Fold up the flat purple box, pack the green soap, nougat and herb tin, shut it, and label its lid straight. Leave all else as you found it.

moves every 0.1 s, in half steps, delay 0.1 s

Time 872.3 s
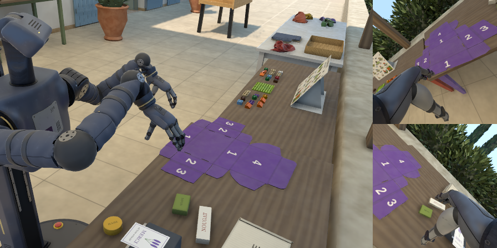C530 R494645466500600500597500474096t515488623i521606624m504606625r487607622l472604602e445611396 L485672589500600500403500526096t515512623i521394624m504394625r487393622l472396602e402674604

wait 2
Li501500500r500511501l500502501
Li502500500m501500500r500542494l502524507
Li502500500m502500500r502563467l506554496
Lr503549448l507560468
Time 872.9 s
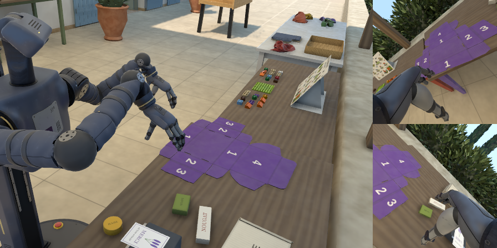C530 R494645466500600500597500474096t515488623i521606624m504606625r487607622l472604602e445611396 L485672589500600500403500526096t515512623i523395624m505394625r487425619l473413608e402674604

Ll505536455
Ll501509466
Ll500499485
Lr500499495
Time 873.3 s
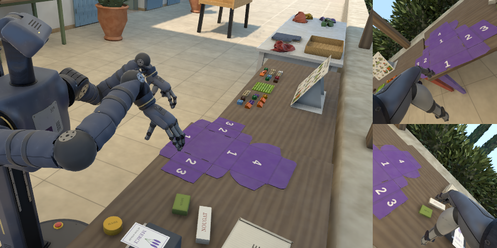C530 R494645466500600500597500474096t515488623i521606624m504606625r487607622l472604602e445611396 L485672589500600500403500526096t515512623i523394624m506394625r490461571l479462563e402674604

Ll500500497
Ri501500500r500489501l500498501
Ri502500500m501500500r500458494l502476507
Rm502500500r502437467l506446496
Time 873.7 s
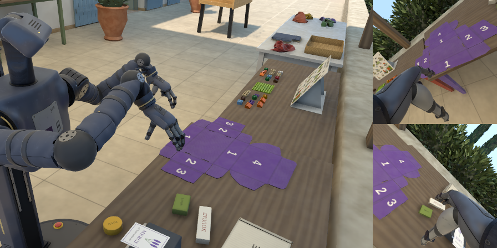C530 R494645466500600500597500474096t515488623i522605624m504606625r487598623l472602604e445611396 L485672589500600500403500526096t515512623i523394624m506394625r490460566l478461560e402674604

Rm502500500r503451448l507440467
Ri501500500l505464455
Rl501491466
Rl500501485
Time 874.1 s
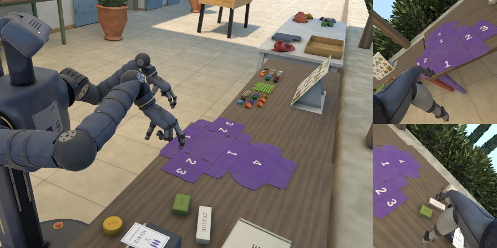C530 R494645466500600500597500474096t515488623i523605624m506606625r490539572l479537569e445611396 L485672589500600500403500526096t515512623i523394624m506394625r490460566l478461559e402674604

Rr500501495
R500496500 L500496500
R500488500r500500498e500488500 L500488500e500488500
R500478500r500500499e500476500 L500478500e498476499
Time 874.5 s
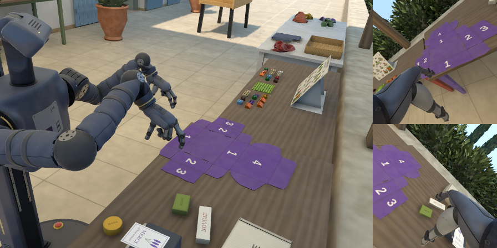C530 R494645466500600500597500474096t515488623i524605624m506606625r490540567l479539560e445611397 L485671589500600500403500526096t515512623i523394624m506394625r490460566l478461559e402674604

R498466499e500466500 L498466499e498466499
R498458499e500460500 L498458499e500460500
R500448500e499452502 L500448500e503452502
R500446500e499450502 L500446500e505450503
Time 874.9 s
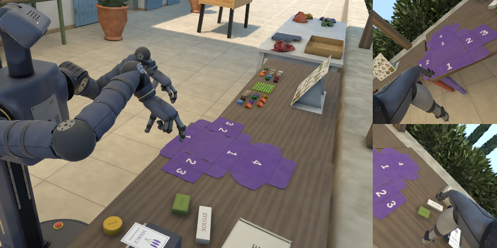C530 R494637466500600500597500474096t515488623i524605624m506606625r490540566l479539560e445604397 L485663589500600500403500526096t515512623i523394624m506394625r490460566l478461559e402667604

R500452500e500456500 L500452500e502456501
R500456500e500456500 L500454500e502456501
R500460500e500458500 L500458500e500458500
R498458499e500458500 L500458500e500458500
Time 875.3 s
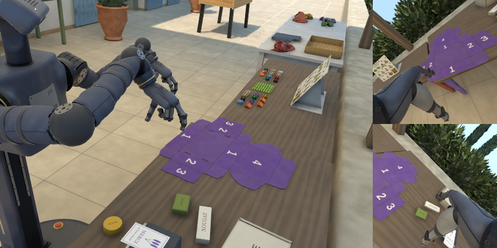C530 R494626466500600500597500474096t515488623i524605624m506606625r490540566l479539560e445594397 L485652589500600500403500526096t515512623i523394624m506394625r490460566l478461559e403657604

R498458499e500458500 L498458499e500458500
R500458500e500458500 L500460500e498460499
R500458500e500458500 L500460500e498458499
R500458500e500458500 L500458500e500458500
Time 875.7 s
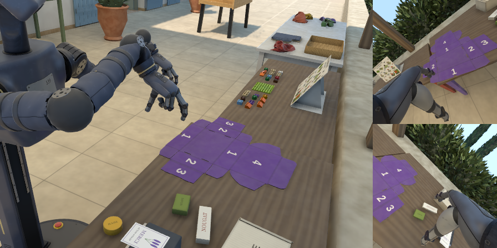C530 R494617466500600500597500474096t515488623i524605624m506606625r490540566l479539560e445585397 L485644589500600500403500526096t515512623i523394624m506394625r490460566l478461559e403648604

R500460500e500460500 L498460499e500460500
R500462500e500460500 L498460499e500460500
R498460499e500460500 L500460500e500460500
R498458499e500460500 L500458500e500458500
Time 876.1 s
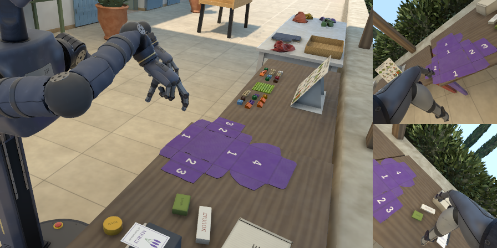C530 R494609466500600500597500474096t515488623i524605624m506606625r490540566l479539560e445576397 L485635589500600500403500526096t515512623i523394624m506394625r490460566l478461559e403639604

R500460500e500460500 L500458500e500460500
R500460500e500460500 L500460500e500460500
R500460500e500460500 L500462500e500462500
R500464500e501462498 L500464500e498462499
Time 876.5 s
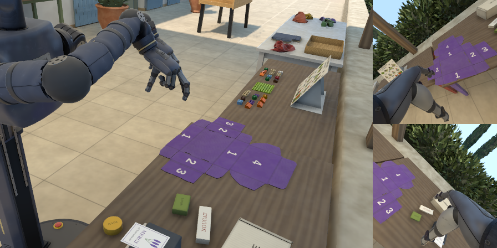C530 R494600466500600500597500474096t515488623i524605624m506606625r490540566l479539560e445568397 L485626589500600500403500526096t515512623i523394624m506394625r490460566l478461559e403631604

R500472500e501466498 L500472500e493466496
R498484499e501478498 L498482499e495478497
R499494497
hold
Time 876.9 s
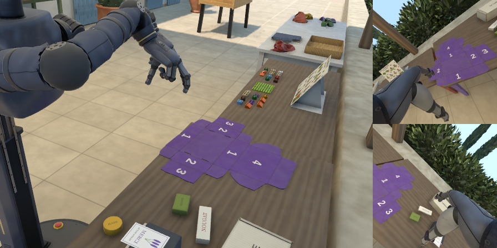C530 R493595466500600500597500474096t515488623i524605624m506606625r490540566l479539560e445561397 L485621589500600500403500526096t515512623i523394624m506394625r490460566l478461559e402624604

hold
hold
L500498500
B500500501
B500500505
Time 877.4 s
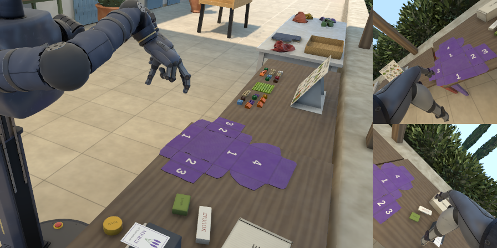C530 R494595466500600500597500474096t515488623i524605624m506606625r490540566l479539560e445561396 L485621589500600500403500526096t515512623i523394624m506394625r490460566l478461559e402624604

B500500512
B500500520
R499498504 L499500502 B500500528
B500500535
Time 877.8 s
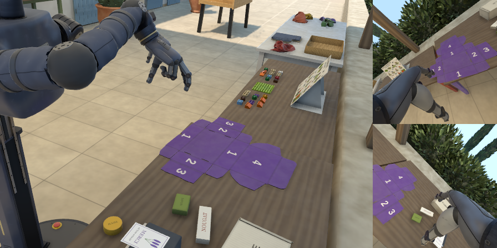C530 R494595471500600500598500478096t515488623i524605624m506606625r490540566l479539560e447561399 L480621593500600500402500522096t515512623i523394624m506394625r490460566l478461559e399624605

B500500542
L499500502 B500500548
B500500554
L497498501 B500500560
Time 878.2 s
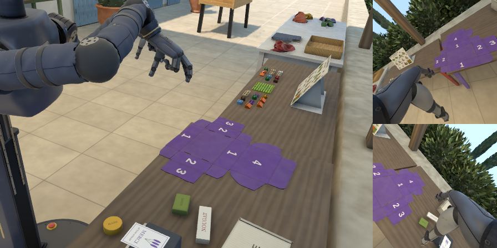C530 R495595488500600500600500491096t515488623i524605624m506606625r490540566l479539560e457561409 L465621607500600500400500509096t515512623i523394624m506394625r490460566l478461559e384624608

R499500502 B500500566
L497500501 B500500570
B500500574
B500500578
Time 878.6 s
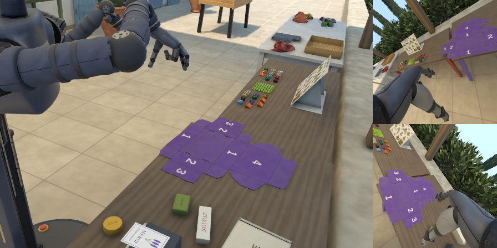C530 R491595513500600500599500510096t515488623i524605624m506606625r490540566l479539560e470561428 L439621624500600500401500490096t515512623i523394624m506394625r490460566l478461559e360624608

B500500581
B500500583
B500500585
L497498501 B500500586
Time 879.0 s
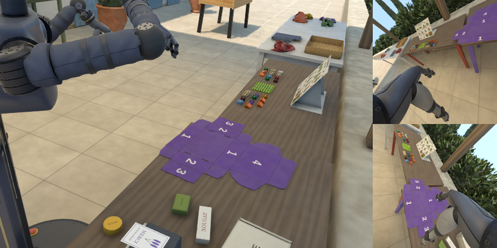C530 R481595542500600500594500534096t515488623i524605624m506606625r490540566l479539560e480561453 L403621637500600500406500466096t515512623i523394624m506394625r490460566l478461559e331624603

B500500586
B500500585
B500500584
L501500498 B500500583
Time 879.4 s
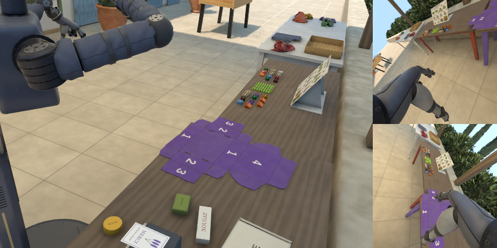C530 R463595569500600500583500556096t515488623i524605624m506606625r490540566l479539560e484561483 L363621641500600500417500444096t515512623i523394624m506394625r490460566l478461559e302624590

B500500581
B500500577
B500500573
B500500568
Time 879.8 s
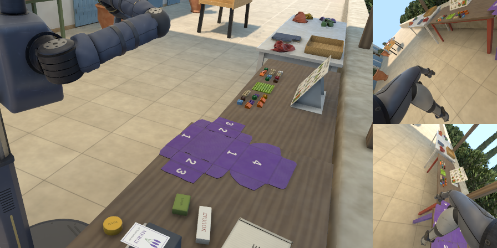C530 R440595589500600500567500574096t515488623i524605624m506606625r490540566l479539560e481561510 L327622636500600500433500426096t515512623i523394624m506394625r490460566l478461559e279624571

B500500563
B500500558
L503498499 B500500552
B500500546
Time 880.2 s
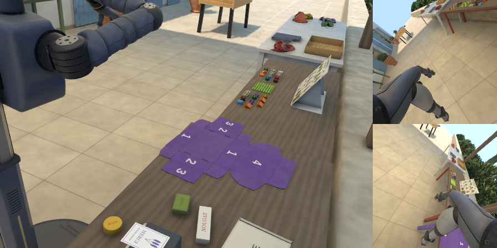C530 R420595600500600500552500585096t515488623i524605624m506606625r490540566l479539560e474561532 L299621626500600500448500415096t515512623i523394624m506394625r490460566l478461559e264624553

B500500539
R503500499 B500500532
L502500501 B500500524
B500500517
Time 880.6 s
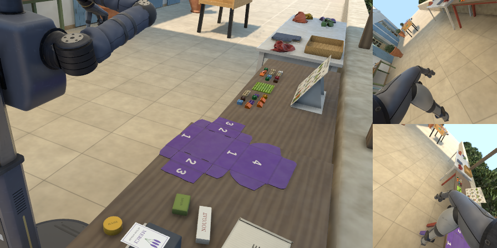C530 R407595605500600500543500590096t515488623i524605624m506606625r490540566l479539560e467561544 L284621618500600500457500410096t515512623i523394624m506394625r490460566l478461559e256624540

R504500498 L504500501 B500500510
B502500503
B508500500
L502498501 B517500499
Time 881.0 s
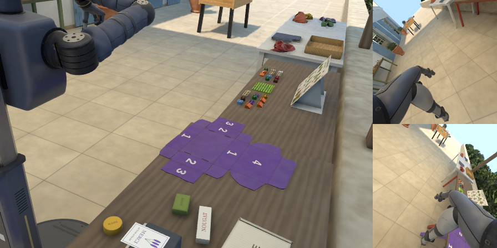C530 R404595606500600500540500592096t515488623i524605624m506606625r490540566l479539560e466561547 L282621616500600500460500409096t515512623i523394624m506394625r490460566l478461559e255624537

B526500499
B536500499
B544500500
B551500500
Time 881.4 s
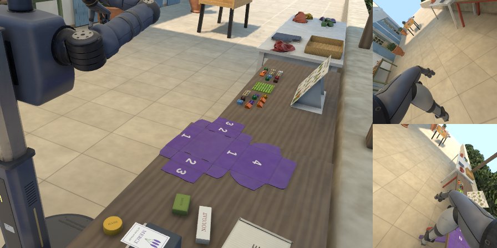C530 R409595617500600500540499591096t515488623i524605624m506606625r490540566l479539560e470561557 L287621627500600500459500409096t515512623i523394624m506394625r490460566l478461559e259624546

B557500500
B563500500
B567500500
B570500500
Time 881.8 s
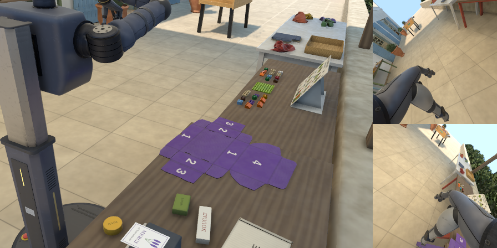C530 R420595640500600500540500591096t515488623i524605624m506606625r490540566l479539560e480561578 L297621650500600500459500409096t515512623i523394624m506394625r490460566l478461559e268624568

B571500500
B571500500
B569500500
B566500500
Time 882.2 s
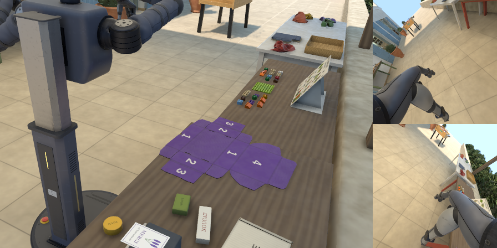C530 R432595668500600500540500591096t515488623i524605624m506606625r490540566l479539560e492561606 L309621678500600500459500409096t515512623i523394624m506394625r490460566l478461559e281624596

B562500500
B558500500
R499498497 B551500500
B544500499
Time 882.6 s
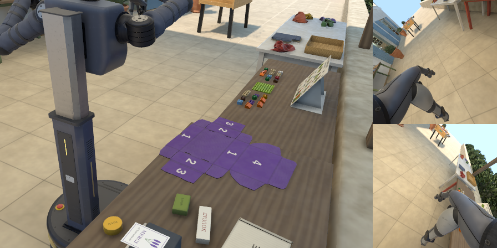C530 R443595692500600500540500591096t515488623i524605624m506606625r490540566l479539560e503561630 L320621702500600500459500409096t515512623i523394624m506394625r490460566l478461559e292624620

B535500499
B526500500
B517500500
hold
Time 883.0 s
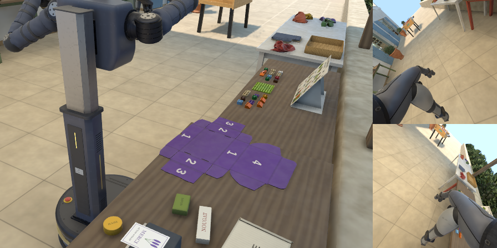C530 R449595705500600500541500591096t515488623i524605624m506606625r490540566l479539560e509561645 L326622715500600500459500409096t515512623i523394624m506394625r490460566l478461559e298624635

B501500497
B499500492
B500500484
B500500477
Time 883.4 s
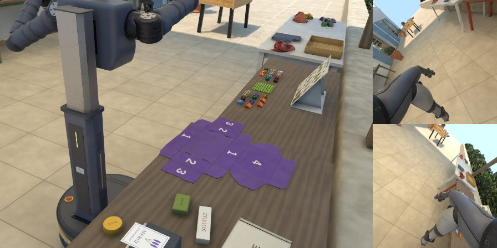C530 R450595704500600500542500591096t515488623i524605624m506606625r490540566l479539560e511561645 L328621716500600500458500409096t515512623i523394624m506394625r490460566l478461559e299624637

R505502503 L505500503 B500500470
L503500502 B500500465
B500500458
L501498498 B500500453
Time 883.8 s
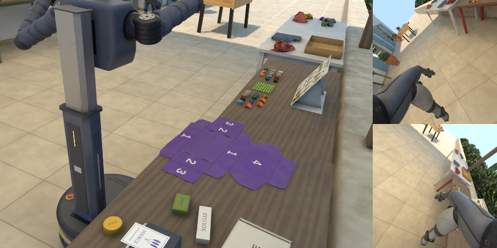C530 R462595701500600500550500587096t515488623i524605624m506606625r490540566l479539560e515561637 L341621724500600500450500413096t515512623i523394624m506394625r490460566l478461559e304624647

R501500498 B500500447
B500500442
R503500499 B500500436
L503500499 B500500432
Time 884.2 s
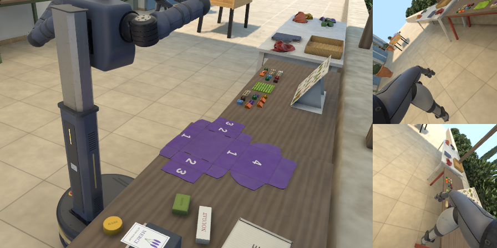C530 R480595691500600500563500577096t515488623i524605624m506606625r490540566l479539560e522561620 L364621734500600500437500423096t515512623i523394624m506394625r490460566l478461559e315624662

B500500428
R501500498 B500500425
R501500498 B500500421
B500500419
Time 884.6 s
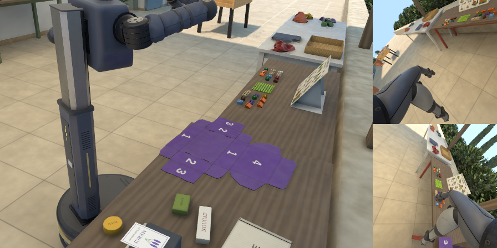C530 R501595674500600500579500562096t515488623i524605624m506606625r490540566l479539560e528561596 L398621740500600500421500438096t515512623i523394624m506394625r490460566l478461559e334624681

B500500416
B500500415
B500500413
B500500413
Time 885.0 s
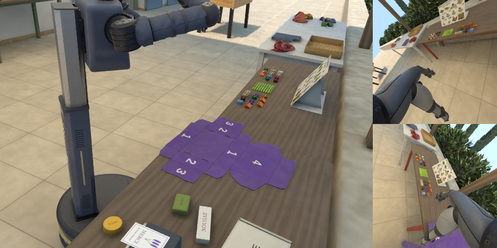C530 R521595649500600500591500541096t515488623i524605624m506606625r490540566l479539560e528561567 L437621739500600500409500460096t515512623i523394624m506394625r490460566l478461559e360624697

B500500413
B500500414
B500500414
B500500416
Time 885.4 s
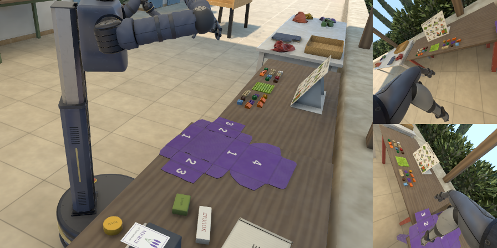C530 R534595619500600500599500516096t515488623i524605624m506606625r490540566l479539560e520561538 L476621727500600500401500484096t515512623i523394624m506394625r490460566l478461559e390624707

B500500418
B500500421
B500500424
B500500428
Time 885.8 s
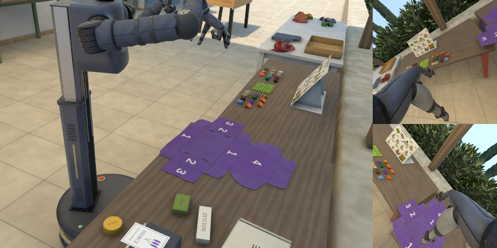C530 R539595588500600500600500492096t515488623i524605624m506606625r490540566l479539560e505561514 L508621708500600500400500508096t515512623i523394624m506394625r490460566l478461559e421624708

B500500432
B500500437
B500500442
B500500447
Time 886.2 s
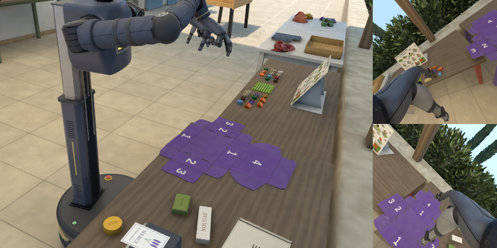C530 R537595563500600500596500473096t515488623i524605624m506606625r490540566l479539560e489561496 L531621686500600500404500528096t515512623i523394624m506394625r490460566l478461559e446624704

B500500452
L499500502 B500500458
B500500464
R501500503 B500500471
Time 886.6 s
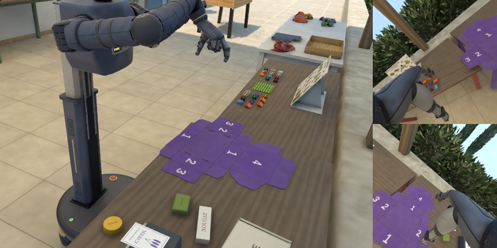C530 R533595546500600500591500460096t515488623i524605624m506606625r490540566l479539560e476561486 L544621669500600500409500540096t515512623i523394624m506394625r490460566l478461559e463624697

L499500502 B500500478
B500500484
L498500503 B500500491
hold
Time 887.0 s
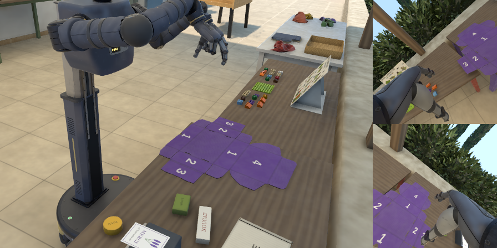C530 R531595539500600500589500454096t515488623i524605624m506606625r490540566l479539560e469561482 L549621661500600500411500546096t515512623i523394624m506394625r490460566l478461559e471624693

R499498502
hold
hold
hold
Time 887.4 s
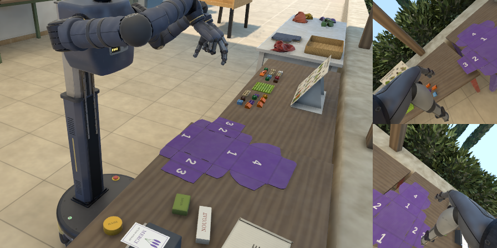C530 R531595539500600500589500454096t515488623i524605624m506606625r490540566l479539560e468560481 L549621661500600500411500546096t515512623i523394624m506394625r490460566l478461559e471624693

hold
R499502502502500501500
R499506509507500500500
R501512520514500500500
R503520531522500503500e504520498
R503526543533500505500e504524498
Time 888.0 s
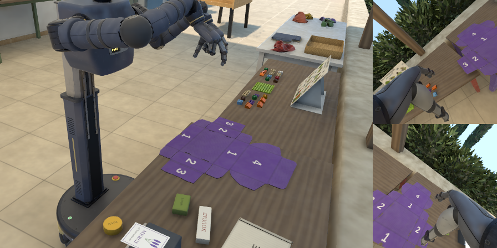C530 R531596541500600505589502454096t515488623i524605624m506606625r490540566l479539560e469562481 L549621661500600500411500546096t515512623i523394624m506394625r490460566l478461559e471624693

R500530555543502507500e505534496
R499530567552506508500e507546497
R498528575560508511500e505552496
R495522583568510517500e502556494
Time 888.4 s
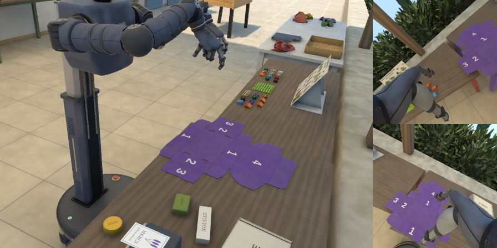C530 R531602554495594534587520456096t515488623i524605624m506606625r490540566l479539560e470569481 L549621661500600500411500546096t515512623i523394624m506394625r490460566l478461559e471624693

R495510588577516522500e502564494
R495498588585520528500e498576496
R498486583592524532500e496582499
R505472573596528540500e492584502
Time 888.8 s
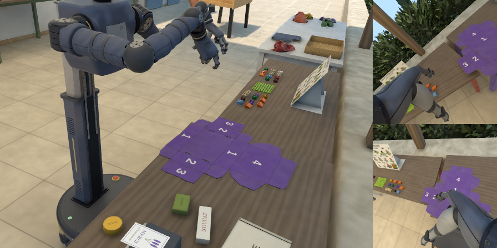C530 R530603574489561578577555468096t515488623i524605624m506606625r490540566l479539560e471583481 L549621661500600500411500546096t515512623i523394624m506394625r490460566l478461559e471624693

R513458557600532548500e486588503
R523448537606536554500e481592507
R533442512610536559500e476592508
R540432483612534563500e470588509
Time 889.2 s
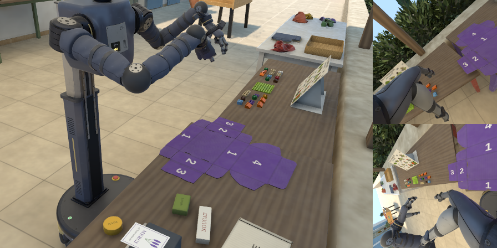C530 R533593588502491600548587507096t515488623i524605624m506606625r490540566l479539560e468601481 L549621661500600500411500546096t515512623i523394624m506394625r490460566l478461559e471624693

R545428453612532563500e469582511
R551436426612532563500e466576511
R556454401614532564500e462574513
R560482377617530563500e458572516
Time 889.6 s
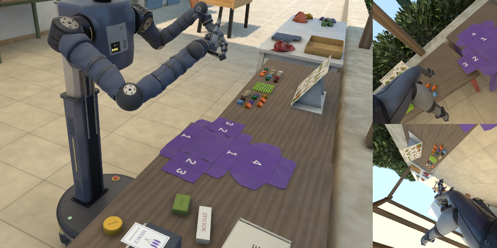C530 R544576578542432560518571568096t515488623i524605624m506606625r490540566l479539560e462617484 L549621661500600500411500546096t515512623i523394624m506394625r490460566l478461559e471624693

R560516360617530563500
R556552350614532564500e452568521
R542582350612532563500e452562521
R526610356610534559500e450558522
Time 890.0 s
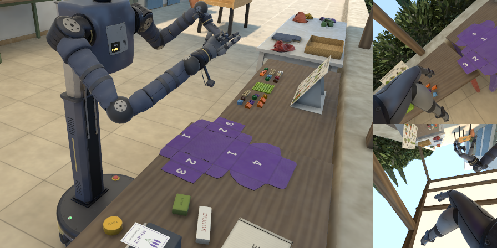C530 R558579548581442488518506598096t515488623i524605624m506606625r490540566l479539560e453631487 L549621661500600500411500546096t515512623i523394624m506394625r490460566l478461559e471624693

R511636368605534558500e450556524
R495650381600536555500e450550524
R477660398594538550500e451546523
R461658414589540547500e454540522
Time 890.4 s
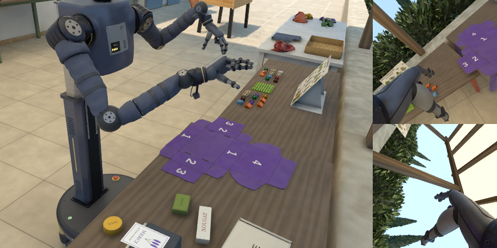C530 R562608518584507446550451571096t515488623i524605624m506606625r490540566l479539560e443643491 L549621661500600500411500546096t515512623i523394624m506394625r490460566l478461559e471624693

R451650426584540544500e457534522
R442634435580542539500e462526518
R439616440576542534500e466522516
R438596449568542528500e470518513
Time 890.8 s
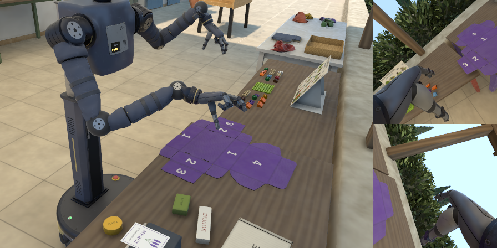C530 R551642501556565449581444517096t515488623i524605624m506606625r490540566l479539560e433650495 L549621661500600500411500546096t515512623i523394624m506394625r490460566l478461559e471624693

R440582460560540525500e475514512
R445570471551536522500e479512510
R451556480541530518500e483510508
R458544487533524515500e485508504
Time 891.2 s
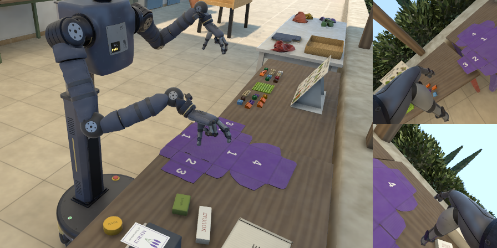C530 R538662493530592473588463470096t515488623i524605624m506606625r490540566l479539560e427653497 L549621661500600500411500546096t515512623i523394624m506394625r490460566l478461559e471624693

R468532491524520511500e489504505
R477522494516514508500e493502503
R488510497
R497504498503502502500
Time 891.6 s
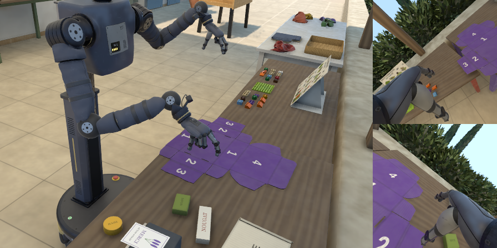C530 R530670492519598489584478451096t515488623i524605624m506606625r490540566l479539560e424654498 L549621661500600500411500546096t515512623i523394624m506394625r490460566l478461559e471624693

hold
hold
hold
R503504499t500505501i500491501m500494500 L517524471499500497500t500495501i500509501m500506500
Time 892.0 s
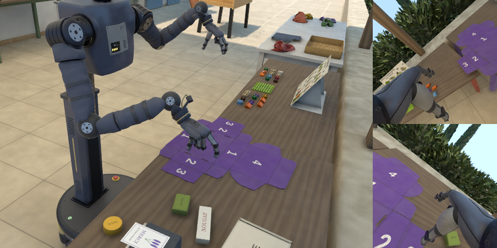C530 R529670492518598490584480450096t515488623i524605624m506606625r490540566l479539560e424655498 L549621661500600500411500546096t515512623i523394624m506394625r490460566l478461559e471624693

R507512497t500512501i500485501m500488500e502494487 L537550441498502496500t500488501i500515501m500512500
R509516494t500512501i500487500m500488500e503492478 L546562427496502495500t500488501i501513500m500512500
R510516492t500513500i500489500m500488500e502492479 L546562427t500487500i501511500m500512500
R508516496t500512500i500488500m500488500e502496489 L544560426497500493500t500488500i500512500m500512500
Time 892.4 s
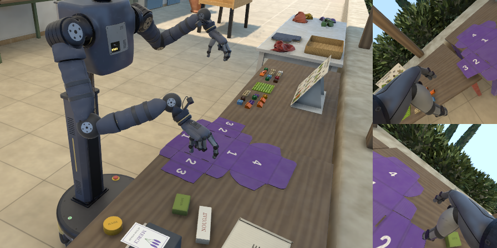C530 R531672491518598490584479450079t515499624i524591625m506595625r490540566l479539560e425654496 L555630651502600499412502547080t515501624i523409625m506405625r490460566l478461559e473625692

R508514496498500499500t500512500i500488500m500488500 L543560428497502493500t500488500i500512500m500512500
R506514494t500512500i500488500m500488500 L543560428496502492500t500488500i500512500m500512500
R509514494t500511500i500495500m500488500 L545560429t500489500i500505500m500512500
R509514494t500509500i500495500m500495500 L546562427497500493500t500491500i500505500m500505500
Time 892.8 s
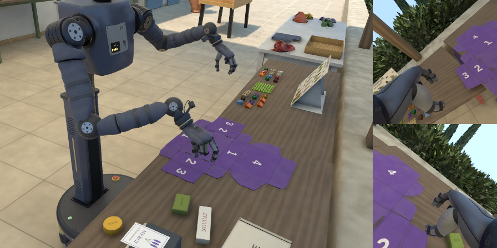C530 R532675490518598489584479450050t515513624i524576625m506580625r490540566l479539560e425653495 L564643636505600497412506548050t515487624i524424625m506420625r490460566l478461559e479626689

R509514494t500502500m500495500 L546560427496502492500t500498500m500505500e534532456
R508514496t500502500 L544560426496502492500t500498500e531542446
R508516496t500505499i500497499m500496499l500501499 L543560428497500493500t500494499i499503499m500504499r500500499
R508516496t500502500i500499500m500499500 L543562428496500495500t500498500i500501500m501500500r499500500
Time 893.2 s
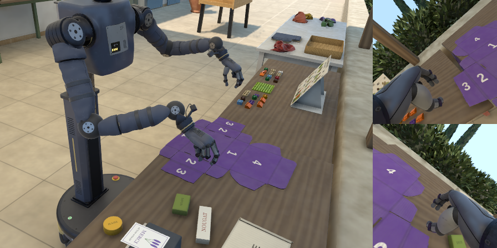C530 R534678489518598489584479450036t515520624i524572625m506572625r490540566l479539560e426653495 L574656621509599495413511549036t515480624i524428625m506428625r490460566l478461559e487631681

R508516496 L544562426496502495500r500500501
R508514496i500501500 L544562426497502493500r500500501
R508514496i500501500 L546560427497502493500i500499500
R506514494 L546560427496500492500
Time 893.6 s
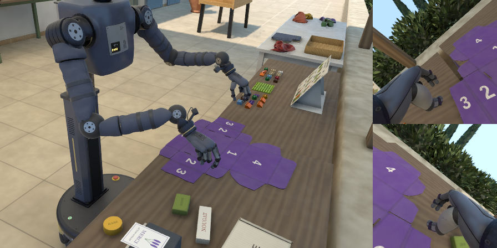C530 R536682488518598489584479450033t515522624i524571625m506571625r490540566l478539559e427653496 L583669605512599493414514549033t515477624i524429625m507428625r490460566l478461559e493639667

R507516493 L544560426497500493500
R509514494e506494494 L543562428497502493500
R508514496e508492488 L541558431497502493500
R505508496 L526538457
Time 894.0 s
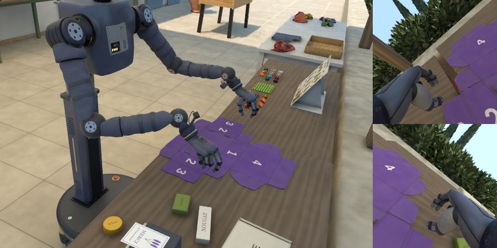C530 R538685487518598489584479450034t515522624i524571625m506571625r490540566l478539559e428652495 L593681590516598490415519550034t515477624i524428625m507428625r490460566l478461559e499644651

L508512484
hold
L499498502
hold
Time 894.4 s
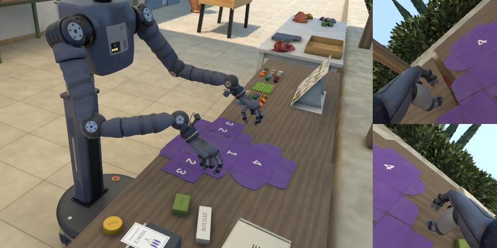C530 R538686486518598489584479450034t515522624i524571625m506571625r490540566l478539559e429652494 L596686585518598490416520550034t515477624i524428625m507428625r490460566l478461559e501645645

hold
hold
hold
hold
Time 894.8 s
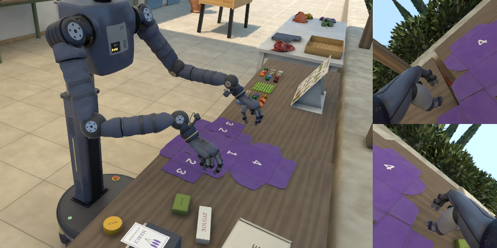C530 R538686486518598489584479450034t515522624i524571625m506571625r490540566l478539559e429652494 L597686585518598490416521550034t515477624i524428625m507428625r490460566l478461559e501645645

R499520502 L500520500
R500540500 L500542500
R500552500 L498552499
R501546498 L500546500
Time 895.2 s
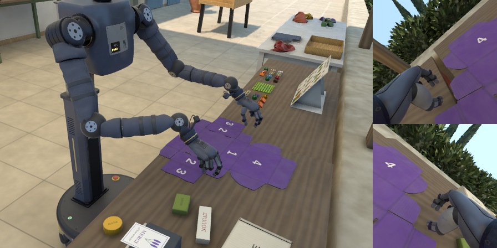C530 R538690486518598489584479450034t515522624i524571625m506571625r490540566l478539559e428652495 L597690585518598490416521550034t515477624i524428625m507428625r490460566l478461559e500645644

R498528499 L500530500
hold
R498504499
hold
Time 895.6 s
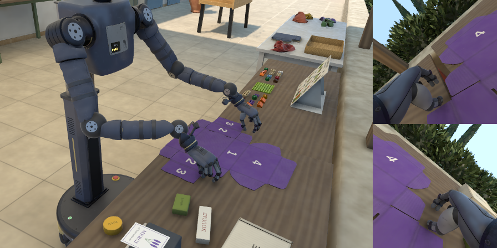C530 R538696486518598489584479450033t515523624i524571625m506571625r490540566l478539559e428653497 L597697585518598490416521550034t515477624i524428625m507428625r490460566l478461559e500646642

Rt500499500
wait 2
Rt500498500
R500502500
R492500504 L493502503
R481496507 L484504506
R466496501500498500500t500498501 L465502503500498500500
R456498490500496500500t500499501 L445500497500496500500
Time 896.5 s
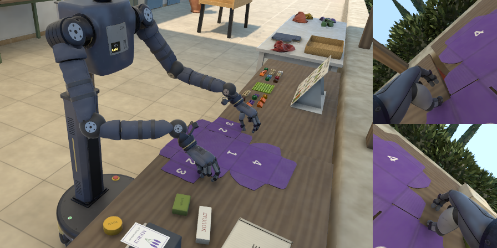C530 R537696487518598489584479450034t515522624i524571625m506571625r490540566l478539559e426653497 L595697585518598490416521550034t515477624i524428625m507428625r490460566l478461559e498647643

R451500484500496500500 L435498493500496500500
R449500483500496500500t500501500 L435496490500496500500
R451500484500496500500e448498473 L436496491500496500500
R453500483500496500500e451494472 L437496494500496500500
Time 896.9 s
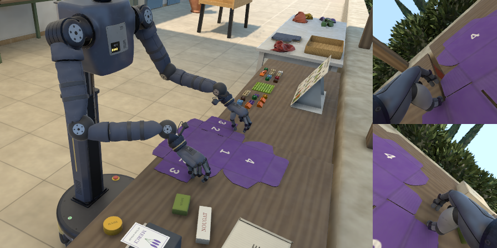C530 R527696484518598490586479453034t515522625i524571625m506571625r490540566l478539559e416655493 L583697584518598490414521547034t515477624i524428625m507428625r490460566l478461559e488652646

R453500483500496500500 L435496493
R451500484500496500500 L436496491500496500500
R449500483500496500500 L436498491
R449500483500496500500t500499500 L436500491499496502500
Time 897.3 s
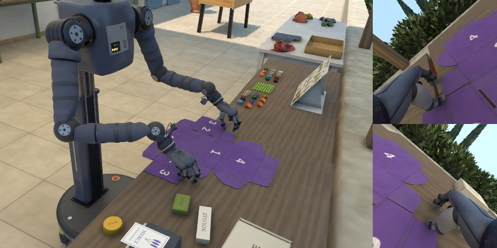C530 R517696481519598490587479455033t515523625i524571625m506571625r490540566l478539559e405653488 L569696582519598490413521545034t515477624i524428625m507428625r490460566l478461559e477656648

R451500484500496500500 L436502491500496500500t500501500
R454500486 L441502492502496501500
R472500491500498500500 L463500494
R489500498 L487500498t501502500
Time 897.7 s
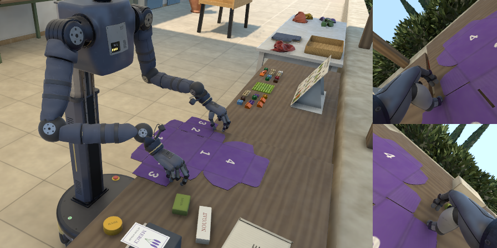C530 R506696477519598490588478457033t515523625i524571625m506571625r490540566l478539559e395651484 L556696581519598491412521542033t514477624i524428625m507428625r490460566l478461559e465659648

L501502498
L503502499t501500500
R503498499 L501498498
R504480498 L504480498
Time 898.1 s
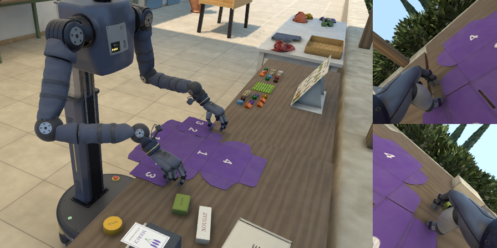C530 R505696477519598490588479458033t515523625i524571625m506571625r490540566l478539559e393650483 L554696580518598491412520542035t515479624i524428625m507428625r490460566l478461559e464659648

R503460502 L509462497499500502500t500502500i500498500m500498500
R484458528501496506500 L513456502497494512500
R460466560503492509500e479492491 L515462503494490523500i500499500
R452478579504490512500 L514470504494486530500
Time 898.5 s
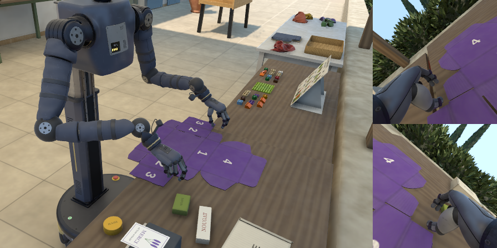C530 R504689479518598491589480459034t515522625i524571625m506571625r490540566l478539559e393649481 L556690580515598491410518541038t515479624i524427625m507427625r490460566l478461559e467658647

R457486587504490512500 L512478503494484534500
R466496590504490512500 L513482502493484536500
R471504591504490512500 L514484500493486536500
R475508592505490511500 L513484499493486536500
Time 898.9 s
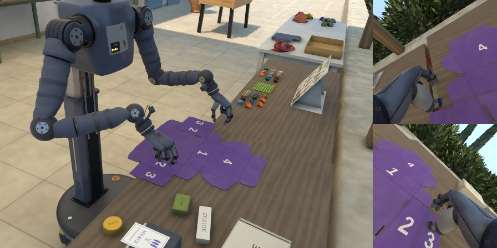C530 R494686497510599494593488465034t515522625i524571625m506571625r490540566l478539559e390650484 L558684580493599486405497530038t515480624i524427625m507426625r490460566l478461559e476658642

R474508593505490511500 L512484496493484536500
R474508593504490512500 L512486496494484534500
R475508592504488512500 L513488494494484534500
R475508592504488512500e513516538 L513488494493484536500
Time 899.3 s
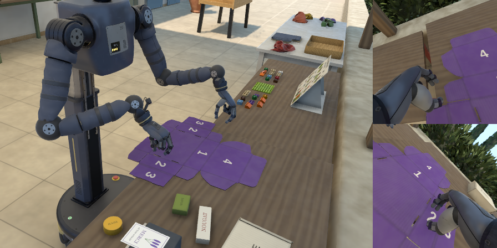C530 R488688517503600498596497472034t515522625i524571625m506571625r490540566l478539559e391655492 L559681580469593479406474520038t515480624i524427625m507426625r490460566l478461559e486655635

R475508592503490509500e514516540 L513488492493486536500
R475508592503490509500 L513490492494486534500
R477508585505490511500 L511492491494484534500
R486504553 L511492491494484534500
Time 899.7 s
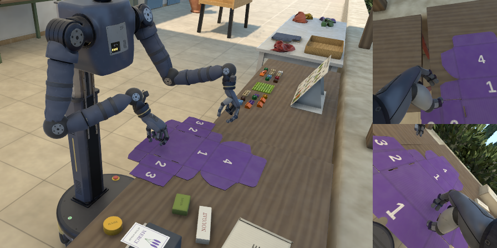C530 R483690536495600500598505479034t515522625i524571625m506571625r490540566l478539559e393659501 L561678578449581470414450512038t515480624i524427625m507426625r490460566l478461559e495651628

R496502521501498503500 L509492489494484534500
L511492488494484534500
L511494488493484536500
L509494489493484536500
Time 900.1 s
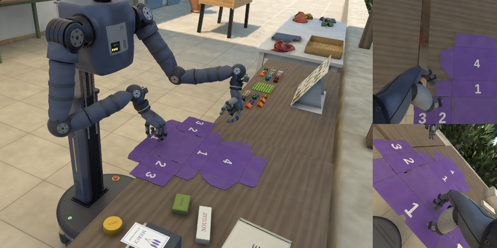C530 R481690544492600501598508482034t515522625i524571625m506571625r490540566l478539559e394660505 L563676575435564459429430506038t515480624i524427625m507426625r490460566l478461559e503646622

L508494491495486533500
L506494494497492519500
L501498498
hold
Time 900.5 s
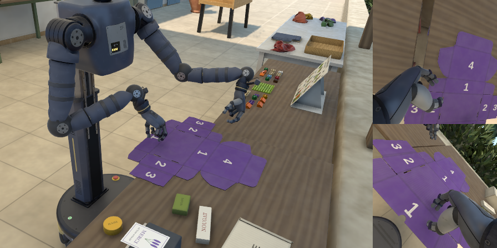C530 R481690544492600501598508482034t515522625i524571625m506571625r490540566l478539559e394660505 L564674573427546450446416503038t515480624i524427625m507426625r490460566l478461559e509641618

L498500499500500500500
L500500500
hold
hold
R504510508
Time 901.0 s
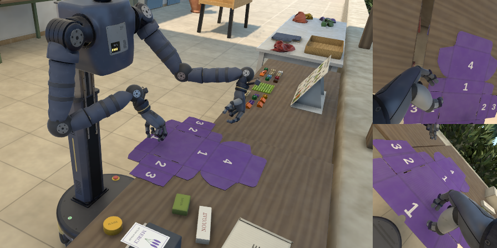C530 R481690543492600501598508482034t515522625i524571625m506571625r490540566l478539559e394660505 L564674573427546450446416503038t515480624i524427625m507426625r490460566l478461559e509641618

R508522517
R509528523
R508526520
R506520513
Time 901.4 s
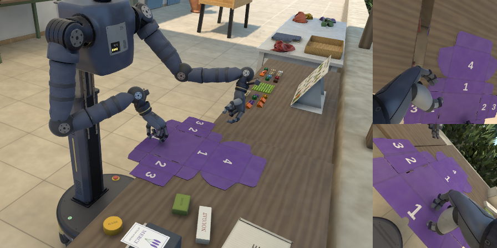C530 R482694546492600501598508482034t515522625i524571625m506571625r490540566l478539559e395660507 L564674573427546450446416503038t515480624i524427625m507426625r490460566l478461559e509641618

R501512506
R497510501
R497512501m500501500
R497514501
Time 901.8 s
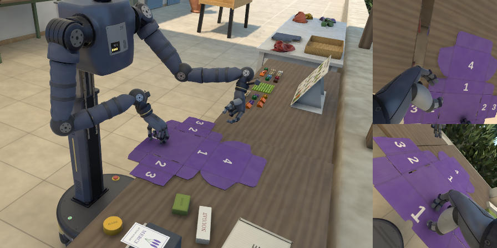C530 R483697548492600501598508482033t515522625i523571625m506571625r490540566l478539559e395661509 L564674573427546450446416503038t515480624i524427625m507426625r490460566l478461559e509641618

R497514501
hold
hold
hold
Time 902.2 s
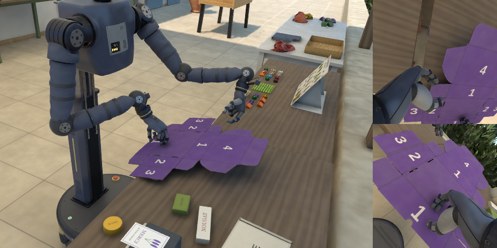C530 R483699548492600501598508482034t515522625i524571625m506571625r490540566l478539559e395661509 L564674573427546450446416503038t515480624i524427625m507426625r490460566l478461559e509641618

Rm501501501
R498504499
hold
hold
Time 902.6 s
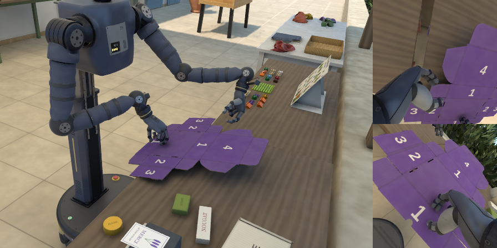C530 R483699548492600501598508482034t515522625i524571625m507571625r490540566l478539559e395661509 L564674573427546450446416503038t515480624i524427625m507426625r490460566l478461559e509641618

hold
L509518508501500503500
Ri501500501 L516538513502500504500
L507546507503500507500
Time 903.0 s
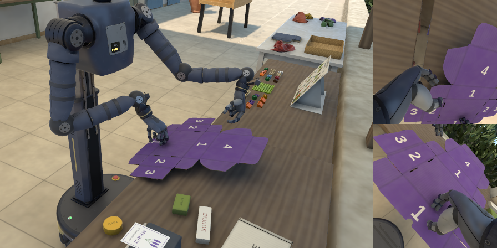C530 R483699548492600501598508482034t515522625i524571625m507571625r490540566l478539559e395661509 L565675573426545450446416503038t515480624i524427625m507426625r490460566l478461559e510640618

Rm500502501 L491544496503500507500
Ri500501500m500502500 L474534485504500505500
L464526478504500505500t500496500i500504500m500504500
L467518478502500504500t500495500i500505500m500505500e480518501
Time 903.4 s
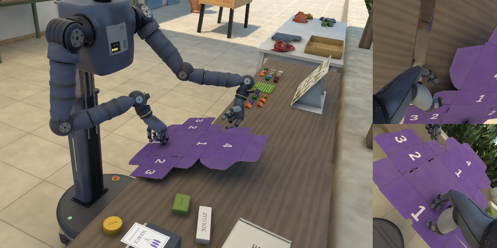C530 R483699548492600501598508482033t515522625i524570626m507571625r490540566l478539559e395661509 L563684573424543451450413501038t515480624i524427625m507426625r490460566l478461559e510640617

Ri500501500 L473516482t500495500i500505500m500505500e483516508
Rm499502501 L479512488i500502500e484514509
L479510488t501487497i499506499m499506498r500500498l501499498e484514506
Ri500502500 L487506491t500498500i500502500m499502500r500500499l501500500e489508505
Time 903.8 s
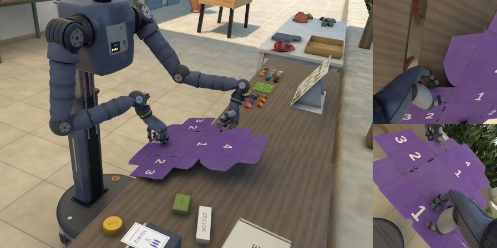C530 R483699548492600501598508482034t515522625i524571626m506571625r490540566l478539559e395661509 L557688569423542451452412500028t515475624i524432625m507432625r490460566l478461559e506643618

Lt500492498i499505499m500505499r500500498l500499499
Lt499506502i500497501m500498501r500500501l500500501
Lt499501501i500502500m500503500
Lt500500501i501503500m500504500
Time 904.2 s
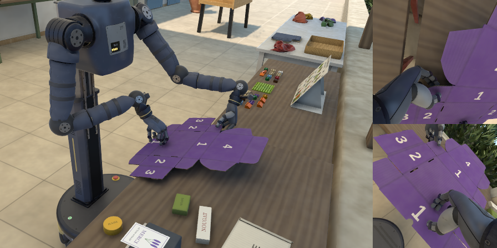C530 R483699549492600501598508482034t515522625i524572625m506572625r490540566l478539559e395661509 L555689568423542451452412500017t515468623i523436625m506436625r490460565l479461558e505644619

L500500500t500496500i501505500m500504500
Lt500496500i500504500m500504500
Rm501502501 Lt500496500i500504500m500504500
Lt500496500i500505500m500504500
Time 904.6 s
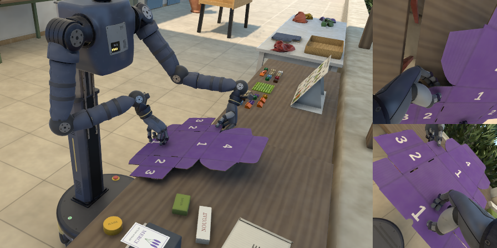C530 R483699549492600501598508482034t515522625i524572625m506572625r490540566l478539559e395661509 L555689568423542451452412501012t515467624i524440625m506440625r490460566l479461559e505644619

Ri499500500 Lt500496500i500504500m500504500
Lt500496500i500505500m500504500
Rm500502501 Lt500496500i500505500m500504500
Li500505500m500504500
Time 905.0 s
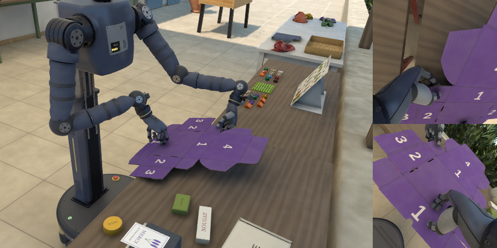C530 R483699548492600501598508482034t515522625i523571625m507571625r490540566l478539559e395661509 L555689568423542451452412500003t515463624i524445625m506445625r490460566l479461559e505644619

Lt501486495i498506497m500505497r500500499l500500499
Ri501500500 Lt503472486i496512493m499511492r500500497l500500497
Lt505462477i495517490m498516489l501500497
Lt505465480r500500497
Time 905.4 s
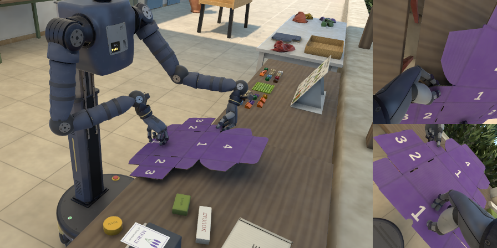C530 R483699548492600501598508482034t515522625i523571625m506571625r490540566l478539559e395661509 L555689568423542451452412501000t515460624i523447625m506447624r490460565l478461558e505644619

Li495519491m498517490r500500497l501499498
Lr500500497l501499498
Lr500500497l500500498
Lr500500497l500500498
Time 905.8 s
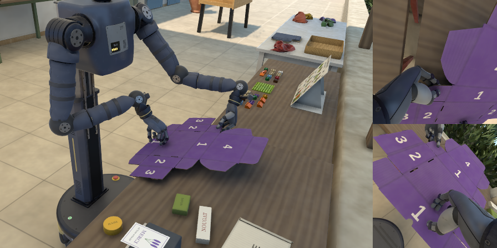C530 R483699548492600501598508482034t515522625i524571625m506571625r490540566l478539559e395661509 L555689568423542451452412500000t516459623i526447625m506447624r490460561l479460555e504644619

R499496497t500498500i500502500m500504501 L503500499499500497500
R500458493501502503500 L502500501495500489500r500499498l500499498
R503418485503504502500m500504500e525502495 L499498502491500482500
R509416468512512508500m500500499e531500489 L496498502493500486500
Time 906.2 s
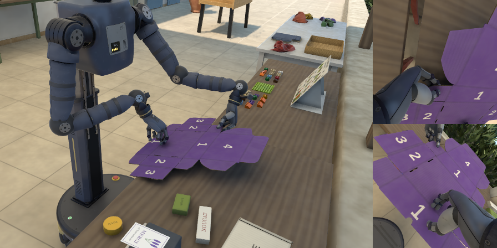C530 R483696548491600501598509482037t515521625i524573625m506574626r490540566l478539559e395661509 L556689568425544451449414502000t516459623i526447625m506447624r490460558l479460553e503645619

R512440446522520514500m500498499 Li493519490r499499499l500499499
R516462429527524518500
R519474421527526518500
R518480418524526518500 Li496521490r500499499
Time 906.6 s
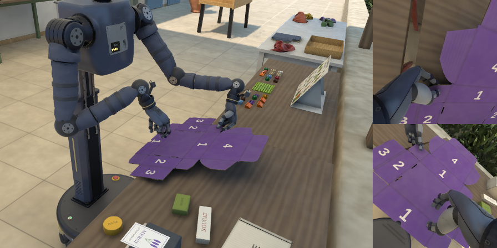C530 R485682538484597516594520471038t515520625i524573625m506574625r490540566l478539559e401660506 L555688568428547449444417504000t516459623i523446625m506448624r490459557l478459551e501647621

R517480420524526518500
R517480420525526517500
R517482420525526517500
R517484417525524517500
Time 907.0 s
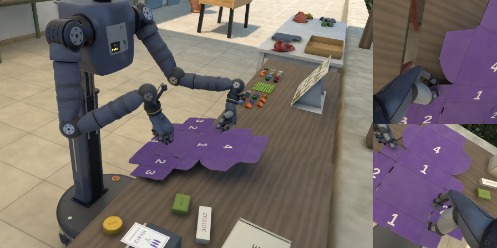C530 R488677522477590537583538460038t515520625i524573625m506573625r490540566l478539559e407659503 L555688568428547449444417504000t516459623i523446626m506448624r490458556l478458551e501648621

R515484419525524517500
R515482419524526518500e531480453
R516482422524526518500e527468431
R515484419523526516500e519462424
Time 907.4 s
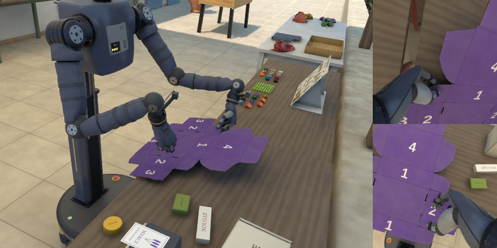C530 R492673506475578558569556454038t515520625i524573625m506573625r490540566l478539559e414656497 L555689568428547449444417504000t516459623i523446626m506448624r490458556l478458551e500648621

R517486420523526516500e517460427
R525492423525526517500e524456435
R536500428525526517500e533452443
R547514440525526517500e545454458
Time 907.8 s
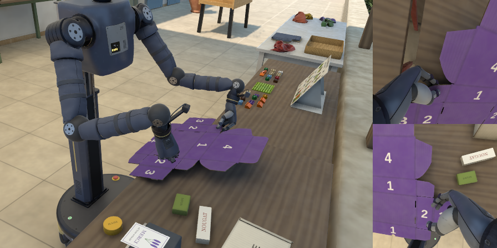C530 R496670489479562575552572455038t515520625i524573625m506573625r490540566l478539559e419648481 L555688568428547449444417504000t516459623i523446626m506448624r490458556l478458551e500648621

R559524451523524516500e561462481
R567534461521522516500e577464496
R572540471516518513500
R569546493508510506500
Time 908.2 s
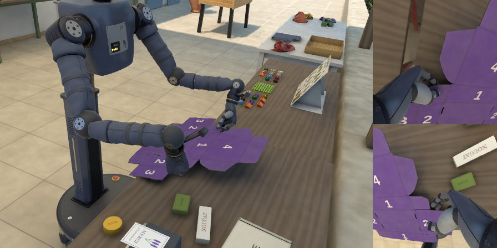C530 R508674479487545588535585461038t515520625i524573625m506573625r490540566l478539559e431639476 L555689568428547449444417504000t516459623i523446626m506448624r490458556l478458551e500648621

R560548514 Lt504467481i495521489m499515491r500499499
R535534516497502501500
R512514508
hold
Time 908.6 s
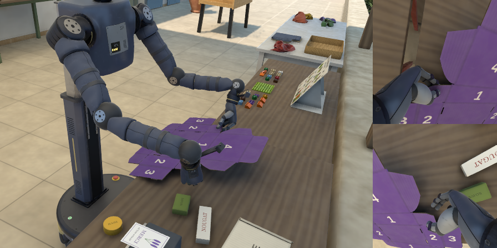C530 R521682479489541591531588464038t515520625i524573625m506573625r490540566l478539559e445632479 L555689568427547449444417504000t516459623i525447625m505448624r490457556l478458551e500648621

hold
hold
hold
hold
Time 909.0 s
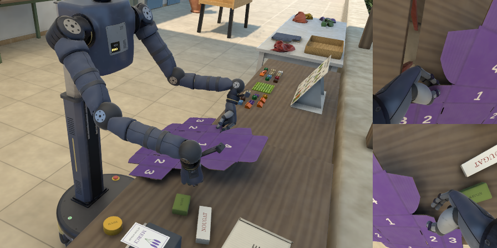C530 R521682479490542590531588463038t515520625i524573625m506573625r490540566l478539559e445633479 L555689568427547449444417504000t516459623i525447625m505448624r490457556l478458551e501648621

R496506517499500497500
R493512532499500494500
R491516539500500493500
R492514538500500493500t500505500i500496500m500496500
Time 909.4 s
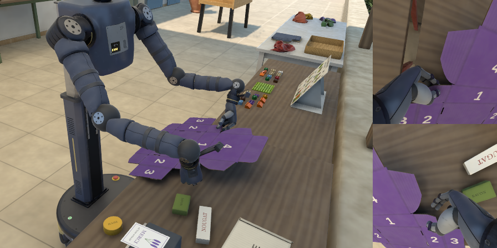C530 R520684483491543590532587462038t515520625i524573625m506573625r490540566l478539559e442636481 L555689568427547449444417504000t516459623i525447625m505448624r490457556l478458551e501648621

R494514534i500495500m500495500
R497512529t500505500i500495500m500495500
R498514528500500500500t500505499i500498500m500498500
R498512525t501512497i499495499m500495499r500501498l501500498 Lt503467481i493522488
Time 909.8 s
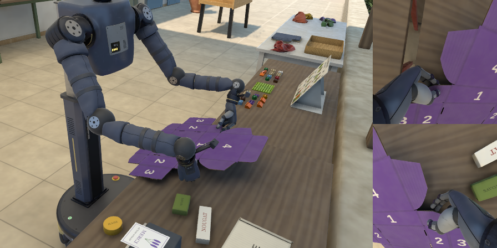C530 R519687490492543590535586462028t515525625i524568625m506569625r490540566l478539559e438641484 L555689568427547449444417504000t516459623i525447625m505448624r490457556l478458551e501648621

R497508515t499500500i500499500m500499500r500501500l501500500
Rt499496501r500500501
hold
Rt500503500i500496500m500496500
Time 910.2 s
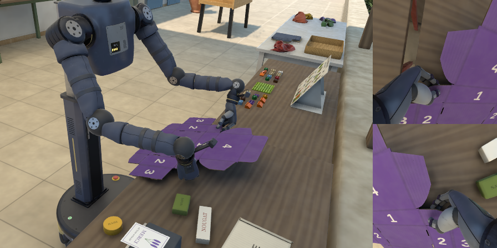C530 R519688493492543590535586462023t515529624i524566625m506566625r490540566l479539559e437643486 L555689568427547449444417504000t515459623i524447625m505448624r490457556l478458551e501648621

hold
Rt500505500i500495500m500495500
Rt500504500i500495500m500496500
Rt500503500i500495500m500496500
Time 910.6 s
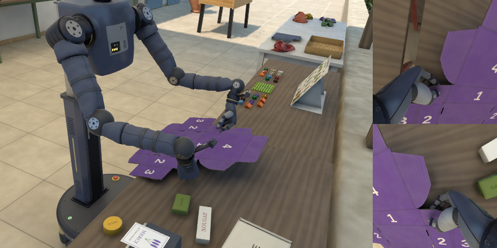C530 R519688493492543590535586462016t515531624i524562625m506562625r490540566l479539559e437643486 L555689568427547449444417504000t515459623i524447625m505448624r490457556l478458551e501648621

Rt500504500i500495500m500495500
Rt500504500i500495500m500495500
R499500502t500504500i500495500m500495500
Rt500504500i500494500m500495500
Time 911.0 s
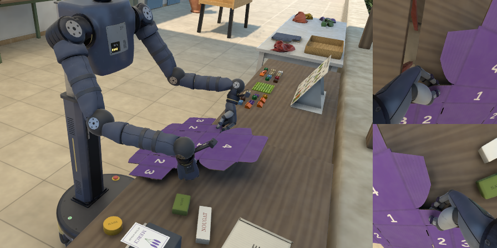C530 R519688493492543590535586462005t515536624i524556626m506556625r490540566l479539559e437643486 L555689568427547449444417504000t515459623i524447625m505448624r490457556l478458551e501648621

Rt500504500i500500499m500495500
Rt501506498i499495498m500497499
Rt502521491i497488495m499492495r500500497l500500498
Rt505534482i495481492m498485490
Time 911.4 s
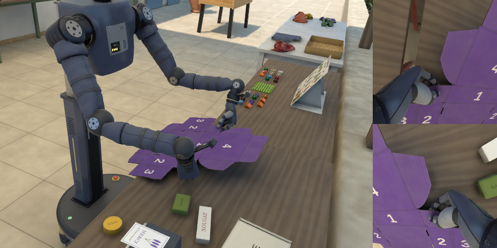C530 R519688493492543590535586462000t515538625i524554626m507552626r490540566l479539559e437643486 L555689568427547449444417504000t515459623i524447625m505448624r490457556l478458551e501648621

Rt505536479i494480490m498483489r500500497l500500497
Rt505536479i494479489m498483489r500500497
R500498500496498492500r500500497l501500498 L500500500496502492500
R500500500491496477500t505535480i494479490m498482489r500500497l501501498 L500500500489506481500t503467482i494523487m500515492
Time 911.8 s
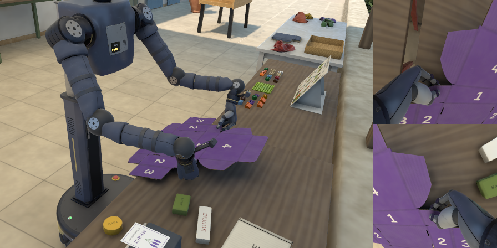C530 R519688493492543590535586462000t515541623i524553626m506552625r490540562l479540556e437643486 L555689568427547449444417504000t515459623i524447625m505448624r490457556l478458551e501648621

R496500502486494467500r500500497l500501498 L497500501484508470500
R493500503483492465500 L494500501483508467500
R492500504483492465500i494478489m498483489r500501497l500500498 L494502501483510467500t502467482m499513492
R495502504483492465500 L494504501483510467500
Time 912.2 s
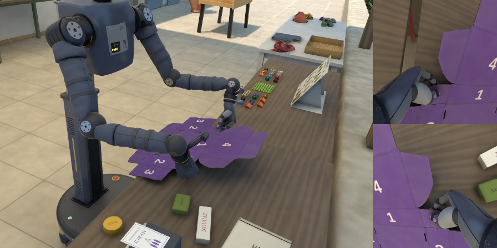C530 R518689493498552585553573456000t516541623i524554626m506551625r491540559l479540554e429648487 L555689568434554448431429515000t516459623i523446625m506449624r490457556l478458551e495652624

R494504506482492466500 L493504503483510467500
R491504506480492465500t503535480i494476488m498484490r499501499l500501499 L491504503484510466500
R490504508480492465500 L491502503486510464500t501467482m501513491
R487504508479492467500 L488502504486508464500e457514539
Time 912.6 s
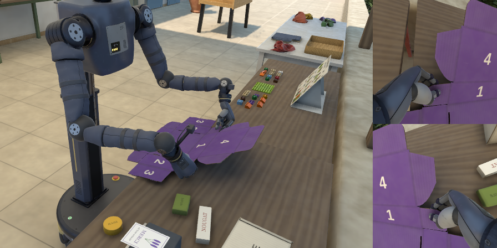C530 R517689494508562578571551452000t517541623i524555626m506550625r490541557l479541552e418652489 L554690569444563446418450527000t516459623i523445626m504449624r490457556l478458551e486656628

R487500508479492467500t502535480m498485490r500502499 L487498506486508464500e458510544
R486494510479492467500 L484494506487508465500t499467482i494526486m500512493e455512535
R486492510476492467500 L484490506488508463500
R483492511476494467500 L482490505487508462500
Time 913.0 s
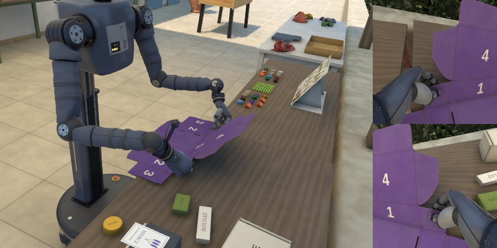C530 R515689495520570569583525451000t517541623i523555626m506550625r490543556l478541551e407655492 L552690570458570443410475536000t517459623i523445626m505450624r490457556l478458551e477658636

R483494511476494467500 L482490505487508462500m499511493
R483496511476494467500t501534481 L481492507488506461500
R482496512476494467500 L481494507488506461500
R481498511475496469500 L479496506489506462500e455498532
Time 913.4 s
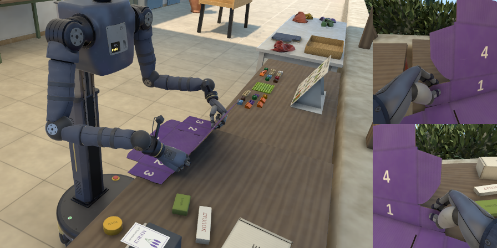C530 R513687496534574558588496453000t517541623i523555626m506550625r490543556l478541551e396657495 L550688571475574438409503541000t517459623i524445626m505449624r490457556l478458551e466660640

R481500511475494469500t500534481i495476488 L481498507489506462500t498468482m500512492e462494542
R482502512476490467500 L481500507487510462500
R486506510481490471500 L484502506489510466500
R490506508486492478500 L488502504492508476500
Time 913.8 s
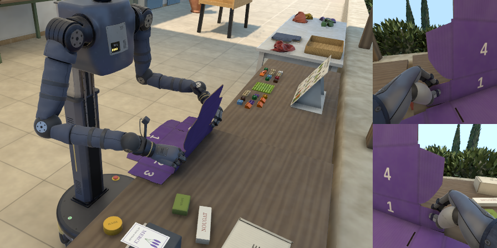C530 R509686498549573547586468460000t517541623i524554626m506550625r490543556l478541551e386655495 L546687573492573432416531544000t517459623i524446625m506449625r490457556l478458551e458660647

R492506504488494485500t499534481 L492502502493506481500m499512493
R494506506490494486500e494474455 L492502502495506482500
R492508504487494487500e493488481 L491504503496506481500m500514491
R492508504484494484500e490522548 L489504505496508478500t498468483m503516489
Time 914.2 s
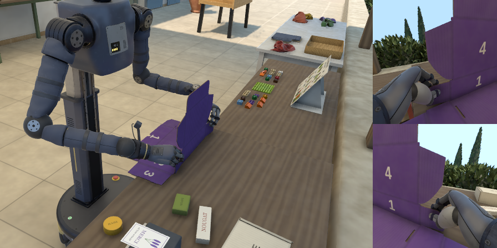C530 R507686499557570544582453467000t517541623i524554626m506551625r490543556l478541551e382650485 L544687573500570428424546545000t516459623i524446625m501449625r490457556l478458551e454660647

R489506505483492479500e491544597 L488504504493508474500m502515490e491498503
R488506507484492480500t498534481e497536592 L489504505494506477500m499512492e493496510
Re500518550 L494502501497504486500
L500502500
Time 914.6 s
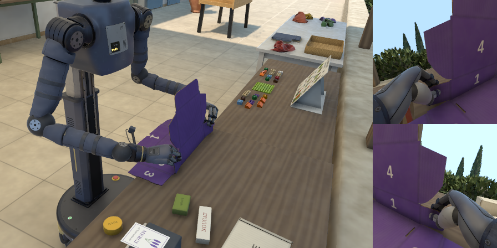C530 R505687500564566540577440477000t517541623i524554626m506551625r490543556l478541551e380655499 L542687575507566425434560546000t516459623i524446625m506449625r490457556l478458551e452659648

Lm498511493
hold
Rt497533481 Lm497510494
hold
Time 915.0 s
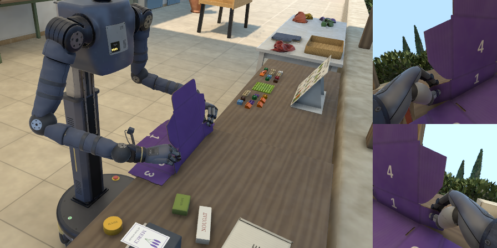C530 R505687500564565540576439478000t517541623i524554626m506551625r490543556l478541551e381656501 L542687575508566425436561547000t516460623i524446625m508449625r490457556l478458551e452659648

L501502498
Lt497468483m499513492
Lm500514491
Lm499512493
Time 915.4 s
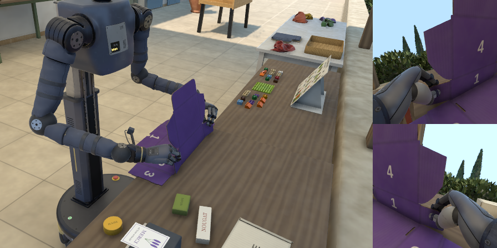C530 R505687500564565540576439478000t517541623i524554626m506551625r490543556l478541551e381656501 L542687575508566425436561547000t516460623i524446625m508449625r490457556l478458551e452659648

Li494524487m497510494
R494508501497500498500t496533482 L493506503501500496500m498512493
R483514508492500490500 L481514511496498488500e475498505
R472520513491498484500 L467522517492498483500m500514491e465498506
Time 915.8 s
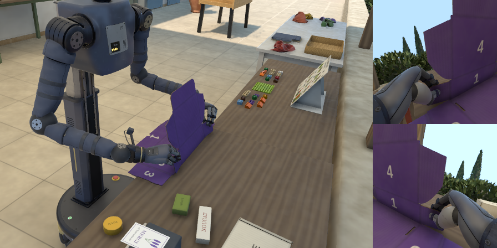C530 R504687501566565539575437478000t517541623i524554626m506551625r490543556l478541551e380656502 L541687575509565424437563546000t515459623i523446625m504449625r490457556l478458551e451659648

R466528516489498483500 L463530519492498480500e464498500
R470528513486498481500 L471530514494502479500e475498498
R477524509481494482500t496534481i494479490e500504536 L480522508499508476500t498467482m500512493e493498500
R488514504482492488500 L489514505501508477500e502500501
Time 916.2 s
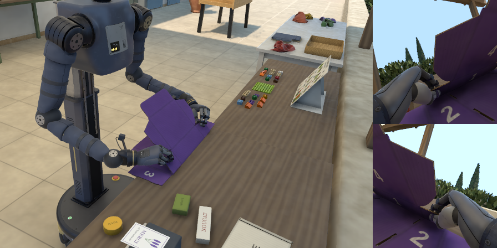C530 R498691504574558535565426485000t516540624i524552626m506550624r490543556l478541551e379659517 L535691578518558421447574542000t515460624i523448625m505449624r490457556l478458551e444659648

R492512502 L492512504m500513492e502500501
R497508498498498506500 L497508501505502503500m502515490e502498508
R502500489510500521500 L504500491510498521500m501514492
R511492481518504531500 L509494482514496533500t497467482m499510495
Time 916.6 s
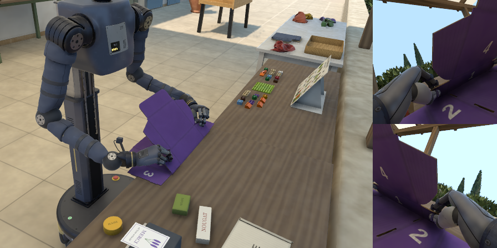C530 R498691504573558535565424490000t516540624i525553626m506551624r490543556l478541551e379659517 L534691578518558421452576544000t515460624i523447625m507450624r490457556l478458551e445659649

R518488473520504535500m498486491 L514488476514496536500
R520488473520504535500 L518486476514494536500
R521488476518506534500t498536480i494482491e510432336 L520488477514494536500t499465481i495520488m497509495
R518490481516508530500e525414332 L517492482512494532500
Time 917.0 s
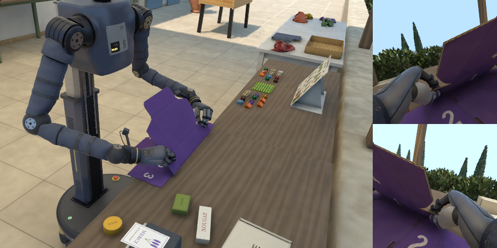C530 R501689500559569543580445478000t515539624i524550625m508551624r490543556l478541551e377654497 L536689574504569428432555549000t514461624i523449624m509449624r490457556l478458551e452656659

R508494484513506521500e533418368 L510496485509494523500
R507496493510504514500i494484492e541424398 L506498492506496516500t500466482i495519490m497511494
R504496493507504512500e553418406 L504498493504496512500e526488512
R502498489507504512500e551424423 L504500493504496512500t501466482m498513493e522492510
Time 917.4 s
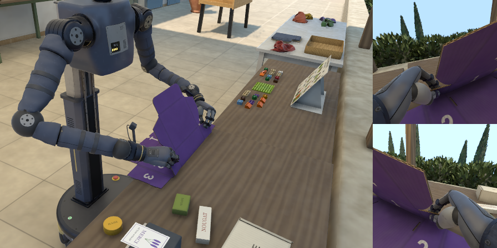C530 R503687498551573547586459471000t514539624i525550625m508552625r490543556l478541551e383637469 L538688572495573432423541549000t513460624i523449624m506448625r490457556l478458551e463651667

R502500487507504512500 L504500493504496512500t502466482i495519489m499514492e518496505
R506500487511506519500 L507498490507494519500e517502492
R509500482516510527500 L510498485512490529500
R513500477518510531500 L513500480514490533500
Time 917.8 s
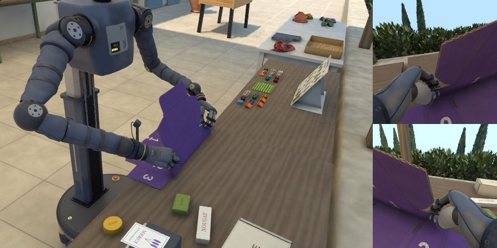C530 R503687495545574550589471464000t514539624i525550625m508552625r490543556l478541551e394623455 L539688570488574434417529547000t513461624i523450624m506448624r490457556l478458551e467650668

R513502477518508534500 L516502479516490534500
R512502472517504535500t500536480e583408469 L515502474517492535500
R510504466514502536500e588404477 L511504469518496534500
R508504469509500526500e563434489 L507506476513500523500
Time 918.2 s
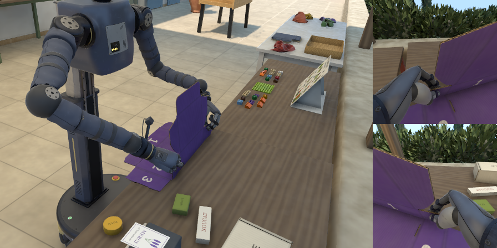C530 R505687491530576558590498457000t514540624i525550625m508552625r490543556l478541551e409607448 L542687565473576441410501543000t513461624i523450624m506448624r490457556l478458551e472653659

Re528470497 L502506489t503465481i495518490
L498504499
R496504499499498502500t501536480m496483490
R498504499
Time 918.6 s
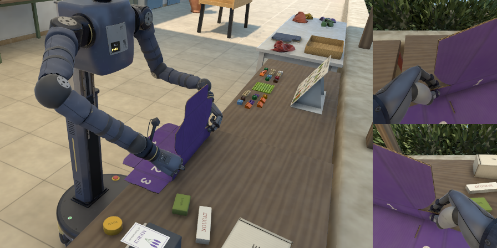C530 R506687488524576560590506456000t514540624i525550625m508552625r490543556l478541551e416598446 L542687562468577444410493543000t513460624i523450624m506448624r490457556l478458551e477653655

hold
hold
hold
R501504498507490504500
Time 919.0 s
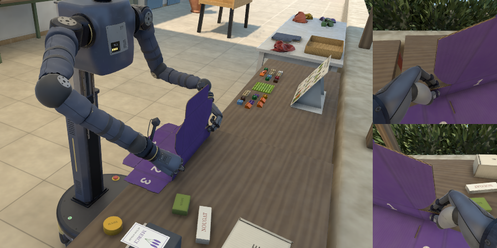C530 R506687488524577560590506456000t514540624i525550625m507552625r490543556l478541551e417598446 L542687562468577444410493543000t513460624i523450624m506448624r490457556l478458551e477653655

R502506497513482509500
R502506497515478510500
R501506498515478510500
R498506499510484507500t502536480i494483491 Lt504465481
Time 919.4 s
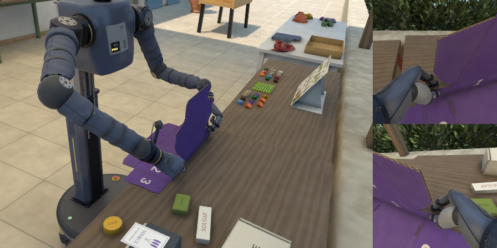C530 R507687488513572568593515467000t514540624i525550625m507552625r490543556l478541551e418599447 L542687562468577444410493543000t513460624i523450624m506448624r490457556l478458551e477653655

R497504501e496512502
hold
hold
hold
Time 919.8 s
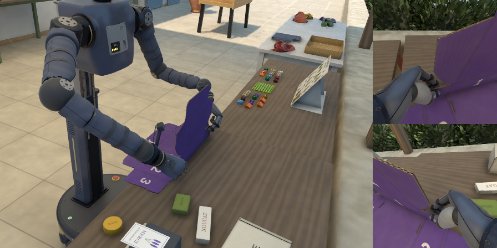C530 R507687488508570571594517472000t514539624i524551625m507552625r490543556l478541551e418601447 L542687562468577444410493543000t514460624i523450624m506448624r490457556l478458551e477654655

hold
Re492512502
Re486520503
Re481526504
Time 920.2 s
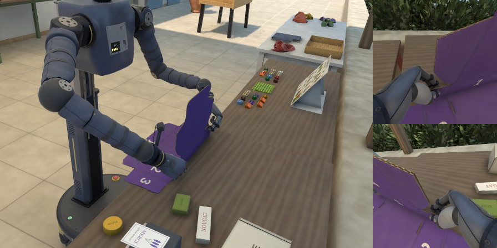C530 R507687488508570571594517472000t514539624i524551625m507552625r490543556l478541551e418601447 L542687562468577444410493543000t514460624i523450624m506448624r490457556l478458551e477653655

Re478528504
Re477532506
Rt503536480e477536509
Re476536511
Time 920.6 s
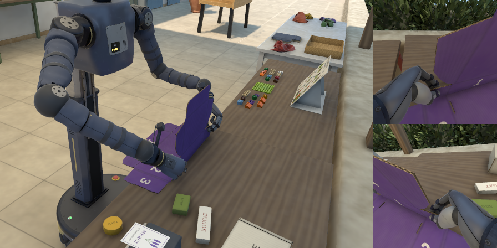C530 R507687488508570571594517472000t514539624i524551625m507552625r490543556l478541551e414606448 L542687562468577444410493543000t514460624i523450624m506448624r490457556l478458551e477654655

Re475538512
Re474540514
Re476544518 Lt505465480i496518490m498515491
Re477546521
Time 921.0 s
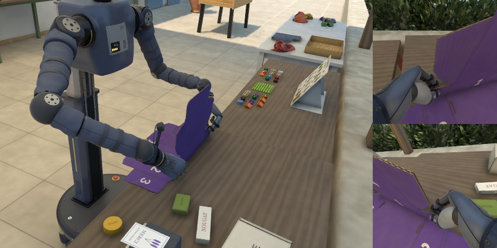C530 R507687488508570571594517472000t514539624i524551625m507552625r490543556l478541551e409613450 L542687562468577444410493543000t514460624i523449624m507448624r490457556l478458551e477653655

Re477546523
Re481548526
Re480550530
Re482552534
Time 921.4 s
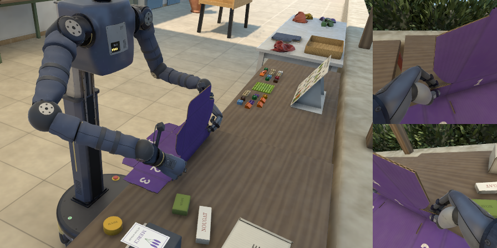C530 R507687488508570571594517472000t514539624i524551625m507552625r490543556l478541551e405622455 L542687562468577444410493543000t514460624i522449624m507448624r490457556l478458551e477653655

Re485554538
Re487556542
Re491556547
Rt504537480e495554552
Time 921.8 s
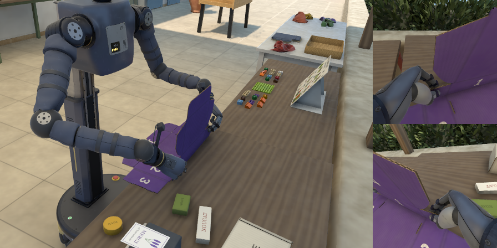C530 R507687488508570571595517472000t514539624i524551625m507552624r490543556l478541551e401633462 L542687562468577444410493543000t514460624i522449624m507448624r490457556l478458551e477654655

Re498554557
Re505554561
Re510550562
Re510532543
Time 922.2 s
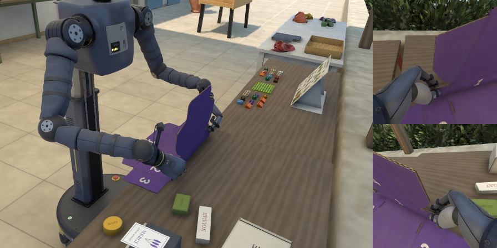C530 R506687488508570571594517472000t515539624i524551625m507552624r490543556l478541551e401644474 L542687562468577444410493543000t514460624i522449624m507448624r490457556l478458551e477653655

hold
hold
hold
Le512490515
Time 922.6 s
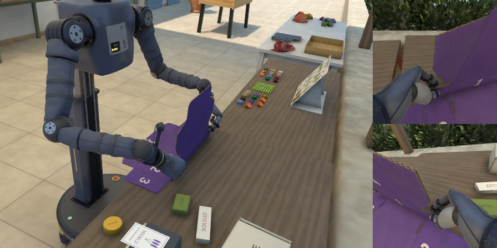C530 R506687488508570571594517472000t515539624i524551625m507552624r490543556l478541551e402648479 L542687562468577444410493543000t514460624i522449624m507448624r490457556l478458551e477653655

Le532474535
L501504503t505465481i497518491m497516490e546460547
Le549454545
Le550452540
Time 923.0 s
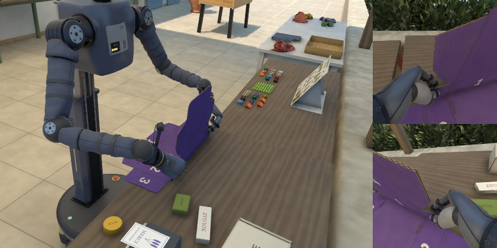C530 R506687488508570571594517472000t515539624i524551625m507552624r490543556l478541551e402648479 L542687562468577444410493543000t514460624i522449624m507448624r490457556l478458551e483649660

Le549452535
Le548452529
Le545452523
Le544452517
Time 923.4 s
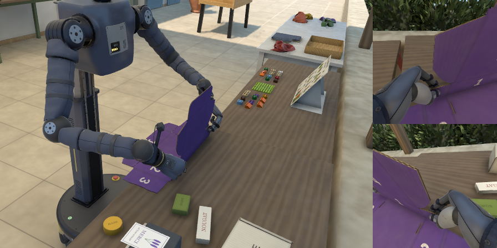C530 R506687488508570571594517472000t515540624i524551625m507552624r490543556l478541551e402648479 L542687562468577444410494543000t515460624i522448624m507448624r490457556l478458551e493639667

Le542454513
L494504506502492501500e514480512
L486504507503478502500e473516508
L480502508504466501500e443544503
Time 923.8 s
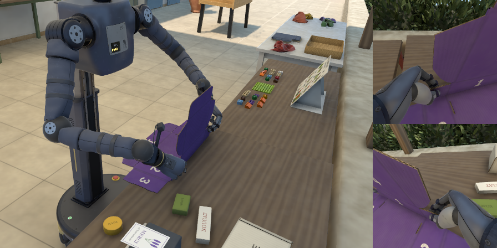C530 R506687487508570571594517472000t515539624i524551625m507551624r490543556l478541551e402648479 L542687563470577443408493539000t515460624i522448624m507448624r490457556l478458551e500631670

L478500507506462499500e434552495
L481500504506462499500
L482500502507462500500
L480498501507462500500
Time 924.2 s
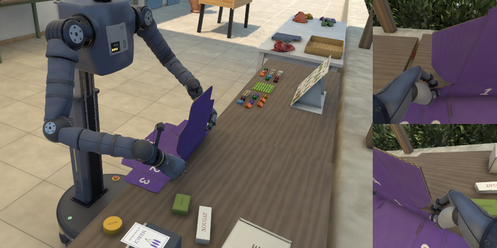C530 R506687487508570571594517472000t515539624i524551625m507551624r490543556l478541551e402648479 L538687564486579440401492512000t514460624i522449624m507448625r490457556l478458551e487641669

L479498498506462499500i497517491m497518489
L481498497506462499500
L480498494507462500500t507466481i497516492
L479498491506462502500i496514493m498519488
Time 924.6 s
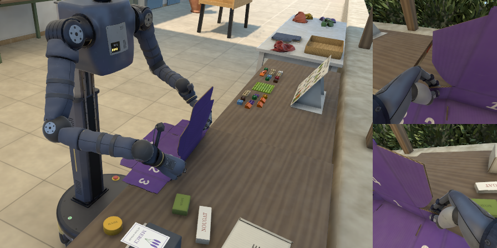C530 R506687487508570571594518472000t515540624i524551625m507551624r490543556l478541551e402648479 L535687564503582442402493484000t513460623i524450624m507447625r490457556l478458551e474651662

Rt504537479m498485491 L481498489504464501500e455532441
L481500489506464499500i498518490e462528438
L481500489507462500500i500520489e463526432
R496500507499508502500 L479500484508464503500i499519490m499518489e476522431
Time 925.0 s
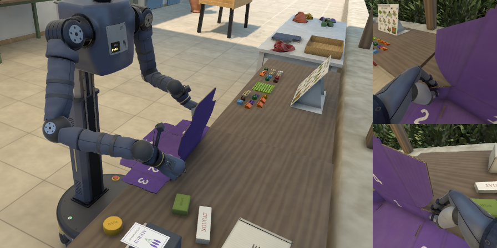C530 R506687487508570571594518472000t515540624i524551625m507551624r490543556l478541551e402648479 L532686563519584449410494457000t513459623i521449624m505447625r490457556l478458551e465658650

R491498511495522504500 L480500480507464504500i497515492e497514433
R487496516492532504500 L479500477508464506500i496514493m499518488e511510433
R486496517492536504500 L481502475510466507500i497517491m498519488e510508427
R488496518492538504500 L485504476510466507500i500521489m498518489e500506421
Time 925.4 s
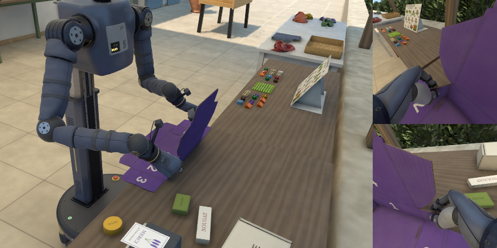C530 R504687488517574565588519456000t514540624i524551625m507552625r490543556l478541551e396649480 L529685561529587460425495434000t513459623i518448624m506448624r490457556l478458551e463661636

R491496518492538504500 L489506473510464507500i499520489m499517490e493502416
R492496519492538504500 L490506472510466507500i497517491e495498413
R491496521492536504500t506536480m498483490e486530568 L489506469510466507500e507494418
R493496522492536504500 L494508469510466507500e523488426
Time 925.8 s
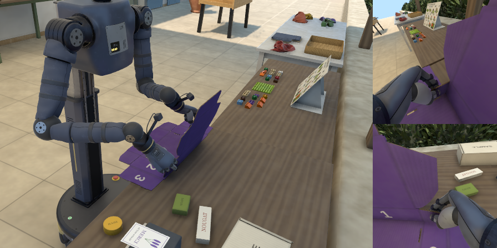C530 R502686490531578554571518432000t514541624i524551625m507553625r490543556l478541551e390653489 L527685557535590475446498416000t516460624i521447625m506449624r490457556l478458551e462662620

R496496524492538504500 L498508470510466507500i498520490e526484428
R498496525492538504500 L499506483506484509500e523488462
R498496525493536503500 L501506498499512509500e516500516
R498496528492536504500e513516564 L502506511494532508500t502465481i497519491m499515491
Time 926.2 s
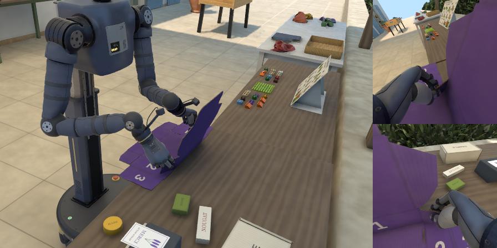C530 R500686492541582539550516415000t514541623i524552625m506553625r490543556l478541551e389659504 L527685554536592487462502407000t517460624i522447625m506449624r490457556l478458551e467659607

R500498529494538506500t506535480i494481490e514510540 L503506517493538507500
R503498528494538506500e518506519 L504506515493538507500
R504500527494536506500e523504508 L507504512494538508500t501465481i496518491m500513492
R504500529494536506500e532504502 L507504512494538508500
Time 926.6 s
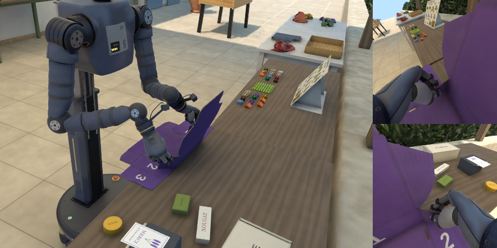C530 R499685496546586522524512404000t515541623i525552625m506553625r490543556l478541551e391661513 L528685557529593475442497419000t517460624i523447625m505450623r490457556l478458551e469661618

R506500531494536508500e543504500 L509504511492538509500i496517492m500512493
R509502533494534508500e552502498 L512504511490538508500
R512502532494534508500e560500497 L514506512492538509500t499465481i496519491m500511493
R513504528494536508500e563500510 L516504513490536508500i500523488m499513492
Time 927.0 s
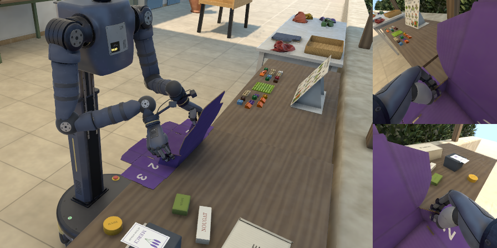C530 R499685500546589506497508400000t515541623i526552626m506552625r490543556l478541551e399662513 L529685560517592465424490436000t518460624i518447624m506449624r490457556l478458551e471661631

R516504527496536509500e564500533 L518504509490534508500t498466481i499522489m499514492
R517506528496534509500e564498548 L512502503493526507500t496466481i496518491m498514491
R520508528496534509500e566494542 L507502497497514505500
R521508523496536509500i492479489e570488520 L502502494499506504500i496516492m499513492
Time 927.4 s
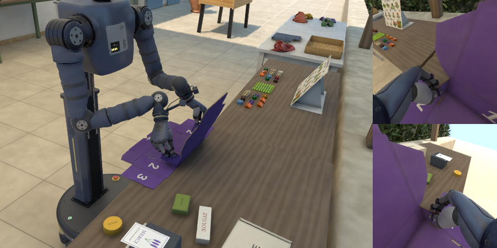C530 R501684504540591490470503405000t516540624i526553626m506551624r490543556l478541551e412662519 L532685563505591459414484453000t520460624i525447625m506450623r490457556l478458551e475658641

R523510520496536509500e574484508 L501502491499504504500t495465481i494514494
R516510508499516509500i492478489m499486492e545488497 L499500490499504504500t494465480i493513494m499511493
R506508499506488506500e501500481 L500502493i494515493m501509495
R496506488511470505500e470506466 L502504494502502504500t494467481i495520491m500511494
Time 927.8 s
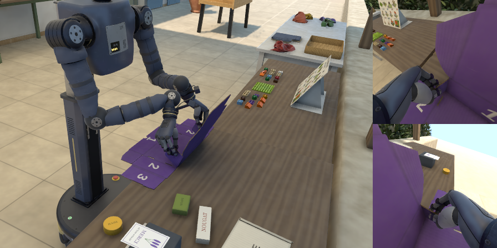C530 R503684506532593481453498412000t517540624i525554626m506551624r490543556l478541551e424659521 L532685562503591459413482453000t519459624i523445625m506449623r490457556l478458551e476658641

R494506484512464503500e462506460 L502502494501502506500i496519491m497515491
R495506482513464502500e463502458 L501502491501502506500i494517492m496516490
R496504481513464502500 Li495518491m497516491
R498504482513464502500 L499504494501502506500i499523488m499514492
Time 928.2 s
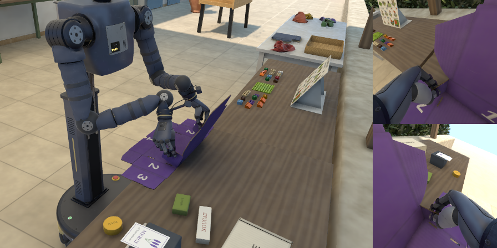C530 R502684503533594496474505403000t517540624i525553626m506551624r490543556l478541551e418660514 L533685562501592460414481453000t516459623i518446625m506448624r490457556l478458551e477658640

R499504480513466502500 Li497521489
R502504479513466502500t502535480i493478489 L498502492499504504500t496466481i494515493m499512493
R502502479516466501500 L498502492501504506500i495517492
R503502478516466501500e475494469 L500502493
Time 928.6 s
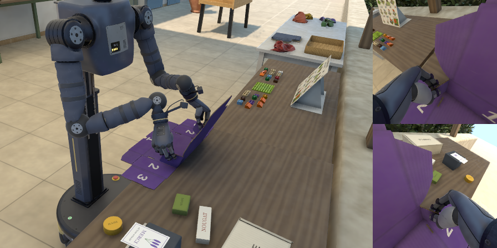C530 R501684499531594512498513401000t516540624i524553626m506552625r490543556l478541551e411659505 L533685562499592461414479453000t517459624i522446625m508448624r490457556l478458551e478658639

R504502476514466500500 L499502494502502504500t496467482i497521490m496517490
R503500485512476501500
R502500494
L498502496499502502500t498467482i496517492m499515492
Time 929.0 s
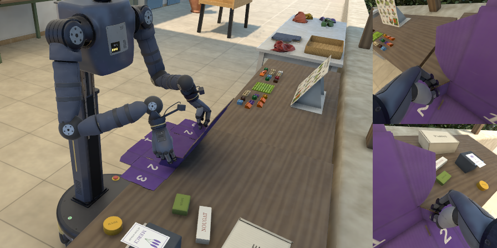C530 R501684496527593527517523404000t515541624i524553626m506552625r490543556l478541551e407658499 L534685561497593463415478453000t514459623i524447625m505448624r490457556l478458551e479658637

R502500501500498500500
hold
Lt500467482i496519491m499515491
Rt503533482i494479489 Lt500469484
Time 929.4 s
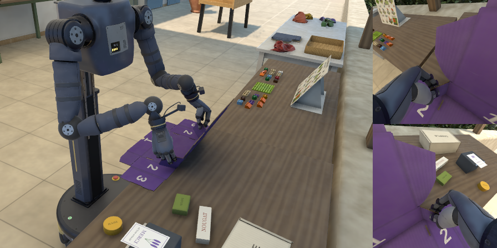C530 R502684496526593527518523404000t515541624i524553626m506552625r490543556l478541551e407658498 L534685561496593462415477453000t513459623i523446625m506448625r490457556l478458551e479658637

Rt501517493i497489496m499493496 Lt499484493i498509496m499507496
Rt500499500i499500500m500501500 Lt499500500i499500500m499500500
Rt500499500i500502500m500502500 Lt499501500i498498500m499498500
Rt500498500i500503500m500503500 Lt499502500i499497500m500497500
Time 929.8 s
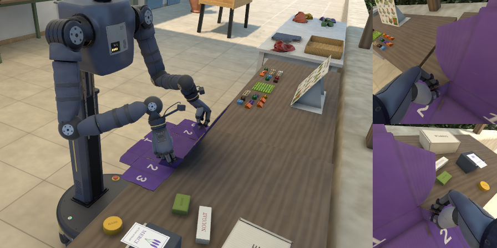C530 R502684496526593527518523404000t515538624i524554626m506553625r490543556l478541551e407658498 L533685561496592462415477453000t514461624i524445626m506447625r490457556l478458551e479658637

Rt500497500i500503500m500504500 Lt499503500i499497500m500496500
Rt500492500i501511500m500509500r500498502l500499502 Lt500509500i500492500m500491501r500502502l500501502
Rt500491500i500510499m500510500r500499504l501497503 Lt501509500i500492499m500491500r500501503l500501503
Rt500494500i500506499r500497505l500498505 Li501494500m500493500r500502507l501503504
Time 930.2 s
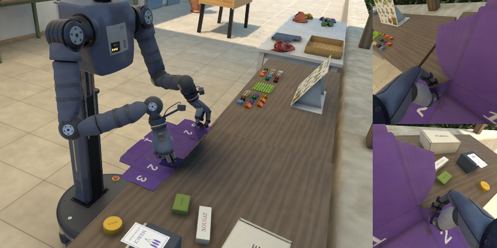C530 R502684496526593527518523404013t515533624i524562626m506560625r490542557l478541552e407658498 L533685561496592462415477453013t514467624i523439625m506440625r490458557l478459552e479658637

Rr500499506 Ll501501505
Rl501499503
R486476493t500493500i500506500m500506500r500501503l501500502 L497476515t501507500i500494500m501494500r500500502l500500503
R464440481r500500502l501500502 L493440539r500500502
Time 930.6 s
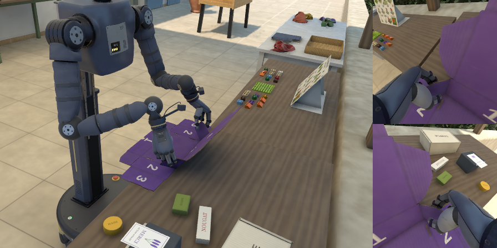C530 R502684496526593527518523404022t515529624i524565625m506565625r490540564l479538557e407658498 L533685561496592462414477454022t514472624i524434626m506435625r490460563l479461557e479658637

R447436482492498494500r500500502 L482436553501502491500r500500502l500500502
R442464493481494489500l500500501 L470462552504506479500r500500502e487488566
R442490500471490486500 L465488546507510468500
R445500504468490483500 L465500542507512464500t500500501
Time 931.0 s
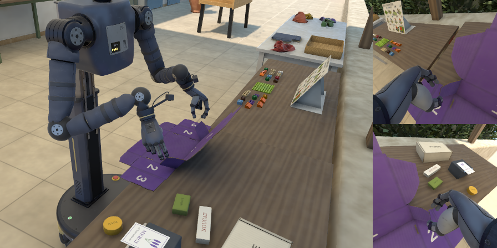C530 R491674493531593519521513403033t515522624i524571625m506571625r490540566l479539559e399657495 L529674571505593464411487456034t515478624i523429625m507429625r490460566l478461559e478656646

R446504505466490482500e406478486 L463504541508512462500
R447506503466490482500e407472484 L462504539508510462500
R446508502466488482500e410466488 L463506538507510461500
R446508505466488482500e415464491 L463508538506510463500
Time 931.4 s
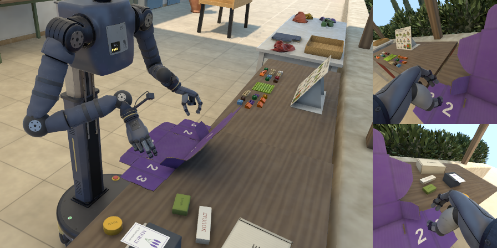C530 R480674492542591499529485405034t515522624i524571625m506571625r490541566l479539559e379652492 L522675580527591468408515463034t515478625i523429625m507429625r490460566l478461560e470652662

R447510508466490482500e424462495 L462508539507512464500
R447510511466490482500 L461510537508512462500
R448512513465490484500 L459512533508510462500
R448514516463490483500 L456514531507510461500
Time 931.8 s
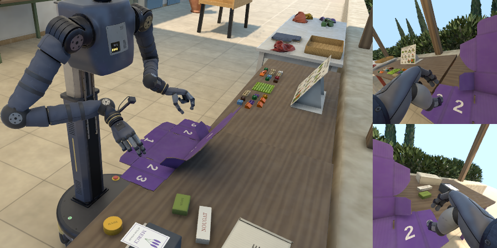C530 R469676494554582481533459415034t515522624i524571625m506571625r490541566l479539559e363644490 L515677588549582470413541472034t515478625i523429625m507429625r490460566l478461560e463645675

R451516520464488481500 L452514526507510461500e482482524
R455518525466488482500 L452516521508510462500
R458518527466490482500 L453518517508510462500
R460518531466490482500e492498509 L451520513506512463500
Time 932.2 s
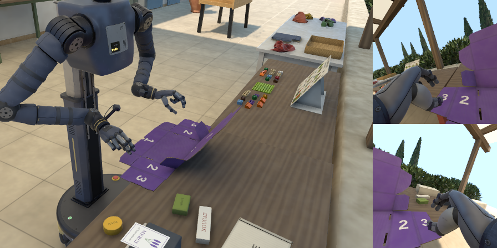C530 R459679498566568467532435431034t515522624i524571625m506571625r490541566l479539559e354639492 L505679593567568470426565482034t515478625i523429625m507429625r490460566l478461560e459641681

R459518533466488482500 L449520512507512461500
R462520532464488481500 L450520510508512462500
R462522532464490481500 L448520509507510464500
R462520532466490482500 L450520510506510463500
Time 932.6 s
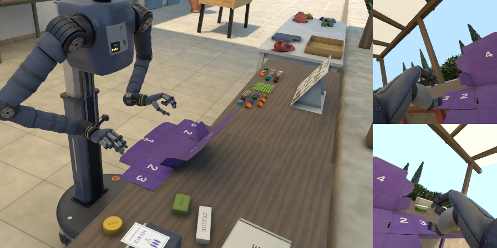C530 R451683504577548458527416453034t515522624i524571625m506571625r490541566l479539559e352639494 L495683596581548466446584491034t515478625i523429625m507429625r490460566l478461560e454642680

R462520532466488482500 L452522511507512461500
R465522532466488482500 L453522509508512462500
R467526531466490482500 L455526506507510464500
R470532531466490482500 L459532504507510464500
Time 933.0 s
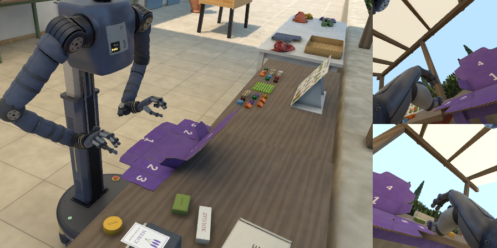C530 R443686511585526455517404478034t515522624i524571625m506571625r490541566l479539559e354643499 L484686598588527461471596499034t515478625i523429625m507429625r490460566l478461560e451646675

R485548531473490487500 L466548494506508470500
R503570531483494493500 L476570479503506481500
R512560522492498497500 L489562476504502491500
R508530510 L499530487
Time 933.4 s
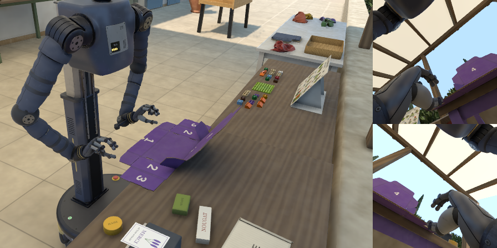C530 R441697518590511457509401495034t515522624i524571625m506571625r490541566l479539559e363651507 L478697595590510457490599504034t515478625i523429625m507429625r490460566l478461560e448653664

L500508500502500501500
L499500502
hold
hold
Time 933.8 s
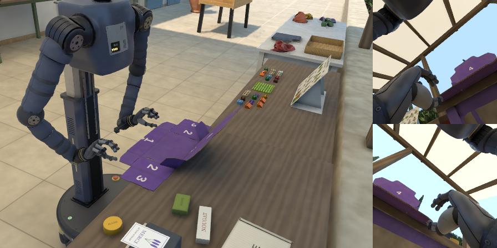C530 R441699519590510457509401495034t515522624i524571625m506571625r490541566l479539559e366653510 L478699594590510457491599504034t515478625i523429625m507429625r490460566l478461560e447655659

hold
hold
R520506499498502496500t500504500i500496500m500495500 L523506498499502497500t500495500i500505500m500504500
R539510495496504495500 L546510492497504493500t501489498i500505499m499504499r500500499l501500499
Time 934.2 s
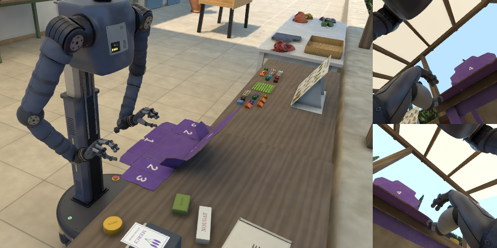C530 R442699518589510457509401496033t515522624i524571625m506571625r490541566l479539559e366653509 L478699594590511457490599504033t515477625i523429625m507429625r490460566l478461560e447655660

R549508487498502496500t500504500i500496500 L557508483t500496500i500503500m500502501r500500501l501500500
R544504481499502497500t500503500i499499500 L550506478t500492498i500504499m500503499r500500499
R526502486t501511498i499495499m500495498r500500498l500501498 L529502486500500500500t501483494i499509498m500509497r500500497l500500498
R507502497500500500500t500501500i500499500m500499500r500499500l500501500 Lt500503500i500500501m500501500r499500500l500501500
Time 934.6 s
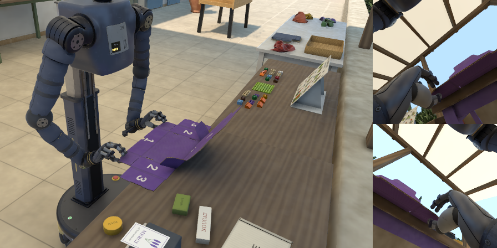C530 R451701516589507455506400497024t515528624i524567625m506566625r490541566l479539559e373656511 L489701591589507455493600503018t516467623i523435625m506434624r490460565l479461559e452657656

Rt500507498i500496499m500497499r500500499l500500499 Lt499509502i501496501r500500501l500500501
Rt499499501i500498501m500498501r500500501l500500501 Lt499506503i501500501m500500502r500500502
Rt499501501i500497501m500497501 Li500505500m500504501
R501500498i500497501m500497501 Lt500496500m500505500
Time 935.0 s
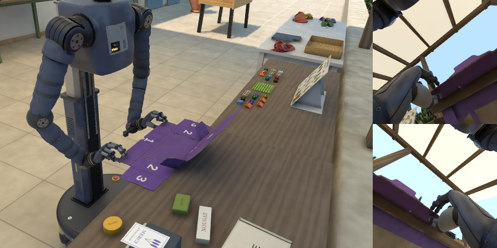C530 R451701516589507455506400497015t515533623i523563625m506562625r490540565l478539559e374656511 L489701591589507455494600503018t515469624i524436625m506436625r490460566l479461560e453657656

Rt500503501i500494500m500496500 Lt500496500i500505500m500505500
Rt500504500i500494500m500495500 Lt500496500i500505500m500505500
Rt500505500i500494500m500495500 Li500505500m500505500
Rt500505500i500494500m500495500 Lt500497500i500506500m500505500
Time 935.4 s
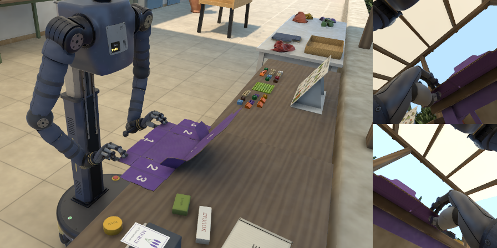C530 R451701516589507455506400497006t515535624i524557626m506557625r490540566l478539559e374656511 L489701591589507455494600503007t515465624i524443626m506443626r490460566l479461560e453657656

Rt500504500i500494499m500495500 Lt500496500i500506500m500505500
Ri500497499m500496500 Lm500505500
Rt502515494i498492496m500494496r500500499l501500499 Lt500494498i499504498m500503498
Rt504529486i496486493m499489492r500500497l501500497 Lt502479491i497511495m499509494r500500498l500500498
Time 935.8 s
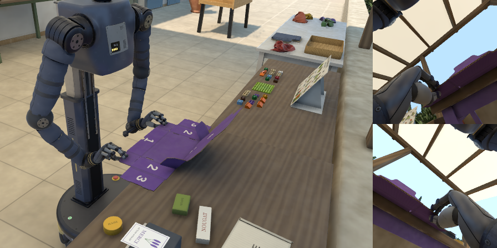C530 R451701516589507455506400497000t515537625i524553626m506552626r490540566l478539559e374656511 L489701591589507455494600503000t515463625i524448626m507448626r490460566l479461560e453657656

Rt505538478i495480491m498484489 Lt504466482i495517491m498515490r500500497
Ri495481491r500500497l500500497 Lt505463479i495519490m498517489r500500497l501500497
Ri495480490r500500497 Li494520490r500500497
Rr500500497l501501498 Lm498517490r500500497l501499498
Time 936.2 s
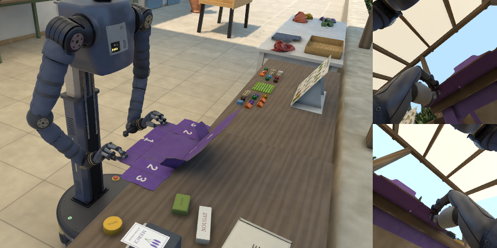C530 R451701516589507455506400497000t515540624i523552626m507552624r490540562l479539556e374656511 L489701591589507455494600503000t515460623i523448625m506448624r490460563l479461557e453657656

Rr500500497l501501498 Lr500500497l500500498
Lr500500497l500500498
R500498500501500503500r500501497l500500498 L500500500501500503500
R500492500507500514500 L503494499507500514500r500499497l500499498
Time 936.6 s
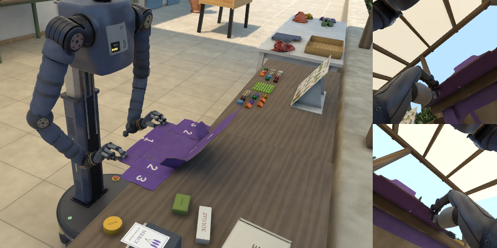C530 R451701515589507455506400497000t516540624i525552626m508552624r491540559l479540553e374656511 L489701591589507455494600503000t515460623i524448625m506448625r490460560l479460554e453657656

R503486499513500528500 L503486499514500526500
R503482499517500533500r499501499l500501499 L503482499517500533500
R503482499517500533500 L503480499518500534500r500499499l500499498
R504482498517500535500 L504480498518500534500
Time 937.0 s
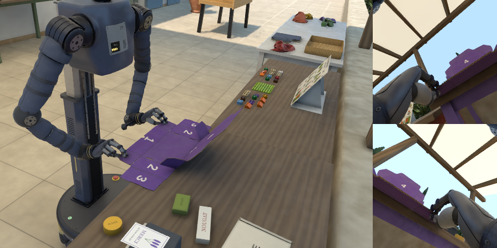C530 R452698515586527457524404487000t515540624i524551625m508552624r490541557l479541552e365651505 L490699590586528457475596512000t515461624i524449625m506449625r490459557l478459552e454652666

R505482496517500535500t505537479r500502499l500501499 L505482496517500533500
R505482496516500534500e457464478 L507482497516500534500r499499499
R507482497517500533500 L507482497517500535500
R508482496518500534500i494482491 L509482497518500534500
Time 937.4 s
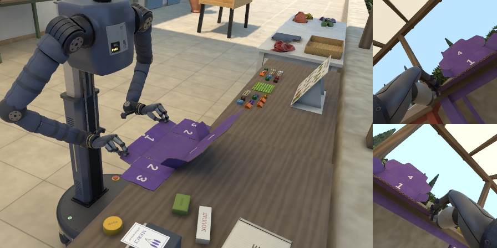C530 R452695515575553461547415476000t516539624i524551625m508552624r490543556l478542551e356644499 L490696590576553462452585524000t515461624i523449625m506449625r490458556l478459551e455645677

R509482494517500535500 L511482495518500534500
R512482493517500535500 L512482493518500534500
R512482493517500535500 L512482493517500535500
R513484492518500534500 L514482493517500535500
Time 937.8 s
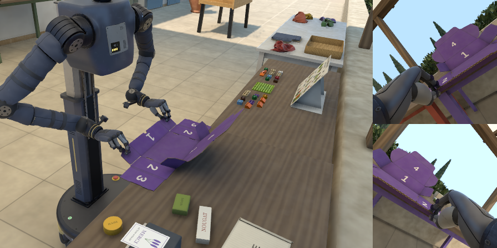C530 R454692514559574469566433467000t516539624i525551625m508552624r490543556l478542550e350638496 L492693589560575471433567533000t515461624i523449625m506449625r490458556l478458551e457639683

R513486492518500534500 L514484493518500534500
R516486491517500535500 L517486492518500534500
R517488492517500535500 L517488492517500535500
R518490491517500535500 L517488492517500535500
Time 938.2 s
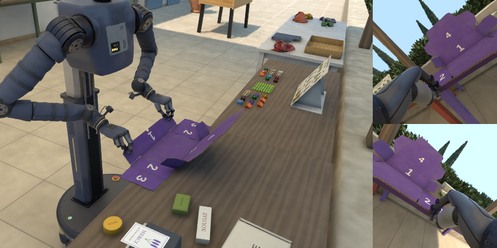C530 R456689513539590480580456459000t516539624i525551625m508552624r490543556l478542550e349636493 L494690588539590481420544540000t515461624i523449625m506449625r490458556l478458551e461636686

R518490491517500535500t506538478 L518490491517500535500
R518492491519498537500 L520492492518500534500
R518494491519498537500 L518494491518500534500
R518496491519500537500e566522469 L519494489517500535500e553514468
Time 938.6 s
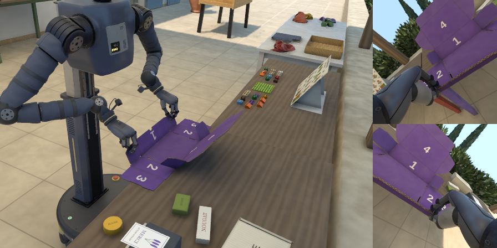C530 R460688511516598492588482456000t516539624i525551625m508552624r490543556l478542550e357639488 L497688587516598492412518544000t515461624i523449625m506449624r490458556l478458551e468637683

R520496492517500535500 L521496490519500537500
R521498490517500535500 L521496490519500537500
R521500490519500537500 L519498489517500535500
R521500490519500537500 L519500489517500535500t506462479i495518491m498516491r500499500
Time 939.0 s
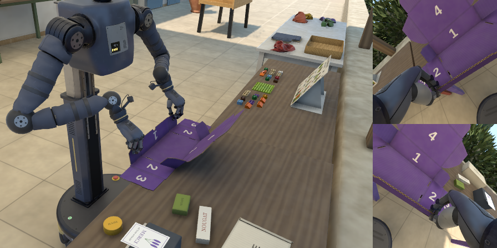C530 R463687509491600504589510455000t516539624i525551625m508552624r490543556l478542550e371644483 L501687585491599505411489545000t515461624i523449625m506449625r490458556l478458551e479640676

R521502490518500534500 L519502489517500535500
R521504490518500534500 L521504490517500535500
R520506492520500535500 L519504489517500535500
R520506492520500535500 L519506489514498536500
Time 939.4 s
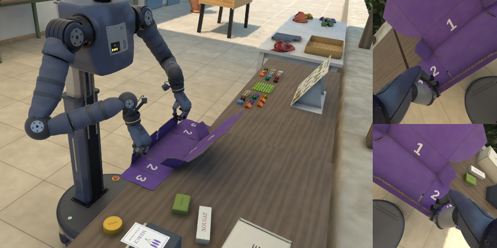C530 R466687508467593517583537458000t516539624i525551625m508552624r490543556l478542550e386648481 L504687583466593517417462541000t515461624i524449625m507449625r490457556l478458551e487643666

R519508489521502533500 L519508489514498536500
R519510489519502532500 L519510489514498536500
R517510492519502529500e557494490 L518510491514498533500
R511506495512502518500e538490487 L512506493507498522500
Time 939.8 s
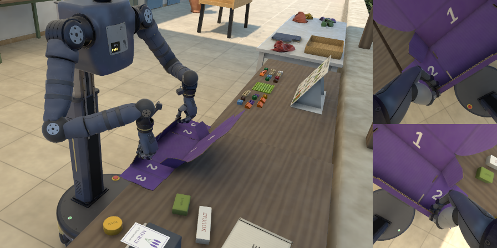C530 R470688506446579530570562465000t516539624i525551625m508552624r490543556l478542550e400650482 L508688581444578526430438535000t515461624i524450625m507449625r490457556l478458551e494645656

R504502498504500508500
hold
hold
hold
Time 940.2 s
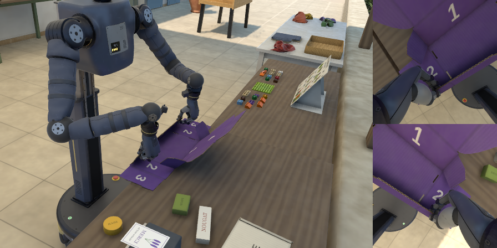C530 R470688506441574532566567467000t516539624i525551625m508552624r490543556l478542550e405649480 L509689581439574527434433533000t515461624i524450625m507449625r490457556l478458551e496646652

hold
hold
hold
R504504498511508505500e506494492 L504504498499494512500
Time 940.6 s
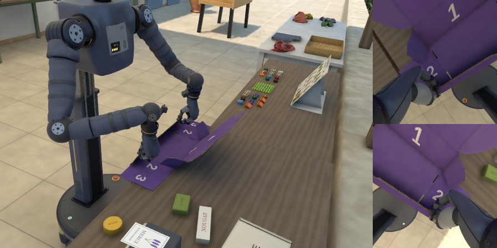C530 R470689506442574532567567467000t516539624i525551625m508552624r490543556l478542550e405649480 L509689581439574527434433533000t515461624i524450625m507449625r490457556l478458551e496646652

R507508493521514512500t507538477i494483492m497484491e512486482 L509508497498488525500
R509510489526516515500e516484479 L512510496499484531500
R508510491525516517500e516484479 L511510498499482531500
R506510492525518517500m498485492e515484481 L508510498499482531500t506462478e513494492
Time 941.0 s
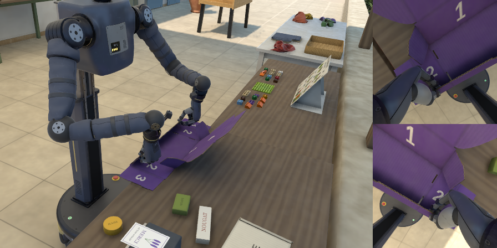C530 R472690505439564548558576471000t516539624i525551625m506552624r490543556l478542550e407647477 L510690580425563521443423529000t515461624i524450625m507449624r490457556l478458551e496646650

R503508492523518516500e511486483 L508510498499482526500e520486499
R503506495513512509500e507492490 L506506499499488516500e514490500
R501502498 L501502498499496504500
R498494503491496489500 L496494499497504486500
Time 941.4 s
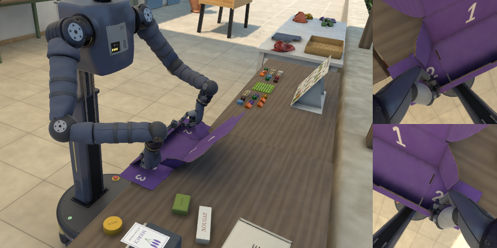C530 R472691504439552561548584476000t516539624i526551625m507551624r490543556l478542550e409644474 L511691580415551513453415524000t515462624i524450625m507449624r490457556l478458551e499645649

R494488506481490478500 L490488501494510472500
R490484508476488475500 L486486503492512466500
R489486509476488475500 L485486504493510464500
R489488509474490473500 L485488504494510462500
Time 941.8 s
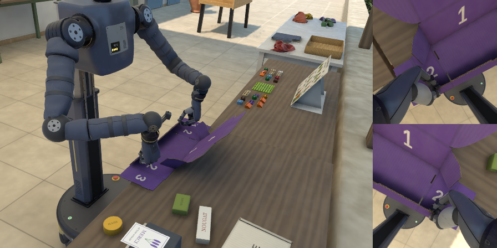C530 R471689504444568548562572469000t516539624i526551626m507552624r490543556l478542550e405643472 L510689580428567516439427531000t515461624i524450625m507449624r490457556l478458551e498644653

R489488509473490475500 L483490503496510463500
R489488509473490475500 L483490503496510463500
R487490508473490475500 L483492503494508465500
R484492509476494475500 L482492505493504464500
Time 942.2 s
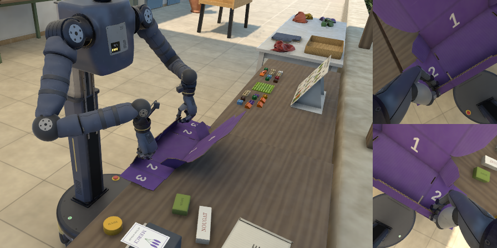C530 R469687505456585529576552462000t516540624i526551625m507552625r490543556l478542550e398642470 L507688581450585518424448538000t515461624i524450625m507449625r490457556l478458551e495642660

R482494509478496471500e448498506 L481492507490502465500e465500534
R482494509481498468500e440498511 L479494510487502465500e457500539
R480494508481498468500 L477496509486502464500
R480496508481498468500 L477498509486500464500
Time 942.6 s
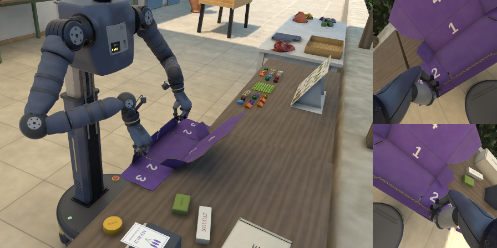C530 R467686507476596514586527457000t516540624i526551625m507553625r490543556l478542550e388641471 L504686582475596511414473543000t515461624i524450625m507448625r490457556l478458551e488642667

R483498508481496468500i493482491 L481498507486502467500
R492498504487486477500 L491498503489514476500
R503500499493472486500 L501500498493528486500
R511500495497464491500i495480490m498484490 L508500496496536492500t507462478m497517490
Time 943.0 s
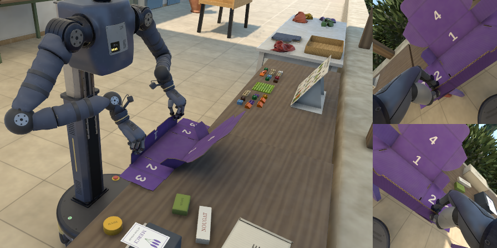C530 R465685508496600502593505462000t515540623i523552626m507553625r490543556l478542550e376638472 L502686583496600502414495550000t515461624i524450625m507448625r490457556l478458551e481640675

R513500494496462492500 L509500494496538492500
R511498498496462492500 L509500494497536491500
R508498498496462492500 L507498493497536491500
R508498498494464491500t507537478m500486491 L506498492497538491500
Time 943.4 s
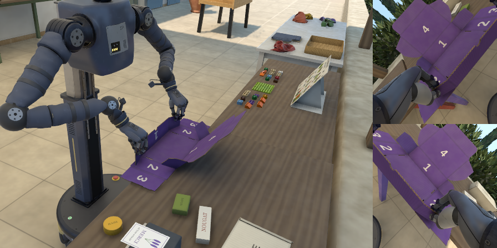C530 R467685507502600499599498490000t516540623i524552626m505552625r490543556l478542550e375630465 L504686581502600499430502571000t515461624i524449625m507449625r490457556l478458551e485633680

R510498499494464491500 L506498492497538491500
R511496502493462493500 L506498492499536490500
R512496501493462493500 L503498492499536490500
R511498502492464494500 L501498491499536490500
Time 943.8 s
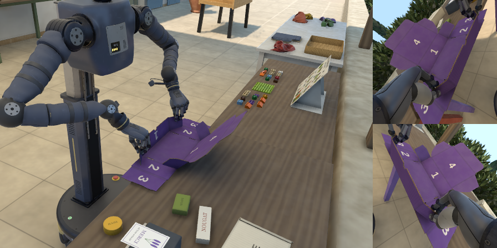C530 R470685507509599495598492517000t516540623i524552626m505551624r490543556l478542550e376624461 L505685579508600496452507588000t516461624i524449625m507449625r490457556l478458551e490627683

R509496504492464494500 L502498489501536488500
R511496505492462494500t505537479i494479489m500487493 L503498488501538491500
R512496503492462497500 L503498488503538492500
R513498506493462500500 L504498486504538493500
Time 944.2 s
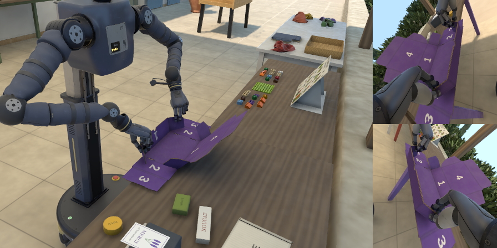C530 R472684508515599493590490543000t517540623i524553626m506551624r490543556l478542550e379620457 L505685577514599493479510597000t516461624i524449625m507449625r490457556l478458551e495622682

R514498507494462501500 L503498485506538494500
R513498509494462501500 L501496484505538496500
R513496509492462502500 L500498486505538496500
R512496511492462502500 L498498484506538494500
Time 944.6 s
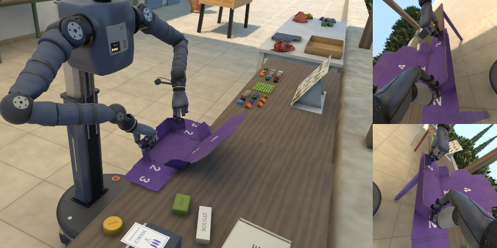C530 R475684509516598492574493566000t517540624i525553626m508551624r490543556l478542550e386616453 L506684574516598492506507600000t516461624i524449625m507449625r490457556l478458551e503619679

R511498512492462502500 L498500484506538494500
R511500512492460502500 L496500485506538494500e536486471
R510498514493460500500e544490491 L496500485504538493500
R508498513494462501500 L496498485506538494500
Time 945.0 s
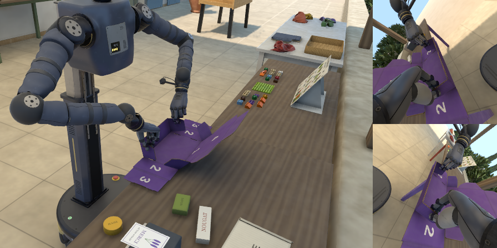C530 R478684512518598491553498585000t517540624i525553626m508551624r490543556l478542550e395615451 L505684570518598492533502594000t516461624i524449625m507449625r490457556l478458551e510616674

R507500514492462502500 L493498486506538494500
R506500516492462502500 L492500487506538494500
R504498515492462502500 L492502487506536494500
R504498515492462502500 L492500487506536494500
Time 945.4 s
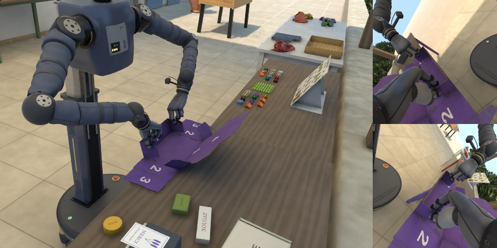C530 R479683515520598491527503596000t517540624i525553626m508551624r490543556l478542550e403614450 L504684568519598491558496581000t516461624i524449625m507449625r490457556l478458551e516615667

R503500517492462502500 L492500487506538494500
R502502516491462503500 L489502488506538494500
R502500516491464503500 L488502489507538493500
R499502516492464502500 L487502491507536493500
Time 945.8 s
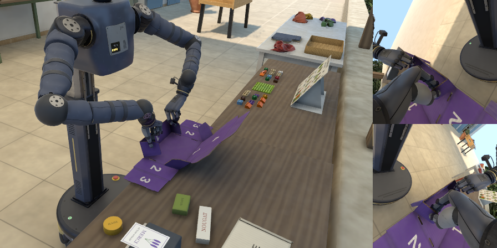C530 R480684518521597490500510599000t517540624i525553626m508551624r490543556l478542550e412615451 L502684565521597490578490562000t516461624i524449625m507449625r490457556l478458551e520615659

R500500514493468500500t503536479 L488500492506532494500
R499500504497492498500 L497500498499506497500
R498498492503522495500 L506498506494478498500
R494496487507536493500 L508498510490464501500
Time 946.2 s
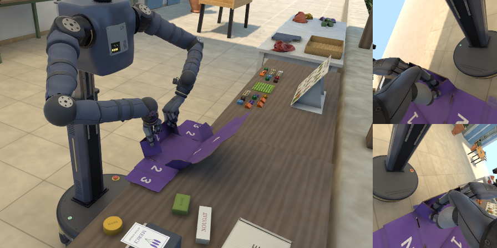C530 R480684520523597490487514598000t517541623i525553626m508552625r490543556l478542550e417615452 L501684564523597489584486552000t516461624i524449625m507449625r490457556l478458551e522616654

R494496487507538490500 L507496512487462501500
R496498485507538490500 L507498512488462499500
R496498485508538491500 L507498512488462499500
R496498485508538491500 L506498513487464501500
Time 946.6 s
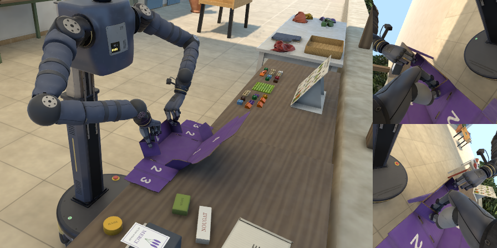C530 R479683517526596488516508598000t517541623i525553626m508552625r490543556l478542550e407615451 L502684566526596488567491574000t516461624i524449625m507449625r490457556l478458551e517616663

R492498487508536491500 L506500513487464501500
R491498489508536491500 L504500515487462501500
R489500488508536491500 L504500515487462501500
R490500486508538491500 L503500517487464501500
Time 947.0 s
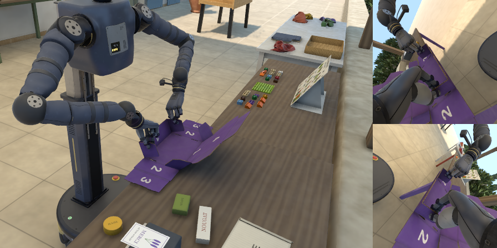C530 R478683514529595487542500591000t516540624i524552626m508552625r490543556l478542550e397615451 L504683569528595486544500590000t516461624i524449625m507449625r490457556l478458551e511617672

R489500488508538491500 L502500516486464500500
R488500489509536489500 L502500516486462500500
R488500489509536489500 L501502517487462501500
R487500491509538489500 L499502516487464501500
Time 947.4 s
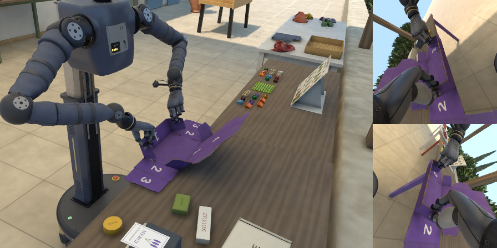C530 R475683511532594485564490576000t516540624i524552626m508552625r490543556l478542550e386617453 L504683572531594485518510598000t516461624i524449625m507449625r490457556l478458551e502620679

R487502491508536491500 L500502514486466500500
R490502493506522494500i494480490m497485491 L499502509491478499500
hold
L503500499
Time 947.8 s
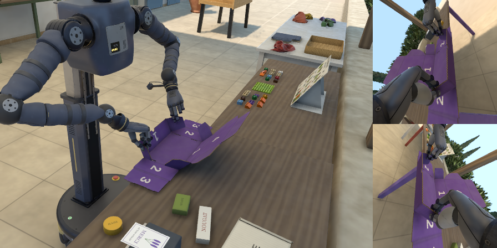C530 R473683510534593484577482561000t516540623i524552626m507552625r490543556l478542550e376620458 L504684575534593483499518598000t516461624i524449625m507449625r490457556l478458551e492623684

hold
hold
hold
Rt501519492i497489496m499493497 Lt502479491i497509496m499508495
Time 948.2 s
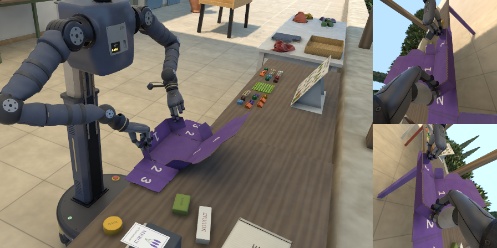C530 R473683509534593484577482561000t516541623i524552626m507552625r490543556l478542550e376620458 L504684575534593484499518598000t516461624i524449625m507449625r490457556l478458551e492623684

Rt500501500i500499500m500499500 Lt501500500i500501500m500501500
Rt500499500i500501500m500501500 Lt500501500i500499500m500499500
Rt500498500i500503500m500503500 Lt500502500i500498500m500498500
Rt500498499i500504499m500504499 Lt500502499i500495500m500496499
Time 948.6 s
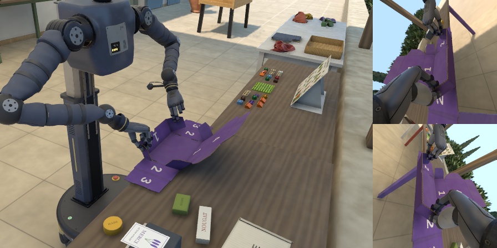C530 R473683509534593484577482561001t516538624i524554626m507553625r490543556l478542550e376620458 L504684575534593484499518598001t516464624i524447626m507448626r490457556l478458551e492623684

Rt500493500i500509500m500508500r500499502l500499501 Lt500507500i500490500m500490500r500501502l500501501
Rt499490500i500510499m500510500r500496504l501498505 Lt499510500i500488499m500488500r500502504l501503503
Rt499493501i500507500r500499505l500499504 Lt499506500i500492499m499491500r500501503l501502505
Rr500499503l500500504 Lt500502500i500496500r500501506
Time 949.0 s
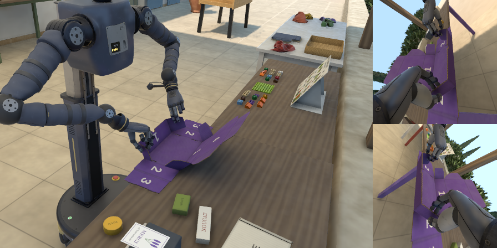C530 R473683510534593484577482561018t515530624i524563625m507563625r490541559l479540554e376620458 L504684575534593484499518598020t515471624i524437625m507437625r490459559l478461553e492624684

Rr500501504l500499504 Ll500500502
R488480499t500494500i500506500m500507501 L493480510t500506500i500494500m500494500r500501505l500499503
R468444498r500500503l501499503 L482444527r500500502
R457438488502500494500m500505500 L481438540496500499500i500496500r500500502l500500502
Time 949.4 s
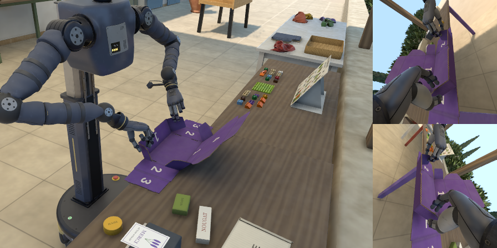C530 R472680509534593484577482561028t515525625i524568626m507569625r490541563l478539558e375619457 L504681576534593484499518598029t515475624i524431625m506431625r490460565l478460557e492622685

R463466480506500487500r500500502 L491464542485500497500
R472492474511500481500r500499501 L502492540479500496500l501500501
R476502475512500479500r500499501e455462511 L507504536478502497500l501500501e472452534
R477506477511498483500e452482521 L506506531479502498500e468468527
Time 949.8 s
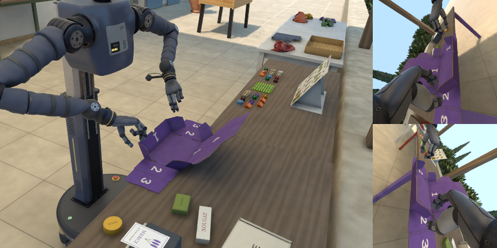C530 R465673505544589489575471560034t515522625i524571626m507572625r490540565l479539559e366606455 L502674584536590474499528596034t515478624i524429625m506429625r490460566l479461559e489609694

R481508482510496485500e445508536 L502506526481502497500e449492526
R481510482508498484500 L500504522481502497500
R478508478508500484500 L502506526482502498500
R476508475508500484500 L507510533482502498500
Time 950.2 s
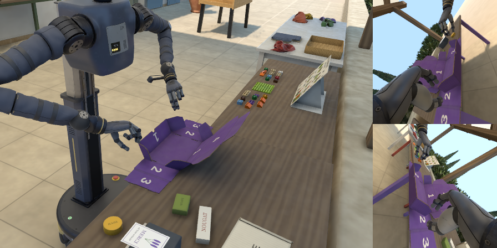C530 R461674502554584496569458559034t515522625i524571626m507572625r490540566l479539559e355606462 L503674589536584460502542591034t515478624i524429625m506429625r490460566l479461559e478607700

R477510473509498482500e445540576 L509514540481500497500
R477510473511498481500e455544578 L508512539479500496500
R476512472513500477500 L508510539476502496500
R471514464516500472500 L511512545470502494500
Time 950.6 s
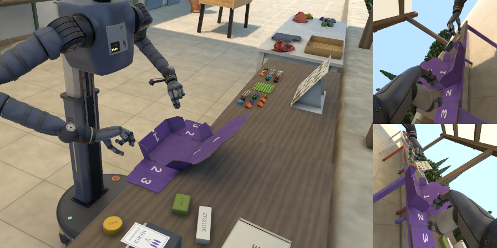C530 R456676496565576503562445556034t515522625i524571626m507572625r490540566l479539559e343614477 L504677596538577448504555583034t515478624i524429625m506429625r490460566l479461559e443621696

R466516458518498469500 L513516552463502494500
R464518457518496466500 L513518557460504495500
R466520458519496464500 L512520554461504493500
R470526458520498466500 L514526550461502493500
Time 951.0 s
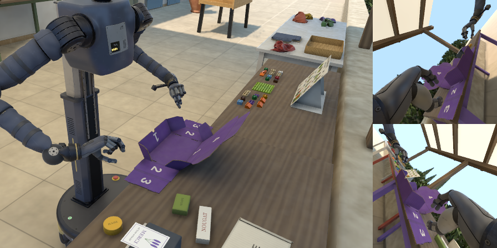C530 R449679488580558513546425548034t515522625i524571626m507572625r490540566l479539559e340624492 L507679607539559429508575566034t515478624i524429625m506429625r490460566l479461559e429631685

R474536463520498466500 L516536542460502495500
R484548473520496466500 L514548529460504495500
R497560483518496469500 L511560512464504496500
R509574494514498476500 L509574497472504496500
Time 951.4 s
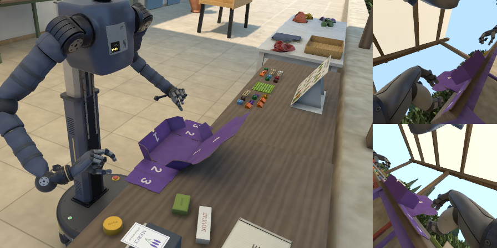C530 R445686481592533521524410536034t515522625i524571626m507572625r490540566l479539559e350638495 L509687615541534415513590542034t515478624i524429625m506429625r490460566l479461559e434642676

R516570501508498484500 L508570488482504498500
R512540503 L505540489
R503512502500498500500 L502512497500502500500
hold
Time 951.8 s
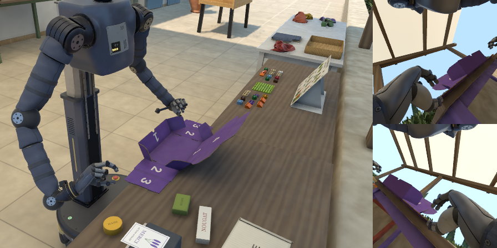C530 R447697481594522524515406531034t515522625i524571626m507572625r490540566l479539559e368649496 L511698613540523411514594531034t515478624i524429625m506429625r490460566l479461559e446652665

hold
hold
L501500498
hold
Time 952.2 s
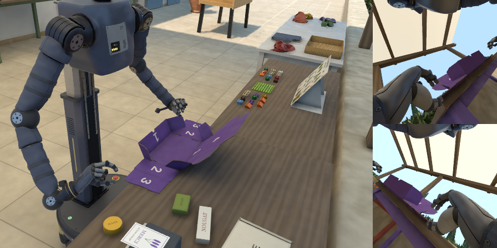C530 R447697481594523524515406531034t515522625i524571626m507572625r490540566l479539559e367649496 L510698614540523411515594531034t515478624i524429625m506429625r490460566l479461559e447652665

hold
R518504502t500503500i500497500m500498500 L508504484t500499500i500502500m500502500
R538508504t500505500i500495500m500495500 L517508468t500496500i500505500m500504500
R549510506i500496500 L522510459500498500500m500504500
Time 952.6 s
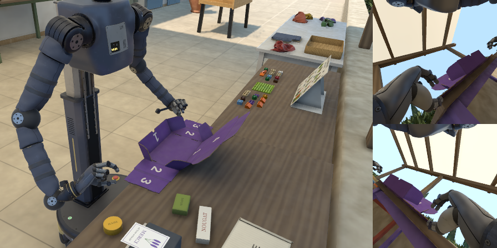C530 R449698481594523524515406531031t515524625i524569626m507570625r490540566l479539559e368650496 L511698611540523411515594531033t515477624i524430625m506430625r490460566l479461559e447652665

R548510508500498500500t501509498i499496499m500496499r500500499 L519510460m500503500
R544510510t500501500i500499500m499500500r499500500 L518508462m500501500
R541508510m500500501 L516508465t501490498i499505499m500505499r500500498l500500499
R524506507m500500501r500500501 L511506476t500499500i500501500m500501500r500500499l500501500
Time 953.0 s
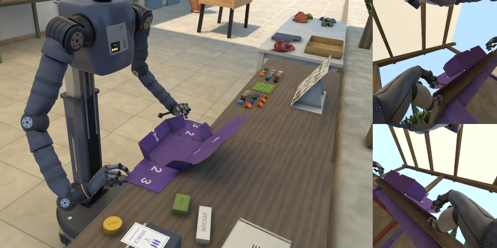C530 R459700483594523525514406531021t515529624i524565625m506567625r490540566l479539559e376653496 L516700603541523412514594531025t515474624i524434625m506433625r490460566l479461559e450655660

R508502503 Lt501492499i499504499m500505499r500500498l500500499
Lt499503502i500497501m500498501r500500501l500500501
Rt500505500i500495500m500495500 Lt499501501i500502501m500502501
Rt500506500m500494500 Lt499498501i501503501m500504501
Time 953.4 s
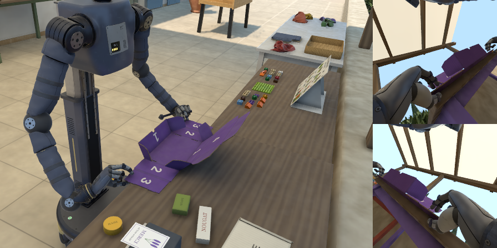C530 R461700484594523525514406531023t515528625i524566626m506566626r490540566l479539559e378653496 L517701601540523412515594531019t515470624i523436625m506436625r490460566l479461559e452656658

Ri500494500m500494500 Lt500495500i500506500
Rt500505500i500494500m500494500 Lt500495500i500507500m500506500
R500500500t500505500i500494500m500494500 Lt500495500i500506500m500506500
Rt500505500i500494500m500494500 Lt500495500i500507500m500506500
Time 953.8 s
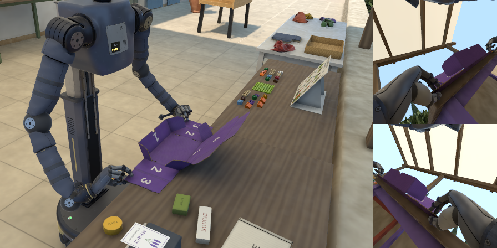C530 R461700484594523525514406531008t515535625i524558626m506558626r490540566l479539559e378653496 L517701601541523412514594531008t515465624i524442626m506442626r490460566l478461560e452656658

Rt500505500i500494500m500494500 Lt500495500i500502499m500506499
Rt500507498i499495498m500496498 Lt500499499i499504498m500501499
Rt502522490i497488494m499491494r500500498l500500498 Lt501485494i498511496m499506496r500500498l501500499
Rt504535481i495482490m499486490r500500497 Lt504471486i496518493m499512493r500500497l501500497
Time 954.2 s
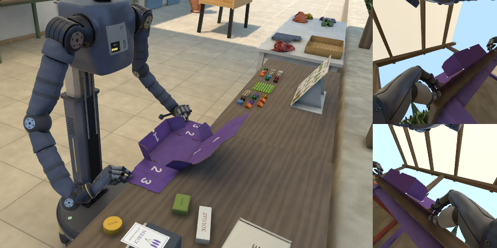C530 R461700484594523525514406531000t515538625i525555626m506551625r490540566l479539559e378653496 L517700601541523412514594531002t515463624i524444626m506448625r490460566l478461560e452656658

Rt505537479i495479490m499485491r500500497l501500497 Lt505463479i494522489m499516490r500500497
Ri494479490m499485491r500500497 Lm498515491r500500497l501500497
Rr500500497l501501498 Li494521490m497516491r500500497
Rr500500497l500500498 Li493521490r500500497l500500498
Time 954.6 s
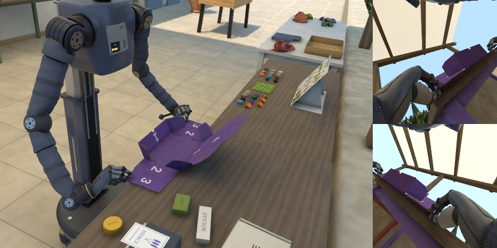C530 R461700484594522525514406531000t516540624i524554626m506551624r490540562l479539556e378653496 L517700601541523411514594531000t516461624i526446626m506450624r490460562l479461556e452656658

Rt503536480r500500497l500500498 Lm498515491r500500497l500500498
R501500503498500503500 L498500499503500499500
R501490503486500507500i493480490r500501497l500501498 L498488499516500494500t503464480r500499497l500499498
R502476504474500514500 L498476496528500487500
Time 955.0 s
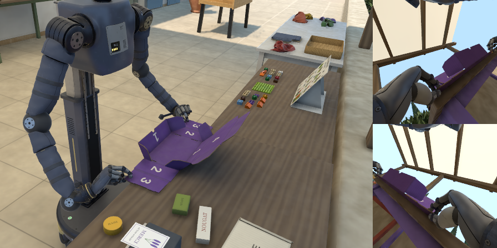C530 R461700483594523524515406532000t517540624i526554625m507551624r490540559l479540554e377653496 L517700601541523412515594532000t517461624i524446626m507449624r490460559l479461554e452656658

R503466507467500517500 L497468493532500485500
R503464509466500516500r500501499l500501498 L497466493534500484500t502466482i495519491m498514491r500499499l500499498
R505466511466500516500 L497466491534502484500t502470485i496517492m498513493
R507466512467500517500 L496466488534502484500t501474488i496515494m499511494r499499499l500499499
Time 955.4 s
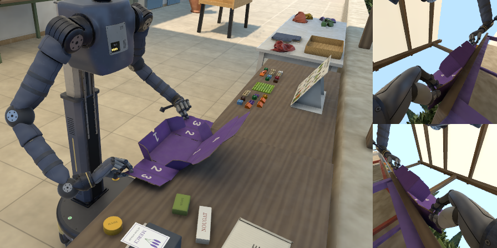C530 R462694485591539517525419553000t517540624i523553625m507551624r490541557l478541551e364647494 L516694600544539419525581553000t516461624i523447626m506449624r490459557l478459551e444650668

R507468512467498517500t502536480r499501499 L494468487533500483500r499499499
R507470514467498517500 L492468483532500485500i501513494
R509468518467500517500e465462484 L492468480532500485500
R512468522468500515500e470460480 L491468477533500483500t501469485i497514494m496512493r500499499
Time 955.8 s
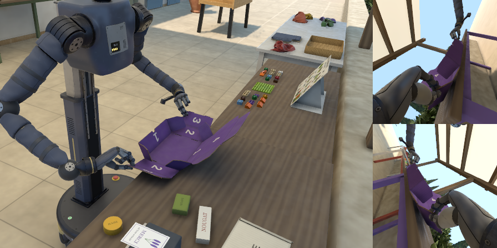C530 R463687487585552506533438571000t516540624i523553625m507551624r490542556l478541551e354638490 L515687597549552430533563570000t517461624i523448625m508450624r490458556l478459551e440643677

R514468526468500515500e476456467 L489470473534500484500t500471486i497512495
R516472530467500517500 L488472471533500486500t501467483i496514493m496513492
R519474532467500517500 L486474467532500485500t502464480i496516492m496515490
R518476534468500515500 L487476465532502485500t503463479m496516490e572448548
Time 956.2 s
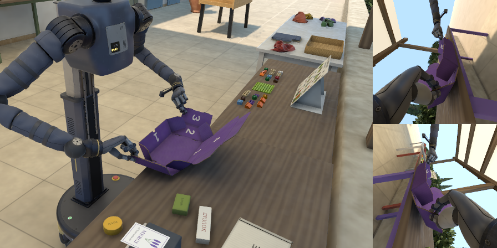C530 R466681492579561492539461583000t515540624i523552625m507551624r490542556l478541551e349629483 L514682592556562445539539583000t516461624i522449625m508450624r490457556l478458551e442635686

R516484527478498512500i496483492r500501500 L488484471524502489500i498516492e580452539
R511492519488498507500 L493490478513500494500e573462524
R511496517492500504500 L492494480507502497500e534490506
R509498518492500504500i495485493m497483490 L490494479507502497500e489520488
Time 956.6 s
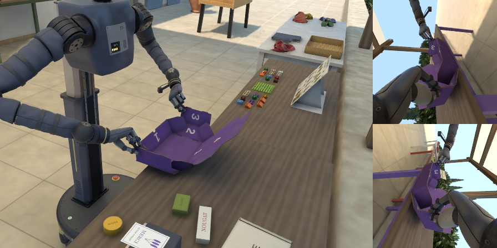C530 R468678496574564482541477588000t515540624i525551625m508552625r490543556l478541551e353618470 L512678587561565454542523588000t514460623i522449625m506449624r490457556l478458551e457624695

R511496519492498504500 L492498483509500497500m498518489e462538475
R512494522492498504500t506535480m497481489 L494500484509500497500t505464480i498515493m498519488e458540472
R509496516492500504500 L494500484509500497500e464538471
R510494514494500506500 L493496478510498499500e467540466
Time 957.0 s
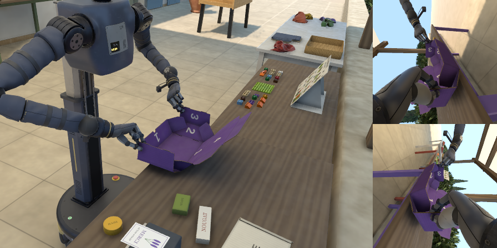C530 R470676500573565478542484590000t513541623i522551625m507553625r490543556l478541551e362611459 L510676584563565457543516589000t513460623i520449625m506448625r490457556l478458551e452630691

R513490521494500506500i497485492m498480487 L492492473508498498500i499516492m498520487e468542462
R514488526494500506500 L489490469508500498500
R516488527494500506500i496487493m498479486 L488490468507500500500i498514493m498521486
R522486539495500504500t508535480i494489494 L485488461507500500500i496509495
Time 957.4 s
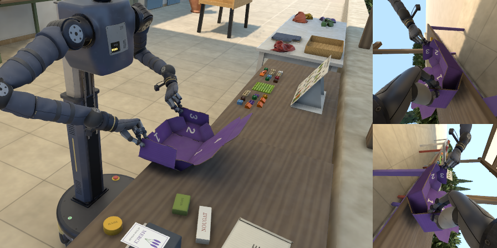C530 R472674504570566474543490590000t512540623i526549624m506554626r490543556l478541551e373605452 L508674579565566462543510590000t512460623i525451624m506447625r490457556l478458551e445638684

R535484559492500504500 L477486441508500498500t507464480i495507497m498522485
R543486576492500504500t511534481i499485493m498478486 L468488421509500497500
R547498584494498506500 L465500412508500498500t510465481i497510495m498524484e467558394
R537504556499496502500i498488494m498475484 L474506435502498501500
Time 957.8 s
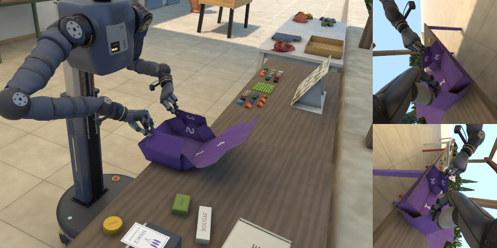C530 R479670517568566469543497590000t510542623i523549624m507556626r490543556l478541551e385612451 L502670566567566466543503590000t510459623i523451624m506445626r490457556l478458551e438649668

R511494488511492495500 L497496498488494507500m498526482
R487484433521488490500t512533481i496491495m497474482 L510488550481490511500
R480488425520488492500 L510492562482490509500t512466481
R484496437517490492500 L508500553483490508500e500454569
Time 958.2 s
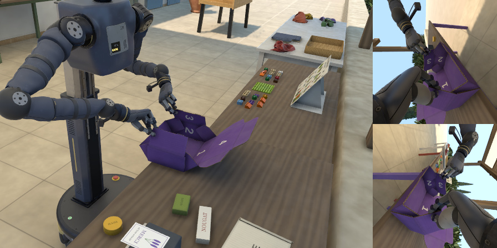C530 R480669514572566479538488592000t511542623i525550624m506555626r490543556l478541551e385611451 L502669567566566464538512592000t511459623i522450624m506445626r490457556l478458551e434650665

R491502441516490494500t512533481i495487494m498476484 L509504547484490506500e505450568
R492512437517490497500 L507510550484490506500e510442572
R493518428518488495500e456514523 L503516557481490507500
R494520426519490493500t508526487i497488494m499482489e473516518 L499520559479488506500t508473487i498510496m499519488
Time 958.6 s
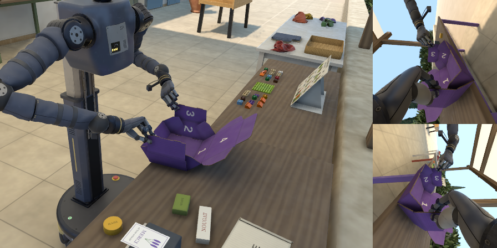C530 R478670501575565493530475592000t513541623i523552625m506554625r490543556l478541551e373607453 L503670577566565461531525592000t512459623i523449625m506446625r490457556l478458551e435639680

R499512451513494494500t503509497i499496498m500494497 L501518539488490504500t503490497i499504499m500507497
R503504481t499500500i500500499m500502501 L503510517496496502500t499500500i500500499m500498501
R502500497t500499500i500502500m500503501 Lt499501499i499499499m500497500
Rt500498499i500503500m500504500 L500500500t499502499i500498499m500495500
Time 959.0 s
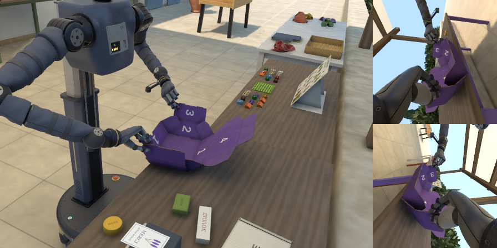C530 R478672493577563502525467591000t513539624i524553625m506555626r490543556l478541551e369609455 L503672584566563459525533591000t513461624i523447625m506446625r490457556l478458551e443627692

Rt500497499i500503500m500505500 Lt499503499i500497500m500495500
Rt501490500i500510500m500509500r500499502l500500503 Lt501510500i500489500m500491500r500502504l500501504
Rt502491501r500498506l500499503 Lt502509501i500490501m500493500r500501504l500501503
Rr500498506l501498506 Lr500502507l501502506
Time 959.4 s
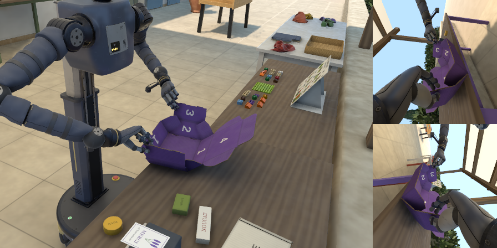C530 R478672493577563501525468591014t513532623i524561625m506563626r490542558l478541552e369609455 L503672584566563459525533591015t512468623i523440625m506438625r490459558l478459553e443627692

Rr500500502l500499503 Lt502502501l500500503
Rr500499503 Li501499500r500500503l500500503
Rr500499503l500500502 Lr500500502
Lr500500502
Rr500500502 Lr500500502l501500501
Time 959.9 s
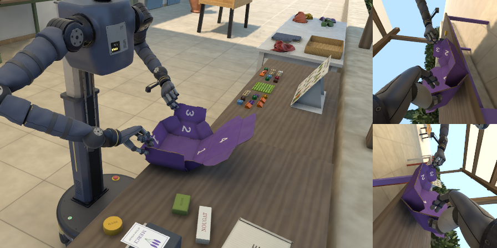C530 R478672493577563501525468591022t515528624i524564625m506565626r490540564l478540557e369609455 L503672584566563459525533591022t515472624i524435625m506435625r490460564l478460558e443627692

Rl501500501
R494496501l501500501 L495496504r500500501
R466478501503502499500 L467476524l500501501
R438464502507504500500t500495501i499506501m501505500l500499501 L441458545501500503500t500504500i500495500m500495500
R446468502519506501500t500486501i499514501m501513500 L447466554503496514500t500513500i500487500m500487500
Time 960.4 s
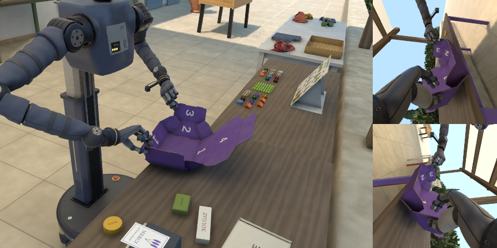C530 R475670493577563501526467591022t515528624i524564625m506566626r490540566l479540559e367606455 L501670585566563459525533591022t515472624i524435625m506435625r490460566l479460559e442623695

R470484502529510500500t500479500i500521500m500520500e486482503 L473484552502494526500t500520500i500480500m500480500
R488498497531512501500t501475500i500524500m500524500 L496500543503492531500t500525500i500476500m500476500
R493504496528510502500t501477499i500525499m500525499 L507506533504494529500t500525499i500475499m500475500e451492494
R492504497526510501500t500482498i500517499m500519499 L507506533504494527500t500519499i499484500m500481500e406524468
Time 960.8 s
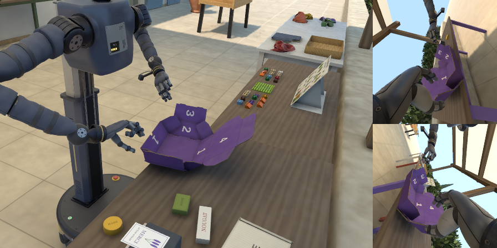C530 R467666494577563507532452582065t515507625i524587626m506587626r490540566l478539559e362599455 L493666596556574462517534592064t515492625i524413626m506414625r490460566l478461559e441607703

R484506499529510500500i500509498 L506506538502494530500e423528468
R482508498532512502500t500495499m500503500 L513510542503492535500i500497500e461524476
R489512498537514503500i500501500 L531514537503490538500e495534482
R494514498537514503500 L545516530505490539500e522544486
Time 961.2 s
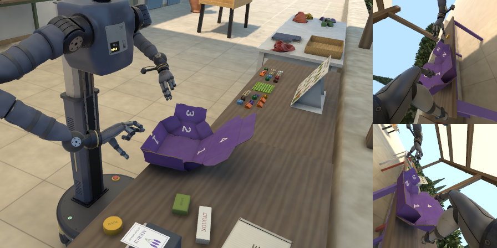C530 R464667493577562515538436567096t515489623i524602625m506605625r490540566l478539559e360602458 L494668604540585466505535594096t515511623i523396625m506395625r490460566l478461559e427611697

R494516498537514503500 L552516520505492539500e557540497
R491516499537512503500 L551514510506492538500i500498499
R491518499537512503500 L554512502506492538500
R492516497535514502500 L556512499505492539500
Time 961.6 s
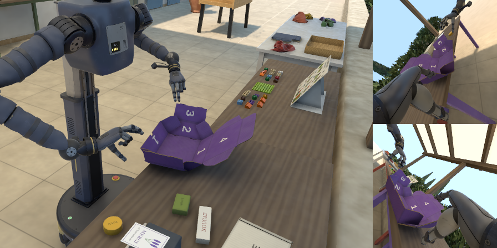C530 R462670493578558524545422543096t515489623i524605625m506605625r490540566l478539559e358609462 L503672609516594471489531594096t515511623i524398625m506395625r490460566l478461559e437619696

R493516496535514502500 L558512500503492538500
R492516497537514503500 L556512499503492538500e603494501
R491518499537514503500 L554512498503492538500e602490495
R491518499535514502500 L555512496506492538500e591498486
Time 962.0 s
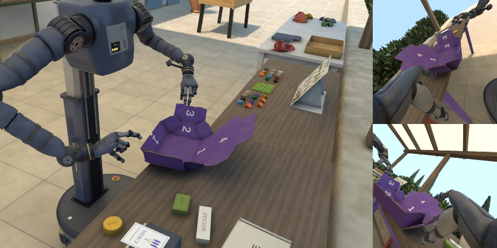C530 R461673493580552531549415516096t515488623i524605625m506605625r490540566l478539559e356615466 L514675609489596474476523594096t515511623i523400626m506395625r490460566l478461559e459620697

R492516497535514502500 L555514493506490538500e582510475
R492518497537514503500 L555514489504490537500e573518467
R491518499537514503500 L553514482503492538500e567528458
R491516499535512502500 L547514476503492538500e562536447
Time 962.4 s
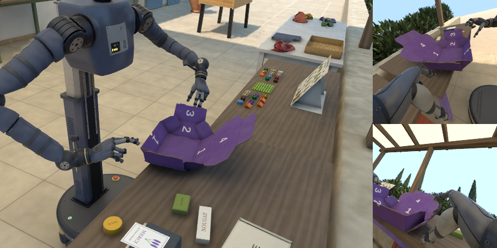C530 R459677492582545535551415488096t515488623i524605625m506605625r490540566l478539559e355621471 L525678607464590476465511593096t515511623i523400626m506395625r490460566l478461559e477622692

R491518499535512502500 L543516468504492537500
R493518500537514503500 L540514462504492537500
R494518501537514503500 L537514459504492537500
R496518502537514503500 L534514460504492537500
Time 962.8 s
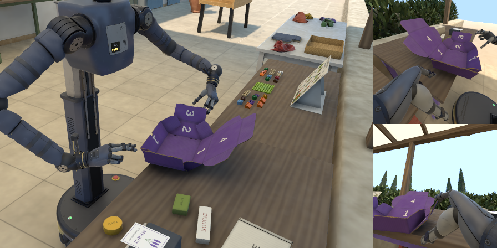C530 R458680492585536538550423461096t515488623i524605625m506605625r490540566l478539559e353626476 L533680601441577475458497591096t515511623i523400626m506395625r490460566l478461559e490629680

R499518504537514503500 L532514459504490537500
R503516507535514502500 L532514459503490538500
R507514507535514502500 L530516458503492538500
R509512508537514503500 L529518457504492537500
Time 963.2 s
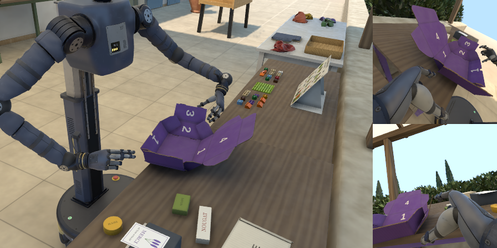C530 R458684493589527538546437437096t515488623i524605625m506605625r490540566l478539559e353630482 L540683593424558473455482588096t515511623i523400626m506395625r490460566l478461559e500635665

R512508508537512503500 L525520447505494532500
R513506509535512502500 L517522435505494525500
R515504510535514502500 L500526416503496514500
R518504512535514502500 L485528411
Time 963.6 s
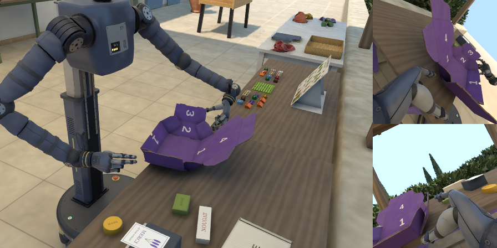C530 R460685495592519535540458419096t515488623i524605625m506605625r490540566l478539559e352634487 L545686581413539470457469585096t515511623i523400626m506395625r490460566l478461559e509637648

R541504525525510502500 L485518440
R562504534512504501500
R547502527 L502502501
R518500512502500501500 L502502501
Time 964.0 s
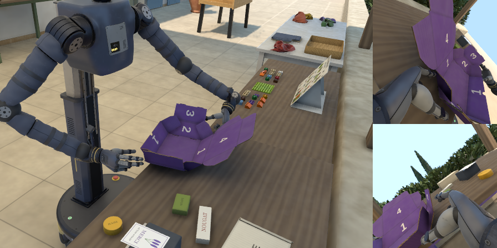C530 R468686499594513532534474410096t515488623i524605625m506605625r490540566l478539559e355641494 L542690568412538470457468585096t515511623i523400626m506395625r490460566l478461559e510639639

hold
R498500499500500500500
hold
hold
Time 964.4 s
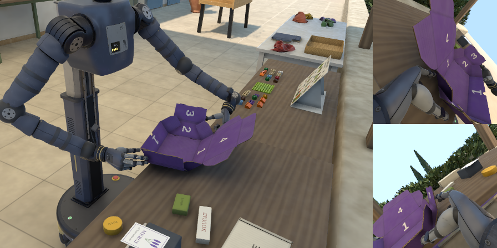C530 R471686501594513532534475409096t515488623i524605624m506605625r490540566l478539559e356642496 L542690568413538470457468584096t515511623i523399626m506395625r490460566l478461559e509639639

hold
hold
hold
hold
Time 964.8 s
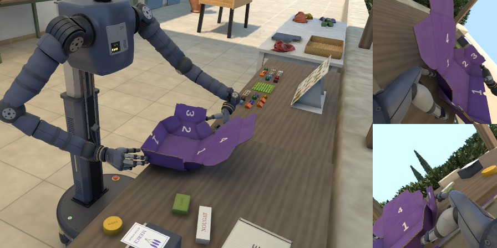C530 R471686501594513532534475410096t515488623i524605624m506605625r490540566l478539559e356642496 L543690568412538470457468584096t515511623i523399626m506395625r490460566l478461559e509639639

hold
hold
hold
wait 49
R511504502505502503500t500501501i500499501m500499500 L497502483497508498500
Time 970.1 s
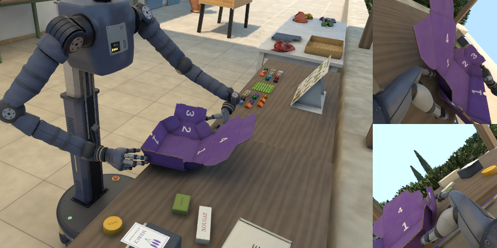C530 R471686501594513532534474410096t515488623i524605624m506605625r490540566l478539559e356642496 L543690568413538470457468584096t515511623i524398626m506395625r490460566l478461559e509639639

R518506505509504504500t500499500i500501500m500501500 L494504469493514496500t500499500i500498499m500501500
R517502504 L496500473
R508498503500500500500t500501500i500499500m500499500 L498498489500502500500t500499501m500502500
R502496504494498498500i500499500m500499500 L497496498502498501500
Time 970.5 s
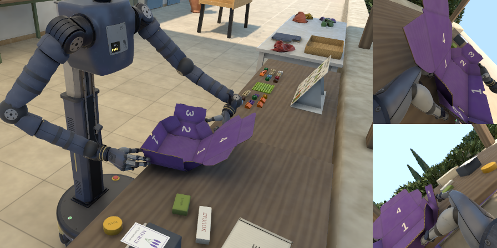C530 R474687501594514531533479408096t515488623i524606624m506606625r490540566l478539559e357644498 L542690564411539474462471588096t515510623i523400626m506395625r490460566l478461559e511638633

R501496506492498497500t500502501i500497501m500498500 L496496499503496502500t500498501i501497499m500502500
R502496504495498497500t500506502i500493502m500496501 L498496499503496502500
R503496502497498498500t500508503i500492502m500495501r500501499l501501499 L499498497503498502500t501496501i501496499
R503496502494498498500t500506502i500495501m500497500 L499498494503498502500t501492502i500498500m500502501r500500499
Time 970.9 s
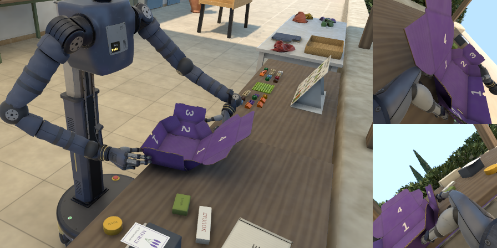C530 R474686502594513531534475409096t515490624i524603625m506603626r490540566l478539559e357644498 L541690564411538473460469586095t514509624i523401626m506398625r490460566l478461559e511639635

R502496504494498498500t500501500i500501500m500500499 L496496495t501487503i500502501m500505501r500500497l501499498
R502496504495500497500t500498499m500502499r500500501l500500501 L497496498t501481503i499507502m500509501
R502496504497500498500m500500499 L497496498502500501500t501477502i499511503m500511500r500500497l501499497
R504496505496500499500t500499500i500499500 L496496495t501477500i500512502m500510499r500500497
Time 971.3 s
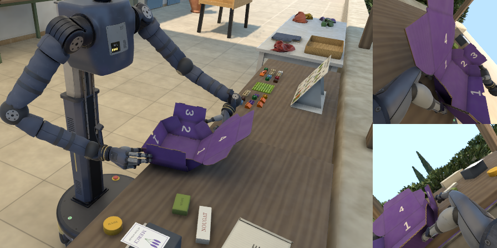C530 R475685503594513532534471411092t515494625i523601626m506601625r490541565l479540559e358645497 L541689563411537473460467586080t515498627i523401627m506403626r490460564l479460558e510639635

R504496505496500499500i500501500m500499500 L496496495504502501500t501483498m500508499r500500497l500500498
R502496504496502499500t500506502i500497501m500497501r500500499l500500499 L495496497t501493497i500505499m500504499r500500497l500500498
R502496504494502498500t500507502m500496501r500500497l500500498 L498496496502500501500t501501498i500500499m501500500
R501496506l500500498 L498496496502500501500t500509500i500498499m500496500r500499500l501500500
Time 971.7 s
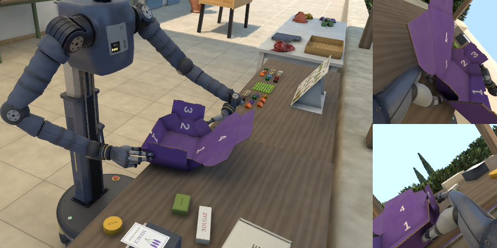C530 R475685503594513531533468411092t515494625i523603625m506599625r490540566l479539559e358645498 L540688562411537475461465585048t515476626i523412628m506414625r490460560l479460555e511639635

R504498505496500499500i500497501l500500498 L498496496502502501500t500511500i501501499m500499500r500500502l500500502
R504498505496500499500 L495496497503502502500t500520499i501495498m500493500r500500506
R503498502494500498500i500497501 L495498497t501512499i501500498m501500500
R502496504495500497500 L498496496502500501500t501515499i500493499m500494500l500500502
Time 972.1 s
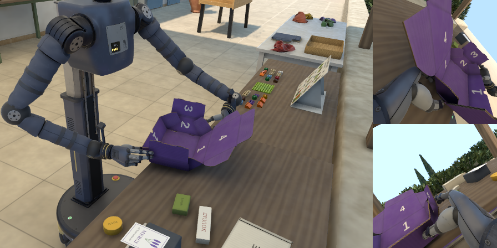C530 R476684504594514530533465412085t515498626i523600626m506596626r490540563l478540557e359646499 L540688562410537476462463585063t514489625i523411626m506411625r490460562l478460556e511638635

R502496504495500497500 L498496496502500501500t501510499i500495499m500497500
R502496504496500499500i501499500 L496496495503502502500t501508499l500500502
R503498502496500499500 L496498495503502502500t501501500i500501500m500501500l501501502e514486504
R503498502494502498500t500502500 L496498495503502502500t501491501i500505501m500504500l501501501e519478511
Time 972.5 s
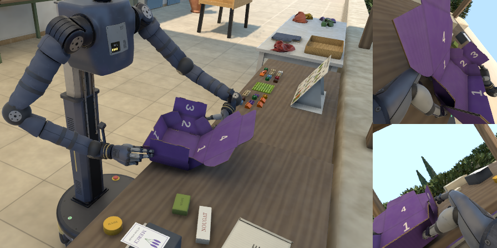C530 R476683505595514529532461414084t515498626i523598627m506596626r490540563l478540557e359646499 L539687561410536477463461584084t514504624i524405625m507406625r490460566l478460558e511638635

R504498505495502497500i500502499 L497498498t501483502i500508502m500507500r500500497l500500498e520476513
R504496508495500497500t500503501m500499500 L495498497502500501500t501475501i500512501m500510499l500500497e514482507
R504496508494502498500 L495498497502502501500t502477499i500511500m500509499r500500497e508488503
R504496508492504497500i501503499 L492498494t502485498i500510499m500507499r500500497l501499498
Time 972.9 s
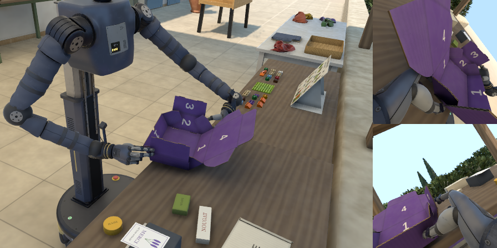C530 R477683506595513528531457415082t515499626i523596627m506596626r490540563l478540557e360647500 L538686560409536478464459584063t514491625i523411626m507414625r490460563l479460557e515634637

R506498509492506497500 L489498491498504499500t501496499i500505500r500500498l501500498
R508496513489506498500 L488500492497504498500t500504500i500499500m500499500r500500501l500500501
R510496514489506498500 L487502491495506497500t499501501i500502500m500502500
R507498514489506495500 L487502491494506498500t500501501i500500501m500500501
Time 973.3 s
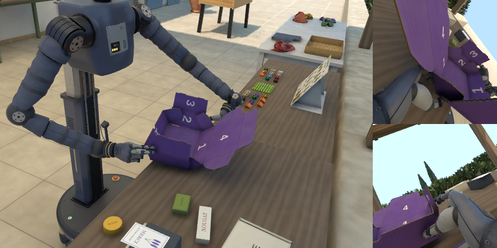C530 R478682508596513524528452417081t514500626i523596627m506596626r490540563l478540557e360649504 L537686559409536480466460585047t514481624i523418626m506420624r490460562l479460555e515633636

R507498514489508495500 L488500489492506497500t501498500i500502500m500502500
R511498517488508497500 L488502489489506495500t501499500i501500500m500499500
R511498519486508496500 L485502490486506493500t501500500i501499500m500498500
R511498519486508496500 L485504490483506493500t501505500i501493500m500494500
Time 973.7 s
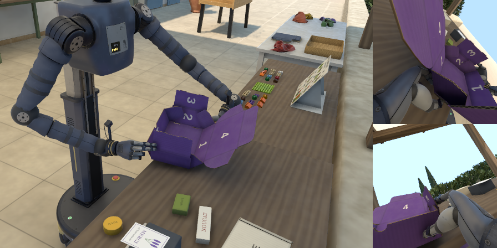C530 R480682510598513518522444420081t514500626i523596627m506596626r490540563l478540557e362651508 L534687557409537482469466589048t513483625i523418626m506421624r490460563l479460557e515635635

R509498518486508496500 L485504490483506493500t501501500i500498500m500499500
R507500512489504498500 L492502494487504494500t501504501i500495500m500497500
R503500507490498501500 L495500497t501502501
R502500504491494503500 L498500499497500501500
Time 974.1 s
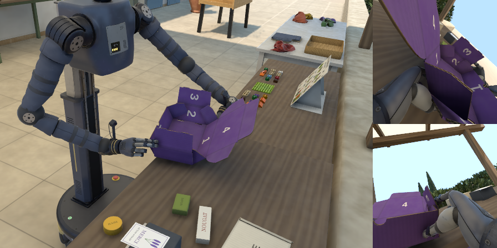C530 R482681514599511512516437424080t515500626i523596627m506596626r490540563l478540557e365653513 L532688555410539481471477593056t514486625i523413626m507417625r490460563l479460557e513637635

R502500504491494503500 L498500499
R503500502491494503500i500502499 L498500499t501506499i501501500m500498501r500500503l500501503
R503500502491494503500 Lt501505499
R502500504491494503500e502496479 Li501501499
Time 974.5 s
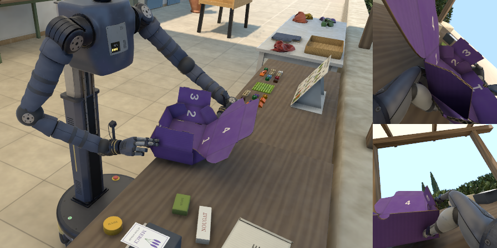C530 R482682514598514515521432430080t515501626i523596627m506596626r490540563l478540557e365653510 L532688555410539481471478593061t515489625i523411626m507415625r490460564l479461558e513637634

R502500504489494505500 L498500499499498497500t500499500i500498500m500502500
R502500504489492505500 Lt500490500i500502500m500506499r500500498l501499498
R502500504488492504500 Lt501482498i500507500m500509498r500500497
R502500504487492506500 Lt501483498i500509500m500507499l501500497
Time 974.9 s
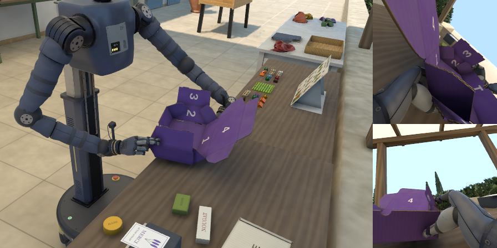C530 R482682515597518518526428436079t515501626i522595627m506596626r490540563l478540557e365652507 L531688555410540480470479593061t515490625i523412626m507416625r490460565l479461559e512637635

R505500503487492506500 L498500499t501491499m500503500r500500498l500500498
R503500502487492506500 L498500499498500499500t500501501i500502500m500498501r500500499l500500499
R502500504488492507500 Lt500509501i501500500m500497501r500500502l500500502
R504500505488490507500 L498500499t500515501i501496500m500493501l500501502
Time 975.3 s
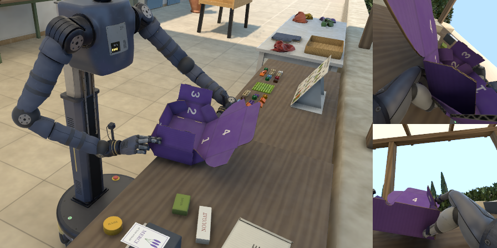C530 R483682516595524521532423444079t515501626i522595627m506596626r490540563l478540557e365651503 L532688555411540479470479593041t515477624i523419626m507422625r490460562l479461556e512637635

R505500503488490507500 L498500499500498500500t500513500i501495499l500500502
R503500502486488507500 Lt500510500i501494499r500500502l500500502
R503500502486486510500 L498500499498500499500t500506500m500498500
R503500502485486512500 Lt501504500i501497500
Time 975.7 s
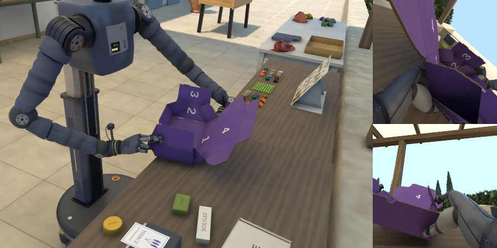C530 R483682517592530526539420454079t515501626i522595627m506596626r490540563l478540557e364649499 L532688555411540479469480593062t514492624i523415625m507415626r490460565l479461559e512637636

R504500501484484513500 Li501497500
R504500501482482517500 Lt501500500
R504500501482480519500 Lm500499500
R504502501481480521500 L500500500498502499500
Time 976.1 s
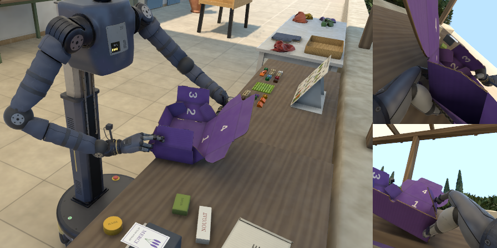C530 R484683517585542531551420468080t515500626i522595627m506596626r490540563l478540557e364645491 L531688555411540479469480593068t515496624i524412625m507414625r491460566l479461560e512637636

R506502502479480524500t500502500i501502499m500499500 Lm500499500
R507504500480480527500t500503500i501501499m500498500r500500499 Lt501498500i500499501
R507504500480480527500t500503500i501500500m500498500 L500498500t500498500
R503506502488486518500t500504500i501499500m500497500r500501499l501500499 Lt500498500
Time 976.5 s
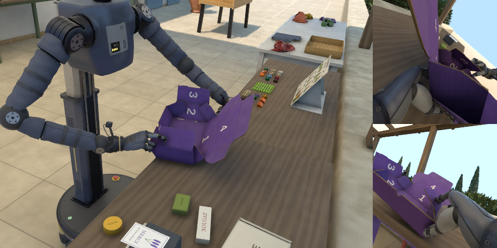C530 R484683517572560535567427488077t515503626i522596627m506595626r490540563l478540557e365640482 L532688555411540479469481593068t515496624i523412625m507413625r491460566l479461560e512637635

R501506503t500505500i501497500m500497500 Li502500500
Rt500506500i501495500m500497500
Rt500507500i501494500m500497500r500500499 Li502501500
R501506503498500503500t500509500i500494500m500496500
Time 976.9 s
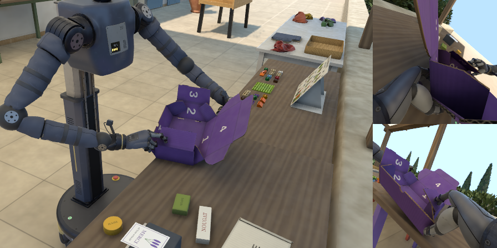C530 R484684517565567536572431495073t515505626i523596627m506592626r490541562l479540556e366638478 L532688555411540479469481593066t515494624i523412626m507413625r491460566l479461560e512637635

Rt500510500i500493500m500496500l500501499 Li502500500
Rt500511500i500492500m500495500
Rt500512500i500492500m500494500r500501499 Li502500499
Rt500513499i500490499m500493499l500500499
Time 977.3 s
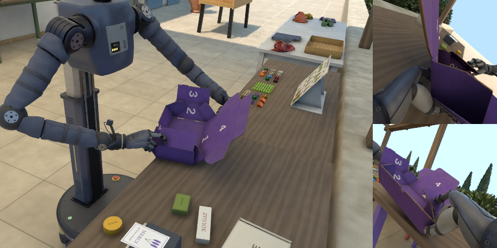C530 R484684517565567535573431496071t516507626i523596627m506591626r490541561l479540555e366638478 L532688555411540479469481593066t515494624i523413626m507413625r491460566l479461560e512637635

Rt500515499i500489500m500492499
Rt500516499i500488501m500490499r499500499 Li502498500
Rt500518498i500487501m500488499
Rt500519497i500486500m500488499r500500499
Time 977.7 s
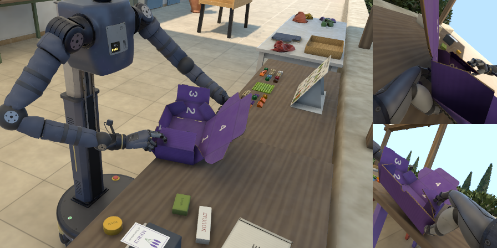C530 R484684517565567535573431496067t516510626i523594626m506590625r490542560l479540554e366638478 L532688555411540479469481593065t515494624i524414625m507413625r491460566l479461560e512637635

Rt500520497i500486500m500488499l500500499 Li501498500
R502504501t501523496i500484499m500486498
Rt501525494i500481498m500483497r500501499 Li501497500
Rt500522495m500485498
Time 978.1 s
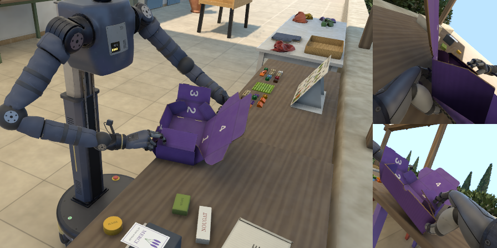C530 R484684517565567535573431496056t517515625i523588626m506585625r490542559l478540553e366638479 L532688555411540479469481593066t515494624i524414625m507413625r491460566l479461560e512637635

Rt498514497i500489499m500490499
Rt497506499i500495500m500495500r500499501l501500501 Li502498501
Rt498499500i500499500m500498501
Rt498498500m501499501r500499502l501500502 Li503498500
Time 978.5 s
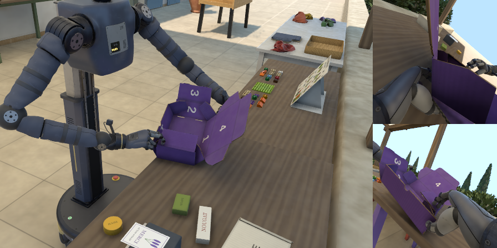C530 R484683517566567535572431496045t518520624i523581625m506579624r490542559l478540553e366638478 L532688555411540479469481593066t515494624i523412625m507413625r491460566l479461560e512637635

Rr500499502
Rl500499502 Li502499500
Rr500500501
Rr500500501 Li501500500
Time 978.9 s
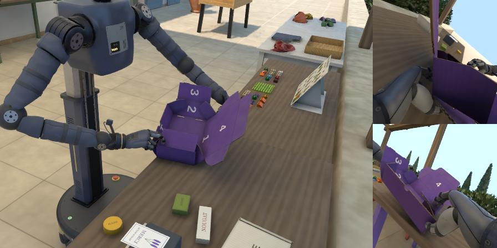C530 R484683517565567535573431496049t517516624i523582625m506580624r490541561l479540556e366638478 L532688555411540479469481593067t515494624i525411626m507413625r491460566l479461560e512637635

hold
Rt498501500i500499500
Rt498496500i500502500m500503500r500500502l500500501 Li501500500
Rt498491500i501506500m500507501l500500502
Rt498489500i501507500m500509501r500500502
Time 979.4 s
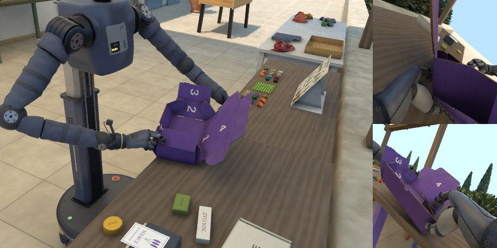C530 R484684517565567535573432496054t516514624i523584625m506582624r490541563l478539557e366638478 L532688555411540479469481593066t515494624i524412626m507413625r491460566l479461560e512637635

Rm500508501r500500502l500500502 Li500500499
Ri500502501m500504500
Rm500501500
hold
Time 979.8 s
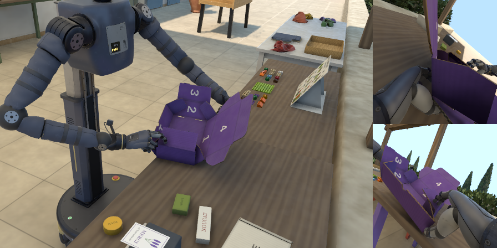C530 R484684517565568535573432496071t515504624i524592625m506591625r490541565l478539559e366638478 L532688555411540479469481593066t515494624i524413625m507413625r491460566l479461560e512637635

R502502504i500499500 L504500505
R504502508 L514500519498496499500i501500501
R504502512i500498500 L523500530499494497500
R504502515 L526500537501494496500
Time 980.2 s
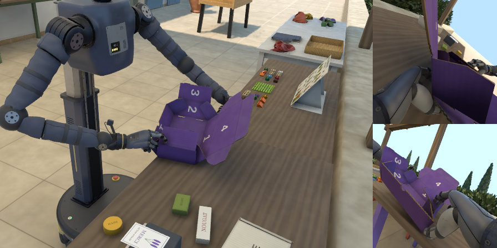C530 R485684518565567535573432496072t515504624i524593625m506590625r490541566l478539559e366639479 L534688557411540477468481593066t515494624i524412625m507413625r491460566l479461560e512637636

R504502515i500496500 L526500537501494496500
R504502515i500495500 L527502535502494497500
R503502514 L527502535502494497500i499500500
R503502514i500495500 L527500535499492497500
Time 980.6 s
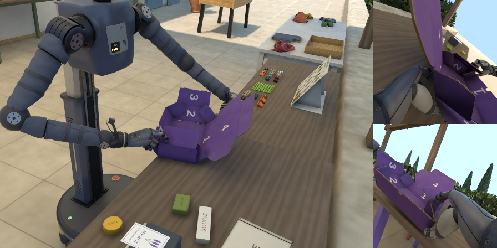C530 R485684521565567535573432496072t515504624i524592625m506590625r490541566l478539559e366641481 L539688565414543474463481591066t514494624i525413626m507413625r491460566l479461560e512636640

R503502514 L526500537499492497500
R503500514i500495501 L526500537502494497500
R503500514 L527500535502494497500
R503502514 L527502532502494497500
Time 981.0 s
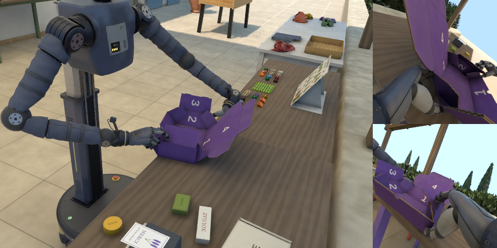C530 R486684524565568535573432496071t515504624i524590625m506590625r490541566l478539559e366642484 L545688572416545470458482589066t514494624i523412626m507413625r491460566l479461560e513634644

R503502514 L526502534502494497500
R503502514 L527500535501492498500
R504500512 L527496547499494497500t501492500i500506500m500507500
L527488571t501499500i500499500m500512500
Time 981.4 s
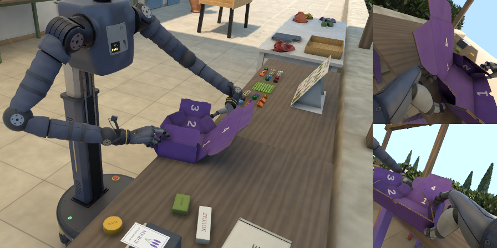C530 R487684526565568535573432496070t515504624i524589626m506590625r490541566l478539559e366644487 L551689580419547466453482586065t515493624i523413626m507414625r491460566l479461560e514632646

Ri500498500 L526482587499502497500t500501500m500512500
L520478575495508489500t500495500i500503500m500501499
L512476554491516482500t501477497i499514499m499504498r500500498l500500498
Ri500499500 L506474535488522478500t500495500i500504500m500504500r499500500l501500500
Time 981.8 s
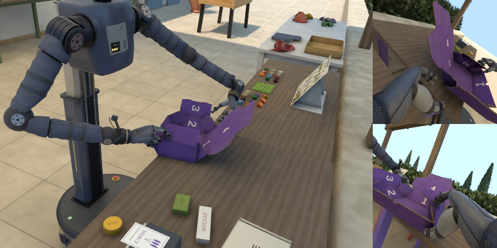C530 R487684527565568535573432496071t515504624i524589626m506590625r490541566l478539559e366645487 L556685596421551467455487588053t515488624i523416626m507424625r491460566l479461560e515628651

L503472524485524476500t500497501i501505500m500504501l501500500
L502468518484524473500t499500501i501505500m500502501r500500501l500500501
L501466517484524473500t500497500i500505500
Ri500499500 L498466513486524474500i500505500
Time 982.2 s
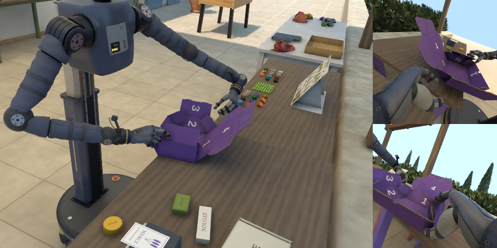C530 R487684527565568535573432496071t515504624i524589626m506590625r490541566l478539559e366645487 L557679601426563474470504595037t515479624i524425625m506428625r490460566l479461560e516625654

L497464508486524474500t501486497i499507499m500507498r500500498l500500499
L495462504484524473500t500499500i500502500m501500500r499500500l501500500
Ri501499500 L494462501484524473500m500498500r500500501
Ri501500500 L492464497483524475500t499507501r500500501
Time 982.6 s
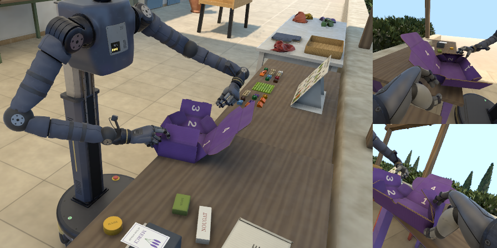C530 R487684527565568535573432496071t515504624i524589625m506590625r490541566l478539559e366645487 L556672603436574479490519598028t515473624i523430625m507431625r490460566l479461559e516622659

L491466492485524476500
Ri500499500 L487472484486522474500t500501500e492502512
L484478477484522473500
L479486474484524473500
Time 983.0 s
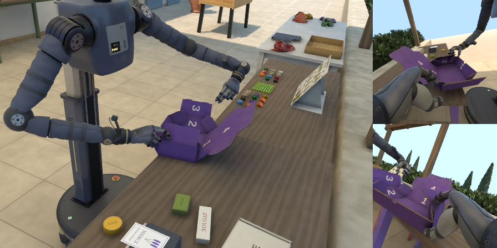C530 R487684527565568535573432496071t515504624i524590625m506590625r490541566l478539559e366645487 L555666600448583481511529595034t515478624i524429625m506429625r490460566l479461560e515621662

L480492472484524473500
Ri499499500 L482498469483524475500
L482502469485524476500
L481504468486524474500
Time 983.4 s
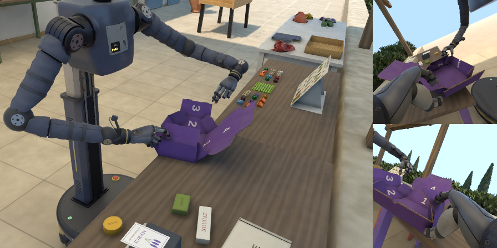C530 R487684527565568535573432496071t515504624i524590625m506590625r490541566l478539559e366645487 L551664594462590478534535587034t515478624i524429625m506429625r490460566l479461560e514622663

L479506470484524473500
L481506471484524473500
Ri500498500 L481506468485522476500
L478506461487520477500
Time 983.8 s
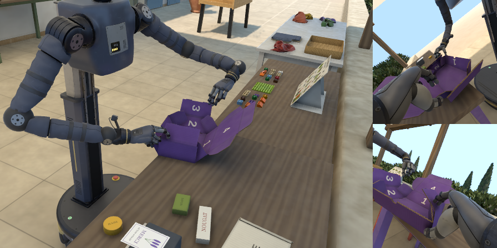C530 R487684527565568535573432496071t515504624i523590625m506590625r490541566l478539559e366645487 L548666588477594474556535575034t515478624i524429625m506429625r490460566l479461560e513624662

L479506462489514483500
L488504478494508491500
hold
L500500500500500500500
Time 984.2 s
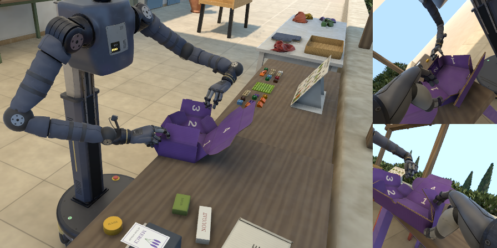C530 R487684527565568535573432496071t515504624i523590625m506590625r490541566l478539559e366645487 L544667581484594470566533567034t515478624i524429625m506429625r490460566l479461560e512626660

hold
Ri501498501
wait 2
Ri500497500
L502508501501500503500t500496500i500505500m500504500
L509530501502502508500
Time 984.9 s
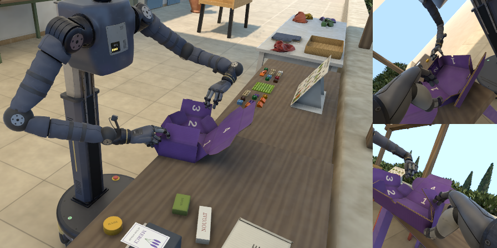C530 R487684527565568535573432496071t515504624i524590626m506590625r490541566l478539559e366645487 L544667581484594470566533568034t515478624i524429625m506429625r490460566l479461560e512626660

L513548499501504513500t500496500m500504500
L512554496503504514500t501494499i500503499r500500499l500500499
Ri499497500 L504554493503504509500t500500501i500501500r500499500l499500500
L495554489t500497500i500503500m500502500
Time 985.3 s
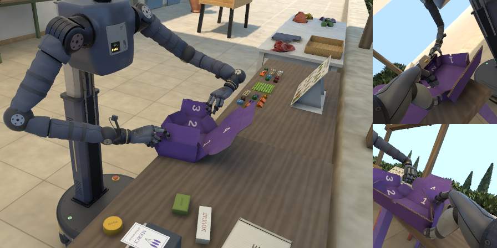C530 R487684527565568535573432496071t515504624i524590625m506590625r490541566l478539559e366645487 L546675581476593471564538567024t515472624i524434625m506433625r490460566l479461560e514628653

L491544489500500500500t500501500i500499500m500500501r500500501
L492524494t500501500i500499500l501500500
Lm500499500
hold
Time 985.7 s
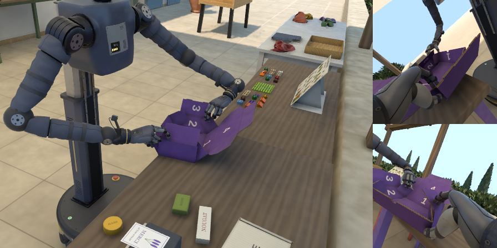C530 R487684527565568535573432496071t515504624i524590625m506590625r490541566l478539559e366645487 L545684579474592472564538566023t515472624i524434625m506434626r490460567l478461560e514631649

Lt500495500i500505500m500506500
Lm500505500
Lt500495500i500505500m500505500
Lt500496500i500505500m500506500
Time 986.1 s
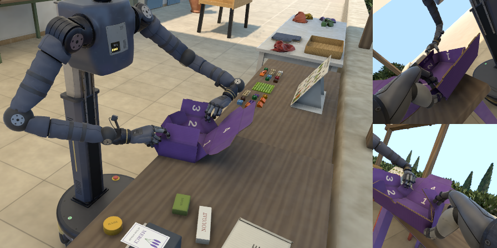C530 R487684527565568535573432496071t515504624i523590625m506590625r490541566l478539559e366645487 L545684579474592472564538566015t515468624i524438625m506438625r490460567l479461560e514631649

Lt500496500i500505500
Lt500496500i500505500m500506500
Lt500496500i500505500m500506500
Lt500496500i500505500m500506500
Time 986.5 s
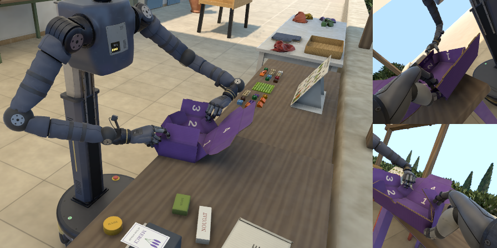C530 R487684527565568535573432496071t515504624i523590625m506590625r490541566l478539559e366645487 L545684579474592472564538566004t515463624i524444626m506445626r490460567l479461560e514631649

Lt500495500i500505500
Ri500497501 Lt501489496i499505498m500506497r500500499l500500499
Lt503474488i497511494m499512492r500500497l500500498
Lt505462478i495517490m498518487l501500497
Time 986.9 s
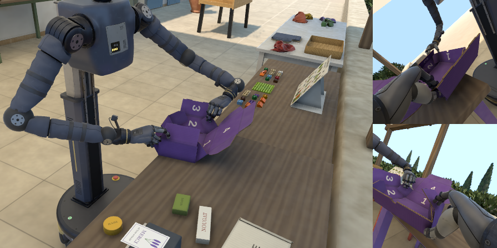C530 R487684527565568535573432496071t515504624i524590626m506590625r490541566l478539559e366645487 L545684580474592472564538566000t515462625i524448626m507448626r490460566l479461559e514631649

Lr500500497
Lt505463479i495519491m497519488r500500497l501500497
Ri500496500 Lr500500497
Lr500500497l500500498
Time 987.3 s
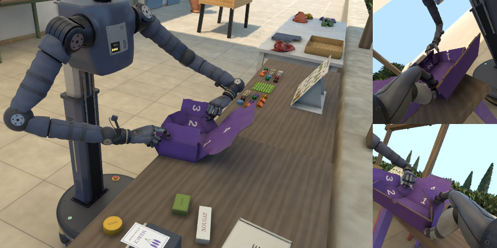C530 R487684527565568535573432496071t515504624i524590626m506590625r490541566l478539559e366645487 L545684579474592472564538566000t515459624i523448625m506448625r490460562l479461556e514631649

Li496520490r500500497l500500498
R501500503504504501500t500502500i500500499m500499500 L498500499502496497500
R502498508512512501500t500509500i500497500m500496500r500500499l501500499 L489498495509488487500r500499497l500499498
R501496510516518498500t501517499i499493500m500492499r500500497l501500497 L478496493513478480500
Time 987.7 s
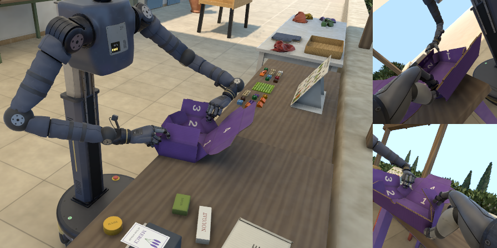C530 R487684527565567536573432493070t515505624i524590625m506590625r490541566l478539559e366645488 L545684579476593473564536568000t515460624i523448625m506448625r491460559l479461553e513631650

R502496508514516497500t501520499i499491501m500491499 L474496492514474478500
R504496505508510496500t501511499i500494500m500495499r500500497l501500497 L473498494513474477500r499499499l500499499
R504498501503506495500t500505500i500493500m500495500r500500497 L474500492511476473500
R504500501501504496500t500501500i500497500m500498500r500500499l500500499 L471502493507478471500
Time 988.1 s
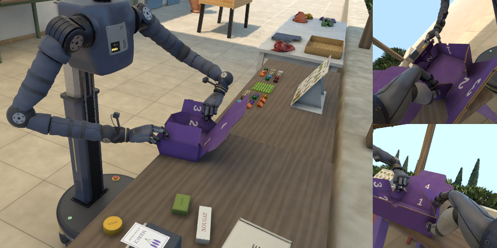C530 R488683529570562534570432480050t515517624i523585626m506581624r491540562l479539556e363648498 L540683578497598481554518582000t515460624i523448625m506449625r490459557l478459551e508630662

R503500502501502496500t500499500i500501500m500501500r500500501l500500501 L470504494503478471500m498518489r500498499l500499499e467494546
R503498502499502494500t500501500r500500502 L469506496500478471500
R503498502499502494500t500499500i500503500m500504500l500500501 L469508496498480470500
R504500501500502493500t501501500i500501500m500501500 L469512496497482469500
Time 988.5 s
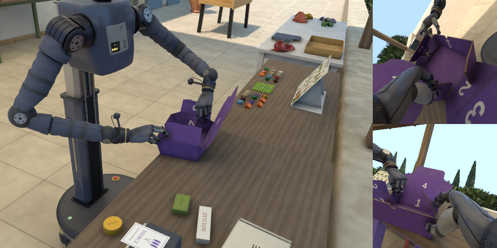C530 R488683529573559533567429479053t514515624i523586626m506581624r491540563l479539556e363649500 L535684577521597485542505590000t516460624i523447625m507450625r490457556l478458550e501628672

R504502501500500493500 L468518498495484468500
R504502501499500494500i501500500m500500501r499500503l500500503 L472518498496488471500t504463479m498516490
R503500502499500494500t500506500i501497500m500498501r499500502l500500502 L483510501497494483500
R503502502499500494500t500508499m500497500r500500499l500501500
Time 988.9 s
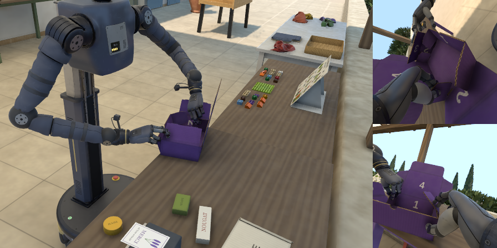C530 R489683528576556532564426478055t515514624i523587626m506583625r490540564l479539558e364649499 L530687577543589485533500594000t516460624i523447626m506450625r490457556l478458550e494629678

R506502502497500493500m500496499l500501498
R506502502499500494500i500496500m500496499
Rm500496500r500501498
Rt501505500i500497500l501500499
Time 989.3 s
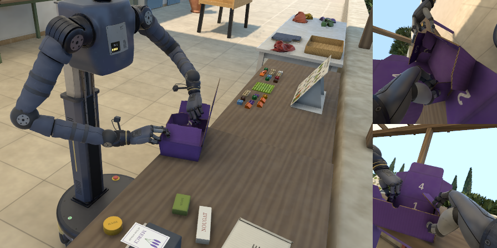C530 R490683529579553531560423479049t514518624i523584625m506581625r490540563l478540557e366650499 L530687577543589485532500595000t516460624i523447626m505450625r490457556l478458550e492629679

Rr500501498l501500498
Rt501505500r500501498 Lt503463479m499515491
Rt501504500r500501498l500500498
Rt500502500i500499500m500498500
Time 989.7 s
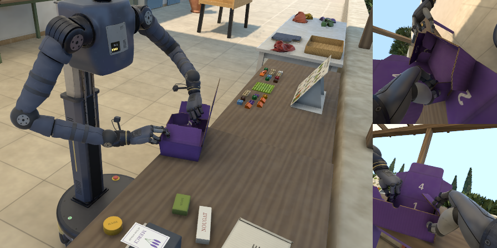C530 R490683529579553531560423479047t514519624i523583625m506580625r490542560l479540555e366650499 L530687577543589485532500595000t516460624i523447626m506450625r490457556l478458550e492629679

Rt500501500r499500500l500500501
Ri500500499m500499500r500499502
R503502502498498499500t500501500i500500499r500499501l500500501 L500504500
R505502503497494498500t500501500i500500501m501500500r500500499l500500499 L497506501
R509502504494490498500t501499500i500494501r500499505l500499504 L497510501
R512504503493490500500t501505500i500496501m500497500 L496512502
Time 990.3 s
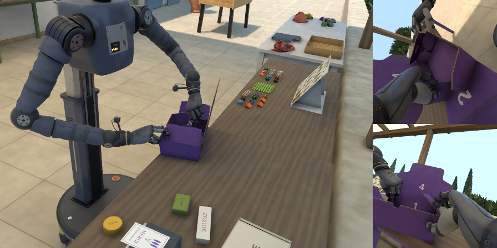C530 R490683529579552532560422480049t514518624i523584625m506581625r490541560l478540555e367650498 L530687577544589485532500595000t516460624i523447626m506450625r490457556l478458550e492629679

R513504506493490503500t501508499i500497499m500496499r500500503l501500502 L496512502t502463479
R513506509494488508500m500497500r500500499
R517506511496486517500t501507499i500499500m500497500l500500498
R517508514495484526500t501505499i500498500r500500498l500500499
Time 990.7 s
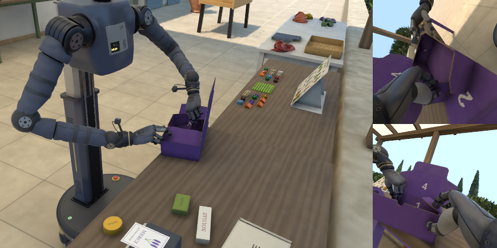C530 R492683530575555535562423488045t514520624i523580625m506580625r490541564l479540558e370649493 L529688577544588484532500595000t516460624i523447626m506451625r490457556l478458550e492629679

R516510513493484524500
R509508508496490517500
R505506503
hold
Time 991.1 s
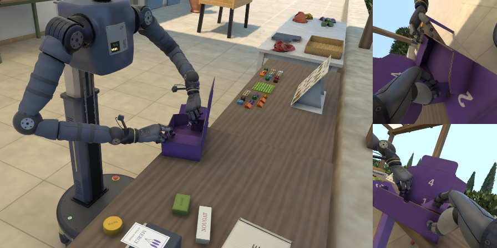C530 R493684532563567540573432497042t515522623i523578625m506580625r490541563l479539557e374648488 L529688577544588484532501595000t516460624i523447626m506451625r490457556l478458550e492629679

Rt501505500i500499500m500495500l500500499
hold
hold
Lt501463479m498514492
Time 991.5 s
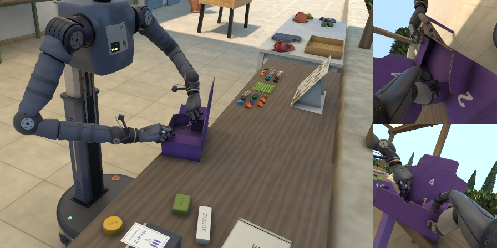C530 R493684532563567540574432497041t515522624i523577625m506580625r490540562l478539556e374648487 L529688577544588484532501595000t516460624i523447626m506451625r490457556l478458550e491629679

hold
Rr500501499
hold
R503504499498498503500t500503500m500497500
R500502500495498511500t500501500m500499500r500499501
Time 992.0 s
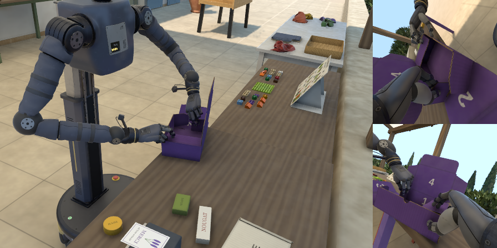C530 R493685532563567540574433498041t515522624i523577625m507579626r490541562l478539556e374648487 L529688577544588484532501595000t516460624i523447626m507451625r490457556l478458550e492629679

R498500499493498517500t500499500i500501500m500501500
R496500499493498522500t500497500i500503500m500503500
R494500498493496522500t500499500i500501500m500499500
R494498498491496521500t500498500i500502500m499500500
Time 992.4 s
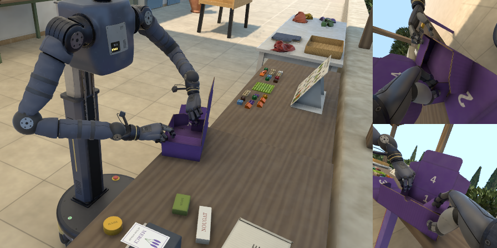C530 R493684532555575537580441502043t515522624i523578625m507582626r490540563l478539556e373648488 L529688577544588484532501595000t516460624i523447626m507451625r490457556l478458550e491629679

R496498495489494519500t500491500i500506500m500504500l500500501
R499500494488488518500t500489500m499505499r500500502l500500502
R502498489487480516500t500491500
R506498487487472513500t500494500i500502500m499503500r500500502l500500502e555464417
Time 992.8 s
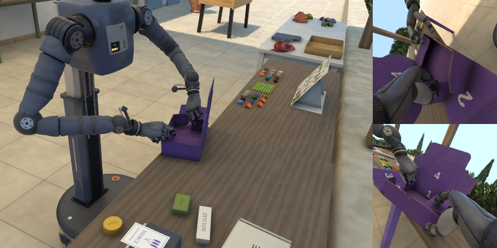C530 R491684531542584534587452510057t515514624i523584625m507588625r490540563l478539557e375648486 L529688577544588484533501595000t516460624i523447626m507450625r490457556l478458550e492629679

R508498484485466512500t500495500i500503500m499503500r500500502e564452411
R509500482483466511500l501500501e569448418
R509498482483466508500t500497500i501503500m500502500e565448431
R509498482483466508500
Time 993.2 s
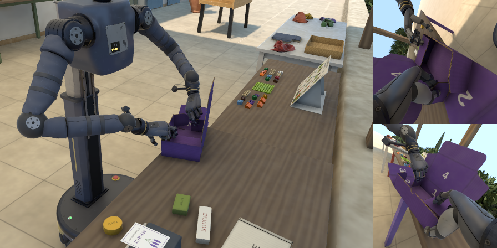C530 R492684528528591532586462534067t515507624i523587625m506592625r490540566l478539559e388639469 L529688577544589484533501595000t516460624i523447626m507450625r490457556l478458550e492629679

R511498483482468505500t500498500m500501501
R512498486482468502500m499500501
R512498489484466499500t500500501m499498501
R514500490484466494500
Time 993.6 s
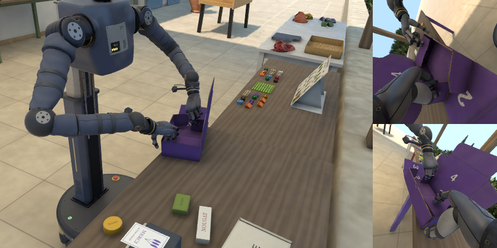C530 R493683525518595524576471559071t515505624i524589625m507594625r490540566l479539559e399631460 L529688577544589484533501595000t516460624i523447626m507450625r490457556l478458550e492629679

R514502493487466491500t500501500i500499500m500495500 Lt500464479
R513500494487466491500t500498499m500499500
R513500494485466490500t500505500i499495500m500497500r500500499
R513500494485466490500t501516500i499491501m500492500r500500497l500500498
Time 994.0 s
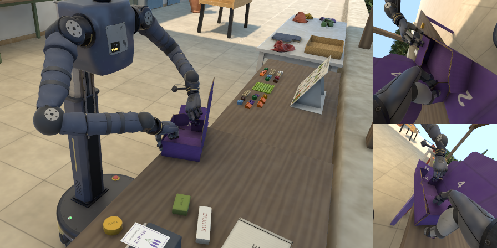C530 R496683523518597519556474578069t515505624i524588625m506591625r490540566l479539559e407628458 L529688577544589484533501595000t516460624i523447626m507450625r490457556l478458550e492629679

R512500496486468488500t501521499i499488500m500490499
R512500496488470489500t500497500i500499500m500498500r500500501l500500501
R513502499489470491500t499492500i500499500m500499501
R513502499491472492500i500501500m500500501
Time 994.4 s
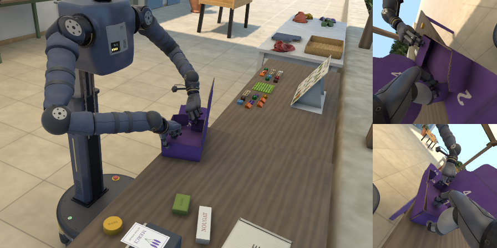C530 R499682522522596514534479592048t516520624i523582626m506583625r491540564l479539558e412627459 L529688577544589484533501594000t516460624i523447626m507450625r490457556l478458550e492629679

R512502503493476493500t500500499m500499500
R509504504493482493500t501510499i500495500m500497499r500500499l500500499
R507506504493488493500t501520497i500490499m500492498r500500497l500500497
R502506504493496496500t502531493i499483498m500485497
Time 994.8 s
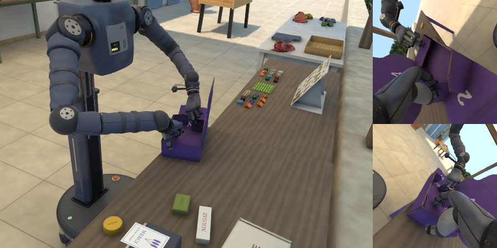C530 R501683523525596513516482597053t515514624i524583625m506583625r490540566l479539559e417628460 L529688577544589484533501594000t516460624i523447626m507450625r490457556l478458550e492629679

R499508504493500496500t502527493i499482498m499485497r500500497l501500497
R498508506494502494500t501515496i499487498m500492499r500500497
R499508509493502496500t500511497i500489498m500496500l501501498
R499512509491502496500t500507499i500493499m500500501r499500497l500500498
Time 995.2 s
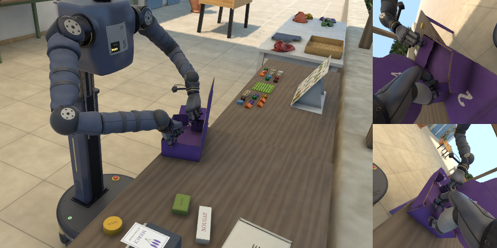C530 R501683523529595509513486598022t516532622i523572625m506567622r491540562l479539556e417628460 L529688577544589484533501594000t516460624i523447626m507450625r490457556l478458550e492629679

R499514512488504497500t500510498i500493499m500499501l500500498
R498518511484506499500t500508498i500496499r500501497l500500498
R498520511478506500500t502514496i500497500m500498500l500501498
R498524513471508500500
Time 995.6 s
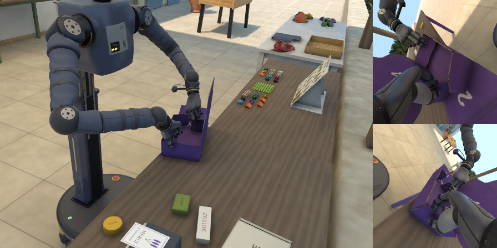C530 R501685523532595500516495599020t515531622i523568624m506566623r490540558l479540553e418628460 L529688577544588484533501595000t516460624i523447626m507450625r490457556l478458550e492629679

R498522513474510499500t504523492i499492499m500493498r499501499l500501499
R498518506486506500500t504525490i499490498m500492497r499502499
R500512500t505526490i499490498m500492497
R499510497t505526489i499490498m500491497r500501500
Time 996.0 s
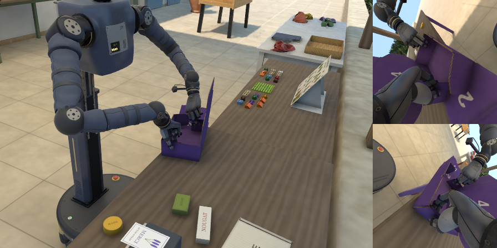C530 R501688523532593483521511597015t514534622i523565624m506563623r490542557l478541551e420629462 L529688577544588484532501595000t516460624i523447626m507450625r490457556l478458550e492629679

Rt505527488i499489497m499490496
R500512500499502502500t505528488m499489496
Rt505528487i499488496m499488495
Rt506530486i499487496
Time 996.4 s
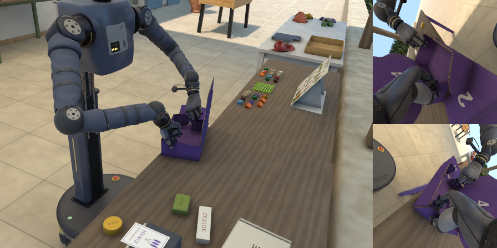C530 R501688523532593483521511597014t514535622i523565624m506564623r490543557l478541551e420629462 L529688577544588484532501595000t516460624i523447626m507450625r490457556l478458550e491629679

hold
Rt506532485i498487496m500487495
Rt506533484i498486496
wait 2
Lt499477489i498513494m498509495
Lt500496499i500502499m500502499
Lt500501500i499499500m500499500
Lt500502500i499497500m501497500
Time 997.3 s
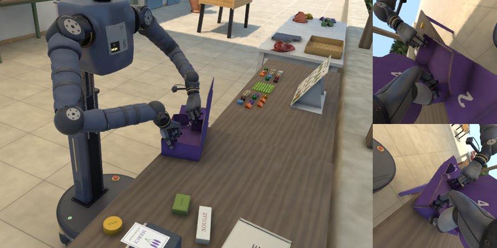C530 R501688523532593483521511597014t515535622i523565625m506564623r490543557l478541551e420629462 L529688577544588484532501595000t516462624i524447626m507450625r490457556l478458550e492629679

Lt500502500i500496500m500496500
Rt507533483m499486494r500501499l500501499 Lt500505500i500494500m500491500r500501501l500501501
Lt500511500i500490500m500487500r500501502l501503503
Lt499511499r500502506l500501504
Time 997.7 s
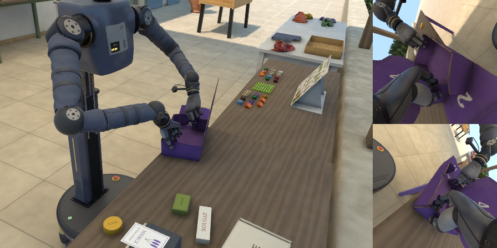C530 R501688523532593483521511597014t515535622i523565625m506564623r490543556l478542551e420629462 L529688577543589485533500594007t516466624i523442626m507445625r490457556l478458551e492629679

R501512498 Lt499509499i500496500m499494500r500501504l500501503
Lr500501507l501501505
L499494502501498503500l501501504
L491474503499490509500t500497501r500501503l501500504
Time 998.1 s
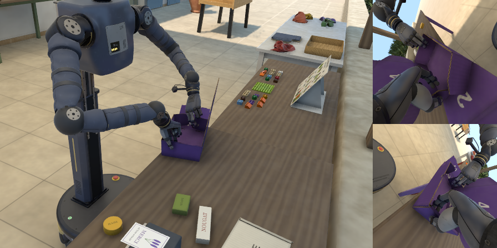C530 R501688523532593483521511597014t515535622i523565625m506564623r490543556l478542551e420629462 L529688577543589485533500594028t515478624i523435626m506434625r490459562l478461556e492629679

L484460506497480515500t500505501i500491500m500491501r500500501
L486462507497474519500t500515500i500482499m500482500e491492513
L492470509496470521500t500516500i500484500e492494512
L495476511494468523500t500509500
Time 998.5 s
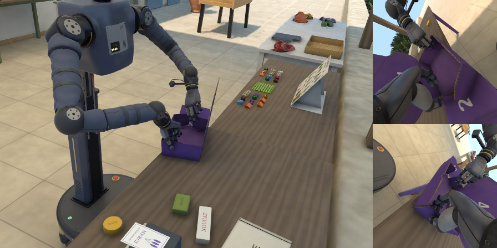C530 R501688523532593483521511597014t515535622i523565625m505564623r490543556l478542551e420629462 L526682579536592488521504598044t515484625i523425626m506425626r490460566l479461559e490628681

L499478516494468523500t500501500
L501482520496470524500t500498500e469510511
L503484524496470524500t500498500e455524503
L504490527494468523500e445532500
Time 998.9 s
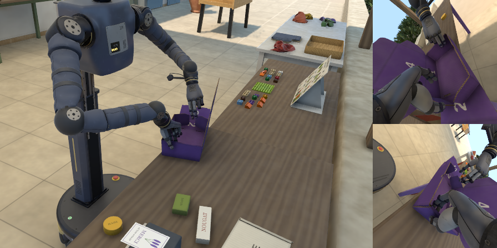C530 R501688523532593483521511597014t515536622i523565625m505564623r490543556l478542551e420629462 L525677582522597491497510599060t515492624i523417626m506416625r490460566l479461559e486628684

L507492529494468523500e444536494
L509494530496468524500e444542487
L509494530496470524500e444544480
L507496529496470524500e444544472
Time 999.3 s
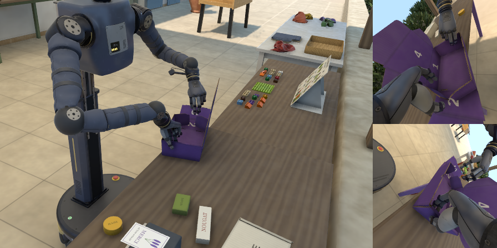C530 R501688523532593483521511597014t515536622i523565625m505564623r490543556l478542551e420629462 L525675588507599491472511595059t515491624i523417626m506416625r490460566l479461559e475636683

L507498529496468524500e445544463
L510504528497468522500e446546455
L509512526497470522500e449548447
L508520520494470523500e453548437
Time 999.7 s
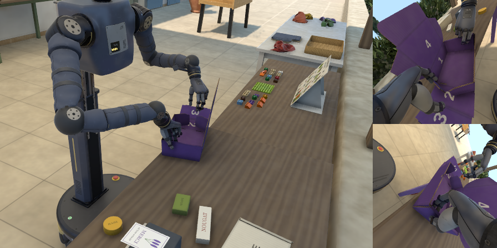C530 R501688523532593483521511597014t515536622i523565625m505564623r490543556l478542551e420629462 L526674595493599487449508586059t515491624i523417626m506416625r490460566l479461559e463645675

L507532514496472521500e454546431
L505552511499478516500e455540427
L501554498499486512500e461534426
L495534475e477528434
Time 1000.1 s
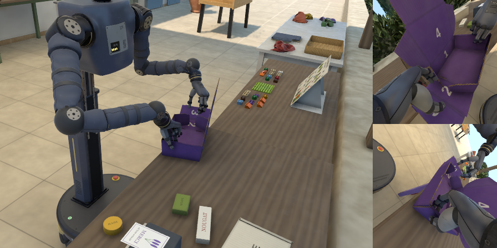C530 R501688523532593483521511597014t515536622i523565625m505564623r490543556l478542551e420629462 L527681598481596481432501574059t515491624i523417626m506416625r490460566l479461559e453654661

L494510455500498500500
L492502447
L491502448
L491502448i501499499
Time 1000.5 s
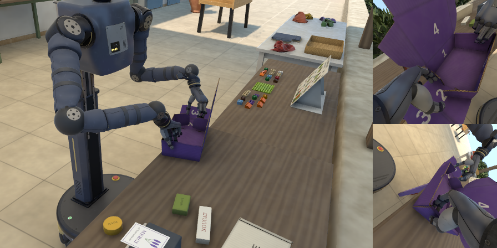C530 R501688523532593483521511597013t515536622i523565625m505564623r490543556l478542551e420629462 L525686590479596480430500571059t515491624i523417626m506416625r490460566l479461559e450659650

L491502448e508504484
Rt508533483i498485495 L491502448e510504485
L493502457e505504482
L496500473
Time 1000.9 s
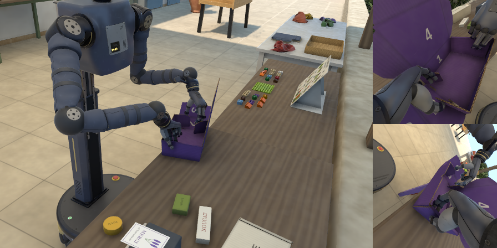C530 R501688523532593483521511597013t515536622i523565625m505564623r490543556l478542551e420629462 L523686580480596480430500571059t515491624i524416625m506417625r490460566l479461559e451660645

L501484491i500508500m500506500
L503442499i500513500m500512500e514504483
L502404504498502499500i499512500m500512500e524506468
L502392508497510493500t501496500i499502500m500502500e537504481
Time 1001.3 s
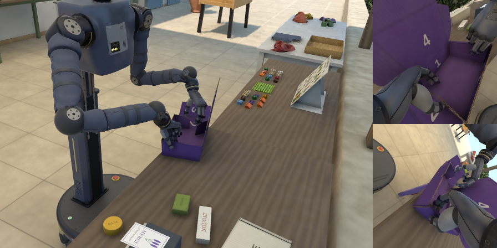C530 R501688523532593483521511597013t515536622i523565625m505564623r490543556l478542551e420629462 L522681577480596480430500571052t514491624i524423625m506423625r490460566l479461559e452661642

L502406526493518488500t502478497i499506499m500506498r500500498l500500498
R498512499 L511436560489526483500t500499500i500500501m500501500r500500501l500500501
L514466591486530481500t500497501i500503501m500504501r500500501l500500501
L517488605486530478500t499498501i501502501l500500501
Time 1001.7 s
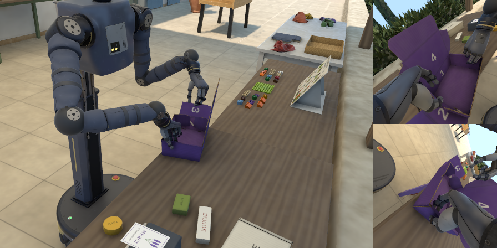C530 R501688523532593483521510597013t515536622i523565625m505564623r490543556l478542551e420629462 L523661583486596477439509579033t516478624i523430625m506431624r490460565l479461559e458660644

L517500608486530478500t500494500
L517506608487530479500t500493500
L515520601487530479500t501488497i499506498m500506498r500500499l500500499e487482542
L508548582487530479500t500497500i500501500m500500499r499500500l501500500e480490523
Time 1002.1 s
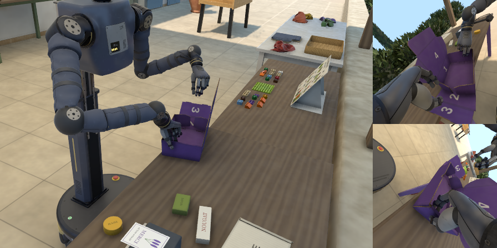C530 R501688523532593483521511597013t515536622i523565625m505564623r490543556l478542551e420629462 L527660605495595470461526588029t515477625i524432626m506432626r490460566l479461560e454655659

L501576560487530479500i500499500m500499500r499500500e477496509
L492596541487530479500m500497501r500500501e479500498
L490588522488526482500r501500500
L493552507495516489500
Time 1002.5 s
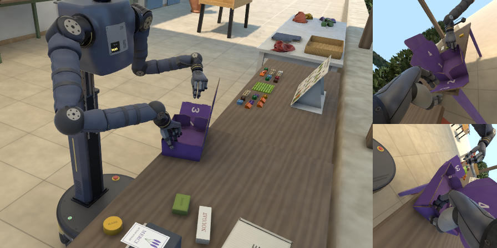C530 R501688523532593483521511597013t515536622i523565625m505564623r490543556l478542551e420629462 L527674619502592460486540591025t515473625i524433625m506433625r490460566l479461560e450654662

hold
hold
hold
hold
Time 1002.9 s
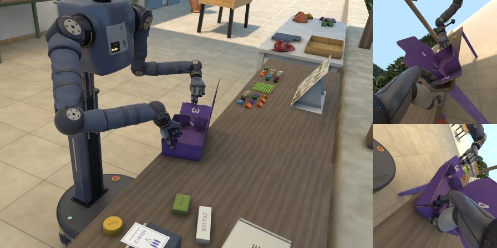C530 R501688523532593483521511597013t515536622i523565625m505564623r490543556l478542551e420629462 L526680620503591458494542590026t515474625i524433625m506433625r491460566l479461560e450654661

hold
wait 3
L503500499
L504502498
hold
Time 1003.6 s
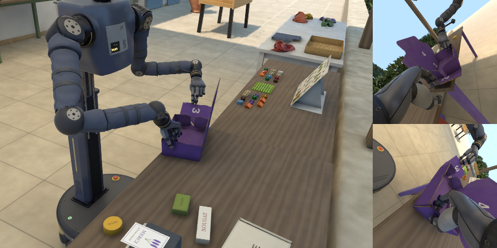C530 R501688523532593483521511597013t515536622i523565625m505564623r490543556l478542551e420629462 L526680620503591458494542591026t515474625i524433625m506433625r491460566l479461560e450654661

hold
hold
L508502517
L513504530
L514514526500502500500
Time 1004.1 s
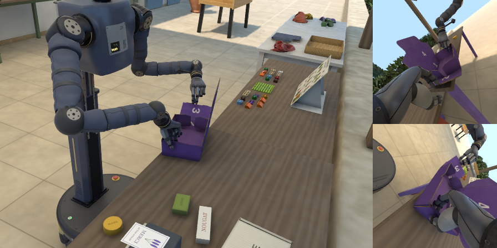C530 R501688523532593483521511597013t515536622i523565625m505564623r490543556l478542551e420629462 L527681621503591458494542591026t515474625i524433625m506433625r491460566l479461560e450654662

L511522512
L503518492
L498506474
L493494464
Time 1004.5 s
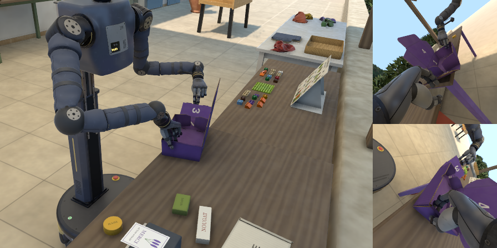C530 R501688523532593483521511597013t515536622i523565625m505564623r490543556l478542551e420629462 L529684624503591458495542591026t515474625i524433625m506433625r491460566l479461560e452654663

L494486462e493508481
L493482460500502500500
L493480457
L494480458500504500500i500498501
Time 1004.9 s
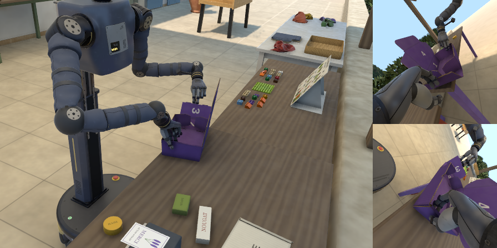C530 R501688523532593483521511597013t515536622i523565625m505564623r490543556l478542551e420629462 L527681617503591458495542591025t515474625i524434625m506433625r491460566l479461560e451655660

L493482460499504502500i500497501
L493484460499506502500
L493486460500506500500
L496490473
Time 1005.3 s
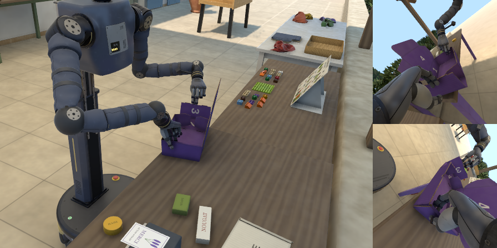C530 R501688523532593483521511597012t515537622i522564624m505563623r490543556l478542551e420629462 L526677608501591458498542591025t515474625i523434625m506433625r491460566l479461560e452656658

Li501497500
Li501496500
hold
hold
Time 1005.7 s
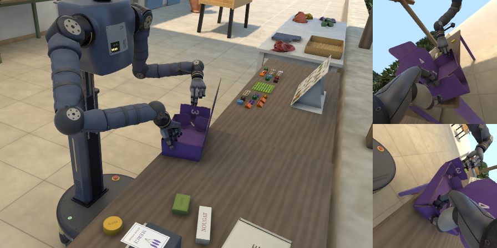C530 R501688523532593483521511597011t515537622i522564624m505562623r490543556l478542551e420629462 L525676605501591458499542591026t515474625i524433625m506433625r491460566l479461560e452656657

Rt508532483i499487496m500487494
hold
hold
Li500498501
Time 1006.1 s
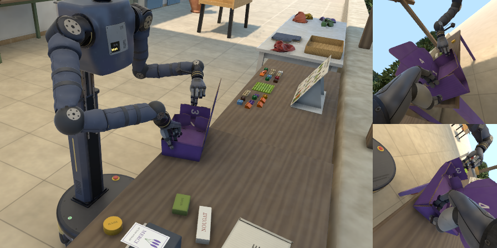C530 R501688523532593483521511597011t515537622i523563624m506562623r490543556l478542551e420629462 L525676605501591458499542591026t515474625i524432625m506433625r491460566l479461560e452656657

hold
hold
L502502501
L503500514497502501500t500509500i500489500m500491500
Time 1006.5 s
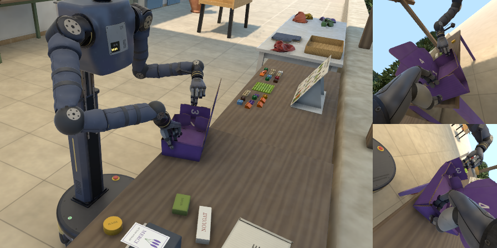C530 R501688523532593483521511597010t516537622i523563624m506562623r490543556l478542551e420629462 L525676605501591458499542591026t515474625i524432626m506433625r491460566l479461560e452656657

L502500526494502501500t500517500i500478499m500483500
L503500528489502502500t500524500i500468498m500477500
L503500524483504503500t500526500i499463495m500475500
L504500519482506502500t500522498i499484499m500476500
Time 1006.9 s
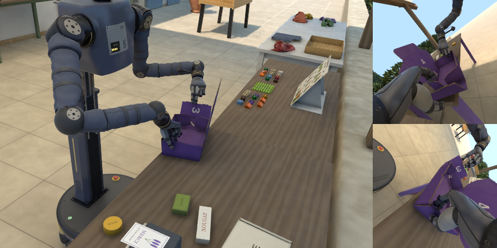C530 R501688523532593482521511597010t516538622i523563624m506562622r490543556l478542551e420629462 L525676610499588452500548588072t515494625i524403625m506412626r491460566l479461560e452656659

L504502519482506502500i500497500m500486500e509504494
L504502519482504502500
L501502520482504502500i501501500
L501502520482504502500t500501500e509492516
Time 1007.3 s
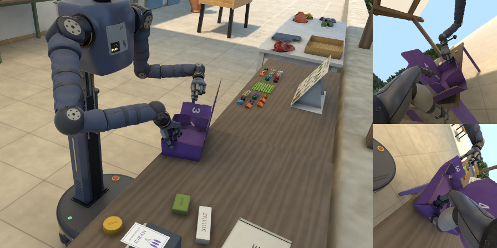C530 R501688523532593483521511597010t516538622i523563624m506562622r490543556l478542551e420629462 L525675613496580440502560580096t515511623i523393624m506394626r491460566l479461560e454656658

L503502521482504502500e509488526
L501504520482506502500e513490521
L499504519482506502500e512490518
L499504516482504502500e512488522
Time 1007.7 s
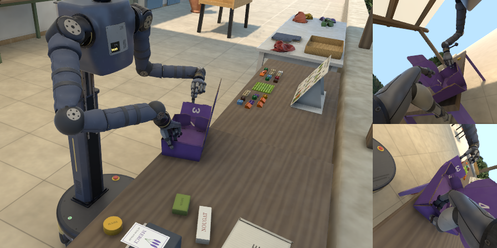C530 R501688523532593482521511597010t516538622i523563624m506562622r490543556l478542551e420629462 L525675617492571430505571571096t515512623i524394624m506394626r491460566l479461560e456654662

L496506517482504502500e509486526
L492510509482506502500e507488522
L490512501482506502500e508490517
L489514495482504502500e508492510
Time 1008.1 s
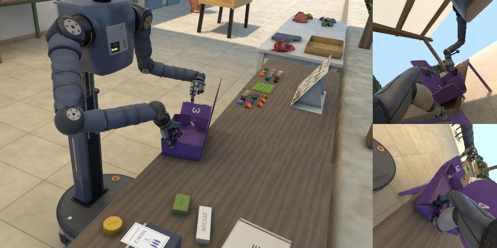C530 R501688523532593482521511597010t516538622i523563624m506562622r490543556l478542551e420629462 L524676620489560421506580560096t515512623i524394624m506394626r491460566l479461560e459652666

L491512492482504502500e508498498
L492512490482504502500e512500496
L493512488482506502500e514500500
L493512488483506501500e518498502
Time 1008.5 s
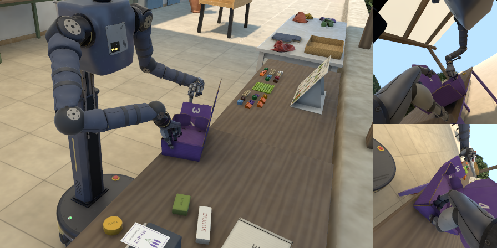C530 R501688523532593483521511597009t516538622i523563624m506562622r490543556l478542551e420629462 L521678618486549414506587548096t515512623i524394624m506394626r491460566l479461560e461651667

L494512487482504502500e518498498
L494512487482504502500e521502487
L496512485482504502500e522504486
L497514479487504501500e519504489
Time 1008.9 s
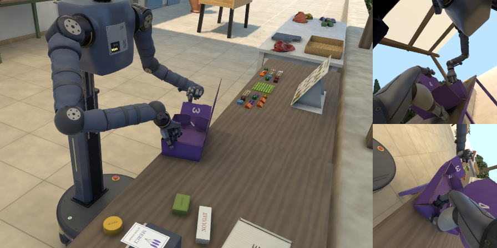C530 R501688523532593482521511597009t516538622i523563624m506562622r490543556l478542551e420629462 L520680615482536409507593536096t515512623i524394624m506394626r491460566l479461560e465651666

L497514476492504502500e513504487
L497510483
hold
L501500498
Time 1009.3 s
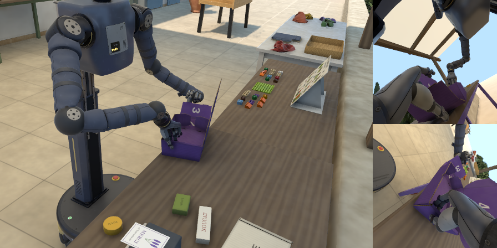C530 R501688523532593483521511597009t516538622i523563624m506562622r490543556l478542551e420629462 L519683611480531407506595530096t515512623i524394624m506394626r491460566l479461560e468652664

hold
hold
hold
L497508483
L493514467497500501500
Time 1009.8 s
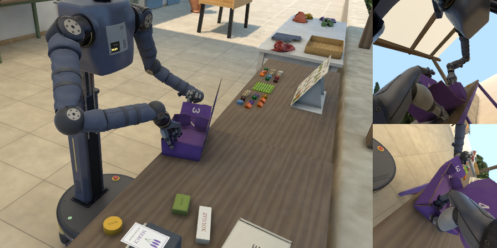C530 R501688523532593482521511597009t516538622i523563624m506562622r490543556l478542551e420629462 L519682611480531407507595531096t515512623i524394624m506394626r491460566l479461560e468652664

L490514457
L490510457
L489508455r499500500
L492502458499498502500
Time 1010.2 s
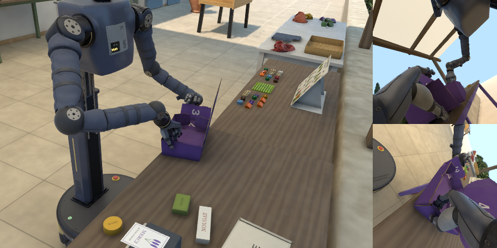C530 R501688523532593482521511597009t516538622i523563624m506562622r490543556l478542551e420629462 L517685603480530407507595529096t515512623i524394624m506394626r491460566l479461560e467654660

L494494472
L497486486
L500480493
L500480493
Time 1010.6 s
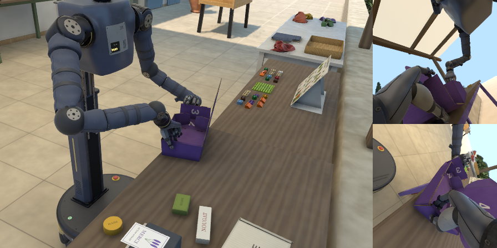C530 R501688523532593482521511597008t516538622i523562624m506561622r490543556l478542551e420629462 L516684597481530406506596529096t515514622i524394624m506394626r490460566l479461560e464655659

Rt507531483i499490497m500489496 L499482490t501496501
L500482486501500498500
L501482484t501494502
L501484484503502499500t500491503r501501500
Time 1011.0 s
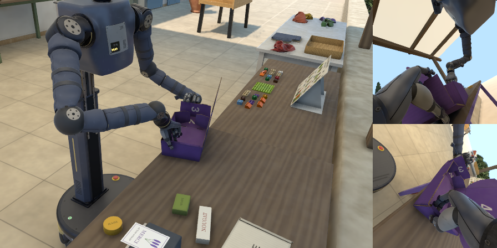C530 R501688523532593482521511597008t516537622i523562624m506560622r490543556l478542551e420629461 L515680596481530407506595530096t515518621i524394624m506394626r490460566l479461560e462655660

L499486480t500490504
L498486477503500499500t500489504
Rt503530484i498487495 L499486476t500488504
L499488473502500501500t500488503
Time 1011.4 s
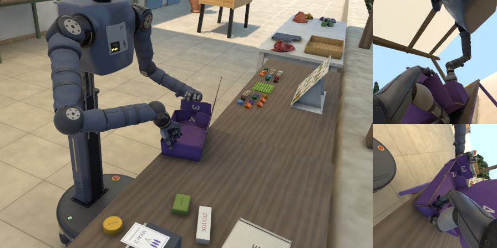C530 R501688522532593482521512597009t517536622i523560624m506559622r490543556l478542551e420629461 L515677594481534408507594533096t515517621i524394624m506394626r491461566l479461560e461654661

Lt500488503r499499500
Rt504533483i499491496m499493497 L499498490
Lt500495502
Lt500497501
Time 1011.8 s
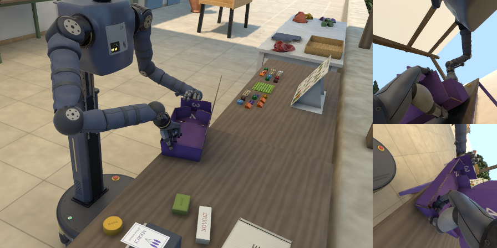C530 R501688522532593482521511597009t516534623i522559623m506558621r490543556l478542551e420629461 L515675591481535408507594534096t515508624i524394624m506394626r490460566l479461560e460654661

Lt501498501
Lt501498501
Lt501499500
Lt501499501
hold
Lt500499500
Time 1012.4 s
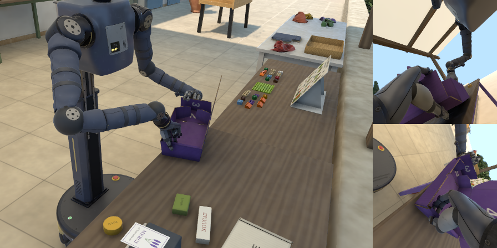C530 R501688522532593482521511597009t515534623i522559622m505558621r490543556l478542551e420629461 L515675591481534408507594534096t515511623i524394624m506394626r490460566l479461560e460654661

L501502498t500497501i500501501
L502512504r501500500
L504522512e507504490
L506526516t501496501
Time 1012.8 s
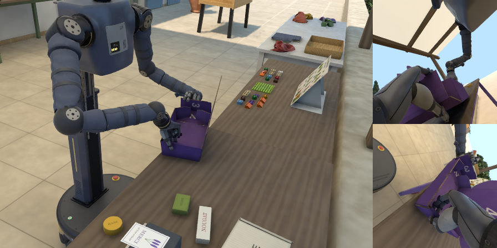C530 R501688522532593482521511597008t515535622i522559622m505558621r490543556l478542551e420629461 L515677592481534408506594534096t515513623i524392623m506394626r490460566l479461560e461654661

L506528516i499503501
L504530515501500498500i499503501r499500500
L504528515i499503501
L507520519
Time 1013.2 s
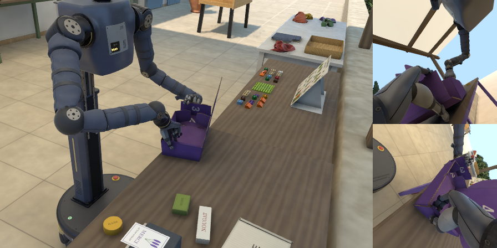C530 R501688523532593482521511597008t515537622i522560623m505559622r490543556l478542551e420629462 L516683595481534408507594533096t516512623i523394624m506394626r490460566l479461560e463655659

L507508529i500502501
Rt506529486i499488496m500490496 L509494540t499498500i501500500
L512486547t499500499i501499499
Rt506530485i498484495m500486494 L513482549t499502499
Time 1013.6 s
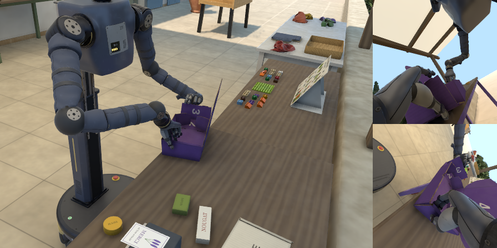C530 R501688523532593482521511597006t515539621i523561623m505560622r490543556l478542551e420629462 L518683602481534408507594534096t515509623i524396625m506394626r490460566l479461560e465654661

L511482548t500503500i500497499
L506490531
hold
hold
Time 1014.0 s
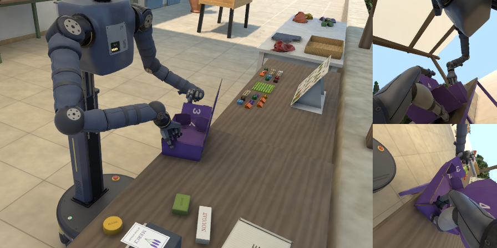C530 R501688523532593482521511597003t515540621i522559624m505558622r490543556l478542551e420629462 L519681610481534408507594534096t515512623i524395625m506394626r490460566l479461560e466651666

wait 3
Lr500500501
Rt507529485i498485494 Li499499500r500502512l500501504
Li498499500m499500500r499492537l500500525
Li498500500m498500500r497458552l497477545
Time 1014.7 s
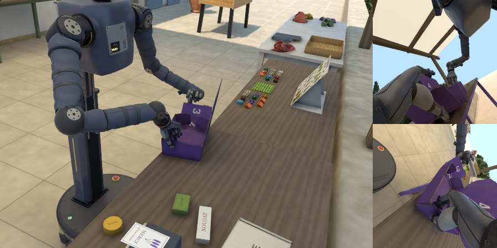C530 R501688523532593482521511597003t515540621i522559624m505558622r490543556l478542551e420629462 L519681610481535408507594534096t515512623i523394624m506394626r490462575l479462563e466651666

Lr498435539l491443538
Lr498443515l492438514
Lr500470499l496461496
Lr500491498l500485494
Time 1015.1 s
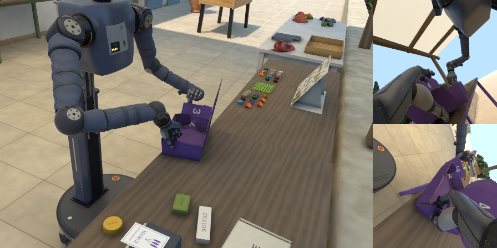C530 R501688523532593482521511597003t515540621i522559624m505558622r490543556l478542551e420629462 L519681610481535408507594534096t515512623i521395624m504394626r487397623l471404606e466651666

L503500499503500499500t500496501i500504501m500504499r500503499l501499500
L510502492514500497500t500495501i500505501m500505499r500505500
Rt508528485m500487493 L518506483525502495500m500504500r500504500
L522508478532502492500r500502500e508492513
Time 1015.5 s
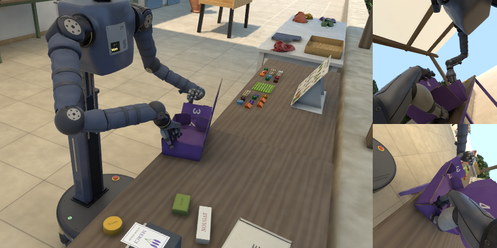C530 R501688523532593482521511597003t515540621i522559624m505558622r490543556l478542551e420629462 L521681609481541411509591540095t515508624i521399625m504398625r487397622l472399604e467650667

L524508478533500493500
L523508477533500493500
L520508480532500492500t500497500i500502500m500503500r500503500
L514508486526500493500t500493502i500503501m500501500l500502501
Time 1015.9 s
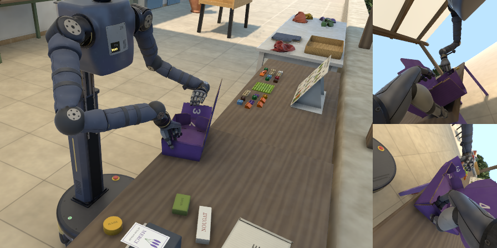C530 R501688523532593482521511597003t515540621i522559624m505558622r490543556l478542551e420629462 L525684605483562423513579560093t515507624i521400625m504399626r487399622l472399604e469648669

L504508491517500497500t500496500i500503500m500502500r500503500l500499500
L499506494512500496500t500495501r500503500l500503502
L499506494512500496500t500484501i499507501m500504500r500504500l500505502
L499506494514500497500t500498500i500504500m500505500r500504500l500504502
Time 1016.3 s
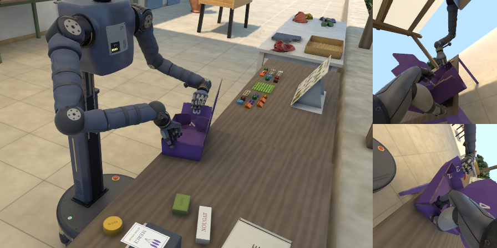C530 R501688523532593482521511597003t515540621i522559624m505558622r490543556l478542551e420629462 L526686603485572432516569570082t515500625i521404626m504401625r487403622l472401605e470646672

L499508494517500497500t500502499m500505500r500505500
L500508493518500495500t500504499i500500499m500505500r500504500l500504502
L498508492519500496500t500500499i500502500m500505500r500505500l501503501
L498508492522500496500t500498500i500504500m500505500l501504502
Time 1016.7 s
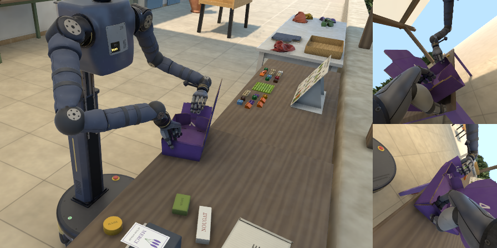C530 R501688523532593482521511597003t515540621i522559624m505558622r490543556l478542551e420629462 L526688602487580442518560578074t515497625i521408626m504408625r487409622l472406608e470644674

L498508492525500495500t500497500i500504500m500505500r500505500l500505501
L499510490529498493500t500496500i500503500m500505500l500504501e505488511
L496512488531500494500i500504500
Rt509528486m500486493 L494506479526500493500t500497500l500501500
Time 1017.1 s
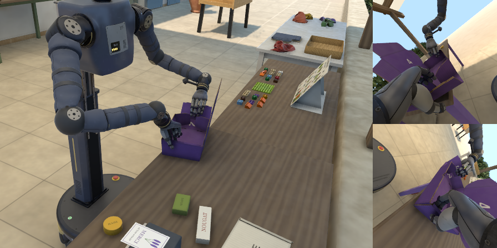C530 R501688523532593482521512597003t515540621i522559624m505558622r490543556l478542551e420629462 L526690601491590458519543588065t515494625i520413626m504414625r487414622l473412609e471642677

L495500475521500494500t500494500i500503500m500502500
L494496472517500497500t500490500i501504500m500503500r500505500l500505500
L494496472514500497500t500495500i500501500
L496494478515500496500t500495500i500504500m500505500r500507500l500507500
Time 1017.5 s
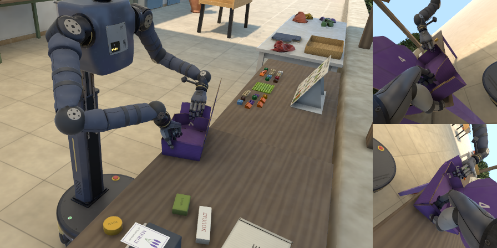C530 R501688523532593482521511597003t516540622i522559624m507558622r490543556l478542551e420629462 L525690596494596472521528594054t515487625i521418626m505417626r487418622l473416609e474640678

L498492484521500494500t500494499i500504499m499505499r500506500l500505500
L499490487522500496500t500491499i500505499
L499490487522500496500t501489499i500504500m500503500r500503500l500503500
L497490486523500494500t501487499i500504500m500503500r500503500l500503500
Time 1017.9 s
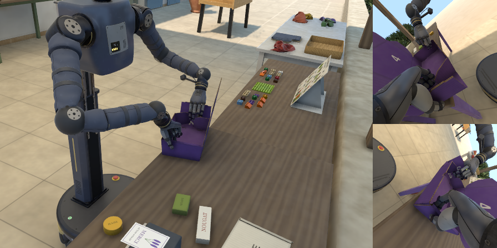C530 R501688523532593482521512597003t516539622i522558623m507558622r490543556l478542551e420629462 L525688594497599487522513597050t514488624i521422625m504423625r488424622l473422609e479638678

L497488486525500495500t501486499i500504500m500504500r500503500l500503500
L496488485525500495500t502484498i500505499m500504499r500503500l500503500
L496488485522500496500t502483497i500505499m500504499r500503500l500503500
L497488483519500496500t502481497i500505500m500504500r500503500l500503500
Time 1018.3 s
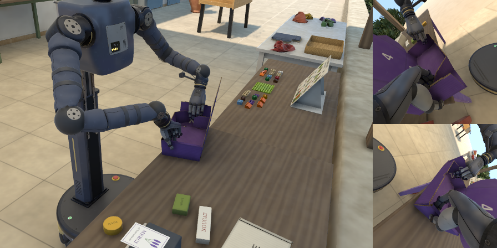C530 R501688523532593482521512597004t517538622i522557623m507557622r490543556l478542551e420629462 L524686593502600505522494597042t514485624i521428624m504427624r488428622l473426609e484637677

Rt508531484i499487495 L497488483519500496500t502481497i500505500m500504500r500503500l500503500
L496490485517500497500t502480497i500505500m500504500r500503500l500503500
L496492485514500497500t502480496i500506499m500505500r500504500l500504500
L498492489514500497500t502485496i500507498m500506499r500505500l500505500
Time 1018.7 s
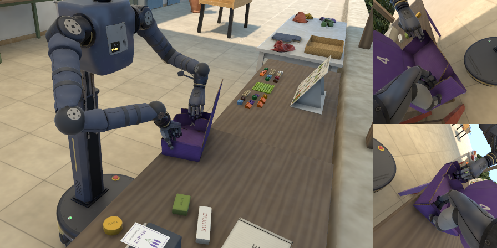C530 R501688523532593482521512597003t517539622i523558624m507557622r490543556l478542551e420629462 L524684591505598519521481596021t515469623i521435624m504433624r488432622l472430609e489637672

L499492490514500497500t501487496i500507498m500506499r500505500l500505500
L499494494510500499500t501490497i500505499m500505499r500504500l500505500
Lt500495499r500504500l500504500
Lt500500501i500499501m500502501r500503500l500503500
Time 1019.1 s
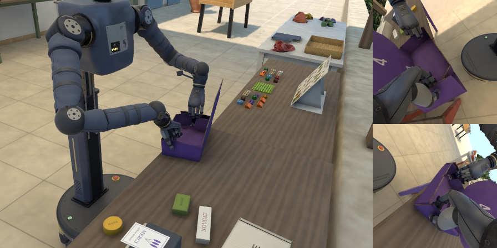C530 R501688523532593482521512597003t517539622i524558624m507557622r490543556l478542551e420629462 L524683590506596527521473594003t516459620i521442622m504440623r488438622l472436609e492638669

Lt500503501m500500501r500503500l500503500
Lt499507502i500497502m500500501r500503500l500501500
L501502498t499506502i500497502l501501500
Ll500501500
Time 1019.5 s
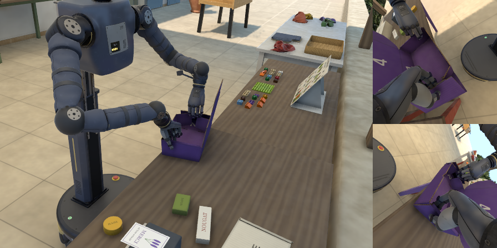C530 R501688523532593482521512597003t517539622i524558624m507557622r490543556l478542551e420629462 L523683590506596526521473594009t515464622i521440624m504440624r488442622l472439609e493638668

Lt500502501
Lr500501500
Lm500500501l500501500
hold
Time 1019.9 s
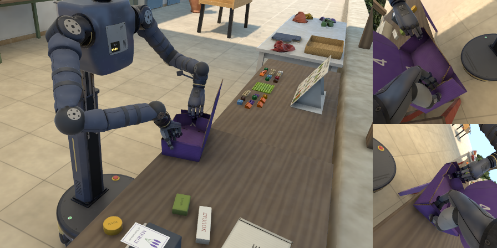C530 R501688523532593482521512597003t517539622i524558624m507557622r490543556l478542551e420629462 L524683590506596526521473594014t515468624i521438625m504440624r488444621l472440609e493638668

Lt500501500i500499500
hold
L501502503492500502500t500502500i500498500m500498500r500497500l500498500
L503502507483500503500i500498500m500496500r500493500l500495500
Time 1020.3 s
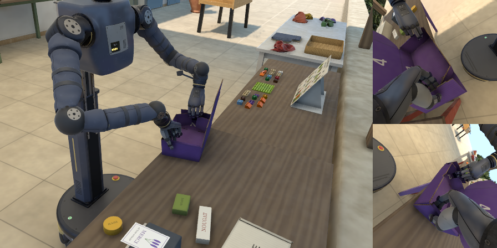C530 R501688523532593482521512597003t517539622i524558624m507557622r490543556l478542551e420629462 L524683590506596526521473594016t515470624i521438625m504440625r488444621l472441609e493638668

L502504508481500504500t500508500i500490500m500488500r500485500l501489500
L501504506482500505500t500502500i500497500m500495500r500491500l500492500
L501504506485500504500t501509500i500491500m500490500r500489501l501489500
L501506506486500503500t501504500i500497500m500497500r499490501l500495500
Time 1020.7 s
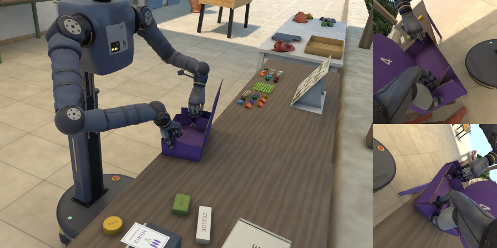C530 R501688523532593482521512597003t517539622i524558624m507557622r490543556l478542551e420629462 L524683591503599513521487597030t514476624i521431625m504431625r488433621l472430610e489637673

L501506506488500504500t501511500i500491500m500491500r500484500l500490500
L504504505489500502500t500505500i500497500m500497500r500489500l500496500
L502504504492500502500t500509500i500493500m500492500r500488499l500492499
L502504504492500502500t500504500i500497500m500497500r500499500l500497499
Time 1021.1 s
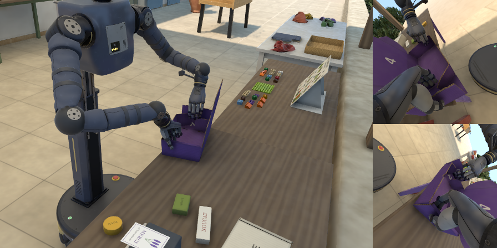C530 R501688523532593482521512597003t517539622i524558624m507557622r490543556l478542551e420629462 L524684592501600504522496598049t515487624i521424625m504424626r488418621l473421610e486636676

Rt507530484i497487494m498487492 L501506506485500504500t500508499i500493500m500493499r500498500l500495500
L501508506479500506500t500504499i500496500m500496499r500501501l500496500
L500508507478500504500t500506499i500494500m500494500r500497500l500494500
L501508506478500504500t500505500i500495500m500495500r500496500
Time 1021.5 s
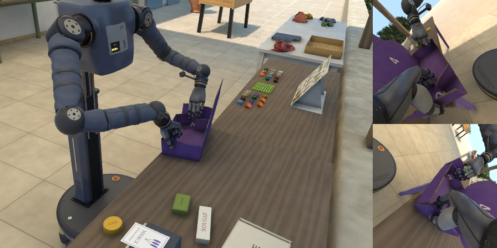C530 R501688523532593482521512597003t517539622i522558623m507557622r490543556l478542551e420629462 L524685593498600492522508597064t515496623i521417625m504416625r488415622l472414609e482636678

L501510506481500504500t501505500i500494500m500495500r500495500l501498500
L501510503482500505500t500500501i500495500m500496500r500495500l500497499
L499508504485500504500t500499501i500495500m500495500r500495500l500495498
L501508503486500503500t500499501m500496500r500496500l499495498
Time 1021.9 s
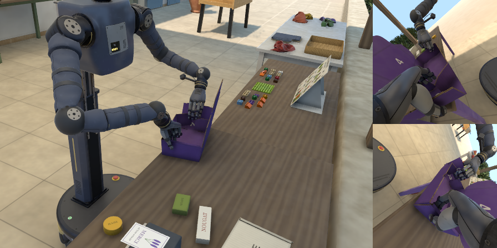C530 R501688523532593482521512597003t517539622i522558623m507557622r490543556l478542551e420629462 L524687593495597478521523595075t515500624i521410625m504410625r488410622l473409609e478637679

L501512503481500504500t500502500i500496500m500495500r500496500l500496499
L501516503474500507500r500497500l500497499
L501516503469500506500t500505500i500496500m500496500r500495500l500497499
L499518502471500507500i500497500m500497500l500497499
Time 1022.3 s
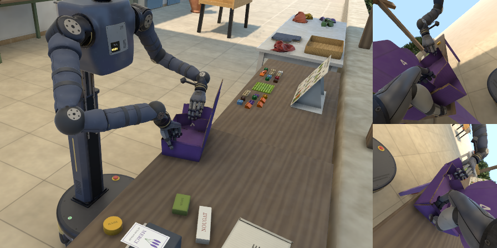C530 R501688523532593482521512597003t517539622i522558623m507557622r490543556l478542551e420629462 L524689594492592463520538590082t515502624i521405625m504405625r488405622l472404606e474640678

L498512499482500505500t500503500
L501506498492500502500
Lt500499500
L500500500
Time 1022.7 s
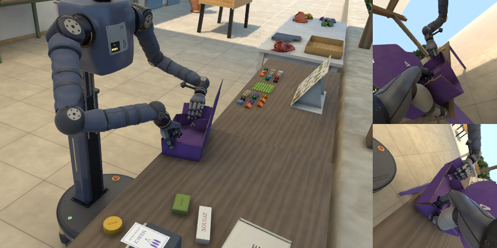C530 R501688523532593482521512597003t517539622i522558623m507557622r490543556l478542551e420629462 L523691593490587452519550585088t515505624i521402625m504402625r488402622l472402606e471644675

hold
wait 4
L500502500
L500502500502500501500
hold
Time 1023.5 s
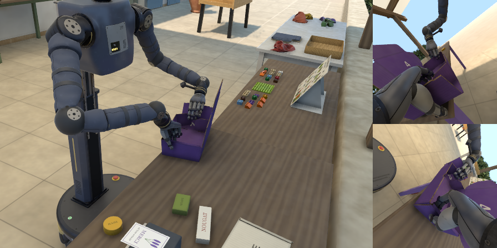C530 R501688523532593482521512597003t517539622i522558623m507557622r490543556l478542551e420629462 L523691594490587452519549585087t515504624i521402625m504402625r488402622l472402606e471644675

hold
L501502496496500499500t500497500i500503500m500503500r500503500l500502501
L502504489492502502500t500494501m500502500r500504500l500503501
L502502487t500485501i500507501m500504500r500505500l500504502
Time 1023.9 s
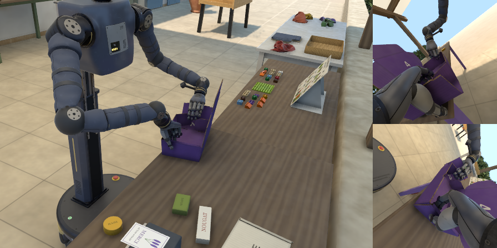C530 R501688523532593482521512597003t517539622i522558623m507557622r490543556l478542551e420629462 L523691593489586450519551584083t515502624i521404625m504404625r488404622l472404606e471644675

L500498486t501476501i500511502m500506501
L497492486503500499500t502466498i500516501m500509500r500502500
Rt507530484i499488495 L497488486507502497500t502466496i499515500m500508500
L494486484508502498500t502468495
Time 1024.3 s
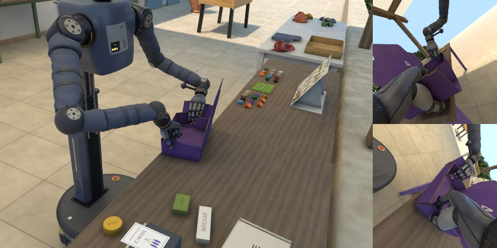C530 R501688522532593481521512597003t517538623i522557623m507556621r490543556l478542551e420629462 L524690591489586451519550584057t515488626i521419627m504412625r488408622l472407608e472644673

L493486481t501476497i500503500m500501500
Rt506533482i499491496m499489494 L492488480503500502500t501484498i501498500m500499500r500501500
L492488480502502501500t500497499i501494499r500503500l500502501e501506496
L492486480t500506499i501491499m500498500r500503500l500503501
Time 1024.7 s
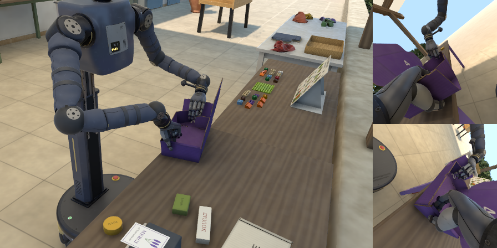C530 R501688522532593481521513597004t518536623i523555622m507554620r490543556l478542551e420629461 L523688590490589455520546587055t515488625i521421627m504414625r488409622l472407608e473643675

Rt502534482i498490496m498493497 L492488483t500505499i500492499
L496492488
Lt501495500
Lt501493501i500502500m500501500r500506500l500506500
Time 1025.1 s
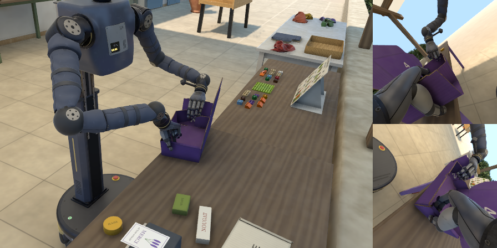C530 R501688522532593481521512597003t517536623i523556623m505554621r490543556l478542551e420629461 L522686588490589455521546586072t514500624i521413625m504413625r488412622l472410609e473643675

Lt501488501i500505500m500503500
Lt501482501i500507500m500504500
L498500496502500501500
Lt501486501i500501500m500501500
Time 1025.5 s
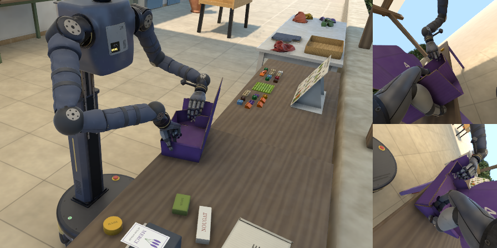C530 R501688522532593481521512597003t517536623i523556623m505554621r490543556l478542551e420629461 L522686588490589455521546586066t515498624i521418625m504416625r488417622l472416609e473643675

Lt501490501i500498500m500499500
Lt501493500i500497500m500498500
Lt501494500i500497500
L499500494497500501500t501494500i500497500
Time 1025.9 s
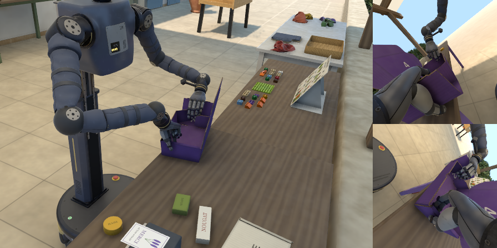C530 R501688522532593481521512597003t517536623i523556623m505554621r490543556l478542551e420629461 L522686588490589456521545587068t514498624i521417625m504415625r488418622l472416609e473643675

L502506501494500501500t501494501i500497500m500498500r500498500l500498500
L502512508493500503500t501497501i500495500m500496500r500494500l500493500
L501516513493500503500t500499501i500494500m500494500r500490500l500492499
L503514514492500502500t501500500i500494500m500495500r500491500l501496499
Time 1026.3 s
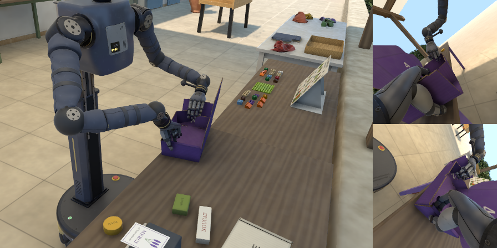C530 R501688522532593482521512597003t516537623i523556623m505555621r490543556l478542551e420629461 L523687590489588453521548585072t515499624i521412626m504412625r488414622l472410609e473644674

Rt505532483i498488495m500491496 L503510517492500502500t500502500i500495500m500495500r500493500l501495498
L505504518491500503500t500504500i500495500m500495500r500495500l500493497
L505504518491500503500t500504500i500496500m500496500r500496500l499493497
L503500517493500503500i500498500
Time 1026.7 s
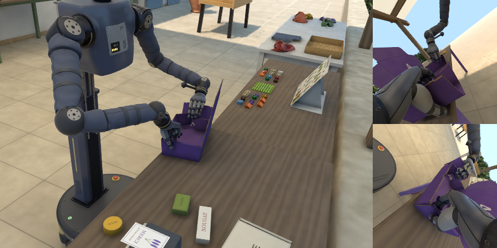C530 R501688523532593482521512597003t516538622i523557623m506556622r490543556l478542551e420629462 L523689593487584447520555581083t515503624i521405626m504405625r488404622l473405607e471645674

L502486516t501500500
L503472514503500499500t500499500
L506472521506500499500
Rt505531484i498486494m500490494 L508480527t500499500r500501500l499498499
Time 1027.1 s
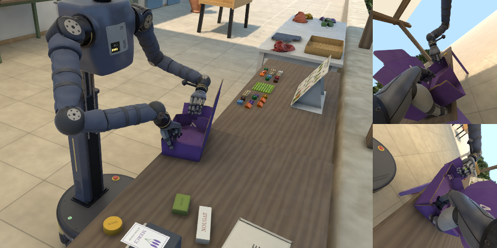C530 R501688523532593482521512597003t516538622i523557623m506556622r490543556l478542551e420629462 L524685596487583446520555581085t515503624i521403626m504404625r488403622l473405607e471643676

L509492533i500501500
L508504534t500499500i500499500r500502500l500499499
L509516530503500499500t500494501i500502500m500502500r500501500
L506526523507500497500t500497500i500503500m500503500r500502500l500499500
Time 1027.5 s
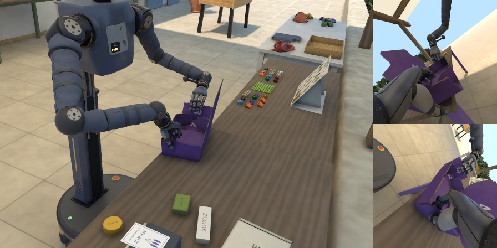C530 R501688523532593482521511597003t517538622i524557623m507556621r490543556l478542551e420629462 L525684603487584447520554582083t515502624i521403626m504404625r488404622l473407608e471640679

L504534512509500497500t500494500m500502500
L501536503511500498500t500486500i500507501m500504500e501506491
L501522498t500502500i500501500m500501500
L499508497
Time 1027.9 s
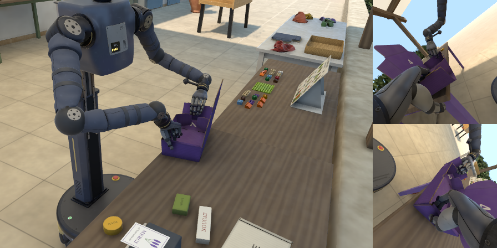C530 R501688523532593482521511597003t517538622i524557623m507556621r490543556l478542551e420629462 L526691606489587453520549585067t515491625i521410626m504408625r488406622l473406607e471640679

Rt505530485i496486493m498489494 L496502488i500497499
L492500476
L494500469
L494500469501500498500t500501500i500499500m500499500l500499500
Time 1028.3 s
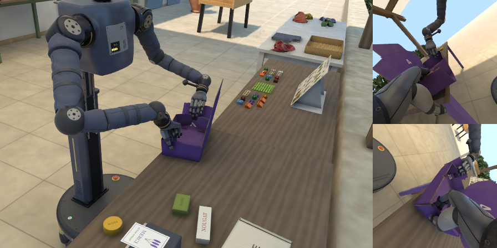C530 R501688523532593482521512597003t516538622i521557623m505556621r490543556l478542551e420629462 L525692602489588453520548585077t515499625i521407625m504407625r488406622l473406607e471641678

L494502469
L492500468t500501500m500498500r500499500l500499500
L492500468502500501500i500499500
L493500471r498498500
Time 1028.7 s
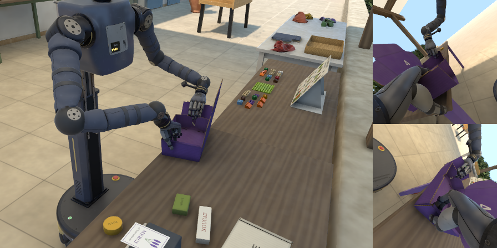C530 R501688523532593482521512597003t516538622i521557623m505556621r490543556l478542551e420629462 L524692596489588453520548585079t515500625i521407625m502407625r489406622l473405607e472643676

L496500481m503499500
hold
Li500499500m503500500r497499500
Lm500501500
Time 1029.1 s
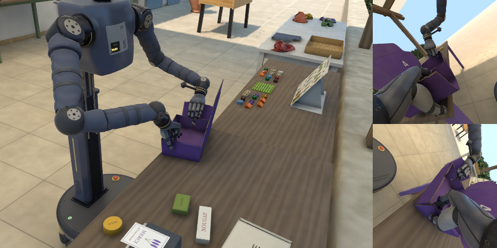C530 R501688523532593482521512597003t516538622i521557623m505556621r490543556l478542551e420629462 L523692593489588454520547586080t515501625i521406625m504405625r488405622l473404607e472643675

hold
Li500499500
hold
Rm500488494 Lr500499499
Lt500498500i500502500m500502500r500502500l500501501
L499498494501500498500t500494501i500503501l500502501
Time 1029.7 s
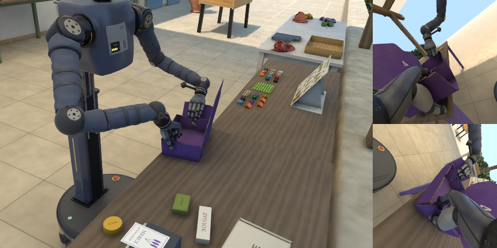C530 R501688523532593482521512597003t516538622i521557623m505556621r490543556l478542551e420629462 L523692593489588454520547586080t515501625i521406626m504406625r487405621l472404607e472643675

L498494489503500499500t500483501i500509501m500505500r501504500l500504502
L498492489506500499500t501471498i500514500m500508499l500502501
L499490487506500499500t502461492i500521498m500511499r500503500l500502501
L497488486508502498500t502472494i500513499r500504500l500503501
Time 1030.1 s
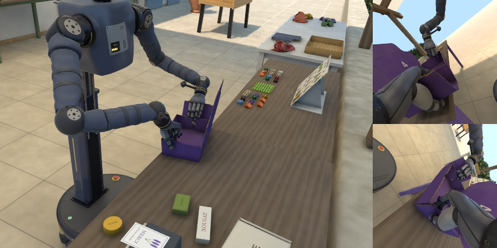C530 R501688523532593482521512597003t516538622i521557623m505556621r490543556l478542551e420629462 L523690592490589457521545587051t516482625i521419626m504414625r488409621l472408608e473643675

L493486481508502498500t501480495i500509499m500506500
L493488478t500492498i500498500m500500501r500501500l500501500
L494490479t499501499i500495500m500501500r500506500l500503500e501508491
L494490479497502505500t498516500i500484501m500492501r500499500l500499500
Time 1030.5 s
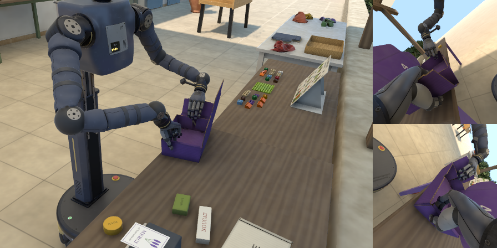C530 R501688523532593482521512597003t516538622i521557623m505555621r490543556l478542551e420629462 L522687589492592461522540589038t516478624i521428625m504420625r488413621l472411609e474641676

L495490482t499507500i500494501m500500501r500506500l500504500
L497490486493500503500t499512500i500489500m500493501r500497500l500498500
L500490493491500503500t499506500m500498500r500499500l500499500
Rt506529486m500488493 L501490496491500503500t499514499i500483499m500489500r500489500l501494498
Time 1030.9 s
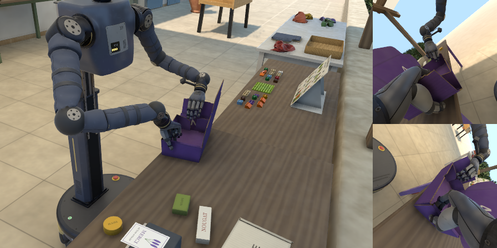C530 R501688523532593482521512597003t516538622i521557623m505555621r490543556l478542551e420629462 L521684586490590458522544587063t515493625i521416626m504415626r488415622l472411609e474643675

L502490494492500502500t500508499i500492499m500495499r500495500l501497499
L499492494493500503500t500514498i500491499m500489499r500489500l500492497
L499492494493500503500t500509499i500497500m500494500r500494500
L499492494493500503500t500511498i500494500m500490500r500491500l500492496
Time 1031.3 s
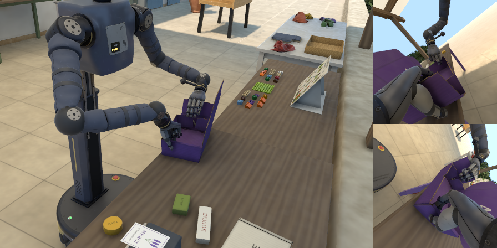C530 R501688523532593482521512597003t517538623i521556623m507555621r490543556l478542551e420629462 L521682585488587452521549585090t515508623i521403625m504405625r488404622l473405607e474644674

L502492494493500503500t500499501i500498500m500496500r500496500l500495498
L502490497492500502500t501499501i500496500m500494500r500494500l499494497
L501490498486500503500t501496501m500498500r500497500l499496498
L502490504477500506500t500496501
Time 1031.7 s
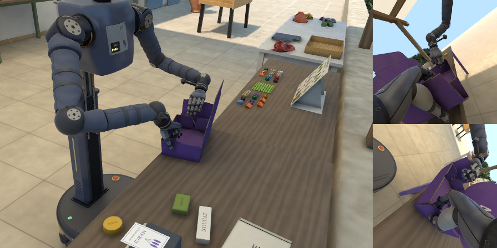C530 R501688523532593482521512597003t517537623i521556623m507555621r490543556l478542551e420629462 L521680584487584447520554581096t515513623i521397625m504397625r488396622l472398604e473645673

L505490511467500509500i500503501r500503500l500502501
L506490513462500511500t500495502i500501500r500501500l500501500
L504490515460500509500t499497501i500499500m500499500r500499500l500499499
L506490513462500511500
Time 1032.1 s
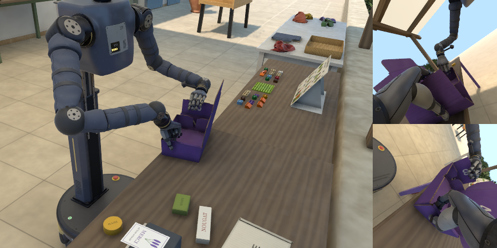C530 R501688523532593482521512597003t517537623i521556623m507555621r490543556l478542551e420629462 L522677585482568429516573566096t516510624i521400626m504397625r488397622l472399604e470648670

L506490513462500511500t499501500i500494498m500497500r500496500l500497499
L505490511463500509500t500501500e499522461
L505490511466500508500t500501500i500497499
L503494507477500506500
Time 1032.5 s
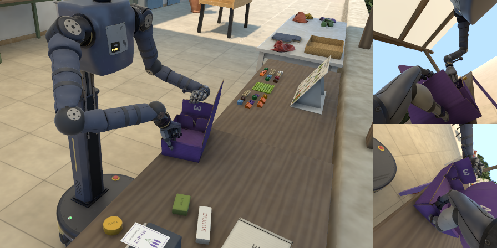C530 R501688523532593482521512597003t517537623i521556623m507555621r490543556l478542551e420629462 L523674588479544413511590543096t515512623i521396625m504394625r488393622l472396602e469652663

Rm498487492
hold
hold
Lt499497501
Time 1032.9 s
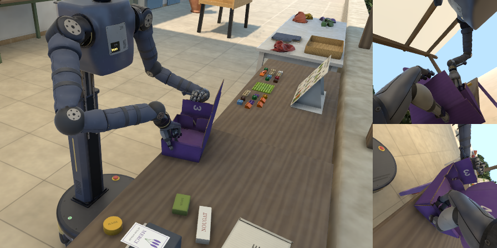C530 R501688523532593482521512597003t516537623i521556623m501555621r490543556l478542551e420629462 L523673588478537410509593536096t515513623i521395624m504394625r488393622l472396602e469653660

hold
hold
hold
L499500490504502498500t500496501i500501500r500507500l500504502
L499500480508502498500t501491502i500504501m500502500
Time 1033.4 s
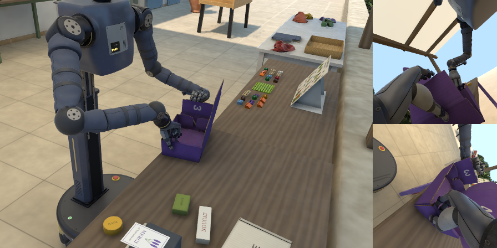C530 R501688523532593482521512597003t516537623i521556623m501555621r490543556l478542551e420629462 L523673588478538410509593536096t515512623i521395624m504394625r488393622l472396602e469653660

L497500476508500498500i500503501
L497502479508500498500t500492502i500502500m500504500r500503500l500503502
L498504484507500497500t500494502i500501500m500504500r500503500
L499504490506500499500
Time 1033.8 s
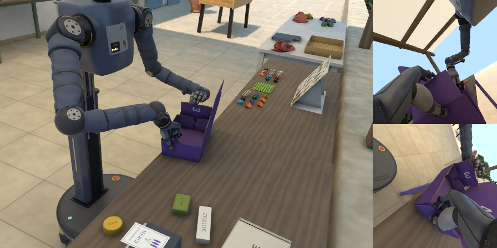C530 R501688523532593482521512597003t516537623i521556623m501555621r490543556l478542551e420629462 L522674584478543413511590542091t515505625i521401626m504396625r488400622l472400605e469653660

Rt505529486m504487491 L498506492t499495501
L498508492503502499500
L499510490504500498500
L500508493504500498500t500498500
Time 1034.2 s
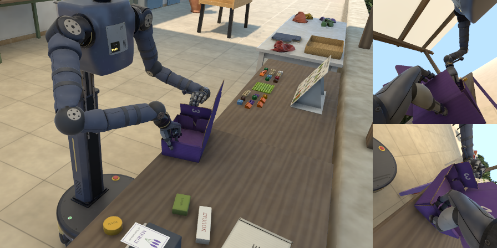C530 R501688523532593482521512597003t516537623i521556623m501555620r490543556l478542551e420629462 L522674583478546414512589545086t515502626i520404627m504399625r488402622l472402606e470653660

L500506493503500499500
L500506493503500499500t500499500
L500506493503500499500m500501500r500501500
L500506493503500499500i500497499l500501500
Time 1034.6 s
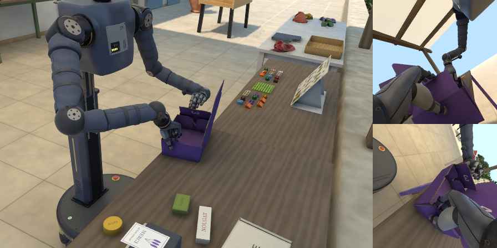C530 R501688523532593482521512597003t516537623i521556622m501555620r490543556l478542551e420629462 L522676581478549416512587548083t515501626i520406627m504399625r488402622l472402606e470653660

L500506493504500501500t500498500
L500508493504500501500
L499508494503502499500
Rt504529487m504486491 L501506496503502499500m500501500r500501500
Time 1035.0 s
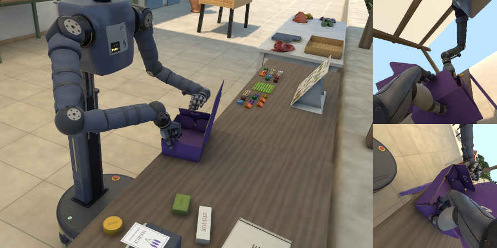C530 R501688523532593482521512597003t516537623i521556622m501555620r490543556l478542551e420629462 L522677580478552417513586550082t515500626i520407628m504400625r488403622l472403606e470653660

L502506494504500498500i501497499
L502506494
L501506496503500499500t500498500
L502506494503500499500l500501501
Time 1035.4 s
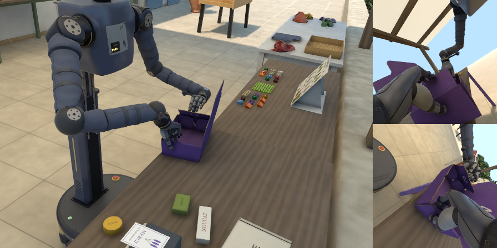C530 R501688523532593482521512597003t516537623i521556623m503555620r490543556l478542551e420629462 L522678579478554419514584552081t515500626i521407628m504401625r488404622l472403606e471653660

L502506494503500499500r500501500
L502508494503500499500m500501500
L501508496503500499500
L501506496504500498500i500497498
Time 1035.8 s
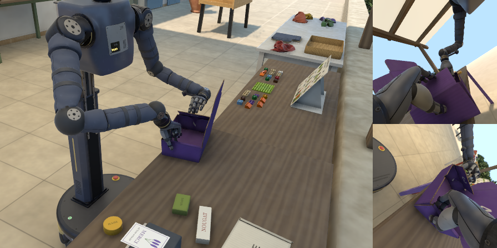C530 R501688523532593482521512597003t516537623i521556623m503555620r490543556l478542551e420629462 L522680579479556420514583554079t515499625i521407628m504401625r488405622l472404607e471653660

L501506496508500498500
L501504496512500496500r500501500
L501504496515500496500
L501504496518500495500e499494512
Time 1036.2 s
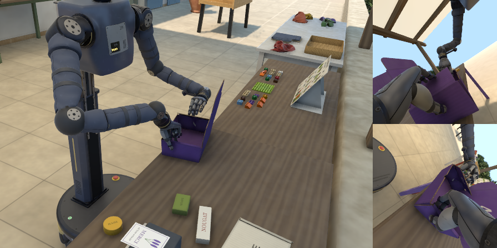C530 R501688523532593482521512597003t516537623i521556623m503555620r490543556l478542551e420629462 L522681578480561423516579559079t515498625i521408628m504402625r488405622l472404607e472652661

L501504496521500494500t500499500
L501502496523498494500t500498500i500497498m500501500
L499502494526498493500t500497500i500498498
Rt503528486m502487491 L499504497526500493500t500496500m500502500
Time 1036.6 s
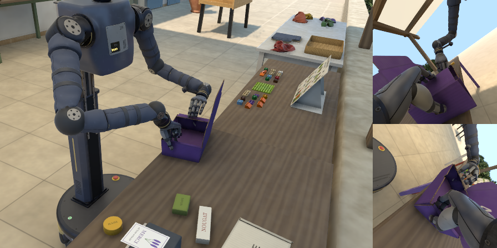C530 R501688523532593482521512597003t516537623i521556623m503555620r490543556l478542551e420629462 L522682578483573433519569570077t515497626i521408628m504402625r488406622l472404607e472650664

L499506497526500493500t500495500i500501498m500503500r500501500l501501501
L501506496529500493500t500493500i500504500m500504500r500503500l501503501
L499506494534500492500t500492500i500506500m500505500r500504500l500503501
L499508494537500491500t500491499i500507500m500505500r500504500l500503501e529482510
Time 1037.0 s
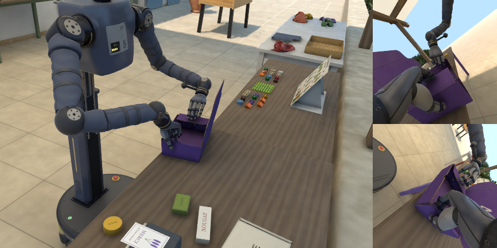C530 R501688523532593482521512597003t516537623i521556623m503555620r490543556l478542551e420629462 L522683577487585449522552582070t515491626i521408626m504405625r488407622l473406607e476646669

L499510494538500489500t500491499i500507500m500505500r500504500l500503501
L501512496538500489500t501491499i500509500m500507500r500505500l500505501
L501514498538500489500t501489498i500511499m500509499r500507500l500507501
L501518498538500489500t500494499m500508500r500507500l500507500
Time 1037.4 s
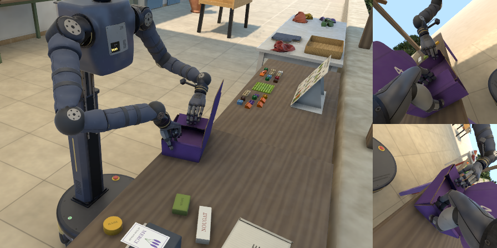C530 R501688523532593482521512597003t516538623i521556623m503555620r490543556l478542551e420629462 L522685577493597475524526593058t515484625i521412626m504410625r488412622l472411609e483643670

L501522498538500489500t500501500i500506500r500506500l500505500
L501524498535500490500t500499500i500507500m500506500r500505500l500504500
L501520503523500494500t500498500i500506500m500505500r500506500l500505500
L501514506511500498500i500505500m500504500r500505500l500505500
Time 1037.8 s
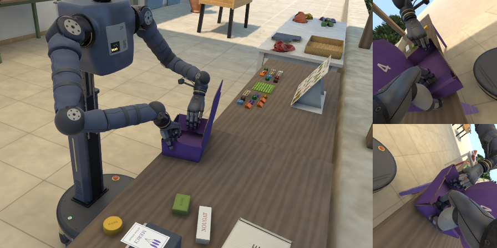C530 R501688523532593482521512597003t516538623i521556623m503555620r490543556l478542551e420629462 L522690578501600502525498597047t515480624i521419625m504418625r488421622l472419609e490642666

L503510507t500496500i500505500m500504500r500505500l500505500
Li500505500m500504500r500501500l500504500
Lt500496499i500505500m500504500r500502499l500504500
Rt502528487i499485494m502487493 Lt500496499i500505500m500504500l500503500
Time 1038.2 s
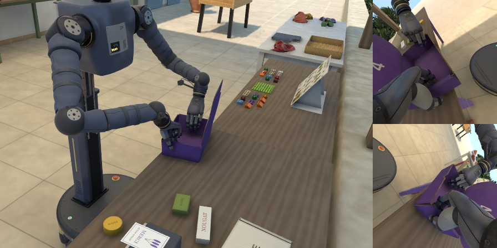C530 R501688523532593482521512597003t516538623i521556623m503555620r490543556l478542551e420629462 L522692579502600507525493597037t516476624i521424625m504423625r488425622l472425609e490642665

Li500505499r500501500l500503500
Lt500498499i500505499m500503499
Rm504486491 Lt500498500i500505499m500503499l500502500
Lr500501500
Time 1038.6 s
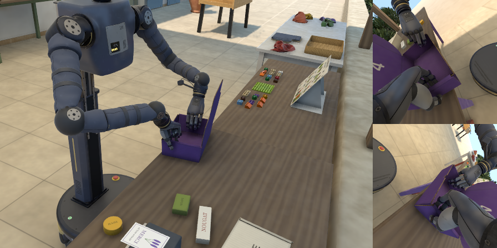C530 R501688523532593482521512597003t515537623i521556623m501555621r490543556l478542551e420629462 L522692579502600507525493597031t516472623i521427625m504426625r488426622l472429609e490642665

hold
Ri499485493m502488493 Lm500503500l500501500
Lt500498500i500504500
Rm499490494 Li500505500l500501500
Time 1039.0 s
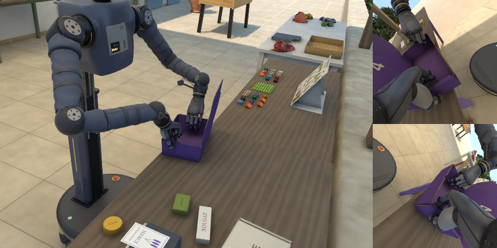C530 R501688523532593482521512597003t515537623i520556623m506555621r490543556l478542551e420629462 L522692579502600507525493597029t516471623i521428625m504427625r488427622l472430609e490642665

Ri500487493m497492496 Lm500503500r500501500l500502500
Lt500496499i500506499m500504499
Rt504528487i500486493m499489494 Lt500494499i500506499l501502500
Ri499484493 Lt500493498r500501500
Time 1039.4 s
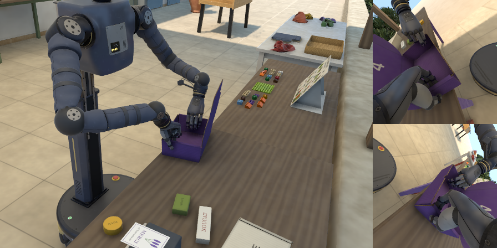C530 R501688523532593482521512597003t515537623i522556623m507556621r490543556l478542551e420629462 L522692579502600507525493597026t516471624i521430626m504429625r488428622l472432609e490642665

L500500500t500492498i500506499m500503500l500501500
Lt500491498i500507499m500503500r500501500l500501500
Ri496483491 Lt501491498m500503500r500502500
Lt501489497i500507498m500504499l500502500
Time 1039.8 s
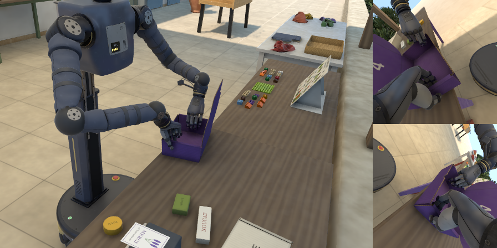C530 R501688523532593482521512597003t516537623i525556623m506555621r490543556l478542551e420629462 L522692579502600507525493597021t516469623i521433625m504432625r488429622l472434609e490642666

Lt501487496i500508498m500504499r500502500l500502500
Lt501486496r500502500
R497506501t503529486i494482491 L500500500489500502500t501485495i499508498
R497504501 L502500504479500506500t501484495i499509498m500504499r500502499l500501500
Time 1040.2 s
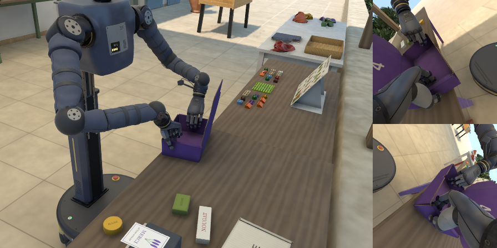C530 R501688523532593482522512597003t516537623i526555623m506555620r490543556l478542551e420629462 L522692579501600506525494597019t516468623i521434625m504434625r488432621l472436609e490642666

R497502501 L503500507474500507500t502483494i499510497r500502499
R501502498 L507500504474500507500t502483494i500511497m500506499
R523502491500502500500 L532500495482502505500t502482494i500512496m500506498l500501500
R550502483 L560500482t502482494i499513496m500507498
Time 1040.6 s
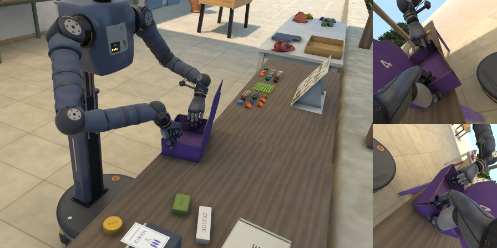C530 R502688523532593482522512597003t518536623i528555623m506554620r490543556l478542551e421629462 L523692580496599488526513596017t516465623i521434625m504433626r488433621l472436609e486642669

R565502478502504501500 L577500474500504500500t502481493i499514496m500508497l500503499
R568502478502504501500e545490511 L578500473t502480493i499515496r500502500
R565502478500504500500t502530485i492482490m499492495 L575500473500504500500t502479492i500515495m501508497
R559502479500504500500 L569500476
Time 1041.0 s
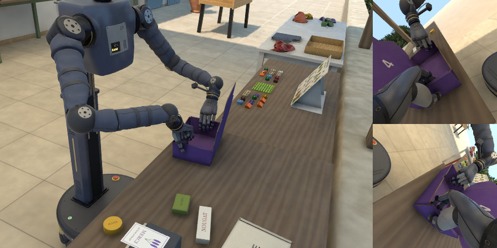C530 R515688518531593481525511596003t518536623i528555623m506554620r490543556l478542551e428628464 L538692574496599487528514595016t516465623i521435626m504434625r488434621l472436609e495643660

R537502488t503530486i495483491m500491495 L543500486500502500500t502477491i499516495m500508497r500502500
R515500496t504529486i501487494m500490494 L516500494t502476490m500508497r500503500
Ri502489495 Lt503475489i499516495
Ri500487494
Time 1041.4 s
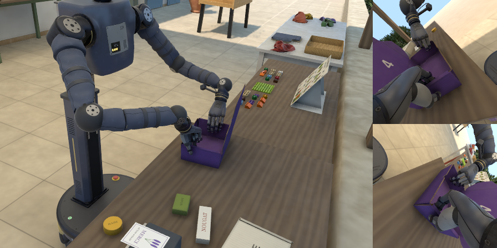C530 R522688516531593481526511596003t517537623i521556623m505555620r490543556l478542551e434627466 L546692572495599487530514594014t516465623i521436625m504435625r488435621l472437609e501642652

Rt503528488i499484493m500488494 Lt503473488i500517494m500508497r500504499l501502500
Rt502522492i499487495m501491496
Rt502526489i499485494m501489494 Lt503472486i499517493m500508496
Rt502531485i497483492m501488493 Lt503471486i499517493r500504499l500502500
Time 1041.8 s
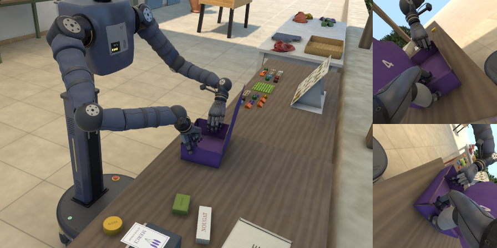C530 R522688516531593481526511596003t518536624i522555623m505554621r490543556l478542551e434627466 L546692572495599487530514594012t516464623i521437625m504436625r488436621l473437609e501642652

Rt502533484
Ri499484493m502487493 Lt504469485i499518493m501509497l500503500
Rt505533484i503488495m503485491 Lt504469484i499518493r500503499
Rm503486492 Lr500503499l500504499
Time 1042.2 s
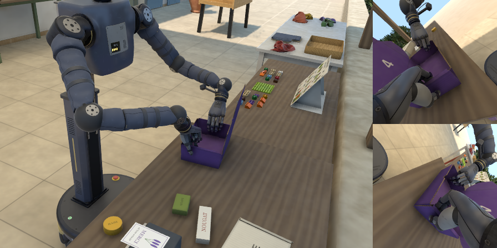C530 R522688516531593480526512596003t516536624i519555623m503553621r490543556l478542551e434627466 L546692572496599487530513594004t516460622i521441624m504440623r488439620l472438609e501642652

Rt503533484i500485493m500488494 Lt504471485i499516494m500507498r500503499l501504499
Ri499484492m500489494
R500502500m502487492 L500500500494500501500m500506498
L501500503489500502500i499516493
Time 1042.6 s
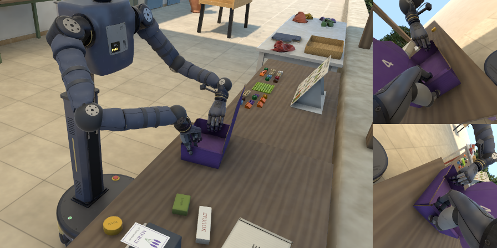C530 R522688516531593480526512596003t517536624i522555623m505553621r490543556l478542551e434627466 L546692572496599487530514594004t516460622i521442624m504441624r487440620l473439609e501642652

R498504499t501533483m499490494 L503500507488498504500
R497504498 L503500507489498502500
R496504495 L504498508489498502500
Rt501532484i497482491m500489494 L506498509491498503500
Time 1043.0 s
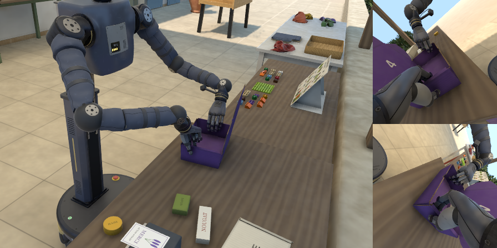C530 R522688516531593481526511596003t518537624i523555623m505554621r490543556l478542551e434627466 L546692573493598479530522593003t516459622i522441625m504440624r487439620l473438609e500642653

R496504495 L504500508
L506500506497498501500t503473486i498518492m500508497r501504499l500506498
Ri500484492m498489494 L504500505
hold
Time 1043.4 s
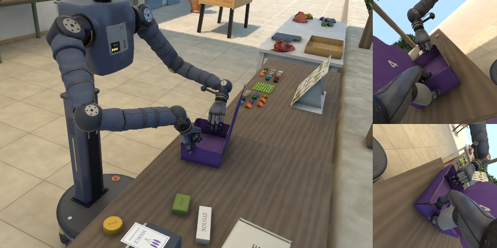C530 R522688516531593481526511596003t517537623i520556623m508555622r490543556l478542551e434627466 L546692573492597476530526592003t516458622i521440625m504440625r488438621l472437609e499643653

hold
Rt502530485i497481490
L505498503502498497500
R496506495i498482491m498488493 L503500499513498494500
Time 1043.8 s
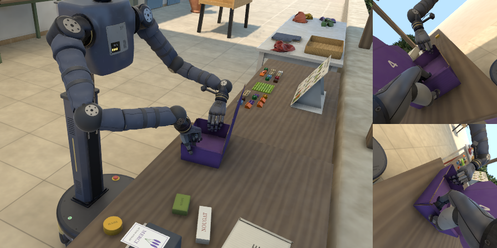C530 R522688516531593481526511596003t517538623i520556623m507556622r490543556l478542551e434627466 L546692573492597476530526592003t516458622i520440625m504440625r488439621l472437609e499643653

R499508494i501484493 L502502497523496491500t503474486r500505498l502506499
R499510494i502485493m500486492 L502502494528496490500e511494495
R498512496 L500504493528498490500
R498514496i498482491m502484490 L498508492528498490500
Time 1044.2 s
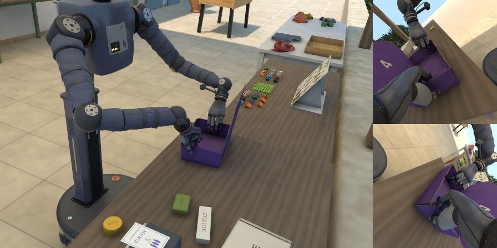C530 R522688516532593481526511596003t516537623i522556623m501555621r490543556l478542551e434627466 L546692573498600492531508595003t516459622i520441624m504440624r488440620l473439609e501641652

R498518496 L499512490527498492500
R498526496t503531485i498483492m502485491 L498518492
R497532498m499489495 L500524493t503471485m500506498r501502500l500501500
R496532495t505536480i501488495m499491496 L500524493503500499500i500515494m500505498
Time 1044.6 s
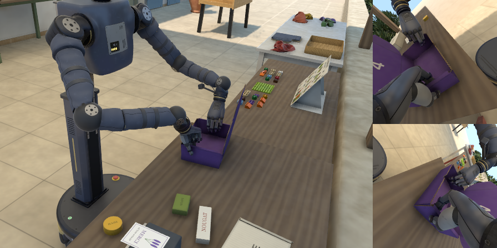C530 R522688516532593481526511596003t515536624i518554622m506554620r490543556l478542551e434628466 L546692572503600505531494595004t516461622i520443624m504442624r488441620l473442608e504640650

R500526493 L500520493t504468483i500516494m501506497r500501500
R501514496 L500510493
R501502498t504526488i500490496m499492497 L500500493t503477489i500511495m500504498
R500500500t500507498i499496499m499497499 L500498493t501493498i500503499m499501500
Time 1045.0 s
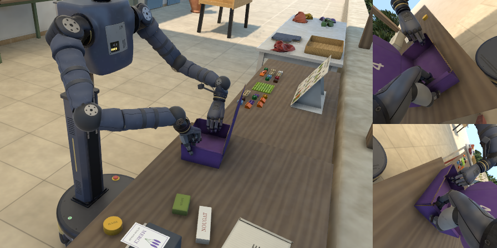C530 R522688516532593481526511596003t515538623i522556623m507556622r490543556l478542551e433628466 L546692572503600507531493595004t516461623i520443624m505442623r488441620l473442609e504640650

Rt499498500i498500499m500500499 Lt500501500i500499500m499499500r501499500l500499500
Rt499497500i498501499m500502499 L497500498t500502500i500498500m500498500r501497500l500497500
Rt499497500i499503500m500503500 Lt500502499i500497500m500496500r500496500l500496500
Rt499496500i499504501m500505501 Lt500504500i500495500m500495500r500495500l500494500
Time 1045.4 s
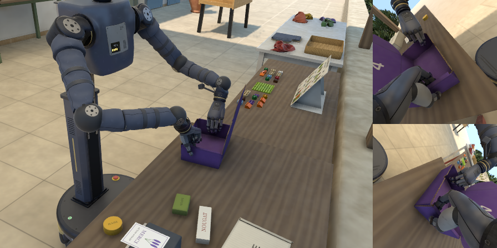C530 R521689516531593481526511596009t515534624i520558623m507557621r490543556l478542551e434628466 L546692572503600507531493595009t516465623i520441624m504440624r489439620l473440609e505640649

Rt500493500i501507501m500505502r500500503l500499501 Lt500507501i500494501m500496501r499496501l500493500
Rt500495501i501505502m500505503r500498506l501498505 L500500500i500496501m500497501r499497501l500494500
R500492500m500504502r500497507l501498507 L500494500r499498501
R500458500t501500501i502502501m500503502r500499504 L500468500t500502501i500499501m500498501
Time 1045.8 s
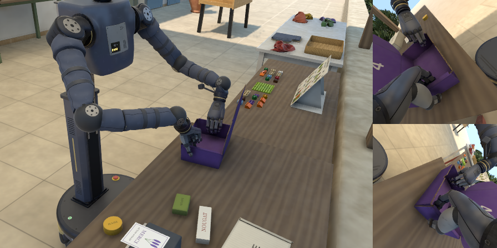C530 R521689516531593481526511596021t514527624i521565625m507563624r490542560l478540554e434628466 L546692572503600507531493595021t515471624i520435625m504435625r488435621l473432609e504640650

R504428498499500502500t501500500i502501500m500502501r500500502l500500503 L500440500
R511428491502502508500i502501500r500500502l500500502 L500428500r500499500
R519448482506504516500m500501500r500499503 L505434503
R530474477511506524500r500500502 L524456511502498501500
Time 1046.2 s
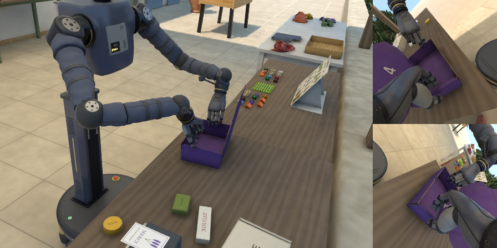C530 R523676515527594481527511596023t515527624i523566625m507566625r490541564l478540559e436623464 L546680572503600507531493595024t515473625i520434626m504434625r487433621l473432609e507637651

R537496474512508532500r500499501l500499501 L538478515504500501500
R537506474514508536500 L528494512
R533504476514508533500 L511498505
R517500485508504520500
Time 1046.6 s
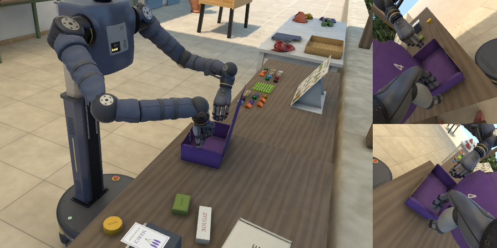C530 R529675510504599490529509595024t515527624i524566625m507566625r490540566l478539560e446620469 L552675574503600509531491595024t515473625i520434626m504434625r487433621l473432609e510634651

L497498501
hold
hold
R500502500
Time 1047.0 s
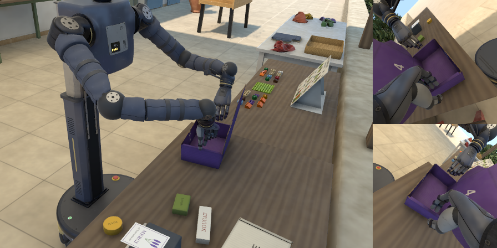C530 R530674508498600492530508595024t515527624i524566625m507566625r490540566l478539560e451618472 L551675574503600509531491595024t515473625i520434626m504434625r487433621l473432609e510634651

hold
hold
hold
hold
R497510501 L489510502
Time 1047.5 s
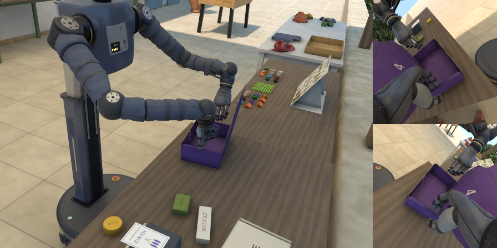C530 R530675509498600492530508595024t515527624i524566625m507566625r490540566l478539560e451618472 L551675574503600509531491595024t515473625i520434626m504434625r487433621l473432609e510634651

R497520501 L481520507
R497522501 L484522509
R498518499 L494518506
R498518499 L498522503i501499500
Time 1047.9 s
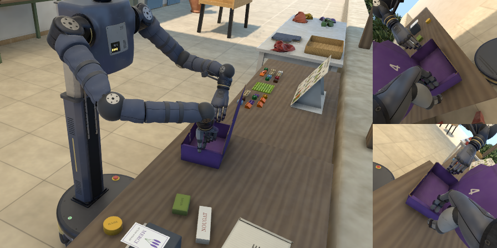C530 R530678509498600492530508595023t515527624i524566625m506566625r490540566l478539560e451620472 L549678575503600508531491595023t515473625i520435625m504434625r487433621l473432609e508635653

R499522497m500501501 L499528504i501498500
R499528494 L501534506
R499534494i500502501m500503502 L502538508i501496502
R500534493 L502538508i501495502
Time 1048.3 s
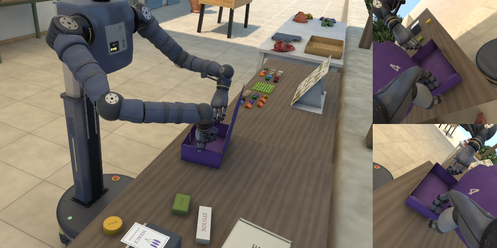C530 R530678509499600493530507595022t515527624i523564625m506564624r490540566l478539560e451620473 L549678574504600506530493595021t515473625i521437624m504436624r487433621l473432609e508635653

Ri501504501m500504503 L502538508506500502500i501494503m500497502
R499532490m500505503 Li501493503
Ri501505502m500506504 Li501492503m500496502
R497526491t500496500i501510502m500511504 L502534511506500502500t500504500i501487503m500492502r500496500l500496500
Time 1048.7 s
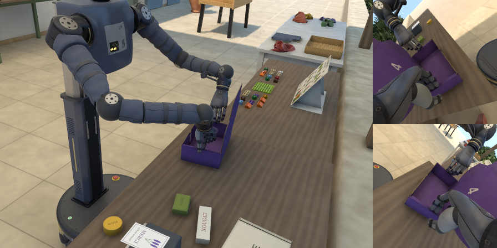C530 R530679509500600494530506595021t515527624i523564624m506564623r490540566l478539560e451621473 L549679574503600505530494595021t515473625i521438624m504436625r487433621l473432609e508636653

R487498487498506503500t500487500i501521501m500522503e479492477 L500518514498494499500t500512500i502476502m500481501r500488500l500489500
R476466482499514502500t500480500i501531500m500531502 L499500516488488497500t500520500i502466500m500471500r500483500l500480500
R469450482502524497500t500482500i500522499m500534499 L497488515480482494500t500518499i502461497m500473499r500485501l500482500
R462450482504530491500i499506500m500510499 L495474511472478491500i500484498m500489499r500489500e455510547
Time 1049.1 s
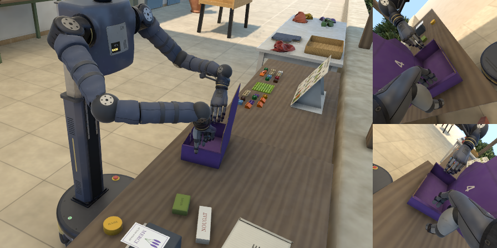C530 R527675507499600493537506593063t515512625i524590626m506590626r490540566l478539560e446620469 L549679576504600499524500597062t515488625i522410626m504412625r487419622l473415609e505636657

R448466480505534489500i499497500m500496500 L489472512469478492500t500505500i498504501m500501500
R446478476507536490500i500495500m500491500 L489476517469478492500i498511502m500505501
R449488476508536491500m500494500 L489484519469478492500i499508501r500499500
R450492474507536490500 L487492520471478493500i500504500m500502500
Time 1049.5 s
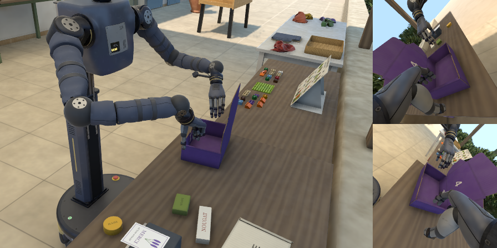C530 R517668502506600497559499581071t515504624i524590625m506591625r490540566l478539560e430619458 L547673579512597478509521597072t515496625i521408625m504409625r487411622l473409608e494638667

R447494475507536490500 L483496522471478493500
R444494475507536490500 L479498524469480492500
R444494475507536490500 L479504524469480492500
R446494476507534490500 L480508523469478492500
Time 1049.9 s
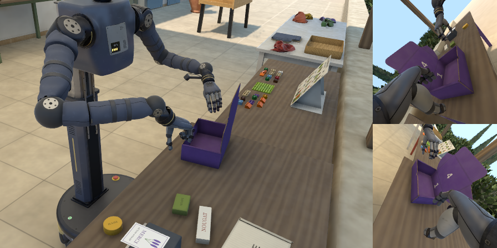C530 R506666497513599499578490562070t515504624i524589625m506589625r490540566l478539560e411618452 L544671583522589460496542591070t515496625i521411625m504410625r487410622l473409608e479640676

R448494477507534490500 L481510521469478492500
R447494475507536490500 L481512521469478492500
R446494476507536490500 L480512523471478493500e400536460
R446494476507536490500 L480512523471478493500
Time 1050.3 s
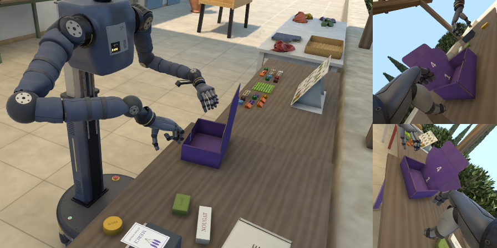C530 R495665492521598500590481539070t515504624i524589625m506589625r490540566l478539560e393614451 L540673587535577446485561577070t515496625i521411625m504410625r487410622l473409608e458646675

R446494476507536490500 L480512520469478492500
R447496475506536492500 L480514520469478492500
R446496476506536492500 L480514520469480492500
R448494477507536490500 L482512519469480492500e441510441
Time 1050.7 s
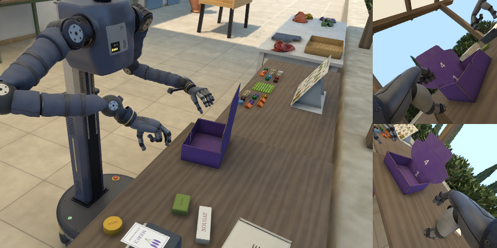C530 R484663486528596498595473514070t515504624i524589625m506589625r490540566l478539560e377608452 L536675591549561437478578558070t515496625i521411625m504410625r487410622l473409608e438653661

R448494477507536490500 L482512519471478493500e453502459
R452494478507534490500e461456505 L482512519470478494500e459500463
R470496487504522493500 L481512518468478493500e465502462
L482510517473480494500e472498474
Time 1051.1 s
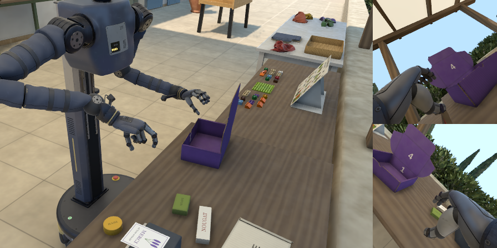C530 R473661482534594495593466489070t515504624i524589625m506589625r490540566l478539560e366600454 L533676595562543434474590535070t515496625i521411625m504410625r487410622l473409608e427654651

L488496507494486506500e479482524
R500502500 L495480497516494520500e492464581
L494474491527500528500e508454611
L494474491529502529500
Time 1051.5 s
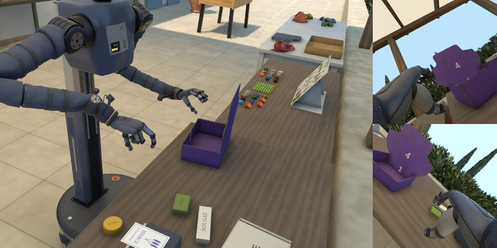C530 R473662481534594495593466487070t515504624i524589625m506589625r490540566l478539560e365599454 L531675596564548440465588533070t515496625i521411625m504410625r487410622l473409608e422651655

L495474489529502529500
L496474488527500528500
L498474489527498528500
L498474489527498528500
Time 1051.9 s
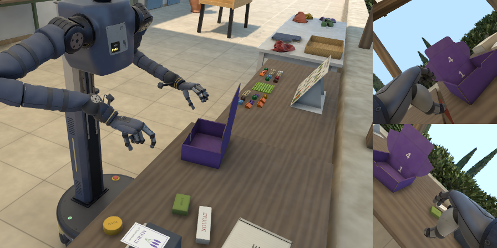C530 R473661481534594495593466488070t515504624i524589625m506589625r490540566l478539560e365599454 L529670594550571451449570550070t515496625i521411625m504410625r487410622l473409608e433639680

L498474489526500529500
L498478492526500527500
L498488496518500517500
L498496499508500506500
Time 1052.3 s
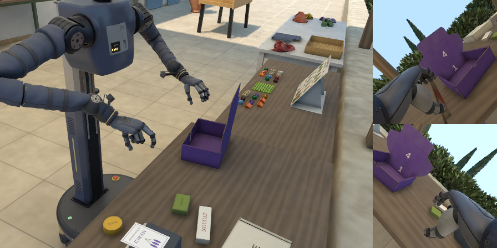C530 R473662482534594495593466488070t515504624i524589625m506589625r490540566l478539560e365599454 L528666593535588466437548560070t515496625i521411625m504410625r487410622l473409608e464620697

L499498502
hold
hold
hold
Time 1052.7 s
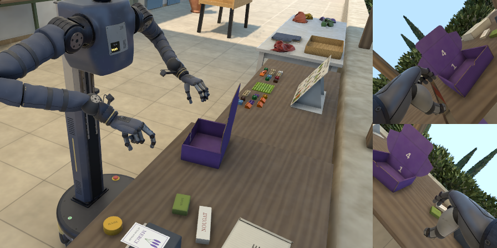C530 R473661482534594495593466488070t515504624i524589625m506589625r490540566l478539560e365599454 L527666593534588468436547561070t515496625i521411625m504410625r487410622l473409608e469617698

hold
hold
hold
L500500500
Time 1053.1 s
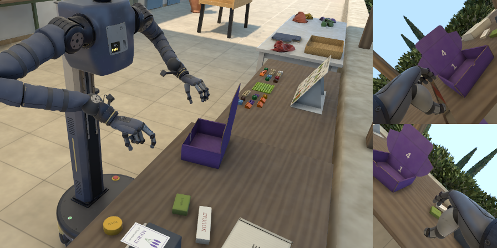C530 R473662481534594495593466488070t515504624i524589625m506589625r490540566l478539560e365599454 L527666593534588468436547561070t515496625i521411625m504410625r487410622l473409608e469617698

hold
Lt500502500i500498501m500499500r500501500
Lt500507500i501492501m500495501r500516496l501507502
Lt500512500i502487500m501489501r501541479l504533499
Lt500513498i502488498m502486500r503545456l507551478
Lt500509498i502493498m502489499r502527453l505541455
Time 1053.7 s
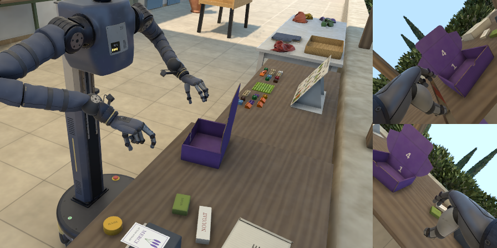C530 R473662481534594495593466488070t515504624i524589625m506589625r490540566l478539560e365599454 L528666593534588468436547561085t515503625i522401626m504405626r487432615l474422611e469617697

Lr502508473l502515456
Ll500500478
Lr500500498l500497493
Lr500500495l500499497
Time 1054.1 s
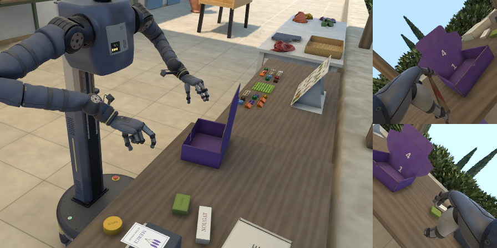C530 R473662481534594495593466488070t515504624i524589625m506589625r490540566l478539560e365599454 L528666593534588468436547561096t515512623i524394624m506394625r490460571l479462563e469617697

Lr500500498l500500498
Lr500500498l500500498
Lr500500499l500500499
hold
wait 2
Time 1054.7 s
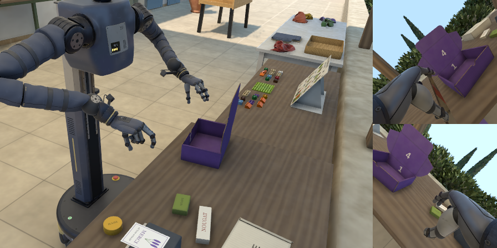C530 R473662481534594495593466488070t515504624i524589625m506589625r490540566l478539560e365599454 L528666593534588468436547561096t515512623i524394624m506394625r490460566l478461560e469617697

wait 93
B502500506
B505500521
R503500499 B510500539
L503502502 B513501551
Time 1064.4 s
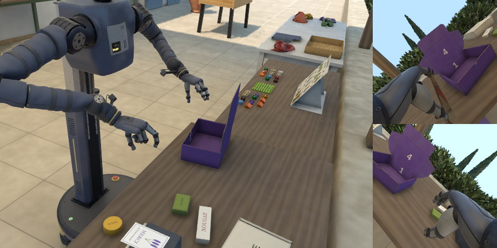C530 R478661483534594496593465491070t515504624i524589625m506589625r490540566l478539560e369599452 L528665597535588469434547559096t515512623i524394624m506394625r490460566l478461560e467617698

L503502502 B513501552
B510500541
B505500521
hold
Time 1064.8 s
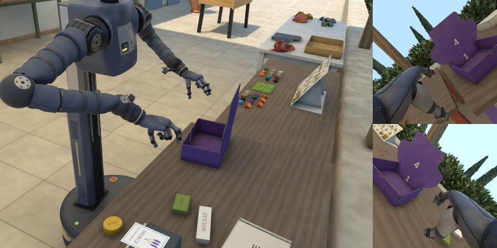C530 R496662491534594501594466504070t515504624i524589625m506589625r490540566l478539560e392599445 L530666611539588474427547549096t515512623i524394624m506394625r490460566l478461560e454617703

R494498498 L497498498
hold
hold
hold
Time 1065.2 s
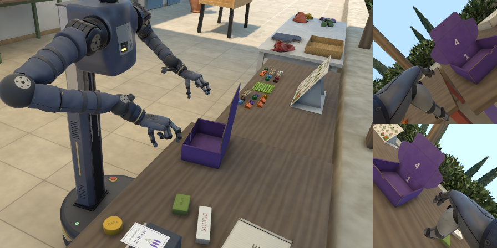C530 R495661491534594501594466504070t515504624i524589625m506589625r490540566l478539560e394598445 L530666611539588474427547549096t515512623i524394624m506394625r490460566l478461560e454617703

hold
L498498499
hold
hold
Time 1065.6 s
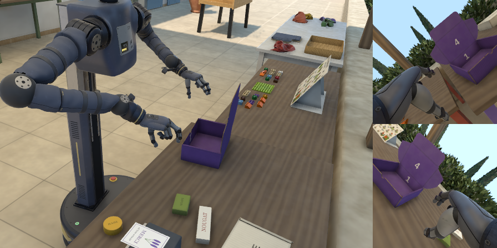C530 R495661491534594501594466504070t515504624i524589625m506589625r490540566l478539560e394598445 L530666610539588474427547549096t515512623i524394624m506394625r490460566l478461560e454617703

hold
hold
hold
hold
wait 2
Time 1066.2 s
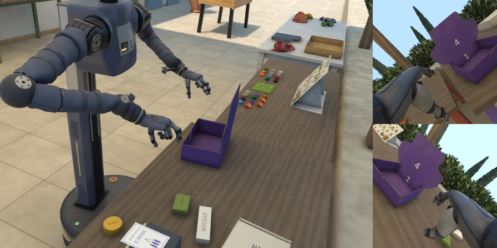C530 R495661491534594501594466504070t515504624i524589625m506589625r490540566l478539560e394598445 L530666610539588474427547549096t515512623i524394624m506394625r490460566l478461560e454617703

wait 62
R517506461500502507500
R533512418500506514500
R543514396501510520500
R544516397502512526500
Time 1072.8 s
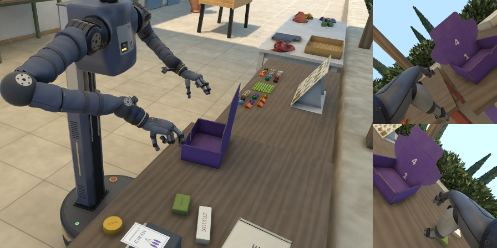C530 R498663483529596500596471502070t515504624i524589625m506589625r490540566l478539560e395596444 L530666611539588474427547549096t515512623i524394624m506394625r490460566l478461560e454617703

R545514400503512528500
R541516402502512530500
R539530408502512530500
R536548421503512528500
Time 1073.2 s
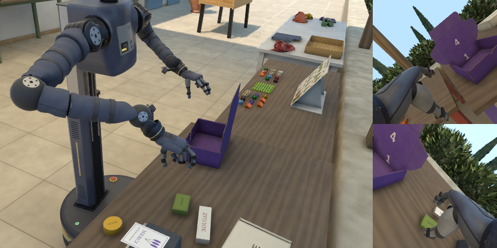C530 R507666461510600500599490493070t515504624i524589625m506589625r490540566l478539560e403600443 L530666610539588474427547549096t515512623i524394624m506394625r490460566l478461560e454617703

R523576451502510526500
R511590481501508520500
R502562497499506512500
R500522500
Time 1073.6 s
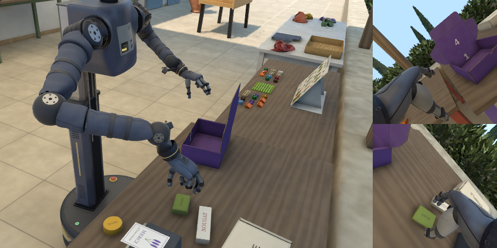C530 R512681450491600502599509486070t515504624i524589625m506589625r490540566l478539560e414613446 L530666610539588474427547549096t515512623i524394624m506394625r490460566l478461560e454617703

hold
hold
hold
hold
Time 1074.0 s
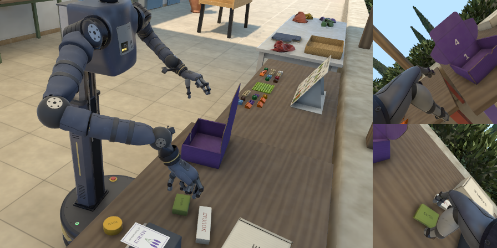C530 R512684450490599502598511484070t515504624i524589625m506589625r490540566l478539560e415614447 L530666610539588474427547549096t515512623i524394624m506394625r490460566l478461560e454617703

hold
hold
hold
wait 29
R499524497i500499500
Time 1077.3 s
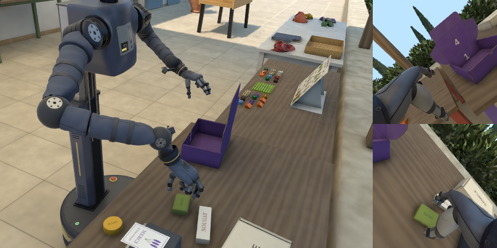C530 R512684450490599502598510484070t515504624i524589625m506589625r490540566l478539560e415614447 L530666610539588474427547549096t515512623i524394624m506394625r490460566l478461560e454617703

R499548494500502500500t500505500i500497500m500497500r500501499l501500499
R499560497t500503500i500496500r500501500l501500500
R501556498t500504500i500495500m500495500
R500534500t500504500i500495500m500495500r500500501
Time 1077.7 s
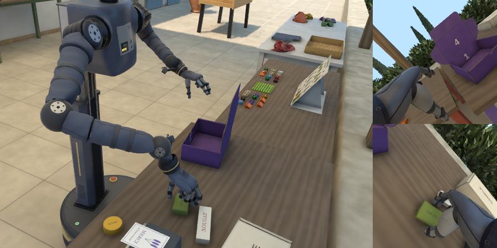C530 R512693449490599502598511483064t515507624i524586625m506586625r490541566l479539559e416618449 L530666610539588474427547549096t515512623i524394624m506394625r490460566l478461560e454617703

Rt500504500i500495500m500495500
R499500502t500504500i500495500m500495500
Rt500504500i500495500m500495500
Rt500504500i500495500m500495500
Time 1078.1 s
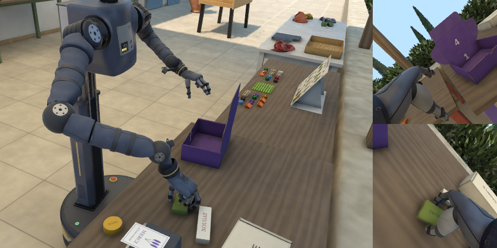C530 R512696449490599502598510483053t515512624i524580625m506580625r490540566l479539560e417620450 L530666610539588474427547549096t515512623i524394624m506394625r490460566l478461560e454617703

Rt500504500i500495500m500495500
Rt500503500i500499500m500499500
Rt501509499i499497500m500497499r500500498l500500498
Rt501515498i499495499m500495498r500500497l500500497
Rt501515498i499494499m500494498r500500497
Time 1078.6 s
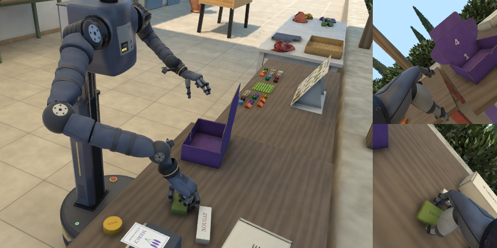C530 R512696449490599502598510483049t515514624i524577626m506577625r490540565l479539559e417620450 L530666610539588474427547549096t515512623i524394624m506394625r490460566l478461560e454617703

Rt501516498i499491499m500492498r500500497l501500497
Rt500515498r500500497
Rr500500497l501501498
Rr500500497l500500498
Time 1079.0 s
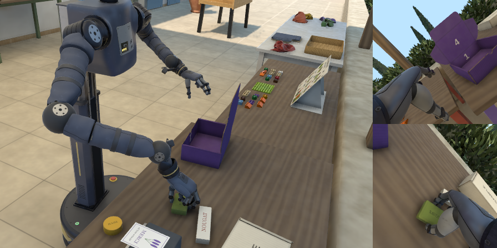C530 R512696449490599502598510483047t515514624i523577626m506577625r490540561l479539555e417620450 L530666610539588474427547549096t515512623i524394624m506394625r490460566l478461560e454617703

hold
Ri500492499r500501497l500500498
hold
R500470500
R500426500500498500500r499501499l500501499
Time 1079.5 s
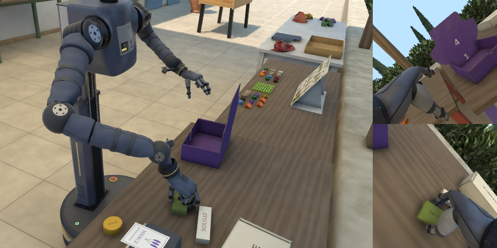C530 R512696449490599502598510483047t515514624i524577626m506577625r491541558l479539552e417620450 L530666610539588474427547549096t515512623i524394624m506394625r490460566l478461560e454617703

R502400501498486499500
R501400506500472500500
R503414521500462500500t501515498r500501499l500501499
R507428543500460500500
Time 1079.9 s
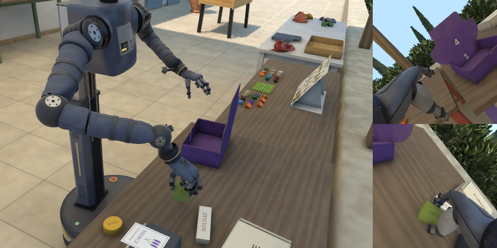C530 R512679450490599500599510493047t515514624i524577626m506577625r490542557l479540552e415612446 L530666610539588474427547549096t515512623i524394624m506394625r490460566l478461560e454617703

R510450564502460501500
R511470577502460501500
R512488587500460500500
R512498590500460500500
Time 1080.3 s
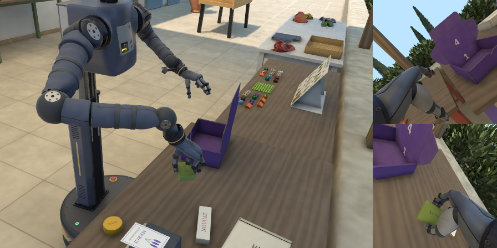C530 R514667462490599497597510523047t515514624i524577626m506577625r490542556l478541551e417609445 L530666610539588474427547549096t515512623i524394624m506394625r490460566l478461560e454617703

R512502590502460501500
R512502587502460501500
R512504587500460500500e543520514
R513504588500460500500
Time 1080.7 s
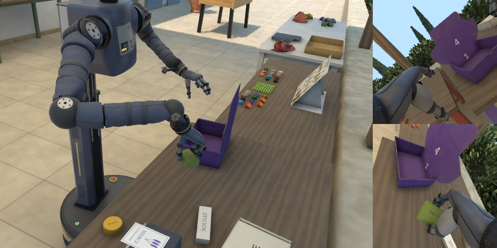C530 R516668480491599494586511550047t515514624i524577626m506577625r490542556l478541551e425615448 L530666610539588474427547549096t515512623i524394624m506394625r490460566l478461560e454617703

R512504590500460500500
R513504588500460500500
R516502588501460498500
R520504585503462499500t502515498r500501500
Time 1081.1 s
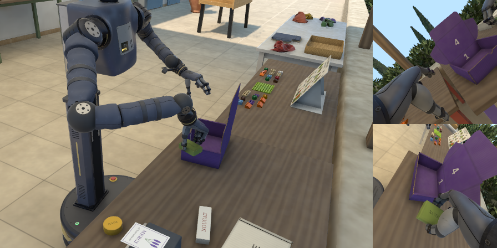C530 R519669499493599491567511573047t515514624i524577626m506577625r490542556l478541551e435620452 L530666610539588474427547549096t515512623i524394624m506394625r490460566l478461560e454617703

R527508583502462501500
R537508578500460500500
R551512575500466500500
R563516575500476500500
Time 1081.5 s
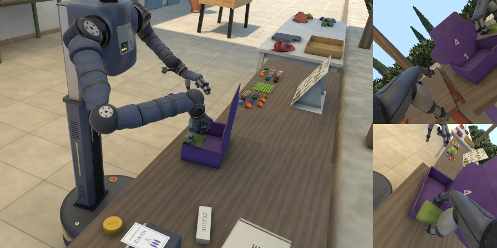C530 R525670517496599490543511589047t515514624i524577626m506577625r490543556l478541551e450625461 L530666610539588474427547549096t515512623i524394624m506394625r490460566l478461560e454617703

R550512555500488500500
R524504525501496498500
hold
hold
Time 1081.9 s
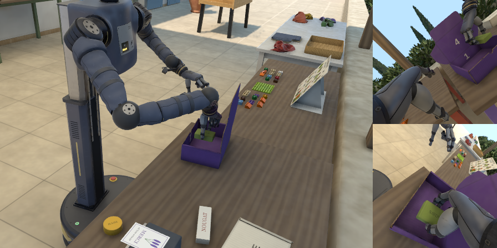C530 R534673528496599490533511594047t516514624i524577626m506577625r490543556l478541551e462626471 L530666611539588474426547549096t515512623i524394624m506394625r490460566l478461560e454617703

hold
hold
hold
hold
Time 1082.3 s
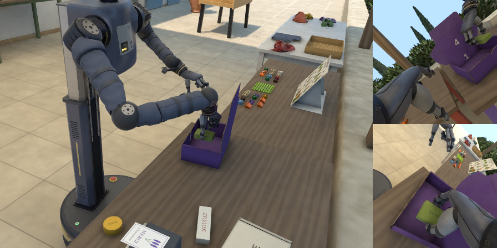C530 R534673528497599490533510594047t516514624i524577626m506577625r490543556l478541551e462627471 L530666610539588474427547549096t515512623i524394624m506394625r490460566l478461560e454617703

hold
hold
hold
hold
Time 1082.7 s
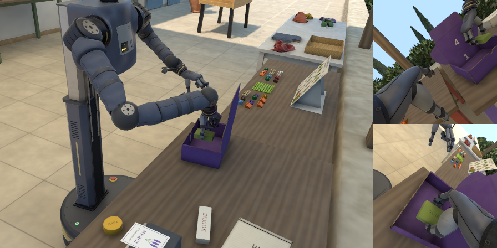C530 R534673528497599490533510594047t516514624i524577626m506577625r490543556l478541551e462627471 L530666610539588474427547549096t515512623i524394624m506394625r490460566l478461560e454617703

hold
R500498500
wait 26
Rt500515498m500493499
hold
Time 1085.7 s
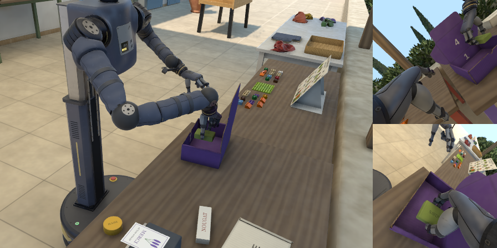C530 R534673528497599490533510594047t516514624i524577626m506577625r490543556l478541551e462627471 L530666610539588474427547549096t515512623i524394624m506394625r490460566l478461560e454617703

hold
hold
R500536500
R500574500
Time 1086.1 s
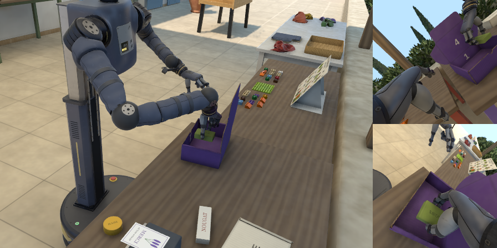C530 R534673528497599490533510594047t515514624i524577626m506577626r490543556l478541551e462627471 L530666610539588474427547549096t515512623i524394624m506394625r490460566l478461560e454617703

R498594499
R501586498
R500564500
R497540501t501512499i499494499m500494499
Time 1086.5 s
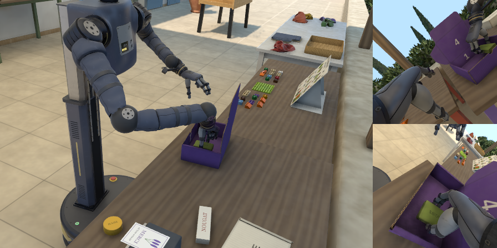C530 R534690528497599491533510594047t515514624i524577626m506577626r490543556l478541551e460632475 L530666610539588474427547549096t515512623i524394624m506394625r490460566l478461560e454617703

R499518502498500499500t500504500i500498500m500498500
R500508500t500499500i500501500m500501500
Rt500498500i500502500m500502500
Rt500497500i500503500m500503500
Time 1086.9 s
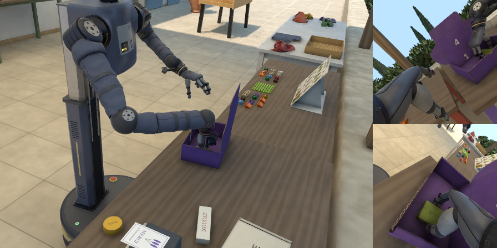C530 R534695528497599490533511594050t515513625i524577626m506578626r490543556l478541551e460634477 L530666610539588474427547549096t515512623i524394624m506394625r490460566l478461560e454617703

Rt500496500i500504500m500504500
Rt500498500i500505500m500504500r500498503l500500503
Rr500499503l500499503
Rt500501500r500498506l501498506
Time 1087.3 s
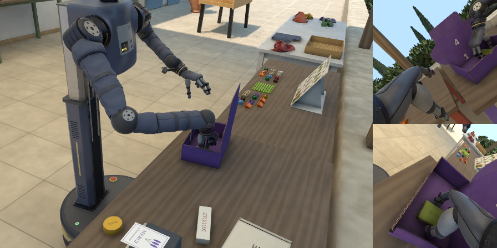C530 R534695528497599490533511594058t515509624i524582626m507582626r490543557l478541551e460634477 L530666610539588474427547549096t515512623i524394624m506394625r490460566l478461560e454617703

Rr500500504l500499504
Rr500500504l500500503
Rr500500502l500500502
Rr500500502
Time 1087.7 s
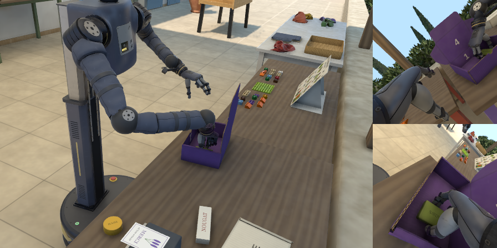C530 R534695528497599490533511594058t515510624i524584626m507583626r490541563l478540557e460634477 L530666610539588474427547549096t515512623i524394624m506394625r490460566l478461560e454617703

hold
Rr500499501l501500501
Rr500499501
R499476502r500499501
R499446502
R500426500e508472474
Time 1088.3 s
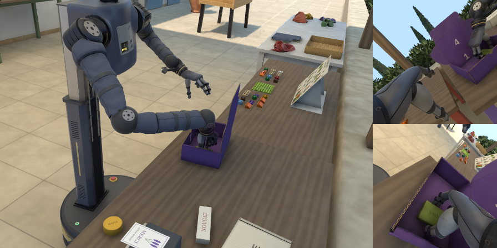C530 R534694528497599490533511594058t515510624i524584626m507583626r490540565l479539559e460634476 L530666610539588474427547549096t515512623i524394624m506394625r490460566l478461560e454617703

R501422498t500499500m500501500
R497420486
R492418468502502501500
R485436440501512498500
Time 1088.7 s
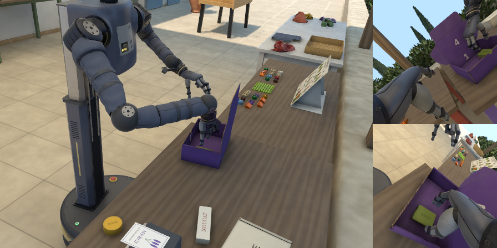C530 R534678527497599490533511594059t515510624i524584626m507584626r490540566l479539559e461628471 L530666610539588474427547549096t515512623i524394624m506394625r490460566l478461560e454617703

R479464416502526497500
R475486404503536495500
R476496402505540496500
R479500402503540495500
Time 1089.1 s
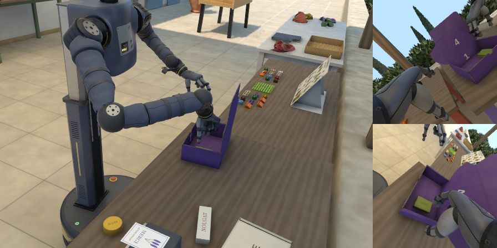C530 R530668511498600492548508587059t515510624i524584626m507584626r490540566l479539559e451624460 L530666610539588474427547549096t515512623i524394624m506394625r490460566l478461560e454617703

R479500402503540495500
R482500401503538495500
R484500401503538495500
R492502401503540495500
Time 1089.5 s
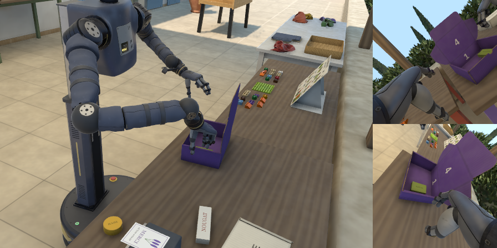C530 R526668490500600495572503570059t515509624i524584626m507584626r490540566l479539559e435620452 L530666610539588474427547549096t515512623i524394624m506394625r490460566l478461560e454617703

R497502400503540495500
R503500401502538494500e467478485
R506500401502538494500
R510500401504538493500
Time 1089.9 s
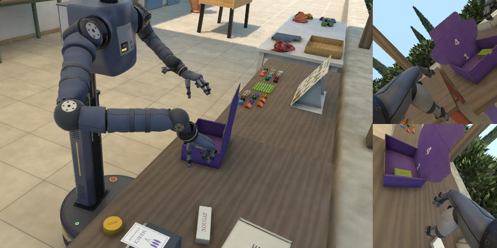C530 R525668469503600497589499546059t515509624i524584626m507584626r490540566l479539559e425616448 L530666610539588474427547549096t515512623i524394624m506394625r490460566l478461560e454617703

R510500401504540493500
R510500401503540495500
R510502401502538494500
R513512405502538494500
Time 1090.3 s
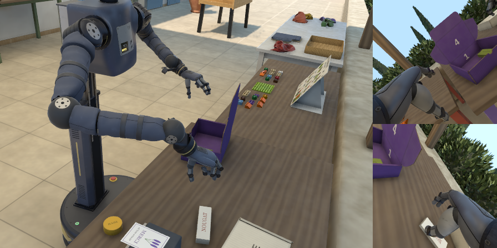C530 R528668448507600499598494519059t515509624i524584626m507584626r490540566l479539559e423614447 L530666610539588474427547549096t515512623i524394624m506394625r490460566l478461560e454617703

R511530411503538495500
R507558435502532497500
R504586469499522497500
R500576493498510499500
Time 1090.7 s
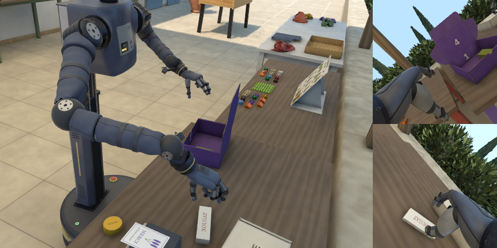C530 R530674430510599500599490492059t515509624i524584626m507584626r490540566l479539559e425617449 L530666610539588474427547549096t515512623i524394624m506394625r490460566l478461560e454617703

R499536502
hold
hold
hold
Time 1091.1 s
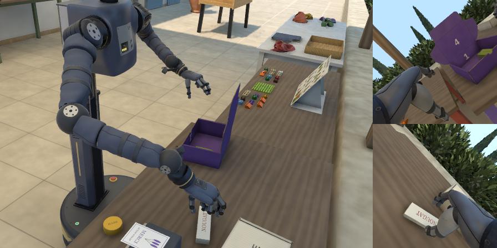C530 R530684429511599499599489488059t515509624i524584626m507584626r490540566l479539559e426621451 L530666610539588474427547549096t515512623i524394624m506394625r490460566l478461560e454617703

hold
hold
hold
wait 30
R499524497t501501500i499500500m500499500
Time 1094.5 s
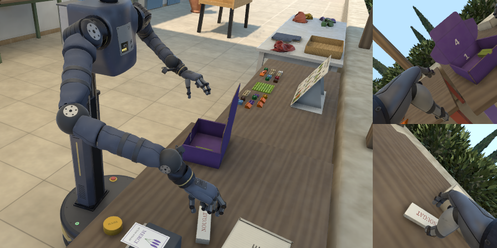C530 R530684429511599499599489488059t515509624i524584626m507584626r490540566l479539559e426621451 L530666610539588474427547549096t515512623i524394624m506394625r490460566l478461560e454617703

R499548494t501506500i499497500m500497499r500500499
R499560497t500503500i500497500m500496500r500500501
R501554498t500504500i500495500m500495500r500500501
R500536500t500504500i500495500m500495500
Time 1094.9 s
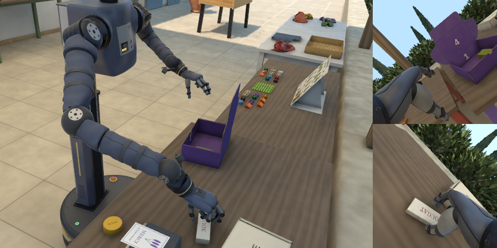C530 R530694428511599499599489488053t515513625i524581626m507581625r490540566l479539559e429625453 L530666610539588474427547549096t515512623i524394624m506394625r490460566l478461560e454617703

Ri500495500m500495500
Rt500504500i500494500m500495500
Rt500504500i500494500m500495500
Rt500504500i500494500m500495500
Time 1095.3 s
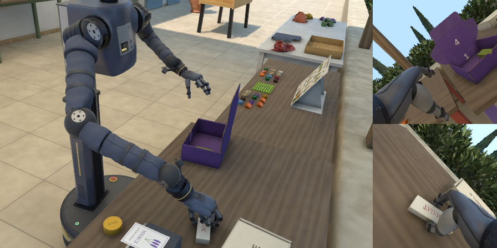C530 R530697428511599499599489488042t515518625i524574626m506574626r490540566l479540559e430627455 L530666610539588474427547549096t515512623i524394624m506394625r490460566l478461560e454617703

Rt500499500i500499500m500498500
Rt500506499i500497499m500498499r500500499
Rt501512498i500495499m500496498r500500497l500500498
Rt501516497i499493498m500494498
Rr500500497l500500497
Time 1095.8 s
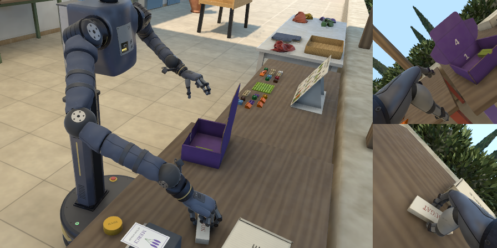C530 R530697428511599499599489488038t515519624i524572625m507572625r490540564l479540558e430627455 L530666610539588474427547549096t515512623i524394624m506394625r490460566l478461560e454617703

Rt501515497i499492498m499492498r500500497
Rr500500497l501501498
Rr500500497l501501498
hold
Rm500493498r500500497l500500498
hold
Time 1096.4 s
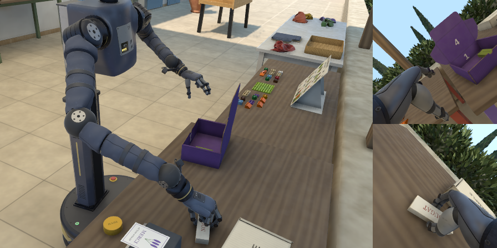C530 R530697428511599499599489488036t515520624i524571625m506571625r491540559l479541554e430627455 L530666610539588474427547549096t515512623i524394624m506394625r490460566l478461560e454617703

Rr499501498l500500498
R500492500
R500452500e484474480
R499408502501498498500i499492499r500501499l500501499e473456468
R498386506500490500500e472448467
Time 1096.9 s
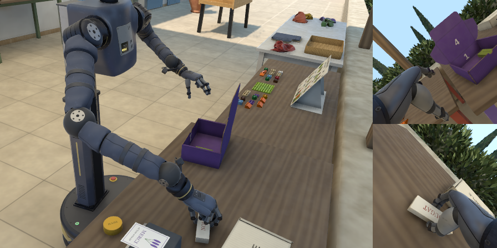C530 R530693428510599499599489488036t515520624i524571625m506571625r490541557l479541552e429625454 L530666610539588474427547549096t515512623i524394624m506394625r490460566l478461560e454617703

R497388519500480500500
R494412549500472500500r500502499
R491440578500466500500
R488472600502464501500
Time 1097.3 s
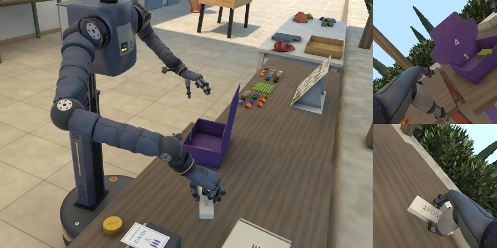C530 R529671433511599500599489501036t515520624i523571625m506571625r490542556l478542551e423615447 L530666610539588474427547549096t515512623i524394624m506394625r490460566l478461560e454617703

R487492609502466501500
R487504614500466500500
R487506614501466498500
R490506613503466499500
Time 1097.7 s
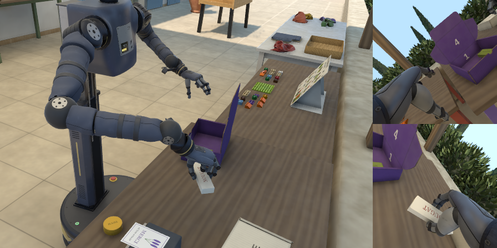C530 R527668456510599502596489526036t515520624i523571625m506571625r490543556l478542551e420615447 L530666610539588474427547549096t515512623i524394624m506394625r490460566l478461560e454617703

R491506614502466501500
R497502613500464500500
R502500612500464500500
R507500613502466501500
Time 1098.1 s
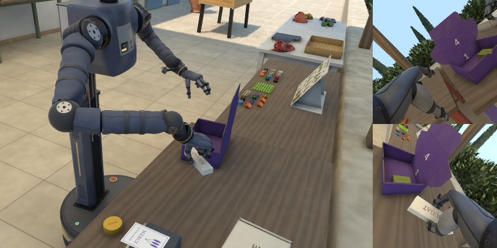C530 R525669480510599505586489549036t515520624i523571625m506571625r490543556l478542551e423619449 L530666610539588474427547549096t515512623i524394624m506394625r490460566l478461560e454617703

R510500612502466501500e551524522
R512500611500466500500
R515500611500466500500
R517500612500466500500
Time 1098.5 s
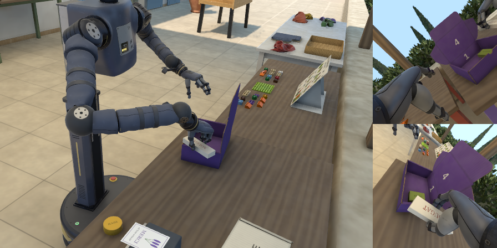C530 R526669504508599507571489569036t515520624i523571625m506571625r490543556l478542551e433624454 L530666610539588474427547549096t515512623i524394624m506394625r490460566l478461560e454617703

R518498610501466498500
R521500610501466498500
R525502610502466501500
R535504607500466500500
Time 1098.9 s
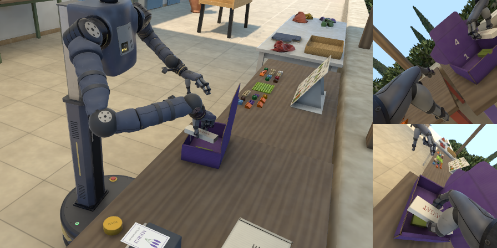C530 R530670528506599509551489585036t515520624i523571625m506571625r490543556l478542551e448630464 L530666610539588474427547549096t515512623i524394624m506394625r490460566l478461560e454617703

R545506602500468500500
R559512595500480500500
R565514579500490500500
R544510546501498498500
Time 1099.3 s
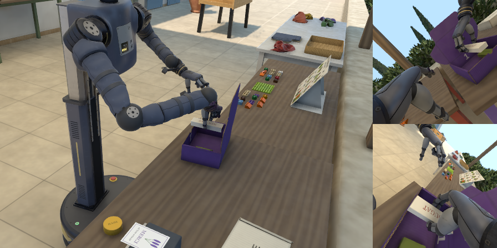C530 R539672550503599510532490594036t515520624i523571625m506571625r490543556l478542551e466632480 L530666610539588474427547549096t515512623i524394624m506394625r490460566l478461560e454617703

R516502516
hold
hold
hold
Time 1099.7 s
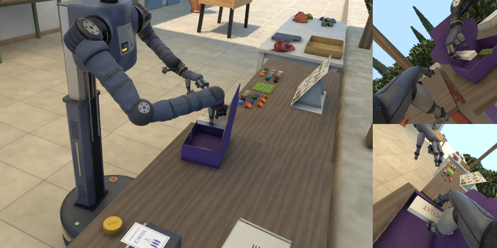C530 R545673556503599510531489594036t515520624i523571625m506571625r490543556l478542551e472631487 L530666610539588474427547549096t515512623i524394624m506394625r490460566l478461560e454617703

hold
hold
hold
hold
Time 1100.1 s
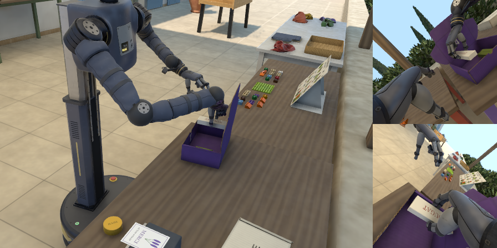C530 R545673556503599511531489594036t515520624i523571625m506571625r490543556l478542551e471631486 L530666611539588474427547549096t515512623i524394624m506394625r490460566l478461560e454617703

hold
hold
hold
hold
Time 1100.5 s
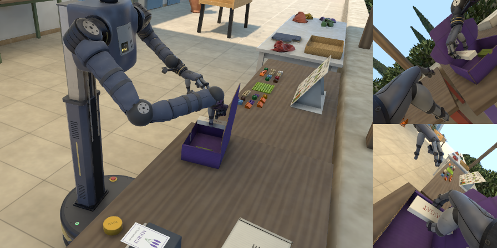C530 R545673556503599511531489594036t515520624i523571625m506571625r490543556l478542551e471631486 L530666610539588474427547549096t515512623i524394624m506394625r490460566l478461560e454617703

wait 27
Rt500515497m500494499
hold
hold
R500536500
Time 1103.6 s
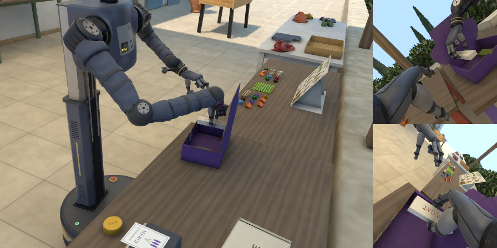C530 R545673556503599511531489594036t515520624i523571625m506572626r490543556l478542551e471631486 L530666610539588474427547549096t515512623i524394624m506394625r490460566l478461560e454617703

R501574498
R500594500
R500584500
R500564500e498512518
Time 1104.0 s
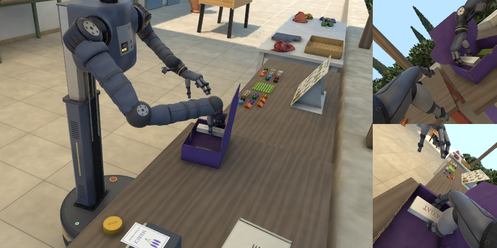C530 R545686555503599511531489594036t514520624i523571625m506572626r490543556l478542551e470635490 L530666610539588474427547549096t515512623i524394624m506394625r490460566l478461560e454617703

R500540500t501511498i500494498m500495498
R500518500t500504500i500498500m500498500
Rt500499500i500501500m500501500
R500500500t500498500i500502500m500502500
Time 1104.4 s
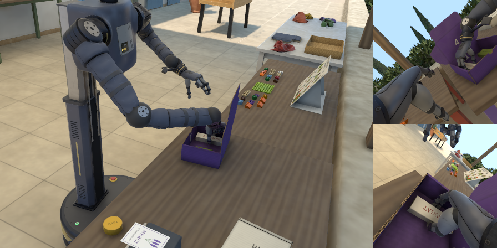C530 R545696556503599511531489594037t514519624i524571625m507572626r490543556l478542551e469637493 L530666610539588474427547549096t515512623i524394624m506394625r490460566l478461560e454617703

Rt500497500i500503500m500503500
Rt500497500i500504500m500504500
Rt500497500i500505500m500505500r500498504l500500503
Rt501499500r500499504l500499503
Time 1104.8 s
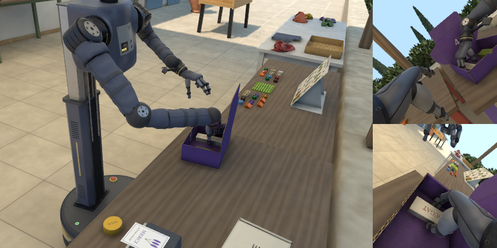C530 R545696556503599511531489594044t514516624i524575626m507576626r490543556l478542551e469637493 L530666610539588474427547549096t515512623i524394624m506394625r490460566l478461560e454617703

Rr500498507l501498506
Rl500499503
Rm499501499r500500503l500500503
Rr500500502l500500502
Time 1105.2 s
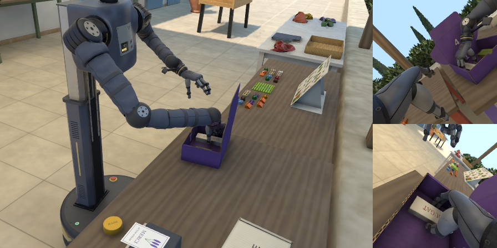C530 R545696555503599511531489594048t515515624i524579625m507578626r490540563l479540557e469637493 L530666610539588474427547549096t515512623i524394624m506394625r490460566l478461560e454617703

Rr500500502
Rm500502500
Rr500500501l500499501
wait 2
R500480500
R500448500l501500500
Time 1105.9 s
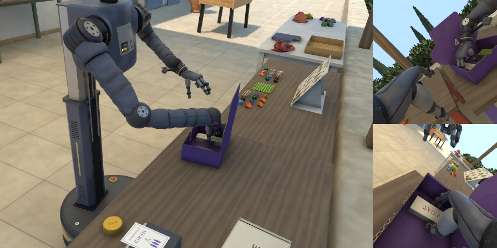C530 R545696556503599511531489594049t515515624i524579625m506579625r490540566l478539559e469637493 L530666610539588474427547549096t515512623i524394624m506394625r490460566l478461560e454617703

R500424500
R500420500t500499500i500501500
R493420488t500491500i500510500m500509500
R482418473t500487500i500514500m500513500
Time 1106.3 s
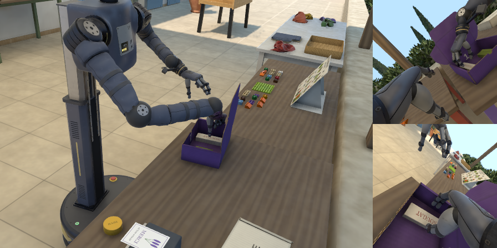C530 R545682556504599511531489594050t515515624i524579625m506580625r490541566l479539559e470634489 L530666610539588474427547549096t515512623i524394624m506394625r490460566l478461560e454617703

R467434452500504500500t500489500
R454462429499512502500
R444486417501524503500
R444494417501532503500
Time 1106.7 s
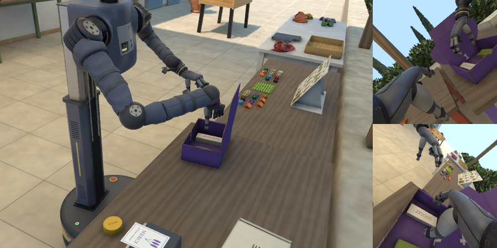C530 R539669546504599510535489593075t515502625i524592626m506592625r490541566l479539559e464631477 L530666611539588474427547549096t515512623i524394624m506394625r490460566l478461560e454617703

R447498421501536503500
R448500422501538503500e414486438
R447502421499540504500
R447500421499538504500
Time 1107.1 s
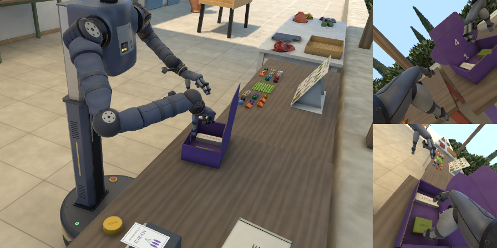C530 R528668529505599509558489581076t515501624i524593625m506593625r490541566l479539559e446630463 L530666610539588474427547549096t515512623i524394624m506394625r490460566l478461560e454617703

R447500421499538502500
R447500421499538502500
R447500421501538503500
R449500421499538504500
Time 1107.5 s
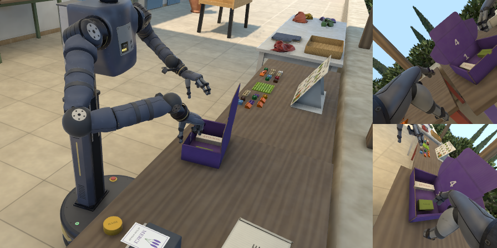C530 R516668512506600507579491561076t515501624i524593625m506593625r490541566l479539559e427624453 L530666610539588474427547549096t515512623i524394624m506394625r490460566l478461560e454617703

R449502421498540503500
R448502422499540502500
R447500421499538502500
R447500421501538503500
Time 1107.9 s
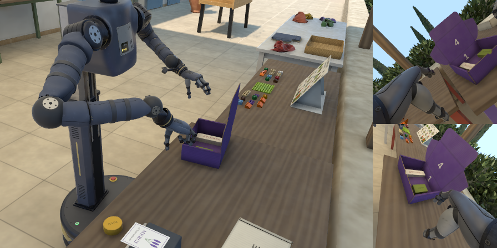C530 R505668495506600505593492536076t515501624i524593625m506593625r490541566l479539559e410613447 L530666610539588474427547549096t515512623i524394624m506394625r490460566l478461560e454617703

R447500421499538504500
R449500421498538503500
R449500421499540502500
R447500421501540503500
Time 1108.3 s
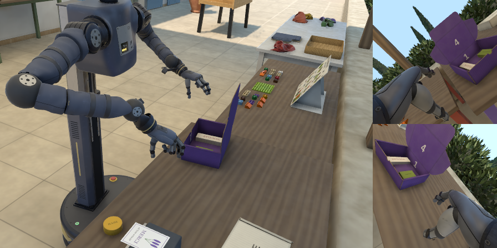C530 R494668478505600503599494509076t515501624i524593625m506593625r490541566l479539559e398595443 L530666610539588474427547549096t515512623i524394624m506394625r490460566l478461560e454617703

R447500421501540503500
R448500422499540502500
R449500421499540502500
R448500420501540503500
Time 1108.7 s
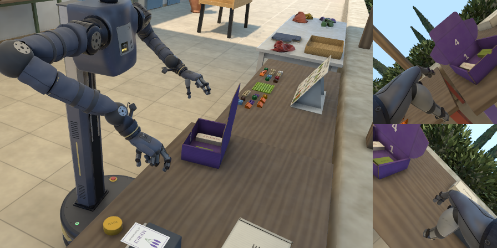C530 R483668461505600502598496480076t515501624i524593625m506593625r490541566l479539559e396573442 L530666610539588474427547549096t515512623i524394624m506394625r490460566l478461560e454617703

R448500420501540503500
R447500421498540503500
R447504421498540503500
R447506421501540503500
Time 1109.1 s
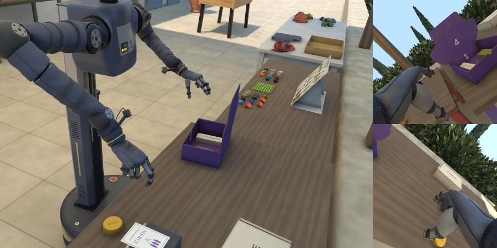C530 R472668444503600500588497453076t515501624i524593625m506593625r490541566l479539559e394563445 L530666610539588474427547549096t515512623i524394624m506394625r490460566l478461560e454617703

R448512422501538503500
R452522425499536502500
R461550440499528502500
R476580465
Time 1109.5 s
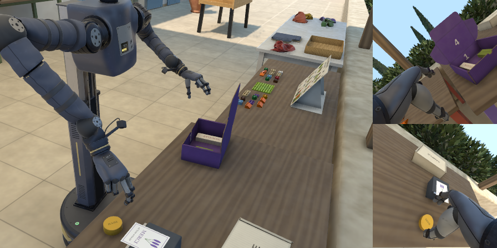C530 R461671427502600500572498430076t515501624i524593625m506593625r490541566l479539559e392561446 L530666610539588474427547549096t515512623i524394624m506394625r490460566l478461560e454617703

R490574486
R498538496499500502500
hold
hold
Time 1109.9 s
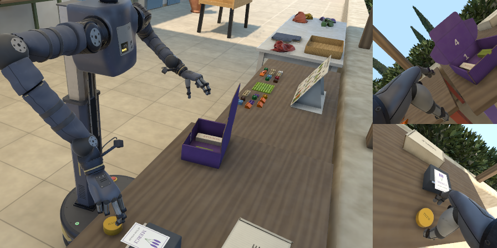C530 R458684422501600500567499426076t515501624i524593625m506593625r490541566l479539559e393572444 L530666610539588474427547549096t515512623i524394624m506394625r490460566l478461560e454617703

hold
hold
hold
hold
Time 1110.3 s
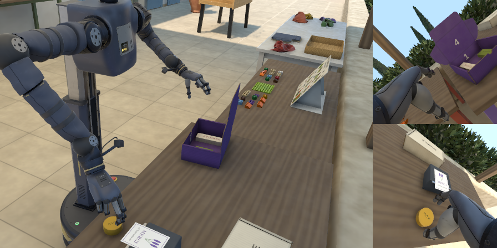C530 R458684422501600499567499426076t515501624i524593625m506593625r490541566l479539559e393572444 L530666610539588474427547549096t515512623i524394624m506394625r490460566l478461560e454617703

hold
hold
hold
hold
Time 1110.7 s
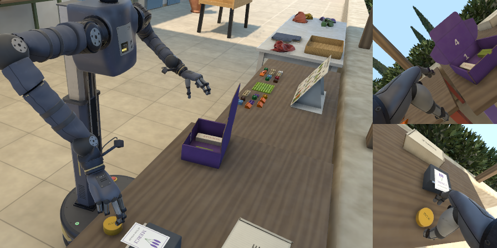C530 R458684422501600499567499426076t515501624i524593625m506593625r490541566l479539559e393572444 L530666610539588474427547549096t515512623i524394624m506394625r490460566l478461560e454617703

hold
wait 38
R503524499t500501500m500499500
R504548498t500506500i500498500m500497500r500500499l500500499
R503560499t500503500i500497500m500496500r500500501l500500501
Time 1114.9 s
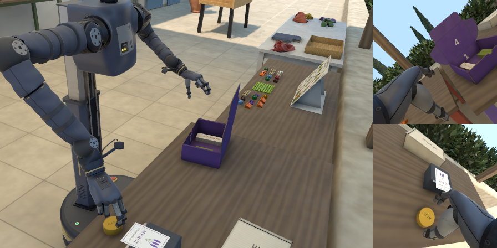C530 R458687422501600499567499426075t515502624i524593625m506592625r490541566l479539559e393573443 L530666611539588474427547549096t515512623i524394624m506394625r490460566l478461560e454617703

R501556498t500504500i500495500m500495500r500500501l500500501
R500534500t500504500i500495500m500495500
Rt500504500i500495500m500495500
R500500500t500504500i500495500m500495500
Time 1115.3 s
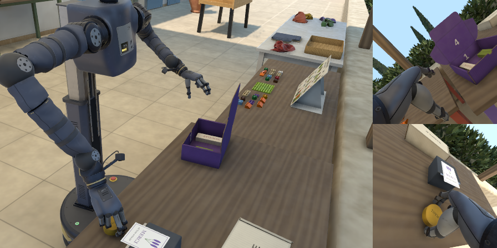C530 R459696422501600499567499426064t515507624i524587625m506586625r490540566l479539560e395583443 L530666610539588474427547549096t515512623i524394624m506394625r490460566l478461560e454617703

Rt500504500i500495500m500495500
R500500500t500504500i500495500m500495500
Rt500504500i500495500m500495500
Rt500499500i500495500m501500500
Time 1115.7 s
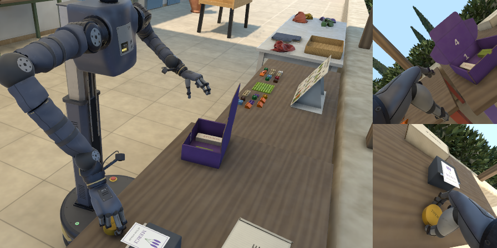C530 R459696422501600499567499426054t515511624i524580625m506580625r490540566l479539560e395583443 L530666610539588474427547549096t515512623i524394624m506394625r490460566l478461560e454617703

Ri500495500
Rt500504500i500499500m500498500r500500499l500500499
Rt501512499i499498499m500495499r500500497l500500498
Rt501517498i499495499m499493499l501500497
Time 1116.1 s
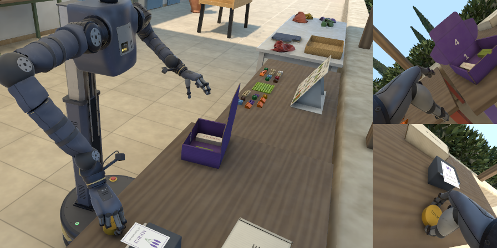C530 R458696422501600499567499426053t515511625i524578626m506579625r490541566l479539559e395583443 L530666610539588474427547549096t515512623i524394624m506394625r490460566l478461560e454617703

Ri499493499r500500497
Rt500515498i500491499m500491498r500500497l501501497
hold
Rr500500497l500500498
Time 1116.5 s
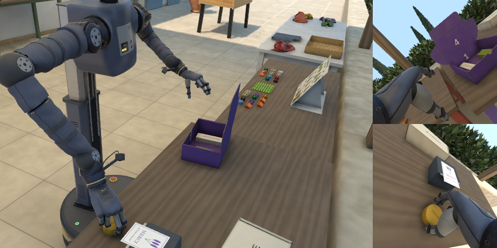C530 R458696422501600499567499426050t515513624i524578625m506579625r491540562l479540556e395583443 L530666610539588474427547549096t515512623i524394624m506394625r490460566l478461560e454617703

Ri499492499l500500498
Ri499493499r499500497l500500498
hold
R500494500t501515498r500501498l500501498
R500458500
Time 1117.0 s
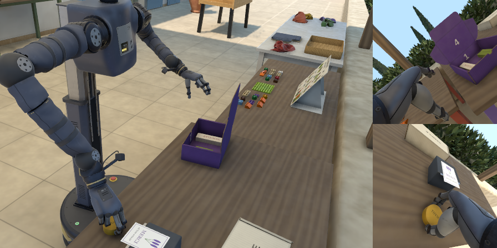C530 R458696422501600499567499426050t515513624i524578625m507579625r490540558l479540553e395583443 L530666610539588474427547549096t515512623i524394624m506394625r490460566l478461560e454617703

R502414501
R506390509500496500500r499501499l500501499
R513394523500492500500
R530416549500488500500
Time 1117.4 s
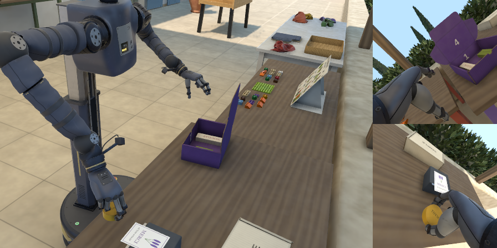C530 R459679423501600499569498427050t515513624i524578625m507579625r490542557l478541551e392570444 L530666610539588474427547549096t515512623i524394624m506394625r490460566l478461560e454617703

R544440570500486500500r500501499
R556466585502484501500
R560484590502484501500
R559496595501484498500
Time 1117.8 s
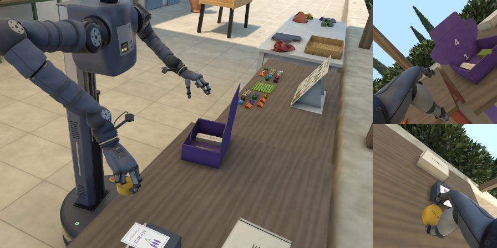C530 R469667438501600499576499435050t515513624i524578625m507579625r490542556l478542551e392562445 L530666610539588474427547549096t515512623i524394624m506394625r490460566l478461560e454617703

R559500595501484498500
R561502596500484500500
R561502596500484500500
R562502594501484498500
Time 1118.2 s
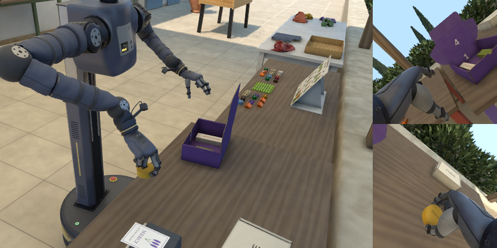C530 R482667459501600499583499444050t515513624i524578625m507579625r490543556l478542551e395578442 L530666610539588474427547549096t515512623i524394624m506394625r490460566l478461560e454617703

R562502594501484498500
R561502596500484500500
R561502596500484500500
R561504596500484500500
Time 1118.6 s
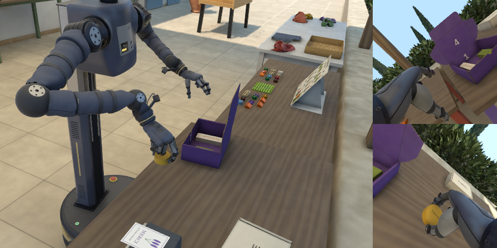C530 R495668479501600499589499454050t515513624i524578625m507579625r490543556l478542551e404605444 L530666610539588474427547549096t515512623i524394624m506394625r490460566l478461560e454617703

R561504593500484500500t502515498r500501500
R562502594500484500500
R561502596501484498500
R561502596501484498500
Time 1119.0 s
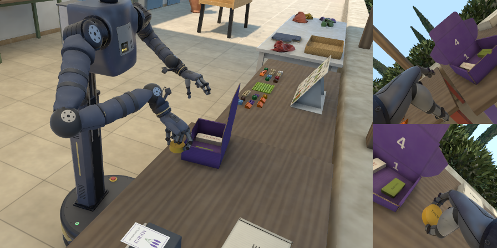C530 R508668499501600500594499465050t516513624i524578625m507579625r490543556l478542551e420626453 L530666610539588474427547549096t515512623i524394624m506394625r490460566l478461560e454617703

R559502595500484500500e588544556
R562502594500484500500e588534559
R563504593501484498500e583528563
R566508589501486498500e579522565
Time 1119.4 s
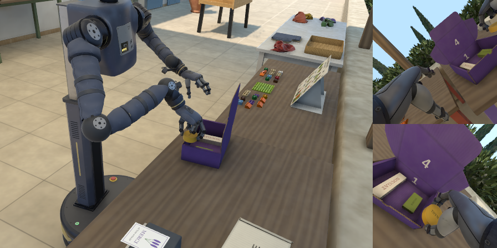C530 R521669519501600500597499476050t516512624i524578625m507579625r490543556l478542551e439636466 L530666610539588474427547549096t515512623i524394624m506394625r490460566l478461560e454617703

R567510588500486500500
R572514584500490500500
R572516576
R549510549
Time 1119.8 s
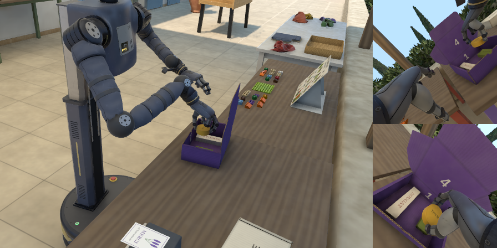C530 R536672538501600500599499484050t516512624i524578625m507579625r490543556l478542551e456640481 L530666610539588474427547549096t515512623i524394624m506394625r490460566l478461560e454617703

hold
R500500500
R498498496501500498500
hold
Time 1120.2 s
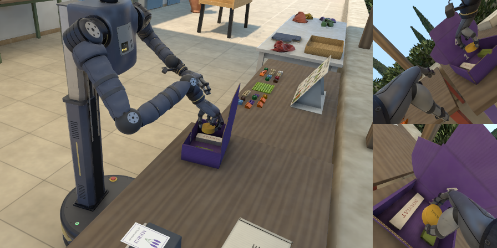C530 R540672542501600500599499485050t516512624i524578625m507579625r490543556l478542551e461641487 L530666610539588474427547549096t515512623i524394624m506394625r490460566l478461560e454617703

R500500500t500516498
hold
R498500499
hold
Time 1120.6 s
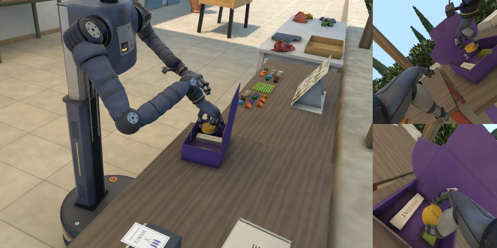C530 R540672542502600500599498485050t515513624i524578625m507579625r490543556l478542551e461641487 L530666611539588474427547549096t515512623i524394624m506394625r490460566l478461560e454617703

hold
hold
hold
hold
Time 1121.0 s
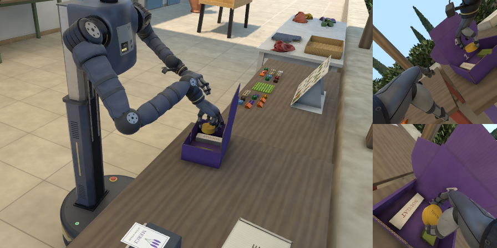C530 R540672542502600500599498485050t515513624i524578625m507579625r490543556l478542551e461641487 L530666610539588474427547549096t515512623i524394624m506394625r490460566l478461560e454617703

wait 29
Rt499515498
hold
R500500500
R500526500
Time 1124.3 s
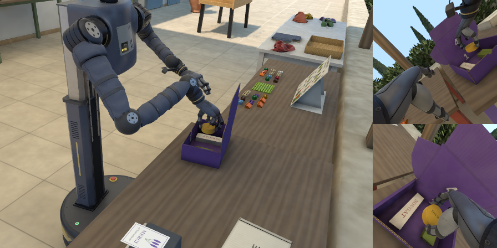C530 R540672542502600500599498485050t514513624i524577625m507579625r490543556l478542551e461641487 L530666610539588474427547549096t515512623i524394624m506394625r490460566l478461560e454617703

R502562501
R499586502t502515498i499493499e480518508
R499590502e482516509
R498574499
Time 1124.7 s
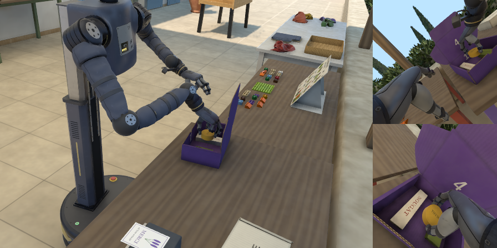C530 R540683542501600500599499485050t514512624i524577625m507579625r490543556l478542551e458643488 L530666610539588474427547549096t515512623i524394624m506394625r490460566l478461560e454617703

R498548499t501514499m500493499
R500524500t500506500i500497500m500497500
R500510500t500499500i500501500m500501500
Rt500499500i500502500m500502500
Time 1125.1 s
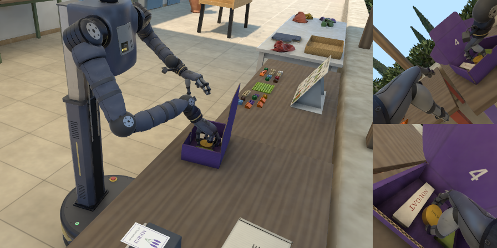C530 R540695542501600500599499485051t515512624i524577625m507579625r490543556l478542551e456646490 L530666610539588474427547549096t515512623i524394624m506394625r490460566l478461560e454617703

Rt500498500i500503500m500503500
Rt500497500i500504500m500504500
Rt500495500i500507500m500506500r500499502l500499501
Rt500497500r500498506l501498505
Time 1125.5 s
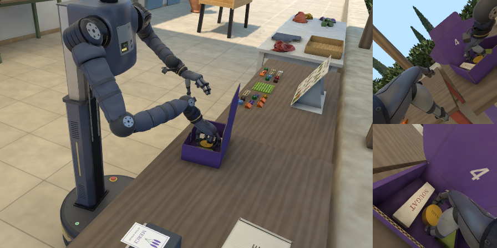C530 R540695542502600500599498485057t515509624i524581625m507582625r490543556l478542551e455646490 L530666610539588474427547549096t515512623i524394624m506394625r490460566l478461560e454617703

Rr500499504l500499504
Rr500497504l500499503
Rr500498504l500500502
hold
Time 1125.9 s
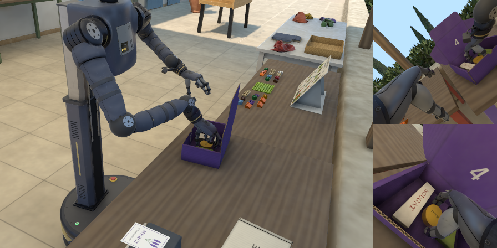C530 R540695542502600500599498485065t515506624i524586625m507587625r490541561l478540555e455646490 L530666610539588474427547549096t515512623i524394624m506394625r490460566l478461560e454617703

Rl501500502
Rr500501502
Rl500500502
hold
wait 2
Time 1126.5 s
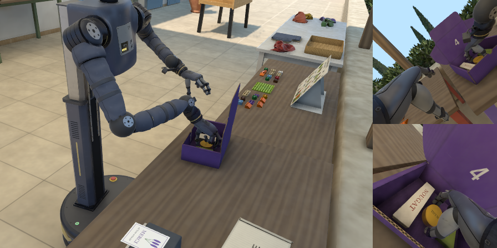C530 R540695542502600500599498485065t515506624i524587625m507587625r490540566l479539560e455646490 L530666610539588474427547549096t515512623i524394624m506394625r490460566l478461560e454617703

hold
Rl501499501
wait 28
R500468500 L521486490496498509500t500492501i500506501m500504500
R500434500 L542470480492498516500t500484501i500516501m500512500
R503418499 L552464477491496521500t500485501i500515501m500512500
R499420497502500501500t500505500i500495500m500496500e518480483 L550466478490496522500t500487500i500513500m500512500
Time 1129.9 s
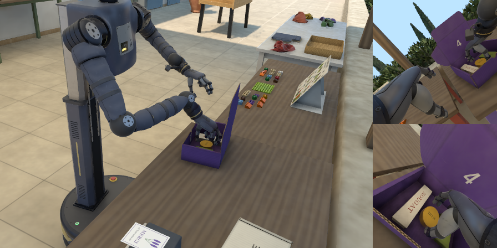C530 R540688542502600500599498485065t515506624i524587625m507587625r490540566l479539560e456645489 L534663608534590472424544547088t515504624i524403625m506399625r490460566l478461559e462615703

R492414476514502493500t500513500i500488500m500488500e494480458 L549464480490496522500t500486500i500512500m500512500
R482412455526502486500i500488500m500488500e462482434 L548462479489496519500t500486500i500512500m500512500
R480410443533502483500t500511500i500495500m500490500 L547462476491496521500t500487500i500512500m500512500
R481410442535502483500t500503500i500495500 L548464474490496522500i500505500m500512500
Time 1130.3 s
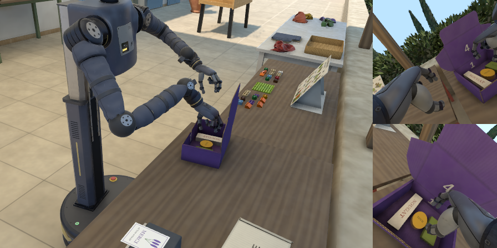C530 R539670538507599510598495483045t515516624i524576625m507577625r490540566l479539560e455641481 L544656604521592466416534542053t515486624i524420625m506416625r490460566l478461560e477611702

R483412443535502483500t500502500 L552466477488496521500t500498500i500505500m500505500
R482412445535502483500t500502500i499498500m500498500 L552466477489496519500t500499500m500505500
R481412446535504483500t501511498i499495499m499494498r500500498l500501498 L549468473489496519500t500498500m500502500r500500499
R482412445535504483500t500502500i500498500m500498500r499500500l500501500e436464445 L549472470488498521500t501488498i499506499m500506499r500500497l501500498
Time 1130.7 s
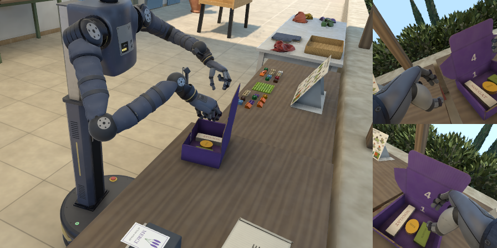C530 R535651527520592534597487479035t515521624i524572625m507572625r490540566l479539560e442636467 L555648599508591460410524537037t515479624i524428625m506426625r490460566l478461560e487613696

R484412444535502483500t500498500i500501500m500502500r500500501 L549478466490498522500t500497500i500502500m500502500r500500499l501500500
R492414444534502482500m500503501r500500501l500500501 L549482463491496521500t500503500i500499500r500500501l500500501
R515422445530502484500 L548488460491496521500
R543434449525502488500 L547494459489496519500i500498500m500499500
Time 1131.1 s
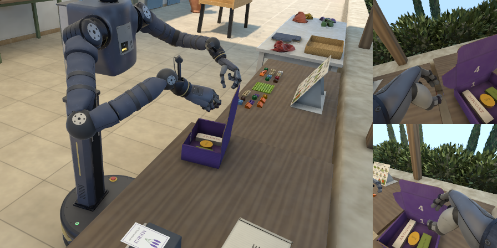C530 R532631516532577555594480473033t515523624i523571625m506571625r490540566l479540560e429629456 L564643591494588453407512534029t515474624i524431625m506430625r490460565l479461559e497617687

R576454457514502493500 L548496457489496519500
R592476470 L545498461491496521500
R565492485 L528500476
R524498497500500500500 L508500491498498503500
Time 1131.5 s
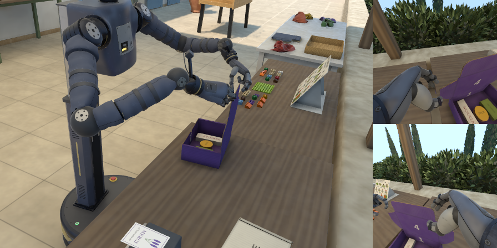C530 R546621507537568564593478470034t515522624i523572625m506571625r490540566l478539560e437626456 L574642582482583447405500531034t515478624i524429625m506429625r490460566l478461560e507621674

R497498501
hold
hold
hold
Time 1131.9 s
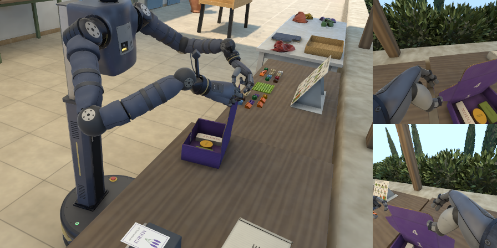C530 R549620507537568564593478470034t515522624i523572625m506571625r490540566l478539560e439625457 L574642581482582446405499530034t515478624i524429625m506429625r490460566l478461560e508622673

hold
hold
hold
hold
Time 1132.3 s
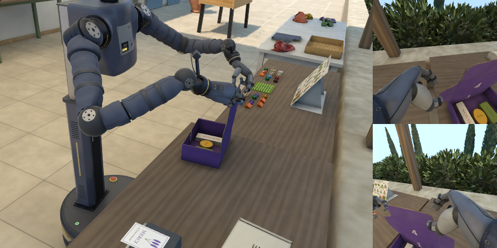C530 R549621507537568564593478470034t515522624i523572625m506571625r490540566l478539560e439625457 L575642581482582446405499530034t515478624i524429625m506429625r490460566l478461560e508622673

hold
L501500503
R498500499 L499498502
hold
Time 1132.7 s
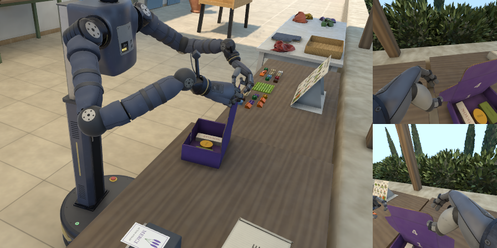C530 R549621507537568564593478470034t515522624i523572625m506571625r490540566l478539560e439625457 L575642581482582446405499530034t515478624i524429625m506429625r490460566l478461560e508622673

hold
L500500500
R506508509t500504500i500496500m500495500 L497510493500498500500t500496500i500504500m500505500
R513524523499500497500 L492530483500496500500
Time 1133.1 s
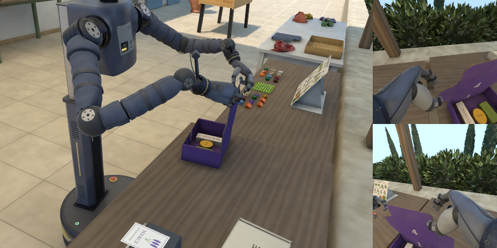C530 R549620507537568564593478470034t515522624i523572625m506571625r490540566l478539560e439625457 L575642581482582446405499530034t515478624i524429625m506429625r490460566l478461560e508621673

R518536534t500504500i500496500 L487544472500494500500t500496500i500504500
R521538538t500503500i500499500 L488548468t500492499i500504500m500503499r500500499l500500499
R517530528t501511498i500495499m500494498r500500498l500500498 L493538474t500499500i500501500m500501500r500499500l501500500
Rt500502500i500499500m500498500r500500499l501500500 L496520488t500494499i500503499m500504499r500500499l501500499
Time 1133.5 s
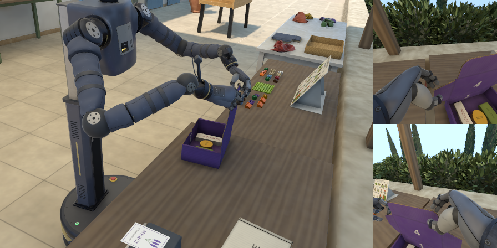C530 R552627513537568564593477470025t515527624i523567625m506566625r490540566l478539560e442630461 L573649576483582445404499527023t515472624i524434625m506434625r490460566l478461560e506626670

R501504503t500507498i500495499m500496499r500500498l501500499 Lt500502501i500499500m500499501r500500501l501500500
Rt499495501i500501501m500504501r500500501l500500501
Rt500500501i500497501m500496501 L500498500t500498501i500503501m500504501l500500501
Rm500497501 Lt500496500m500505500
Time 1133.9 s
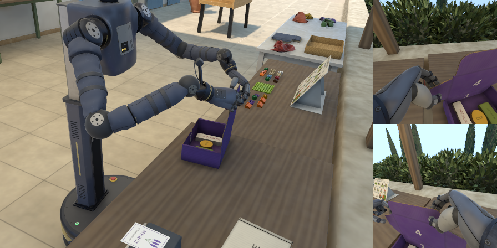C530 R553629514537567564593477470015t515533623i523564625m506563624r490540565l479539559e443631463 L572652574483582445404499527022t515471624i524434625m506434625r490460566l479461559e506627669

Rt500503501i500495500m500495500 Lt500494500i500505500m500506500
Rt500504501i500494500m500494500 Lt500495500i500506500m500506500r500500499
Rt500504500i500494500 Lt500496500i500506500m500506500
Rt500506500i500494500m500494500 Lt500495500i500506500m500506500
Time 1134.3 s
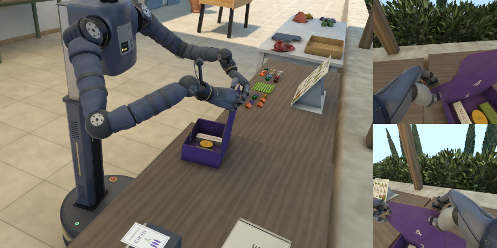C530 R554629514537568564593477470010t515533625i523559626m506558626r490540566l478539560e443631463 L572652574483582445404499527010t515465625i524440626m506441626r490460567l479461560e506627669

Rt500506500i500494500m500494500 Lt500495500i500507500m500506500
Rt500505500i500495500 Lt500495500m500501499
Rt500508497i499495498m500497498 Lt500493498i499505498m500505498l500500499
Rt502523489i497488494m499491493r500500497l501500498 Lt502478490i497511494m499512493r500499498l500500498
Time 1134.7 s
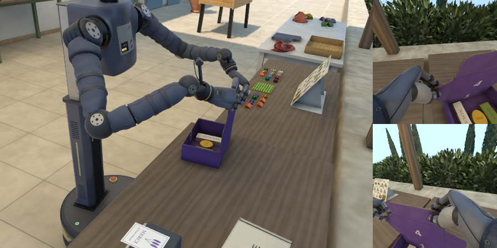C530 R553629514537568564593477470001t515537625i524554627m506552626r490540566l478539560e443631463 L573652574483582445404499527000t515462625i524447627m506446626r490460566l479461560e506627669

Rt505536480i495482490m498485489 Lt504466481i495517491m498518490r500500497l500500497
Rt505537478i495481489m498484489r500500497l501500497 Lt505462477i495519490m498519488r500500497
Rt505537479i494480490m498484490r500500497 Lt505463479r500500497l501499497
Rr500500497l501500498 Lr500500497
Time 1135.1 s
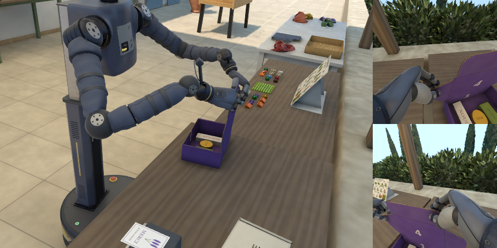C530 R554629515537568564593477470000t516540624i526553625m507551624r490540563l479540557e443631463 L573652574483582445404499527000t515459624i526448625m507447625r490460563l479461557e506627669

Rm498483490r500500497l500500498 Lt506464479r500500497l501499498
R498498499498500496500r500500497l500500498 Lr500500497l500500498
R493498500494500484500
R486500503490500472500r500501497l500501498 Lr499499497l500500498
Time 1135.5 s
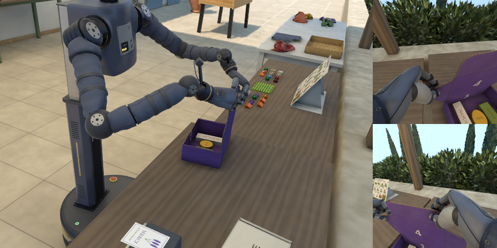C530 R554629515538568563592476470000t516540624i524553625m506551625r490540560l479540554e443632463 L572652574483582445404499527000t515459624i522448625m506447625r491460560l479460554e506627669

R481502504490500465500
R481502504488500463500
R483504503488500463500t504536480i495478489m499484490r499501499l500501498 Lr500499499l500499499
R485506504488500463500
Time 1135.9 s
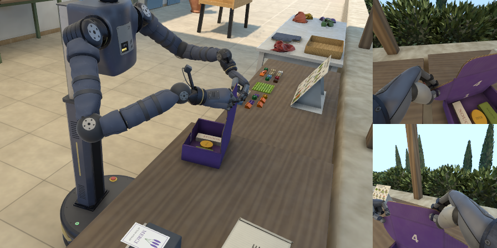C530 R551629515553562558584454473000t516541624i524554626m505550624r490541557l479541552e434637465 L572652574483582445404499528000t515459624i522448625m506447625r490459557l479460552e506627669

R485506504488500463500
R485508504488500463500t503535480i495476488r500502499 Lr500498499l500499499
R485512504487500462500
R484514506487500462500
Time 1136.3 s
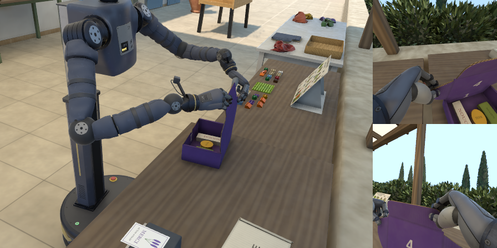C530 R549630516568550554569431478000t517541624i523555626m506550624r490542556l478541551e427643469 L572652574483582445404499528000t514459624i522448625m506447625r490458556l478458551e506627669

R484516506488500463500
R485520504488500463500t501534480m499486491
R485522504488500463500
R488526504488500463500
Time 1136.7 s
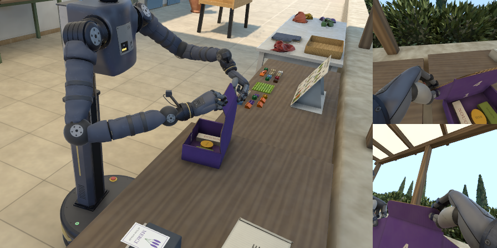C530 R545631517579535550548413485000t518541623i523556626m506550624r490543556l478541551e421647474 L572652574484582445404499528000t514459624i522448625m506447625r490457556l478458551e506627669

R489528502488500463500t500533481i494474487
R491530503488500463500
R492534502487502465500
R494538501487502465500
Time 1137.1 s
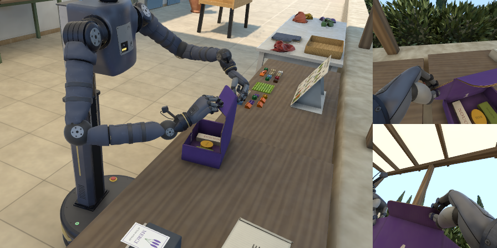C530 R542634518586516548522403492000t518542623i525556626m505550624r490543556l478541551e420650478 L572652574484582445404499527000t514459624i522448625m506447625r490457556l478458551e506627669

R497540501487500465500
R500540500487500465500t500532482m499483490
R504540498487500465500
R507540497487500465500
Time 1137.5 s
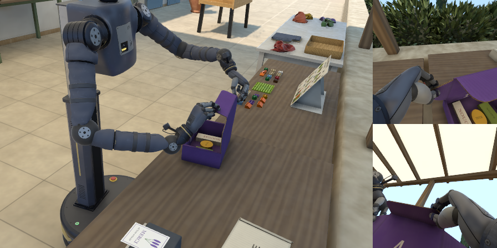C530 R541640519588496547495400501000t517542623i525555626m506552625r490543556l478541551e425652484 L572652574484582445404499527000t514459624i522448625m506447625r490457556l478458551e506627669

R512540496489500466500
R516542494488500468500t500534481i493478488
R522542493488500468500
R526538491488500471500i494480489
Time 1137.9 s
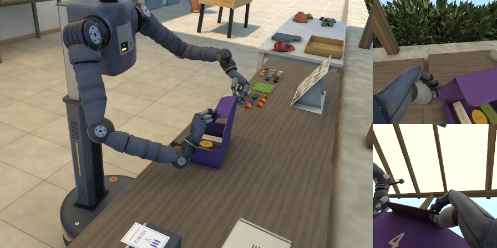C530 R542647518585477548469405509000t515541624i525552625m507552625r490543556l478541551e439653490 L572652574484582445404499527000t515459624i522448625m506447625r490457556l478458551e506627669

R519526493492500480500
hold
R498502499503500514500t504535480i495482490m497480488
R490492501508500532500
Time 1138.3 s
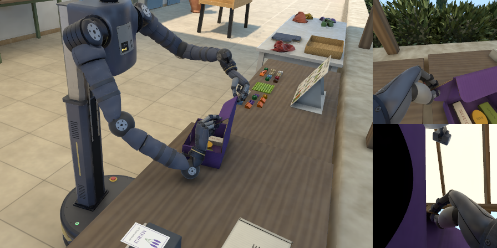C530 R545651518580466550453413514000t513540624i523551625m507553626r490543556l478541551e454649495 L572652574483582445404499527000t515459624i522448625m506447625r490457556l478458551e506627669

R484484502511500541500
R486480500513500542500
R488480499513500542500
R490478501513502542500
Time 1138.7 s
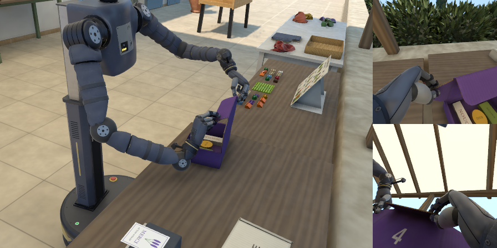C530 R542648518586482548475403508000t513540624i524550624m507553625r490543556l478541551e436653489 L572652574483582445404499527000t515459624i522448625m506447625r490457556l478458551e506627669

R493476500514502540500t505536480i494483491
R496474499514500540500
R499470497514500540500 Li497517492
R501468498514500540500
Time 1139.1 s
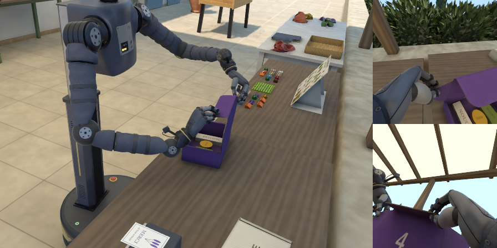C530 R541643519588503547504400499000t514540624i525550624m507552625r490543556l478541551e423653484 L572652574483582445404499528000t514459624i522448625m506447625r490457556l478458551e506627669

R504468498514500540500
R505468496512500539500
R505478496508500527500
Rt505537479
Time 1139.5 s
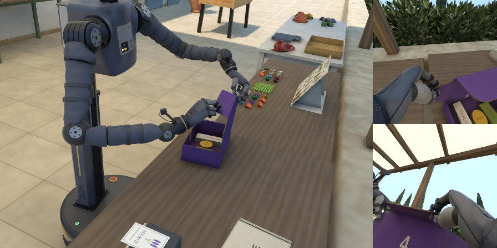C530 R542638518585523548532406490000t515540624i525551625m507551625r490543556l478541551e418650478 L572652574483582445404499527000t515459624i523448625m506447625r490457556l478458551e506627669

hold
R498498499502500501500
hold
Rt504532484i494484492m498485491
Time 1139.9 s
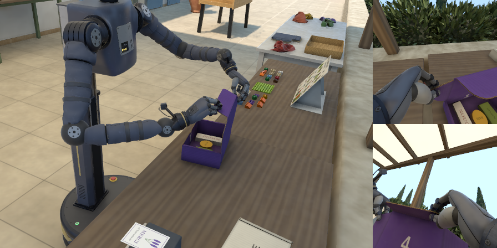C530 R542637518583527548536408489000t515540624i525551625m507551625r490543556l478541551e417649478 L572652574483582445404499527000t515459624i523448625m506447625r490457556l478458551e506627669

Rt501514495i497493497m499493497
Rt500499500i501500500m500501500
Rt500498500i501502500m500502500
R500498500t500498500i501503500m500503500
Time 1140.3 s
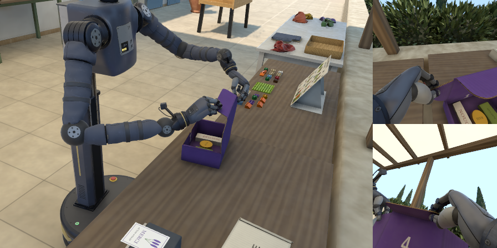C530 R542637518583527548536408488000t515538624i525552625m507552626r490543556l478541551e417649478 L572652574483582445404499527000t515459624i523448625m506447625r490457556l478458551e506627669

Rt500497499i500504499m500503499
Rt500491500i500511500m500511500r500498504l500499503
Rt500492500
Ri499507501r500498507l501498506
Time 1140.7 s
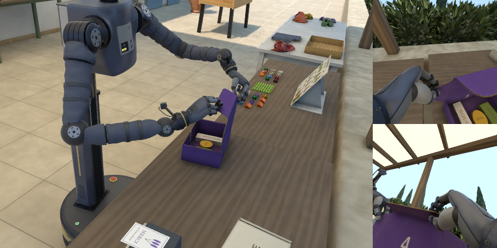C530 R542636518583527548537408488009t515533624i526558625m507558625r490542557l478541551e417649477 L572652574484582445404499527000t515459624i523448625m506447625r490457556l478458551e506627669

Rl501499504
R498500499t500499500i499502500m500502500r500500504l500500502
R483494489502500508500t500495500i499505500m500505500r500500502l500500502
R463486476502502518500r500500502
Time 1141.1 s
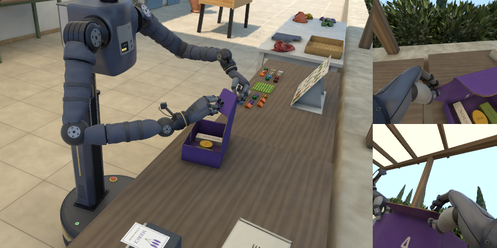C530 R542637518583527548537408488022t515528624i525565625m507565625r490541564l478539557e417649477 L572652574484582445404499527000t515459624i523448625m506447625r490457556l478458551e506627669

R462482467506504528500
R474484463507504533500r500500501l501500501
R489490462507504536500
R499492461507504536500l500500501
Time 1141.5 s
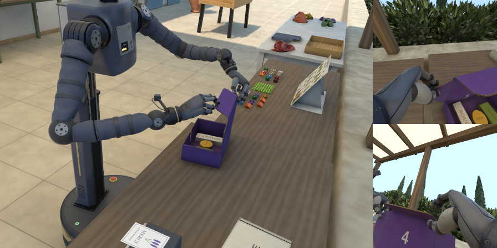C530 R535634512578540548553416484031t515524624i524570625m507570625r490541565l479539559e409644471 L572652574484582445404499527000t515459624i523448625m506447625r490457556l478458551e506627669

R505494460506504538500l500500501
R505494460506504538500
R508496459508504539500
R509496461509504537500
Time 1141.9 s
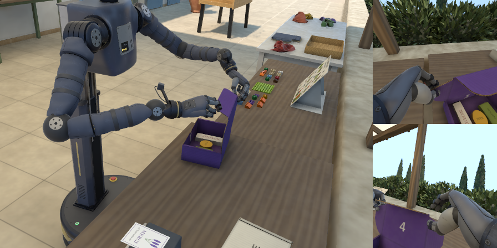C530 R535634503566558548573435479031t515524624i524570625m507570625r490541566l479539560e411635461 L573652574484582445404499527000t515459624i523448625m506447625r490457556l478458551e506627669

R512498460506504538500
R514500461506504538500
R515504462506504538500
R519510464506504538500
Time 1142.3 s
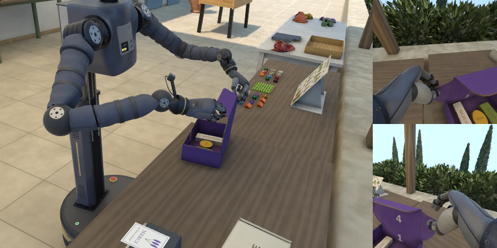C530 R537634495549571550587459473031t515524624i524570625m507570625r490541566l479539560e417622451 L572652574484582445404499527000t515459624i523448625m506447625r490457556l478458551e506627669

R524516475506504538500
R529522488507504536500
R532530499506504535500
R533534508505504532500
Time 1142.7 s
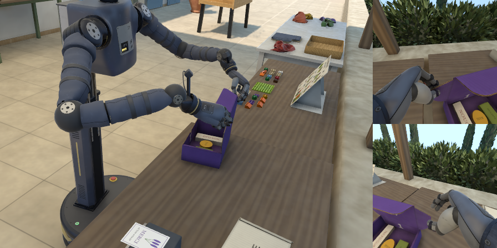C530 R541638490530580553594486469031t515524624i524570625m507570625r490541566l479539560e428619450 L572652574484582445404499527000t515459624i523448625m506447625r490457556l478458551e506627669

R523524508503504521500
R509510504
R500500500500500500500
hold
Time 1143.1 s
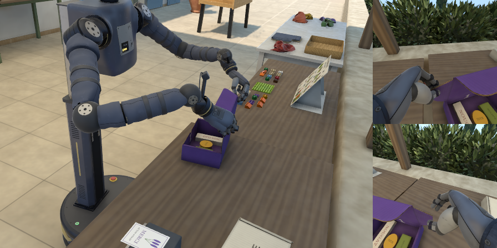C530 R546643491518582554594501467031t515524624i524570625m507570625r490541566l479539560e437620453 L573652574483582445404499527000t515459624i523448625m506447625r490457556l478458551e506627669

R498500499
hold
hold
hold
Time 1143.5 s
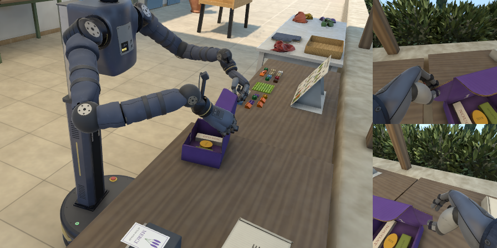C530 R546643491518582555594501467031t515524624i524570625m507570625r490541566l479539560e437620453 L573652574483582445404499527000t515459624i523448625m506447625r490457556l478458551e506627669

R504516512497502491500t500501500i500499500m500499500
R507536526494502484500t501509498i499495499m500495498r500500499l500500499
R509546533496502485500t500503500i500497500m500497500r500499500l501500500
R510540528497500491500t501508499i500496499m500496499r500500499l500500499
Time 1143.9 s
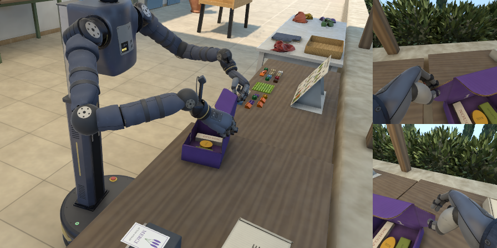C530 R547648494524582552594494466024t515528623i523567625m507567624r490540565l479539559e436623454 L572652574483582445404499527000t515459624i523448625m506447625r490457556l478458551e506627669

R506524516t502518495i499490498m499491497r500500497l500500498
R503508507t500501500i500499500m500499500r500500501l500500501
Rt499492502i500504501m500503502l500500501
Rt498493503i501500501m500500502r500500502
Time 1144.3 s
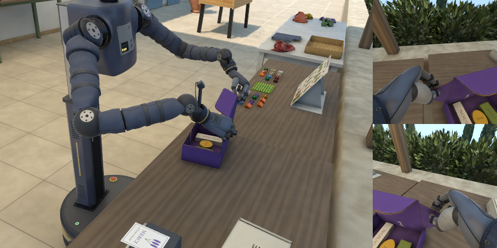C530 R548652497526582551594491466011t516536622i523562624m506563624r490540565l479539559e436627457 L573652574483582445404499527000t515459624i523448625m506447625r490457556l478458551e506627669

Rt499500502m500496501
Rt500504500i500496500m500495500
Rt500505500i500496500m500495500
Rt500505500i500496500m500495500
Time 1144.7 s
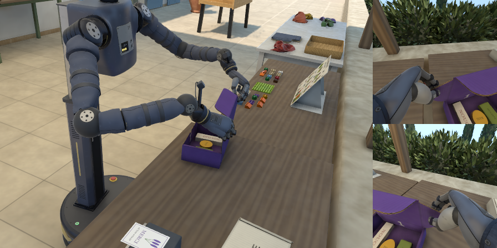C530 R548652497526582551594491466012t515533624i524561625m506560625r490540566l478539559e436627457 L573652574483582445404499527000t515459624i523448625m506447625r490457556l478458551e506627669

Rt500504500i500496500m500495500
Rt500504500i500496500m500495500
Rt500505500i500496500m500499500
Ri500495500
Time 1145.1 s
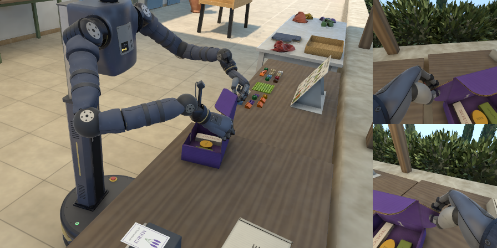C530 R548652497527582551594491466001t515538624i524556625m506554626r490540566l478539559e436627457 L572652574483582445404499527000t515459624i523448625m506447625r490457556l478458551e506627669

Rt500501499i500499500m500498499
Rt501515494i498493497m499491496r500500498l501500499
Rt504529485i496486493m499484492r500500497l501500497
Rt505538478i495481490m498481489r500500497
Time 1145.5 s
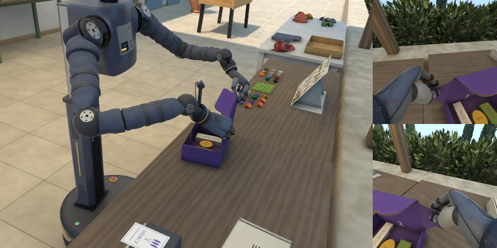C530 R548652497526582551594491466000t515540624i524554625m506553625r490540565l479539559e436627457 L572652574483582445404499527000t515459624i523448625m506447625r490457556l478458551e506627669

R498500499500504500500r500500497l501500497 L497500501500498500500
R492502502501516498500t506536479r500500497 L491500503501484496500
R484500506501528496500r500500497l500500498 L482500505498470492500
R479500510499534494500i494483491r500500497l500500498e479532517 L478500504498464489500
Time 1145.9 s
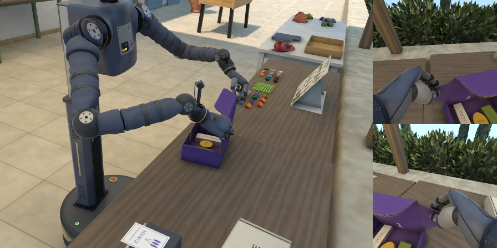C530 R548652497531581549591490459000t516541624i525553625m507553625r490540561l479539555e435628457 L572652575489582444402501520000t515459624i523448625m506447625r490457556l478458551e505628670

R481500511498536496500 L476502503496464488500
R484500513498536496500r500501497l500501498 L479502503496464488500
R484500513501536496500 L478502500498462489500
R483500515502536497500 L478502497500462493500m499521487
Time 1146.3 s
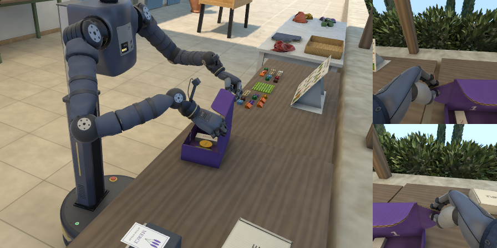C530 R544652499545581538577486437000t515542623i526552624m507554626r490540558l479540553e431636462 L568652575512581442401510493000t514458623i523448625m506446626r490457556l478458551e497636669

R483500518504536501500m497479487r499501499l500501499 L476502496498462499500
R485502519507534504500 L474502495497464505500
R486502522510534507500 L472502491495464511500e490528450
R486502524514534507500t507534480i494485492r500502499l500501499 L473504489494464513500t509466480m499523486
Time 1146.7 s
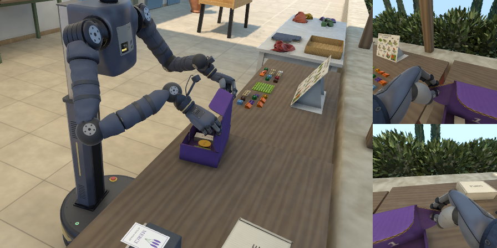C530 R541652501553580528558489419000t514543623i526552624m507556626r490541557l478541552e432644472 L564652576528580447406510466000t513458623i523448625m505445626r490457556l478458551e492645661

R487504527516534506500m498477485 L473504487491464513500
R487506527518532505500 L471506486488466514500
R487510527519532503500 L472508484485468512500
R486512529522530500500e508524549 L472510484481470511500
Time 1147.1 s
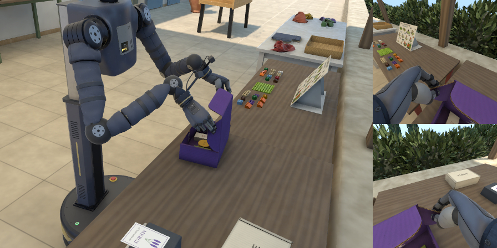C530 R538652505558579523536501407000t512542623i518553624m506555626r490543556l478542551e436650482 L559652575535579449418499442000t514458623i523448625m506446626r490457556l478458551e489650650

R486516529524530497500e499522545 L472512484478472512500
R487516527526528493500 L474514485474472509500
R488518528526526491500t509535480i502483492m499479488 L475516483474474507500
R491520528527524489500 L478516483472474506500e463520473
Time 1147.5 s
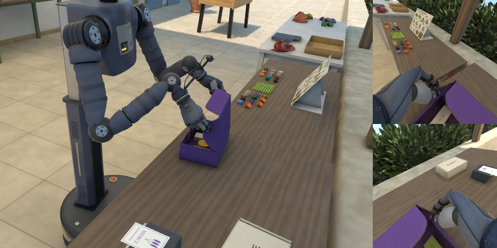C530 R535653509566572521514516402000t513541623i518552624m506554625r490543556l478542551e436654492 L554654573543572445433484427000t515460624i523448625m506447625r490457556l478458551e482655642

R494520527528524487500 L481516482471476504500t508463479m498520488e467516478
R497520527529522486500e480516537 L484516480469478503500e470512487
R498522528525520483500e475512527 L484518480468480501500e465512491
R492530526520512477500t508538479i501485493e453512517 L479524484469486492500
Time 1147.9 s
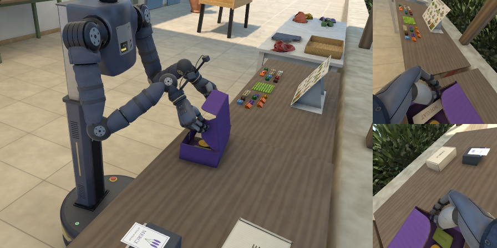C530 R532655513578560518498531405000t513539624i518551624m506555625r490543556l478542551e432659501 L550656570553561441448468421000t515461624i523449625m507446625r490457556l478458551e475659638

R483536525513504473500e427510509 L471530490473496482500
R476544522505496467500i499487494e408504494 L466538497479506474500t507461478i496516492m497523487
R472548520496488466500i494491496 L466542501485512468500
R473552516489480469500 L470546502491518467500
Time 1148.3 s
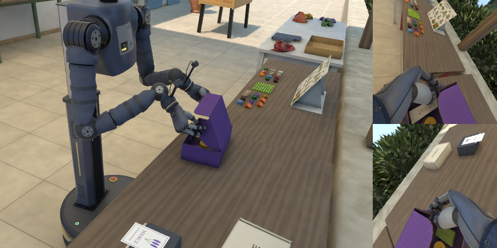C530 R528660515589542515500534406000t513539624i526550623m507557626r490543556l478542551e419660503 L545661571565543437447466422000t514461624i522448625m507444625r490457556l478458551e463660643

R479550510486476474500e421486474 L476544501498522470500e477482574
R486540507489476483500t510538479i497488494m498475485e442488486 L482534498507508478500e490492534
R492532504493480493500e461492493 L487526494513490487500e486508481
R494526501493484496500e473494494 L489520491517478489500t511462478i498517492e480514451
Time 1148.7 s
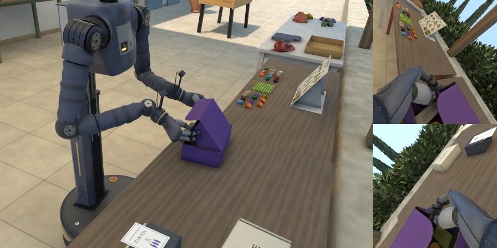C530 R524666516593529521515521403001t514539624i523553624m506557626r490543556l478542551e404658500 L541667573571530436439481423000t512460624i521448625m506445625r490457556l478458551e456659654

R496526499495484497500e476492493 L491518492517476489500e484512448
L497514493511486495500
L503510495504496501500i497515493m498519489
hold
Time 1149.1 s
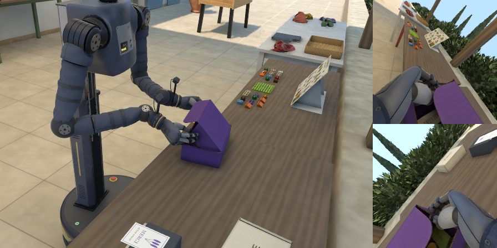C530 R523668516594527523520515403001t515539624i523553624m506557626r490543556l478542551e399658501 L539669573581530450450492414000t514461624i523449625m506448625r490457556l478458551e452661645

hold
Li498516492m498520488
hold
hold
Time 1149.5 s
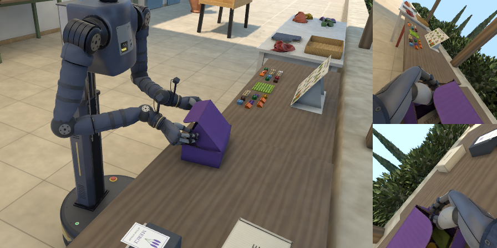C530 R523668516594527523520515403001t515539624i523553624m506557626r490543556l478542551e399658501 L539669573581530450450492414000t515461624i524449625m506448625r490457556l478458551e452661645

Li495512494m499518488
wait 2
Rt503521492i499493498m499487494
Rt500501500i500499500m500499500
Rt500498500i500501500m500501500
Rt500498500i500502500m500503500
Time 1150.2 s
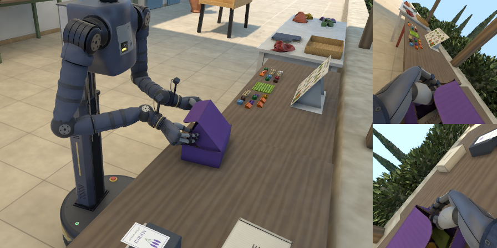C530 R523668516593527524520516403003t515537625i523554625m506557626r490543556l478542551e399658501 L539669573581531450450492414000t516461624i526449625m506448625r490457556l478458551e452661645

Rt500498499i500503499m500504499 Lt507461477i494514494m499518489
Rt499493500i500508500m500508500r500499502l500499501
Rt499493500i500510500r500497503l501497503
Rr500498506l500499504
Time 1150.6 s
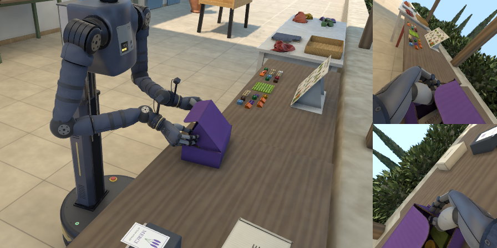C530 R523670516592528527522517404012t515533624i523559624m506562625r490543556l478542551e399657500 L540670573581531450450492414000t517461624i528449625m506448625r490457556l478458551e452661645

Ri500502501m500501500r500499504l500499503
Rl501499505
R484494494497498501500r500500502
R457484486495494504500r500500502l501500504
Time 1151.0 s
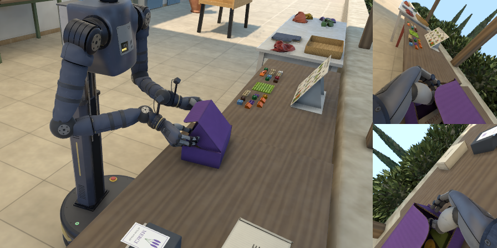C530 R523670517592528527523517404023t515528624i523566626m506566626r490540562l478539556e399657499 L540670573581531450450492414000t518461624i528449625m506448625r490457556l478458551e452661645

R448474477491488511500r500500502l500500502 Li491514493
R463470476484482516500r500500502
R486468478480478520500t500492500i501508500m501508500r500500502e508460412 Li495517491
R499464480480476520500t500487500i501513500m501513500e525458408
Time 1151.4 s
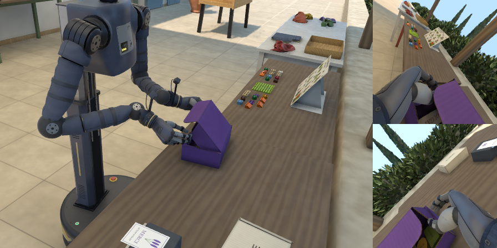C530 R514665513588536532529512405022t515528624i523565626m506566626r490540564l479539560e392651489 L540669573581531450450492414000t516460624i517448625m506448625r490457556l478458551e452661644

R505462482480476520500r500500501e534456412
R508462481480476520500 Lt504461477i496515493
R511462481478476522500
R514462483478476522500
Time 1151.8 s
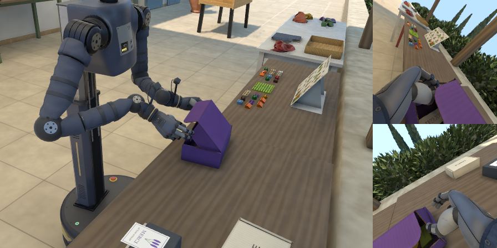C530 R514658509575554539544503410047t515516624i524578626m507578626r490540566l478539560e399642471 L540670573581531450450492414000t518461624i525449625m506448625r490457556l478458551e452661645

R516462491480476520500
R517462499480476520500
R518466509481476521500
R520470520481476521500
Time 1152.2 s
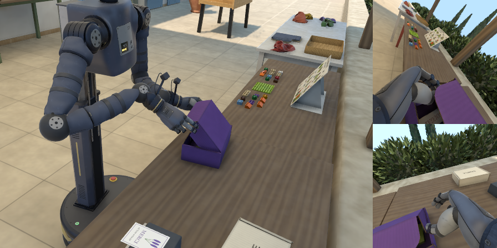C530 R516651507558570541559498419048t515515624i524578626m507579626r490540566l478539560e410634460 L540670573581531450450492414000t518460624i525449625m506448625r490457556l478458551e452661645

R520476528480476520500
R519480532478476522500
R520484535478478522500 Lt502461477
R519486537480478520500
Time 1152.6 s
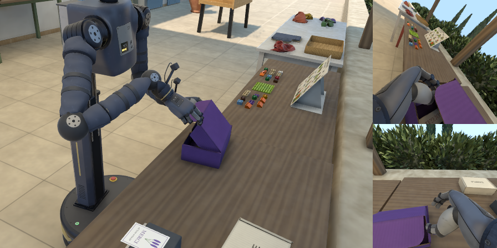C530 R520646512539584538573497432048t515515624i524578626m507579626r490540566l478539560e426632458 L540670573581531450450492414000t518460624i525449625m506448625r490457556l478458551e452661645

R518488538480476520500e582488514
R519488537480476520500
R519488537480476520500
R518490538481476521500
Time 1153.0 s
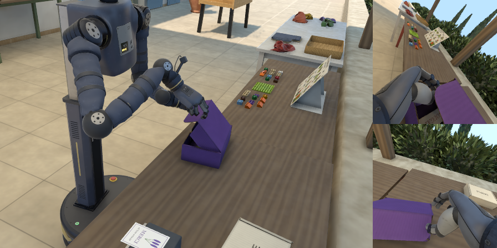C530 R523644520520594529584499445048t515515624i524578626m507579626r490540566l478539560e444630462 L540670573581531450450492414000t518460624i525449625m506448625r490457556l478458551e452661645

R517494540481476521500
R517498540480478520500
R517502540478478522500
R515506539478476522500
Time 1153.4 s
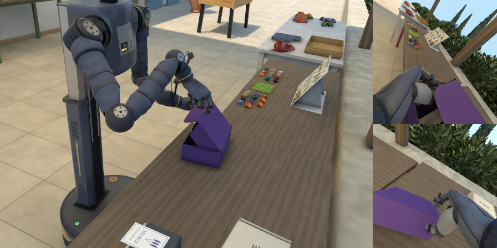C530 R526642527502599516592505460048t515515624i524578626m507579626r490540566l478539560e459627469 L540670573581531450450492414000t518460624i525449625m506448625r490457556l478458551e452661645

R517516550484480516500
R519530568492490509500
R517530564496496502500
R508516534 Lt501461477m498517490
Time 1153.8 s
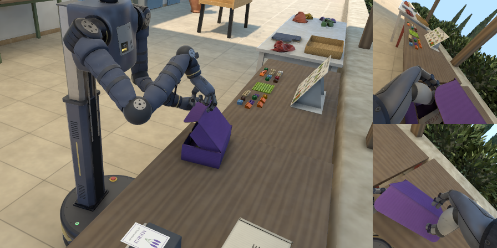C530 R529646538488599504595513472048t515515624i524578626m507579626r490540566l478539560e471625479 L540670573581531450450492414000t518460624i525449625m506448625r490457556l478458551e452661645

hold
hold
hold
hold
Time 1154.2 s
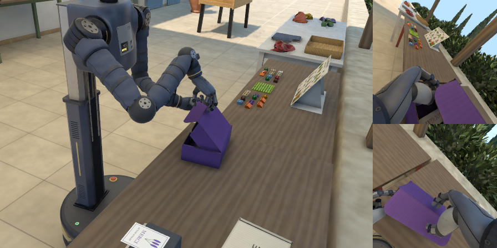C530 R530648542488599503595512472048t515515624i524578626m507579626r490540566l478539560e473626482 L540670573581531450450492414000t518460624i525449625m507448625r490457556l478458551e452661645

hold
R500500500
hold
R502502501
hold
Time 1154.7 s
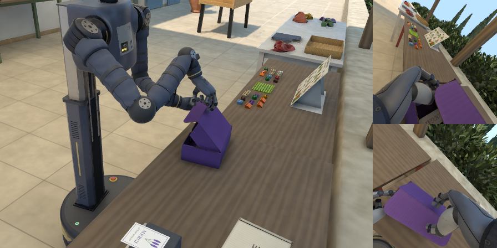C530 R530648542489599503595512472048t515515624i524578626m507579626r490540566l478539560e473626482 L540670573581531450450492414000t518460624i525449625m507448625r490457556l478458551e452661644

hold
hold
R503518499499502497500
R503536499497504493500e489510495 Lt499469485i496511496m498513493
R503530499499504494500 Lt499489496i498504499m499505498
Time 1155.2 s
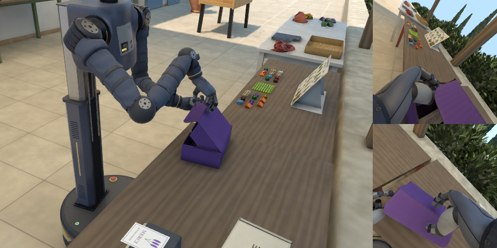C530 R530650543489599503595511472048t515515624i524578626m507579626r490540566l479539560e473627482 L540670573581531450450492414000t518460624i525449625m507448625r490457556l478458551e452661644

Lt500501500i500499500m500499500
Lt500502500i500498500m500498500
Lt500502500i501496500m500497500
Lt500503500i501496500m500496500
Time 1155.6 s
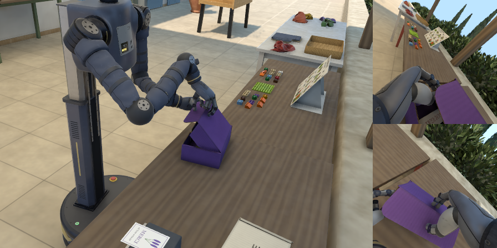C530 R531653543492600503595509470048t515515624i524578626m507579626r490540566l478539560e472628482 L540670573581531450450492414002t518463625i525447625m508446625r490457556l478458551e452661645

Lt498510500i500489500m499489500r500502504l500502503
Ri499500500 Lt498507500l501503505
Li498493500r500502507l501502506
Lt499501500m499498500r500500504
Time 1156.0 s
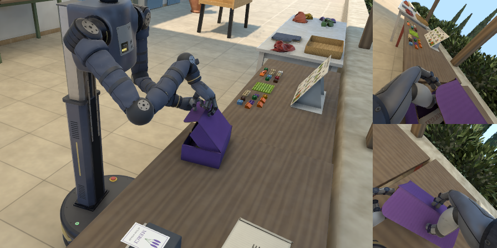C530 R531653543492600503595509470049t515515624i524578626m507579626r490540566l479539560e472628482 L540670573581531450450492414019t517471625i526437625m507436625r490458559l478460554e452661645

Lr500500503l500500504
Lt499500500r500500502l500500502
L495496504r500500502
Rm499499499 L474484528r500500502l501500501
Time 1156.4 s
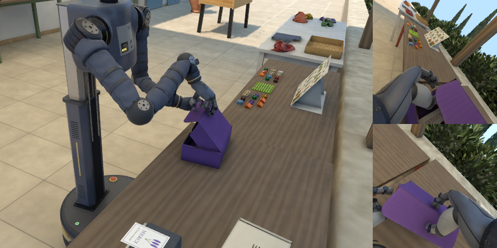C530 R531653543492600503595509470049t515515624i523578626m507579626r490540566l478539560e472628482 L540670573581531450450492414022t515472625i524435625m506435625r490459564l478461559e452661645

L456470552502502501500
R497500501 L475468556509510508500r500501501
L509472547517518514500e522478565
L531478537521522516500e546476562
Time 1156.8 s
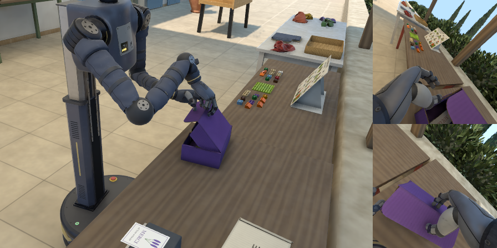C530 R530653543492600503595509470049t515515624i523579626m506579625r490540566l479539560e472628482 L534664582577537448446494416022t515472625i524435625m506435625r490460566l479461560e448659654

Ri501499499m501499500 L537482532522524517500t500495500i500505500m500504500
L538482525521524519500t500494500m500505500
L539482521521524519500t500494500i499506500m500505500
L544486513524524518500t500496499i499503499m500502499
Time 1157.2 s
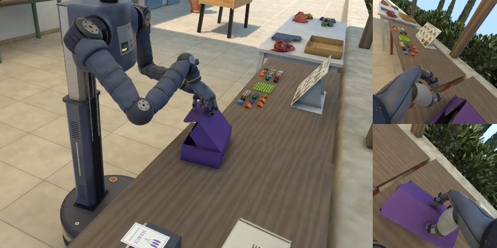C530 R531653542492600503595509470048t515515624i524578625m507579625r490540566l479539560e471628482 L542661588561555443433498426013t515467625i524439626m506439625r490460566l479461560e458654666

L547490505524524518500t501488496i499507498m500506498r500500498l500500498
Ri499500501 L548496493523524520500t500497499i500502500m500502500r499500500l500500499e579474507
L546498485521524519500t500493498i500503499m500504499r500500498l500500499
L544502481521524519500t499506502i501497501m500499501r500500501l500500501
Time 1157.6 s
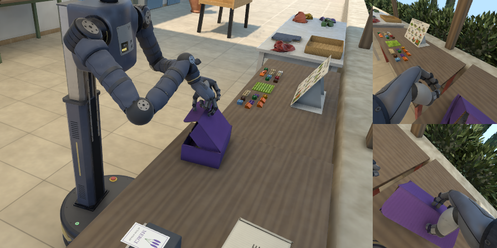C530 R531653542492600503595509470049t515515624i524579625m507579625r490540566l479539560e471628482 L551660589542571444421499439001t516459623i523444625m506443625r490460565l479461559e474648670

L542502477523524520500
Rm499499501 L541502474523524520500i500497501m500498501
L542504473521524519500
Ri501499499 L542504473521524519500
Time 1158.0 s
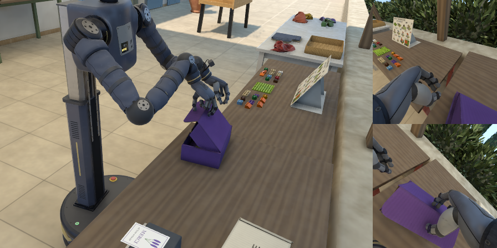C530 R531653543492600503595509470049t515515624i523579626m506579626r490540566l479539560e471627482 L559661584522584451411496454007t515464624i524442625m506442625r490460566l479461559e489644666

L542504473524524518500e565470464
L542504473522524517500
Rm500498499 L542504473521524519500
L540504472521524519500
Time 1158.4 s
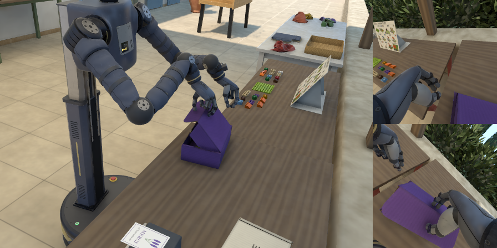C530 R531653543492600503595509470048t515515624i524578625m506579626r490540566l478539560e471627482 L567663579502593463405490469008t515464624i523442625m506442625r490460566l479461559e502638658

L539506471521524519500
Ri499501501 L537508467522524517500
L532510463522524517500
L525512459522524517500
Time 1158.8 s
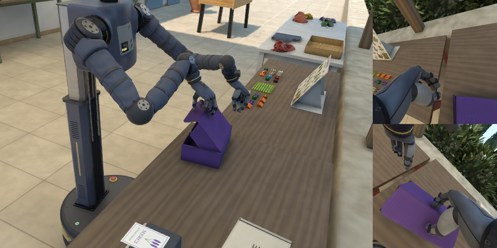C530 R531653542492600503595509470049t515515624i524579625m506579625r490540566l479539560e471627482 L575665573483597480403480484008t515464624i523442625m506442625r490460566l479461559e513632646

Rm501498500 L517514453522524517500
L505520441517518514500
L493528428509512508500
L480540417505506503500
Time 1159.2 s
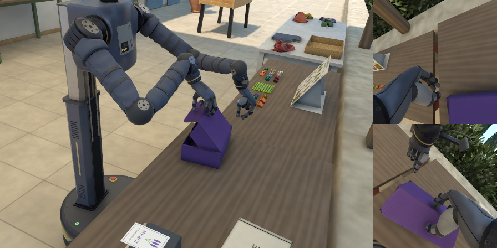C530 R531653542492600503595509470049t515515624i523579626m507579625r490540566l478539560e471627482 L577669562469595497405469495008t515464624i523442625m506442625r490460566l479461559e520626629

Rm500498499 L474548416
L466566432
Rm499498499 L462574456
L474552481
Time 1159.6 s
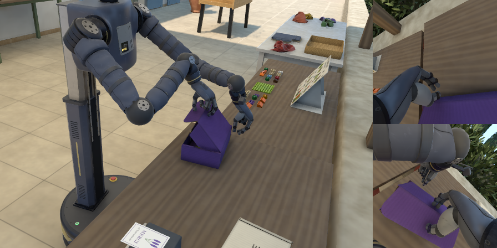C530 R531653542492600503595509470049t515515624i523579626m507578625r490540566l479539560e471627482 L571681547468595500405468496008t515464624i523442625m506442625r490460566l479461559e517627614

L489518495
Le504498508
Rm500498500
hold
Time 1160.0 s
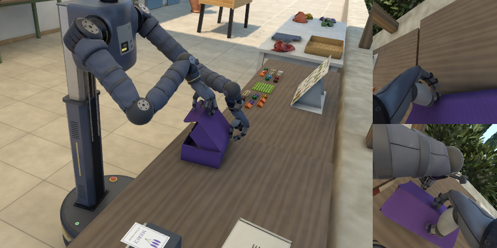C530 R531653542492600503595509470049t515515624i523579626m506578625r490540566l479539560e471627482 L569685545469595499405469496008t515464624i523442625m506442625r490460566l479461559e515629612

hold
Rm500499501
R497502501499500497500
R493510503494502487500 L497500498
R488522504492502476500 L494500498500502500500
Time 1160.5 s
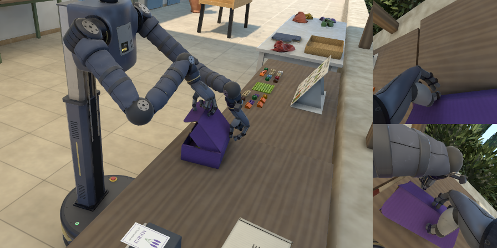C530 R531653542494600502595506470049t515515624i523579626m506578626r490540566l478539560e471628482 L569685545469595499405469496008t515464624i523442625m506442625r490460566l479461559e516629613

R486528503489500469500 L494500498
R487528501489500469500t501501500
R493532500489502469500 L498500499
R497538501489502469500
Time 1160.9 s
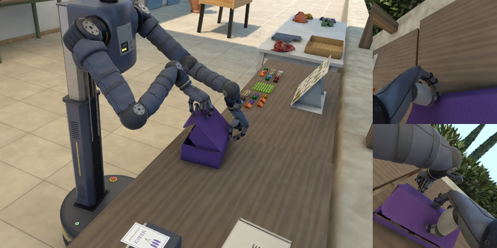C530 R529658543515599495594484469048t515515624i523579626m506578626r490540566l479539560e467631480 L568685545469595499405469497007t515464624i523442625m506442625r490460566l479461559e515629613

R500542500490500472500m501500499
R501546498491500474500e478516497 Lt500502500
R497546501492500473500m500501499e478516500
R489544502491500470500t500502500 Lt500503501
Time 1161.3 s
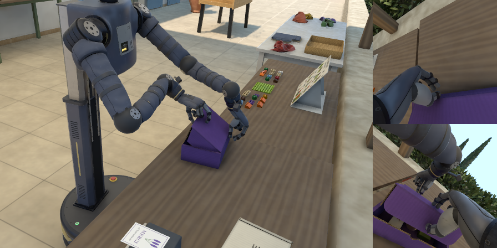C530 R529667543534593488588464471049t515514624i523579626m507578625r490540566l479539560e462635480 L568685545469595499405469497006t515463624i523442625m506442625r490460566l479461559e515629613

R482540505489500469500
R479534506488500471500i500499500 Lt500503501
R485522504493500481500t500506499i500496499m500497500r500500499l500500499 Lt500503501
Rt500507499i500494499m500496500r500500497l501500498 Lt500503501
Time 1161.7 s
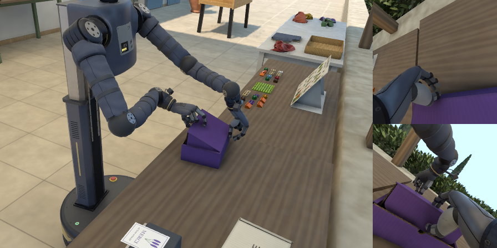C530 R526673544553583482579444474050t515514624i523580626m506580625r490540566l478539560e456640481 L568685545469595499405469497007t515464624i523442625m506442625r490460566l479461559e515629613

Rl501500497
Rt500506500r500500497 Lt500503501
Rr500500497l500501498 Lt500504501
R497502501506500513500l500501498
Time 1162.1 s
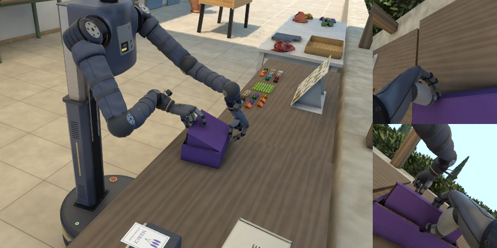C530 R526674544554582482578443474049t515515624i524579625m507579625r490540562l479539557e456641482 L568685545469595499405469497007t515464625i523442625m506442625r490460566l479461559e515629613

R492502502508500527500m500496499r500501498l500501498 Lt500504500
R489504502511498534500t500503500i500497500m500497500r500501498l500501498e509490494
R488508504513498535500t500502500i500498500e511490495
R487520506512500537500t500499500i500499500m500498500r500501500e506496499
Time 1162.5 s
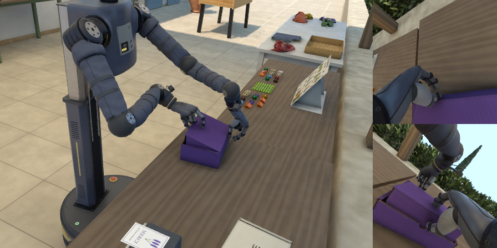C530 R524674544538592488587460471045t515519624i524578625m507579625r490541559l479540554e456640481 L568685545469595499405469497010t515467624i523442625m506442625r490460566l479461559e515629613

R486528507509500533500t500497500i500501500m500499500r500499507l500498506e503500502 Lt500500501
R489524505507500522500t500497500m500498500 Lt500499500
R494516501504500512500 Lt500498500
R498514499503500507500m499497500
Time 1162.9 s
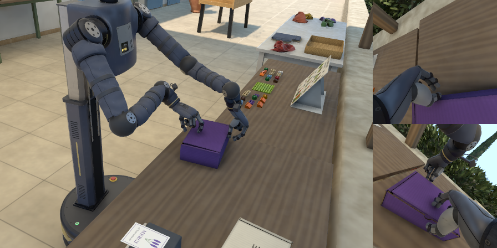C530 R521679545519598494593479470048t515516624i524578625m507581626r490540566l478539559e457639481 L568685545469595499405469497010t515467625i523442625m506442625r490460566l479461559e515629613

R500516500502500504500m499496499
Lt500499500
Rm500496500
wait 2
R498506499501500503500m500495500
hold
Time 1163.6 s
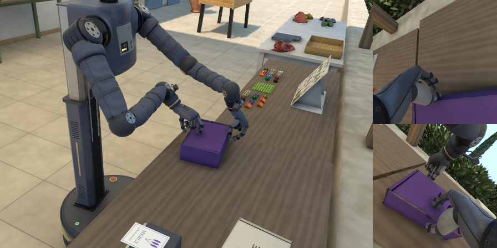C530 R521681545518598495593481469048t515516624i524578625m506580625r490540566l478539560e457640481 L568685545469595499405469497008t515465625i523442625m506442625r490460566l479461559e515629613

hold
Rm500495500
R497508501e475524512
Rm500494500e452544526
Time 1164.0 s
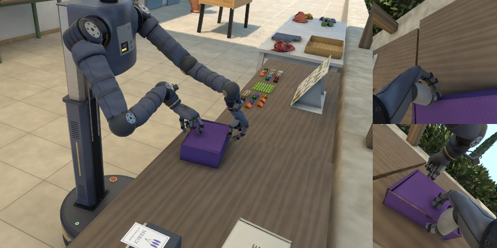C530 R521680545517598495594482470048t515516624i524578625m506579625r490540566l478539560e457640481 L568685545469595499405469497008t515465625i523442625m506442625r490460566l479461559e515629613

Re440552537
Re439552541
Re439550548
R497508501e438546553
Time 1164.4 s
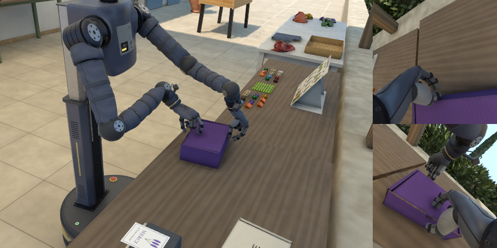C530 R521680545517598495594482470048t515516624i524578625m506579625r490540566l478539560e446649487 L568685545469595499405469497008t515465625i523442625m506442625r490460566l479461559e515629613

Re440540558
Rm501494500e441536564
Re442532569
R496488495t500505500i500495500m500493500e463520548 L503486499498502499500t500494500i500505500m500505500
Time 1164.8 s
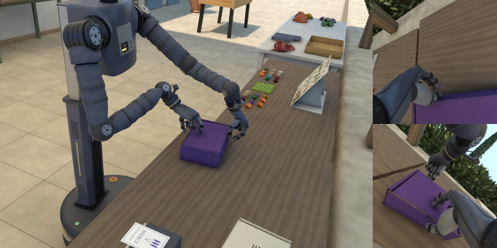C530 R521680545517598495594482470048t515516624i524578625m506579625r490540566l478539560e434658499 L568685545469595499405469497008t515465625i523442625m506442625r490460566l479461559e515629613

R492448483m500494500e495504511 L506460499497506498500
R488418461499500497500i500495500m500495500e505494482 L508444498496514495500t500494500i500505500m500505500
R476424438498498492500t500504500i500495500m500496500e478494464 L505454496494524494500t500495498i500502499m500502499
R463450418496498488500t500504500i500496500 L501468498494530494500t501484494i498507497m499507497r500500499l500500499
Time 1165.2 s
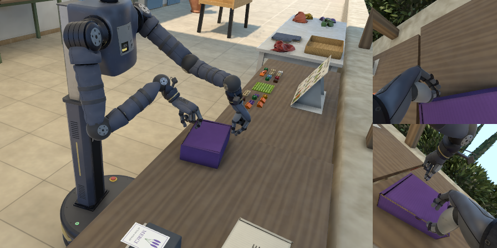C530 R519669540518598495593481470037t515520624i524573625m507571625r490540566l478539560e431659503 L569677544471596499404471505000t515459625i524447626m506447625r490460566l479461559e517628615

R457476406496498485500t500502500i500499500 L500472500493532493500t503472486i497513494m499513493r500500497l500500497
R456496401496498485500t500511498i499495499m500495498r500500498l501501498 L498474503493534493500t503478490i498511496m499510495l501500497
R456504401497498486500t500502500i500499500m500499500r499500500l501500500 L496476507493534493500t501488495i499506498m499505497r500500497l501499497
R456506401497498486500t500499500m500501500e397434405 L492478509490532493500t500498499i499502500m499500500r500500497l501499498
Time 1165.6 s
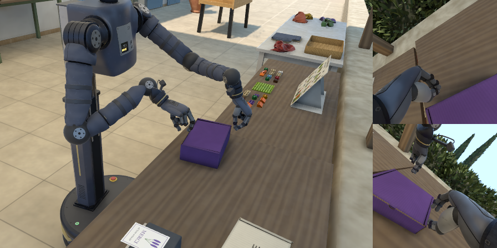C530 R511665520528596492592471472024t515528624i523568625m507567624r490540565l479539559e416655488 L569671545476597501407477529000t516454623i524448625m506449624r490460563l479461557e518627621

R454506400496498485500m500503501r500500501l500500501e398418408 L489480512490532493500t500501500i499500500m500499501r500500497l500500498
R454506400496498485500 L487484516493532493500m500499500r500500497l500500498
R456506401496498485500 L485486519493532493500r500499499l500499498
R456506401496498485500 L484492521491532492500r500498500l500499500
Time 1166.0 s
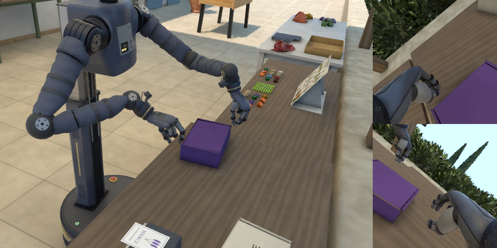C530 R501666498539592491588460475029t515525624i524569625m507569625r490540566l479539560e394639469 L567667547482598500416485552000t515456623i524447625m506448625r490460559l479460554e518628630

R456506401496496485500 L483496522490534493500l500500501
R457506402496496485500 L483498522492534494500m500501500
R456506404496498485500e425444515 L481500521493532493500
R456506401496498485500e425476544 L481500521491532492500r500500501
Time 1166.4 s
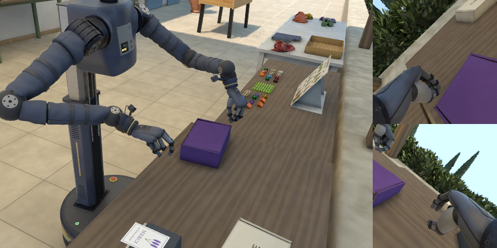C530 R493667477549587490584450479029t515525624i524569625m507569625r490540566l479539560e377619461 L564666552487599498430493571000t515456623i524447625m506448625r490458560l478460554e517629640

R454506400496498485500e430506566 L481500521491532492500t501498499i500502499
R452506399496498485500e442532579 L483502522493532493500
R454506400496498485500e460548582 L483502522492532494500
R456506401496498485500e483558575 L484502521492532494500
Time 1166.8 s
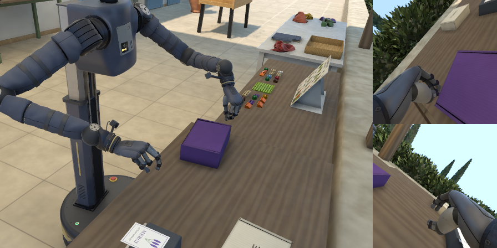C530 R483667456558581488578441482029t515525624i524569625m507569625r490540566l479539560e362618473 L560666556493600495449501586000t516456623i524447625m506448625r490458561l478460554e515629648

R456508401496496485500e502560562 L482502519493532493500
R456506401497496483500 L482502519491534492500
R457506402497498483500 L481502521491534492500
R457506402496498485500 L483504522493532493500
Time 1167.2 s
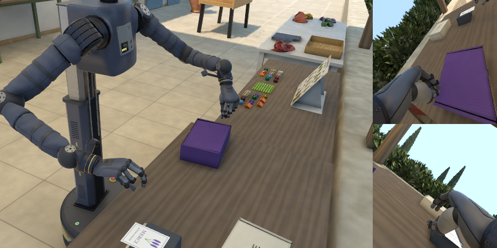C530 R474669434567573488572432485029t515525624i524569625m507569625r490540566l479539560e362629486 L556667560496599490472509596000t516456623i524447625m506448625r490458561l478460554e513629655

R457506402496496485500 L483502522493532493500
R458506400496496485500 L483502522492534494500
R457508399496498485500 L483502522492534494500
R463506418496498488500 L488502518494526494500
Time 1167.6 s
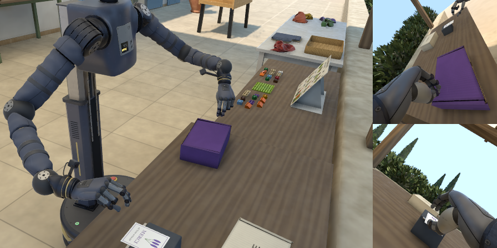C530 R465670413575565487564424489029t515525624i524569625m507569625r490540566l479539560e371636483 L552667565498599484496515599000t516456623i524447625m506448625r490458561l478460554e510629660

R482502459 L493502507498514496500
L496500502
R499500502 L499500502
hold
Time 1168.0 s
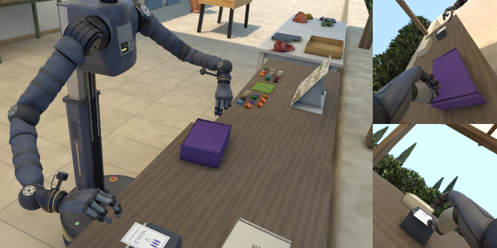C530 R462670405578561487560421491029t515525624i524569625m507569625r490540566l479539560e377636477 L551667566499599483506517598000t516456623i524447625m506448625r490458561l478460554e510629662

hold
hold
hold
hold
R507526497497500486500t500503500i500497500m500497500
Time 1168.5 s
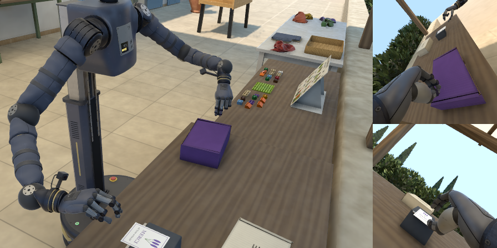C530 R462670405578561487561421490029t515525624i524569625m507569625r490540566l479539560e377636477 L551667566499599483506517598000t516456623i524447625m506448625r490458561l478460554e510629662

R516550491496500471500t500504500i500495500m500495500
R528558490496502466500t500501500i500499500m500499500 L501500498
R538548489494502472500t500510498i499496499m500496498r500500499l500500499
R549532492497500483500t500502500i500499500m500498500r500501500l501500500
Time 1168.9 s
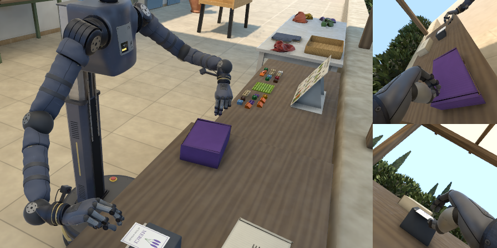C530 R465677404587547486547412492023t515527624i524565625m507566625r490540566l479539560e390643476 L551667566499599483506517598000t516456623i524447625m506448625r490458561l478460554e510629662

R550514493t500506499i500496499m500496499r500500499l500500499
R532504495t501513496i499492498m499492498r500500497l500500498
Rt500501500i500499500m500499500r500499500l500501500
Rt499493502i501504501m500504501r500500501l500500501
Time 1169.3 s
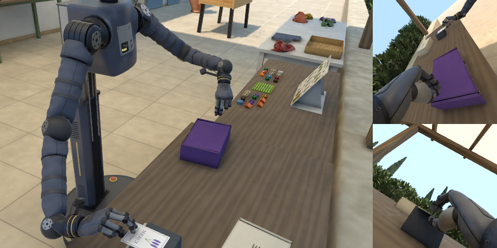C530 R475682402590540485540408493009t516536622i523561624m506561624r490540565l478539558e405644471 L551667566499599483505517598000t516456623i524447625m506448625r490458561l478460554e510629662

Rt499494503i501501502m500500502r500500502
R500500500t500500501i500497501m500497501
Rt500504500i500495500
Rt500505500i500494500m500495500
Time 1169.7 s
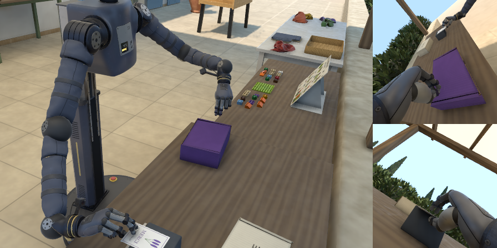C530 R475682402590541485540409493013t515533624i524561626m506560625r490540566l478539559e405644471 L551667566499599483506517598000t516456623i524447625m506448625r490458561l478460554e510629662

Rt500504500i500494500m500495500
Rt500504500i500494500m500495500
Rt500504500i500495499m500495500
Rt500501500i500498499m500498500
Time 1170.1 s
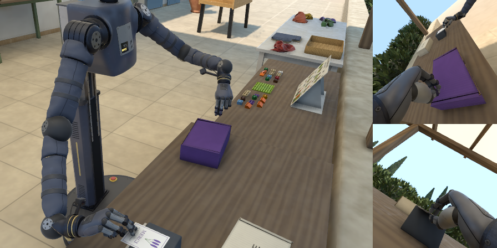C530 R475682402590541485540409493001t515538624i524554626m506555625r490540566l478539559e405644471 L551667566499599483506517598000t516456623i524447625m506448625r490458561l478460554e510629662

Rt501514494i498492496m499494496r500500499l501500499
Rt504528486i496486494m499487492r500500497l501500497
Rt506537479i494480491m499483489
Rt505535480r500500497l501500497
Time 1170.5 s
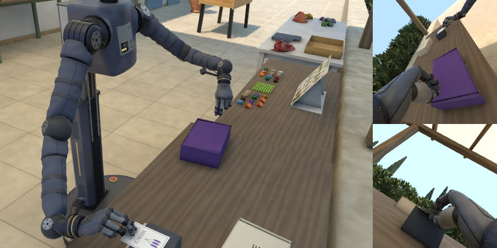C530 R475681402590541485540409493000t515540623i524553625m506553625r490540565l479539558e405644471 L551667566499599483506517598000t516456623i524447625m506448625r490458561l478460554e510629662

Ri494480490m498483489r500500497
Rm499484490r500500497l501501498
Rr500500497l500500498
Rr500500497l500500498
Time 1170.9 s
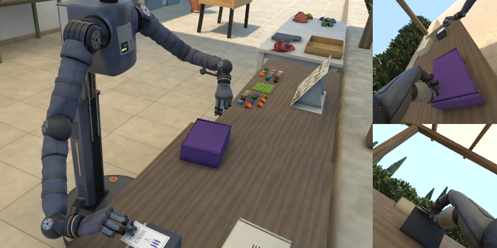C530 R475681402590540485540408493000t515541623i524552625m506552624r490540561l479539555e405644471 L551667566499599483506517598000t516456623i524447625m506448625r490458561l478460554e510629662

hold
Rr500501498l500501498e489490491
Re483484486
Re484482484
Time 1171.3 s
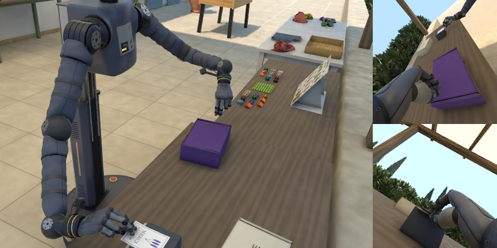C530 R475681402590540485539408493000t515541623i524552625m506552624r491540558l479540553e404643470 L551667566499599483506517598000t516456623i524447625m506448625r490458561l478460554e510629662

Rr499501499l500501499e486484486
Re487482484
Re489482483
Rr500502499l500501500e492482483
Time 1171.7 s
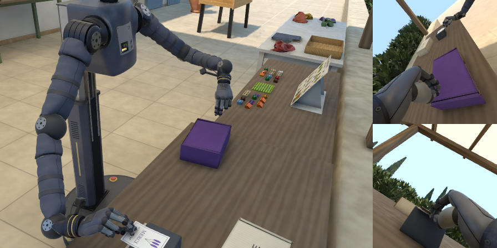C530 R475681402590540485539408493000t515541623i524552625m506552624r490541557l478541551e401640467 L551667566499599483506517598000t516456623i524447625m506448625r490458561l478460554e510628662

Re494482484
Re494482484
Re497482483
Re499482483
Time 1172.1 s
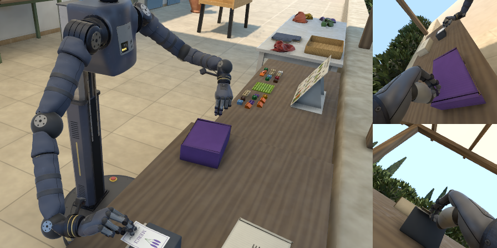C530 R475681402590540485539408493000t515541623i524552625m506552624r490543556l478542551e400636464 L551667566499599483506517598000t516456623i524447625m506448625r490458561l478460554e510628662

Re501482484
Re501482484
Re504482483
Re506484484
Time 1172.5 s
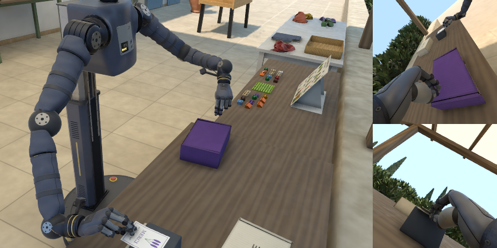C530 R475681402590540485539408493000t515541623i524552625m506552624r490543556l478542551e401632460 L551667566499599483506517598000t516456623i524447625m506448625r490458561l478460554e510628662

Re504484486
R496500502
R492496504
R489494505
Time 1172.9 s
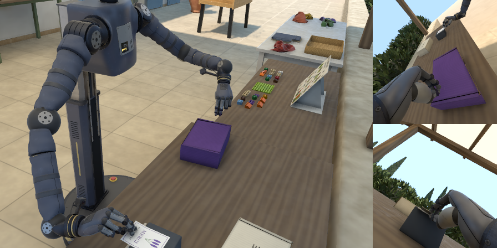C530 R475681402590540485539408493000t515541623i524552625m506551624r490543556l478542551e401629457 L551667566499599483505517598000t516456623i524447625m506448625r490458561l478460554e510629662

R484482506
R478446507
R481416514
R496414538
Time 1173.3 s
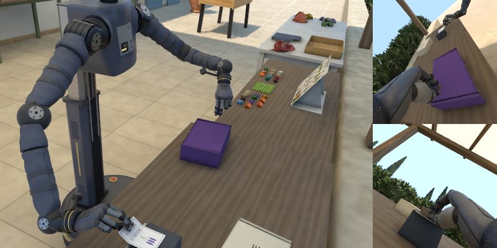C530 R472676403590541485540409493000t515543622i524551625m506552624r490543556l478542551e393622455 L551667566499599483506517598000t516456623i524447625m506448625r490458561l478460554e510629662

R513432567t505532482i495480489e473392468
R528462588e494422477
R537484596
R540496599
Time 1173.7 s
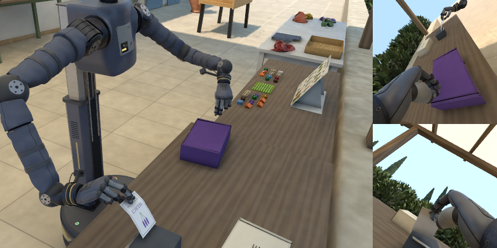C530 R473661415590541485541409493000t515543623i523551625m506552624r490543556l478542551e386600448 L551667566499599483506517598000t516456623i524447625m506448625r490458561l478460554e510629662

R540498599
R538496598504498498500
R538496598506498499500
R540498599506496499500
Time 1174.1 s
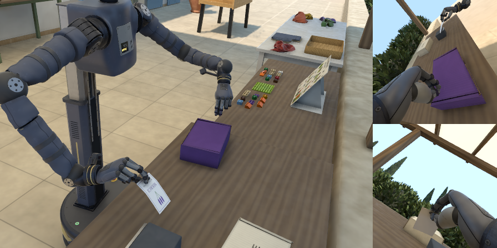C530 R482660436590541485540409492000t515543622i522551625m506552624r490543556l478542551e385599448 L551667566499599483506517598000t516456623i524447625m506448625r490458561l478460554e510629662

R540498599
R540496596506498499500
R540496596506498499500
R538498598506496499500e497560529
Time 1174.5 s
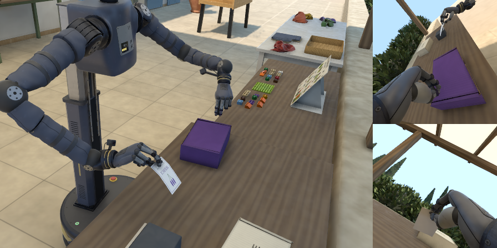C530 R490660457591541487540409490000t515543622i522551625m506552624r490543556l478542551e382608453 L551667566499599483506517598000t516456623i524447625m506448625r490458561l478460554e510629662

R538498598506496499500e502564533
R540498596506498499500e505568539
R540498596506498499500
R538496598504496498500
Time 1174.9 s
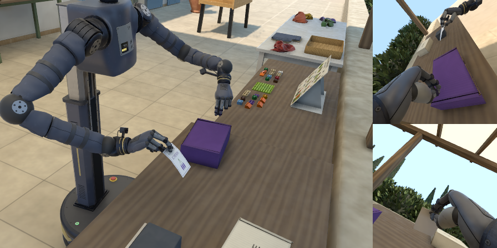C530 R499659478591540490539409486000t515543622i522551625m506552624r490543556l478542551e382622460 L551667566499599483506517598000t516456623i524447625m506448625r490458561l478460554e510629662

R538496598504496498500
R540498599506498499500
R540498599506498499500
R540498596506498499500e532562564
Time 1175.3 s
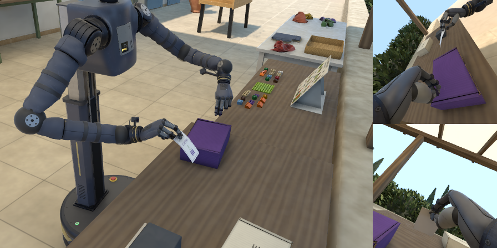C530 R507659499592539493538409484000t515543622i522551625m506552624r490543556l478542551e385638473 L551667566499599483506517598000t516456623i524447625m506448625r490458561l478460554e510629662

R541498594506496499500
R543500594506496499500
R549504593506498499500
R554508589
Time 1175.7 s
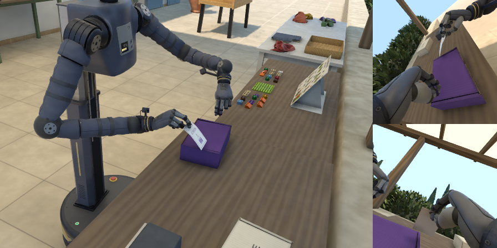C530 R516658519592539496537409481000t515543622i522551625m506552624r490543556l478542551e393651488 L551667566499599483506517598000t516456623i524447625m506448625r490458561l478460554e510628662

R559512585503498499500t505531483
R564514581e571530564
R561514571
R536508543
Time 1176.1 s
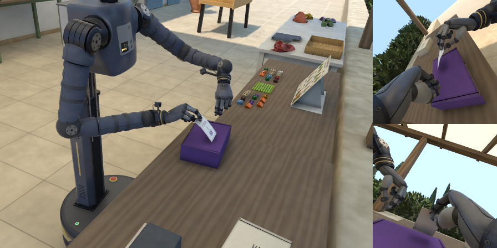C530 R528661538592538497537409479000t515542623i522551625m506552624r490543556l478542551e405660504 L551667566499599483506517598000t516456623i524447625m506448625r490458561l478460554e510628662

R510502514
hold
hold
hold
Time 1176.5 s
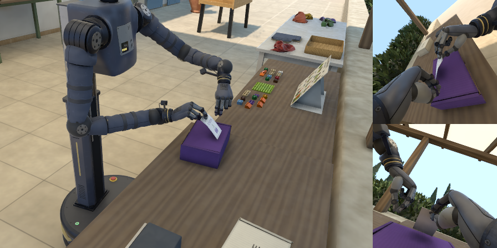C530 R533662544592538497537409479000t515542623i522551625m506552624r490543556l478542551e410661509 L551667566499599483506517598000t516456623i524447625m506448625r490458561l478460554e510628662

hold
hold
R500500500
R500504500 L497500493
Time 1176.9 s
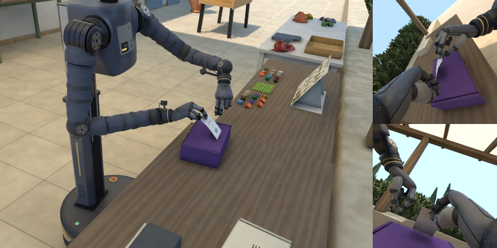C530 R533662543592538497537409479000t515542623i522551625m506552624r490543556l478542551e410661509 L551667566499599483506517598000t516456623i524447625m506448625r490458561l478460554e510628662

R497522501 L491506474503500499500
R492540502501500503500 L482510455507500500500
R483548503502498504500 L480512443507500500500
R479546506 L478512442507500500500
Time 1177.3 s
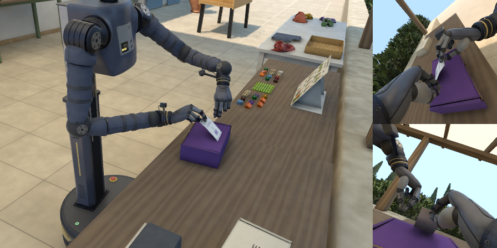C530 R532666544592539497538410479000t515542623i522551625m506552624r490543556l478542551e410661508 L549668561499599485506515599000t516456623i524447625m506448625r490458561l478460554e511629658

R479546506501500503500 L477512444508500498500
R485542504501500503500 L479512445508500498500
R492526504 L481520449507500500500
R497508501 L482528455
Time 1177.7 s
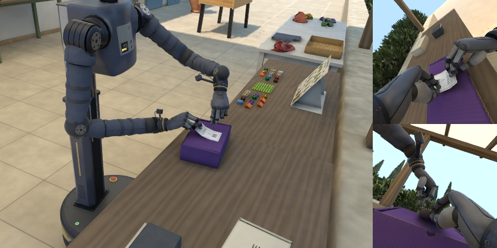C530 R528676545591541499540411478000t515542623i522551625m506552624r490543556l478542551e409661508 L545671550499600491506509599000t516456623i524447625m506448625r490458561l478460554e513631648

L485542468e496512473
L489546483
L494530494
hold
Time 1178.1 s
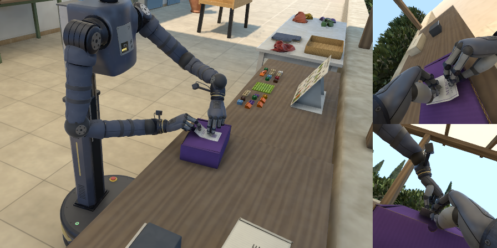C530 R528677545591541499540411478000t514542623i522551625m506552624r490543556l478542551e409661508 L542679542499600493506507600000t516456623i524447625m506448625r490458561l478460554e513634641

Lt500494499i499503499m500502499r500501501l501500501
L500512500
Lr500501501l500501502
Lr499500501
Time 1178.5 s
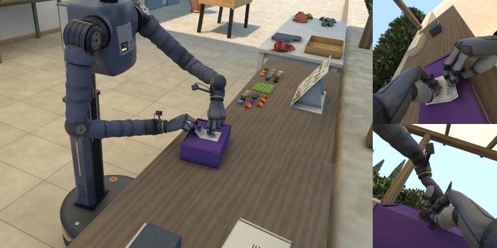C530 R528677545591541499540411479000t514542623i522551625m506551624r490543556l478542551e409661508 L542679542499600493506508600000t516456624i524447625m506449624r491459561l479460555e513634641

hold
Lr500500501
hold
hold
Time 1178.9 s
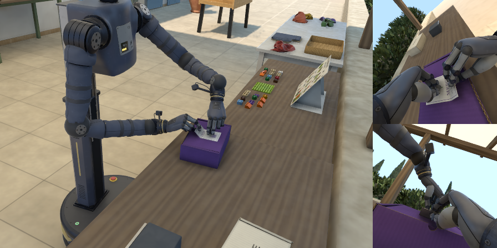C530 R528677545591541499540411479000t514542623i522551625m506551624r490543556l478542551e409661508 L542679542499600493506507600000t516456624i524447625m506449624r490459563l478461557e513634641

R502492501t503523489i497486493m499489493
R503490499t501507497i499496498m500497498
R503488499t500499500i502501500m500501500
R504488498m499501500
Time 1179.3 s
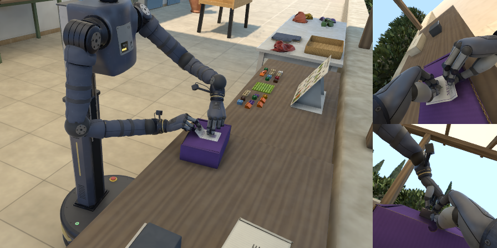C530 R528677545591541499540411479000t513541623i519551625m508551624r490543556l478542551e409661508 L542679542499600493506507600000t516456624i524447625m506449625r490459563l478461557e513634641

R504490498t501500499i501502500m500502500
R502492497t501500499i500503500m499504500
R501494498t502494499i500510500m500510500r500499502l500499501
R501494498t502489500i501514501m500513501r500497503l501498505 Lt499495498
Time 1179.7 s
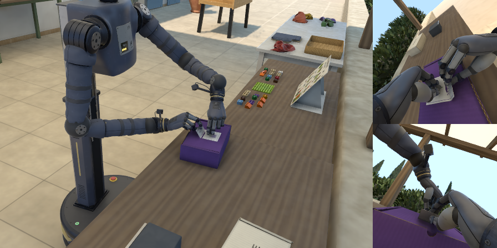C530 R529675544591541499540411478003t513535624i522553625m507554624r490543556l478542551e409661508 L542679542499600493506507600000t516456624i524447625m506449625r490459563l478461557e513634641

Rt503489500r500498506l500499503 Li499502499
Rt503491500i501506500m500506501r500499504l501498503
Rt504494501l501498503
Rr500500502
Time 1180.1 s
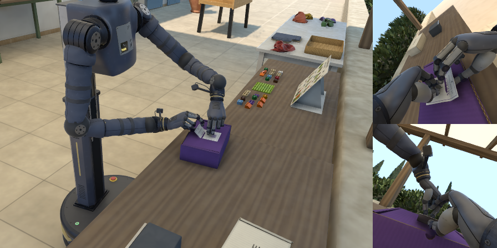C530 R529674544591541499539411479028t513524623i523567625m507567625r490540561l478540555e409661508 L542679542500600493506507600000t516456624i524447625m506449624r490459563l478461557e513634641

Rt504498501r500500502l500500502
Rt504499501r500500502l500500502
Rt504501500r500500502
Rr500500502
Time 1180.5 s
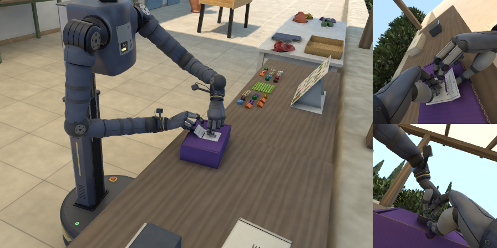C530 R529674544591541499540411479031t514521624i523568625m507568625r490540564l479539558e409661508 L542679542500600493506507600000t516456624i524447625m506449624r490459563l478461557e513634641

Rt503502500l500501501
Rt503502501
Rt503502501
R491500503e494498494
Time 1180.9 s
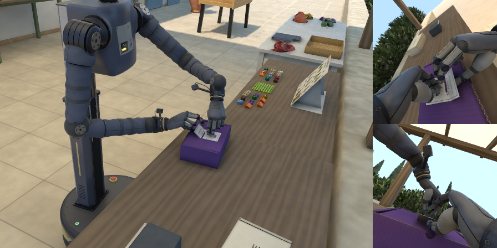C530 R529674544591541499540411479029t515523624i523568625m507568625r490540566l478539560e409661508 L542679542500600493506507600000t516456624i524447625m506449624r490459563l478461557e513634641

R481500507t502501500
R473498508
R468496512
R468498508t499502499
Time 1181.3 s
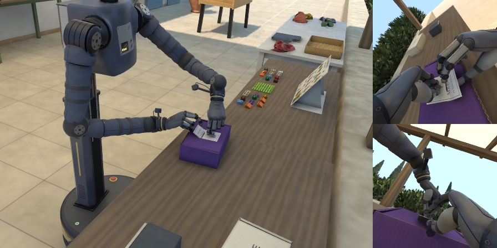C530 R526674546591541499540411479029t517524625i523568625m507568625r490540566l478539560e407661507 L542679542499600493506507600000t517455623i524446625m506449624r490459563l478461557e513634641

R476500508t498501500 Li499504499
R486500503
hold
hold
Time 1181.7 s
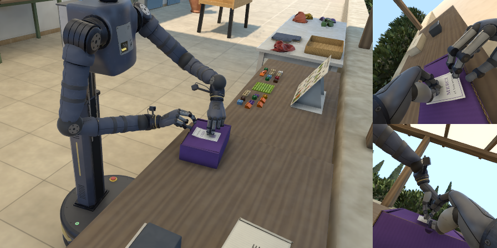C530 R520673547591541499540411478027t516525625i523568625m507568625r490540566l478539560e403660507 L542679542499600492506508600000t516455623i524447625m506449624r490459563l478461557e513634641

R503502499
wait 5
R504502498
hold
hold
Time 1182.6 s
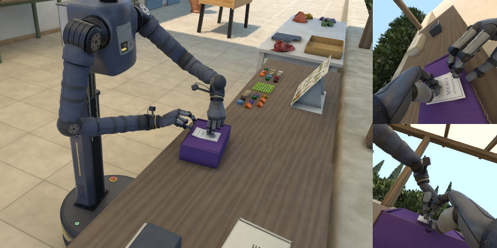C530 R520673547591541499540411479027t515526625i523568625m507568625r490540566l478539560e403660507 L542679542499600492506508600000t516455623i524447625m506449624r490459563l478461557e513634641

hold
R462486489497494512500t500492500i500508500m500508500 L517510492
R425470476493490524500t500484500i500517500m500517500 L532508485
R417464452491488528500e397454446 L539506481
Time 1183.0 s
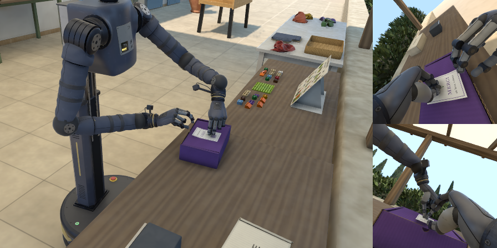C530 R515672546589546500546413481036t515521625i523573625m507573625r490540566l478539560e399659506 L544679541499600492506508600000t517455623i524447625m506449624r490459563l478461557e513633640

R435466428491486528500e418446431 L537504481
R459470410491486528500e442442418 L526504486
R474472401492486526500e470434396 L512504496
R480474400492488526500e499418367
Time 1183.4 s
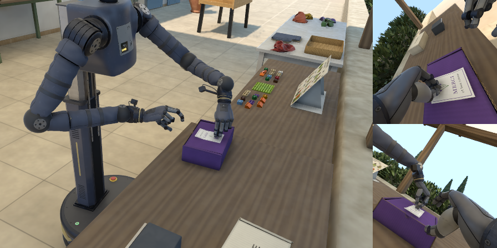C530 R502665530577564505564423492059t515510625i523584625m507585625r490540566l478539560e381648492 L549679538499600493506507600000t516455623i524447625m506449624r490459563l478461557e515632634

R482476397491488528500e516396352 L499504502
R483480395491488528500 L486504507t500495498m500502499
R482480397491488528500 L468506512
R481478399491488528500 L458506516t500496499
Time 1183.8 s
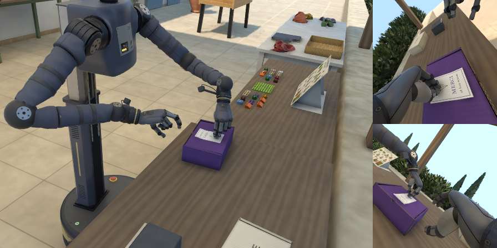C530 R498661509563578507578437503060t515510625i523584625m507585625r490540566l478539560e383626463 L548679539500600493506507600000t515455623i524447625m506449624r490459563l478461557e515632635

R481480406492490526500 L457504517
R490486438493494517500 L457506517t501494498
L458506516t501493497i499505498m500503498r500500499
R499500497499500502500 L456506516502500501500t501492497l501500499
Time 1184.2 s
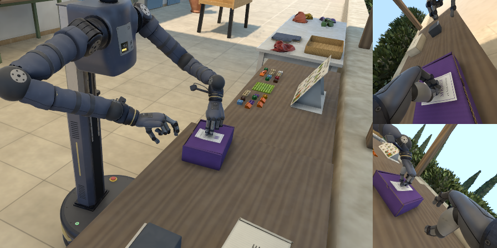C530 R494657493550587507586450512060t515510625i523584625m507585625r490540566l478539560e391593445 L539679542500600492506508600000t515454623i524447625m506448625r490459563l478461557e512634641

L455504518t501492497m500504498
L455504518t501490496i498506498
L458504516t501489496m500505498r500499499l500499499
L473504511t501488495i498507497
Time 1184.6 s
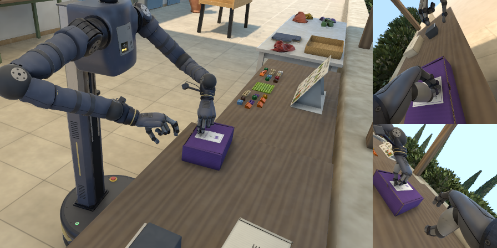C530 R494658493549587507586450512060t515510625i523584625m507585625r490540566l478539560e391592445 L530679545500600493505507600000t516454623i524447625m506449624r490459562l479461556e509636646

Lt501487495i498508497m499506497
Lt501486494m499506497
Lt501485493i498509496r500500499
Lt502484493m500507496l500500499
Lt502484492i498510496
Lt502483492i497510496m500508496
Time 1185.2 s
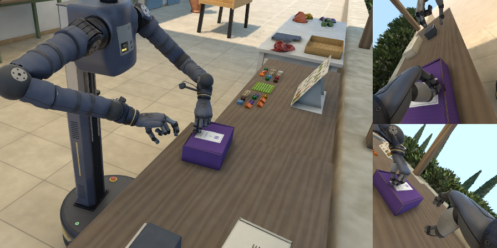C530 R494658493549587507586450512060t515510625i523584625m507585625r490540566l478539560e391592445 L528680546499600493506507600000t516453623i524447625m506449624r490459560l478460554e508637648

Lt502482492i497511496r499500499
Lt502481491i497511495m499509495
Lt502480490i497512495r500499499l500500499
Lt502479489i496512494m499510494
Lt501486493i497509496m499506497r500499497l501499498
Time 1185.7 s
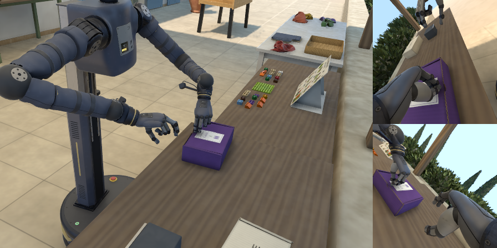C530 R494658493549587507586450512060t515510625i523584625m507585625r490540566l478539560e391592445 L528680546499600493506507600000t516452623i525448625m506450624r490458559l478460554e508637648

Lt500495497i499504498m498502499l501499498
R499498502 Lt499502500i500501500m498498502l500499498
Lt499502500m499498501
Lr500500501l500500501
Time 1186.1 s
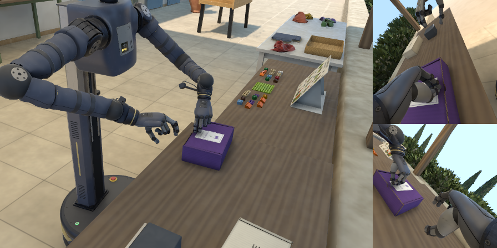C530 R494657493549587507586450512060t515510625i523584625m507585625r490540566l478539560e391592445 L528680546499600493506507600000t516455623i525447625m505450624r490458557l478459551e508637648

Lr500501502l501501502
Lm500498501r500501503l501501503
L499484504500498500500t499502500i500498500m500496501
L499448516498496499500t499515502i501487502m501485503r500500502l500500502
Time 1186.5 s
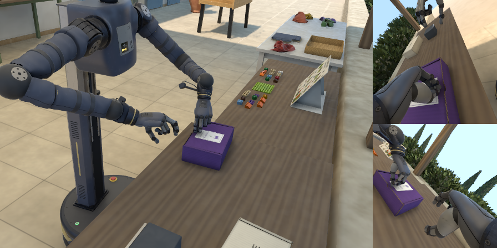C530 R494657493549587507586450512060t515510625i523584625m507585625r490540566l478539560e391592445 L528679546499600493505507600000t516455623i525447626m505449624r490459559l479460554e508637648

L499424533493488496500t499531502i501476502m500474502r500500502l500500503
L500434555489478495500t500533500i501474500m500474500l500500503
L498456571486470496500t500522499i499481498m500481499r500500502l500500503
L502474580484468494500r500500502
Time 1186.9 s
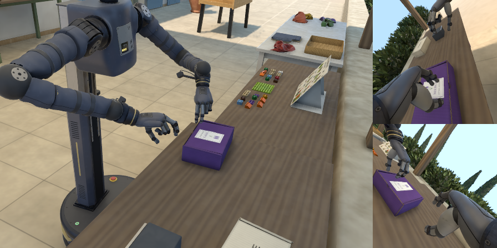C530 R494657493549587507586450512060t515510625i523584625m507585625r490540566l478539560e391592445 L528666554503599488494513599050t515486624i526421627m505421626r490459562l478460557e507634657

L502486583483468493500t500503500r500500502
L501490585483468493500i499499500m501499500r500500502l500501501
L500490584484468494500t500499501i499501500
L502488583484468494500i499501500r500500502
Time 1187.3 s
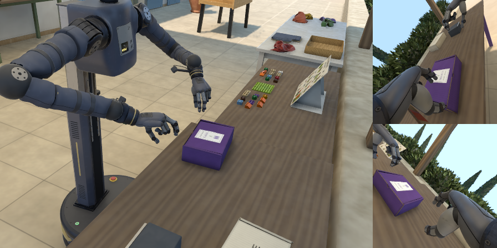C530 R494657493549587507586450512060t515510625i523584625m507585625r490540566l478539560e391592445 L528663571512597477472525592062t515492624i524415626m506415626r490459564l478460559e495631678

L502490583484468494500t500499500m500500499r500501501l501500501
L501490582483468493500r500501501
L500490579486468493500
L501490575487470494500e422462549
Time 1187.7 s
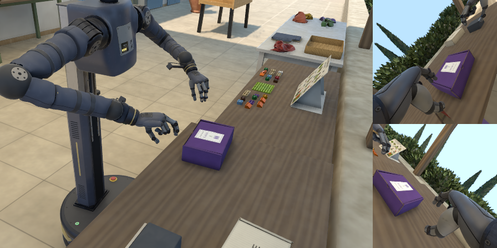C530 R494657493549587507586450512060t515510625i523584625m507585625r490540566l478539560e391592445 L529660589523592470453538579060t515491624i524416625m506415625r490460566l479461560e479622695

L502492573487470494500e418470537
L502492573484470494500
L500494572486472496500
L501498549493480496500
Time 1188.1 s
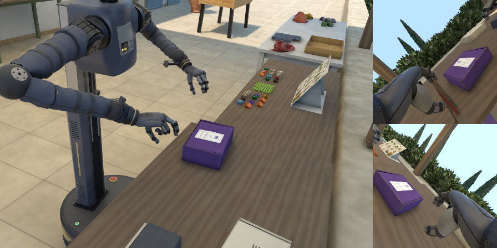C530 R494657493549587507586450512060t515510625i523584625m507585625r490540566l478539560e391592445 L530657604533588466439548563060t515491624i524416625m506415625r490460566l479461560e461615704

L501502520
hold
hold
hold
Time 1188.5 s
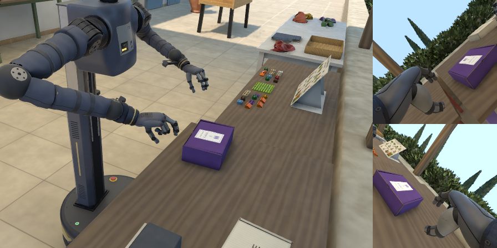C530 R494657493549587507586450512060t515510625i523584625m507585625r490540566l478539560e391592445 L530657608537587466436550559060t515491624i523416625m506415625r490460566l479461560e451616704

hold
hold
hold
hold
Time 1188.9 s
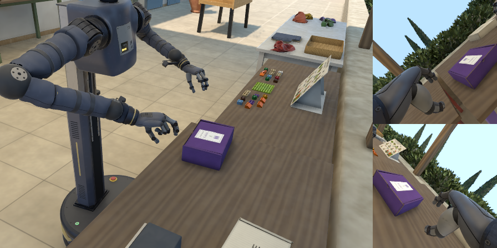C530 R494657493549587507586450512060t515510625i523584625m507585625r490540566l478539560e391592445 L530657608537587467436550559060t515491624i523416625m506415625r490460566l479461560e451616704

hold
hold
hold
hold
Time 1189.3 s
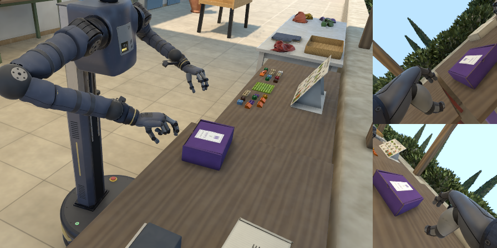C530 R494657493549587507586450512060t515510625i523584625m507585625r490540566l478539560e391592445 L530657608537587467436550559060t515491624i523416625m506415625r490460566l479461560e451616704

hold
hold
hold
hold
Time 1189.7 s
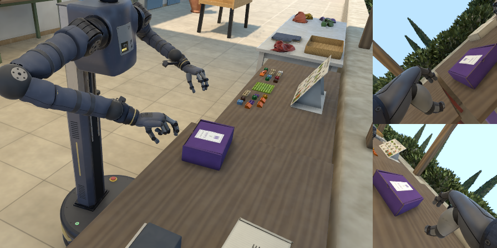C530 R494657493549587507586450512060t515510625i523584625m507585625r490540566l478539560e391592445 L530657608537587467436550559060t515491624i523416625m506415625r490460566l479461560e451616704

done
